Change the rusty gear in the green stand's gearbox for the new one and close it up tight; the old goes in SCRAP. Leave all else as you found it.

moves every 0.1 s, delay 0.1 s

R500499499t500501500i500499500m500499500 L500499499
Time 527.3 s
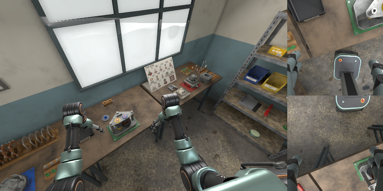C546 R534664341500600500403500476126t500425646i512574647m488574647e551632268 L420668331500600500597500524126t500575645i512426647m488426647e437626255

R507499504500505500500t500509500i500491500m500491500 L500497499
R517498512500511500500t500512500i500488500m500488500 L500493499
R528498522500519500500t500511500i500489500m500489500 L501490499
R538498530500526500500t500508499i500490499m500490499 L501489499
R544497535500530500500t500507500i500489500m500489500 L501489499
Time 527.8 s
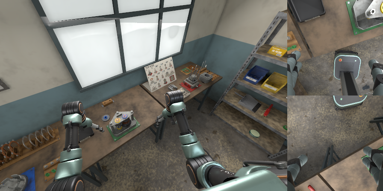C546 R544664350500600500400500501105t500438646i512560647m488560647e562630276 L420665331500600500597500524126t500575645i512426647m488426647e438626255

R545496536501531500500t500506500i500489500m500489500 L500489499
R539497531501528500500t500506500i500488500m500488500 L500489499
R530498524500522500500t500507500i500489500m500489500 L500490499
R520497515500515500500t500507500i500489500m500489500 L499492498
R509497506t500508500i500488500m500488500
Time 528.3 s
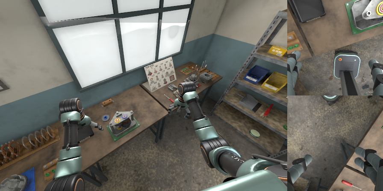C546 R562663364500600499410500544078t500448646i512543647m488543647e574621288 L420660331500600500597500524126t500575645i512426647m488426647e437625256

Rt500509500i500488500m500488500
Rt500509500i500488500m500488500 L500499499
Rt500509500i500488500m500488500
Rt500509500i500488500m500488500
Rt500512500i500487500m500487500
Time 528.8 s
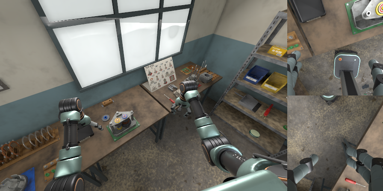C546 R562663365500600500410500544048t500461646i512526647m488526647e575621288 L420660331500600500597500524126t500575645i512426647m488426647e437625256

R499499498t500512500i500494500m500494500 L500498498
Rt500512500i500494500m500494500
R499498498t500513500
Rt500505499i500495499m500495499
Rt500516494i500486495m500486495
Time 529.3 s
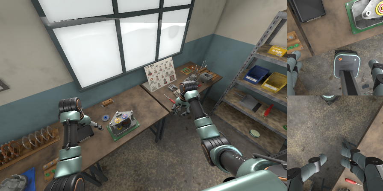C546 R562663365500600500410500544022t500478646i512517647m488517647e575621288 L420660330500600500597500524126t500575645i512426647m488426647e437625256

R500500499t500504499i500498499m500498499 L500500499
R500505499t500513496i500493497m500493497e499505501 L500505499e499505501
R500513498t500497502i500507502m500507502e499514501 L500513499e499513501
R500521498t500497502e499521500 L500522498e499520501
R499524499e499522500 L499525499e499522500
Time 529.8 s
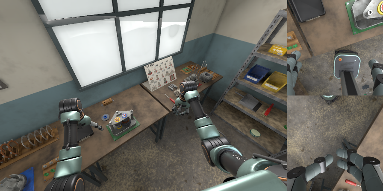C546 R562663365500600500410500544012t500485644i512514645m488514645e575621288 L420660330500600500597500524126t500575645i512426647m488426647e437625256

R499526499e498522500 L499526499e499522500
R500522499e499522501 L500522499e500521501
R500515499e500521502 L500516498e500520502
R500507499e500514502 L500508498e499514503
hold
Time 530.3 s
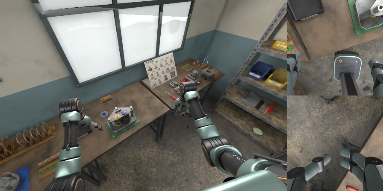C546 R562663365500600500410500544017t500482645i512517646m488517646e575621288 L420660330500600500597500524126t500575645i512426647m488426647e437625256

R500498499
hold
hold
hold
B500498503
B499495511
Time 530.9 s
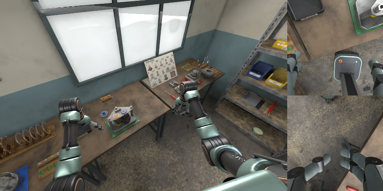C546 R562663365500600500410500544017t500482645i512517646m488517646e575621288 L420660330500600500597500524126t500575645i512426647m488426647e437625256

B499490521
B499485530
B499480539
B498476548
L501499500 B498473555
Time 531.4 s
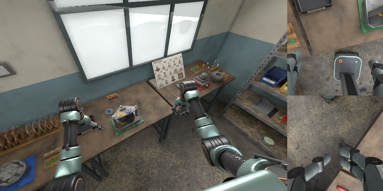C546 R562663365500600500410500544017t500482645i512517646m488517646e575621288 L420660330500600500597500524126t500575645i512426647m488426647e437625256

B498469562
B498466568
B498463574
B498461580
B498460582
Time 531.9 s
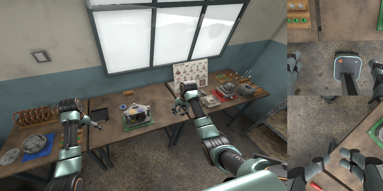C546 R562662365500600500410500544017t500482645i512517646m488517646e575621288 L420660331500600500597500524126t500575645i512426647m488426647e437625257

B498459584
B498458585
B498457587
B498457587
B499459583
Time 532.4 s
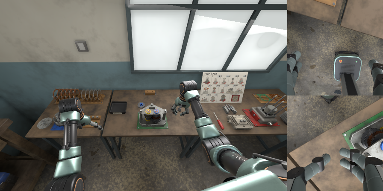C546 R562663365500600500410500544017t500482645i512517646m488517646e575621288 L420660331500600500597500524126t500575645i512426647m488426647e437625257

B499461579
B498463577
B498465572
B498468564
B498471557
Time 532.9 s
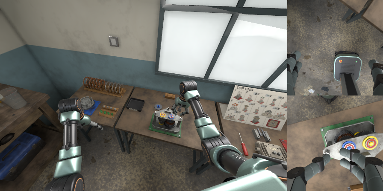C546 R562663365500600500410500544017t500482645i512517646m488517646e575621288 L420660331500600500597500524126t500575645i512426647m488426647e437625256

B498476550
B499480542
B499484533
B499488524
B499493514
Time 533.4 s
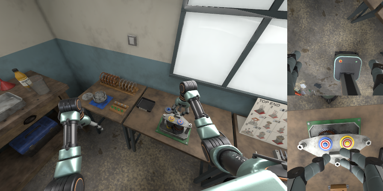C546 R562663365500600500410500544017t500482645i512517646m488517646e574621288 L420660330500600500597500524126t500575645i512426647m488426647e437625256

hold
hold
hold
hold
hold
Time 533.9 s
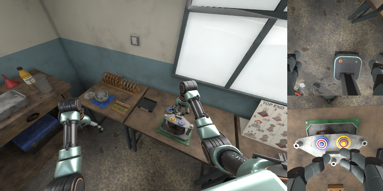C546 R562663365500600500410500544017t500482645i512517646m488517646e575621288 L420660330500600500597500524126t500575645i512426647m488426647e437625256

hold
R503495503500522500500
R505491508500545500500
R507490511500555500500
R507492510500556500500
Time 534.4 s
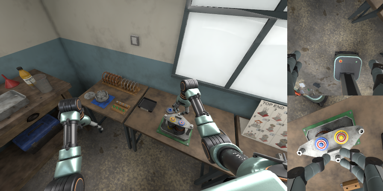C546 R564660368500600499443500582017t500482645i512517646m488517646e575619291 L420660330500600500597500524126t500575645i512426647m488426647e437625256

R507494510500556500500
R507496510501556500500
R507499509500556500500
R506502508500556500500
R504506507500556500500
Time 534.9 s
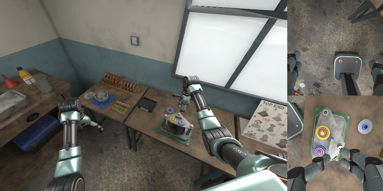C546 R567659373499600499538501593017t500482645i512517646m488517646e576615295 L420660330500600500597500524126t500575645i512426647m488426647e437625256

R503510505501557499500
R502512503500556499500
R501513501500556500500
R501514501501557500500
R500516499501556500500
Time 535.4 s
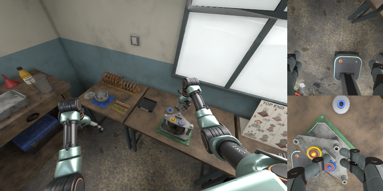C546 R569666376500600500598500518017t500482645i512517646m488517646e574615296 L420660330500600500597500524126t500575645i512426647m488426647e437625256

R500517499500553500500
R500516499500546500500
R500510499500528500500
R500504499501511500500
hold
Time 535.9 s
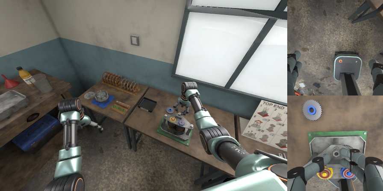C546 R569673376499600500589500455017t500482645i512517646m488517646e573615296 L420660330500600500597500524126t500575645i512426647m488426647e437625256

hold
R500498499500500500500
hold
R499501499
R499507499
R500511499
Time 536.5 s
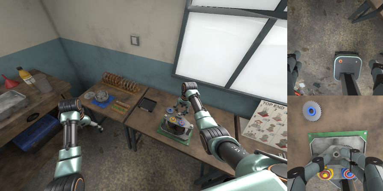C546 R569674376499600500589501455017t500482645i512517646m488517646e573616296 L420660330500600500597500524126t500575645i512426647m488426647e437625256

R500510499
R500507499
hold
hold
hold
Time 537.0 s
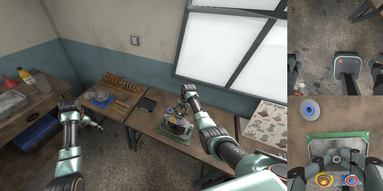C546 R569678376499600500589501455017t500482645i512517646m488517646e573616296 L420660330500600500597500524126t500575645i512426647m488426647e437625256

hold
Rt500503500i500497500m500497500
Rt500504500i500496500m500496500
Rt500504500
Rt500504500i500496500m500496500
Rt500504500i500496500m500496500
Rt500504500i500496500m500496500
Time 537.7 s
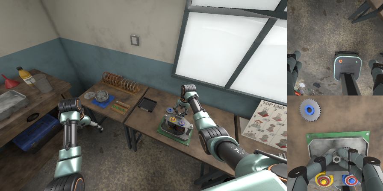C546 R569678376499600500589501455008t500487645i512512646m488513646e573616296 L420660330500600500597500524126t500575645i512426647m488426647e437625256

Rt500499500i500496500m500495500
Rt500499500i500496500m500495500
Ri500501500m500494500
R499499499t500501500i500499500m500496499
Rt500507497i500495498m500494497
Rt500514494i500490496m500490495
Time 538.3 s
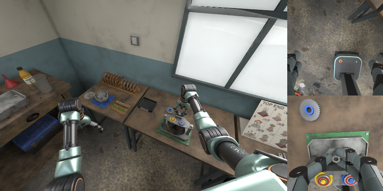C546 R569678376500600500589500455006t500487646i512510647m488510648e572616296 L420660331500600500597500524126t500575645i512426647m488426647e437625256

R499499499500496500500t500518492i500487494m500486493
R499499499500478500500m500485493
R499499498500458500500t500513494i500490496m500488495
R499499497500448500500t500510496i500492497m500490496
R499499497501445500500t500511495i500491496m500488495
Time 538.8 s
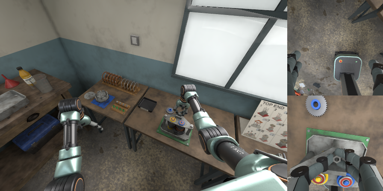C546 R569678376500600500600500493001t500490645i512507646m488509647e572616296 L420660330500600500597500524126t500575645i512426647m488426647e437625256

R500499497500445500500t500510496i500492497m500490496
R500499497500445500500t500512494i500490496m500488495
R501499497500444500500t500510496i500492497m500490496
R501499497500444500500t500510495
R502500497500445500500t500511495i500491496m500488495
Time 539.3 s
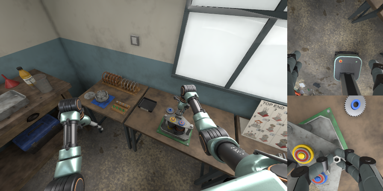C546 R569678375499600500562500579001t500490645i512507646m488509647e573616295 L420660330500600500597500524126t500575645i512426647m488426647e437625256

R502500497500444500500t500513494i500491496m500486494
R502501497501444500500t500514493i500489495m500485493
R502500498501444499500
R502500499501444499500
R502500499501445500500
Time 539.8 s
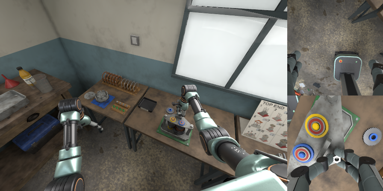C546 R570678375500600499469501595001t500490645i512506646m488509647e573616295 L420660330500600500597500524126t500575645i512426647m488426647e437625256

R502500500500445500500
R502500500500449500500
R502500500500466500500
R501500500500487500500
hold
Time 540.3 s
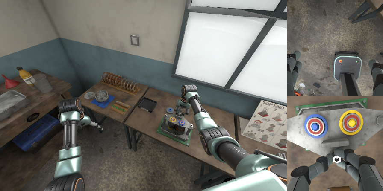C546 R570678375500600500411500545001t500490645i512506646m488509647e574616296 L420660331500600500597500524126t500575645i512426647m488426647e437625256

hold
Rt500511495i500492497m500489495
Rt500504499i500497499m500496499
Rt500499500i500501500m500501500
R501500499t500498500i500502500m500502500
Rt500497500i500503500m500503500
Rt500496500i500504500m500504500
Rt500494500i500509501m500508500
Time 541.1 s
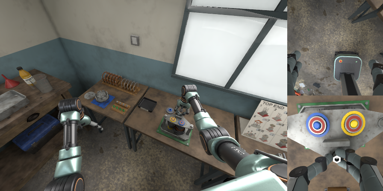C546 R570678375500600499411500545007t500486645i512510646m488512647e573616296 L420660331500600500597500524126t500575645i512426647m488426647e437625256

Rt500496500i500510501m500508500
Ri500509500
Ri500504500m500501500
R499497499500504500500i500499500m500499500
R498494499500522500500
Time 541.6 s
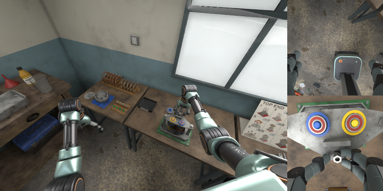C546 R571678375500600499412500547019t500482645i512519647m488518647e573616296 L420660330500600500597500524126t500575645i512426647m488426647e437625256

R498490499501541500500
R498488498501552500500
R499489498500554500500
R499492498500555500500
R499496499500555500500
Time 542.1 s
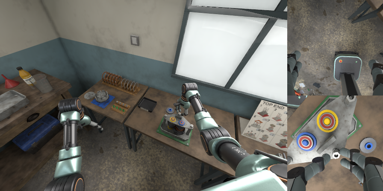C546 R570674375500600500478500597018t500482645i512517647m488517647e574616295 L420660330500600500597500524126t500575645i512426647m488426647e437625256

R499499499500555500500
R498499499500555500500
R498499499500555500500
R499499499500555500500
R499501500500556500500
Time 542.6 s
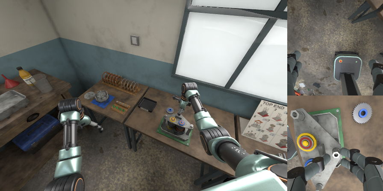C546 R569674375500600499569501572018t500482645i512517647m488517647e574616296 L420660330500600500597500524126t500575645i512426647m488426647e437625256

R499502500501554500500
R499504500501555500500
R500506499500555500500
R499507499500556500500
R499507500500551500500
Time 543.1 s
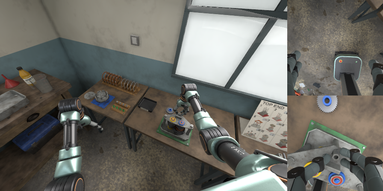C546 R569677376500600500599500484018t500482645i512517647m488517647e573616296 L420660330500600500597500524126t500575645i512426647m488426647e437625256

R499504500500534500500
R499500499500513500500
hold
R500499498
Rt500504500i500496500m500495500
Rt500505500i500495500
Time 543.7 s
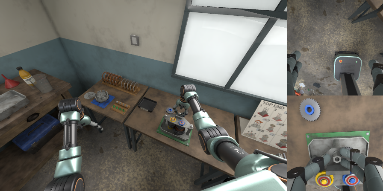C546 R569678376500600500589500455018t500482645i512517647m488517647e572616296 L420660330500600500597500524126t500575645i512426647m488426647e437625256

Ri500495500m500494500
Rt500501500i500499500m500498500
Rt500505498i500496498m500495498
Rt500510496i500492497m500492497
Rt500515494i500488496m500488495
Rt500509496i500494498m500493497
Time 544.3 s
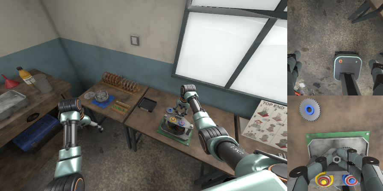C546 R569678376500600500589500455004t500489644i512510645m488511646e572616296 L420660330500600500597500524126t500575645i512426647m488426647e437625256

R500498499500497500500m500493497
R500498498500479500500i500495498
R499499497500459500500
R500499497501447500500
R500498497500445500500
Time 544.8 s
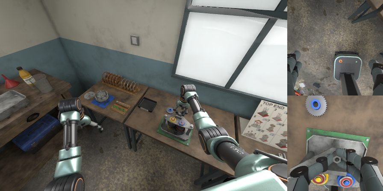C546 R569678376500600500600500492003t500490644i512509646m488510646e572616296 L420660330500600500597500524126t500575645i512426647m488426647e437625256

R500498497500445500500t500509496i500494497m500492497
R501499497500446500500t500511495i500492497
R501498497500444500500t500508497i500495498m500494498
R501499497500445500500
R502499497500445500500t500509496i500495498m500492497
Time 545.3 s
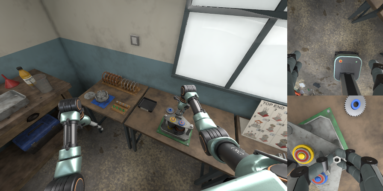C546 R569678375500600500562501579001t500491644i512508645m488510646e573616295 L420660330500600500597500524126t500575645i512426647m488426647e437625256

R503500497501445500500m500491496
R503500498501444500500
R503500499501443499500t500508496
R502500500501445499500t500508496i500496498
R502499500501445500500
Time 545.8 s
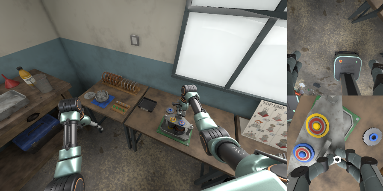C546 R570678375500600499469501595002t500490644i512508645m488510646e573616295 L420660330500600500597500524126t500575645i512426647m488426647e437625256

R502499500500445500500t500509496
R502499501500448500500t500510495i500494498m500490496
R501499500500467500500t500511495i500493498
Rt500512494m500489495
hold
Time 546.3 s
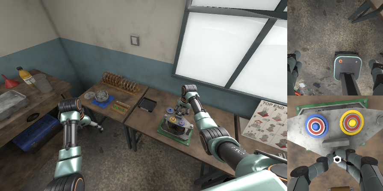C546 R571678375500600499411500545001t500491644i512508645m488510646e574616296 L420660331500600500597500524126t500575645i512426647m488426647e437625256

R500499500500500500500t500510496i500494498m500490496
Rt500511495m500489495
hold
Rt500508496i500495498m500492497
R500498500t500503499i500498499m500497499
R500497500501504500500t500499500i500501500m500501500
R499494500501522500500t500498500i500502500m500502500
R499491499500542500500t500497500i500504500m500503500
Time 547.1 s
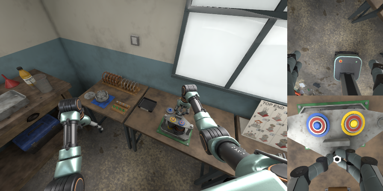C546 R570678375500600500413500549004t500489645i512509645m488511647e574616295 L420660331500600500597500524126t500575645i512426647m488426647e437625256

R498489499500553500500t500496500i500504500m500504500
R499489499500555500500i500504500
R499492498500556500500
R499496499500555500500t500498500i500503501m500502500
R498498499500555500500
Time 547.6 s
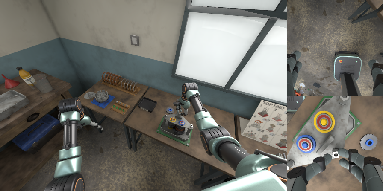C546 R570674375500600500488500599013t500485645i512514646m488516647e574616295 L420660330500600500597500524126t500575645i512426647m488426647e437625256

R498498499500555500500t500498501i500502501
R498499499500555500500
R499500499500554500500
R499501499500555500500t500499500i500501500
R499502499500555500500
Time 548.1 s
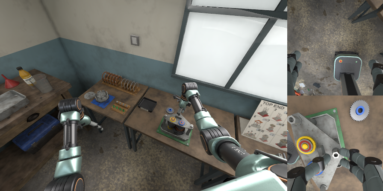C546 R569674375499600500576501565017t500482646i512516647m488517647e574616296 L420660330500600500597500524126t500575645i512426647m488426647e437625256

R499504500500555500500
R499506500500556500500
R499507500500554499500
R499507499500552499500
R499504499501533500500
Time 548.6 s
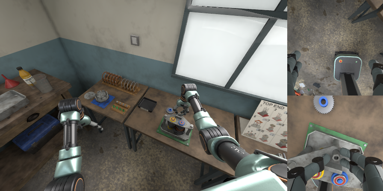C546 R569677376500600500597500474018t500482646i512517647m488517647e572615296 L420660330500600500597500524126t500575645i512426647m488426647e437625256

R500501499501514500500
hold
R500498499500500500500
Rt500504500i500496500m500496500
Rt500505500i500495500m500495500
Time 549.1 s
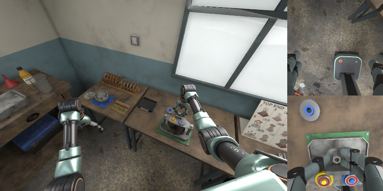C546 R569678376500600500589500455017t500482646i512516647m488516647e572616296 L420660330500600500597500524126t500575645i512426647m488426647e437625256

Rt500505500i500495500m500495500
Rt500501500i500499500m500499500
Rt500505499i500497499m500496499
Rt500510496i500493497m500491497
Rt500515494i500489496m500487495
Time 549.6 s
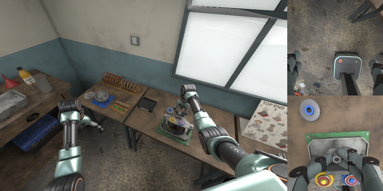C546 R569678376500600500589500455005t500489645i512511646m488512647e572616296 L420660330500600500597500524126t500575645i512426647m488426647e437625256

Rt500509496i500493498m500492497
R500498499500496500500m500493497
R500498498500478500500
R499498498500459500500t500507497i500495498m500494498
R500498497500448500500
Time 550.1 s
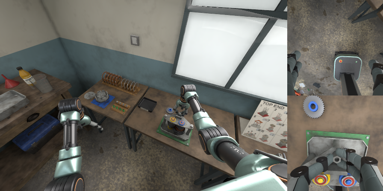C546 R569678376500600500598500483003t500490645i512509646m488510646e572616296 L420660330500600500597500524126t500575645i512426647m488426647e437625256

R500498497500445500500i500496498m500495498
R500498497500444500500t500506497
R501498497500445500500t500507497m500494498
R501498498500445500500t500506497i500496499m500495498
R501498498500444500500
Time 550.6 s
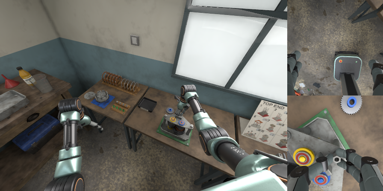C546 R569678375500600500570500572003t500490645i512509645m488510646e573616295 L420660330500600500597500524126t500575645i512426647m488426647e437625256

R502499497500444500500t500507497i500496499m500494498
R502500497501444500500t500508497m500493497
R502500498501445500500t500508496i500496498m500492496
R502500499501445500500t500508497m500493497
R502499500501445500500t500505498i500498499m500495498
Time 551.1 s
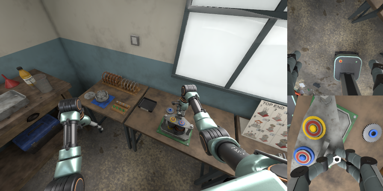C546 R570678375499600499478501598002t500490645i512508645m488510646e573616296 L420660330500600500597500524126t500575645i512426647m488426647e437625256

R502499500501445500500t500507497i500497499m500494498
R502499500500445499500t500508496i500496498m500493497
R502499500500448499500
R501499500500467500500
R501499500500487500500t500509496i500494498m500491496
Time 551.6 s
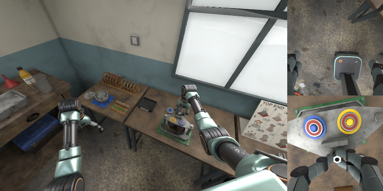C546 R571678375500600499412501547002t500490644i512509645m488510646e574616296 L420660330500600500597500524126t500575645i512426647m488426647e437625256

Rt500511496i500493498m500490496
Rt500512494i500492497m500489495
Rt500509496i500494498m500492497
R500498500t500503499i500498499m500497499
R500496500501504500500t500499500i500501500m500501500
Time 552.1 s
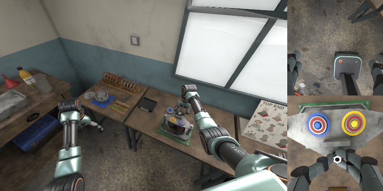C546 R571678375500600499411501545002t500490645i512509645m488511646e573616296 L420660331500600500597500524126t500575645i512426647m488426647e437625256

R499494500501522500500t500497500i500502500m500502500
R498491500501542500500t500497500i500504500m500503500
R498488499500554500500t500496500i500504500m500504500
R499489499500555500500m500503500
R499492499500556500500t500498500i500502500m500503500
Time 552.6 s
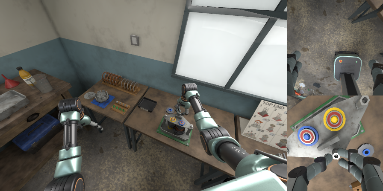C546 R570674375500600499459501591012t500485645i512514646m488515647e574616296 L420660330500600500597500524126t500575645i512426647m488426647e437625256

R498496499500556500500t500498500i500502500
R498498498500556500500t500498501i500502501
R498499498501555500500i500502501
R499499499501554500500t500498501
R499499499500556500500t500499500i500501500
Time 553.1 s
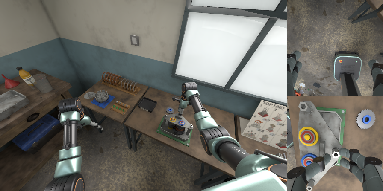C546 R569674375500600500553500585016t500483646i512516647m488516647e574616295 L420660330500600500597500524126t500575645i512426647m488426647e437625256

R499500500500556500500
R499502500500554500500
R499505500501555500500
R499506499501555500500
R499507499500555500500
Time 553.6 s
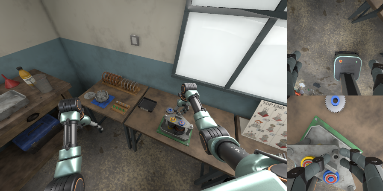C546 R569676376500600500600500504017t500482646i512517646m488516647e573616296 L420660330500600500597500524126t500575645i512426647m488426647e437625256

R499507500500553500500
R499504500500533500500
R499501499500514500500
hold
hold
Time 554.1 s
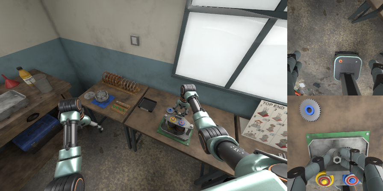C546 R569678376500600500589500454017t500482646i512517646m488516647e572615296 L420660330500600500597500524126t500575645i512426647m488426647e437625256

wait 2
Rt500505500i500495500m500495500
hold
Rt500505500m500495500
Rt500501499i500500499m500499499
Rt500506498i500496499m500494498
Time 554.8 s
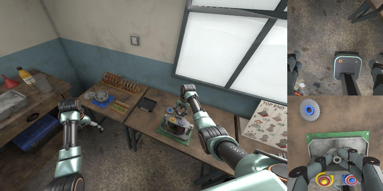C546 R569678376500600500589500455008t500487646i512512646m488513647e572615296 L420660330500600500597500524126t500575645i512426647m488426647e437625256

Rt500511495i500492497m500490496
hold
R500498499t500507497i500495498m500493497
R500498498500488500500t500508496i500494498m500493497
R500498498500467500500t500508497
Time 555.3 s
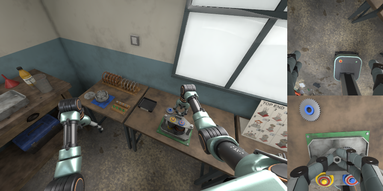C546 R569678376500600500591500460003t500490644i512510645m488510646e572615296 L420660330500600500597500524126t500575645i512426647m488426647e437625256

R500498497501451500500
R500498497501446500500i500495498
R500498497500445500500
R501498497500445500500t500510495i500494497m500493497
R501498497500444500500t500509496i500495498m500494498
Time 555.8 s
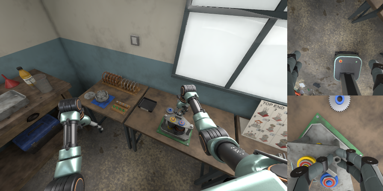C546 R569678375500600500587500549003t500490645i512509645m488510646e573616295 L420660330500600500597500524126t500575645i512426647m488426647e437625256

R501498498500445500500t500510496i500494498m500493498
R502498498500445500500t500511495i500493497m500491497
R502499497500444500500t500512494i500492497m500490496
R502499498501443499500t500511495i500494498
R502499499501445499500t500509496i500495498m500492497
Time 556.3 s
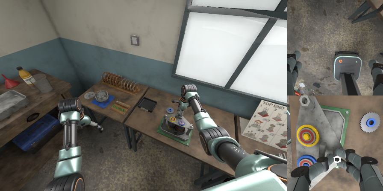C546 R570678375500600499508501600002t500491644i512509645m488510646e573616295 L420660330500600500597500524126t500575645i512426647m488426647e437625256

R502499499501445500500t500507496i500496498m500493497
R502499500500444500500t500508496
R502499500500445500500t500507496m500494497
R502499501500444500500t500509496m500493497
R502499500500456500500t500511495i500494498m500491496
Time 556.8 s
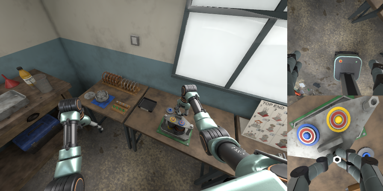C546 R570678375500600499421500562002t500490644i512509645m488510646e574616296 L420660330500600500597500524126t500575645i512426647m488426647e437625256

R501498500500478500500t500512495i500493498m500490496
Rt500512494i500492497
Rm500489496
R500499500501500500500
hold
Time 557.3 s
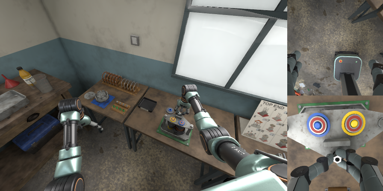C546 R571678375500600499411500545002t500491644i512509645m488510646e574616296 L420660330500600500597500524126t500575645i512426647m488426647e437625256

hold
R500497500t500506498i500496499m500495498
R500496500500504500500t500499500i500499500m500500499
R499493500500522500500t500499500i500501500m500501500
R498490499500543500500t500498500i500503500m500502500
R498488499501554500500t500497500i500504500m500503500
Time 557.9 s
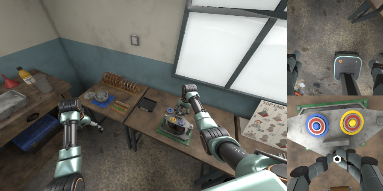C546 R570677375500600499421500561005t500488645i512510646m488511646e574616295 L420660330500600500597500524126t500575645i512426647m488426647e437625256

R499489499500556500500t500497500i500504500m500504500
R499492499500556500500t500497500m500504500
R498496499500555500500t500497500i500503500
R498498498500556500500t500497500m500502500
R498499498500556500500
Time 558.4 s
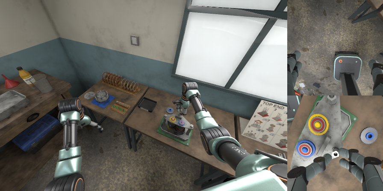C546 R570673375500600500507500600014t500484645i512515646m488516646e574616295 L420660330500600500597500524126t500575645i512426647m488426647e437625256

R499499499500555500500i500502501
R499500499500554500500
R499500500500555500500
R499502500500555500500
R499504500500556500500
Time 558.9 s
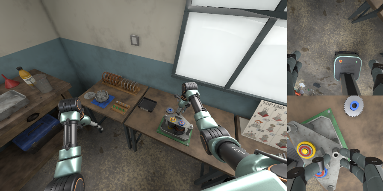C546 R569674376500600500587501549017t500482645i512517647m488517646e573615296 L420660330500600500597500524126t500575645i512426647m488426647e437625256

R499506499500554500500
R499507500501555500500
R499507500500552499500
R499504499500534500500
R499500499500513500500
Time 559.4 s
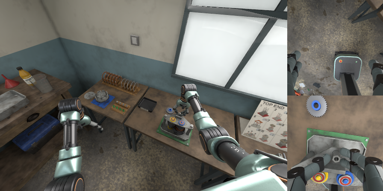C546 R569678376500600500591500459017t500482645i512517647m488517646e572615296 L420660330500600500597500524126t500575645i512426647m488426647e437625256

hold
hold
Rt500503500i500496500m500496500
Rt500504500i500495500m500495500
Ri500495500
Rt500504500i500495500m500496500
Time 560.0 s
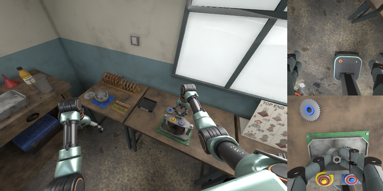C546 R569678376500600500589500455011t500485645i512514647m488514647e572615296 L420660330500600500597500524126t500575645i512426647m488426647e437625256

Rt500501499i500499499m500498499
Rt500505498i500496498m500495498
Rt500511495i500491496m500490496
Rt500507498i500494498m500493498
R500498499501497500500t500508497i500494498m500493497
R500498498501478500500i500494498
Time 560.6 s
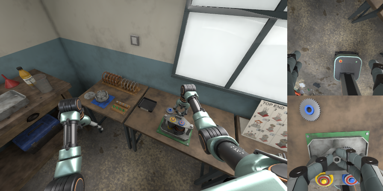C546 R569678376500600500589500455004t500489644i512509646m488510646e572616296 L420660330500600500597500524126t500575645i512426647m488426647e437625256

R499499498500458500500
R499498497500448500500m500494498
R500498497500445500500t500508497
R500498497500444500500
R500498497500444500500t500509496i500493497m500493497
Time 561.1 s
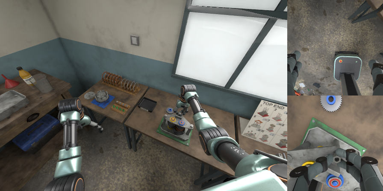C546 R569678375500600500595500530003t500489644i512509646m488510646e573616295 L420660330500600500597500524126t500575645i512426647m488426647e437625256

R501498497500444500500t500511495i500492497m500492497
R501498498500444500500t500509496i500493497m500493497
R502499498500445500500t500507497i500494498m500494498
R502499498500444500500t500508496i500493497m500493497
R502499498501444500500t500510496i500492497m500491497
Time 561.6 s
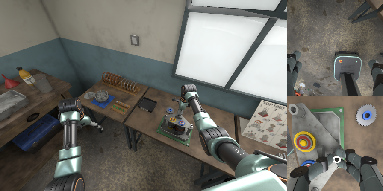C546 R569677375499600499527501596002t500490644i512509646m488510646e573616295 L420660330500600500597500524126t500575645i512426647m488426647e437625256

R502499499501444500500t500508496i500493497m500493497
R502499499501444500500i500494497
R502499500500445500500t500510495i500493497m500493497
R502499500500445500500t500511495i500492497m500492497
R502498500500449499500t500512494i500491496m500491496
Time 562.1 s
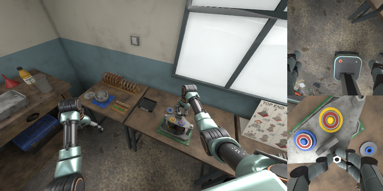C546 R570678375500600499434500575002t500490644i512509645m488510646e574616296 L420660330500600500597500524126t500575645i512426647m488426647e437625256

R501499500500468499500
R500499500500487500500i500490496m500490496
hold
hold
R500497499t500509496i500493497m500493497
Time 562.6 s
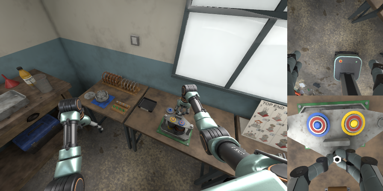C546 R570678375500600499411500545001t500490644i512509645m488509646e574616296 L420660330500600500597500524126t500575645i512426647m488426647e437625256

R500496499500504500500t500503499i500497499m500498499
R499493499500522500500t500499500i500501500m500501500
R498490499501542500500t500498500i500502500m500502500
R498488499501553499500t500497500i500503500m500503500
R499489499500556500500t500497500i500503500m500504500
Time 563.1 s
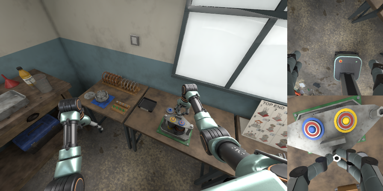C546 R570675375500600500434500575007t500487645i512511646m488511646e574616295 L420660330500600500597500524126t500575645i512426647m488426647e437625256

R499493498500555500500t500498500i500504500
R499496499500556500500t500497500i500504500m500503500
R498498498500555500500t500497500m500502500
R498498499500555500500t500497501i500502501
R499499498500555500500i500502501m500502501
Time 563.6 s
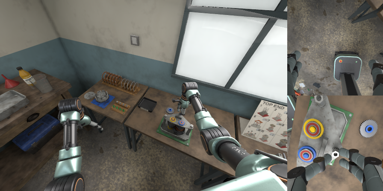C546 R570673375500600500526500596015t500484645i512515646m488515646e574616295 L420660330500600500597500524126t500575645i512426647m488426647e437625256

R499500499500555500500
R499501499500555500500
R499502500501555500500
R499504500501555500500
R499507499500555500500
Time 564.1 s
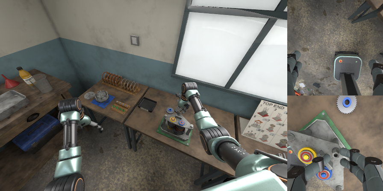C546 R569674376500600500595500532018t500482646i512517647m488517647e573616295 L420660330500600500597500524126t500575645i512426647m488426647e437625256

R499507500500555500500
R499507500500552500500
R499504500500533500500
R499501499500514500500
hold
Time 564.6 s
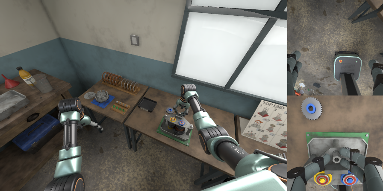C546 R569678376500600500590500456018t500482646i512517647m488517647e572615296 L420660330500600500597500524126t500575645i512426647m488426647e437625256

hold
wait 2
Rt500505500i500495500m500494500
hold
Rt500505500i500494500m500494500
Rt500502499i500499499m500498499
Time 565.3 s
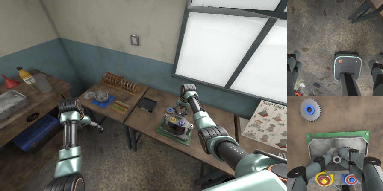C546 R569678376500600500589500455010t500486646i512513647m488514647e572615296 L420660330500600500597500524126t500575645i512426647m488426647e437625256

Rt500505497i500497498m500495497
Rt500509496i500494497m500492496
R500498499501489500500t500506497i500496498m500495497
R500498498501468500500t500504499i500497499m500496499
R500497497500452500500t500505498i500496499m500496499
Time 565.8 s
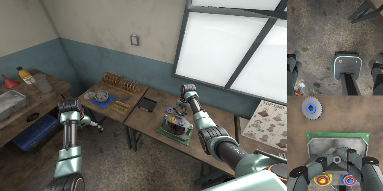C546 R569678376500600500597500474004t500489644i512510645m488511646e573616296 L420660330500600500597500524126t500575645i512426647m488426647e437625256

R500497497500446500500t500507497i500496498m500495498
R500498497500445500500i500495498m500494498
R500498497500445500500t500509495i500494497m500494497
R501498497500445500500t500507496i500495498m500495498
R501498498500444500500t500507497
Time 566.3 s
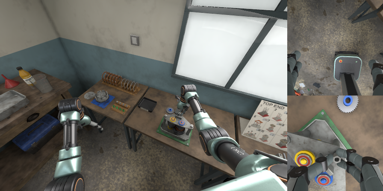C546 R569678375500600500576500565003t500490644i512510645m488510645e573616295 L420660330500600500597500524126t500575645i512426647m488426647e437625256

R502498498500445500500t500506498i500496499m500496499
R502498497500444500500t500507497i500495498m500495498
R502499498501444500500t500509496i500495498m500493497
R502499498501445500500t500510495i500493497m500492497
R502498499501444500500t500508496i500495497m500494497
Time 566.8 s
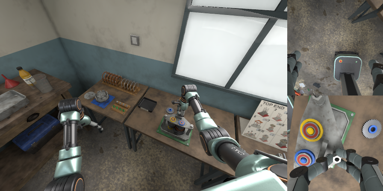C546 R570678375500600500489500599002t500490644i512509645m488510645e574616295 L420660330500600500597500524126t500575645i512426647m488426647e437625256

R502498500500444500500t500509495i500494497m500493497
R502498500500444500500t500510495i500493497
R502498500500444500500t500511495i500492497m500492497
R501498500501456500500
R501498500501477499500
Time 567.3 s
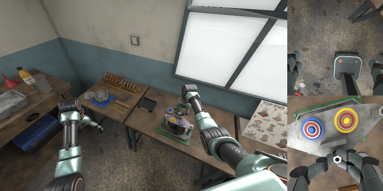C546 R571678375500600500414500550002t500490644i512510645m488509645e574616295 L420660330500600500597500524126t500575645i512426647m488426647e437625256

R500498499
Rt500509496m500493497
Rt500510496i500491497m500492497
R500497499t500505498i500495499m500496499
R500496499t500500499i500501500m500499500
R499494499500512500500t500499500i500502500m500501500
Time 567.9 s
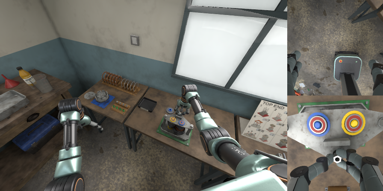C546 R571677375500600500411500545003t500490644i512510646m488510646e574616295 L420660330500600500597500524126t500575645i512426647m488426647e437625256

R499492499500533500500t500498500i500503500m500503500
R498490499500548500500t500497500i500503500
R498489499500554500500i500502499m500503499
R499491498500555500500
R499495498500556501500t500497500i500501500m500503500
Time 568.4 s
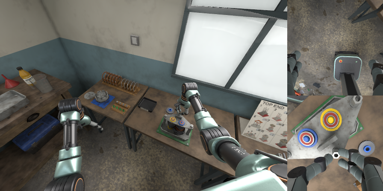C546 R570673375500600500468500595010t500486644i512514645m488513645e574616296 L420660330500600500597500524126t500575645i512426647m488426647e437625256

R499498498500555500500t500497501i500502501m500503501
R499498499500555500500t500497501
R498498499500555500500t500498501i500502501
R498499499500555500500t500498501
R498501499500555500500
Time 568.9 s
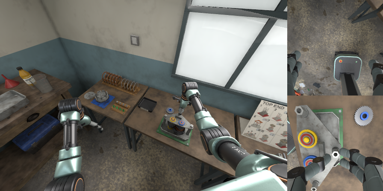C546 R569673375500600499562501579016t500483645i512516646m488516646e574616296 L420660330500600500597500524126t500575645i512426647m488426647e437625256

R499502499501554500500m500501500
R500503499501556500500
R500505500500555500500
R499507500500555500500
R498507500500556500500
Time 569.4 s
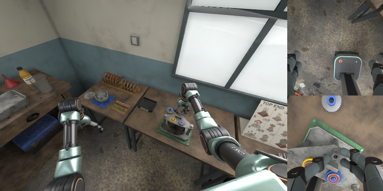C546 R569676376500600500600500493017t500482646i512516646m488517646e573616296 L420660330500600500597500524126t500575645i512426647m488426647e437625256

R499506499500544500500
R499502500500523500500
hold
hold
hold
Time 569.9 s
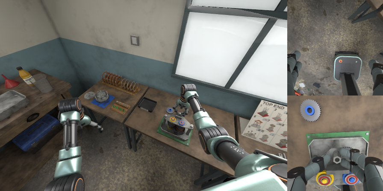C546 R569677376500600500589500455017t500482646i512516646m488517646e572615296 L420660330500600500597500524126t500575645i512426647m488426647e437625256

Rt500505500i500496500m500496500
hold
Rt500505500i500496500m500496500
Rt500504500i500496500m500496500
Rt500502499i500499500m500499500
Rt500506497i500497498m500496498
Rt500507497i500496498m500495498
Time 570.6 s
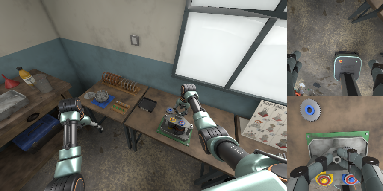C546 R569677376500600500589500455005t500489645i512511645m488513646e572615296 L420660330500600500597500524126t500575645i512426647m488426647e437625256

Rt500505498i500497499m500496498
R500498498500488500500t500506497i500497499m500496498
R500498497500468500500t500507497i500496499m500495498
R500498497500452500500i500495498m500494498
R500498497501446500500t500508496i500494498m500494498
R500498497501444500500i500495498
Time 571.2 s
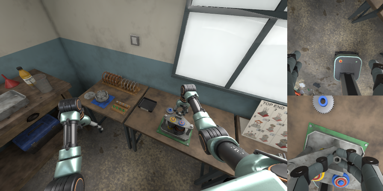C546 R569677375500600500599500512004t500490644i512510645m488511645e573616295 L420660330500600500597500524126t500575645i512426647m488426647e437625256

R501498497500445500500t500510496i500494498m500493498
R501498497500445500500t500511495i500493497
R502498497500445500500t500513494i500492497m500492497
R502498498500445500500
R502498498500444500500t500510495i500493497m500493497
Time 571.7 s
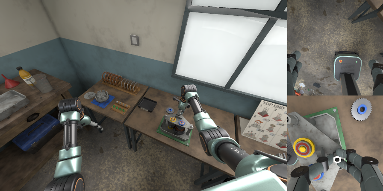C546 R569677375499600499546501589002t500491644i512509645m488511646e573616295 L420660330500600500597500524126t500575645i512426647m488426647e437625256

R503498498501444500500t500511495i500492497m500492497
R502498499501445500500
R502498500500445500500t500510495i500493497m500493497
R502498500500445499500t500512494i500491496m500493497
R502498500501444500500
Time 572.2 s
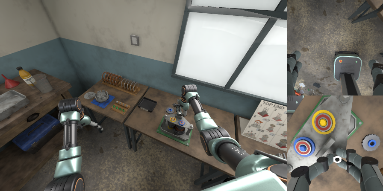C546 R570677375500600499451501587002t500491644i512510645m488510646e574616295 L420660330500600500597500524126t500575645i512426647m488426647e437625256

R502498501501445500500t500513494m500492497
R501498500500456500500
R500498500500477500500
hold
Rt500507497i500494498m500495499
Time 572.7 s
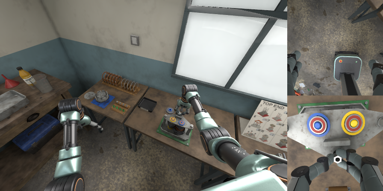C546 R571677375500600500411500545002t500491644i512510645m488510646e574616295 L420660330500600500597500524126t500575645i512426647m488426647e437625256

Rt500509496i500493497m500494498
Rt500505498i500496499m500497499
R500497499t500501500i500499500m500500499
R499494499500512500500t500499500i500501500m500501500
R498492499500532500500t500498500i500503500m500503500
R498490499500549499500t500497499i500504499m500503499
R499489499500555500500t500497499m500504500
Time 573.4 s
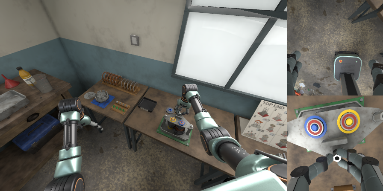C546 R570676375500600500427500568008t500488646i512512646m488513646e574616295 L420660330500600500597500524126t500575645i512426647m488426647e437625256

R499490498500556500500i500503499m500502500
R499494498500555500500t500497500i500502500
R498498498500556500500t500497501i500502501m500501501
R498499499500556500500t500497501
R499499499500555500500i500501501m500501501
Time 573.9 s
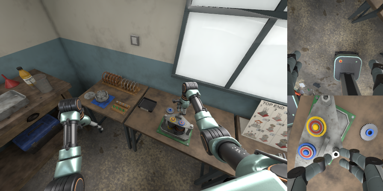C546 R570673375500600500517500599015t500484645i512516646m488516646e574616295 L420660330500600500597500524126t500575645i512426647m488426647e437625256

R499499499500555500500m500501500
R499500499500555500500t500499500
R499501499500554500500
R499503499500554500500
R499506500500555500500
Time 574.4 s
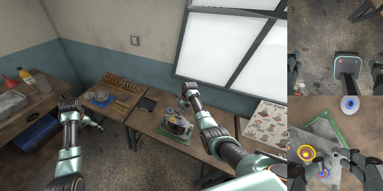C546 R569673375500600500591501541017t500482645i512517646m488517647e574616296 L420660330500600500597500524126t500575645i512426647m488426647e437625256

R499507500501555500500
R499507500501555500500
R499505499500543500500
R499502499500523500500
hold
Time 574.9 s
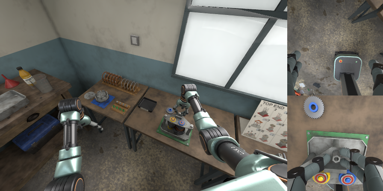C546 R569677376500600500590501457018t500482645i512517646m488517647e573616296 L420660330500600500597500524126t500575645i512426647m488426647e437625256

hold
hold
hold
Rt500504500i500496500m500496500
Rt500505500m500495500
Ri500495500
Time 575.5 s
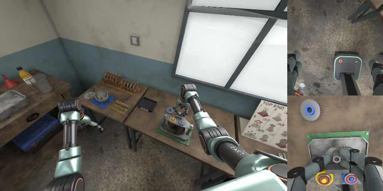C546 R569677376500600500589500455013t500485645i512514646m488514647e573616296 L420660330500600500597500524126t500575645i512426647m488426647e437625256

Rt500505500i500495500m500495500
Rt500505500i500495500m500495500
Rt500505500i500495500m500495500
Rt500499500i500500499m500494500
Rt500499499i500501499m500494499
R500499499t500505498i500496498m500497498
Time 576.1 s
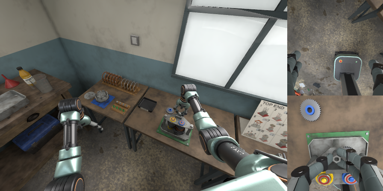C546 R569677376500600500589500455005t500488646i512511647m488510648e573616296 L420660330500600500597500524126t500575645i512426647m488426647e437625256

Rt500509497i500494499m500496498
R499499500500496500500t500508498i500495499m500498498
R499498499500476500500m500497498
R500498498500454500500t500505498m500496498
R500499497500441500500t500505498m500494498
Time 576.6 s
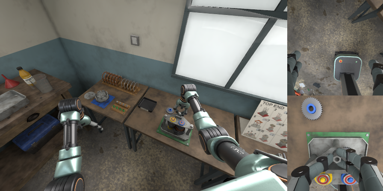C546 R569677376500600500597500476003t500490646i512510647m488510647e573616296 L420660330500600500597500524126t500575645i512426647m488426647e437625256

R501498497500440500500i500495498
R501498497500438500500t500506497
R501499498501439500500t500507497
R501499498501439500500i500494498
R502498498500439500500
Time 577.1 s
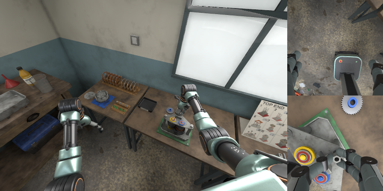C546 R569677375500600500567500574003t500489646i512510646m488509647e573616295 L420660330500600500597500524126t500575645i512426647m488426647e437625256

R502499498500438500500
R502499498500439500500i500495498
R502499499501438500500
R502498499500440500500
R502498500500442499500
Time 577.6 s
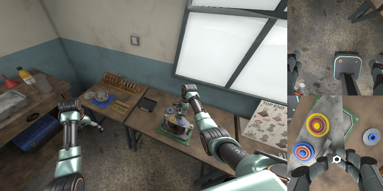C546 R570677375499600500465500594003t500489646i512509647m488509647e574616295 L420660330500600500597500524126t500575645i512426647m488426647e437625256

R502498500500442499500
R501498500500441500500
R501498501500441500500
R501497501500441500500
R500497501500440500500
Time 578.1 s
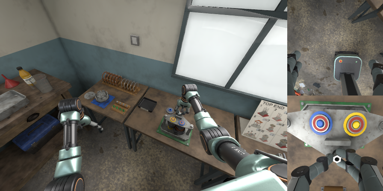C546 R571677375500600500402500518003t500490646i512510647m488509647e574615296 L420660330500600500597500524126t500575645i512426647m488426647e437625256

R500497501500438500500
R499498501500439500500
R499497500500457500500
R500495499500480500500
R500491499
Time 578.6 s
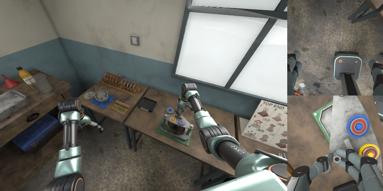C546 R570676376500600500426500433003t500490646i512510647m488509647e573615297 L420660330500600500597500524126t500575645i512426647m488426647e437625256

R500488498
R499490498m500494497
hold
hold
hold
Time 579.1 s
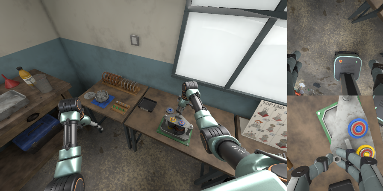C546 R570673376500600500427500431003t500490646i512510647m488509647e574615297 L420660330500600500597500524126t500575645i512426647m488426647e437625256

R499489494500502500500
R498482487501505500500
R496483472501509500500
R494492458500513500500
R492502447499518500500
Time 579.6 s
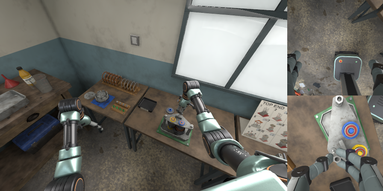C546 R569668369501600501421501438003t500490646i512510647m488509647e579620287 L420660330500600500597500524126t500575645i512426647m488426647e437625256

R490511441499522501500
R490522441500525501500
R491530447500525500500
R492539457499524500500
R494545469499522500500
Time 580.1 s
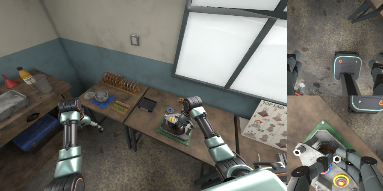C546 R564678341501600500403501475003t500490646i512510647m488509647e584630263 L420660331500600500597500524126t500575645i512426647m488426647e437625257

R497546481500519500500
R498546487500516500500
R499540493500513500500
R500534496501510500500
R500530497501508500500
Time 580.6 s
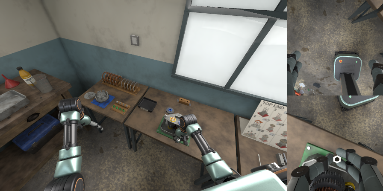C546 R563701333501600499400501504003t500490646i512510647m488509647e579633256 L420660331500600500597500524126t500575645i512426647m488426647e437625257

R500525498500506500500
R499519499
R499514499
R500508499
hold
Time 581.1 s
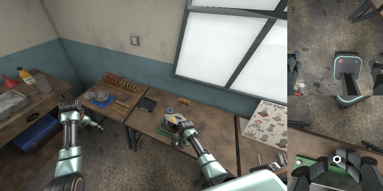C546 R563712333501600499401501511003t500490646i512510647m488509647e576633257 L420660331500600500597500524126t500575645i512426647m488426647e437625256

R500499499
hold
Rt500505498i500496499m500495498
Rt500502499i500499499m500498499
Rt500499500i500501500m500501500
Rt500498500i500502500m500502500
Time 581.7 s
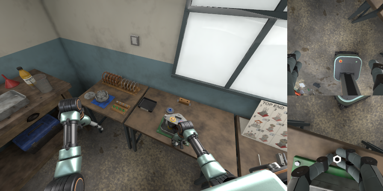C546 R563712333501600499401501511004t500489646i512510647m488510647e576633257 L420660331500600500597500524126t500575645i512426647m488426647e437625257

Rt500497500i500503500m500503500
Rt500495500i500505500m500504500
Rt500493500i500507500m500507500
Rt500493500i500505500m500507500
Ri500502500m500504500
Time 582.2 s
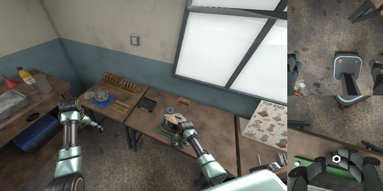C546 R563712333501600499401501511015t500483646i512516647m488515647e576633257 L420660331500600500597500524126t500575645i512426647m488426647e437625257

Rt500499500m500501500
Rt500501500
R500495499
R500489499500501500500
R500481500501505500500
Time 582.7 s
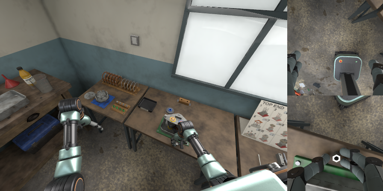C546 R563711333500600499401500512019t500481646i512517647m488517647e576633257 L420660331500600500597500524126t500575645i512426647m488426647e437625257

R500474500501511500500
R499465502500527500500
R497459505500542500500
R495457509500552500500
R493461512500556500500
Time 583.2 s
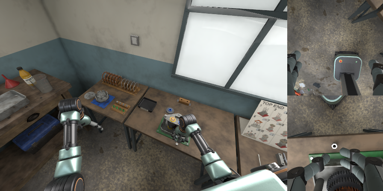C546 R562693335501600500421500561018t500482646i512517647m488517647e580632258 L420660331500600500597500524126t500575645i512426647m488426647e437625257

R491465516500559501500
R489470518500559501500
R488472522500561500500
R487476523500560500500
R486478524500561500500
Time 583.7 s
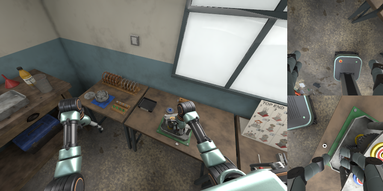C546 R557678346500600500514500599018t500482646i512517647m488517647e575631269 L420660331500600500597500524126t500575645i512426647m488426647e437625257

R485479525500561500500
R485481527500560500500
R485482528500560500500
R484484530500560500500
R482486532501560500500
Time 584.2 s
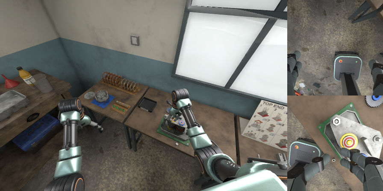C546 R549669360500600499594501535018t500482646i512517647m488517647e565626284 L420660331500600500597500524126t500575645i512426647m488426647e437625256

R482496531501556500500
R484506528501551500500
R490516518500538500500
R495521508500525500500
R499521500501512500500
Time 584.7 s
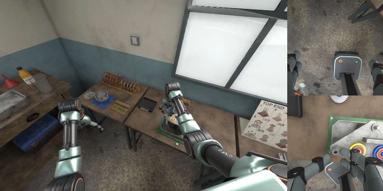C546 R543673372500600499592500460018t500482646i512517647m488517647e557619294 L420660330500600500597500524126t500575645i512426647m488426647e437625256

R500516499
R500509498501501500500
R500503499
hold
hold
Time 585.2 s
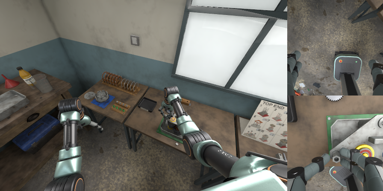C546 R543678372500600500590500456018t500482646i512517647m488517647e557620293 L420660330500600500597500524126t500575645i512426647m488426647e437625256

hold
hold
hold
R501498498
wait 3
Rt500505500i500495500m500495500
hold
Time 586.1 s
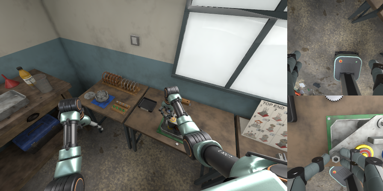C546 R543678372500600500590500456017t500482646i512516647m488517647e557620293 L420660330500600500597500524126t500575645i512426647m488426647e437625256

Rt500505500i500495500m500495500
Rt500505500i500495500m500495500
Rt500505500i500495500m500495500
Rt500500499i500495500m500495500
Ri500494500m500494500
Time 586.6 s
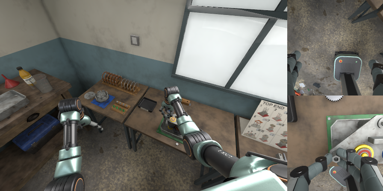C546 R543678372500600500590500456006t500487646i512510647m488510647e557620293 L420660330500600500597500524126t500575645i512426647m488426647e437625256

Rt500499499i500500499m500494499
Rt500509498i500496498m500496498
Rt500516495i500492496m500492496
Rt500516494
Rm500490495
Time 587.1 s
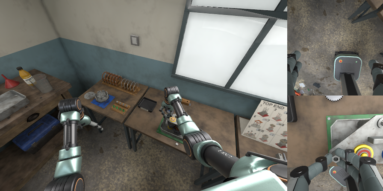C546 R543678372500600500590500456003t500489646i512508646m488510647e557620293 L420660330500600500597500524126t500575645i512426647m488426647e437625256

R500499499500489500500i500492496m500489494
R499500499500467500500i500491496m500488494
R499500498500448500500t500513494m500490495
R499499498500441500500m500490496
R500499498500439500500t500514494i500490496m500489496
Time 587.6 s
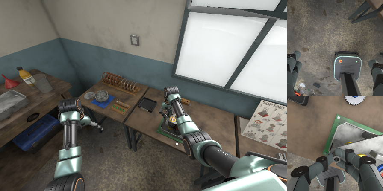C546 R542678372500600500599500517001t500489645i512508646m488508646e556620293 L420660330500600500597500524126t500575645i512426647m488426647e437625256

R500499497500440500500t500516492i500489495m500488494
R501499497500440500500t500517492i500488495m500487494
R502499498500439500500
R502499498500439500500
R502499498500441500500
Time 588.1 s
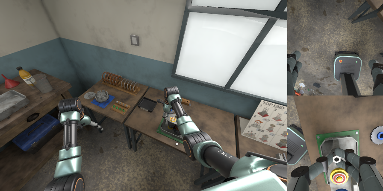C546 R543678371500600500532500595001t500490645i512507646m488508646e557620293 L420660330500600500597500524126t500575645i512426647m488426647e437625256

R502499499500440500500
R503499499500440500500
R503499500500440500500
R502499500500441500500
R502499501500440500500
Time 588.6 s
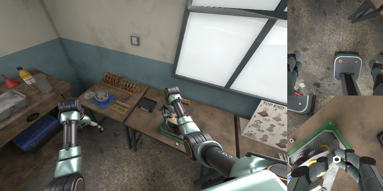C546 R544678371500600500433500574001t500490645i512508646m488508646e558620293 L420660330500600500597500524126t500575645i512426647m488426647e437625256

R502499501500440500500
R502499501500439500500
R501499502500439500500
R501499502500439500500
R500499502501440500500
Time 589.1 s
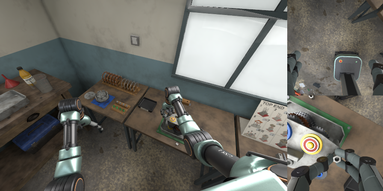C546 R544678372500600499403500476001t500490645i512508646m488508646e557619294 L420660331500600500597500524126t500575645i512426647m488426647e437625256

R500499501501440500500
R499499501501440500500
R499499501500439500500
R499499501500439500500
R499499500501450500500
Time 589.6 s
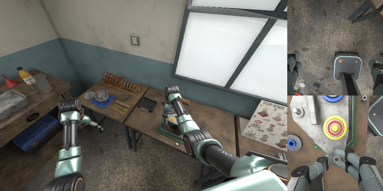C546 R543678373500600499475499403001t500491645i512508646m488509646e557619294 L420660331500600500597500524126t500575645i512426647m488426647e437625256

R499499500501474500500
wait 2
Rt500512494i500489495m500489495
Rt500505498i500496498m500496498
Rt500499500i500501500m500501500
Rt500498500i500502500m500502500
Rt500497500i500503500m500502500
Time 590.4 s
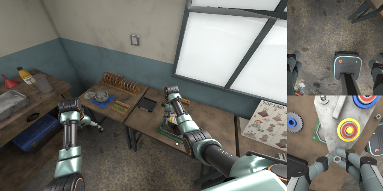C546 R543678373500600500498500400004t500489645i512510647m488511647e557619294 L420660331500600500597500524126t500575645i512426647m488426647e437625256

Rt500496500i500503500m500503500
Rt500494500i500507500m500506500
Ri500507500m500507500
Ri500507500
Ri500503500m500502500
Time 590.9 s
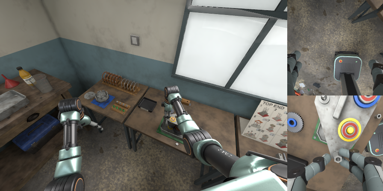C546 R543678373500600500497500400018t500483645i512518647m488518647e557619294 L420660330500600500597500524126t500575645i512426647m488426647e437625256

R500499498500502500500t500499500i500499500
R501495498500521500500i500498500m500499500
R501491497500543500500
R501489497500557500500m500499500
R501490497500559500500
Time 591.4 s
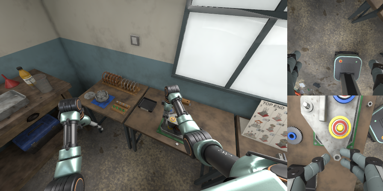C546 R543676372500600500450500413018t500482645i512517647m488518647e557619293 L420660330500600500597500524126t500575645i512426647m488426647e437625256

R501491498500561500500
R501495498500561500500
R500498498500562500500
R500499498500562500500
R500499498500562500500
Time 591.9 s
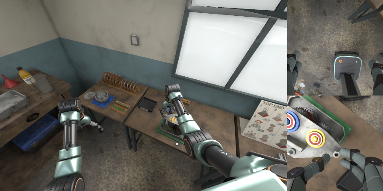C546 R544674372500600500400500503018t500482645i512517647m488517647e557620293 L420660330500600500597500524126t500575645i512426647m488426647e437625256

R500499498500563500500
R500499498500561500500
R499499498500561500500
R499499498500561500500
R499498498500560500500
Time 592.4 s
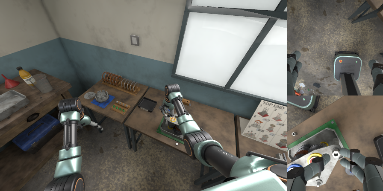C546 R543674372500600499457501590018t500482645i512517647m488517647e557620293 L420660330500600500597500524126t500575645i512426647m488426647e437625256

R499498498500562500500
R499499499501562500500
R499500499501562500500
R499500499500561500500
R499501499500561500500
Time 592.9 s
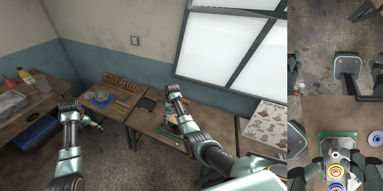C546 R543674371500600500561500579018t500482645i512517647m488517647e557620293 L420660330500600500597500524126t500575645i512426647m488426647e437625256

R499502500500561500500
R499504500500560500500
R499505500501562500500
R500507500501563500500
R500507500500560500500
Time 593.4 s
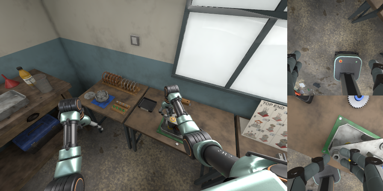C546 R543677372500600500598500482018t500482645i512517647m488517647e557620293 L420660330500600500597500524126t500575645i512426647m488426647e437625256

R500504500500541500500
R499501500500518500500
hold
hold
Rt500502500i500497500m500497500
Rt500505500i500495500m500495500
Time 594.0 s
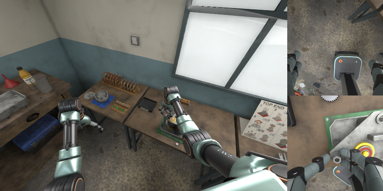C546 R542678372500600500586500448017t500482645i512517647m488517647e556619294 L420660330500600500597500524126t500575645i512426647m488426647e437625256

Ri500495500m500495500
Rt500505500i500495500m500495500
Rt500501499i500498499m500498499
Rt500506498i500495498m500494498
R500498499501499500500t500511495i500491496m500490496
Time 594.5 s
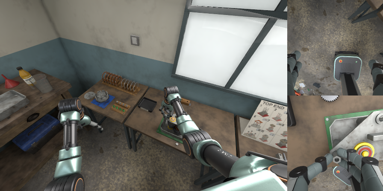C546 R542678372500600500586500448007t500488645i512511646m488512647e556619294 L420660330500600500597500524126t500575645i512426647m488426647e437625256

R500498499501481500500t500510496i500492497
R499498498500458500500
R499498498500443500500t500508497i500495498
R500498497500439500500
R500498497500438500500i500494498
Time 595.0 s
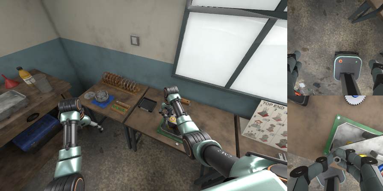C546 R542678372500600500599500516003t500490644i512509645m488510646e556620293 L420660330500600500597500524126t500575645i512426647m488426647e437625256

R501498497500438500500t500510495m500491496
R501498497500438500500t500512495i500492497m500490496
R502498498500439500500t500512494m500489496
R502498498500438500500
R502498499500439500500m500490496
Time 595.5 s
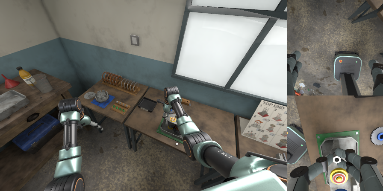C546 R543678371500600500530500595002t500490644i512508645m488510646e557620292 L420660330500600500597500524126t500575645i512426647m488426647e437625256

R502498499500440500500
R503498500500439500500t500509496i500494498m500492497
R503498500500438500500t500510496
R502498501500438500500
R502499501500438500500m500493497
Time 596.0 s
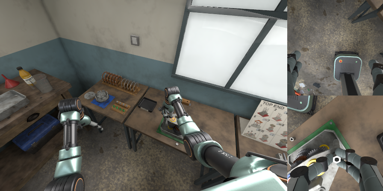C546 R544678371500600499430500572002t500490645i512508646m488509646e557620293 L420660330500600500597500524126t500575645i512426647m488426647e437625256

R502499501500438500500t500509496i500495498
R501498502500439500500t500508496i500496498m500494497
R501498502500438500500t500507497m500495498
R500499502501438500500t500506497
R500499502501439500500t500507497i500495498m500494498
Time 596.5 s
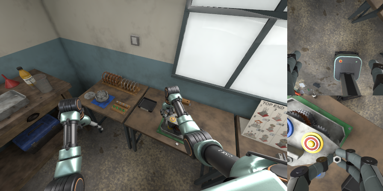C546 R544678372500600500405500470003t500490645i512509646m488510646e557619294 L420660330500600500597500524126t500575645i512426647m488426647e437625256

R499498502500439500500t500508497i500494498
R499498501500438500500t500508496i500493498m500492497
R498499501500438500500
R498499500501440500500t500507497
R498498500501458500500i500494498m500492497
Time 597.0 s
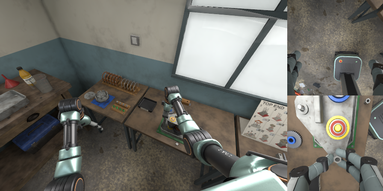C546 R543678373500600500480500402002t500491644i512509646m488510647e557619294 L420660330500600500597500524126t500575645i512426647m488426647e437625256

R499499499500480500500t500506498m500493497
Ri500495498
Rt500505498m500494498
Rt500503499i500497499m500496499
R500498499t500501499i500499499m500498499
R500497499500502500500t500499500i500501500m500500499
R500494499500520500500t500498500i500502500m500502500
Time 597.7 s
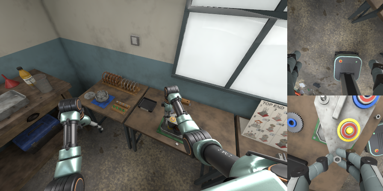C546 R543678373500600500497500400004t500489645i512510646m488511647e556619294 L420660330500600500597500524126t500575645i512426647m488426647e437625256

R501491498501543500500t500497500i500503500m500503500
R501489497501557500500t500496500i500504500m500504500
R500490497500561500500t500495500i500505499m500504499
R500492498500562500500i500505500m500503500
R501496498500561500500t500497500i500503500
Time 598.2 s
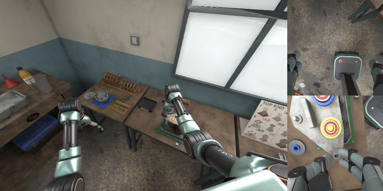C546 R543674373500600500425500434014t500484645i512515646m488516646e557619294 L420660330500600500597500524126t500575645i512426647m488426647e437625256

R501498498500562500500
R501499498500561500500
R500499497500561500500
R500499497500561500500
R499499498500562500500
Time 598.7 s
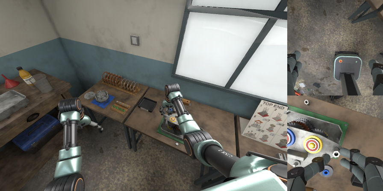C546 R544673372501600500407501536018t500482645i512517646m488517647e557620293 L420660330500600500597500524126t500575645i512426647m488426647e437625256

R499499498500562500500
R499499498501563500500
R499498498501561500500
R499499499500561500500
R499499499500561501500
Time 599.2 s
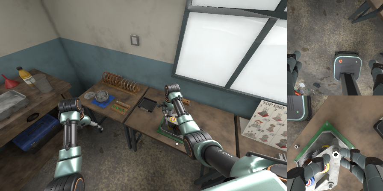C546 R543673371500600500488500599018t500482645i512517646m488517647e557620293 L420660330500600500597500524126t500575645i512426647m488426647e437625256

R499499499500562500500
R499500499500561500500
R499501500500562500500
R499502500501563500500
R499503500501561500500
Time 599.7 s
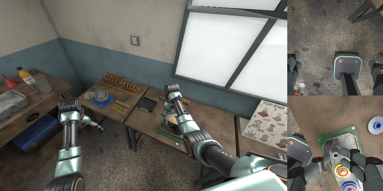C546 R543674372500600499583501556018t500482645i512517646m488517647e557619293 L420660330500600500597500524126t500575645i512426647m488426647e437625256

R499506499500561500500
R500507500500561500500
R500507501500560500500
R499504500500541500500
R499501499500519500500
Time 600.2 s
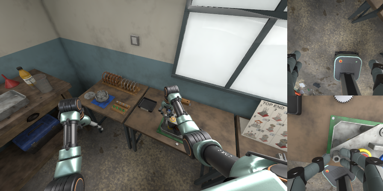C546 R543678372500600500589500455018t500482645i512517646m488517647e556619294 L420660330500600500597500524126t500575645i512426647m488426647e437625256

hold
hold
Rt500501501i500498501m500497500
Rt500504501i500496501m500495500
Rt500504500i500495500m500494500
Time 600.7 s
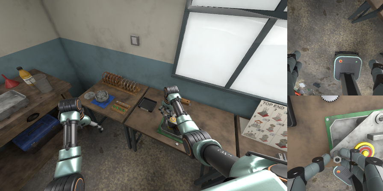C546 R542678372500600500585500448015t500483646i512516647m488515647e556619294 L420660330500600500597500524126t500575645i512426647m488426647e437625256

Rt500506500i500494500m500495500
Rt500504499i500496499m500496499
Rt500509497i500493498m500492497
R500499499500498500500t500501500i500498500m500497499
R500499499500480500500m500498499
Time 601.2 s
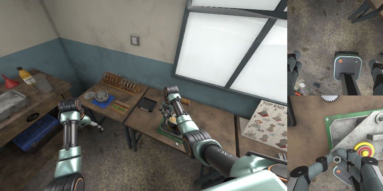C546 R542678372500600500586500449004t500489645i512510646m488511647e556619294 L420660330500600500597500524126t500575645i512426647m488426647e437625256

R500498498501458500500t500503499i500498499m500497499
R500498497501443500500t500507497i500495498m500494498
R500499497500440500500t500505497i500496498m500495498
R500499497500438500500t500505498m500496499
R501498497500437500500
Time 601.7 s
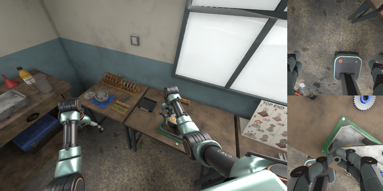C546 R542678372500600500593500538004t500489645i512510646m488511647e556620293 L420660330500600500597500524126t500575645i512426647m488426647e437625256

R501498498500439500500t500506498i500496498m500495498
R502499498500439500500t500508497i500495498m500494498
R502499498500438500500t500507497
R502498498500438500500t500506498i500496499m500495499
R502498499500438500500i500497499
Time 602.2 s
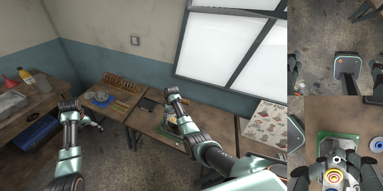C546 R543678371500600500509500600004t500489645i512509646m488510647e557620292 L420660330500600500597500524126t500575645i512426647m488426647e437625256

R503499499500439500500t500505498m500496498
R503499500500439500500t500504498i500498499m500497498
R502499500500438500500t500503499i500499500m500498499
R502498501500439500500m500499499
R502498501500440500500t500504498i500498499m500498499
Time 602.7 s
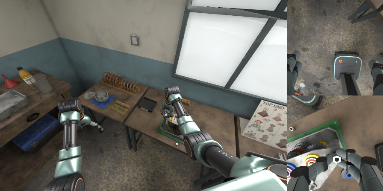C546 R544678371500600499416500554004t500489645i512510647m488511647e557620293 L420660330500600500597500524126t500575645i512426647m488426647e437625256

R501499501500439500500t500504499
R501499502501439500500t500503499
R500499502501439500500t500504499i500496499m500496499
R500499501500439500500t500504498
R499499501500439500500
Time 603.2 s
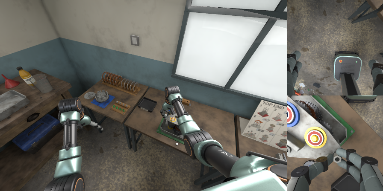C546 R544678373500600500413500450004t500490645i512511647m488511647e557619294 L420660331500600500597500524126t500575645i512426647m488426647e437625256

R499499501500439500500t500502499i500497499m500497499
R498498500501439500500
R498498500501440500500t500501500
R499499500500458500500m500498499
R500499500500482500500i500498499
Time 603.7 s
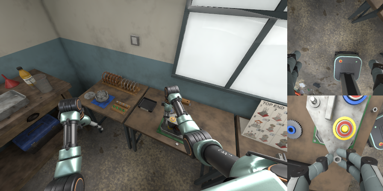C546 R543678373500600500494500400005t500489645i512511647m488511647e557619294 L420660330500600500597500524126t500575645i512426647m488426647e437625256

hold
R500499499t500501499
Ri500498499m500498499
R500498499t500501500i500499500m500499500
R500497499500502500500t500499500i500501500m500501500
R501494498500520500500t500498500i500502500m500502500
R501491497500543500500t500497500i500503500m500503500
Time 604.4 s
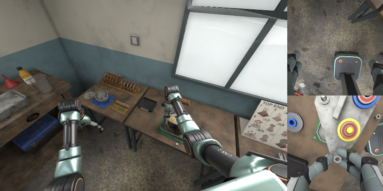C546 R543677373500600500494500400006t500489645i512512647m488513647e557619294 L420660330500600500597500524126t500575645i512426647m488426647e437625256

R501490497500557500500t500495500i500504500m500504500
R501490498500560500500t500494500i500505499m500504499
R501493498500561500500
R500495498500562500500i500502500m500501500
R500498497500561500500
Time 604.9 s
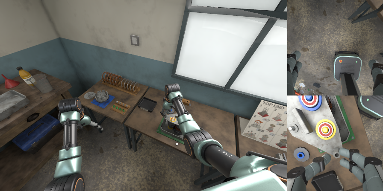C546 R544673372500600500412500452018t500482645i512517646m488517646e557619294 L420660330500600500597500524126t500575645i512426647m488426647e437625256

R500499498500561500500
R500499497500561500500
R500499498500561500500
R500499498500561500500
R499499498500562500500
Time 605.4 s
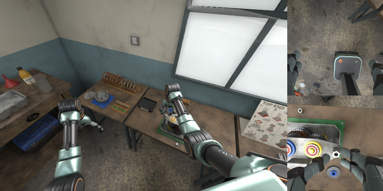C546 R544673372500600500417501555019t500482645i512518647m488517647e557620293 L420660330500600500597500524126t500575645i512426647m488426647e437625256

R499498498500561500500
R499499498500562500500
R499499499501561500500
R499499499501561500500
R499499499500562500500
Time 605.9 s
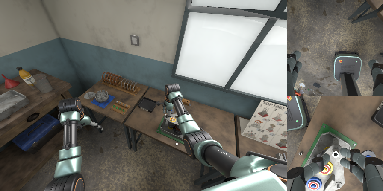C546 R543673372500600500511500599019t500482645i512518647m488517647e557620293 L420660330500600500597500524126t500575645i512426647m488426647e437625256

R499500499500561500500
R499501499500561500500
R499502499501561500500
R499504500501561500500
R500506500500562500500
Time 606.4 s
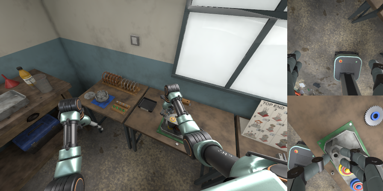C546 R543674372500600500593500537019t500482645i512518647m488517647e557620293 L420660330500600500597500524126t500575645i512426647m488426647e437625256

R500507500500562500500
R499506501500560500500
R499504500501542500500
R500501500501518500500
hold
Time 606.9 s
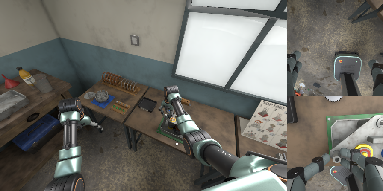C546 R543677372500600500586500449019t500482645i512518647m488517647e556619293 L420660330500600500597500524126t500575645i512426647m488426647e437625256

hold
Rt500502501i500497500m500497500
Rt500504501i500494500m500494500
Rt500505500
Ri500497499m500498499
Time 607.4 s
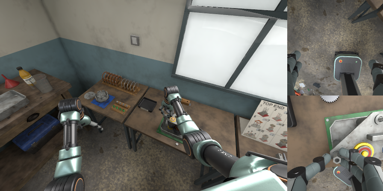C546 R543678373500600500585500448012t500485646i512513647m488514648e556619293 L420660330500600500597500524126t500575645i512426647m488426647e437625256

Rt500503498i500498499m500497498
Rt500507496i500495497m500493496
R499499499t500512494i500492496m500489495
Rt500508497i500495498m500491497
R500498499500498500500t500504499i500498500m500494499
R500498498500480500500t500505498i500497499m500493498
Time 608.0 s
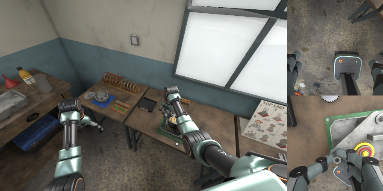C546 R542678372500600500585500448003t500490644i512509645m488512646e556619293 L420660330500600500597500524126t500575645i512426647m488426647e437625256

R499498497500458500500
R499498497500443500500t500507497i500495498m500492497
R500498497500439500500t500508497
R501498497500438500500t500509496i500494498m500491497
R501498497500439500500t500511495i500493497m500490496
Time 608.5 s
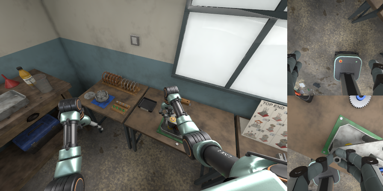C546 R542678372500600500596500527003t500490644i512509645m488511646e556620293 L420660330500600500597500524126t500575645i512426647m488426647e437625256

R501498497500438500500
R502498497500438500500t500512495i500493497m500490496
R502498498500439500500
R503498498500439500500
R503498499500439500500
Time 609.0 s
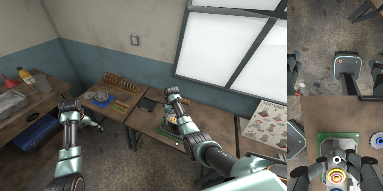C546 R543678371500600500520500598002t500490644i512508645m488510646e557620292 L420660330500600500597500524126t500575645i512426647m488426647e437625256

R503498500500439500500
R503498500500438500500
R503498501500438500500
R502498501500439500500
R502498502500438500500
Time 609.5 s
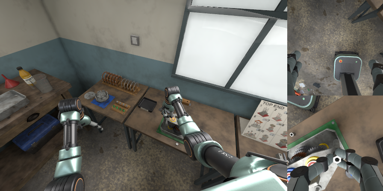C546 R544677371500600499422500563002t500490644i512508645m488510646e557620293 L420660330500600500597500524126t500575645i512426647m488426647e437625256

R501498502501439500500
R501498502501438500500
R500498502501437500500
R500498502500438500500i500491497
R499498502500439500500
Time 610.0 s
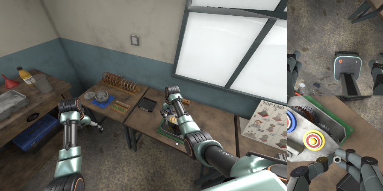C546 R544677372500600500408500460002t500491644i512508645m488510646e557619294 L420660330500600500597500524126t500575645i512426647m488426647e437625256

R498498501500439500500
R498498501501438500500
R498498500501440500500
R498499500500459500500
R499499500500481500500
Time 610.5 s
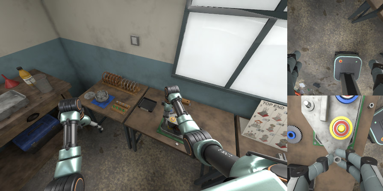C546 R543677373500600500490500401002t500491644i512508645m488510646e557619294 L420660330500600500597500524126t500575645i512426647m488426647e437625256

Rt500509496i500492497m500491497
Rt500510495i500491496
Rt500509496i500493497m500492497
R500498499t500504499i500497499m500496499
R500496499500502500500t500499500i500501500m500500499
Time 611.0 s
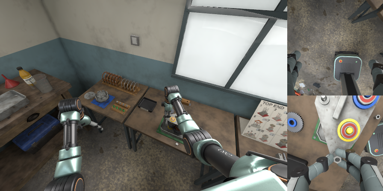C546 R543677373500600500498500400002t500490644i512509645m488511646e557619294 L420660330500600500597500524126t500575645i512426647m488426647e437625256

R500494498500520500500t500498500i500502500m500502500
R500491498500543500500t500497500i500503500m500503500
R501490497500558500500t500496500i500503500m500503500
R500489497500562500500i500503499m500503499
R500492497500561500500
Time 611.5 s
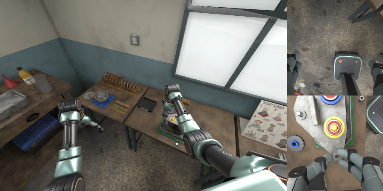C546 R543674372500600500432500427011t500486645i512513646m488515647e557619294 L420660330500600500597500524126t500575645i512426647m488426647e437625256

R501496498500561500500t500498500i500503500m500501500
R501498498500562500500t500497500i500503501m500501500
R501499498500562500500
R500499497500562500500t500498501i500502501
R500499497500561500500
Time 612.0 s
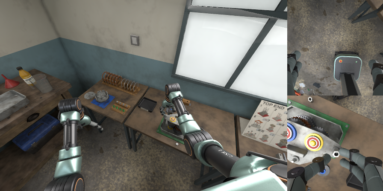C546 R544673372500600500403500526016t500483645i512516646m488516646e557620293 L420660330500600500597500524126t500575645i512426647m488426647e437625256

R499499498500561500500
R499499498500562500500
R499499498500562500500m500501501
R499499498500561500500
R499499499500561500500
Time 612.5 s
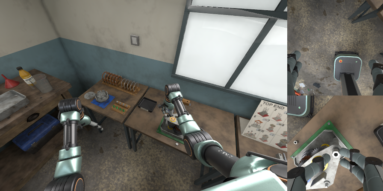C546 R543673371500600500479500598018t500482646i512517646m488517647e557620293 L420660330500600500597500524126t500575645i512426647m488426647e437625256

R499499499500561500500
R499499499500562500500
R499499499501562500500
R499500500501561500500
R499502499500560500500
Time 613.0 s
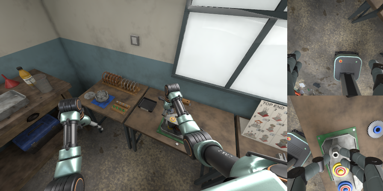C546 R543673372500600500577500564018t500482646i512517646m488518647e557620293 L420660330500600500597500524126t500575645i512426647m488426647e437625256

R499504500500561500500
R500506500500562500500
R500507500500562500500
R499507500500560500500
R499504500501542500500
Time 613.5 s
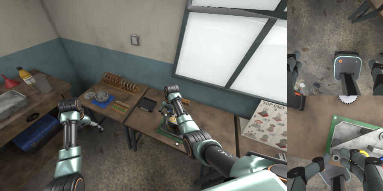C546 R543677372500600500593500463018t500482646i512517646m488518647e556619294 L420660330500600500597500524126t500575645i512426647m488426647e437625256

R500501500501519500500
hold
R500499499
Rt500503500i500498500m500497500
Rt500506500i500495500m500494500
hold
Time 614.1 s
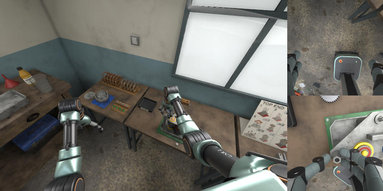C546 R542677372500600500585500448014t500484646i512515646m488515647e556619293 L420660330500600500597500524126t500575645i512426647m488426647e437625256

Rt500506500i500495500m500494500
Rt500506500i500495500m500499499
Rt500503500i500495500
Rt500500499i500495500
Rt500504498i500498499m500494499
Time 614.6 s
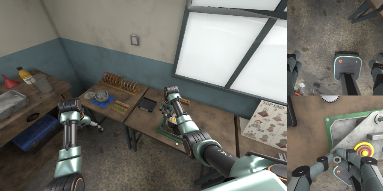C546 R542677372500600500585500448005t500489646i512509647m488513647e556619293 L420660330500600500597500524126t500575645i512426647m488426647e437625256

Rt500507497i500497498m500492498
Rt500506498i500498498m500493498
R500498499500498500500
R500498498500480500500
R500498497500458500500i500497499
R500499497500443500500t500506498
R500499497500438500500
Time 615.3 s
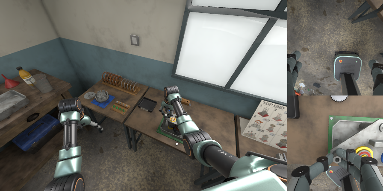C546 R542677372500600500599500484004t500490646i512510646m488512647e556620293 L420660330500600500597500524126t500575645i512426647m488426647e437625256

R501498497500439500500t500507497
R501498497500439500500i500496498
R502499497500438500500m500494498
R502498498500438500500t500507497
R503498498500439500500
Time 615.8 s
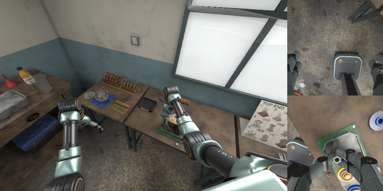C546 R543677371500600500559501580003t500490646i512509646m488512647e557620293 L420660330500600500597500524126t500575645i512426647m488426647e437625256

R503498499500439500500
R503498499501439500500
R503498500501438500500
R503499500500438500500
R502498501500439500500
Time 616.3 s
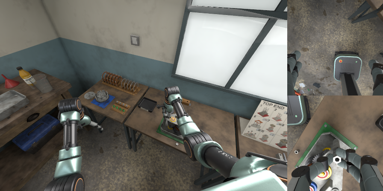C546 R543677371500600500457500590003t500490646i512509646m488511647e557620292 L420660330500600500597500524126t500575645i512426647m488426647e437625256

R502498501500438500500
R502498502500439500500
R501498502500439500500
R500498502500438500500
R500498502501438500500
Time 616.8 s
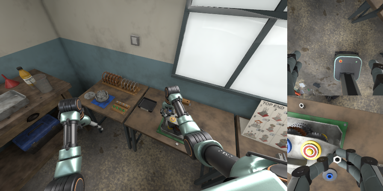C546 R544677372500600499400500504003t500490646i512510646m488511647e557619294 L420660330500600500597500524126t500575645i512426647m488426647e437625256

R499498502501438500500
R499497501500440500500
R498497501500438500500
R498497500500438500500
R498498499500441500500
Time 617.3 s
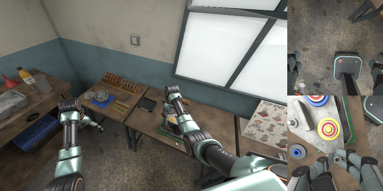C546 R544677373500600500452500412003t500491645i512510646m488511647e557619294 L420660330500600500597500524126t500575645i512426647m488426647e437625256

R499497499500459500500
R499495499500480500500
R500491499
R500488498
R500491498
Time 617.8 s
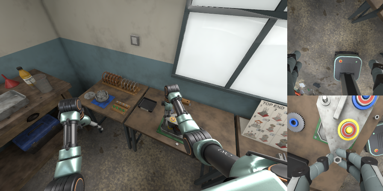C546 R543674373500600500498500400003t500491645i512510646m488511647e557619294 L420660330500600500597500524126t500575645i512426647m488426647e437625256

hold
hold
hold
R500498499
R500495497500502500500
R499488493500508500500
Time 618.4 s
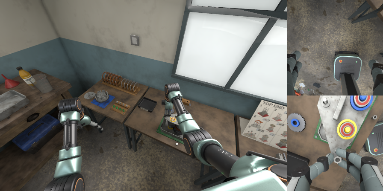C546 R543672373500600500497500400003t500491645i512510646m488511647e557619294 L420660330500600500597500524126t500575645i512426647m488426647e437625256

R498489485500516500500
R496500473500526500500
R494515462500536500500
R493527458500546500500
R493536459500553500500
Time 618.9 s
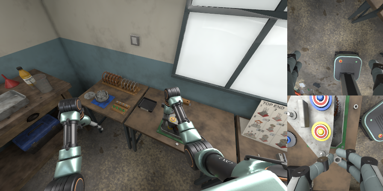C546 R541676359500600500447500415003t500491645i512510646m488511647e557627281 L420660330500600500597500524126t500575645i512426647m488426647e437625256

R495540466500553500500
R496542473500550500500
R497541482500544500500
R498540488500538500500
R499536493500532500500
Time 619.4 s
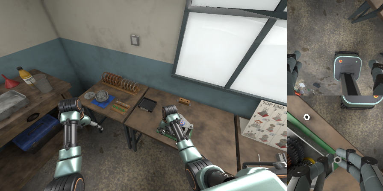C546 R539698347501600500402501482003t500491645i512510646m488511647e556632269 L420660331500600500597500524126t500575645i512426647m488426647e437625256

R500531496500524500500
R500526498501518500500
R500522498501512500500
R500516498500506501500
R500511499500502501500
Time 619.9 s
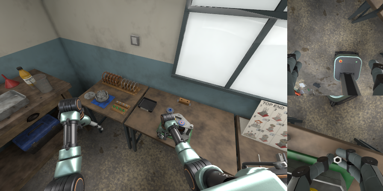C546 R539711345500600499401500512003t500491645i512510646m488511647e555632270 L420660331500600500597500524126t500575645i512426647m488426647e437625256

R500505500
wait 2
Rt500504498i500497499m500497499
Rt500501500i500499500m500499500
Rt500499500i500501500m500501500
Rt500497500i500503500m500503500
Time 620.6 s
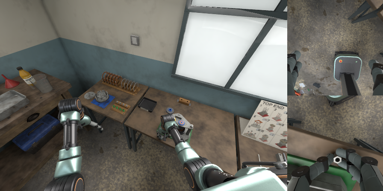C546 R538712346500600500401500512004t500490646i512510646m488512647e555632271 L420660331500600500597500524126t500575645i512426647m488426647e437625257

Rt500496500i500504500m500504500
Rt500493500i500507500m500506500
Rt500492500i500507500m500506500
Rt500492500i500504500m500506500
Rt500494500i500501500m500505500
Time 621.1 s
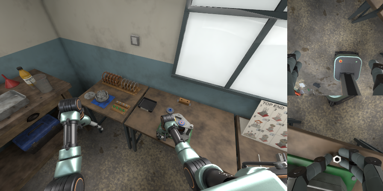C546 R538712346500600500401500512017t500483645i512517646m488517646e555632271 L420660331500600500597500524126t500575645i512426647m488426647e437625256

hold
R501498499t500499500m500501500
R501494499t500505499i500498499m500496499
R500487499500502500500t500508498i500496499m500494499
R500479499500506500500
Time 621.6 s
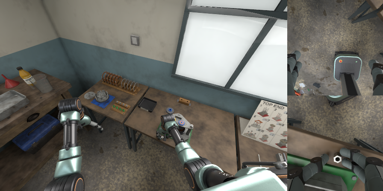C546 R539711346500600500401500512019t500481645i512517646m488518646e555632270 L420660331500600500597500524126t500575645i512426647m488426647e437625256

R501471499500515500500t500498501i500502501m500502501
R504462500500531500500t500496502i500502501m500501501
R508457500500546500500t500496502
R513458501500554500500
R517462501500557500500
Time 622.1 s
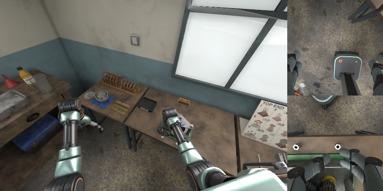C546 R541694346500600500419500559018t500482645i512516646m488517646e559633268 L420660331500600500597500524126t500575645i512426647m488426647e437625256

R521468502499557500500
R523472502499557500500
R526474503500559500500
R527478502500557500500i500501500
R529479502500559500500
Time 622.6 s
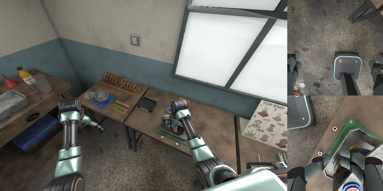C546 R552679347500600500509500600018t500482646i512516646m488517646e572631271 L420660331500600500597500524126t500575645i512426647m488426647e437625256

R529481502500557500500
R531482503500557500500
R532484503500558500500
R535485503500559500500
R538487503500560500500
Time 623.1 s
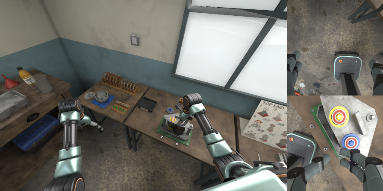C546 R568670349500600500590500544018t500482646i512517646m488517646e589624273 L420660331500600500597500524126t500575645i512426647m488426647e437625256

R538495503500556500500
R534505503500550500500
R522515502500538500500
R511521500500526500500
R502522499501514500500
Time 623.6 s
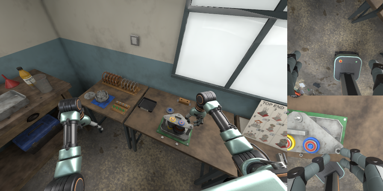C546 R584672351499600500592500462018t500482646i512517646m488517646e598619273 L419660331500600500597500524126t500575645i512426647m488426647e437625256

R500518499501505499500
R499509499
R499503499
hold
hold
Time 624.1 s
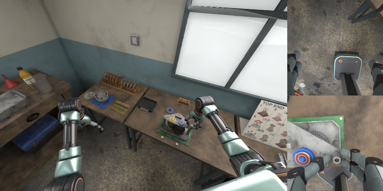C546 R585678351500600500589500455018t500482646i512517646m488517646e596621272 L420660331500600500597500524126t500575645i512426647m488426647e437625256

hold
hold
hold
R499498499
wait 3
Rt500505500i500496500m500495500
hold
Rt500505500i500496500
Rt500505500i500496500m500501500
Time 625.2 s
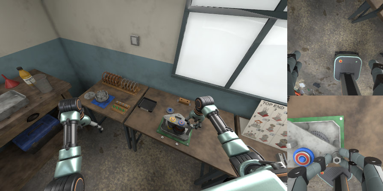C546 R584678351500600500589500455011t500486646i512514646m488514647e596621272 L420660331500600500597500524126t500575645i512426647m488426647e437625256

R499499499t500505500i500496500m500501500
Rt500505500i500496500
Rt500500499i500495500
Ri500495500
Rt500503499i500499500m500498499
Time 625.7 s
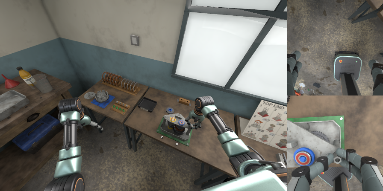C546 R584678351500600500589500455007t500489646i512509647m488516647e596621272 L420660331500600500597500524126t500575645i512426647m488426647e437625256

Rt500510497i500496498m500493498
Rt500513496i500495497m500492497
Rt500513495i500493497m500491497
R500498498500491500500t500513494i500492496
R500498497500469500500m500490496
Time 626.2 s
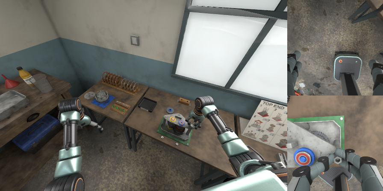C546 R584678351500600500591500459002t500491645i512508646m488514647e596621272 L420660331500600500597500524126t500575645i512426647m488426647e437625256

R499498496500450500500t500513493i500491496
R499498496500442500500t500515492i500490495m500489495
R500498496500439500500t500516491i500490495m500488495
R501498496500438500500i500489495m500487495
R502497497500440500500t500516492i500490496
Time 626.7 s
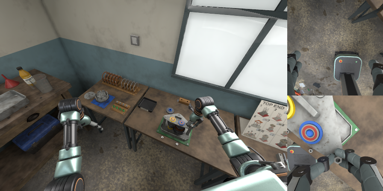C546 R584678350499600500584501554001t500492645i512507645m488514646e597621271 L420660330500600500597500524126t500575645i512426647m488426647e437625256

R503497498500440500500
R503498498501439500500
R503498499501438500500
R503498500500440500500
R503498501500440500500
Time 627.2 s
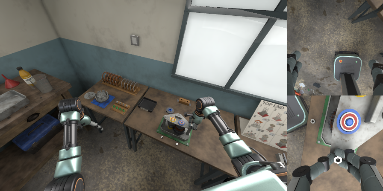C546 R585678349500600499492501600000t500492645i512507646m488512646e597621271 L420660331500600500597500524126t500575645i512426647m488426647e437625257

R502498501501440500500
R502498502501440500500
R501498502500439500500
R501498503500439500500
R500498503501439500500
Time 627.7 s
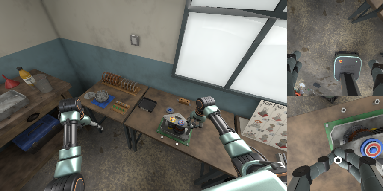C546 R586678350500600499409501541000t500492645i512507646m488512646e597620272 L420660331500600500597500524126t500575645i512426647m488426647e437625257

R499497503501440500500
R498497503501440500500
R497498503500440500500
R497498502500439500500
R496497501500438500500
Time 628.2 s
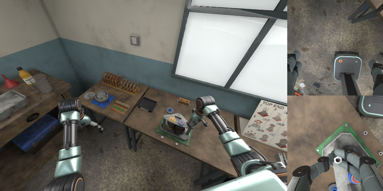C546 R586678351501600500420500440000t500492645i512507646m488512646e597620272 L419660331500600500597500524126t500575645i512426647m488426647e437625257

R496498501500438500500
R496498500500440501500
R496497499501448501500
R497498499501470500500
R497498498500489500500
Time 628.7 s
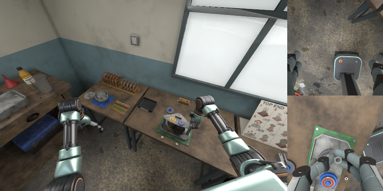C546 R585678351500600500498500400000t500492645i512507646m488512646e596621272 L420660330500600500597500524126t500575645i512426647m488426647e437625256

hold
R498498498
Rt500510495i500494497m500493497
Rt500502500i500499500m500499500
Rt500499500i500501500m500501500
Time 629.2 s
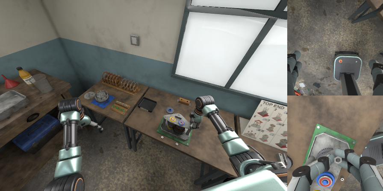C546 R585678351500600500499500400002t500491645i512508646m488513646e596621272 L420660330500600500597500524126t500575645i512426647m488426647e437625256

Rt500498500i500502500m500502500
Rt500497500i500504500m500504500
Rt500493499i500507500m500506500
Rt500492499i500508500m500507500
Rt500494500i500508500m500504500
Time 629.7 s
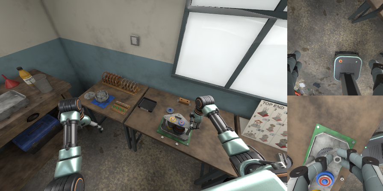C546 R585678351500600500499500400014t500484645i512514646m488518646e596621273 L420660331500600500597500524126t500575645i512426647m488426647e437625256

Ri500506500m500499500
Ri500502500m500497500
R500497499500509500500i500499500
R500493498500530500500i500498501
R501490497501549500500
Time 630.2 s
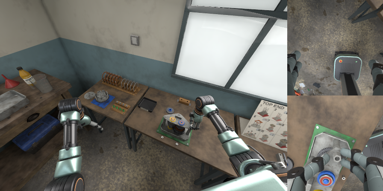C546 R585677351500600500482500402019t500481646i512518646m488517646e597620273 L420660331500600500597500524126t500575645i512426647m488426647e437625256

R501489497500557499500
R500490498500558500500
R500492499500559500500
R500496498500559500500
R500498498500559500500
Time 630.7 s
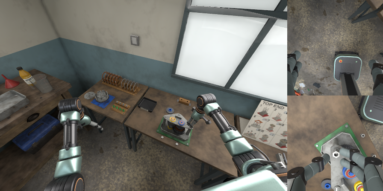C546 R585673351500600500406500466018t500481646i512517647m488517646e599619272 L420660331500600500597500524126t500575645i512426647m488426647e437625256

R500499497500559500500
R500499497500561500500
R499499498500559500500
R499498498500559500500
R499498498500561500500
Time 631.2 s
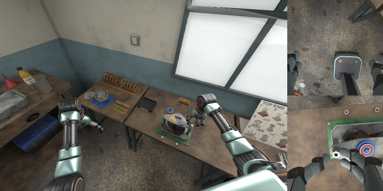C546 R585673350500600499424500564018t500481646i512517647m488517646e599619272 L420660331500600500597500524126t500575645i512426647m488426647e437625256

R499499498500562500500
R498499498500561500500
R498499498500562500500
R498499499500562500500
R498499499500561500500
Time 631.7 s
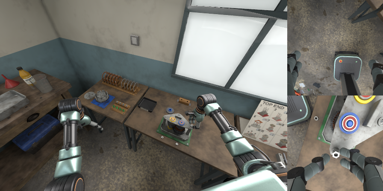C546 R585674350500600499523501597018t500481646i512517647m488517646e599619272 L420660331500600500597500524126t500575645i512426647m488426647e437625256

R499499500500560500500
R499500500500561499500
R499502500500561499500
R499504499501561500500
R499506499501562500500
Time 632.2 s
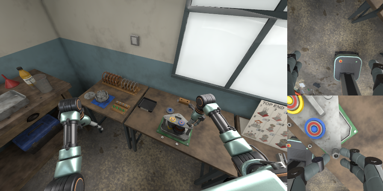C546 R584675350500600500597500525018t500481646i512517647m488517646e598620272 L420660331500600500597500524126t500575645i512426647m488426647e437625256

R499507500500561500500
R498507501500559500500
R499504500500540500500
hold
R500499499
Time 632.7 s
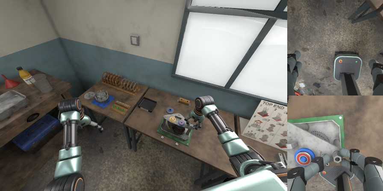C546 R584678351500600500586500449018t500481646i512517647m488517646e596621272 L420660331500600500597500524126t500575645i512426647m488426647e437625256

hold
Rt500504500i500496500m500497500
Rt500505500i500494500m500496500
Rt500505500m500496500
Rt500505500i500496500m500496501
Rt500502499i500498499m500499500
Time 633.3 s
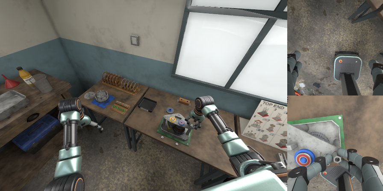C546 R584678351500600500586500449009t500487646i512512647m488514647e596621272 L420660331500600500597500524126t500575645i512426647m488426647e437625256

Rt500505498i500495498m500496499
R499499499500498500500t500509495i500491496m500493496
R499499498500479500500t500512494i500489495m500490495
R499498497500456500500
R499498497501442500500t500511495i500490496m500491497
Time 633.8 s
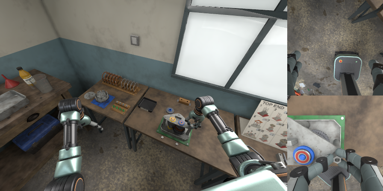C546 R584678351500600500597500477002t500490644i512508645m488511645e596621272 L420660330500600500597500524126t500575645i512426647m488426647e437625256

R500497497501439500500
R500497497500438500500i500491497
R500498497500439500500t500512495
R501498497500438500500
R501498498500438500500
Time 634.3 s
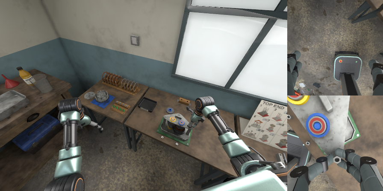C546 R584678350500600500565501576002t500490644i512508646m488510646e597621271 L420660330500600500597500524126t500575645i512426647m488426647e437625256

R502498498500439500500
R502498499500439500500
R502498499500440500500
R502498500500441500500t500510495m500493497
R502498500501440500500t500510496i500492497
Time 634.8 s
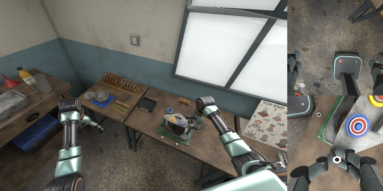C546 R585678350500600499464501593002t500490644i512508646m488510646e598620271 L420660331500600500597500524126t500575645i512426647m488426647e437625256

R501498501501442500500t500509496
R501498501500442500500i500493497m500494497
R501498501500442500500m500494498
R500498502500441500500t500508496
R500498502500441500500m500494498
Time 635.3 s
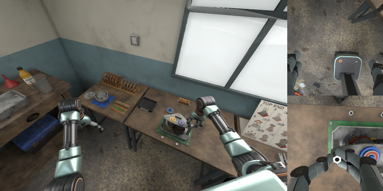C546 R586678350500600499401500516002t500490644i512508646m488511646e598620272 L420660331500600500597500524126t500575645i512426647m488426647e437625257

R499498502500442500500
R499498502501441500500
R498498501501441500500
R498498501501440500500
R497498501500439500500
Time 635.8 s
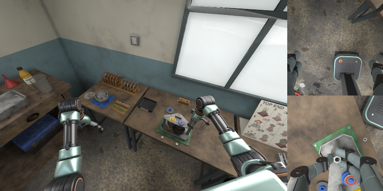C546 R586678351500600500436500423002t500490644i512508646m488511646e597620272 L420660331500600500597500524126t500575645i512426647m488426647e437625257

R497498500500438500500
R497498500500450500500t500509496i500492497m500493497
R498498499501472500500
hold
hold
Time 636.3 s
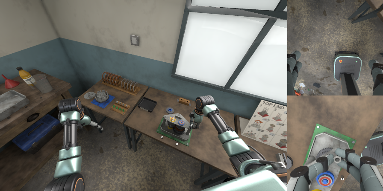C546 R585678351500600500499500400002t500490644i512508646m488511646e597620272 L420660331500600500597500524126t500575645i512426647m488426647e437625256

R499497499t500507497i500494497m500494498
R499496499500504500500t500503499i500498499m500498499
R499493498500523500500t500499500i500501500m500501500
R500490498500544500500t500498500i500502500m500502500
R500489497500555500500t500497500i500503500m500503500
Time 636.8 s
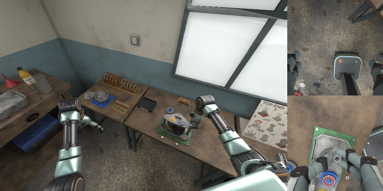C546 R585676351500600500469500405006t500489645i512510647m488513647e597620272 L420660330500600500597500524126t500575645i512426647m488426647e437625256

R499489497500559500500t500496500i500504500m500504500
R500492498500559500500t500497500m500503500
R501496498500558500500t500497500i500505500
R500498498500559500500t500497500
R500499497500560500500m500501500
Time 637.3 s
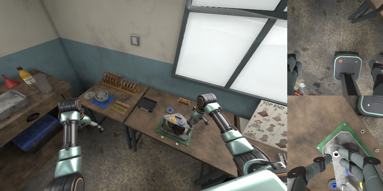C546 R585673351500600500402500479015t500484645i512516647m488516647e599619272 L420660331500600500597500524126t500575645i512426647m488426647e437625256

R500499497500561500500t500498501
R499499497500559500500
R499499498500559500500
R499499498500561500500
R499498499500561500500
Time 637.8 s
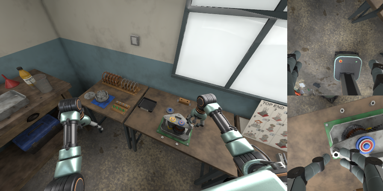C546 R585673350500600500434501576018t500482646i512517647m488517647e599619272 L420660331500600500597500524126t500575645i512426647m488426647e437625256

R498498499500561500500
R498499498500562500500
R498499498500562500500
R499499499501562500500
R499499499501562500500
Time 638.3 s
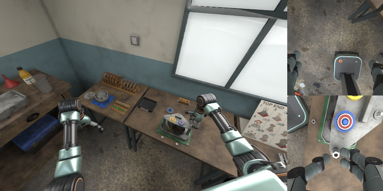C546 R585673350500600500537500593018t500482646i512517647m488517647e599619272 L420660331500600500597500524126t500575645i512426647m488426647e437625256

R499501499500561500500
R498501500500562500500
R499503500500561500500
R499505500500562500500
R499507500500562500500
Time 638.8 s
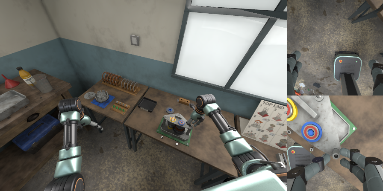C546 R584675350500600500600500510018t500482646i512517647m488517647e598620272 L420660331500600500597500524126t500575645i512426647m488426647e437625256

R499507501501561500500
R499505500500546500500
R499502499500522500500
hold
hold
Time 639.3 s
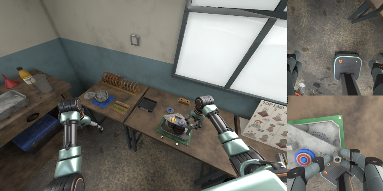C546 R584678351499600500586500449018t500482646i512517647m488517647e596621272 L420660331500600500597500524126t500575645i512426647m488426647e437625256

Rt500501500i500499500m500499500
Rt500505500i500495500m500495500
hold
Rt500505500i500495500m500495500
Rt500501499i500499499m500499499
Rt500507497i500495498m500494498
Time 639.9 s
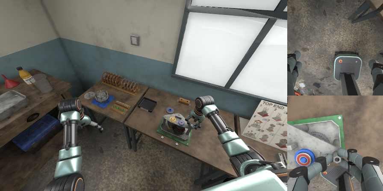C546 R584678351500600500586500449008t500487645i512512646m488513647e596621272 L420660331500600500597500524126t500575645i512426647m488426647e437625256

Rt500512495i500491497m500490496
R499499498500485500500t500510496i500492497
R499498498500461500500m500492497
R499498497500444500500i500494498
R500498497501440500500
R500498497501438500500
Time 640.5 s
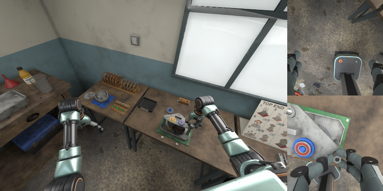C546 R584678350499600500600501503003t500490644i512510646m488511646e597621271 L420660331500600500597500524126t500575645i512426647m488426647e437625256

R500498497500439500500t500510496i500493497
R501498497500439500500t500511495i500492497m500492497
R501498498500439500500t500513494i500491496m500490496
R502498498500438500500
R502498498500438500500i500491496
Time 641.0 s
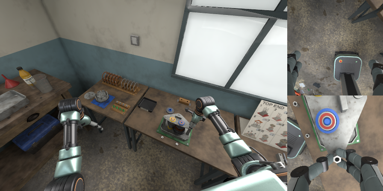C546 R584678350500600500544501590002t500490644i512509646m488510646e598620271 L420660331500600500597500524126t500575645i512426647m488426647e437625256

R502498499500439500500
R502498500500441500500t500512494m500492497
R501498500500441500500
R501498500501441500500
R501498501501441500500
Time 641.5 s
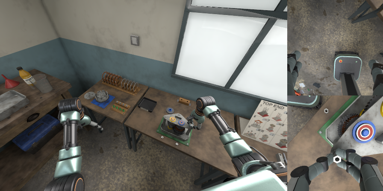C546 R585678350500600499443501582002t500490644i512509646m488510646e598620271 L420660331500600500597500524126t500575645i512426647m488426647e437625257

R501498501500440500500
R500498501500441500500t500511495i500492497m500493497
R500498501500442500500
R499498501500442500500
R499498501500443500500
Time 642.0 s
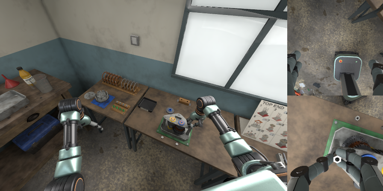C546 R586678351500600500400500491002t500491644i512509646m488510646e598620272 L420660331500600500597500524126t500575645i512426647m488426647e437625256

R498498501501442500500
R498498501501439500500t500510495
R498498500500438500500
R497498500500440499500t500510496
R497498499500445500500
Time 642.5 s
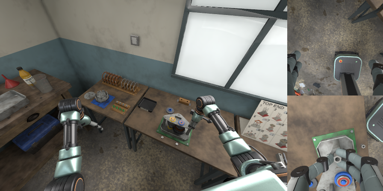C546 R585678351500600500458500409002t500491644i512510646m488510646e597620273 L420660331500600500597500524126t500575645i512426647m488426647e437625256

R498498499500465500500
R499499499500487500500
Rt500507497i500494498m500496499
Rt500504498i500496498m500497499
Rt500503499i500497499m500498500
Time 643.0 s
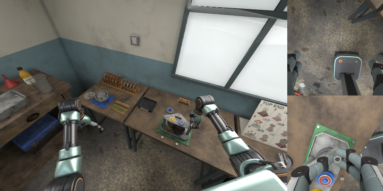C546 R585677352500600500499500400002t500491645i512510646m488510646e596620273 L420660331500600500597500524126t500575645i512426647m488426647e437625256

R500497498t500501500i500499500m500499500
R500496498501505500500t500499500i500501500m500500499
R500494498501525500500t500498499i500502499m500502499
R500491497500546500500t500497499i500503499m500503499
R500489497500556500500t500495500i500504500m500504500
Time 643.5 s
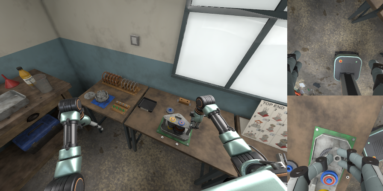C546 R585676351500600500466500406008t500488645i512512646m488513646e598620272 L420660331500600500597500524126t500575645i512426647m488426647e437625256

R500490498500558500500t500494500i500505500m500505500
R500493498500559500500t500496501i500504501m500503501
R500495498500559500500
R500498498500559500500
R500499498500560500500
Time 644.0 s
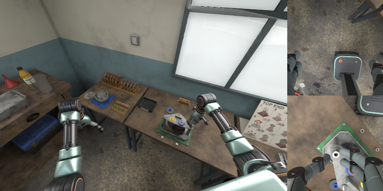C546 R585673351500600500402500481017t500482645i512517647m488517647e599619272 L420660331500600500597500524126t500575645i512426647m488426647e437625256

R500499497500561500500
R499498497500559500500
R499498498500559500500
R499499498500560500500
R499499498500561500500
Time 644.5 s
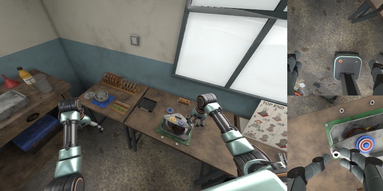C546 R585673350500600499437501577017t500482646i512517647m488517647e599619272 L420660331500600500597500524126t500575645i512426647m488426647e437625256

R498499498500561500500
R498499499501562500500
R498499499501561500500
R499499499500562500500
R499499499500562500500
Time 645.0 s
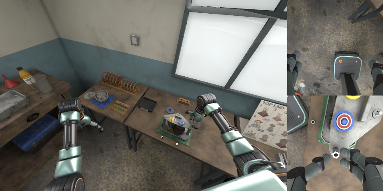C546 R585673350500600500539500592017t500482646i512517647m488517647e599619272 L420660331500600500597500524126t500575645i512426647m488426647e437625256

R499500499500561500500
R498502499500562500500
R499504500500562500500
R499505500501562500500
R499506500501561500500
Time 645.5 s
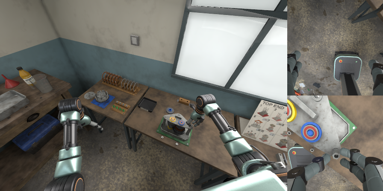C546 R584675351500600500600500508017t500482646i512517647m488517647e598620272 L420660331500600500597500524126t500575645i512426647m488426647e437625256

R499507500500560500500
R499505500500545500500
R499502500500522500500
hold
hold
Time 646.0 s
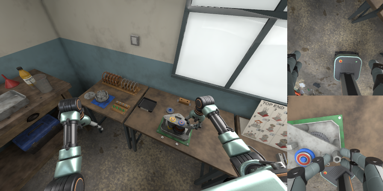C546 R584678351499600500586500449017t500482646i512517647m488517647e597621272 L420660331500600500597500524126t500575645i512426647m488426647e437625256

Rt500502500i500498500m500498500
Rt500505500i500495500m500495500
Rt500505500m500495500
Rt500505500i500495500m500495500
Rt500503499i500498499m500497499
Rt500507497i500494498m500493498
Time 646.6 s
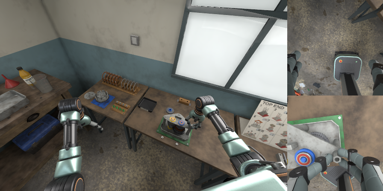C546 R584678351500600500586500449007t500488646i512512647m488513647e597621272 L420660331500600500597500524126t500575645i512426647m488426647e437625256

R499498499500499500500t500511495i500492497m500491496
R499498499500483500500t500510496
R499498498500459500500m500493497
R499498497501443500500
R500498497501439500500
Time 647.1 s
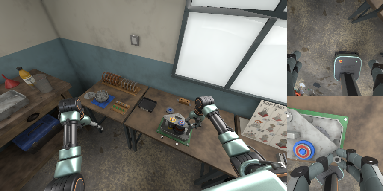C546 R584678350499600500600501494003t500490645i512510646m488510646e597621272 L420660331500600500597500524126t500575645i512426647m488426647e437625256

R500498497500439500500t500510496i500493497m500492497
R500498497500439500500t500511495i500492497
R501498498500439500500t500510495
R501498498500438500500t500509496i500493497
R502498498500438500500i500494498m500493498
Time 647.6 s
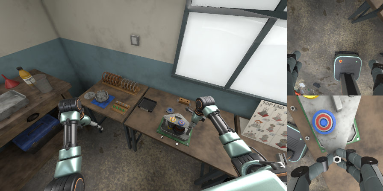C546 R584677350500600499551501586002t500490645i512509646m488510646e597621271 L420660331500600500597500524126t500575645i512426647m488426647e437625256

R502498498500439500500t500508496m500494498
R502498499501440500500i500495498
R502498499501441500500t500507497m500495498
R501498500500441500500i500496498
R501498500500441499500t500507497m500496498
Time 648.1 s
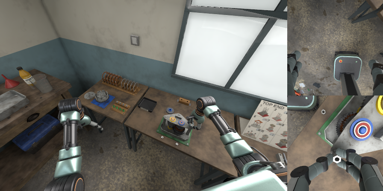C546 R585677350500600500450500586003t500490645i512510646m488510646e598620271 L420660331500600500597500524126t500575645i512426647m488426647e437625256

R501498500500442500500
R501498501500441500500
R500498501500441500500t500508497i500494498m500494498
R500498501500441500500
R499498501500441500500t500508496
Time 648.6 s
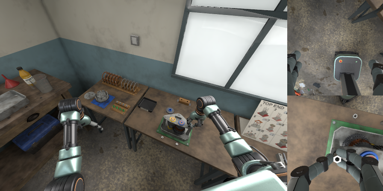C546 R586677350500600500400500501003t500490645i512510646m488510646e598620272 L420660331500600500597500524126t500575645i512426647m488426647e437625256

R499498501500441500500t500508497
R498498501501441500500t500506497i500494498m500494498
R498498500501441500500t500505498i500495498m500495498
R498498500500439500500i500496498
R498498500500439500500t500504498m500496498
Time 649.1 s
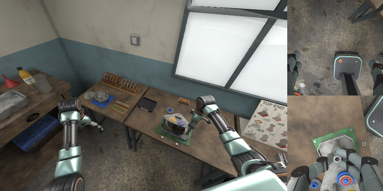C546 R585677351500600500450500413003t500490645i512510646m488510647e597620272 L420660331500600500597500524126t500575645i512426647m488426647e437625256

R498498499500445500500i500496499
R498498499501468500500
R499498499500489499500t500505498
Rt500504499m500496499
R500499499500500500500
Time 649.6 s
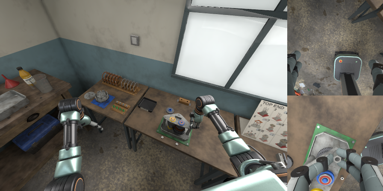C546 R585677352500600500499500400003t500490645i512510646m488510646e596620273 L420660331500600500597500524126t500575645i512426647m488426647e437625256

hold
Rt500503499i500497499m500497499
R500498499t500502499i500498499m500498499
R500497498t500501500i500499500m500499500
R500496498500507500500t500499500i500501500m500501500
R500493498500528500500t500498500i500503500m500502500
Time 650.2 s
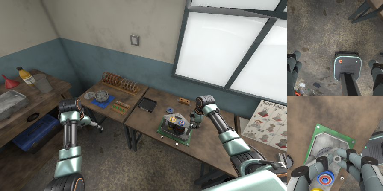C546 R585677351500600500496500400005t500489646i512511647m488511647e597620272 L420660330500600500597500524126t500575645i512426647m488426647e437625256

R500491497500547500500t500497500i500504500m500504500
R500490497500556500500t500494500i500506500m500505500
R500490497500558500500i500505500
R500493498500558500500i500503500
R500496498500559500500i500501500
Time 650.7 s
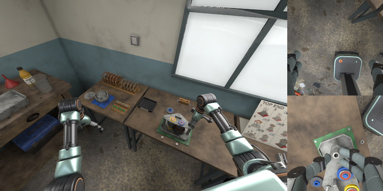C546 R585673351500600500417500445017t500483646i512517647m488517647e599619272 L420660331500600500597500524126t500575645i512426647m488426647e437625256

R500498498500559500500
R500498498500561500500
R499499498500560500500
R499499498500560500500
R499499498500560500500
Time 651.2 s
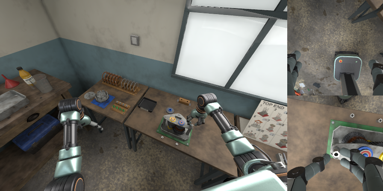C546 R585673350500600500411500545018t500482646i512517647m488517647e599619272 L420660331500600500597500524126t500575645i512426647m488426647e437625256

R499499498500561500500
R499499498500561500500
R498498498500560500500
R498498498500561500500
R498499498500562500500
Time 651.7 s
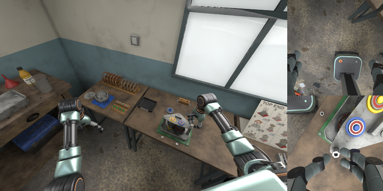C546 R585673350500600499498501600018t500482646i512517647m488517647e599619272 L420660331500600500597500524126t500575645i512426647m488426647e437625256

R498499499500562500500
R498500500500562500500
R499500500500561500500
R499502499500562500500
R500504499500562499500
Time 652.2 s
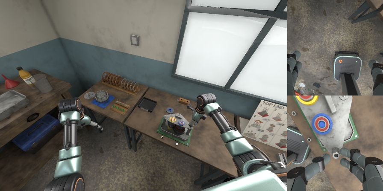C546 R584673350499600500588501547018t500482646i512517647m488517647e599619272 L420660331500600500597500524126t500575645i512426647m488426647e437625256

R500506500500561499500
R499506501501562500500
R498507501501560500500
R498505499500542500500
R499501499500519500500
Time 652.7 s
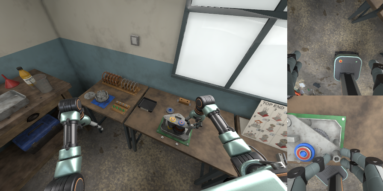C546 R584677351500600500588500452018t500482646i512517647m488517647e597621272 L420660331500600500597500524126t500575645i512426647m488426647e437625256

hold
hold
Rt500503500i500497500m500496500
Rt500506500i500495500m500493500
Ri500495500
Rt500506500i500494500m500493499
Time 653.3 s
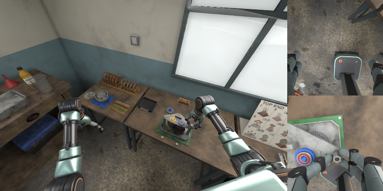C546 R584677351500600500586500449009t500487646i512514647m488513648e597621272 L420660331500600500597500524126t500575645i512426647m488426647e437625256

Rt500506500i500494500m500493499
Rt500501500i500494500m500493499
Rt500502499i500498499m500497499
Rt500506497i500497498m500496498
R499499499500499500500t500509496i500495497m500494497
R499499499500481500500
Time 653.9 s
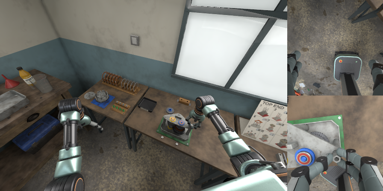C546 R584677351500600500586500450004t500489646i512510647m488510647e597621272 L420660331500600500597500524126t500575645i512426647m488426647e437625256

R499499498500458500500
R499498497500443500500
R500498497501439500500
R500499497501439500500
R500499497500439500500
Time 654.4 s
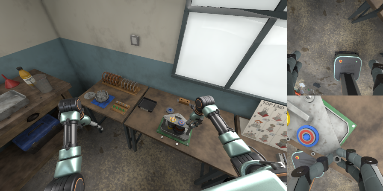C546 R584677350500600500592500539003t500490646i512510647m488510647e597621271 L420660331500600500597500524126t500575645i512426647m488426647e437625256

R501498498500439500500
R501498498500438500500
R501499498500438500500
R502499498500438500500
R502498499500439500500
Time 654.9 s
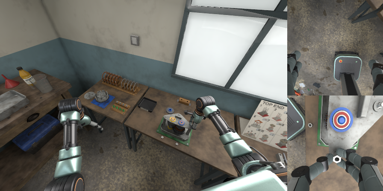C546 R585677350500600500508500600003t500490646i512510647m488510647e598620271 L420660331500600500597500524126t500575645i512426647m488426647e437625256

R502499499500441500500
R501499500500442500500
R501498500500442500500
R501498500500441500500
R501499501500441500500
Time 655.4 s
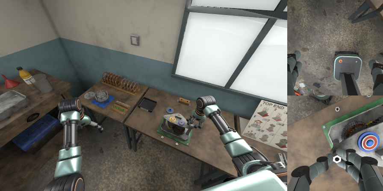C546 R586677350500600499418500558003t500490646i512510647m488510647e598620271 L420660331500600500597500524126t500575645i512426647m488426647e437625256

R500498501500441500500
R500498501501441500500
R499498501501440500500
R499498501500440500500
R499498501500439500500
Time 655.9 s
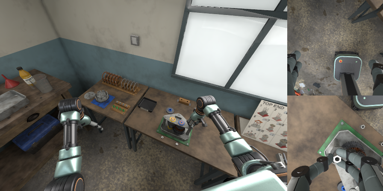C546 R586677351500600500410500457003t500490645i512510647m488509647e598620272 L420660331500600500597500524126t500575645i512426647m488426647e437625256

R498497500500439500500
R498497500501438500500
R498497499500438500500
R498498499500449500500
R498496499500473500500
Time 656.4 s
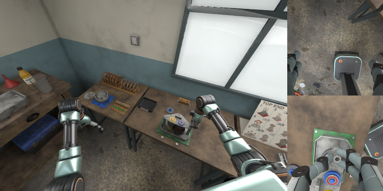C546 R585676352500600500491500400003t500490645i512510647m488510647e597620273 L420660331500600500597500524126t500575645i512426647m488426647e437625256

R499493499t500506498
R500489498t500505498i500496499m500495498
R500489498500500500500
R500493498
hold
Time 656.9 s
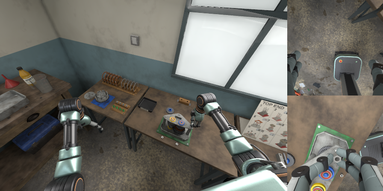C546 R585673351500600500499500400003t500490646i512510647m488510647e598619273 L420660331500600500597500524126t500575645i512426647m488426647e437625256

hold
R498491495500506500500
R497486488500513500500
R494494476500524500500
R492510466500533500500
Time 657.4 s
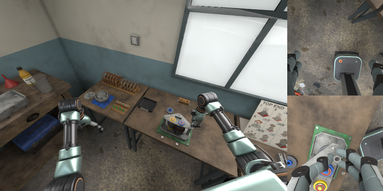C546 R584670347500600500481500402003t500490646i512510647m488510647e602618269 L420660330500600500597500524126t500575645i512426647m488426647e437625256

R490524460500543500500
R490533460500551500500
R490539465500554500500t500506497i500495498m500494497
R493541473500552500500t500507497
R495542481500547500500
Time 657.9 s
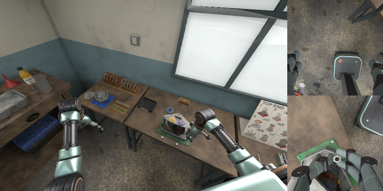C546 R579687329500600500413500451003t500490645i512510647m488509647e601623253 L420660331500600500597500524126t500575645i512426647m488426647e437625257

R496539487500540500500
R497536491500533500500t500506498m500494498
R499532495500526500500
R499528497500520500500t500505498i500496498m500495498
R500523498501515500500
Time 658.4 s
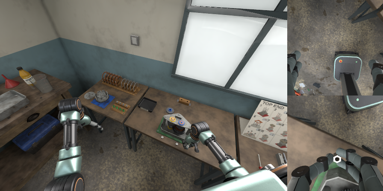C546 R578706325500600499400500505003t500490646i512510647m488510647e593628250 L420660331500600500597500524126t500575645i512426647m488426647e437625257

R500517499501508500500i500496499
R500513499
R499507499
hold
hold
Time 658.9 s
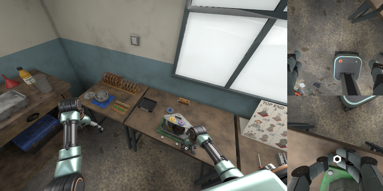C546 R578712325500600500401500512003t500490646i512510647m488510647e590629250 L420660331500600500597500524126t500575645i512426647m488426647e437625257

hold
hold
R500499500
R501499500
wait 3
Rt500503499i500498499m500498499
Rt500499500i500499500m500499500
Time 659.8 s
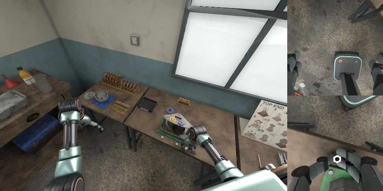C546 R579712325500600500401500512003t500490646i512510647m488510647e590629250 L420660331500600500597500524126t500575645i512426647m488426647e437625257

Rt500498500i500502500m500501500
Rt500497500i500503500m500503500
Rt500496500i500505500m500504500
Rt500492500i500508500m500509500
Rt500491500i500508500
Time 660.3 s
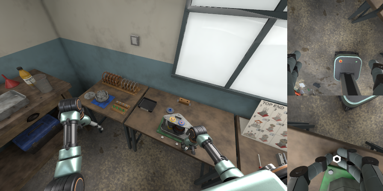C546 R579712325500600500401500512010t500486646i512514647m488513647e590629250 L420660331500600500597500524126t500575645i512426647m488426647e437625257

Rt500492500i500505500m500505500
Rt500498500i500502500
Rt500501500
R500497499i500499500
R499493499
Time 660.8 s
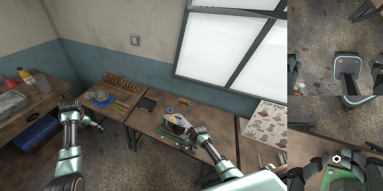C546 R579712325500600500401500512022t500479646i512519647m488519647e590629250 L420660331500600500597500524126t500575645i512426647m488426647e437625257

R499485499500501500500
R499477499500504500500
R500468500500510500500
R499459502500519500500
R497451509500531500500
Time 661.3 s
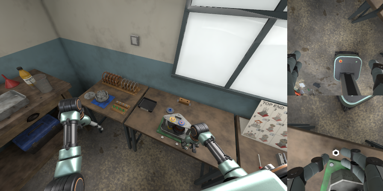C546 R578701326500600500402500522021t500480646i512518647m488519647e596626249 L420660331500600500597500524126t500575645i512426647m488426647e437625257

R495445517500542500500
R492445528500550500500
R489450538499555500500
R486458547499557500500
R484467551500556500500
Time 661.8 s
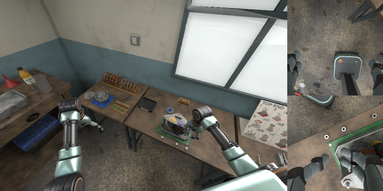C546 R575675339500600500449500586021t500480646i512518647m488519647e595624266 L420660331500600500597500524126t500575645i512426647m488426647e437625257

R484475551500552500500
R485483548500545500500
R487493543501538500500
R489505536501531499500
R493516523501522499500
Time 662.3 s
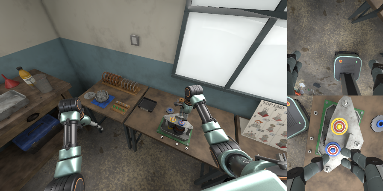C546 R568667364499600499528501596021t500480646i512518647m488519647e578621288 L420660330500600500597500524126t500575645i512426647m488426647e437625256

R496522511501514500500
R500523502501508500500
R500519500
R500513499
hold
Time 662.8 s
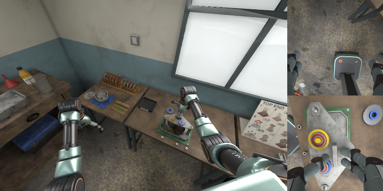C546 R566678369500600500546501589021t500480646i512518647m488519647e574620290 L420660330500600500597500524126t500575645i512426647m488426647e437625256

hold
hold
hold
Rt500506500i500494500m500494500
hold
Rt500506500i500494500m500494500
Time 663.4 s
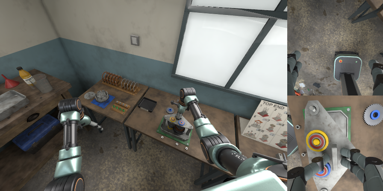C546 R566679369500600500545500589014t500484646i512515647m488515647e574620289 L420660330500600500597500524126t500575645i512426647m488426647e437625256

Rt500506500i500494500m500494500
Rt500506500i500494500m500494500
Rt500501500i500494500m500494500
Rt500508496i500494497m500494497
Rt500522488i500483491m500483491
Rt500534478i500474485m500475485
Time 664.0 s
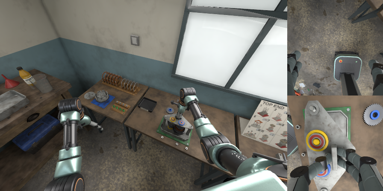C546 R566678369500600500545500589006t500487646i512510647m488510647e574620290 L420660330500600500597500524126t500575645i512426647m488426647e437625256

Rt500537475i500472484m500472484
R499496499t500536475i500472484
R499492499t500535476
R500487499
R500483499
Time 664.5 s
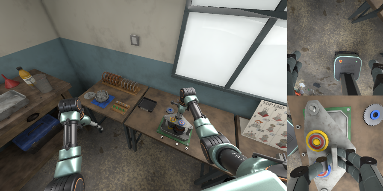C546 R566677369500600500545500589003t500489645i512509646m488509646e574620289 L420660330500600500597500524126t500575645i512426647m488426647e437625256

R501480498
R503477496500499500500
R509478493500497500500
R518484488500495500500
R526492483499494500500
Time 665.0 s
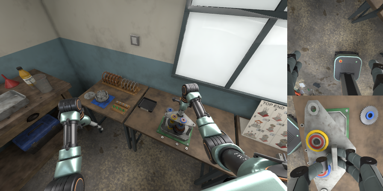C546 R569668367500600501543500590003t500489645i512509646m488509646e580620288 L420660330500600500597500524126t500575645i512426647m488426647e437625256

R531497480499493500500
R533500479500492500500
R536502478500491500500
R540504476500489500500
R542506475499487500500
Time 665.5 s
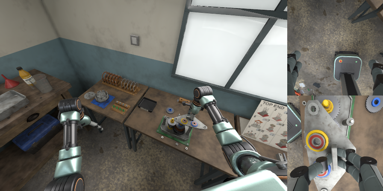C546 R586669358500600500529500596003t500489645i512509646m488509646e598617277 L420660330500600500597500524126t500575645i512426647m488426647e437625256

R544509473499486500500
R546511471500485500500
R549514470500484500500
R548517470500484500500
R543520473500485500500
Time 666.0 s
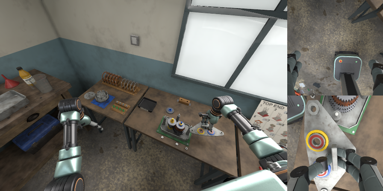C546 R610676344500600500503500600003t500489645i512509646m488509646e618604264 L419660331500600500597500524126t500575645i512426647m488426647e436625256

R539524475500486500500
R531527480500488500500
R525529484499489499500
R518530488500490499500
R512530491500492500500
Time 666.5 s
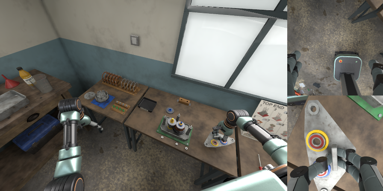C546 R627690334500600499480501598003t500489645i512509646m488509646e620604260 L419660331500600500597500524126t500575645i512426647m488426647e436625257

R508529493500494500500
R504527496500495499500
R501522498500496499500
R500519498500496499500
R500514498
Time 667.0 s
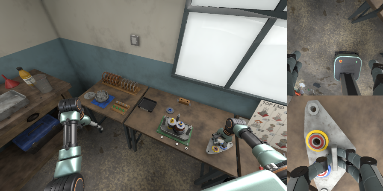C546 R631706332500600500471500596003t500489645i512509646m488509646e612612263 L419660331500600500597500524126t500575645i512426647m488426647e436625256

R499511499
R499506499500500500500
R499501499
hold
hold
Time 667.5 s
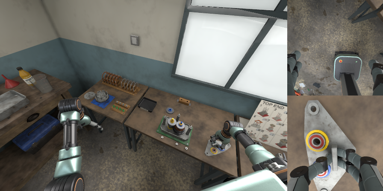C546 R631711332500600500469500595003t500489645i512509646m488509646e610614265 L419660331500600500597500524126t500575645i512426647m488426647e437625256

hold
R500499499t500527484i500478489m500479489
Rt500510496i500492497m500492497
Rt500499500i500501500m500501500
Rt500498500i500502500m500502500
Rt500497500i500503500m500503500
Rt500497500i500504500m500504500
Rt500496500i500505500m500505500
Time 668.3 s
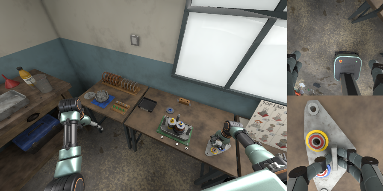C546 R631711332500600500469500595010t500485646i512512647m488512647e609614265 L420660331500600500597500524126t500575645i512426647m488426647e437625257

hold
Rt500499500
hold
hold
R499494499
R499489499
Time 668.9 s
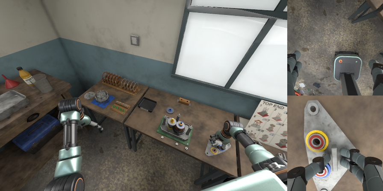C546 R631711332500600500469500595017t500483646i512517647m488517647e610614265 L420660331500600500597500524126t500575645i512426647m488426647e437625257

R500483498
R500480498
R500478498
R499477500
R499484499
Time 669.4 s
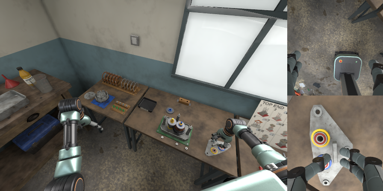C546 R631702332500600500469500595017t500483646i512517647m488517647e616608261 L420660331500600500597500524126t500575645i512426647m488426647e437625257

hold
hold
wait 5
Rt500497501i500503501m500503501
Rt500483505i500516504m500516504
Rt500464505i500537504m500537504
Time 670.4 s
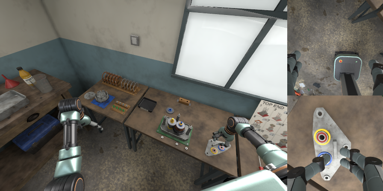C546 R631699332500600500469500595024t500479647i512520648m488520648e617608261 L419660331500600500597500524126t500575645i512426647m488426647e437625257

R499498499t500450500i500548500m500548500
Rt500460496i500540496m500540496
Rt500474495i500527495m500527495
Rt500488496
Rt500494498
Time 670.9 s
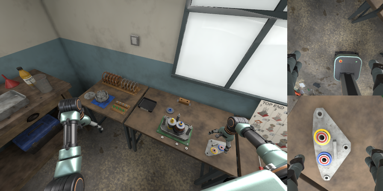C546 R631699332500600500469500595126t500427646i512572647m488572647e617607261 L419660331500600500597500524126t500575645i512426647m488426647e437625257

R499499499
R496494500t500508500i500492500m500492500
R491485502500502500500t500512500i500488500m500488500
R482478506500503500500t500512500m500489500
R471476511500504500500t500509499i500490499m500490499
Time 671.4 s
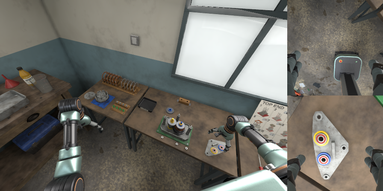C546 R627695333500600499471500596110t500436646i512563647m488563647e619606260 L419660331500600500597500524126t500575645i512426647m488426647e436625257

R460475517500506500500t500507499i500490499m500490499
R451474521500508500500t500506500i500489500m500489500
R446474523500509500500t500506500i500488500m500488500
R444475524500509500500t500506500i500488498m500488497
R443476524500510500500t500507500i500488494m500488493
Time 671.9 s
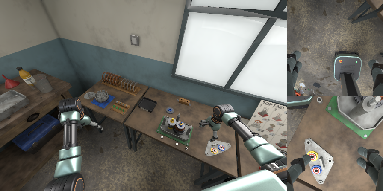C546 R603682344500600499484501599084t500445646i512547646m488547646e610613266 L419660331500600500597500524126t500575645i512426647m488426647e437625257

R442477525500511500500t500508500i500488488m500487487
R442479525500510500500t500509499i500488486m500488487
R442481525500510500500t500509495i500489489m500489490
R444484523500509500500t500509491i500489494m500490495
R446487522501508500500t500510488i500497498m500498498
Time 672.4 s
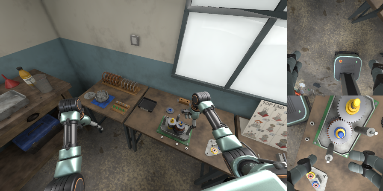C546 R574672357500600499503501600053t500459641i512529631m488528631e586623279 L420660331500600500597500524126t500575645i512426647m488426647e437625256

R453493519501507500500t500511488i500495500m500495500
R459500516500506500500t500510492m500497500
R471507511500504500500t500508496
R483514507t500506499
R492514503501501500500t500496503i500498499m500498499
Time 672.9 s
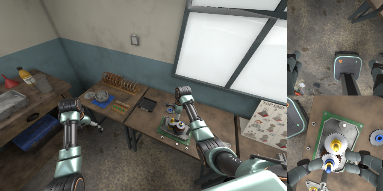C546 R556674365500600499511501599034t500473629i512524631m488524630e568623287 L420660330500600500597500524126t500575645i512426647m488426647e437625256

R498507500t500503500i500499500m500499500
Rm500500501
Rm500501500
Rt500502499
hold
R500501499
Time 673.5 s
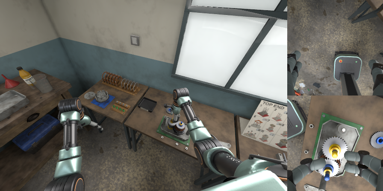C546 R555676366500600500512500599031t500476629i512523631m488524630e567623287 L420660330500600500597500524126t500575645i512426647m488426647e437625256

R500510499
R500520499
R500524499
R500523499
R500519499
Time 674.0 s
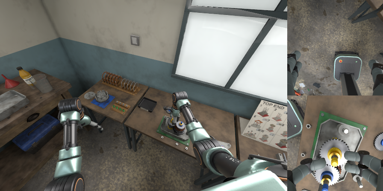C546 R555686366500600500512500599031t500476629i512523631m488524630e566624287 L420660330500600500597500524126t500575645i512426647m488426647e437625256

R500514499
R500507499
hold
hold
Ri500496500m500496500
Ri500495500
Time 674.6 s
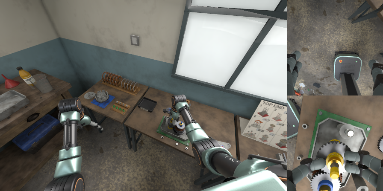C546 R555690366500600500512500599030t500475629i512523631m488523630e566624287 L420660330500600500597500524126t500575645i512426647m488426647e437625256

Ri500495500m500496500
Ri500495500m500496500
Ri500496500m500496500
Rm500496500
Rt500503499i500498499m500499500
Rt500508497i500495497m500497498
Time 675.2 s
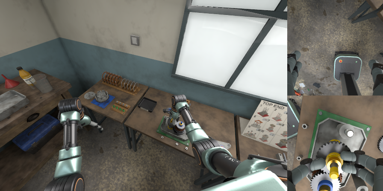C546 R555690366500600500512500599023t500477629i512517631m488518630e566624287 L420660330500600500597500524126t500575645i512426647m488426647e437625256

Rt500512494i500492495m500493496
Rt500513494i500490494m500492495
Rt500513494i500488494m500489495
hold
R500498499
R500495499t500512495i500489495m500490496
R500490499t500510496i500490495m500491496
R500484499t500511495
R500482499t500512494i500488494m500489494
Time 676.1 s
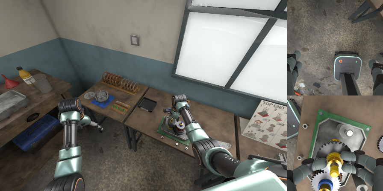C546 R555688366500600500512500599023t500478629i512517631m488518631e566624286 L420660330500600500597500524126t500575645i512426647m488426647e437625256

R500485499t500514493i500487493m500488493
hold
hold
hold
R499489499
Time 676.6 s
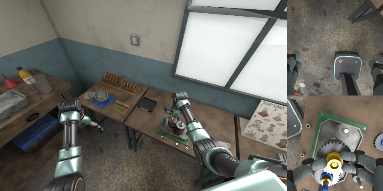C546 R555684366500600500512500599022t500478629i512517631m488518631e566624286 L420660330500600500597500524126t500575645i512426647m488426647e437625256

R500479498
R503469497
R508467492499499500500
R521473482499497500500
R536485471500495500500
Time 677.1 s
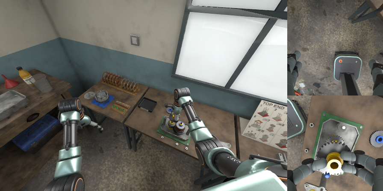C546 R558672364500600500511500599022t500478630i512517631m488518631e572624285 L420660330500600500597500524126t500575645i512426647m488426647e437625256

R547497462500493500500
R551504459500492500500
R551511459500491500500
R549516461500491500500
R543524464499491500500
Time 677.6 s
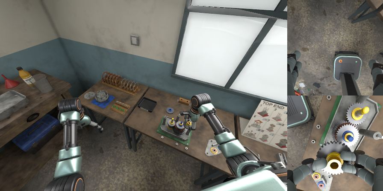C546 R582674345500600500497500600022t500478630i512517631m488518631e603619266 L420660330500600500597500524126t500575645i512426647m488426647e436625256

R537531469499492500500
R528537476500493500500
R521539482500493500500
R512539488500494500500
R507538492500495500500
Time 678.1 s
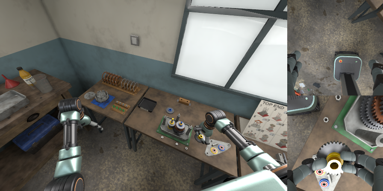C546 R598692332500600499483501599022t500478630i512517631m488518631e609616256 L419660331500600500597500524126t500575645i512426647m488426647e436625257

R503533496500496499500
R502529497500497499500
R500525498501498500500
R500520498501499500500
R499515498
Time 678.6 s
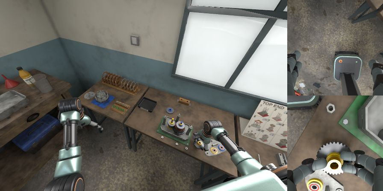C546 R599709331499600500478500598022t500478630i512517631m488518631e601622257 L420660331500600500597500524126t500575645i512426647m488426647e437625256

R500511498
R499505499
hold
hold
hold
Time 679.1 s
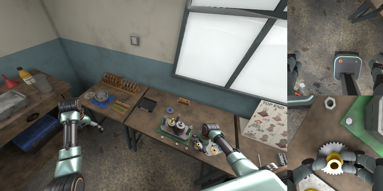C546 R599714331500600500478500597023t500478629i512517631m488518631e599623258 L420660331500600500597500524126t500575645i512426647m488426647e437625257

R499499499t500507497i500493497m500493497
Rt500500499i500499500m500499500
Rt500498500i500502500m500502500
Rt500497500i500503500m500503500
Rt500496500i500505500m500505500
hold
Ri500505500m500503500
Rt500501500
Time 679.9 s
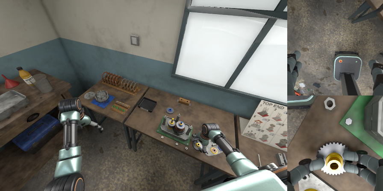C546 R599714331500600500478500597033t500473629i512523632m488523631e599623258 L420660331500600500597500524126t500575645i512426647m488426647e437625257

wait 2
R500496499
R500492499
R500485499i500500499
R500478500
R499469500500504500500t500501500
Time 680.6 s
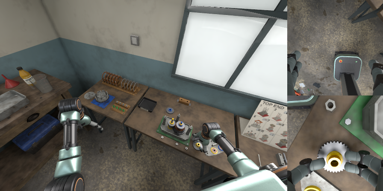C546 R600710331500600500478500597032t500474629i512524631m488523631e602622256 L420660331500600500597500524126t500575645i512426647m488426647e437625257

R498459500500511500500
R493451505500519500500
R487446511500526500500m500500499
R478447519500531500500
R468453528500535500500
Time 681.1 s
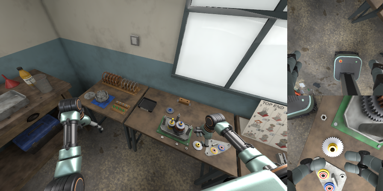C546 R596687334500600500507500600031t500475629i512524631m488523631e610615259 L420660331500600500597500524126t500575645i512426647m488426647e437625257

R461464535500535501500
R458475537500533501500
R459485536500530500500
R461494533500526500500
R470506525500519500500
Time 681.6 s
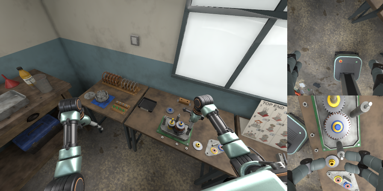C546 R577673353500600500561500579031t500475629i512524631m488523630e589623276 L420660331500600500597500524126t500575645i512426647m488426647e437625256

R482520514500512500500
R493529505500506499500
R498529500
R500524499501500500500
R500518499
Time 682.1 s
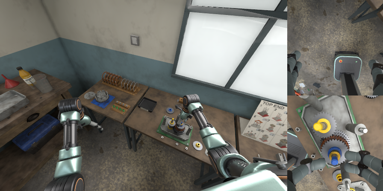C546 R570685358500600499573501568031t500475629i512524631m488523630e579625280 L420660330500600500597500524126t500575645i512426647m488426647e437625256

R500512499
hold
hold
R500499499
hold
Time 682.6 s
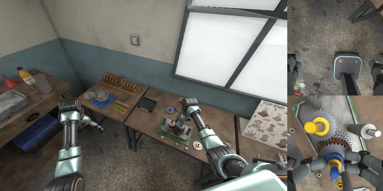C546 R570690359500600500573500569031t500475629i512524631m488523630e578625279 L420660331500600500597500524126t500575645i512426647m488426647e437625256

Rt500502500i500495500m500495500
Rt500500501
Rt500500501i500495500
Rt500499500i500495500m500495500
Ri500495500
Rt500505498i500497499m500497499
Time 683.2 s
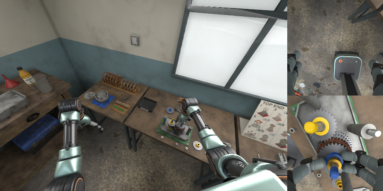C546 R570690359500600500573500569026t500475630i512517631m488518631e578625279 L420660331500600500597500524126t500575645i512426647m488426647e437625256

Rt500510496i500496497m500495497
Rt500511495i500495496m500494496
hold
Rt500510496i500492496m500491496
R500496499
R500492499
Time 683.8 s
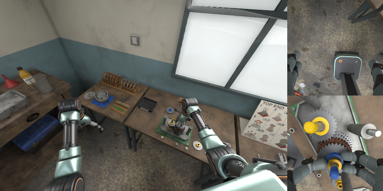C546 R570690358500600500573500569023t500478629i512518630m488518630e578625279 L420660331500600500597500524126t500575645i512426647m488426647e437625256

R500487499
R500482499
R500483499t500510496i500491496m500490495
R499489499t500512495i500490495m500488494
Rt500513494i500488495
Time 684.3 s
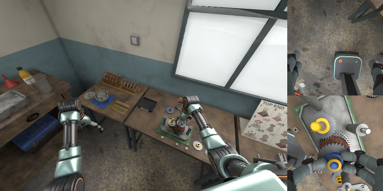C546 R570684358500600500573500569023t500478629i512517631m488518631e580625279 L420660330500600500597500524126t500575645i512426647m488426647e437625256

Rt500514493i500488494m500487493
hold
R500493499
R500485499
R500476499
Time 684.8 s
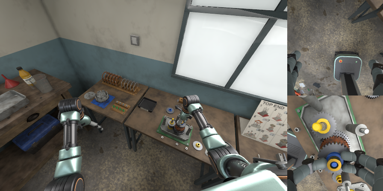C546 R570682358500600500573500569023t500478630i512517631m488518631e580625279 L420660330500600500597500524126t500575645i512426647m488426647e437625256

R500469498
R509467498500498500500
R523472496500496500500
R539485494500494500500
R549503492500493500500
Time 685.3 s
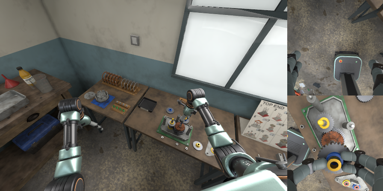C546 R576669358500600500570500571023t500478630i512517631m488518631e591620279 L420660330500600500597500524126t500575645i512426647m488426647e437625256

R554517491500491500500
R553525492500490500500
R545530493500491500500
R537534494500492500500
R529536494500492499500
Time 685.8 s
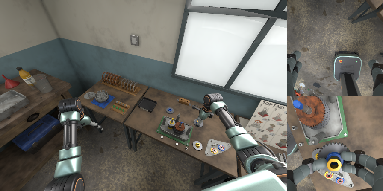C546 R601681355499600499558501581023t500478630i512517631m488518631e602615275 L419660331500600500597500524126t500575645i512426647m488426647e436625256

R520536496501493499500
R513536497501494500500
R508533498500495500500
R505530498500496499500
R503527499501496499500
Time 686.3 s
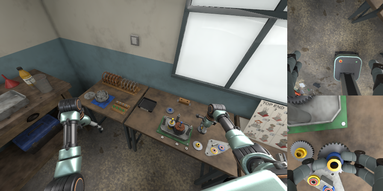C546 R610700353499600499549501587023t500478630i512517631m488518631e597617280 L419660331500600500597500524126t500575645i512426647m488426647e437625256

R501524498
R500520498500498500500
R499516499
R499511500
R499506499
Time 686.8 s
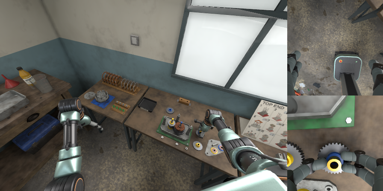C546 R611712353499600499545501589023t500478630i512517631m488518631e590616287 L420660330500600500597500524126t500575645i512426647m488426647e437625256

R499501498
hold
Rt500513494m500486492
hold
R499499499t500507497i500494497m500493496
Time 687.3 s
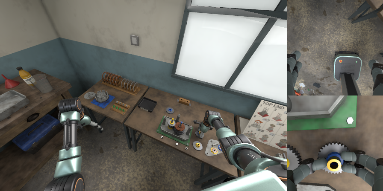C546 R611714353499600500545501589023t500478630i512517631m488518631e590616287 L420660330500600500597500524126t500575645i512426647m488426647e437625256

Rt500501500i500499500m500499500
Rt500498500i500502500m500502500
Rt500497500i500503500m500503500
R500499498t500496500i500504500m500504500
Ri500504500m500504500
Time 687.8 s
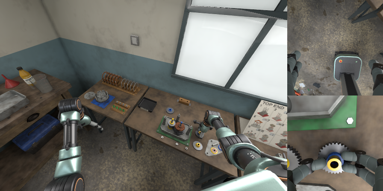C546 R611714353499600499545501589027t500476630i512519631m488520631e590615288 L420660331500600500597500524126t500575645i512426647m488426647e437625256

Rt500499500i500504500
Rm500503500
hold
Rm500501500
R499496499
R499492499
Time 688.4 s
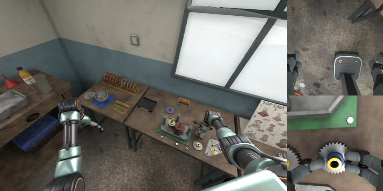C546 R611714353500600499545501589033t500474630i512524631m488524631e590616287 L420660331500600500597500524126t500575645i512426647m488426647e437625256

R500486499
R500479498t500501500
R498470499501501500500
R496462499500503500500
R489456500500506500500
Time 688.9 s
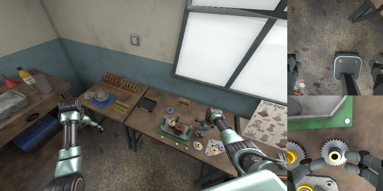C546 R611704353500600500546500589032t500475630i512524631m488524631e597617279 L420660330500600500597500524126t500575645i512426647m488426647e437625256

R480452501500508500500
R468452502500509500500m500499500
R459454504500510500500
R452461505500511501500
R448467506499511501500
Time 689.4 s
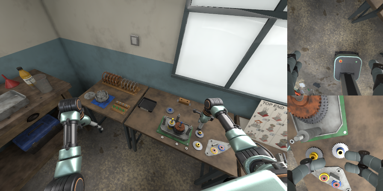C546 R597681355500600500559499581032t500475630i512524631m488523631e599617275 L420660331500600500597500524126t500575645i512426647m488426647e437625257

R446472507499510500500
R447481506500509500500
R456498504500508500500
R472519502500505500500
R486532501500503500500
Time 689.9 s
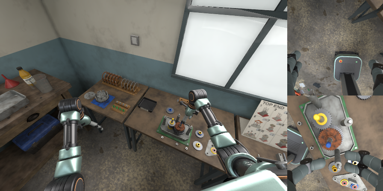C546 R572673358500600500572500570031t500475630i512524631m488523631e583623280 L420660331500600500597500524126t500575645i512426647m488426647e437625256

R495535499
R499532499
R500527499
R500521499
R500516499
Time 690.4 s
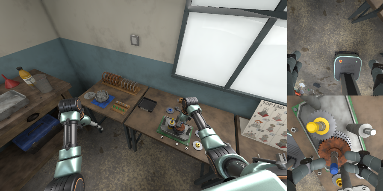C546 R570690359500600499573500568031t500475630i512524631m488523631e578625280 L420660330500600500597500524126t500575645i512426647m488426647e437625256

R500511499
hold
hold
hold
Rt500504500i500495500m500495500
Rt500505500
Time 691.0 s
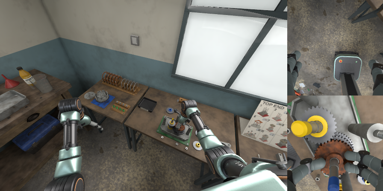C546 R570694359500600500573500568031t500475630i512524631m488523631e577625280 L420660331500600500597500524126t500575645i512426647m488426647e437625256

Rt500500499i500495500m500495500
Rt500499500i500495500m500495500
R500499499t500502499i500498499m500498499
Rt500509496i500495497m500495497
Rt500514493i500492495m500491495
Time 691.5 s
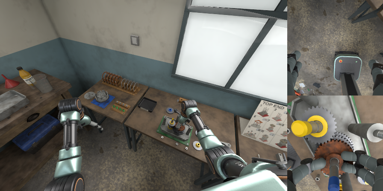C546 R570694359500600500573500568025t500476630i512518631m488518631e577625280 L420660331500600500597500524126t500575645i512426647m488426647e437625256

Rt500514493i500490495m500490495
Rt500514493i500488494m500488494
Rm500487494
R500498499t500514493
R500495499
R500490499
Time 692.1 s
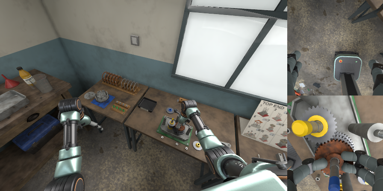C546 R570694358500600500573500568023t500478629i512518631m488518631e577625279 L420660330500600500597500524126t500575645i512426647m488426647e437625256

R500485499
R500481499
R500478499
R500474499
R499472499
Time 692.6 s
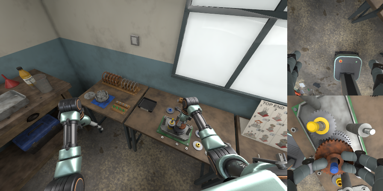C546 R570685358500600500573500568023t500478629i512518631m488518631e580625279 L420660330500600500597500524126t500575645i512426647m488426647e437625256

R499471499
R499469499
R500471499
R500482499
R500492499
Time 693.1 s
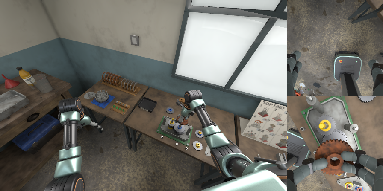C546 R570672359500600500573500568023t500478629i512518631m488518631e583623280 L420660330500600500597500524126t500575645i512426647m488426647e437625256

hold
hold
B503500501
B510499504
B522498508
B534497512
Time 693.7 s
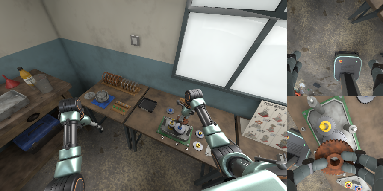C546 R570672359500600500573500568023t500478629i512518631m488518631e582623284 L420660331500600500597500524126t500575645i512426647m488426647e436625259

B544496516
B552496519
Rt500514493m500487492 B557495522
B560495523
B560495523
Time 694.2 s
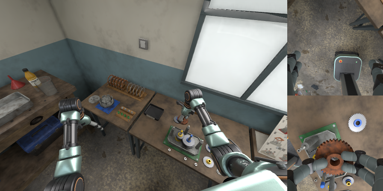C546 R570672359500600500573500568023t500478629i512518631m488518631e581623284 L420660331500600500597500524126t500575645i512426647m488426647e436625259

B558496521
B555496520
B547496517
B538496515
B527497511
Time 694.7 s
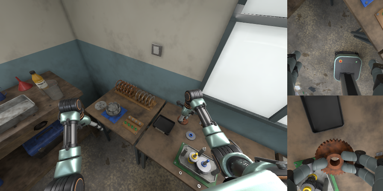C546 R570673358500600499573500568023t500478629i512518631m488518631e583623280 L420660330500600499597500524126t500575645i512426647m488426647e437625256

B516499507
hold
hold
hold
hold
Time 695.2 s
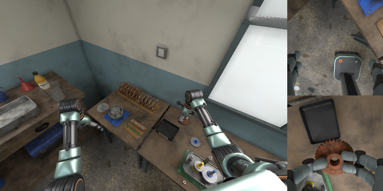C546 R570672358500600500573500568023t500478629i512518631m488518631e583623280 L420660330500600500597500524126t500575645i512426647m488426647e437625256

hold
R490504503500499500500
R481510503500497500500
R471518503500495500500
R466525504500494500500
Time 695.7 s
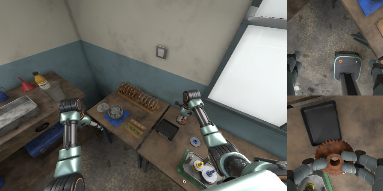C546 R565676359500600499571500570023t500478630i512518631m488518631e576625281 L420660330500600500597500524126t500575645i512426647m488426647e437625256

R466533505500492500500
R470538506500492500500
R479538504501493500500
R487536501501494500500
R495528500501496500500
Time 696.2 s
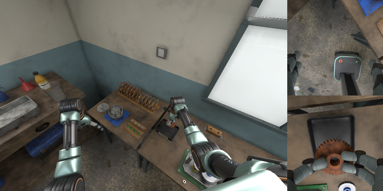C546 R551695362500600499562501579023t500478630i512518631m488518631e562625284 L420660330500600500597500524126t500575645i512426647m488426647e437625256

R498521499501497500500
R500510499
L500499498
Rt500513494i500488494m500486491
hold
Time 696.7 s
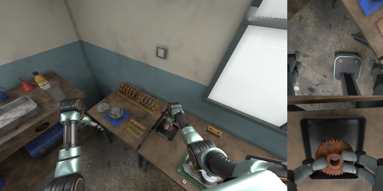C546 R550703363500600500559500581023t500478630i512518631m488518631e561625286 L420660330500600500597500524126t500575645i512426647m488426647e437625256

hold
hold
hold
hold
R500498498t500515492m500488493
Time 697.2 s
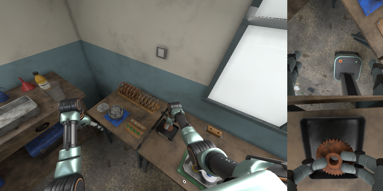C546 R550703363500600500559500581022t500477631i512517631m488517630e561625286 L420660330500600500597500524126t500575645i512426647m488426647e437625256

hold
hold
R500497499
R500502499
R500510499
R500516499
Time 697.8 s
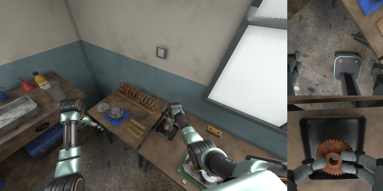C546 R550705363500600500559500581022t500477631i512517631m488517630e560624286 L420660330500600500597500524126t500575645i512426647m488426647e437625256

R500517499
R500514499
R499511499500500500500
R500506498
R500503497
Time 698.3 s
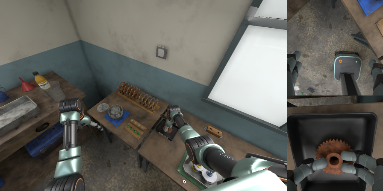C546 R550712363500600499559501581022t500478630i512518631m488518631e559622290 L420660330500600500597500524126t500575645i512426647m488426647e437625256

hold
hold
hold
R500501498t500507497i500493497m500493496
Rt500500501i500499500m500499500
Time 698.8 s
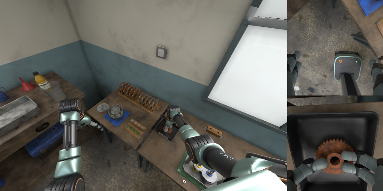C546 R550713363500600499559501581023t500479629i512519632m488518631e559622291 L420660330500600500597500524126t500575645i512426647m488426647e437625256

Rt500498500i500501500m500501500
Rt500497500i500503500m500503500
R500501497t500495500i500505500m500505500
hold
Rt500498500i500504500
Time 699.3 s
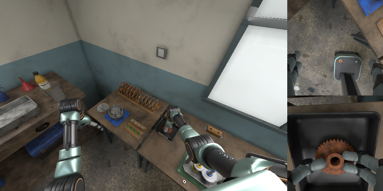C546 R550713363500600500559500581030t500474629i512521631m488522631e559622290 L420660330500600500597500524126t500575645i512426647m488426647e437625256

Rm500502500
Rt500501500i500503500
hold
R500497499i500502501m500501500
R500492499
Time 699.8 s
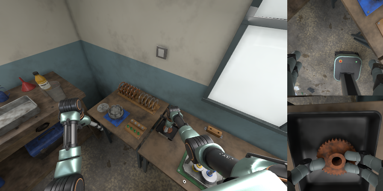C546 R550713363500600500559500581032t500475629i512525631m488524631e559622290 L420660330500600500597500524126t500575645i512426647m488426647e437625256

R500486499
R500479499i500499499
R502472498500501500500
R506465497500502500500
R516465491500504500500
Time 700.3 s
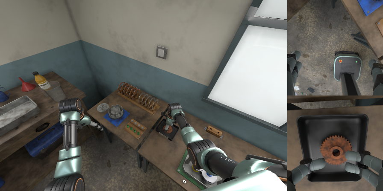C546 R551702362500600500560500580032t500475629i512524631m488524631e562625285 L420660330500600500597500524126t500575645i512426647m488426647e437625256

R532470484500507500500i500499500
R546479477500509500500
R553488474499510500500
R554495473499511500500
R554499473500511500500m500499500
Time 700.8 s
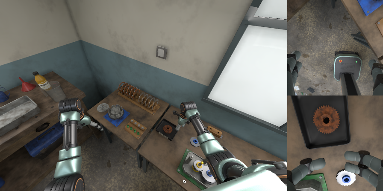C546 R573692352500600499572500570032t500475629i512524631m488524631e583627273 L420660330500600500597500524126t500575645i512426647m488426647e437625256

R549503476500510500500
R546508477500509500500
R538513481500508500500
R529517485500506500500t500501500
R519519490500504500500
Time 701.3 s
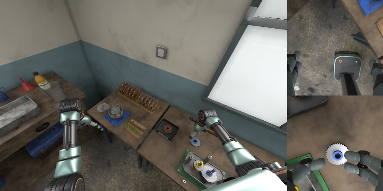C546 R595698341500600500581500558031t500475629i512523631m488523631e600621264 L420660331500600500597500524126t500575645i512426647m488426647e437625257

R509519494500503500500
R503514497
R500506499
hold
R499499499
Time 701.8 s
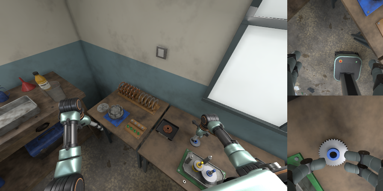C546 R598704340500600499583501556031t500476629i512523631m488523631e599622264 L420660330500600500597500524126t500575645i512426647m488426647e437625256

hold
R500502496
R500506493
R500513492
R500518495
R499518498
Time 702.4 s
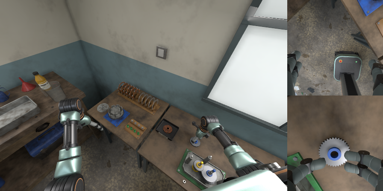C546 R598708338500600499583501556031t500476629i512523631m488523631e597623263 L420660331500600500597500524126t500575645i512426647m488426647e437625256

R499515499
R499510499
R500504499
hold
Rm500501500
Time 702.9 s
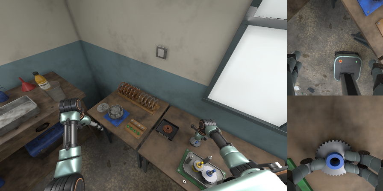C546 R598714338500600499583500556030t500476629i512523631m488523631e595624265 L420660331500600500597500524126t500575645i512426647m488426647e437625256

R499499499
hold
hold
R499499500
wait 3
Rt500505500i500495500m500495500
hold
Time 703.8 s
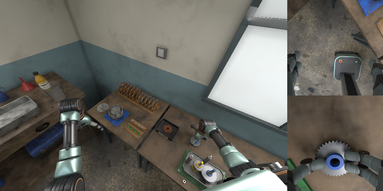C546 R598714338500600499583500556031t500476629i512523631m488524631e594624265 L420660331500600500597500524126t500575645i512426647m488426647e437625256

Rt500499500i500495500m500495500
Rt500498500i500495500m500499500
Rt500503498i500497498m500496498
Rt500510496i500495497m500494497
Rt500512494i500494496m500492496
Rt500508496i500495497m500494497
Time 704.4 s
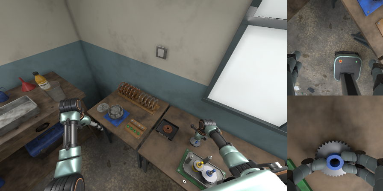C546 R598714338500600499583500556023t500479629i512518630m488519630e594624265 L420660330500600500597500524126t500575645i512426647m488426647e437625256

Rt500509496i500493497m500492497
hold
R499496499i500492497
R499492499t500510496
R499485499t500510495i500491496m500490496
R500479499t500511494i500490495m500489495
R499473500500499500500t500512494i500489494
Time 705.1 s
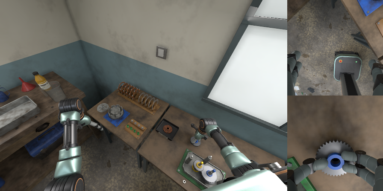C546 R597710338500600499583501556022t500479629i512518631m488519631e597623263 L420660330500600500597500524126t500575645i512426647m488426647e437625256

R497469501500498500500
R493466503500497500500
R490464506500497500500
R485461510500497500500
R480459514500496500500
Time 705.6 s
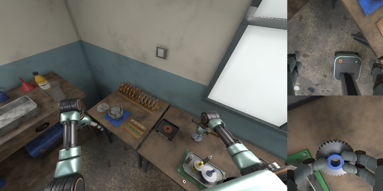C546 R593693341500600500580500560022t500479629i512518631m488519631e602620263 L420660330500600500597500524126t500575645i512426647m488426647e437625256

R474459517500495500500
R469459521500495500500
R463459524500495500500
R461462526500495500500
R464473524500496500500
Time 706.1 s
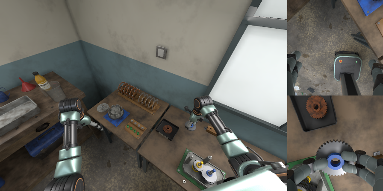C546 R577673353500600500575500567022t500479629i512518631m488519631e591622274 L420660330500600500597500524126t500575645i512426647m488426647e437625256

R472490518500497500500
R481500511500498500500
hold
R499499500
hold
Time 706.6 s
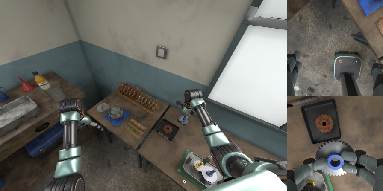C546 R569672358500600499572501569022t500479629i512518631m488519631e582623280 L420660330500600500597500524126t500575645i512426647m488426647e437625256

hold
hold
B499500500
B493501497
B481502492
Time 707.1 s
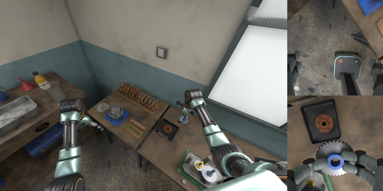C546 R570672358500600499572501569022t500479629i512518631m488519631e582623279 L420660330500600500597500524126t500575645i512426647m488426647e437625255

B467504487
B455506483
B444508478
B438509475
B434509473
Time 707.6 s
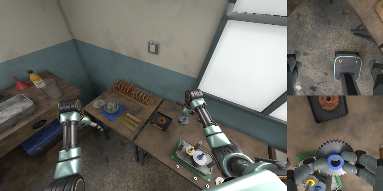C546 R570672358500600499572501569022t500479629i512518631m488519631e583623279 L420660330500600500597500524126t500575645i512426647m488426647e437626255

B434509473
B438509475
B445508478
B453506481
B464504485
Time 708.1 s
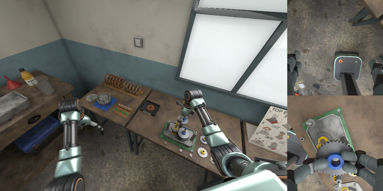C546 R569672359500600500572500569022t500479629i512518631m488519631e582623282 L420660331500600500597500524126t500575645i512426647m488426647e437625258

B477503490
B490502496
hold
Rm500488494
hold
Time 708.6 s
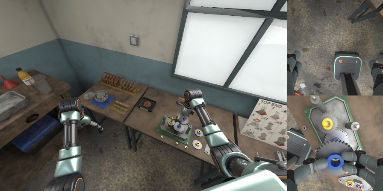C546 R569672359500600499572501569022t500479629i512518631m488519631e582623280 L420660331500600500597500524126t500575645i512426647m488426647e437625256

hold
hold
hold
hold
hold
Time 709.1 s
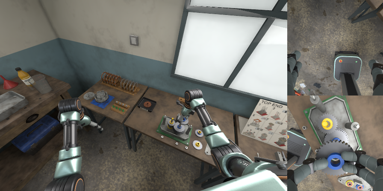C546 R569672358500600499572501569022t500479629i512518631m488519631e582623281 L420660330500600500597500524126t500575645i512426647m488426647e437625257

hold
hold
R499502500
R499507502
R498506502
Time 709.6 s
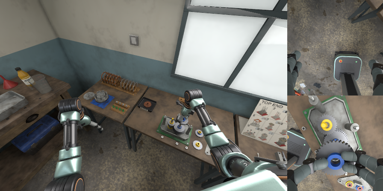C546 R569674359500600499572501569022t500479629i512518631m488519631e581623281 L420660330500600500597500524126t500575645i512426647m488426647e437625256

hold
hold
hold
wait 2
R501498498
hold
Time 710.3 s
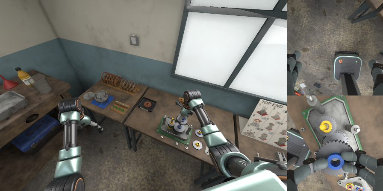C546 R569674359500600499572501569022t500479629i512518631m488519631e581624281 L420660330500600500597500524126t500575645i512426647m488426647e437625256

R500497499
hold
hold
hold
R500503498
R500508498t500511495
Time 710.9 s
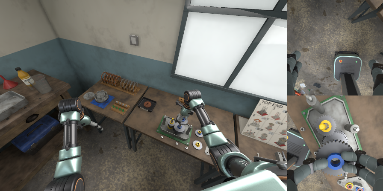C546 R569674359500600499572501569022t500479629i512518631m488519631e581624281 L420660330500600500597500524126t500575645i512426647m488426647e437625256

R499514498
R499517498
R499521498
R500522499
R499523499
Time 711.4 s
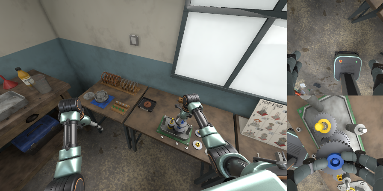C546 R569684359500600499572501569022t500479630i512518631m488519631e578625280 L420660330500600500597500524126t500575645i512426647m488426647e437625256

R499520499
R499516498
R500511498
R500506498
hold
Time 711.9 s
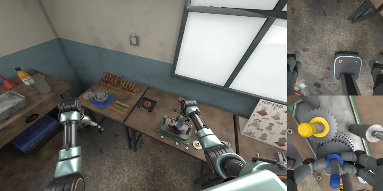C546 R569693359500600499572501569022t500479630i512518631m488519631e577625281 L420660330500600500597500524126t500575645i512426647m488426647e437625256

hold
hold
R500502498t500509496i500492496m500491496
Rt500503499i500497499m500497499
Rt500499500i500501500m500501500
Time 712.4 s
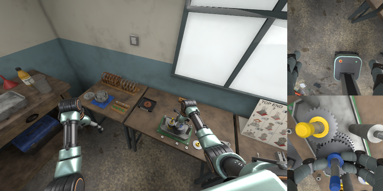C546 R569694360500600499572501569023t500479629i512518631m488519631e576625281 L420660331500600500597500524126t500575645i512426647m488426647e437625256

Rt500497501i500502500m500502500
Rt500495501i500503500m500503500
Ri500504500m500503500
Rm500504500
Ri500503500
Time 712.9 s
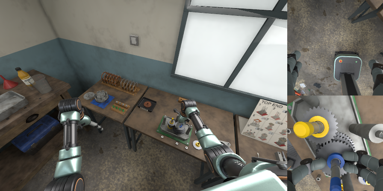C546 R569694359500600499572500569031t500475630i512522631m488523631e576625281 L420660330500600500597500524126t500575645i512426647m488426647e437625256

Rm500503500
Ri500502500
R500498499
R500495499
R500489499
R500481499t500501500m500499500
R500473499
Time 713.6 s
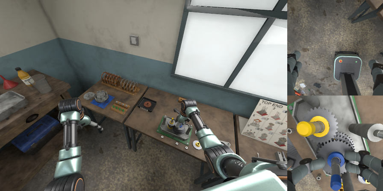C546 R569692359500600499572500569033t500474630i512524631m488525631e577625280 L420660330500600500597500524126t500575645i512426647m488426647e437625256

R500464499
R503457499500499500500
R517458498500496500500
R534467496500493500500
R549490493499491500500
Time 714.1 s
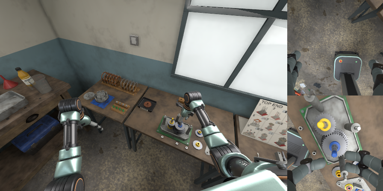C546 R574673359500600500570500572032t500475630i512524631m488524631e588622280 L420660330500600500597500524126t500575645i512426647m488426647e437625256

R556512492500489500500
R558527492500489500500
R554532493500489500500
R546537494500489500500
R535539494500490500500
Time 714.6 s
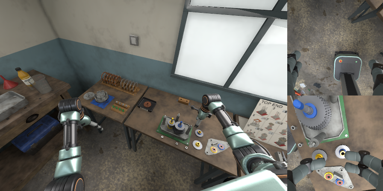C546 R602683356500600499555501584032t500475630i512524631m488524631e601615277 L420660330500600500597500524126t500575645i512426647m488426647e437625256

R522538496501492500500
R513535497501494499500
R506531498500496499500
R502523499500497499500
R499512499
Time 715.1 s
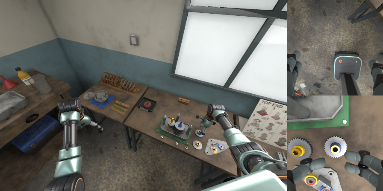C546 R611702354500600499545501589032t500475630i512524631m488524631e595616282 L420660330500600500597500524126t500575645i512426647m488426647e437625256

hold
hold
hold
R499506499
R499514500
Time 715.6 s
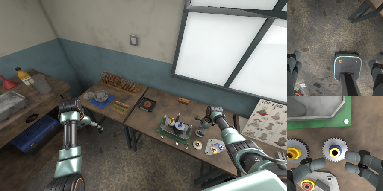C546 R611704355500600499544501590032t500475630i512524631m488524631e594616283 L420660330500600500597500524126t500575645i512426647m488426647e437625256

R498518500
R499516500
R499514499
R500511498
R500505498
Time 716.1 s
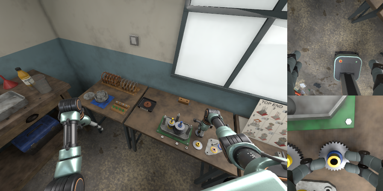C546 R611713355500600499544501590032t500475630i512524631m488524631e589614290 L420660330500600500597500524126t500575645i512426647m488426647e437625256

hold
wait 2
R499498499
Rt500505500i500495500m500495500
hold
Rt500500499i500495500m500495500
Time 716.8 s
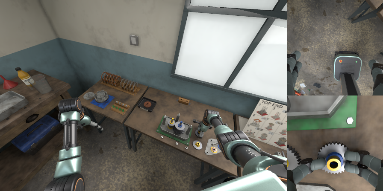C546 R611714355500600499544501590026t500478630i512521631m488521631e588614291 L420660330500600500597500524126t500575645i512426647m488426647e437625256

Ri500495500m500495500
Rt500501498i500498499m500498499
Rt500508497i500495497m500495497
Rt500513494i500493495m500492495
Rt500513494i500491495m500491495
Rt500513494i500489495m500489495
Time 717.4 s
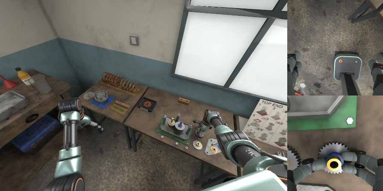C546 R611714355500600499544501590023t500478629i512518630m488519630e588614291 L420660330500600500597500524126t500575645i512426647m488426647e437625256

Rt500509497i500492497m500492497
R499496499
R499491499
R500485499
R500480498501501500500
R499476498500502500500
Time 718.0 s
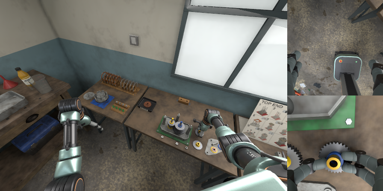C546 R611711355500600499544501590023t500479630i512518631m488518631e591616285 L420660330500600500597500524126t500575645i512426647m488426647e437625256

R498471498500503500500t500510495m500492496
R496467500500504500500t500511494i500491495m500491495
R494464499500504500500t500512493i500490495m500490495
R490461500500505501500t500513492i500489494m500489494
R486459500500506500500t500514492i500488494m500488494
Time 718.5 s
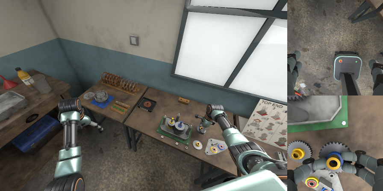C546 R609695355500600499550500587023t500479630i512518631m488518631e599616278 L420660330500600500597500524126t500575645i512426647m488426647e437625256

R478459501500507500500
R469457503500508500500
R461460503500508500500
R454464504500509500500
R450470504500509501500
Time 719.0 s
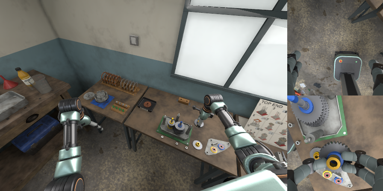C546 R595675357501600500561500579022t500479630i512518631m488518631e598617277 L420660330500600500597500524126t500575645i512426647m488426647e437625256

R449477505500508501500
R453487504500507500500
R460499503500506500500
R471509501500504500500
R485515500500503500500
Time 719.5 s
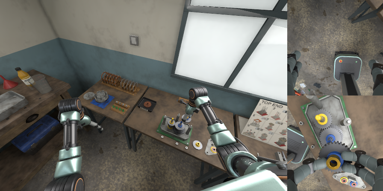C546 R572669359500600500571500571022t500479630i512518631m488518631e583623281 L420660330500600500597500524126t500575645i512426647m488426647e437625256

R494514499
hold
hold
hold
R500498499
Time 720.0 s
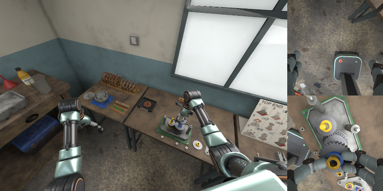C546 R569674359500600499572500569022t500479630i512518631m488518631e581624281 L420660330500600500597500524126t500575645i512426647m488426647e437625256

R501499499498500502500
R502501498495500506500
R502503498494500506500
R502506499
R500508499
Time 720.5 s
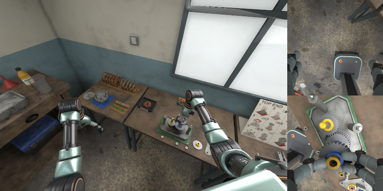C546 R570677359494600493572510569022t500479630i512518631m488518631e582622284 L420660330500600500597500524126t500575645i512426647m488426647e437625256

R499509498
R499509498
R499510498
R499510499
R499511499
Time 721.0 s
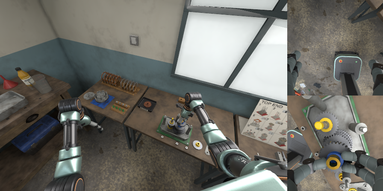C546 R570683359494600493572510569022t500479630i512518631m488518631e580622283 L420660330500600500597500524126t500575645i512426647m488426647e437625256

R499510499
R499510498
R499509499
R499508499
R499505499
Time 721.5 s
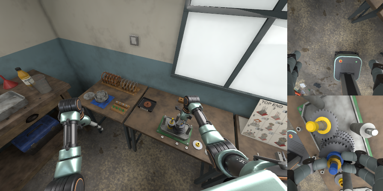C546 R570689359494600493572510569022t500479630i512518631m488518631e578623284 L420660330500600500597500524126t500575645i512426647m488426647e437625256

hold
R500501498
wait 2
Rt500508496i500494497m500494497
Rt500500501i500499500m500499500
Rt500498500i500501500m500501500
Rt500497500i500503500m500503500
Rt500496500i500505500m500505500
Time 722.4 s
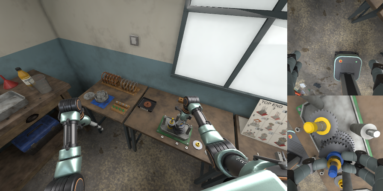C546 R570689359494600493572509569024t500478630i512519631m488519631e578623284 L420660330500600500597500524126t500575645i512426647m488426647e437625256

R500501498t500496500
Rt500498500i500505501m500505501
hold
Ri500504501m500504501
hold
R500498499i500503501m500503501
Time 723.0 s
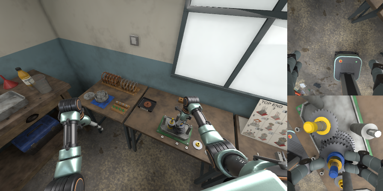C546 R570689359494600493572509569032t500474630i512523630m488523630e578623284 L420660330500600500597500524126t500575645i512426647m488426647e437625256

R500494499
R500487499i500502501m500502501
R500479498i500499500m500499500
R501471497500499500500t500501500
R502463496500497500500
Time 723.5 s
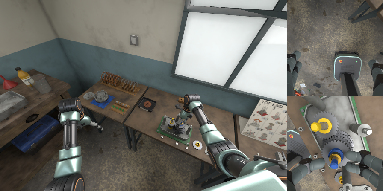C546 R570682359494600493571509569034t500474630i512525631m488525631e580622283 L420660330500600500597500524126t500575645i512426647m488426647e437625256

R511466489501491500500m500499499
R527479475502483500500
R539495464503475499500
R544507459504469499500
R543518460503467499500
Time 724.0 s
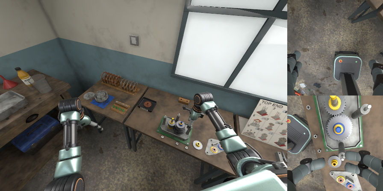C546 R584674346497600496544505590032t500475630i512524631m488524630e601619270 L420660330500600500597500524126t500575645i512426647m488426647e437625256

R539526464503466499500
R531533471502468499500
R523539478502471499500
R514540486501477499500
R508537491501482499500
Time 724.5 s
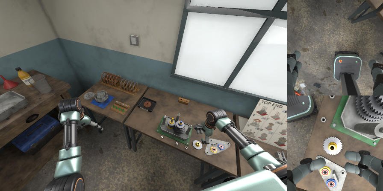C546 R599692333500600499492501600032t500475630i512524631m488524630e611615257 L420660331500600500597500524126t500575645i512426647m488426647e437625257

R503532495500486499500
R501525497500490500500
R499516498500494500500
R499506499
hold
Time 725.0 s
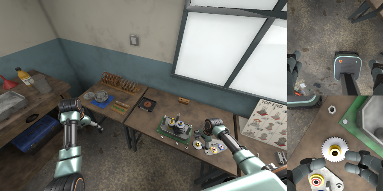C546 R600704332500600499476501597032t500475630i512524631m488524630e605620257 L420660331500600500597500524126t500575645i512426647m488426647e437625256

hold
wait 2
R499507499
R499514499
R499518499
R499517499
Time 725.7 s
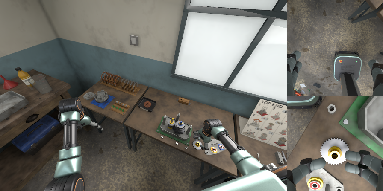C546 R600708332500600499477501597032t500475630i512524631m488524630e602622258 L420660331500600500597500524126t500575645i512426647m488426647e437625257

R499515499
R499512499
R500506499
hold
hold
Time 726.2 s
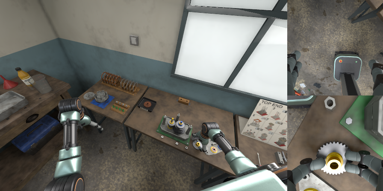C546 R600714332500600499477501597032t500475630i512524631m488524630e598624259 L420660331500600500597500524126t500575645i512426647m488426647e437625256

Rt500504499i500495499m500496500
Rm500495500
Rt500502500i500495500
Rt500498500i500495500m500495500
Ri500495500m500500501
Rt500504498i500497499m500497499
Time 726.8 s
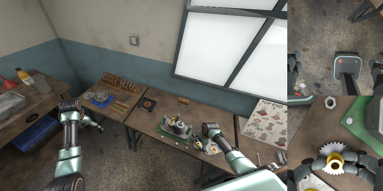C546 R600714332500600499477501597026t500475630i512517631m488519631e598624259 L420660331500600500597500524126t500575645i512426647m488426647e437625256

Rt500510496i500495497m500494497
Ri500495496m500493496
hold
Rt500509496i500492496m500491496
hold
R500494499
R500489499
R500483500t500510496
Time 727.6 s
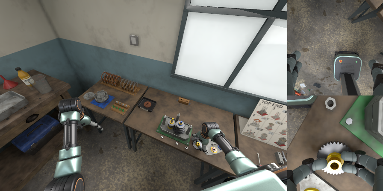C546 R600713332500600499477501597023t500478629i512518630m488519631e599623259 L420660330500600500597500524126t500575645i512426647m488426647e437625256

R499479500t500511495i500491496m500490495
R498474500501502500500t500512494i500489495m500489495
R498470500t500513493m500488494
R497466501500503500500
R495464503500504500500i500489494
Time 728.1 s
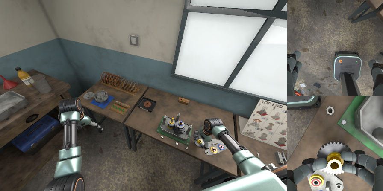C546 R599700333500600500479500598023t500478629i512518631m488519631e606619256 L420660330500600500597500524126t500575645i512426647m488426647e437625256

R491460506500505500500
R487459508500505500500
R480458513500506500500
R474461518500507500500
R465466525500507500500
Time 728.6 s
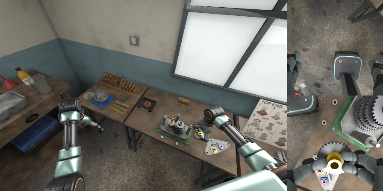C546 R591680339500600500490500599023t500478629i512518631m488519631e609616261 L420660331500600500597500524126t500575645i512426647m488426647e437625256

R459471531500508500500
R453478534500509500500
R451484535500509500500
R454489533500507500500
R458493530500506500500
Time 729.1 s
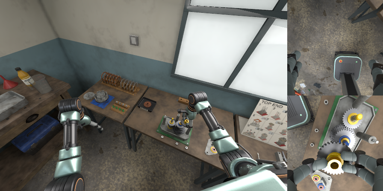C546 R569670356500600499504501600023t500478629i512518631m488519631e583624279 L420660330500600500597500524126t500575645i512426647m488426647e437625256

R464498525500505500500
R470503521501504500500
R480508514501503500500
R488511508
R495507503
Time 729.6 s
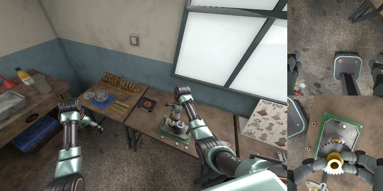C546 R556674366500600499511501599023t500478629i512518631m488519631e568623288 L420660330500600500597500524126t500575645i512426647m488426647e437625256

hold
hold
R500498498
R500499498
R500503498
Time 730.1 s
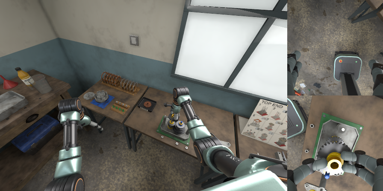C546 R555675366500600500510500599023t500478629i512518631m488519631e567623288 L420660330500600500597500524126t500575645i512426647m488426647e437625256

R500508498
R499514498
R499518498
R500521498
R500520498
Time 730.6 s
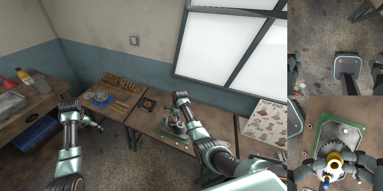C546 R555683366500600499511501599023t500478629i512518631m488519631e566623287 L420660330500600500597500524126t500575645i512426647m488426647e437625256

R500517499
R500512499
R500506499
hold
hold
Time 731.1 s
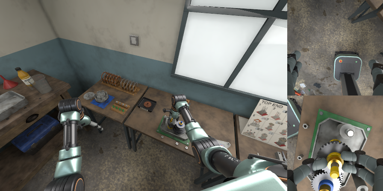C546 R555689366500600499510501599023t500478629i512518631m488519631e565623288 L420660330500600500597500524126t500575645i512426647m488426647e437625256

hold
R499500499t500509496i500491496m500491496
Rt500503499i500497499m500497499
Rt500499500i500501500m500501500
R500500498t500498500i500502500m500502500
Rt500496500i500504500m500504500
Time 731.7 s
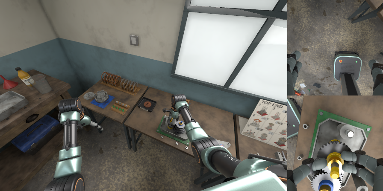C546 R555690366500600500510500599025t500477629i512519631m488520631e565623288 L420660330500600500597500524126t500575645i512426647m488426647e437625256

Rt500496500i500504500m500504500
hold
Rt500499500m500503500
hold
Rm500502500
hold
R500494499
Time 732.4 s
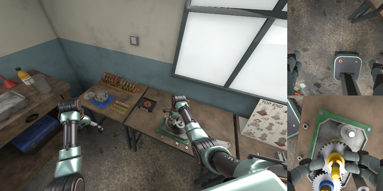C546 R555690366500600500510500599032t500474629i512522631m488524631e565623288 L420660330500600500597500524126t500575645i512426647m488426647e437625256

R500489499i500501500
R500484499t500501500i500502500
R500480499m500499500
R500474499i500501500
R500469499t500501500
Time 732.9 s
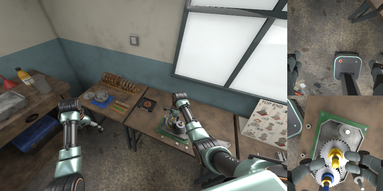C546 R555681366500600500510500599032t500475629i512524631m488524631e566623287 L420660330500600500597500524126t500575645i512426647m488426647e437625256

R500468499
R500472499
R500482499
hold
hold
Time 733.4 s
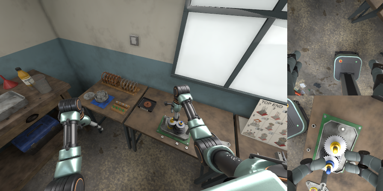C546 R555671366500600500511500599031t500475629i512524631m488524631e568622288 L420660330500600500597500524126t500575645i512426647m488426647e437625256

R500499499
Rt500500501
Rt500494507i500506506m500506506
Rt500480515i500521515m500521515
Rt500461516i500539516m500539516
Rt500461510i500543509m500543509
Rt500469502i500530502m500530502
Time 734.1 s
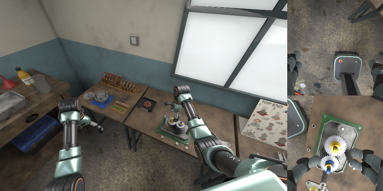C546 R555671366500600499510501599086t500449646i512552647m488551647e568622288 L420660330500600500597500524126t500575645i512426647m488426647e437625256

Rt500483499m500515499
Ri500505499
hold
R501498498t500504500i500496500m500496500
R508496495t500512500i500488500m500488500
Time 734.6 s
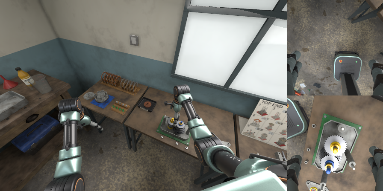C546 R555671366500600499510501599126t500425646i512574647m488574647e568622288 L420660330500600500597500524126t500575645i512426647m488426647e437625256

R517494491500498500500
R528496487500497500500t500509499i500490499m500490499
R536499483500496500500t500507499i500490499m500490499
R545503479500495500500t500506500i500489500m500489500
R550505477500493500500t500506500i500488500m500488500
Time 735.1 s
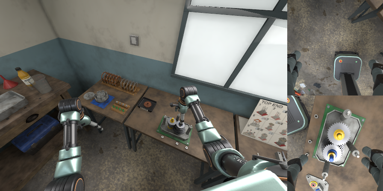C546 R568670360500600500506500600100t500440646i512557646m488557646e583623281 L420660330500600500597500524126t500575645i512426647m488426647e437625256

R553507476500492500500t500507499i500487500m500487500
R554508475500492500500t500507499i500488500m500488500
R555510475500491500500t500508500i500488500m500488500
R554511475500491500500t500508500i500488500m500488500
R554513475500491500500t500509500i500488500m500488500
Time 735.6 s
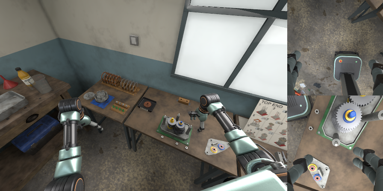C546 R595675349500600500491500600073t500450645i512539647m488539647e609613268 L420660330500600500597500524126t500575645i512426647m488426647e437625256

R553515475500491500500t500509500i500488500m500488500
R552519476500491500500t500510500i500488500m500488500
R548522478500492500500t500512500i500488500m500488500
R540526481500493500500t500512500i500495500m500495500
R532530484500494499500t500512500i500495500m500495500
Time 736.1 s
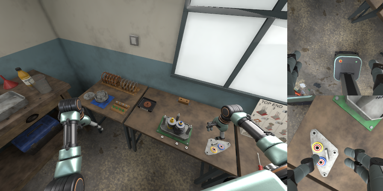C546 R622685337500600499476501597041t500465646i512522647m488522647e621602261 L420660331500600500597500524126t500575645i512426647m488426647e437625257

R521532488500495499500t500512500i500497500m500497500
R513530493500496500500t500502500i500498500
R506525496t500507498i500492498m500492498
R502521497500498499500t500505500i500499500m500499500
R499511498t500509498i500495498m500495498
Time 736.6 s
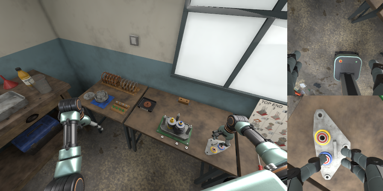C546 R631700333500600499469501595023t500476645i512517646m488516646e615609262 L420660331500600500597500524126t500575645i512426647m488426647e437625256

Rt500501501i500503501m500503501
Rt500500501
Ri500503501
R500500499
R500505499
R500510500
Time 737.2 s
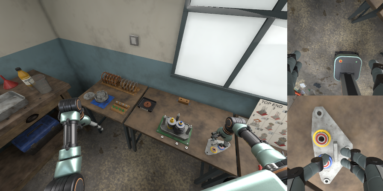C546 R631703333501600499468501595021t500480646i512518646m488518647e613611263 L420660331500600500597500524126t500575645i512426647m488426647e437625256

R500512500
R500512499
R499511499
R499508499
R499504499
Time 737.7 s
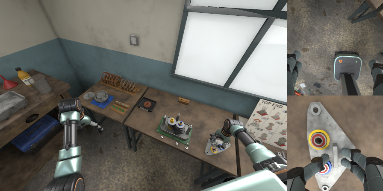C546 R631710333500600499468501595021t500480646i512518646m488518647e609614266 L420660331500600500597500524126t500575645i512426647m488426647e437625256

hold
hold
hold
Rt500506500i500495500m500495500
hold
Rt500506500m500495500
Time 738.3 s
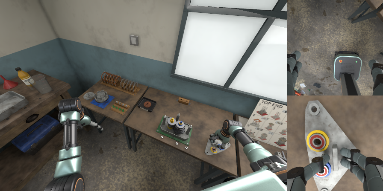C546 R631710333501600499468501595014t500484646i512516647m488515647e609614267 L420660331500600500597500524126t500575645i512426647m488426647e437625256

Rt500506500i500495500m500494500
Rt500506500i500495500m500495500
Rt500506500i500495500m500494500
Rt500507497i500495498m500494498
Rt500521488i500485492m500483492
Rt500532478i500475486m500474485
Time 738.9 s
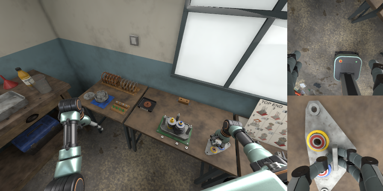C546 R631710333501600499468501595005t500489646i512511647m488511647e609614267 L420660331500600500597500524126t500575645i512426647m488426647e437625256

Rt500535475i500472484m500471483
R499495499i500472485m500470483
R499490499
R499485499501501500500
R499480499500502500500
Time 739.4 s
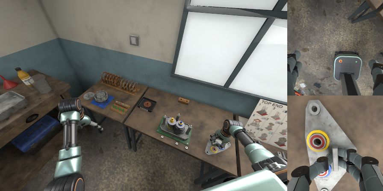C546 R631708333500600500468500595003t500490645i512511646m488510647e610613265 L420660330500600500597500524126t500575645i512426647m488426647e437625256

R498475500500503500500
R494471503500504500500
R490470504500505500500
R485468507500506500500
R480467510500508500500
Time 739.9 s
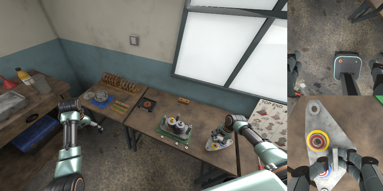C546 R627695335500600500476500597003t500490645i512511646m488510647e617607261 L419660330500600500597500524126t500575645i512426647m488426647e436625256

R474466513500509500500
R469467516500511500500
R463467519500512500500
R459467521500514500500
R456467523500515500500
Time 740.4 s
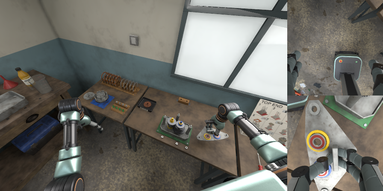C546 R611679344501600500496500600003t500490645i512511646m488510647e615607266 L419660330500600500597500524126t500575645i512426647m488426647e436625256

R451468526500516500500
R449470527500517500500
R447471528500517500500
R446474528500516500500
R449480526500514500500
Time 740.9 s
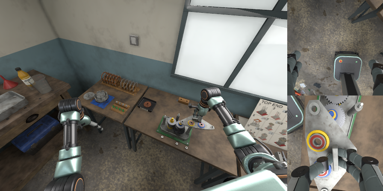C546 R585665359501600500525500597003t500490645i512511646m488510647e595617281 L420660330500600500597500524126t500575645i512426647m488426647e437625256

R452487524500512501500
R459498521500510501500
R467511516500509500500
R479520509500507500500
R490521503500504500500
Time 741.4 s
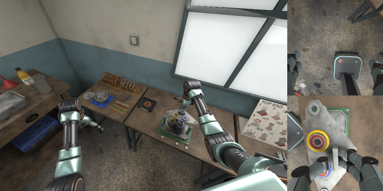C546 R566667369500600499542501591003t500490645i512511646m488510647e576619291 L420660330500600500597500524126t500575645i512426647m488426647e437625256

R498515500500502500500
hold
hold
hold
hold
R499500498
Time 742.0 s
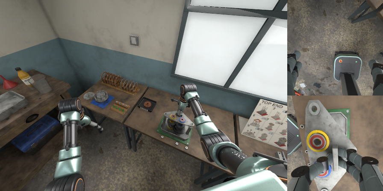C546 R566671370500600499544501590003t500490645i512511646m488510647e574619291 L420660330500600500597500524126t500575645i512426647m488426647e437625256

R500501498
R500503498
R500503498
R499504498
R499505499
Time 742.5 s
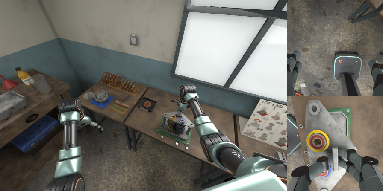C546 R566674369500600499544501590003t500490645i512511646m488510647e574620290 L420660330500600500597500524126t500575645i512426647m488426647e437625256

R500505499
R500506498
R500507498
R499508498
hold
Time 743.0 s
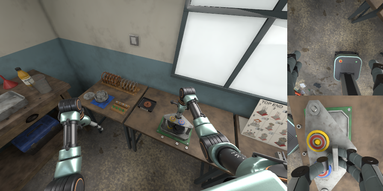C546 R566679369500600499544501590003t500490645i512511646m488511647e573620290 L420660330500600500597500524126t500575645i512426647m488426647e437625256

hold
R500501499t500527484i500478490m500476488
R500500499500500500500t500510496i500492497m500491497
Rt500499500i500501500m500501500
Rt500498500i500502500m500502500
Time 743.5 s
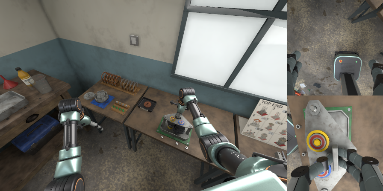C546 R566679370500600500544500590005t500489646i512512646m488511647e573620291 L420660330500600500597500524126t500575645i512426647m488426647e437625256

Rt500497500i500503500m500503500
Rt500497500i500504500m500504500
Rt500494500i500505500m500505500
Ri500503500m500506500
Ri500501500
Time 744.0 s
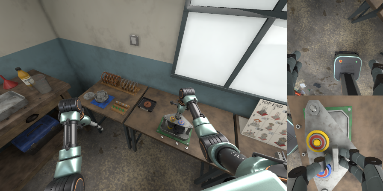C546 R566679370500600499544501590016t500483646i512517646m488516647e573620290 L420660330500600500597500524126t500575645i512426647m488426647e437625256

Rt500499500
Rm500502500
R500495499
R499490499
R499482499500499500500m500499500
R499477497500496500500m500498500
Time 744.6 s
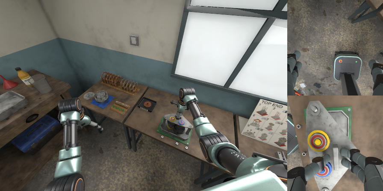C546 R566677370500600499544501590019t500482646i512517646m488519647e573620290 L420660330500600500597500524126t500575645i512426647m488426647e437625256

R493473492500487500500
R484474485500476500500
R472488476500464500500
R463505468500455500500
R460520465500450500500
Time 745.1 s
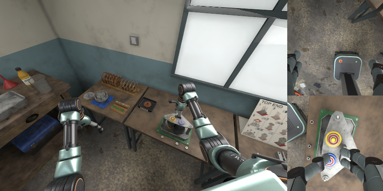C546 R558668363500600500505500600018t500482646i512517646m488517647e570625284 L420660330500600500597500524126t500575645i512426647m488426647e437625256

R462527467500446500500
R469534473500447500500
R473541477499447500500
R481544483500452500500
R488543488500459500500
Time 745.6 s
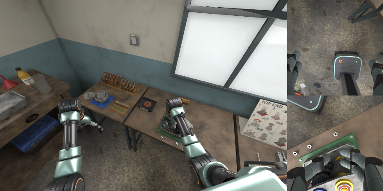C546 R541685349500600500422501563018t500482646i512517646m488517647e558632271 L420660330500600500597500524126t500575645i512426647m488426647e437625256

R493539492500467500500
R496534496500473500500
R499526498501481500500
R500520499501487500500
R500512498500493500500
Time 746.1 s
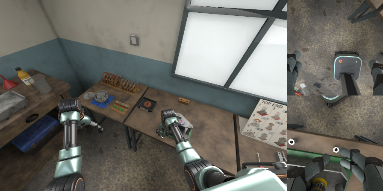C546 R538703346501600500402501518018t500482646i512517646m488517647e555632269 L420660330500600500597500524126t500575645i512426647m488426647e437625256

hold
hold
hold
R501507500500499500500
R502514500500497500500
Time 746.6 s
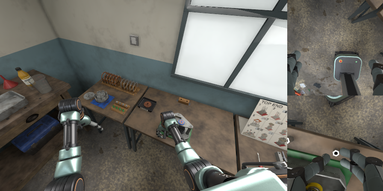C546 R538706346501600500401501514018t500482646i512517646m488517647e555632270 L420660330500600500597500524126t500575645i512426647m488426647e437625256

R501516500500497500500
R500513500
R500507500
hold
hold
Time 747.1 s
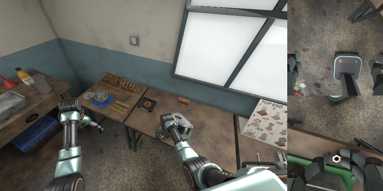C546 R538712346501600500401501511018t500482646i512517646m488517647e554631272 L420660330500600500597500524126t500575645i512426647m488426647e437625256

hold
Rt500505500i500495500m500495500
hold
Rt500505500m500495500
Rt500505500i500495500m500495500
Rt500505500i500495500m500495500
Rt500503500i500495500m500495500
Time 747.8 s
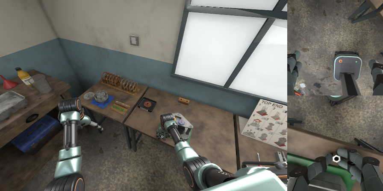C546 R538712346501600500401501511007t500488646i512512647m488512647e555631272 L420660330500600500597500524126t500575645i512426647m488426647e437625256

Rt500500499i500494500m500500499
Ri500494499
Rt500506498i500498499m500496499
Rt500509497i500497498m500494499
R500497499t500508498i500498498m500495499
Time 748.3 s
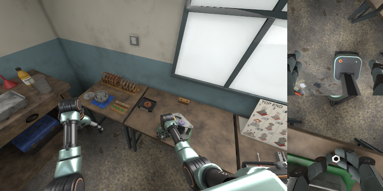C546 R538712346501600500401501511004t500488646i512509647m488510647e555631272 L420660330500600500597500524126t500575645i512426647m488426647e437625256

R500493499i500496498
R500488499501498500500m500495498
R500483499500495500500
R500479500500491500500
R501476500500487500500i500495498
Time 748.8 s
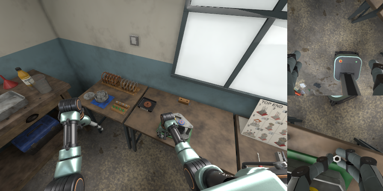C546 R538707346501600500400501506003t500489646i512510647m488510647e555632270 L420660330500600500597500524126t500575645i512426647m488426647e437625256

R501473501500481500500
R501470503500477500500m500494498
R501466507500471500500
R502463511500466500500
R503462517500460500500
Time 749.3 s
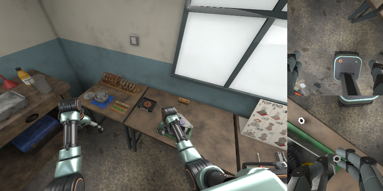C546 R539692349500600501406501466003t500489646i512509647m488510647e556632271 L420660330500600500597500524126t500575645i512426647m488426647e437625256

R504462524500455500500
R505464530500453500500t500507497i500494497
R506469534500454500500
R506476534500459500500
R506482532500466500500i500495498m500494497
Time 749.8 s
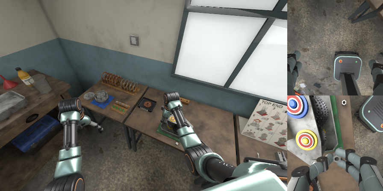C546 R541674364499600501458500409003t500489646i512509646m488510647e557624287 L420660330500600500597500524126t500575645i512426647m488426647e437625256

R505493525500475499500
R503504516500482500500
R501509507501488500500
R500505502501495500500
R500501499
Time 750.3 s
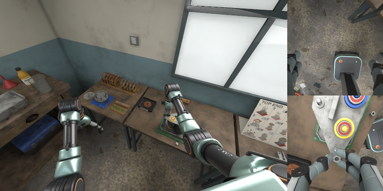C546 R543674373500600500493500400003t500490646i512509646m488510647e557619294 L420660330500600500597500524126t500575645i512426647m488426647e437625256

hold
hold
R500501498
R500503497
R500504497
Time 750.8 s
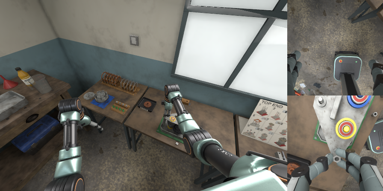C546 R543675373500600500493500400003t500490646i512509646m488510647e557619294 L420660330500600500597500524126t500575645i512426647m488426647e437625256

R500503498
R500503499
R500503499
hold
hold
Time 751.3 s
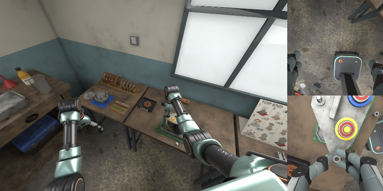C546 R543677373500600501493501400002t500489646i512509646m488509646e557619294 L420660330500600500597500524126t500575645i512426647m488426647e437625256

R501501498500523500500
R502501499500546500500
R502501498500557500500
R502501498500560500500
R502501498500559500500
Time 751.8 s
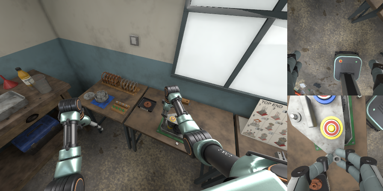C546 R544677373500600501429501429002t500490646i512509646m488509646e557619294 L420660330500600500597500524126t500575645i512426647m488426647e437625256

R501501497500559500500
R501500497500559500500
R501500497500559500500
R500500497500559500500
R500500497500560500500
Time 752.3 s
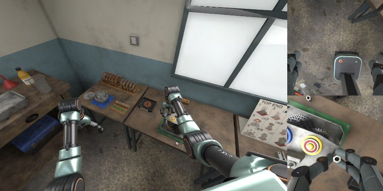C546 R544677372501600500403500525002t500490646i512509646m488510646e557620293 L420660330500600500597500524126t500575645i512426647m488426647e437625256

R500500497500560500500
R499500497500560500500
R499500497500559500500
R499500498500559500500
R499500498500559500500
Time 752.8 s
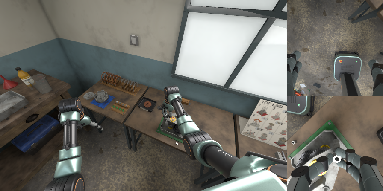C546 R543677372501600500474500596002t500490646i512509646m488510646e557620293 L420660330500600500597500524126t500575645i512426647m488426647e437625256

R499500498500559500500
R499500499500559500500
R499500499500559500500
R499500499500560500500
R499500500500558500500
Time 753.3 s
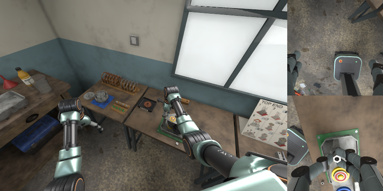C546 R542677372500600499570500572002t500490646i512509646m488510646e556619293 L420660330500600500597500524126t500575645i512426647m488426647e437625256

R499500500500559500500
R499500500500559500500
R500500500500558500500
R500500500500558500500
R501500500501559500500
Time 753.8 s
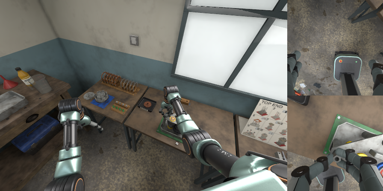C546 R542677373500600499597500475002t500490646i512509646m488510646e556619294 L420660330500600500597500524126t500575645i512426647m488426647e437625256

R501500500501558500500
R501500500500559500500
R501500500500555500500
R501500499500535500500
R501500499500515500500
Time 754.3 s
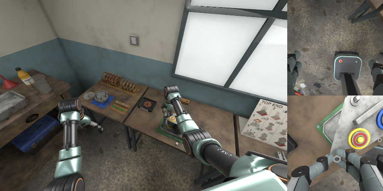C546 R542677373500600500540500408002t500490646i512509646m488510646e556619294 L420660330500600500597500524126t500575645i512426647m488426647e437625256

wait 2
Rt500506498i500497499m500496499
Rt500502500i500499500m500499500
Rt500499500i500501500m500501500
Rt500498500i500502500m500502500
Rt500497500i500504500m500503500
Rt500496500i500505500m500505500
Rt500494499i500507500m500507500
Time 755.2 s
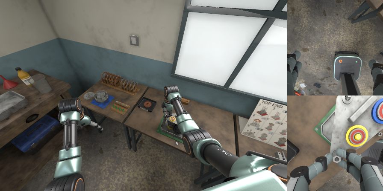C546 R543677373500600500537500407008t500487646i512511646m488512647e556619294 L420660330500600500597500524126t500575645i512426647m488426647e437625256

Rm500506500
Rt500497500i500503500m500503500
Rt500499500
R500498499500496500500m500499500
R500494498500476500500
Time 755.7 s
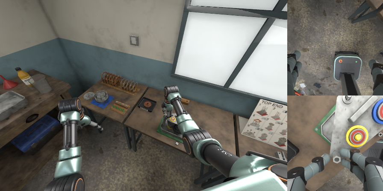C546 R543677373500600500538500407019t500482646i512517646m488518647e556619294 L420660330500600500597500524126t500575645i512426647m488426647e437625256

R499490497500453500500
R499489497500442500500
R499490497500439500500
R500493498500439501500
R500496497500438500500
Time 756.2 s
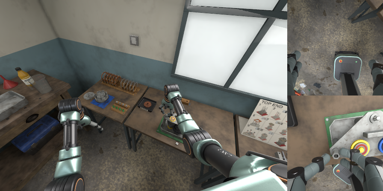C546 R542673373500600500595500468018t500482645i512517646m488517647e557619294 L420660330500600500597500524126t500575645i512426647m488426647e437625256

R501498498500439500500
R500498498500438500500
R501498498500438500500
R500499498500438500500
R501499498500438500500
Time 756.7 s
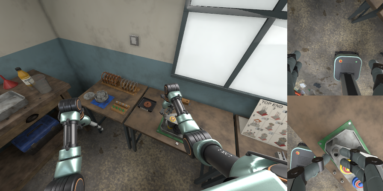C546 R543673372500600499572500569018t500482645i512517646m488517647e557619294 L420660330500600500597500524126t500575645i512426647m488426647e437625256

R501499499500438500500
R501499498500439500500
R501499498500440500500
R501499499500439500500
R501499500500439500500
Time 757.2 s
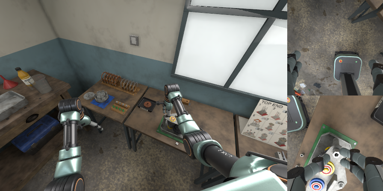C546 R543673372501600500472500596018t500482645i512517646m488517647e557620293 L420660330500600500597500524126t500575645i512426647m488426647e437625256

R501499500500438500500
R501500500500438500500
R501501500500438500500
R501502500500438500500
R500504500500440500500
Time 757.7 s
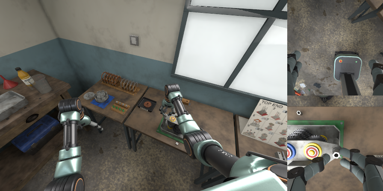C546 R543674372500600500402500518018t500482645i512517646m488517647e557619294 L420660330500600500597500524126t500575645i512426647m488426647e437625256

R500506500500441500500
R500506500500442500500
R500506500500443500500
R500504500500461500500
R500502499500482500500
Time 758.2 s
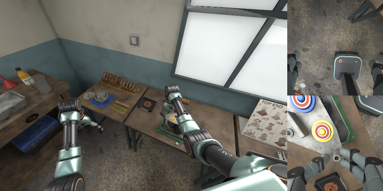C546 R544677373500600500432500426018t500482645i512517646m488517647e557619294 L420660330500600500597500524126t500575645i512426647m488426647e437625256

R500499499501496500500
hold
hold
Rt500502500i500498500m500498500
Rt500505500i500496500m500495500
Ri500496500
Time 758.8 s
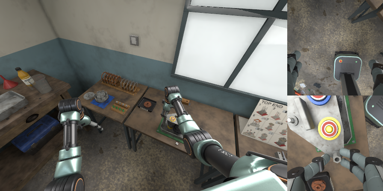C546 R544677373500600501438500421017t500483645i512516646m488516647e557619294 L420660330500600500597500524126t500575645i512426647m488426647e437625256

Rt500505500i500495500m500495500
Rt500501500i500499500m500499500
Rt500504498i500497499m500496498
Rt500509496i500494497m500493497
R500499499t500508497
R500499499500501500500
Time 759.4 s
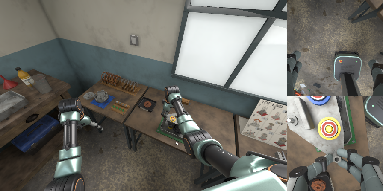C546 R544677373500600501438500421004t500489644i512510645m488511646e557619294 L420660330500600500597500524126t500575645i512426647m488426647e437625256

R500499498500519500500t500506497m500494498
R501499497500543500500t500507497i500495499m500493498
R501499497500558500500
R501499497500560500500t500508497
R500499497500561500500t500510496i500494498m500492497
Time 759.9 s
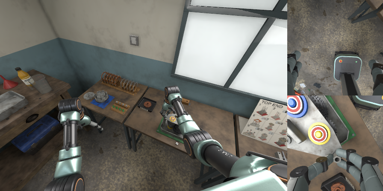C546 R544677373500600500404500470003t500490644i512510646m488510646e557619293 L420660330500600500597500524126t500575645i512426647m488426647e437625256

R500499497500561500500t500511495i500493497m500491496
R499499497500561500500i500492497m500490496
R499499497500561500500t500512495i500491497m500489496
R499499497500561500500
R498499497500561500500
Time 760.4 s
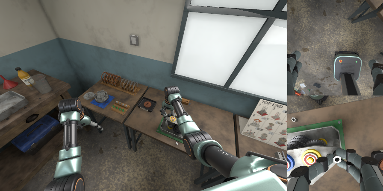C546 R544677372500600500430501571002t500491644i512509646m488510646e557620293 L420660330500600500597500524126t500575645i512426647m488426647e437625256

R498499498500561500500
R498499498500561500500t500509495i500494497m500492496
R498499499500562500500t500508496i500495498m500493497
R498499499500561500500t500507497
R499499500500562500500
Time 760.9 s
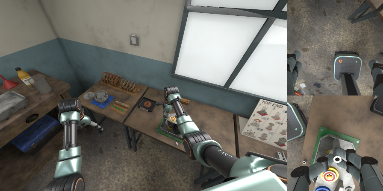C546 R543678371500600499530501595002t500490644i512509646m488510646e556620293 L420660330500600500597500524126t500575645i512426647m488426647e437625256

R499499500500562500500t500509496i500494498m500491497
R499499500500560500500
R499499500500562500500t500507498i500496499m500494498
R500499500500562500500t500506498m500495498
R500499500500561500500m500494498
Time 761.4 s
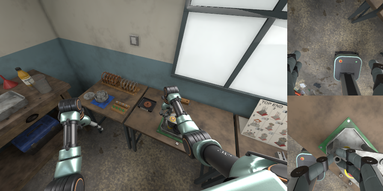C546 R542677372499600499599501517002t500490645i512510646m488510646e556619294 L420660330500600500597500524126t500575645i512426647m488426647e437625256

R501499500500561500500m500495498
R501499500500562500500t500505498i500497499
R501499500500562500500t500504498i500498499m500496498
R501500500500561500500t500503499m500497499
R501499499500542500500t500502499i500499500m500498499
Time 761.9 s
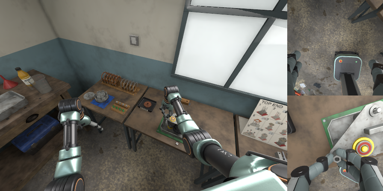C546 R542677373499600500561501421003t500490645i512510646m488510646e556619294 L420660330500600500597500524126t500575645i512426647m488426647e437625256

R501499499500519500500m500497499
hold
hold
R500498498m500498499
R500497498500496499500t500501500i500500499m500499500
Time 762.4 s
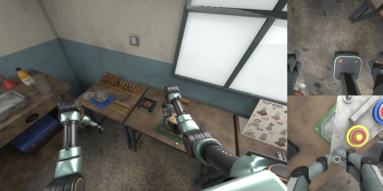C546 R543677373499600500538500407004t500489645i512510646m488510646e557619294 L420660330500600500597500524126t500575645i512426647m488426647e437625256

R500494498500476500500t500499500i500501500m500501500
R499491497500454500500t500498500i500502500m500502500
R500489497501441500500t500497500i500503500m500504500
R500489497500439500500t500496500i500504500m500504500
R500492498500440500500t500496500i500505500m500505500
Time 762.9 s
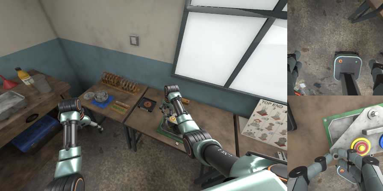C546 R543674372500600500591500458011t500485646i512513646m488514647e557619294 L420660330500600500597500524126t500575645i512426647m488426647e437625256

R499496498500438500500m500503500
R500499498500438500500
R500499498500438500500
R501498498500439500500
R501498498500439500500
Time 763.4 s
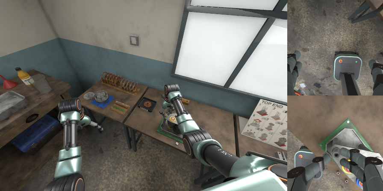C546 R542673372500600499578500562017t500482646i512517647m488517647e557619294 L420660330500600500597500524126t500575645i512426647m488426647e437625256

R501499498500440500500
R501499498500439500500
R501499499500439500500
R501499499500438500500
R501499499500439500500
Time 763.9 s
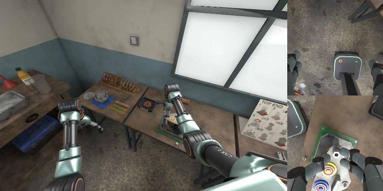C546 R543673372501600500482501598017t500482646i512517647m488517647e557619293 L420660330500600500597500524126t500575645i512426647m488426647e437625256

R501499499500438500500
R501499500500439500500
R501500500500438500500
R501501500500439500500
R500502500500440500500
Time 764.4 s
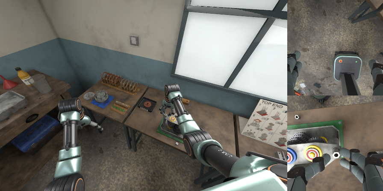C546 R543674372501600500404500528017t500482646i512517647m488517647e557619293 L420660330500600500597500524126t500575645i512426647m488426647e437625256

R500504500500441500500
R500505500500441500500
R500507500500440500500
R500507500500443500500
R500504500500460500500
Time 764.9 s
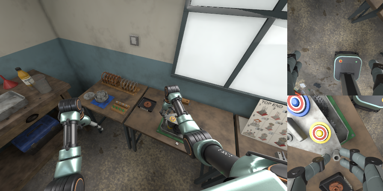C546 R543677373500600500427500431017t500482646i512517647m488517647e557619294 L420660330500600500597500524126t500575645i512426647m488426647e437625256

R500501499500483500500
R500499499501496500500
hold
hold
Rt500503500i500498500m500497500
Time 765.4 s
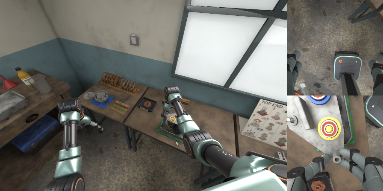C546 R543678373500600501439501421017t500482646i512517647m488517647e557619294 L420660330500600500597500524126t500575645i512426647m488426647e437625256

Rt500506500i500495500m500495500
Rm500495500
Rt500504500i500495500m500495500
Rt500503499i500498499m500497499
Rt500507497i500495498m500494498
R500499499500502500500t500509496i500494498m500493497
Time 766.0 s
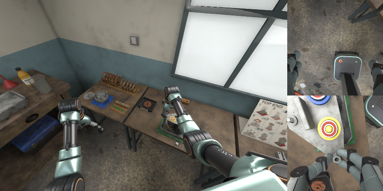C546 R543678373500600501439501421006t500489645i512511646m488511647e557619294 L420660330500600500597500524126t500575645i512426647m488426647e437625256

R500499499500520500500i500495498
R501498498500543500500t500508496i500495498m500493497
R501498497500557500500t500508497m500494498
R501498497500560500500
R500498497500560500500t500509496i500495498m500492497
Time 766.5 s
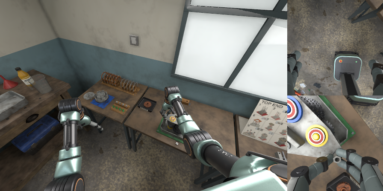C546 R544678372500600500402500481003t500490645i512510646m488511646e557619293 L420660330500600500597500524126t500575645i512426647m488426647e437625256

R500498497500561500500t500510496i500494498
R499498497500562500500
R499498497500562500500t500509496
R498498497501562500500t500508496i500495498m500493497
R498498498501562500500t500507497i500496499m500494498
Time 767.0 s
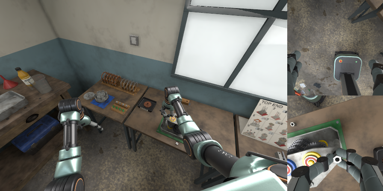C546 R543678372501600500438501579003t500490645i512510646m488510646e557620293 L420660330500600500597500524126t500575645i512426647m488426647e437625256

R498498498500561500500t500506497
R498498498500562500500t500505498i500497499m500495498
R498499499500562500500
R498499499500561500500
R498498500500562500500t500504498i500498499m500496498
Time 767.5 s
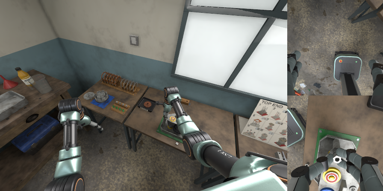C546 R542678371500600499541501591003t500490645i512510646m488511646e556620293 L420660330500600500597500524126t500575645i512426647m488426647e437625256

R499499500500561500500
R499499500500561500500
R499498500501562500500t500506498i500497499m500495498
R500498500501561500500t500508497i500495499m500493498
R500499500500562500500
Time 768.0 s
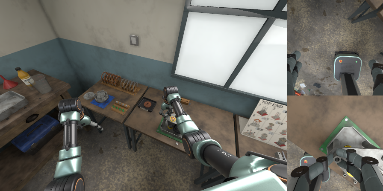C546 R542678372500600500600500507003t500490645i512510646m488511646e556619293 L420660330500600500597500524126t500575645i512426647m488426647e437625256

R501499501500562500500t500506497i500496498m500494498
R501499500500562500500t500504498i500498499m500497499
R501499500500561500500t500503499i500499499
R502499500500561500500
R501499499500542500500t500505498i500498499m500496498
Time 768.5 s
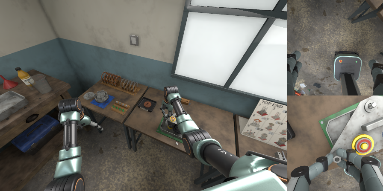C546 R542678373499600500552500415004t500489645i512510646m488511647e556619294 L420660330500600500597500524126t500575645i512426647m488426647e437625256

R500499499500519500500
Rt500504499m500496499
Ri500498500m500497499
R500498498
Rt500501499i500499500m500498499
R500497498500498500500t500500499i500500499m500501500
R500494497500480500500t500498500i500502500m500502500
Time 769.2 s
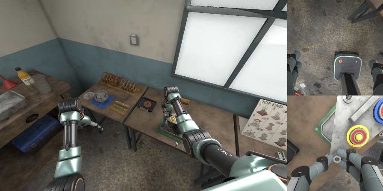C546 R542678373499600500537500407005t500489646i512511646m488511647e556619294 L420660330500600500597500524126t500575645i512426647m488426647e437625256

R500491497500457500500t500497500i500504500m500503500
R500490497501444500500t500496500i500505500m500504500
R500489497500440500500t500495500m500505500
R500492498500440500500m500503500
R499495499500439500500m500502500
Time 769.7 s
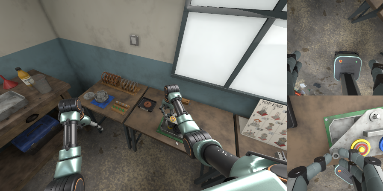C546 R542674372500600500593500464015t500483646i512516646m488516647e557619294 L420660330500600500597500524126t500575645i512426647m488426647e437625256

R500498498500438500500
R500498498500439500500
R501499498500438500500
R501499498500437500500
R501499498500438500500
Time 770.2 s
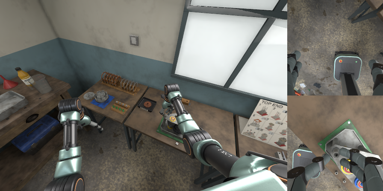C546 R543673372500600499575500566017t500482646i512516646m488517647e557619294 L420660330500600500597500524126t500575645i512426647m488426647e437625256

R501499498500438500500
R501499498500438500500
R501499499500438500500
R501498499500438500500
R501499500500438500500
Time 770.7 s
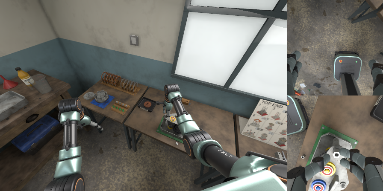C546 R543673372501600500476501597017t500482646i512516646m488517647e557619293 L420660330500600500597500524126t500575645i512426647m488426647e437625256

R501499500500439500500
R501500500500440500500
R501500499500438500500
R500502499500437500500
R500504500500440500500
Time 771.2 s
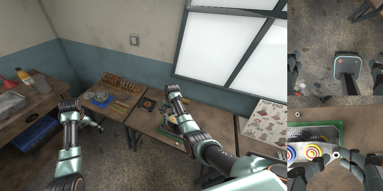C546 R543674372501600500403501523017t500482646i512516646m488517647e557619293 L420660330500600500597500524126t500575645i512426647m488426647e437625256

R500506500500440500500
R500506500500441500500
R500507500500442500500
R500505501500457500500
R500502500500478500500
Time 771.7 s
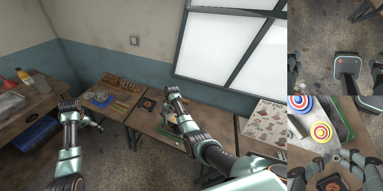C546 R543678373500600500430500428017t500482646i512516646m488517647e557619294 L420660330500600500597500524126t500575645i512426647m488426647e437625256

hold
hold
Rt500502500m500499500
Rt500506500i500496501m500495500
hold
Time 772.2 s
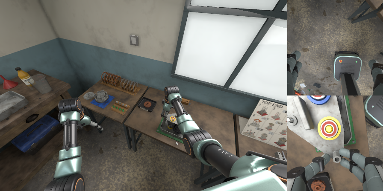C546 R543678373500600500438500421015t500484646i512516646m488516647e557619294 L420660330500600500597500524126t500575645i512426647m488426647e437625256

Rt500505500i500495500m500495500
Rt500503499i500498499m500498499
Rt500508497i500494498m500494498
Rt500511495i500492497m500492497
R500498498500515500500t500512495i500491497m500491497
R501498497500538500500t500511495m500491497
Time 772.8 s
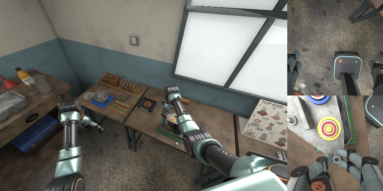C546 R543678373500600500437500422003t500490645i512510646m488511646e557619294 L420660330500600500597500524126t500575645i512426647m488426647e437625256

R501498497501555500500m500492497
R500498497501560500500t500509496i500495498m500493497
R500498497500561500500t500508497i500497499m500494498
R500498497500561500500t500507497m500495498
R499498497500562500500t500506497i500498499m500496498
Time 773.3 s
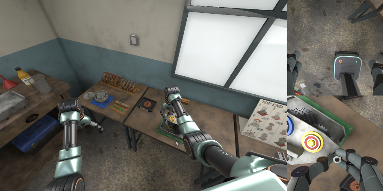C546 R544678372500600500400500509003t500490645i512509646m488510646e557620293 L420660330500600500597500524126t500575645i512426647m488426647e437625256

R499498497500562500500t500505498i500498499m500496499
R499499497500562500500t500504498i500499499m500497499
R498499497500561500500i500498499m500496498
R498498498500561500500
R498498498500561500500t500505498i500497499m500495498
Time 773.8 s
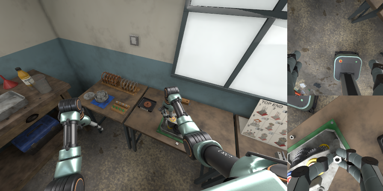C546 R543678371501600499462501593004t500490645i512510646m488511646e557620293 L420660330500600500597500524126t500575645i512426647m488426647e437625256

R498498499500561500500t500507497i500496499m500493498
R498498499501561500500t500508496i500495498m500492497
R498498499501561500500
R499499500500562500500t500508497m500493498
R499498500500561500500t500507498
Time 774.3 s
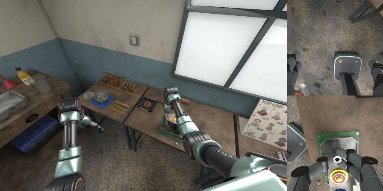C546 R542678371500600500564500576003t500490645i512510646m488511646e556620293 L420660330500600500597500524126t500575645i512426647m488426647e437625256

R499498500500562500500i500496499
R500499500500561500500t500507497i500497499m500494498
R500499500500561500500t500505498i500498499m500496498
R501499500500561500500t500503498i500498499m500497498
R501499500500561500500t500502499i500499500m500497499
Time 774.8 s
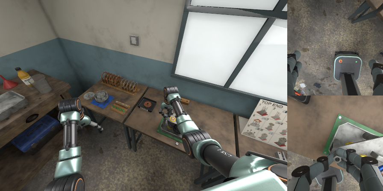C546 R542678373500600500598500478003t500490645i512510646m488511647e556619294 L420660330500600500597500524126t500575645i512426647m488426647e437625256

R501499500500562500500i500499500m500498499
R501499499500561500500t500503499m500497499
R501499499500546500500t500504498
R501499498500523500500t500503499
hold
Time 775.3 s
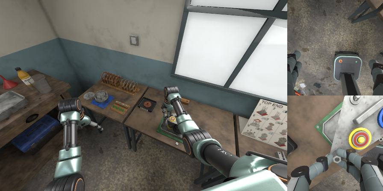C546 R542678373499600500539500408004t500489645i512510646m488511646e556619294 L420660330500600500597500524126t500575645i512426647m488426647e437625256

hold
R500497498t500502499i500501500m500498499
R500496498500496500500t500501500i500501500m500499500
R500493497500476500500t500499500m500501500
R499491497501454500500t500498500i500502500m500503500
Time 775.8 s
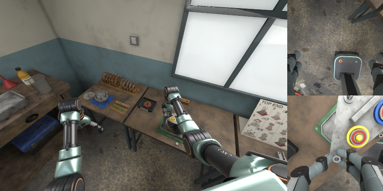C546 R543677373499600500550500413006t500488646i512511647m488511646e556619294 L420660330500600500597500524126t500575645i512426647m488426647e437625256

R499489497501442500500t500497499i500503500m500504500
R499490498500439500500t500496499i500505500m500505500
R500492498500439500500t500495499m500504500
R500496498500439500500t500497500
R500498498500438500500
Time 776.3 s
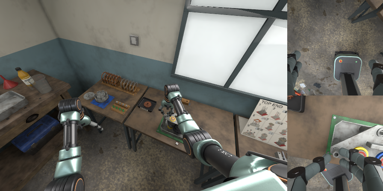C546 R542674372499600500600501501017t500482645i512516647m488516646e557619294 L420660330500600500597500524126t500575645i512426647m488426647e437625256

R500499498500439500500i500501500
R501498498500438500500
R501499498500439500500
R501499499501438500500
R501499499500439500500
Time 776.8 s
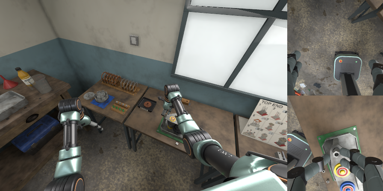C546 R543674372500600499545500589018t500482646i512517647m488517646e557619294 L420660330500600500597500524126t500575645i512426647m488426647e437625256

R501499498500439500500
R501498499500439500500
R501499499500439500500
R501498500500438500500
R501499499500439500500
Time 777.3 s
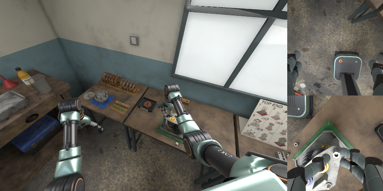C546 R543674372501600500441501581018t500482646i512517647m488517646e557619293 L420660330500600500597500524126t500575645i512426647m488426647e437625256

R501500500500440500500
R501502500500439500500
R500502500500439500500
R500504499500441500500
R500506499500441500500
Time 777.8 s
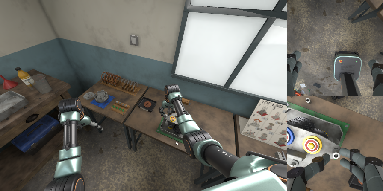C546 R543675372500600500401500487018t500482646i512517647m488517646e557619294 L420660330500600500597500524126t500575645i512426647m488426647e437625256

R500507500500441500500
R500506501500442500500
R500504501500460500500
R500501499501482500500
R500499498501496500500
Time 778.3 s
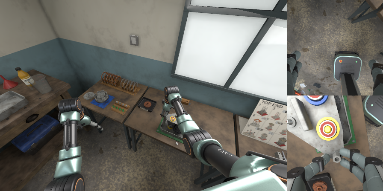C546 R543678373500600500438500421018t500482646i512517647m488517646e557619294 L420660330500600500597500524126t500575645i512426647m488426647e437625256

R500499498
Rt500503500i500498500m500498500
Rt500505500i500495500m500495500
Rt500505500
Rt500505500i500495500m500495500
Rt500505500i500495500m500495500
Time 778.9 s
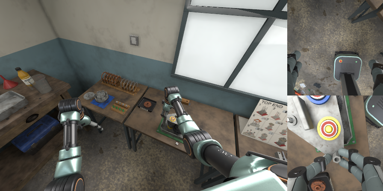C546 R543678373500600501438501421009t500487646i512513647m488513647e557619294 L420660330500600500597500524126t500575645i512426647m488426647e437625256

Rt500505500i500495500m500495500
Rt500500499i500494500m500499500
Rt500500499i500494499m500500499
Rt500505498i500497498m500496498
Rt500511496i500494497m500492497
R500499499500502500500t500515494i500491495m500489496
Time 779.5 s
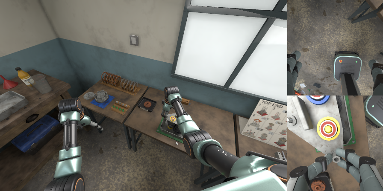C546 R543678373500600501438501421004t500488646i512509647m488510646e557619294 L420660330500600500597500524126t500575645i512426647m488426647e437625256

R501499499500519500500
R501499498500542500500i500490495
R501499497500555500500t500513494
R501499497500559500500t500514494i500490496m500489496
R500499497500560500500t500515493
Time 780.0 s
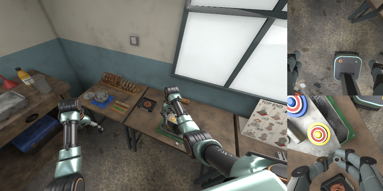C546 R544678373500600500405500469002t500490645i512508646m488509646e557619294 L420660330500600500597500524126t500575645i512426647m488426647e437625256

R500499497500561500500
R500499497500561500500m500488495
R499499497500560500500
R499499497500560500500t500515493i500489496m500487495
R499499497500560500500t500516492i500489495
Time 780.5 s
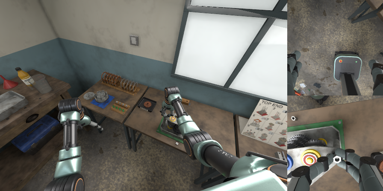C546 R544678372500600500427500569001t500490645i512508646m488510646e557620293 L420660330500600500597500524126t500575645i512426647m488426647e437625256

R498499498500560500500
R498499498500559500500
R498499498500560500500t500517492i500489495m500486494
R498499499500561500500
R499499499500561500500
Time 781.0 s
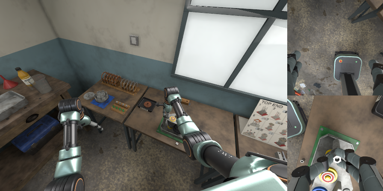C546 R543678371500600500525500597001t500491645i512508646m488510646e556620293 L420660330500600500597500524126t500575645i512426647m488426647e437625256

R499499499500560500500
R499499500500562500500
R499499500500562500500
R500499500500559501500
R500499500500560501500
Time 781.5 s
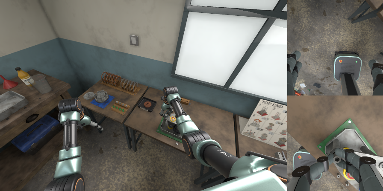C546 R542678372500600500597500524001t500491646i512508646m488510646e556619294 L420660330500600500597500524126t500575645i512426647m488426647e437625256

R500499500500561500500
R501499500500559500500
R501499499500541500500
R500499498500519500500
R500499498
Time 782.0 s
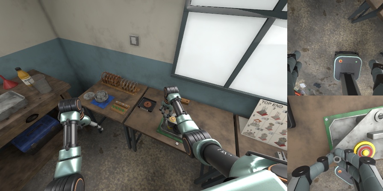C546 R542678373499600500580500440001t500490646i512507646m488510647e556619294 L420660330500600500597500524126t500575645i512426647m488426647e437625256

hold
Rt500515492i500492496m500488495
Rt500506497i500497498m500495498
Rt500499500i500501500m500501500
Rt500498500i500502500m500502500
Rt500497500i500503500m500503500
Rt500497500i500505500m500504500
Rt500493499i500510500m500507500
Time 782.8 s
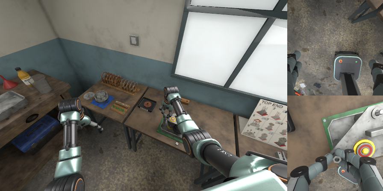C546 R542678373499600500579500439006t500487646i512508646m488512646e556619294 L420660330500600500597500524126t500575645i512426647m488426647e437625256

Rt500495500i500511501m500508501
Ri500511501m500504501
Ri500505501m500500501
Ri500500501m500498500
R500495500i500498500
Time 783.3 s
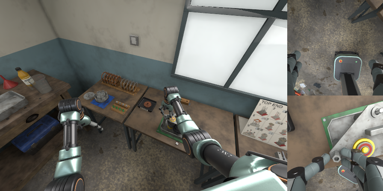C546 R542678373499600500579500439021t500481646i512520647m488519647e556619294 L420660330500600500597500524126t500575645i512426647m488426647e437625256

R500491499
R500483499501498500500
R501477497501493500500i500499500
R508475489500480500500
R516478479499466500500
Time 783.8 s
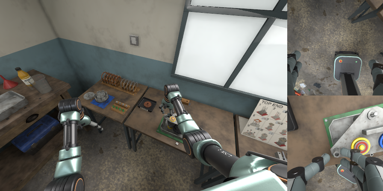C546 R542671372499600500583501445019t500481646i512518647m488517647e558620293 L420660330500600500597500524126t500575645i512426647m488426647e437625256

R523487470500453500500
R527498466500447500500
R528507465500443500500
R525510468499444500500
R523512469499443500500
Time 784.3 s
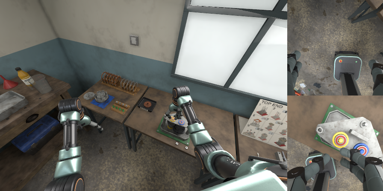C546 R555669357499600500596500530019t500481646i512517647m488517647e572627279 L420660330500600500597500524126t500575645i512426647m488426647e437625256

R522512471500444500500
R522513471500443500500
R521514472500443500500
R520516472500443500500
R520518472500443500500
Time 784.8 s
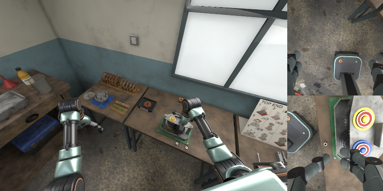C546 R566676342500600500525500597019t500481646i512517647m488517647e587628264 L420660330500600500597500524126t500575645i512426647m488426647e437625256

R520520474500443500500
R520523475500443500500
R518529476500443499500
R515534478500444500500
R511535484500451500500
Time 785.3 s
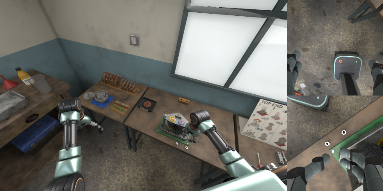C546 R576689330501600500431500572019t500481646i512517647m488517647e597626252 L420660331500600500597500524126t500575645i512426647m488426647e437625257

R507533489500459500500
R503528494500468499500
R501523496500477500500
R500514498500487500500
hold
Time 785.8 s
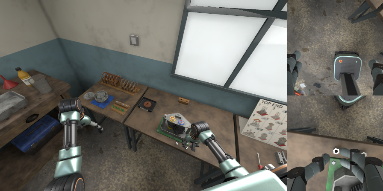C546 R579705326500600500402500520019t500481646i512517647m488517647e594628250 L420660331500600500597500524126t500575645i512426647m488426647e437625257

hold
hold
R501506500501498500500
R501514501501496500500
R501517501500497500500
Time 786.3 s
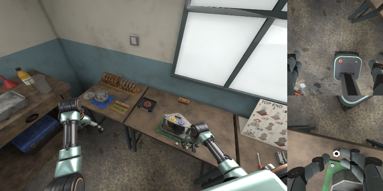C546 R579707326500600500401500516019t500481646i512517647m488517647e592628250 L420660331500600500597500524126t500575645i512426647m488426647e437625257

R500513501500498500500
R499507499
hold
hold
hold
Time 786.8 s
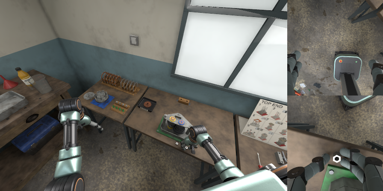C546 R579712326500600500401500514019t500481646i512517647m488517647e590629251 L420660331500600500597500524126t500575645i512426647m488426647e437625256

Rt500505500i500495500m500495500
Rt500506500i500494500m500494500
Rt500506500m500494500
Rt500506500i500494500m500494500
Rt500506500i500494500m500494500
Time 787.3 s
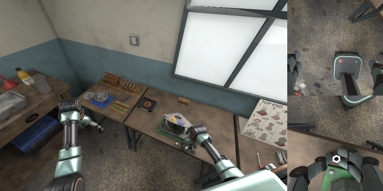C546 R579712326500600500401500514007t500487646i512512647m488511647e590629251 L420660331500600500597500524126t500575645i512426647m488426647e437625256

Rt500501499i500497499m500494499
Rt500503499m500497499
Rt500507497i500496498m500496498
Rt500510496i500494498m500495497
R500495500
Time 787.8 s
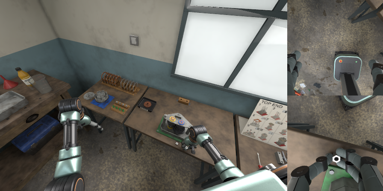C546 R579712326500600500401500514003t500489646i512510647m488509647e590629251 L420660331500600500597500524126t500575645i512426647m488426647e437625256

R500490500
R500485499500497500500m500494498
R500481499500493500500t500507497
R500477500500488500500
R500475501500484500500
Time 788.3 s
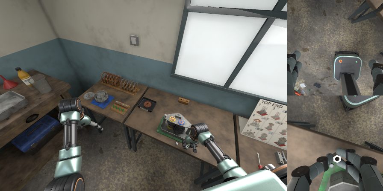C546 R579705326500600500400500505003t500490646i512510647m488509647e594628250 L420660331500600500597500524126t500575645i512426647m488426647e437625257

R500471502500478500500
R501468504500474500500
R502464508500467500500
R503463513500462500500
R505462520500457500500
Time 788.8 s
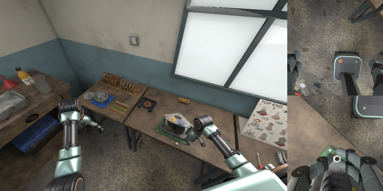C546 R580688330500600501411500454003t500490646i512510647m488509647e601623254 L420660331500600500597500524126t500575645i512426647m488426647e437625257

R506463526500454500500
R507466531500452500500
R507472533500455500500
R507478533500460499500
R506486530500468500500
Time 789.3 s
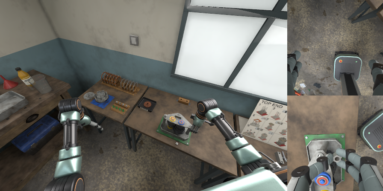C546 R584673346500600500470500405003t500490646i512510647m488509647e602619268 L420660331500600500597500524126t500575645i512426647m488426647e437625256

R504499521500477500500
R503508511501484500500
R501508503501492499500
R500502500501497499500
R499499499
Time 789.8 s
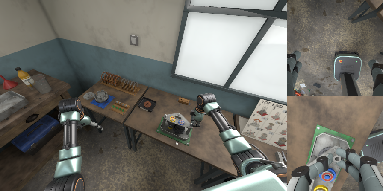C546 R585674353500600500494500400003t500490646i512510647m488509647e597619273 L420660330500600500597500524126t500575645i512426647m488426647e437625256

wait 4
R499499499
hold
hold
hold
R499500498
R499501497
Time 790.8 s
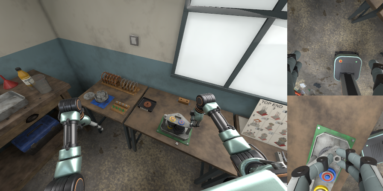C546 R585675353500600501494501400003t500490646i512510647m488509647e597620273 L420660330500600500597500524126t500575645i512426647m488426647e437625256

R499502497
R499503498i500493497
R500504499
R500503499
R500501499
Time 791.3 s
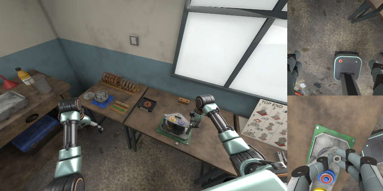C546 R585677352500600500494500400003t500490646i512509647m488509647e597620273 L420660330500600500597500524126t500575645i512426647m488426647e437625256

hold
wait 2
R501500499500523500500
R501500499500546500500
R502500499500558500500
R502500498500559500500
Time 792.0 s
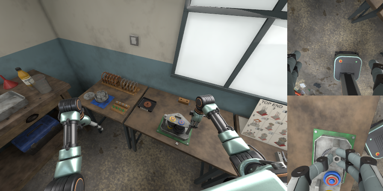C546 R585677352500600500455500410002t500490646i512509647m488509647e597620273 L420660330500600500597500524126t500575645i512426647m488426647e437625256

R501500498500559500500
R501500497500559500500
R501500497500559500500
R500500497500558500500
R500499497500559500500
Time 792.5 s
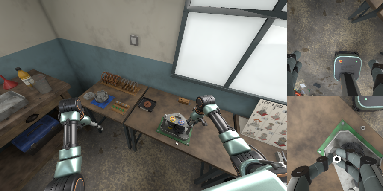C546 R586677352500600500400500494002t500490646i512509647m488509647e597620273 L420660330500600500597500524126t500575645i512426647m488426647e437625256

R500499497500558500500
R499500497500559500500
R499499497500558500500
R498499497500559500500
R498500498500560500500
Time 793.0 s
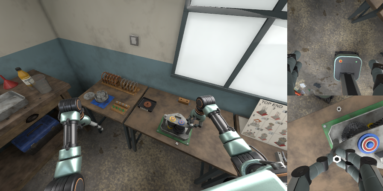C546 R586677351500600500444500583002t500490646i512509647m488509647e598620272 L420660330500600500597500524126t500575645i512426647m488426647e437625256

R498499498500559500500
R498499498500559500500
R498500499500558500500
R498499499500558500500
R498499500500559500500
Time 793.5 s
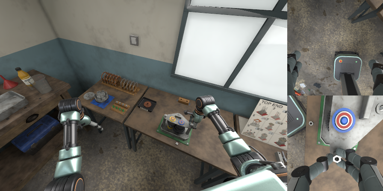C546 R585677351500600499542501591002t500490646i512509647m488509647e597620272 L420660330500600500597500524126t500575645i512426647m488426647e437625256

R498499500500560500500
R499499500500559500500
R499499501500559500500
R499499501500558500500
R499499501500558500500
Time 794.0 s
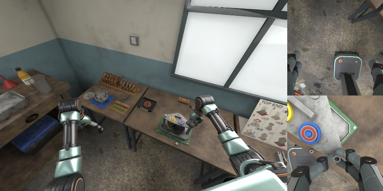C546 R584677352499600499600501508002t500490646i512509647m488509647e596621273 L420660330500600500597500524126t500575645i512426647m488426647e437625256

R500499501500558500500
R500499501500559500500
R501499500501559500500
R501499500501555499500
R501499500500536500500
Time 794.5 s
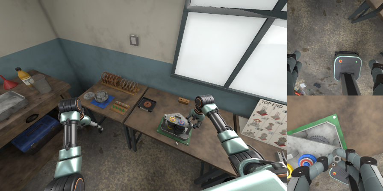C546 R584677352499600500558501419002t500490646i512509647m488509647e596620273 L420660330500600500597500524126t500575645i512426647m488426647e437625256

R500499500500515500500
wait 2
Rt500505498i500496498m500495498
Rt500502499i500499499m500498499
Rt500499500i500501500m500501500
Rt500498500i500502500m500502500
Rt500496500i500503500m500503500
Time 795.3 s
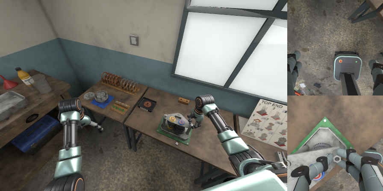C546 R585677353500600500539501408005t500488646i512511647m488511647e596620273 L420660331500600500597500524126t500575645i512426647m488426647e437625256

Rt500495500i500504500m500504500
Rt500494500i500507500m500507500
Ri500507500m500507500
R500499498i500503500m500505499
Rm500501500
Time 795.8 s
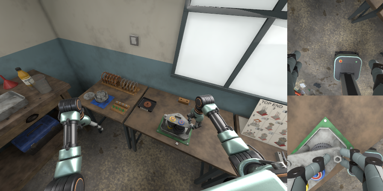C546 R585677352500600500539501408019t500482646i512518647m488518647e596620273 L420660330500600500597500524126t500575645i512426647m488426647e437625256

R500498498500496500500i500499500m500499500
R499495498500476500500i500499500
R499491497500453500500
R499489497500441500500
R499489497500438500500
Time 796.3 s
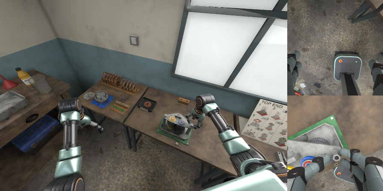C546 R585675352499600500581500442019t500482646i512517647m488517647e597620273 L420660330500600500597500524126t500575645i512426647m488426647e437625256

R499492498500440500500
R500495498500438500500
R500498498500439500500
R500499497500438500500
R500499497500439500500
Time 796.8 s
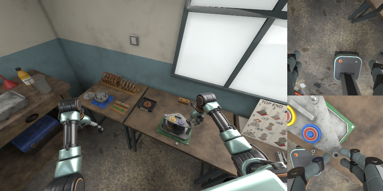C546 R585673351500600499590501544018t500482646i512517647m488517647e598619273 L420660330500600500597500524126t500575645i512426647m488426647e437625256

R500498498500438500500
R500498498500439500500
R500499499500438500500
R501499499500438500500
R501499499500439500500
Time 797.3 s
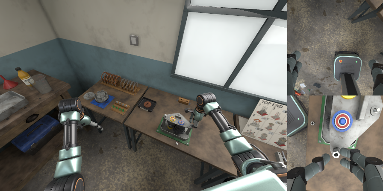C546 R585673351500600499501501600018t500482646i512517647m488517647e598619273 L420660330500600500597500524126t500575645i512426647m488426647e437625256

R501499499501440500500
R501499499500439500500
R500499499500440500500
R500500499500441500500
R500501499500442500500
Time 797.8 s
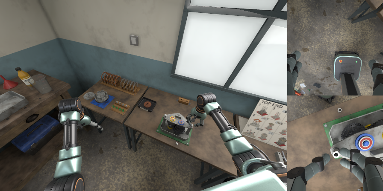C546 R585673351500600500413500550018t500482646i512517647m488517647e598619273 L420660330500600500597500524126t500575645i512426647m488426647e437625256

R500501500500441500500
R499503500500442500500
R499506500500441500500
R499507500500441500500
R499507501501441500500
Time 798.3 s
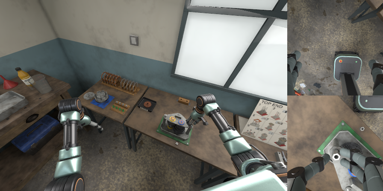C546 R585676352500600500414500450018t500482646i512517647m488517647e597620273 L420660330500600500597500524126t500575645i512426647m488426647e437625256

R500504500501456500500
R500502499500478500500
R500499499500494500500
hold
Rt500502500i500499500m500499500
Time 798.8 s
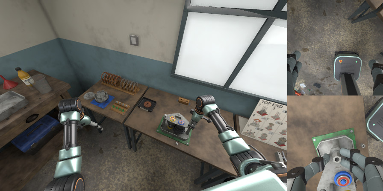C546 R585677352500600500440500420018t500482646i512517647m488517647e597620273 L420660330500600500597500524126t500575645i512426647m488426647e437625256

Rt500506500i500495500m500494500
hold
Rt500505500i500495500m500494500
Rt500503499i500498499m500498499
Rt500507497i500495498m500495498
Rt500509496i500493497m500492497
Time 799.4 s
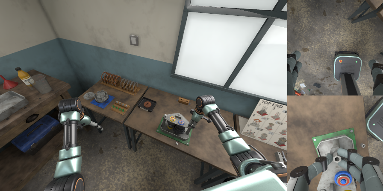C546 R586677352500600500440500420006t500489645i512512646m488512647e597620273 L420660330500600500597500524126t500575645i512426647m488426647e437625256

R500499499500515500500m500493497
R500499498500539500500t500508496m500493497
R500498497500554500500i500494498m500493497
R500498497500558500500t500509496
R500498497500558500500t500510496i500493498m500492497
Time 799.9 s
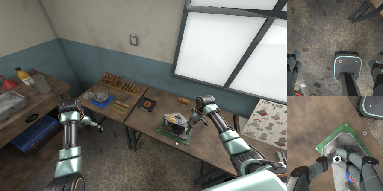C546 R586677352500600500403500474003t500490644i512510646m488510646e597620272 L420660330500600500597500524126t500575645i512426647m488426647e437625256

R499498497500558500500t500512495i500492497m500491496
R499498497500558500500t500511495
R498498497500558500500
R498498497500560500500t500507497i500495498m500494498
R498498498500561500500
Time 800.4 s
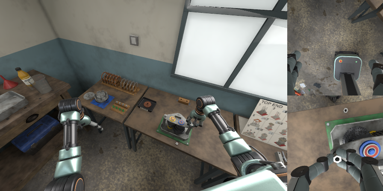C546 R586677351500600500428500569002t500491645i512510646m488510646e597620272 L420660330500600500597500524126t500575645i512426647m488426647e437625256

R498498498500562500500t500508496i500494497m500493497
R497498499500561500500t500509496m500492497
R497499499500562500500t500508496i500495498m500493497
R498498499500561500500t500509496i500494498
R498498500500562499500m500493497
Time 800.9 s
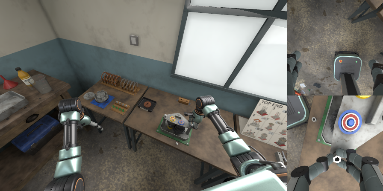C546 R585677351500600499530501596002t500490645i512510646m488510646e597620272 L420660330500600500597500524126t500575645i512426647m488426647e437625256

R498499500500560499500t500510495i500493497m500492497
R498498500500562500500
R499498501501561500500
R499499501500562500500
R499498501500561500500
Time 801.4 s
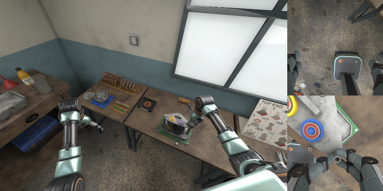C546 R584678351500600499598501518002t500490645i512510645m488510646e596621273 L420660330500600500597500524126t500575645i512426647m488426647e437625256

R500498501500561500500
R501498501500561500500
R501498501500562500500
R501498500500562499500
R501498500500553499500
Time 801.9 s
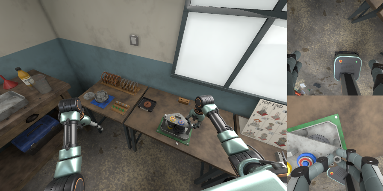C546 R584678352499600500562500421002t500490644i512510645m488510646e596621273 L420660330500600500597500524126t500575645i512426647m488426647e437625256

R500498499501530500500
R500498499
R500498499500501500500
hold
Rt500510495
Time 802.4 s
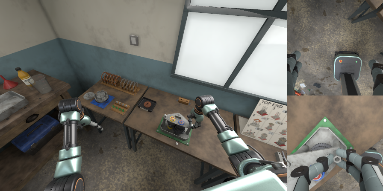C546 R585678352499600500539500408002t500491644i512510645m488510646e596620273 L420660330500600500597500524126t500575645i512426647m488426647e437625256

Rt500506497i500496498m500495498
R500497498t500501500i500499500m500499500
R500495498501491500500t500499500i500501500m500501500
R500492497500469500500t500498500i500502500m500503500
R499490497500449500500t500497500i500504500m500504500
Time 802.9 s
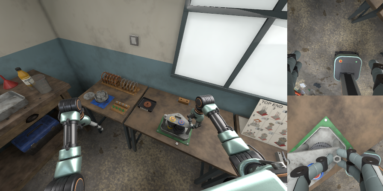C546 R585676352499600500555500417006t500488645i512511646m488512647e597620273 L420660330500600500597500524126t500575645i512426647m488426647e437625256

R499489497500440500500t500497500i500504500m500504500
R499491497500438500500t500497499i500502500
R499494498500439500500t500497500i500502500m500502500
R499497498500438500500t500497500i500502500m500502500
R499498498500439500500i500502501
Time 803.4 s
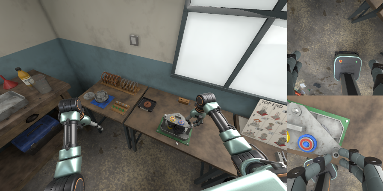C546 R584673352500600500600501509014t500484645i512515646m488516647e598619273 L420660330500600500597500524126t500575645i512426647m488426647e437625256

R500499497500438500500
R500499497500439500500
R501498498500438500500
R501498498500439500500
R501499499500439500500
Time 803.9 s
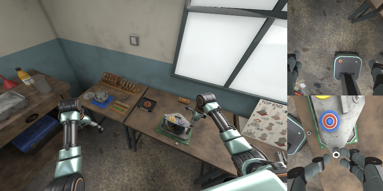C546 R585673351500600499538501592017t500483645i512517647m488517647e598619273 L420660330500600500597500524126t500575645i512426647m488426647e437625256

R500499499500438500500
R500499499500439500500
R500499499500439500500
R501499499500440500500
R501499499500440500500
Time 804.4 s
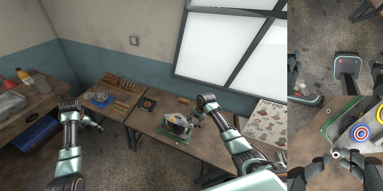C546 R585673351500600500436501577017t500483645i512517647m488517647e598619273 L420660330500600500597500524126t500575645i512426647m488426647e437625256

R501500499500441500500
R500501500500441500500
R500502500500441500500
R499504500500441500500
R499506500501441500500
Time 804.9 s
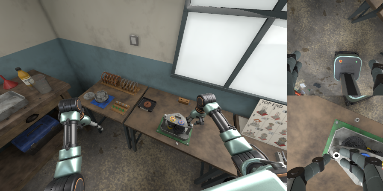C546 R586675352500600500402500482017t500483645i512516647m488517647e598619273 L420660330500600500597500524126t500575645i512426647m488426647e437625256

R499507500501442500500
R499506500500444500500
R499504500500463500500
R500501500500484500500
R500499499
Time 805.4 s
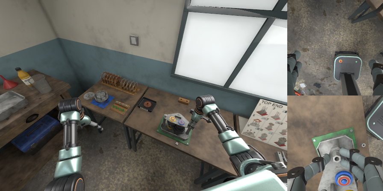C546 R585678352500600500440500420017t500483645i512516647m488517647e597620273 L420660330500600500597500524126t500575645i512426647m488426647e437625256

hold
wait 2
Rt500504501i500495500m500495500
hold
Rt500504500i500495500m500495500
Ri500498499m500498499
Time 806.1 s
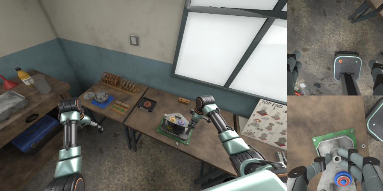C546 R585678352500600500440500420009t500486646i512513647m488512647e597620273 L420660330500600500597500524126t500575645i512426647m488426647e437625256

Rt500507497i500494498m500495498
Rt500512495i500490496m500491496
Rt500514494i500488496m500489496
Rt500510496i500491497m500491497
R500498499500511500500t500510496i500492497
R500498498500534500500
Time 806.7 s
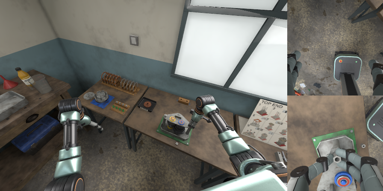C546 R585678352500600500439500421002t500490644i512509646m488510646e597620273 L420660330500600500597500524126t500575645i512426647m488426647e437625256

R500498497500552500500m500491497
R500499497500557500500
R500499497500558500500
R500499497500559499500t500509496i500493497m500493497
R499499497500559499500t500507497i500494498m500494498
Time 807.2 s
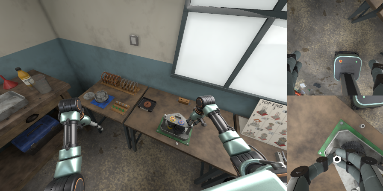C546 R586678352500600500400500500002t500490645i512509646m488510646e597620272 L420660330500600500597500524126t500575645i512426647m488426647e437625256

R499499497500559500500i500495498
R499499497500559500500t500506497m500495498
R499499497500560500500
R498499498500562500500t500506498
R498499498500561500500
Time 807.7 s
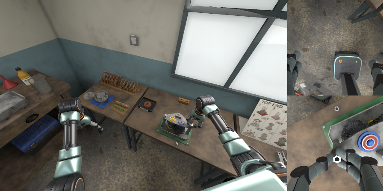C546 R585678351500600499451501587003t500490645i512509646m488510646e597620272 L420660330500600500597500524126t500575645i512426647m488426647e437625256

R498499499500561500500t500507497m500494498
R498499499500562500500
R498499499500561500500t500506497i500496498m500495498
R498499500500562500500
R498499500500562500500t500505498i500496499
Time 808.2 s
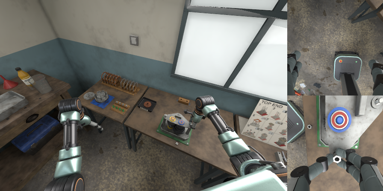C546 R584678351500600499554501584003t500490645i512509646m488510646e596621272 L420660330500600500597500524126t500575645i512426647m488426647e437625256

R498499500500562499500t500506498
R499499500500562499500t500508497i500494498m500494497
R499499501500561500500
R500499501501560500500t500507497m500494498
R500499501501562500500i500495498
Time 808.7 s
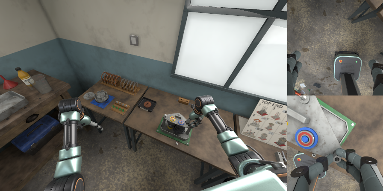C546 R584678352499600499600500491003t500490645i512509646m488510646e596621273 L420660330500600500597500524126t500575645i512426647m488426647e437625256

R501499500500562500500t500506497
R501499500500562500500t500505498m500495498
R501499500500557500500i500496499
R500499500500535500500
R500499499500514500500
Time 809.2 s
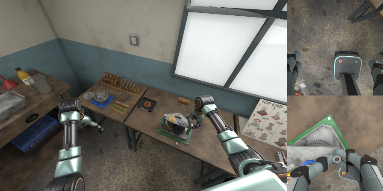C546 R585678352500600500543500410003t500490645i512509646m488510646e596621273 L420660330500600500597500524126t500575645i512426647m488426647e437625256

hold
hold
R500497499t500503499i500498499m500497499
R500496499500496500500t500501500i500499500m500499500
R499494498500476500500t500499500i500501500m500501500
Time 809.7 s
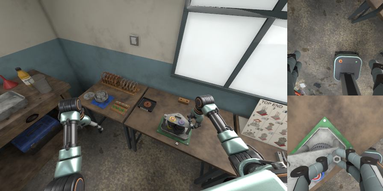C546 R585678352499600500540500409004t500489645i512510647m488510646e596620273 L420660330500600500597500524126t500575645i512426647m488426647e437625256

R499491497501453500500t500498500i500502500m500502500
R499489497501442500500t500497499i500503499m500504499
R500489497500440500500t500496499i500505499m500505499
R499492498499438500500t500495500i500506500m500505500
R499496498500438500500
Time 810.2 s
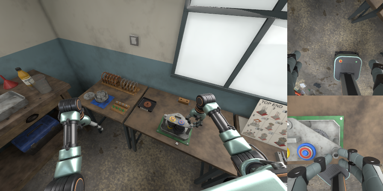C546 R584673352500600500598500480014t500484645i512515646m488515646e598619273 L420660330500600500597500524126t500575645i512426647m488426647e437625256

R499498498500438500500
R500499497500438500500i500501500
R500499498500438500500
R501499498500438500500
R501499498500439500500
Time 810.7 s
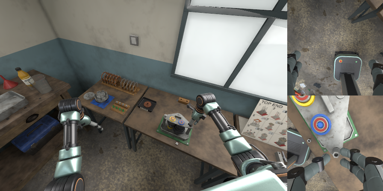C546 R585673351500600499562501579018t500482645i512517647m488517646e598619273 L420660330500600500597500524126t500575645i512426647m488426647e437625256

R501499498500439500500
R500498498500438500500
R500498499500439500500
R501499499500439500500
R501499499500439500500
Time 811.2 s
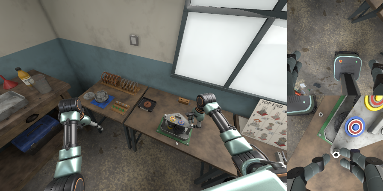C546 R585673351500600500460501592018t500482645i512517647m488517646e598619273 L420660330500600500597500524126t500575645i512426647m488426647e437625256

R501499499500439500500
R500500500500441500500
R500501500500441500500
R499502500500441500500
R499503500500441500500
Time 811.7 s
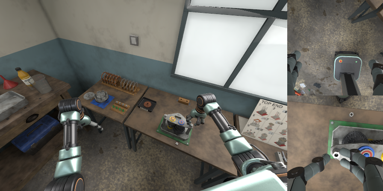C546 R585674351500600500400500510018t500482645i512517647m488517646e598619273 L420660330500600500597500524126t500575645i512426647m488426647e437625256

R499505500501442500500
R499506500501442500500
R500507500500442500500
R500505500500456500500
R500502500500479500500
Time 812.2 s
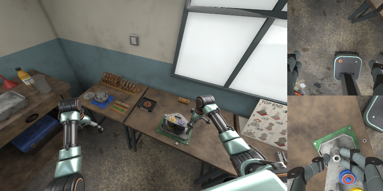C546 R585678352500600500435500424018t500482645i512517647m488517646e597620273 L420660330500600500597500524126t500575645i512426647m488426647e437625256

hold
hold
R499498498i500499500
Rt500505500i500495500m500496500
hold
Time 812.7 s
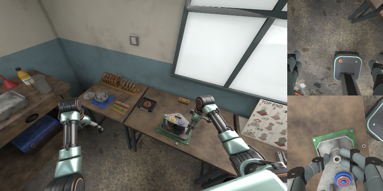C546 R585678352500600500440500420017t500483645i512516647m488516646e597620273 L420660330500600500597500524126t500575645i512426647m488426647e437625256

Ri500495500m500496500
Rt500504500i500496500m500496500
Rt500502499i500498499m500499499
Rt500507498i500494498m500495499
Rt500510495i500492496m500493497
Rt500510496i500492497
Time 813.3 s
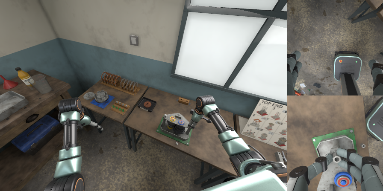C546 R585678352500600500439500420004t500489645i512510646m488511646e597620273 L420660330500600500597500524126t500575645i512426647m488426647e437625256

R500498499500515500500m500493498
R500498498500538500500
R500498497500554500500m500493498
R500498497500559500500m500493497
R500498497500559500500t500510496i500494498m500492497
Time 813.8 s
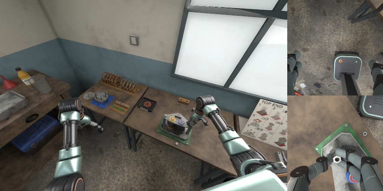C546 R586678352500600500404500473003t500490645i512509645m488511646e597620272 L420660330500600500597500524126t500575645i512426647m488426647e437625256

R499498497500559499500t500511495i500493497m500491496
R499499497500558499500t500513494i500491497m500490496
R499499497500558500500t500511495i500492497m500491496
R498498498501559500500t500507497i500495499m500493498
R498498498500561500500
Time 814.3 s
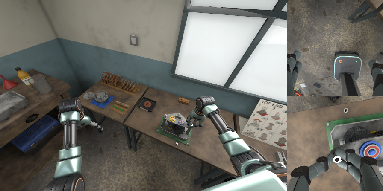C546 R586678351500600500429500570002t500490645i512509646m488510646e597620272 L420660330500600500597500524126t500575645i512426647m488426647e437625256

R498499498500561500500t500508496i500495498m500493497
R498499498500561500500t500509496i500494498m500492497
R498499499500561500500
R498499499500563500500t500507498i500496499m500494498
R498499499500562500500t500508497
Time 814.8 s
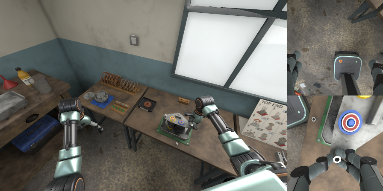C546 R585678351500600499528501596002t500490645i512509646m488510646e597621272 L420660330500600500597500524126t500575645i512426647m488426647e437625256

R498499500500562500500t500507497
R499499500500562500500t500505498i500497499m500495498
R499499500500562500500t500504498i500498499m500496498
R499499500500561500500t500503499i500499500m500497499
R499499500500561500500t500502499i500500499m500498499
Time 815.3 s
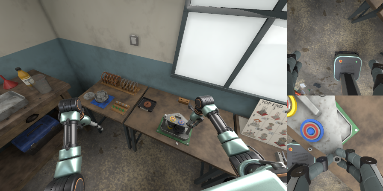C546 R584678351499600500598501519003t500489645i512509646m488511646e596621273 L420660330500600500597500524126t500575645i512426647m488426647e437625256

R500499500500562500500m500497499
R500499500500562500500i500499500
R500499500500561500500t500504499i500498500m500496499
R501499500500562500500t500507497i500496499m500494497
R501499500500553500500
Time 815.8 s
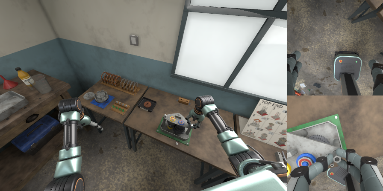C546 R584678352499600500562501422003t500489645i512509646m488511646e596621273 L420660330500600500597500524126t500575645i512426647m488426647e437625256

R500499499500530500500m500494498
Rt500504499i500498500m500496499
R499499499500501500500i500499500
hold
R499498499t500502499m500498499
R499497498t500501500i500499500m500499500
R499496498500491500500t500499500i500501500m500501500
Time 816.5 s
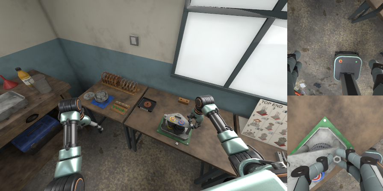C546 R585678352499600500539500408004t500489646i512509647m488511646e596620273 L420660330500600500597500524126t500575645i512426647m488426647e437625256

R499493497500469500500t500498500i500503500m500503500
R499490497500449500500t500496500i500504500m500504500
R499489497501440500500t500494499i500506499m500506499
R499490498501440500500t500494499m500505500
R499493498500438500500t500497500i500504500m500502500
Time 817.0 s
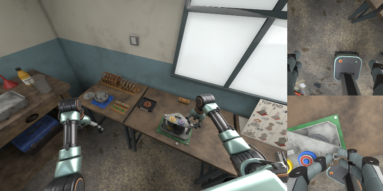C546 R584674352499600500590501456014t500484646i512514646m488516646e598620273 L420660330500600500597500524126t500575645i512426647m488426647e437625256

R500497498500439499500t500499500
R500499498500438500500
R500499497500439500500
R500498497500439500500
R500499498500439500500
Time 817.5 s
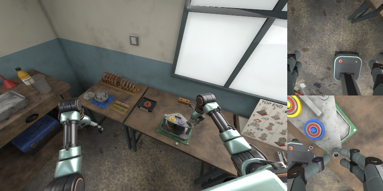C546 R584674351500600499580501560018t500482645i512517647m488517646e598619273 L420660330500600500597500524126t500575645i512426647m488426647e437625256

R501499498500439500500
R501499499500437500500
R501499499500439500500
R500499499500439500500
R500498499500438500500
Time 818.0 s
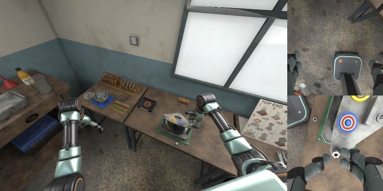C546 R585674351500600499485501599018t500482645i512517647m488517646e598619273 L420660330500600500597500524126t500575645i512426647m488426647e437625256

R501498499500439500500
R501499499500440500500
R500500499500441500500
R500501500500442500500
R500503500501441500500
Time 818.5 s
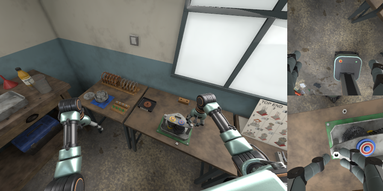C546 R585674351500600500406501534018t500482645i512517647m488517646e598619273 L420660330500600500597500524126t500575645i512426647m488426647e437625256

R499504500501441500500
R499506500500442500500
R499507500500443500500
R499507500500445500500
R500504500500463500500
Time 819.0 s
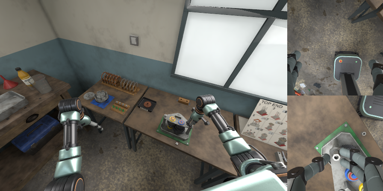C546 R585677352500600500423500436018t500482645i512517647m488517646e597620273 L420660330500600500597500524126t500575645i512426647m488426647e437625256

R500500500500484500500
hold
hold
Rt500503500i500497500m500497500
Rt500505500i500495500m500496500
Rm500496500
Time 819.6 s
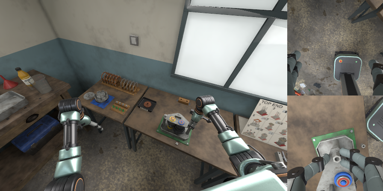C546 R585678352500600500440500420016t500483645i512516647m488516646e596620273 L420660330500600500597500524126t500575645i512426647m488426647e437625256

Rt500505500i500495500m500496500
Rt500505500i500495500m500496500
Rt500505500i500495500m500496500
Rt500499500i500494500m500498500
Rt500499500i500493499m500501500
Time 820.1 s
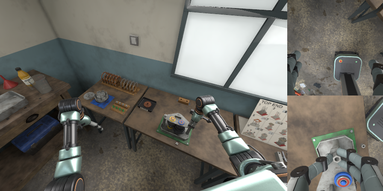C546 R585678352500600500440500420006t500488646i512510648m488511647e596620273 L420660330500600500597500524126t500575645i512426647m488426647e437625256

Rt500504498i500496498m500497499
Rt500512495i500493496m500492497
Rt500517492i500489494m500488495
Rt500513494i500491495m500491496
R499498499501503500500t500512495i500491496m500491496
R500498498501522499500
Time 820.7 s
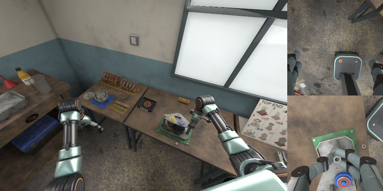C546 R585678352500600500439500421002t500490645i512509646m488510646e596620273 L420660330500600500597500524126t500575645i512426647m488426647e437625256

R500498498500544500500
R500498497500556500500
R500498497500560500500
R500499497500560500500
R499499497500561500500t500512494m500490496
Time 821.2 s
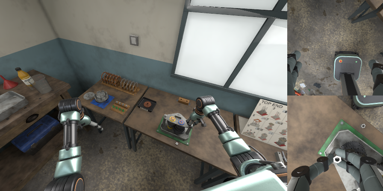C546 R586678351500600500400500502002t500491645i512509646m488510646e597620272 L420660330500600500597500524126t500575645i512426647m488426647e437625256

R499498497500560500500t500513494i500490496m500489496
R498498497500560500500
R498499498500559500500t500515493i500489495m500488495
R498499498500559500500t500516492i500488495m500487494
R498498498500561500500t500512495i500491497m500490496
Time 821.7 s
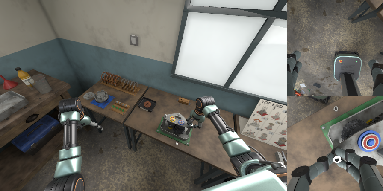C546 R585678351500600500453501588001t500491645i512508646m488510646e597621272 L420660330500600500597500524126t500575645i512426647m488426647e437625256

R498498499500560500500t500513494i500491496
R498499499500560500500t500514493i500489495m500488495
R498499499500560500500t500512494i500492496m500491496
R498499500500561500500
R498499500500560500500i500492497
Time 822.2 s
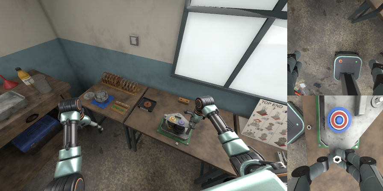C546 R584678351500600499555501583002t500490645i512508646m488510646e596621272 L420660330500600500597500524126t500575645i512426647m488426647e437625256

R499498500500560500500m500490496
R499498500500560500500t500514493i500490496m500489495
R499499500500561499500t500511495i500492497m500491496
R500499500500561499500
R500498500500560500500i500493497
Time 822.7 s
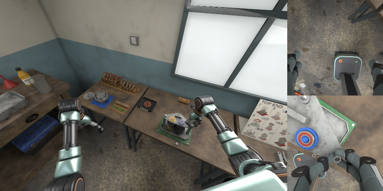C546 R584678352500600500600500491002t500490645i512508646m488510646e596621273 L420660330500600500597500524126t500575645i512426647m488426647e437625256

R500498500500557500500t500512494i500492497m500489496
R500498500500539500500t500514493i500491496m500488495
R500498499500517500500t500516492i500490496m500486494
Rt500517492
Rm500485493
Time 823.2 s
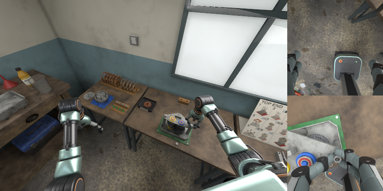C546 R584678352499600499580500440001t500490645i512506646m488511647e595621273 L420660330500600500597500524126t500575645i512426647m488426647e437625256

Rt500514494i500493497m500488495
Rt500505498i500497499m500495498
Rt500499500i500501500m500501500
Rt500498500i500502500m500502500
Rt500497500i500503500m500503500
R499499498t500497500i500505500m500504500
Rt500494500i500510500m500506500
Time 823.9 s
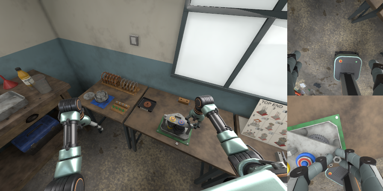C546 R584678352499600500580500440008t500486646i512509646m488515647e595621273 L420660330500600500597500524126t500575645i512426647m488426647e437625256

Ri500511500
Rt500497500i500510500m500501500
Ri500504501
Ri500500501
R500495499
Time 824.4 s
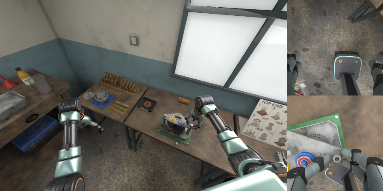C546 R584678352499600499580500440019t500482646i512519647m488518647e595621273 L420660330500600500597500524126t500575645i512426647m488426647e437625256

R500489499i500498500
R500481499501495500500
R499476498500488500500
R492475492500471500500
R486480487500455500500
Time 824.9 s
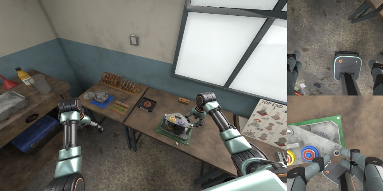C546 R583669351499600500590501457019t500482646i512518647m488517647e598619273 L420660330500600500597500524126t500575645i512426647m488426647e437625256

R481492482500445500500
R479505481500442500500
R480513482500441500500
R482516484500442500500
R484518485500441500500
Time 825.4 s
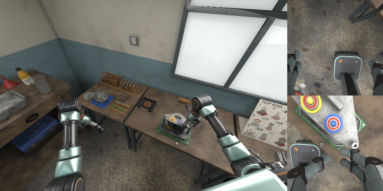C546 R574672343500600500584500554019t500482646i512518647m488517647e595624267 L420660330500600500597500524126t500575645i512426647m488426647e437625256

R485518485500440500500
R486519486500441500500
R486520488500441500500
R488522489500443500500
R490523491500444500500
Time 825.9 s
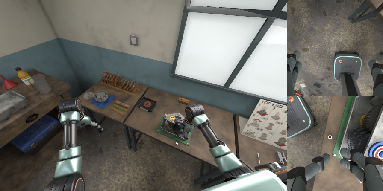C546 R566683337500600499495501600019t500482646i512518647m488517647e587629260 L420660331500600500597500524126t500575645i512426647m488426647e437625256

R492525492500444500500
R493527493500443500500
R495529494500444500500
R496530495501446500500
R498529497501455500500
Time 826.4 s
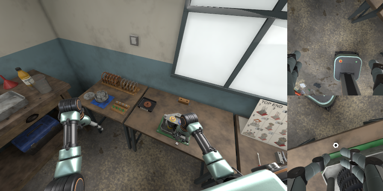C546 R563698334500600500414500551019t500482646i512518647m488517647e580632256 L420660331500600500597500524126t500575645i512426647m488426647e437625256

R498524498500465500500
R499515499500478500500
R499506499
R500500499501498500500
hold
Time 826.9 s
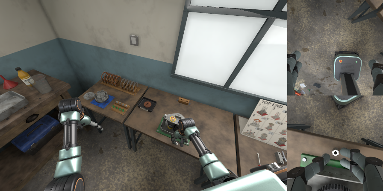C546 R563705333500600500402500518019t500482646i512518647m488517647e578633256 L420660330500600500597500524126t500575645i512426647m488426647e437625256

hold
R501503499500499500500
R502508499500497500500
R501511500500497500500
R501511500500498500500
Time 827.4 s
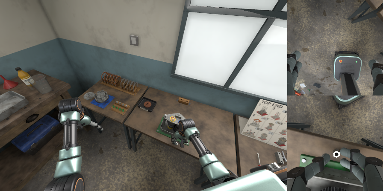C546 R563708333500600500401500515019t500482646i512518647m488517647e577633257 L420660331500600500597500524126t500575645i512426647m488426647e437625256

R501510499
R501509498
R500505499
hold
hold
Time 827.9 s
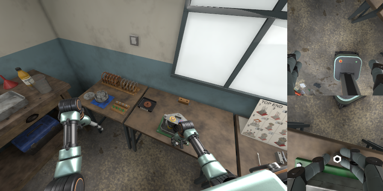C546 R564712334500600500401500515019t500482646i512518647m488517647e576633257 L420660331500600500597500524126t500575645i512426647m488426647e437625256

R500499499t500503500i500497500m500498500
Rt500506500i500494500m500495500
Rt500506500m500495500
Rt500506500i500494500m500495500
Rt500506500i500494500m500494500
Rt500504500i500494500m500494500
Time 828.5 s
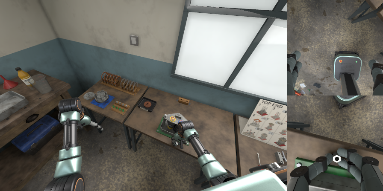C546 R564712334500600500401500515006t500489646i512511647m488512647e576633257 L420660331500600500597500524126t500575645i512426647m488426647e437625256

Rt500501499i500493499m500499499
Rt500505498i500496498m500497498
Rt500509496i500495497m500495497
Rm500495498
Rt500507497i500496498m500496499
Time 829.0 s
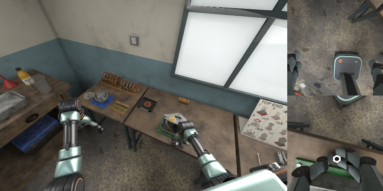C546 R564712333500600500401500515003t500490646i512510647m488511647e576633257 L420660330500600500597500524126t500575645i512426647m488426647e437625256

R500496499
R500491499i500495498
R500485499500498500500m500495498
R500481499500495500500
R500477500500491500500
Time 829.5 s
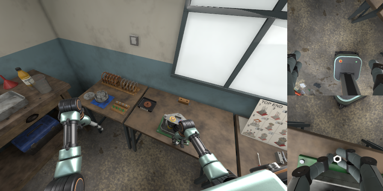C546 R564707333500600500401500512003t500490646i512510647m488511647e578633256 L420660330500600500597500524126t500575645i512426647m488426647e437625256

R499473501500488500500
R500469502500485500500i500494498
R501465503500482500500t500507497
R501461507500478500500m500494498
R501459512500474500500
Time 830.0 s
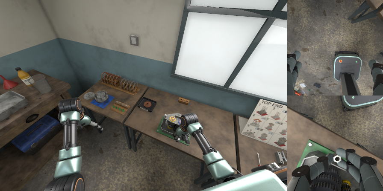C546 R564691335500600500401500483003t500490646i512510647m488511647e583631258 L420660331500600500597500524126t500575645i512426647m488426647e437625257

R502458522500469500500
R504460530500465500500
R505467540500461500500i500494497
R507473549500459499500
R507480553500460499500
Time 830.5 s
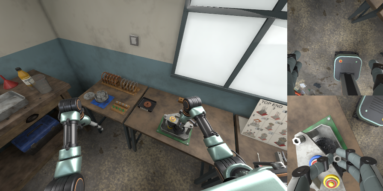C546 R566673353500600500431500427003t500490646i512510647m488511647e582626276 L420660331500600500597500524126t500575645i512426647m488426647e437625256

R506487552500463500500
R505495544500470500500
R504500539501476500500
R503507527501482500500
R502512516501487499500
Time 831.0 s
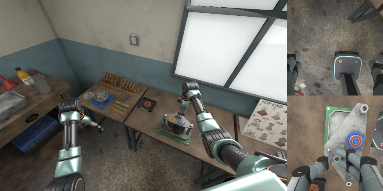C546 R569671375499600500475499403003t500490646i512510647m488511647e574615295 L420660330500600500597500524126t500575645i512426647m488426647e437625256

R501510507501492499500
R500505501
hold
R500499498
hold
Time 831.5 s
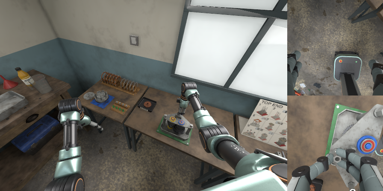C546 R570674377500600500482500402003t500490646i512510647m488511647e573614297 L420660330500600500597500524126t500575645i512426647m488426647e437625256

R500499499
R499501499
R499502499
R499503499
R500503499
R500503498
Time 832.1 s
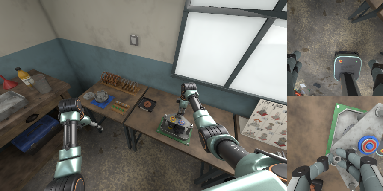C546 R569676378500600500482500402003t500490646i512510647m488511647e572614297 L420660330500600500597500524126t500575645i512426647m488426647e437625256

R500502498
hold
hold
R500500499500523500500
R501500499500546500500
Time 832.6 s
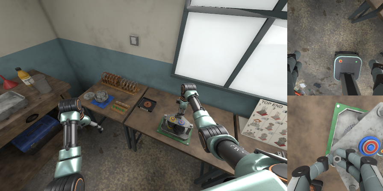C546 R570677378500600500479500402002t500490646i512510647m488510647e572614298 L420660330500600500597500524126t500575645i512426647m488426647e437625256

R501500498500557500500
R501500498500559500500
R501500497501559500500
R501499497501559500500
R500499497500560500500
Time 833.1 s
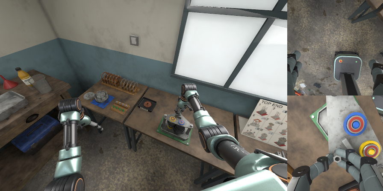C546 R570677377501600501406501465002t500490646i512509646m488510647e573615297 L420660330500600500597500524126t500575645i512426647m488426647e437625256

R500500497500559500500
R499499498500558500500
R499499498500559500500
R499499498500558500500
R498499498501559500500
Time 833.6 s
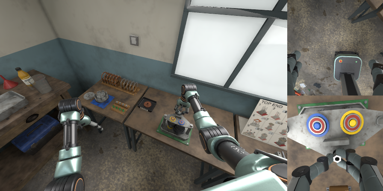C546 R570677376501600499423501563002t500490646i512509646m488510647e573615297 L420660330500600500597500524126t500575645i512426647m488426647e437625256

R498499498501559500500
R498499499500558500500
R498499499500559500500
R498499500500558500500
R498499500501559500500
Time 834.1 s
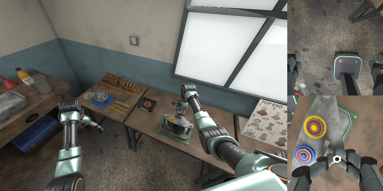C546 R569677376500600499516501599002t500490646i512509646m488510647e572615297 L420660330500600500597500524126t500575645i512426647m488426647e437625256

R498499500501558500500
R499499500500559500500t500508497i500496499
R499499501500559500500
R499499501500558500500
R500499501501559500500
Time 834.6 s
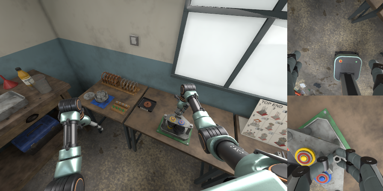C546 R568677376500600499593500537002t500490646i512509647m488510647e572615297 L420660330500600500597500524126t500575645i512426647m488426647e437625256

R500499501500559500500
R501499501500554500500
R500499500500536500500
hold
R500499499
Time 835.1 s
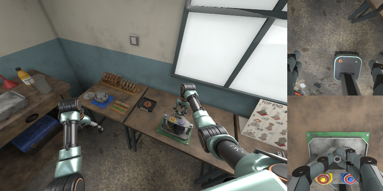C546 R568677377499600500590500456002t500491646i512510647m488510647e572615297 L420660330500600500597500524126t500575645i512426647m488426647e437625256

R500499499500500500500
hold
Rt500506498m500495498
Rt500502499i500499499m500498499
Rt500499500i500501500m500501500
Rt500498500i500502500m500502500
Rt500497500i500503500m500503500
Rt500496500i500505500m500505500
Rt500493500i500508500m500507500
Ri500506500m500507500
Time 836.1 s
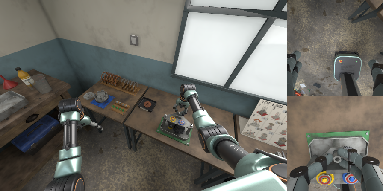C546 R568677377499600500590500456013t500485646i512515647m488516647e572615297 L420660330500600500597500524126t500575645i512426647m488426647e437625256

Ri500503500m500503500
Ri500500499m500499500
R500498498500497500500i500499500
R501495498500479500500
R501491497500458500500t500501499
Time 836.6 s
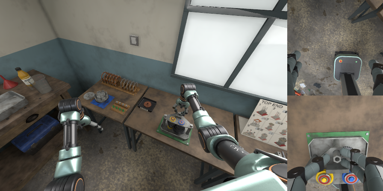C546 R569677377499600499594500467019t500481646i512517647m488517647e572615297 L420660330500600500597500524126t500575645i512426647m488426647e437625256

R500488497500447500500
R500489497500446500500
R500492498500446500500
R500496498500445500500
R500498498500444500500
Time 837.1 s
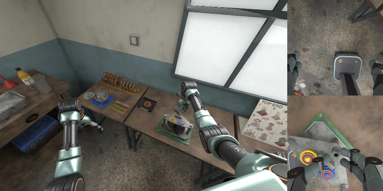C546 R569673376500600499582500557018t500482645i512517647m488517647e573615297 L420660330500600500597500524126t500575645i512426647m488426647e437625256

R500499498500444500500
R501499498500445500500
R501500498500446500500
R501501498500445500500
R500502499500445500500
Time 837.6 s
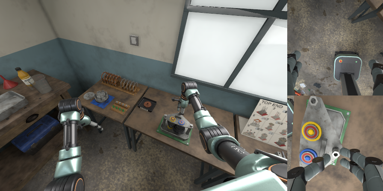C546 R569673376501600500497501600018t500482645i512517647m488517647e573615296 L420660330500600500597500524126t500575645i512426647m488426647e437625256

R500504499500445500500
R500506499500444500500
R501508499500445500500
R502507499500448500500
R501504499500467500500
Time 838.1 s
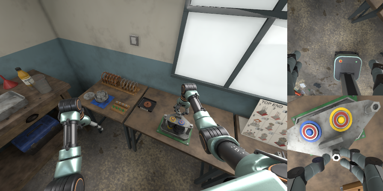C546 R570677376501600500416501554018t500482645i512517647m488517647e573615296 L420660330500600500597500524126t500575645i512426647m488426647e437625256

R500500499500487500500
hold
hold
Rt500503501i500495500m500495500
Rt500504501i500494500m500494500
Rt500505500
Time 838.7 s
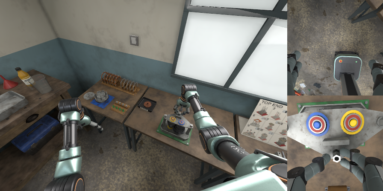C546 R570677376501600500410501544015t500484646i512515647m488515647e573615296 L420660330500600500597500524126t500575645i512426647m488426647e437625256

Rt500502499i500498499m500498499
Rt500507497i500494498m500495498
Rt500512495i500490496m500491496
R500499498500504500500t500510496m500492497
R500498498500522500500t500507497i500493497m500495498
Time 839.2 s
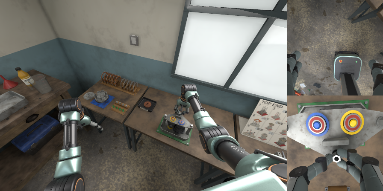C546 R570677376501600500411501545003t500489644i512510646m488509645e573615296 L420660330500600500597500524126t500575645i512426647m488426647e437625256

R499498497500541500500t500508496i500493497m500494498
R499498497500553500500
R498499497500556500500t500508497
R498498498500554500500t500509496i500492497m500493497
R498498498500554500500t500508497i500493498m500494498
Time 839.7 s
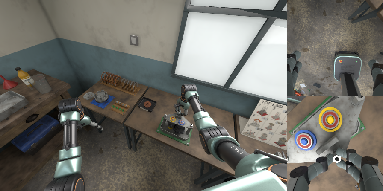C546 R570677376500600499468501595003t500490644i512510646m488509646e573615296 L420660330500600500597500524126t500575645i512426647m488426647e437625256

R498499499500555500500
R497498499500556500500
R498498499500555499500t500509496i500492497m500493498
R498499500500555500500t500507497i500494497m500495498
R498499500501555500500t500506497
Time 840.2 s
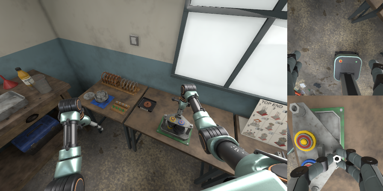C546 R569677376500600499560501580002t500490644i512510646m488509646e572615297 L420660330500600500597500524126t500575645i512426647m488426647e437625256

R498499500501556500500t500505498i500495498m500496498
R499499500500555500500t500506497
R499499501500555500500t500508497i500494498m500494498
R499499501500556500500t500510496i500492497m500493497
R500498501500553500500t500509496i500493497
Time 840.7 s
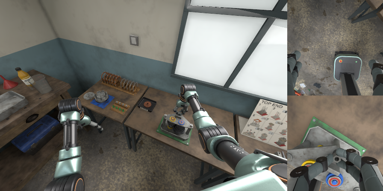C546 R568677377499600500600501495003t500490645i512510646m488509646e572615297 L420660330500600500597500524126t500575645i512426647m488426647e437625256

R500498500500534500500t500510496i500492497m500492497
Rt500507497i500493498m500494498
Rt500505498i500495498m500495498
Rm500496498
Rt500503499i500497499m500497499
R500498499t500501500i500499500m500499500
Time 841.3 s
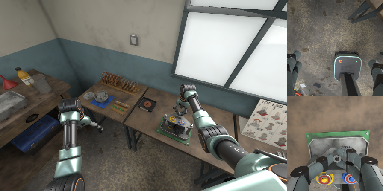C546 R568677377499600500590501456003t500490645i512510646m488509646e572615297 L420660330500600500597500524126t500575645i512426647m488426647e437625256

R500496499500497500500t500499500i500501500m500501500
R501493498500479500500t500498500i500502500m500502500
R501491498500458500500t500497500i500503500m500503500
R501490497500448500500t500496500i500504500m500504500
R500490498500445500500t500495500i500504500m500505500
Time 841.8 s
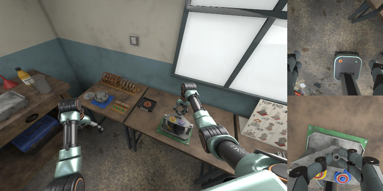C546 R569674377499600499600501503010t500486645i512514647m488513646e573615297 L420660330500600500597500524126t500575645i512426647m488426647e437625256

R500493497500445500500i500503500
R500496498500446500500
R500498498500446500500
R500498498500444500500
R500499498500445500500
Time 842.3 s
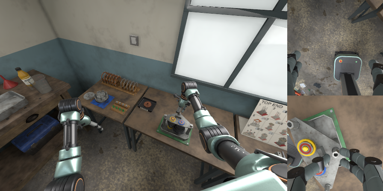C546 R569673376500600499553501585017t500482645i512516647m488517646e573615297 L420660330500600500597500524126t500575645i512426647m488426647e437625256

R501500498500445500500
R501501498500444500500
R501503498500444500500
R500505499500445500500
R500506499500445500500
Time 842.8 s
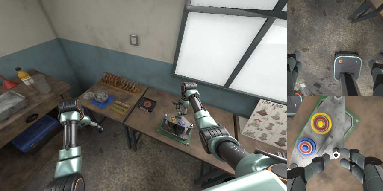C546 R570674376501600499459501591018t500482645i512517647m488517646e573615296 L420660330500600500597500524126t500575645i512426647m488426647e437625256

R501507499500445500500
R502507499500448500500
R501504499500467500500
R500500499500486500500
hold
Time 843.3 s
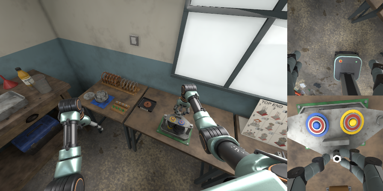C546 R570677376501600500410501544018t500482645i512517647m488517646e573615296 L420660330500600500597500524126t500575645i512426647m488426647e437625256

hold
Rt500504500i500495500m500496500
Rt500505500i500494500m500495500
Rt500505500
Rt500501500i500498500m500499500
Rt500504498i500495498m500497499
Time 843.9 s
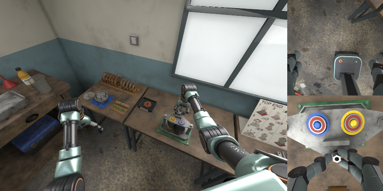C546 R570677376501600500410501544009t500487645i512512647m488512647e573615296 L420660330500600500597500524126t500575645i512426647m488426647e437625256

Rt500509496i500491496m500493497
Rt500514494i500487495m500489496
Rt500509497i500492497m500493498
R500498499500504500500m500495498
R499498498500522500500
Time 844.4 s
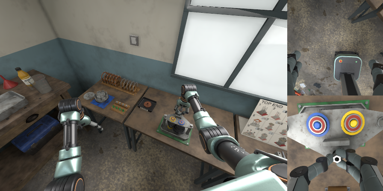C546 R570677376501600500411501546003t500490644i512509646m488509646e573615297 L420660330500600500597500524126t500575645i512426647m488426647e437625256

R499499497501542500500
R499499497501553500500
R498499497500555500500
R498499498500555500500
R498499498500555500500
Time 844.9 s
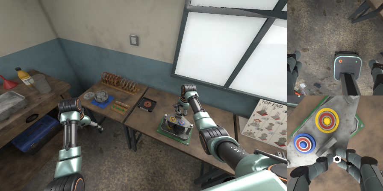C546 R570677376501600500477501597003t500490644i512509646m488510646e573616296 L420660330500600500597500524126t500575645i512426647m488426647e437625256

R498498499500555500500t500509496i500492497m500493498
R498498499500555500500t500510495i500491496m500492497
R498499499500556500500t500506497i500494497m500495498
R498499499501555500500
R498499500501555500500i500494498m500496499
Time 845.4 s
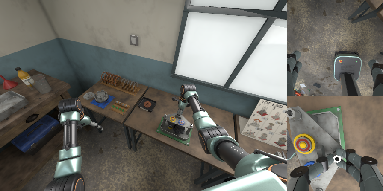C546 R569677376500600499568501573002t500490644i512509646m488510646e572615296 L420660330500600500597500524126t500575645i512426647m488426647e437625256

R498499500500555500500m500496498
R499499500500555500500t500508497i500493498m500494498
R499499501500555500500t500509496i500491496m500493497
R500499501500556500500t500507497i500493497m500495498
R500499500500552500500
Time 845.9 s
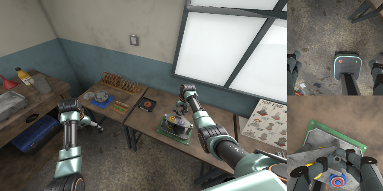C546 R568678377499600499599501485002t500490644i512509646m488510646e572615297 L420660330500600500597500524126t500575645i512426647m488426647e437625256

R500498500500534500500
R500498499500513500500
hold
hold
hold
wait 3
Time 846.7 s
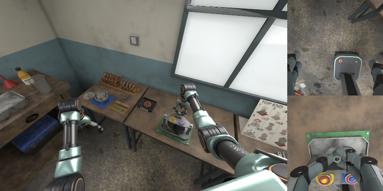C546 R569677377499600499590501456002t500490644i512509646m488510646e572615297 L420660330500600500597500524126t500575645i512426647m488426647e437625256

hold
R500497498t500503499i500497499m500498499
R500495498501497500500t500501500i500499500m500499500
R501493498501479500500t500499500i500502500m500502500
R501490497500458500500t500498500i500503500m500503500
R500489497500447499500t500497499i500504499m500504499
R500489498500445499500t500497499m500504500
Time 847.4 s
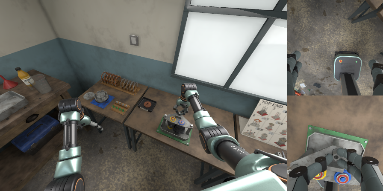C546 R569674377500600500600500503008t500487645i512512646m488512646e573615297 L420660330500600500597500524126t500575645i512426647m488426647e437625256

R500493497500445500500i500504500
R500496498500445500500t500497501m500503501
R500499498500444500500
R500499498500444500500t500498501
R501499498500445500500i500501500
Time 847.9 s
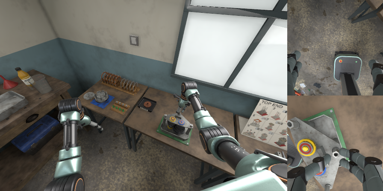C546 R569673376500600500552500585016t500483645i512516646m488516646e573615296 L420660330500600500597500524126t500575645i512426647m488426647e437625256

R501500498500446500500
R501501498500445500500
R500502498500445500500
R500504499500445500500
R501506499500445500500
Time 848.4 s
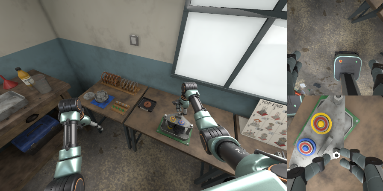C546 R570674376500600500459500591017t500483645i512516646m488516646e573615296 L420660330500600500597500524126t500575645i512426647m488426647e437625256

R501507499500445500500
R501507499500448500500
R501504499500467500500
hold
hold
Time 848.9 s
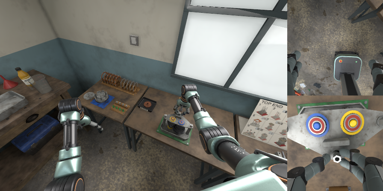C546 R570677376500600500410500544017t500483645i512517646m488516646e573615296 L420660330500600500597500524126t500575645i512426647m488426647e437625256

hold
Rt500505500i500496500m500496500
hold
Rt500505500i500496500m500496500
Rt500503500i500496500m500496500
Rt500504498i500497499m500497499
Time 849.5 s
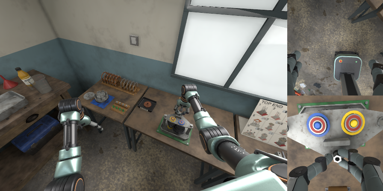C546 R570677376500600500410500544007t500488645i512513647m488512647e573615296 L420660330500600500597500524126t500575645i512426647m488426647e437625256

Rt500508497i500494498m500494498
Rt500512494i500491496m500490496
Rt500512494i500490496m500490496
R499498498500511500500t500512494i500490496m500489495
R499498498500532500500m500490496
R498498498500548500500
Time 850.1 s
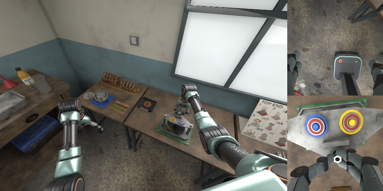C546 R570678376500600499421500562002t500491644i512510645m488510646e573615296 L420660330500600500597500524126t500575645i512426647m488426647e437625256

R498498498501554499500i500492497
R498498498501554499500
R498498498500555500500
R498498499500556501500
R498498499500555500500
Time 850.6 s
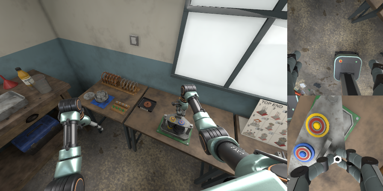C546 R569678375500600499507501600002t500491644i512509645m488510646e573616296 L420660330500600500597500524126t500575645i512426647m488426647e437625256

R498498499500555500500
R498499500500555500500
R498499500501556500500
R499499500501556499500
R499498500500555499500
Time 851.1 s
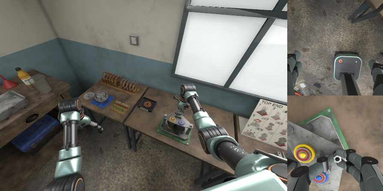C546 R568678376500600500587500550002t500491644i512510646m488510646e572615296 L420660330500600500597500524126t500575645i512426647m488426647e437625256

R500498501500555500500
R500498500500554500500
R500498500501555500500
R500498500500543500500
R500498499500523500500
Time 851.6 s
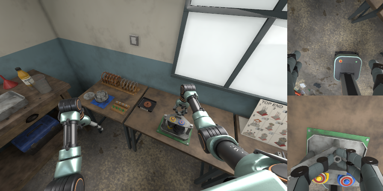C546 R568678377499600500592500461002t500491644i512510646m488510646e572615297 L420660330500600500597500524126t500575645i512426647m488426647e437625256

hold
hold
R500497498t500509496i500494497m500493497
R501495498500497500500t500503499i500498499m500498499
R501493498500479500500t500499500i500501500m500501500
R501490497500458500500t500498500i500502500m500502500
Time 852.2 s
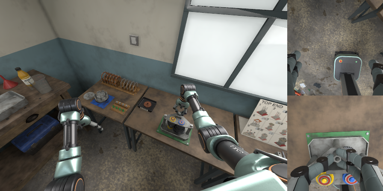C546 R568677376499600499592500460003t500490645i512510646m488510646e572615297 L420660330500600500597500524126t500575645i512426647m488426647e437625256

R501488497501447500500t500498499i500503500m500504500
R500489497501446500500t500498499i500504500m500504500
R500493497500446500500t500497500
R500496498499444500500t500496501i500503501m500503501
R500499499499444500500t500496501i500502501
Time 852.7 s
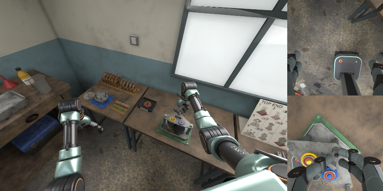C546 R569673376500600500587500550011t500486644i512514646m488514646e573615297 L420660330500600500597500524126t500575645i512426647m488426647e437625256

R500499498500445500500i500502501
R500499498500445500500m500501500
R501499498500445500500i500501500m500501500
R500501498500446500500
R500503499500445500500m500501500
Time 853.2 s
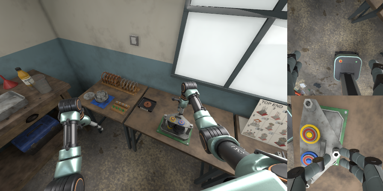C546 R569673376500600499507501600016t500483645i512516647m488516647e573615296 L420660330500600500597500524126t500575645i512426647m488426647e437625256

R500505499500445500500t500499500
R501506499500444500500
R501507498500445500500
R501506499500449500500
R501504499500466500500
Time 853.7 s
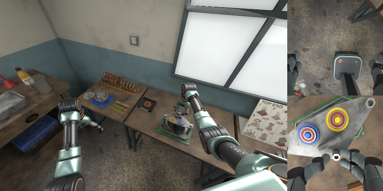C546 R570677376501600500421501562018t500482645i512517647m488517647e573615296 L420660330500600500597500524126t500575645i512426647m488426647e437625256

R501500499500486500500
hold
hold
Rt500504500i500496500m500496500
Ri500495500m500495500
Rt500504500i500495500m500495500
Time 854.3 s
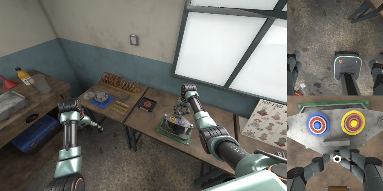C546 R570677376501600500410501544015t500483645i512515647m488516647e573615296 L420660330500600500597500524126t500575645i512426647m488426647e437625256

Rt500504500i500496500m500495500
Rt500502499i500497499m500498499
Rt500506498i500494498m500495498
R500499498500504500500t500510495i500490496m500491496
R499499498500522500500t500510495
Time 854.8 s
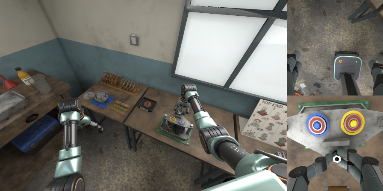C546 R570678376501600500411501545005t500488644i512511646m488511646e573615296 L420660330500600500597500524126t500575645i512426647m488426647e437625256

R499499498500541500500t500510496m500491497
R499498497501552500500t500507498i500495498m500493498
R498498497501554500500
R498499498500555500500t500508497i500494498m500492497
R498499499500555500500t500507497i500494498m500492497
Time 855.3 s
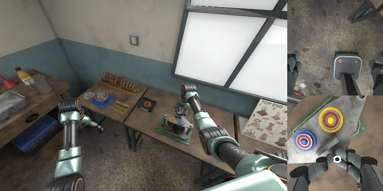C546 R570678375500600500468500595003t500490644i512509646m488510646e573616296 L420660330500600500597500524126t500575645i512426647m488426647e437625256

R498499499500555500500
R498499499500556500500t500506497i500495498m500494497
R498499499500556500500
R498500499500555500500t500506497i500494497m500494497
R498500499501555500500t500507497i500493497m500493497
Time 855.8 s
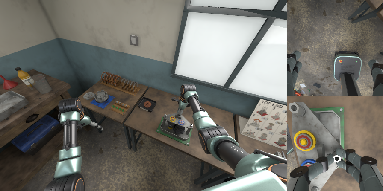C546 R569678376500600499561501580002t500490644i512509646m488509646e572615297 L420660330500600500597500524126t500575645i512426647m488426647e437625256

R498499500501555500500t500509496i500492497m500492497
R499499500501556500500t500511495i500491496m500491496
R499499500500555500500m500490496
R500499500500555500500t500509496i500492497m500491497
R500499500500552500500t500508497i500493498m500493498
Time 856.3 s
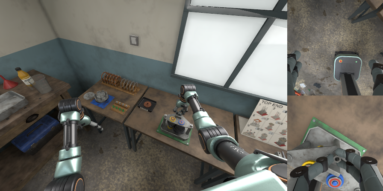C546 R568678377499600500600501495002t500490644i512509646m488509646e572615297 L420660330500600500597500524126t500575645i512426647m488426647e437625256

R500498500500534500500t500509496i500492497m500492497
R500499499500514500500t500511495i500491496m500491496
R499499499
Rt500506497i500495498m500495498
Rt500504498i500497499m500496499
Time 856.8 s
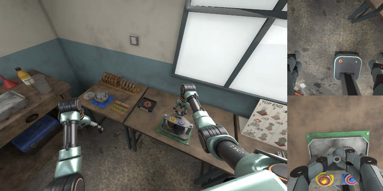C546 R568678377499600500590501456002t500490644i512509646m488509646e572615297 L420660330500600500597500524126t500575645i512426647m488426647e437625256

R500497498t500502500i500499500m500499500
R500496498500496500500t500499500i500501500m500501500
R500494498500478500500t500498500i500502500m500502500
R500491497500459500500t500497499i500503499m500503499
R500488497501448500500t500496499i500503499m500504499
R500489498501446500500t500497500
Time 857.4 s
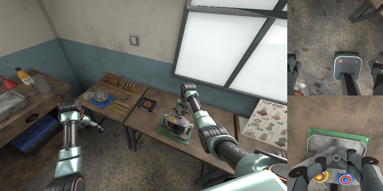C546 R569676376499600499600501493008t500487644i512512646m488512646e573615296 L420660330500600500597500524126t500575645i512426647m488426647e437625256

R500493498500444499500i500504500m500503500
R501496498500444499500t500498501m500503501
R500498498500445500500t500498501i500503501
R501499498500444500500
R501500498500444500500
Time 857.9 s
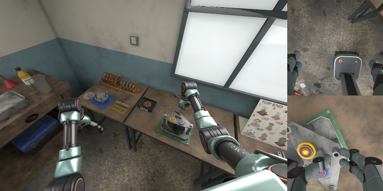C546 R569673376500600500561500579016t500483645i512516646m488516646e573615296 L420660330500600500597500524126t500575645i512426647m488426647e437625256

R501500498500445500500
R500501498500446500500t500499500
R500502499500446500500
R501504499500444500500
R501506499500445500500
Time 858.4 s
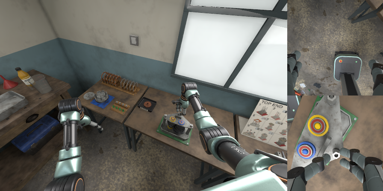C546 R569674376500600500468500595017t500482645i512517647m488516646e573615296 L420660330500600500597500524126t500575645i512426647m488426647e437625256

R501507498500445500500
R501507499500448500500
R501503499500467500500
R500500499
hold
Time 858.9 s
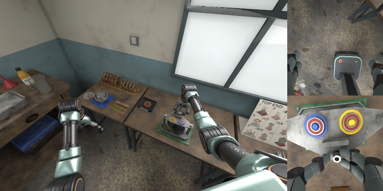C546 R570678376500600500410500545018t500482645i512517647m488516646e573615296 L420660330500600500597500524126t500575645i512426647m488426647e437625256

hold
Rt500504500i500495500m500496500
hold
Rt500504500i500495500m500496500
Rt500504500i500496500m500496500
Rt500503499i500497499m500498499
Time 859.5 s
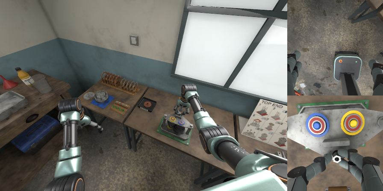C546 R570678376500600500410500545010t500486645i512513647m488513646e573615296 L420660330500600500597500524126t500575645i512426647m488426647e437625256

Rt500508497i500493497m500494498
Rt500512495i500489496m500490496
Rt500509496i500492497m500493497
R500498498501511500500m500493498
R499499498501532499500t500508497
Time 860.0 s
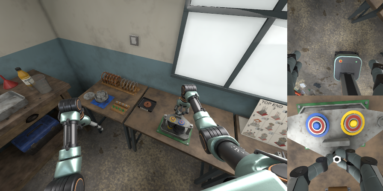C546 R570678376500600500411500546003t500490644i512509646m488510646e573615296 L420660330500600500597500524126t500575645i512426647m488426647e437625256

R499499497500548500500t500509496m500492497
R499498498500554500500i500493498
R498499498500556500500t500510496m500491497
R498499498500555500500t500510495i500492497m500491496
R498499498500556500500t500511495
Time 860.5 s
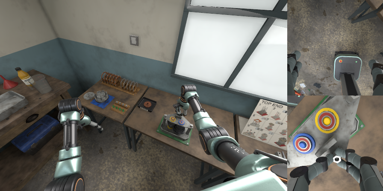C546 R569678376501600500477500597002t500490644i512508646m488510646e573616296 L420660330500600500597500524126t500575645i512426647m488426647e437625256

R498499498500555500500m500491496
R498499499500555500500t500510496
R498499499500555500500
R498500499501556500500t500508497m500493498
R498500500501556499500t500507497i500493497m500494498
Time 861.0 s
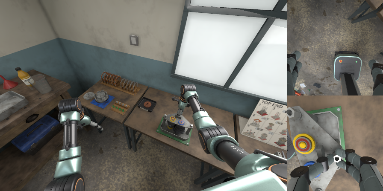C546 R569678376499600499568501574001t500491644i512509646m488509646e572615297 L420660330500600500597500524126t500575645i512426647m488426647e437625256

R499499500501556499500t500507497i500494497
R499499500500556500500t500506497i500495498m500495498
R499499500500556500500t500505498m500496498
R500499500500556500500i500495498
R500499500501543500500t500505498
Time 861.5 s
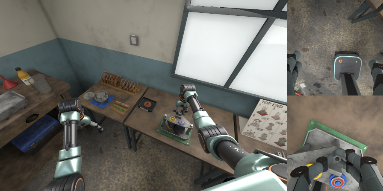C546 R568678377499600499599500484002t500490645i512509646m488509646e572615297 L420660330500600500597500524126t500575645i512426647m488426647e437625256

R500499499501522500500
Rt500506497m500495498
Rt500507497i500494498
hold
Rt500503499i500497499m500497499
R500497499t500499500i500501500m500500501
R500495498500488500500t500498500i500502500m500502500
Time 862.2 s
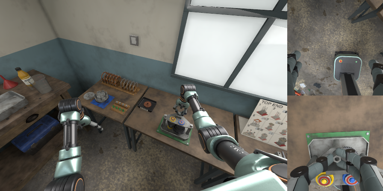C546 R569678377499600500590501456003t500489645i512509646m488509646e572615297 L420660330500600500597500524126t500575645i512426647m488426647e437625256

R500492498500468500500t500497500i500503500m500503500
R500490497500452500500t500497500i500504500m500504500
R500489497500446500500t500496500i500505500m500505500
R500491498500445500500t500496500i500505500m500505500
R500494498500445500500m500503500
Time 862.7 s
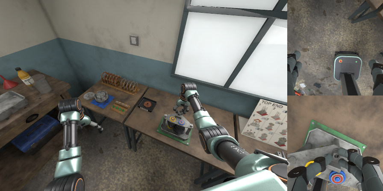C546 R569674376499600500597501523013t500485645i512514647m488514646e573615297 L420660330500600500597500524126t500575645i512426647m488426647e437625256

R500497498500446500500
R501499498500446500500
R501499498500444500500
R501499498500444500500
R500500498500445500500
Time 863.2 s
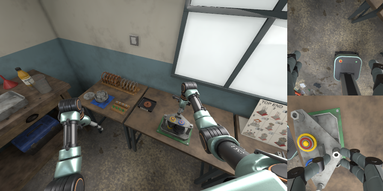C546 R569673376500600499535501594017t500483645i512517647m488517646e573615296 L420660330500600500597500524126t500575645i512426647m488426647e437625256

R501502499500445500500
R500504499500445500500
R500505499501446500500
R500507499500444500500
R502507499500445500500
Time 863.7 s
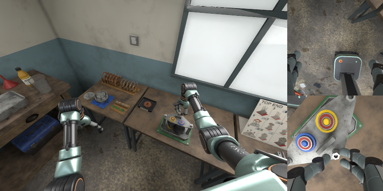C546 R570676376500600500442500581017t500483645i512517647m488517646e573615296 L420660330500600500597500524126t500575645i512426647m488426647e437625256

R501505499500457500500
R501502498500478500500
hold
hold
hold
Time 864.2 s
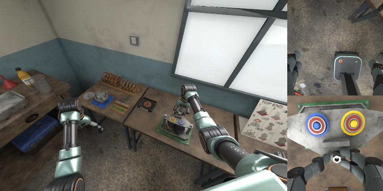C546 R570678376500600500410500544017t500483645i512517647m488517646e573615296 L420660330500600500597500524126t500575645i512426647m488426647e437625256

Rt500504501i500495500m500496501
hold
Rt500504500i500495500m500496500
Ri500498499
Rt500507497i500495498m500494498
Rt500511495i500491496m500491496
Rt500514494i500489496m500488496
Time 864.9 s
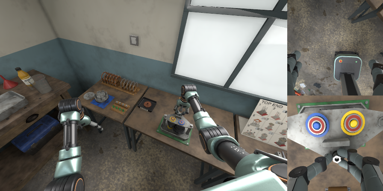C546 R570678376500600500410501545006t500489645i512511646m488511646e573615296 L420660330500600500597500524126t500575645i512426647m488426647e437625256

Rm500490496
R499498499500511500500
R499498498500532500500m500490496
R499498498501549500500
R498498498501554500500
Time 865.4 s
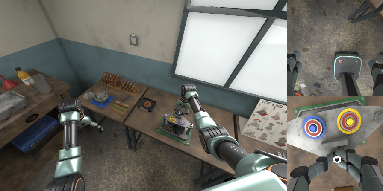C546 R570678376500600499427501568002t500490644i512509645m488510646e573615296 L420660330500600500597500524126t500575645i512426647m488426647e437625256

R498498498500556500500
R498498498500555500500
R498498499500555500500
R498498499500555500500
R497499499500555500500
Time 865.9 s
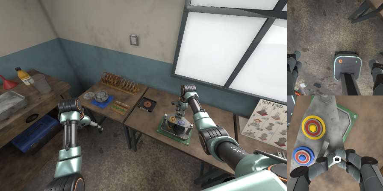C546 R569678376500600499516501599001t500491644i512509645m488509646e572615296 L420660330500600500597500524126t500575645i512426647m488426647e437625256

R497500499500555500500
R497500500501556499500t500510495m500493497
R498500500501556499500t500509496m500494497
R499499500501556499500t500509496i500493497
R499499501501556500500
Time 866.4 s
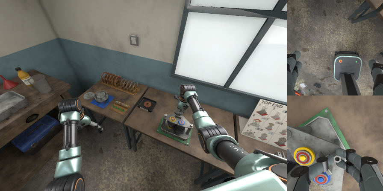C546 R568678376499600499591501542001t500491644i512509646m488509646e572615297 L420660330500600500597500524126t500575645i512426647m488426647e437625256

R500499501501555500500
R500499501500556500500
R500499500500545500500t500510495i500491496m500492497
R500499500500522500500
hold
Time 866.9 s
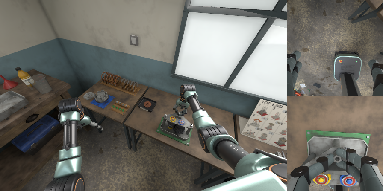C546 R568678377499600500590501457001t500491644i512509646m488509645e572615297 L420660330500600500597500524126t500575645i512426647m488426647e437625256

R500498499500501500500
hold
hold
R500497498t500506498i500495498m500496499
R500496498501496500500t500500501i500499500m500499500
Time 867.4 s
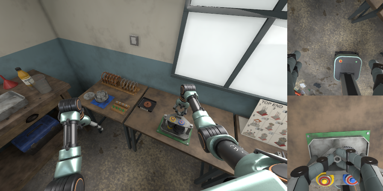C546 R568678377499600500590501456002t500491644i512509646m488509646e572615297 L420660330500600500597500524126t500575645i512426647m488426647e437625256

R501493498500478500500t500499500i500502500m500502500
R501491497500458499500t500498500i500503500m500503500
R500488497500447499500t500497499i500504500m500504500
R500489497500444500500t500497499m500503500
R500493498500445500500i500503500m500503500
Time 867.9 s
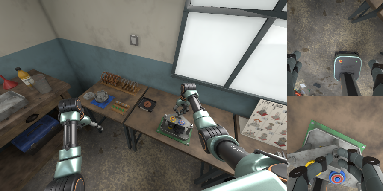C546 R569674376500600500598500522010t500486645i512514646m488513646e573615297 L420660330500600500597500524126t500575645i512426647m488426647e437625256

R500497498500444500500t500497500i500502500m500503500
R500499498500445500500t500497501i500502500
R500498498500445500500i500502500
R501499498500445500500m500501501
R501500498500445500500
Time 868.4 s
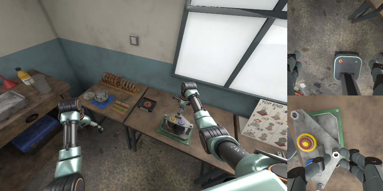C546 R569673376500600500536500593016t500483645i512516646m488516646e573615296 L420660330500600500597500524126t500575645i512426647m488426647e437625256

R501501498500445500500t500499500
R500502499500446500500
R500504499500445500500
R500506499500444500500
R501507499500444500500
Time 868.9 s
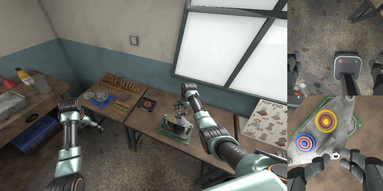C546 R570676376500600500442500581018t500482645i512517646m488516647e573615296 L420660330500600500597500524126t500575645i512426647m488426647e437625256

R502507499500449500500
R501504499500467500500
R500501498500487500500
hold
hold
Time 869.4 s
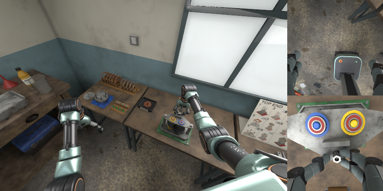C546 R570678376500600500410500544018t500482645i512517646m488516647e573615296 L420660330500600500597500524126t500575645i512426647m488426647e437625256

R500498499t500504500i500497500m500495499
Rt500505500i500496500m500494499
Ri500496500m500494500
Rt500505500i500496500m500495500
Rt500505500i500496500m500496500
Rt500505500i500495500m500500499
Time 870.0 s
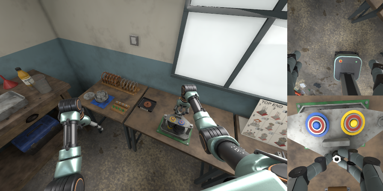C546 R570678376500600500410500544007t500488645i512513647m488511647e573615296 L420660330500600500597500524126t500575645i512426647m488426647e437625256

Rt500499500i500495500m500501500
Ri500494500
Ri500494499
Rt500504498i500497498m500498499
Rt500511496i500493496m500493497
Rt500514494i500490495m500490496
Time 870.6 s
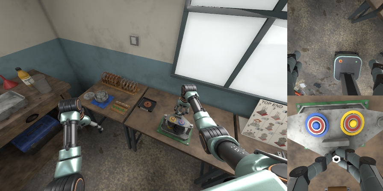C546 R570678376500600500410500544005t500488645i512509647m488511647e573615296 L420660330500600500597500524126t500575645i512426647m488426647e437625256

R500499499500504500500
R499498498500522500500t500511495
R499498498500543499500
R499498498500554499500
R498498498500556500500
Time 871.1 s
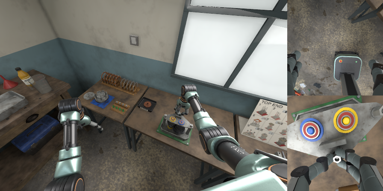C546 R570678376501600499435501576002t500490645i512508646m488510646e572615296 L420660330500600500597500524126t500575645i512426647m488426647e437625256

R498498498501556500500
R498498498501557500500
R498498499500556500500t500513494i500490496m500491496
R498498499500558500500t500512495
R497499499500557500500t500513494i500488495
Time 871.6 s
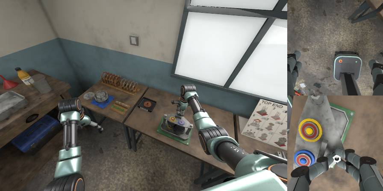C546 R569678376500600499528501596001t500491645i512508647m488508646e572615297 L420660330500600500597500524126t500575645i512426647m488426647e437625256

R497500499501557500500t500514493i500487494m500491496
R498500500501558499500t500514493i500485493m500490496
R498499500501555499500i500486493
R499499500501534499500
Rt500510495i500490495m500493497
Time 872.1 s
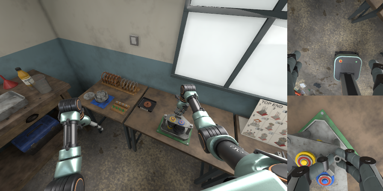C546 R568678376499600499595501532001t500491645i512508647m488509646e572615297 L420660330500600500597500524126t500575645i512426647m488426647e437625256

R500499499501503500500t500512494m500491496
Rt500513494i500488495m500490496
Rt500515493i500487494m500488496
hold
hold
Rm500489495
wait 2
R500499500500516500500
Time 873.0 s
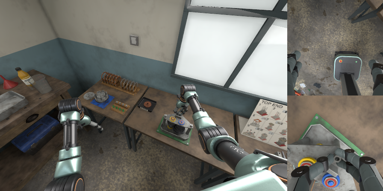C546 R568678376499600500596501527001t500491645i512508646m488509646e572615297 L420660330500600500597500524126t500575645i512426647m488426647e437625256

R499499500500529500500
R499499500500524500500
R500499500500510500500
R500499499
hold
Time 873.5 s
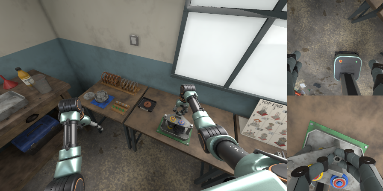C546 R568678377499600500600501499002t500490645i512507646m488511646e572615297 L420660330500600500597500524126t500575645i512426647m488426647e437625256

Rt500512494i500492496m500490496
Rt500504498i500497499m500497499
Rt500499500i500501500m500501500
Rt500498500i500502500m500502500
Rt500497500i500504500m500503500
Rt500496500i500505500m500503500
R500499498t500487500i500517500m500512500
Rt500481500i500528499m500523499
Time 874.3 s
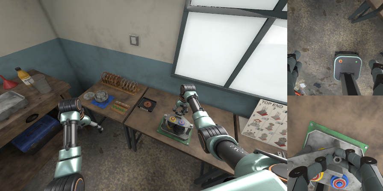C546 R568678377499600500600501499010t500486645i512510646m488515646e572615297 L420660330500600500597500524126t500575645i512426647m488426647e437625256

Rt500477500i500536498m500524500
Ri500520500m500515500
Ri500507500
Ri500498501
R499498499i500497501
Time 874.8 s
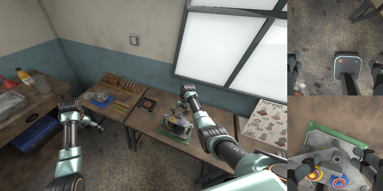C546 R568678377499600500600501499061t500462645i512541646m488538646e572615297 L420660330500600500597500524126t500575645i512426647m488426647e437625256

R499494499
R500489498
R500483498i500499500
R500478497
R500470493
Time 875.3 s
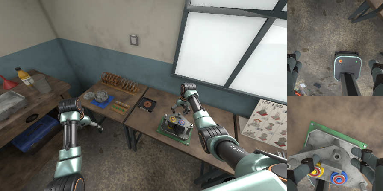C546 R568674377499600500600501499060t500461645i512539647m488538646e573615297 L420660330500600500597500524126t500575645i512426647m488426647e437625256

R501466486
R503470470
R505475455
R505481444
R505484443
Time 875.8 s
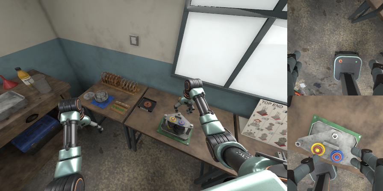C546 R570659363500600500600500499060t500461645i512538647m488538646e585620284 L420660330500600500597500524126t500575645i512426647m488426647e437625256

R505488450
R504490458
R502492467
R502493474
R501496485
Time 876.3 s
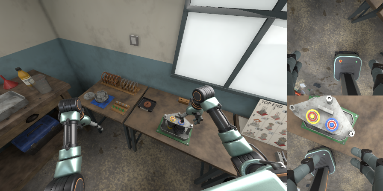C546 R571654341500600500600500499060t500461645i512538647m488538646e601619270 L420660331500600500597500524126t500575645i512426647m488426647e437625256

R500498493
hold
hold
hold
hold
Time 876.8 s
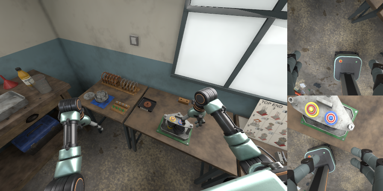C546 R572653339499600500600501499060t500461645i512538647m488538646e602618269 L420660330500600500597500524126t500575645i512426647m488426647e437625256

hold
hold
hold
hold
hold
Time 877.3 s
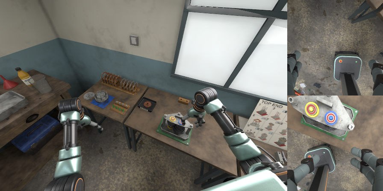C546 R572653339499600500600501499060t500461645i512538647m488538646e602618269 L420660330500600500597500524126t500575645i512426647m488426647e437625256

hold
hold
hold
hold
hold
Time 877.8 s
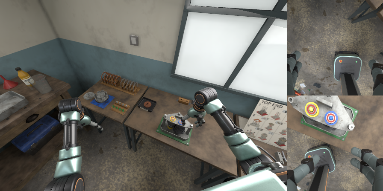C546 R572653339499600500600501499060t500461645i512538647m488538646e602618269 L420660330500600500597500524126t500575645i512426647m488426647e437625256

done
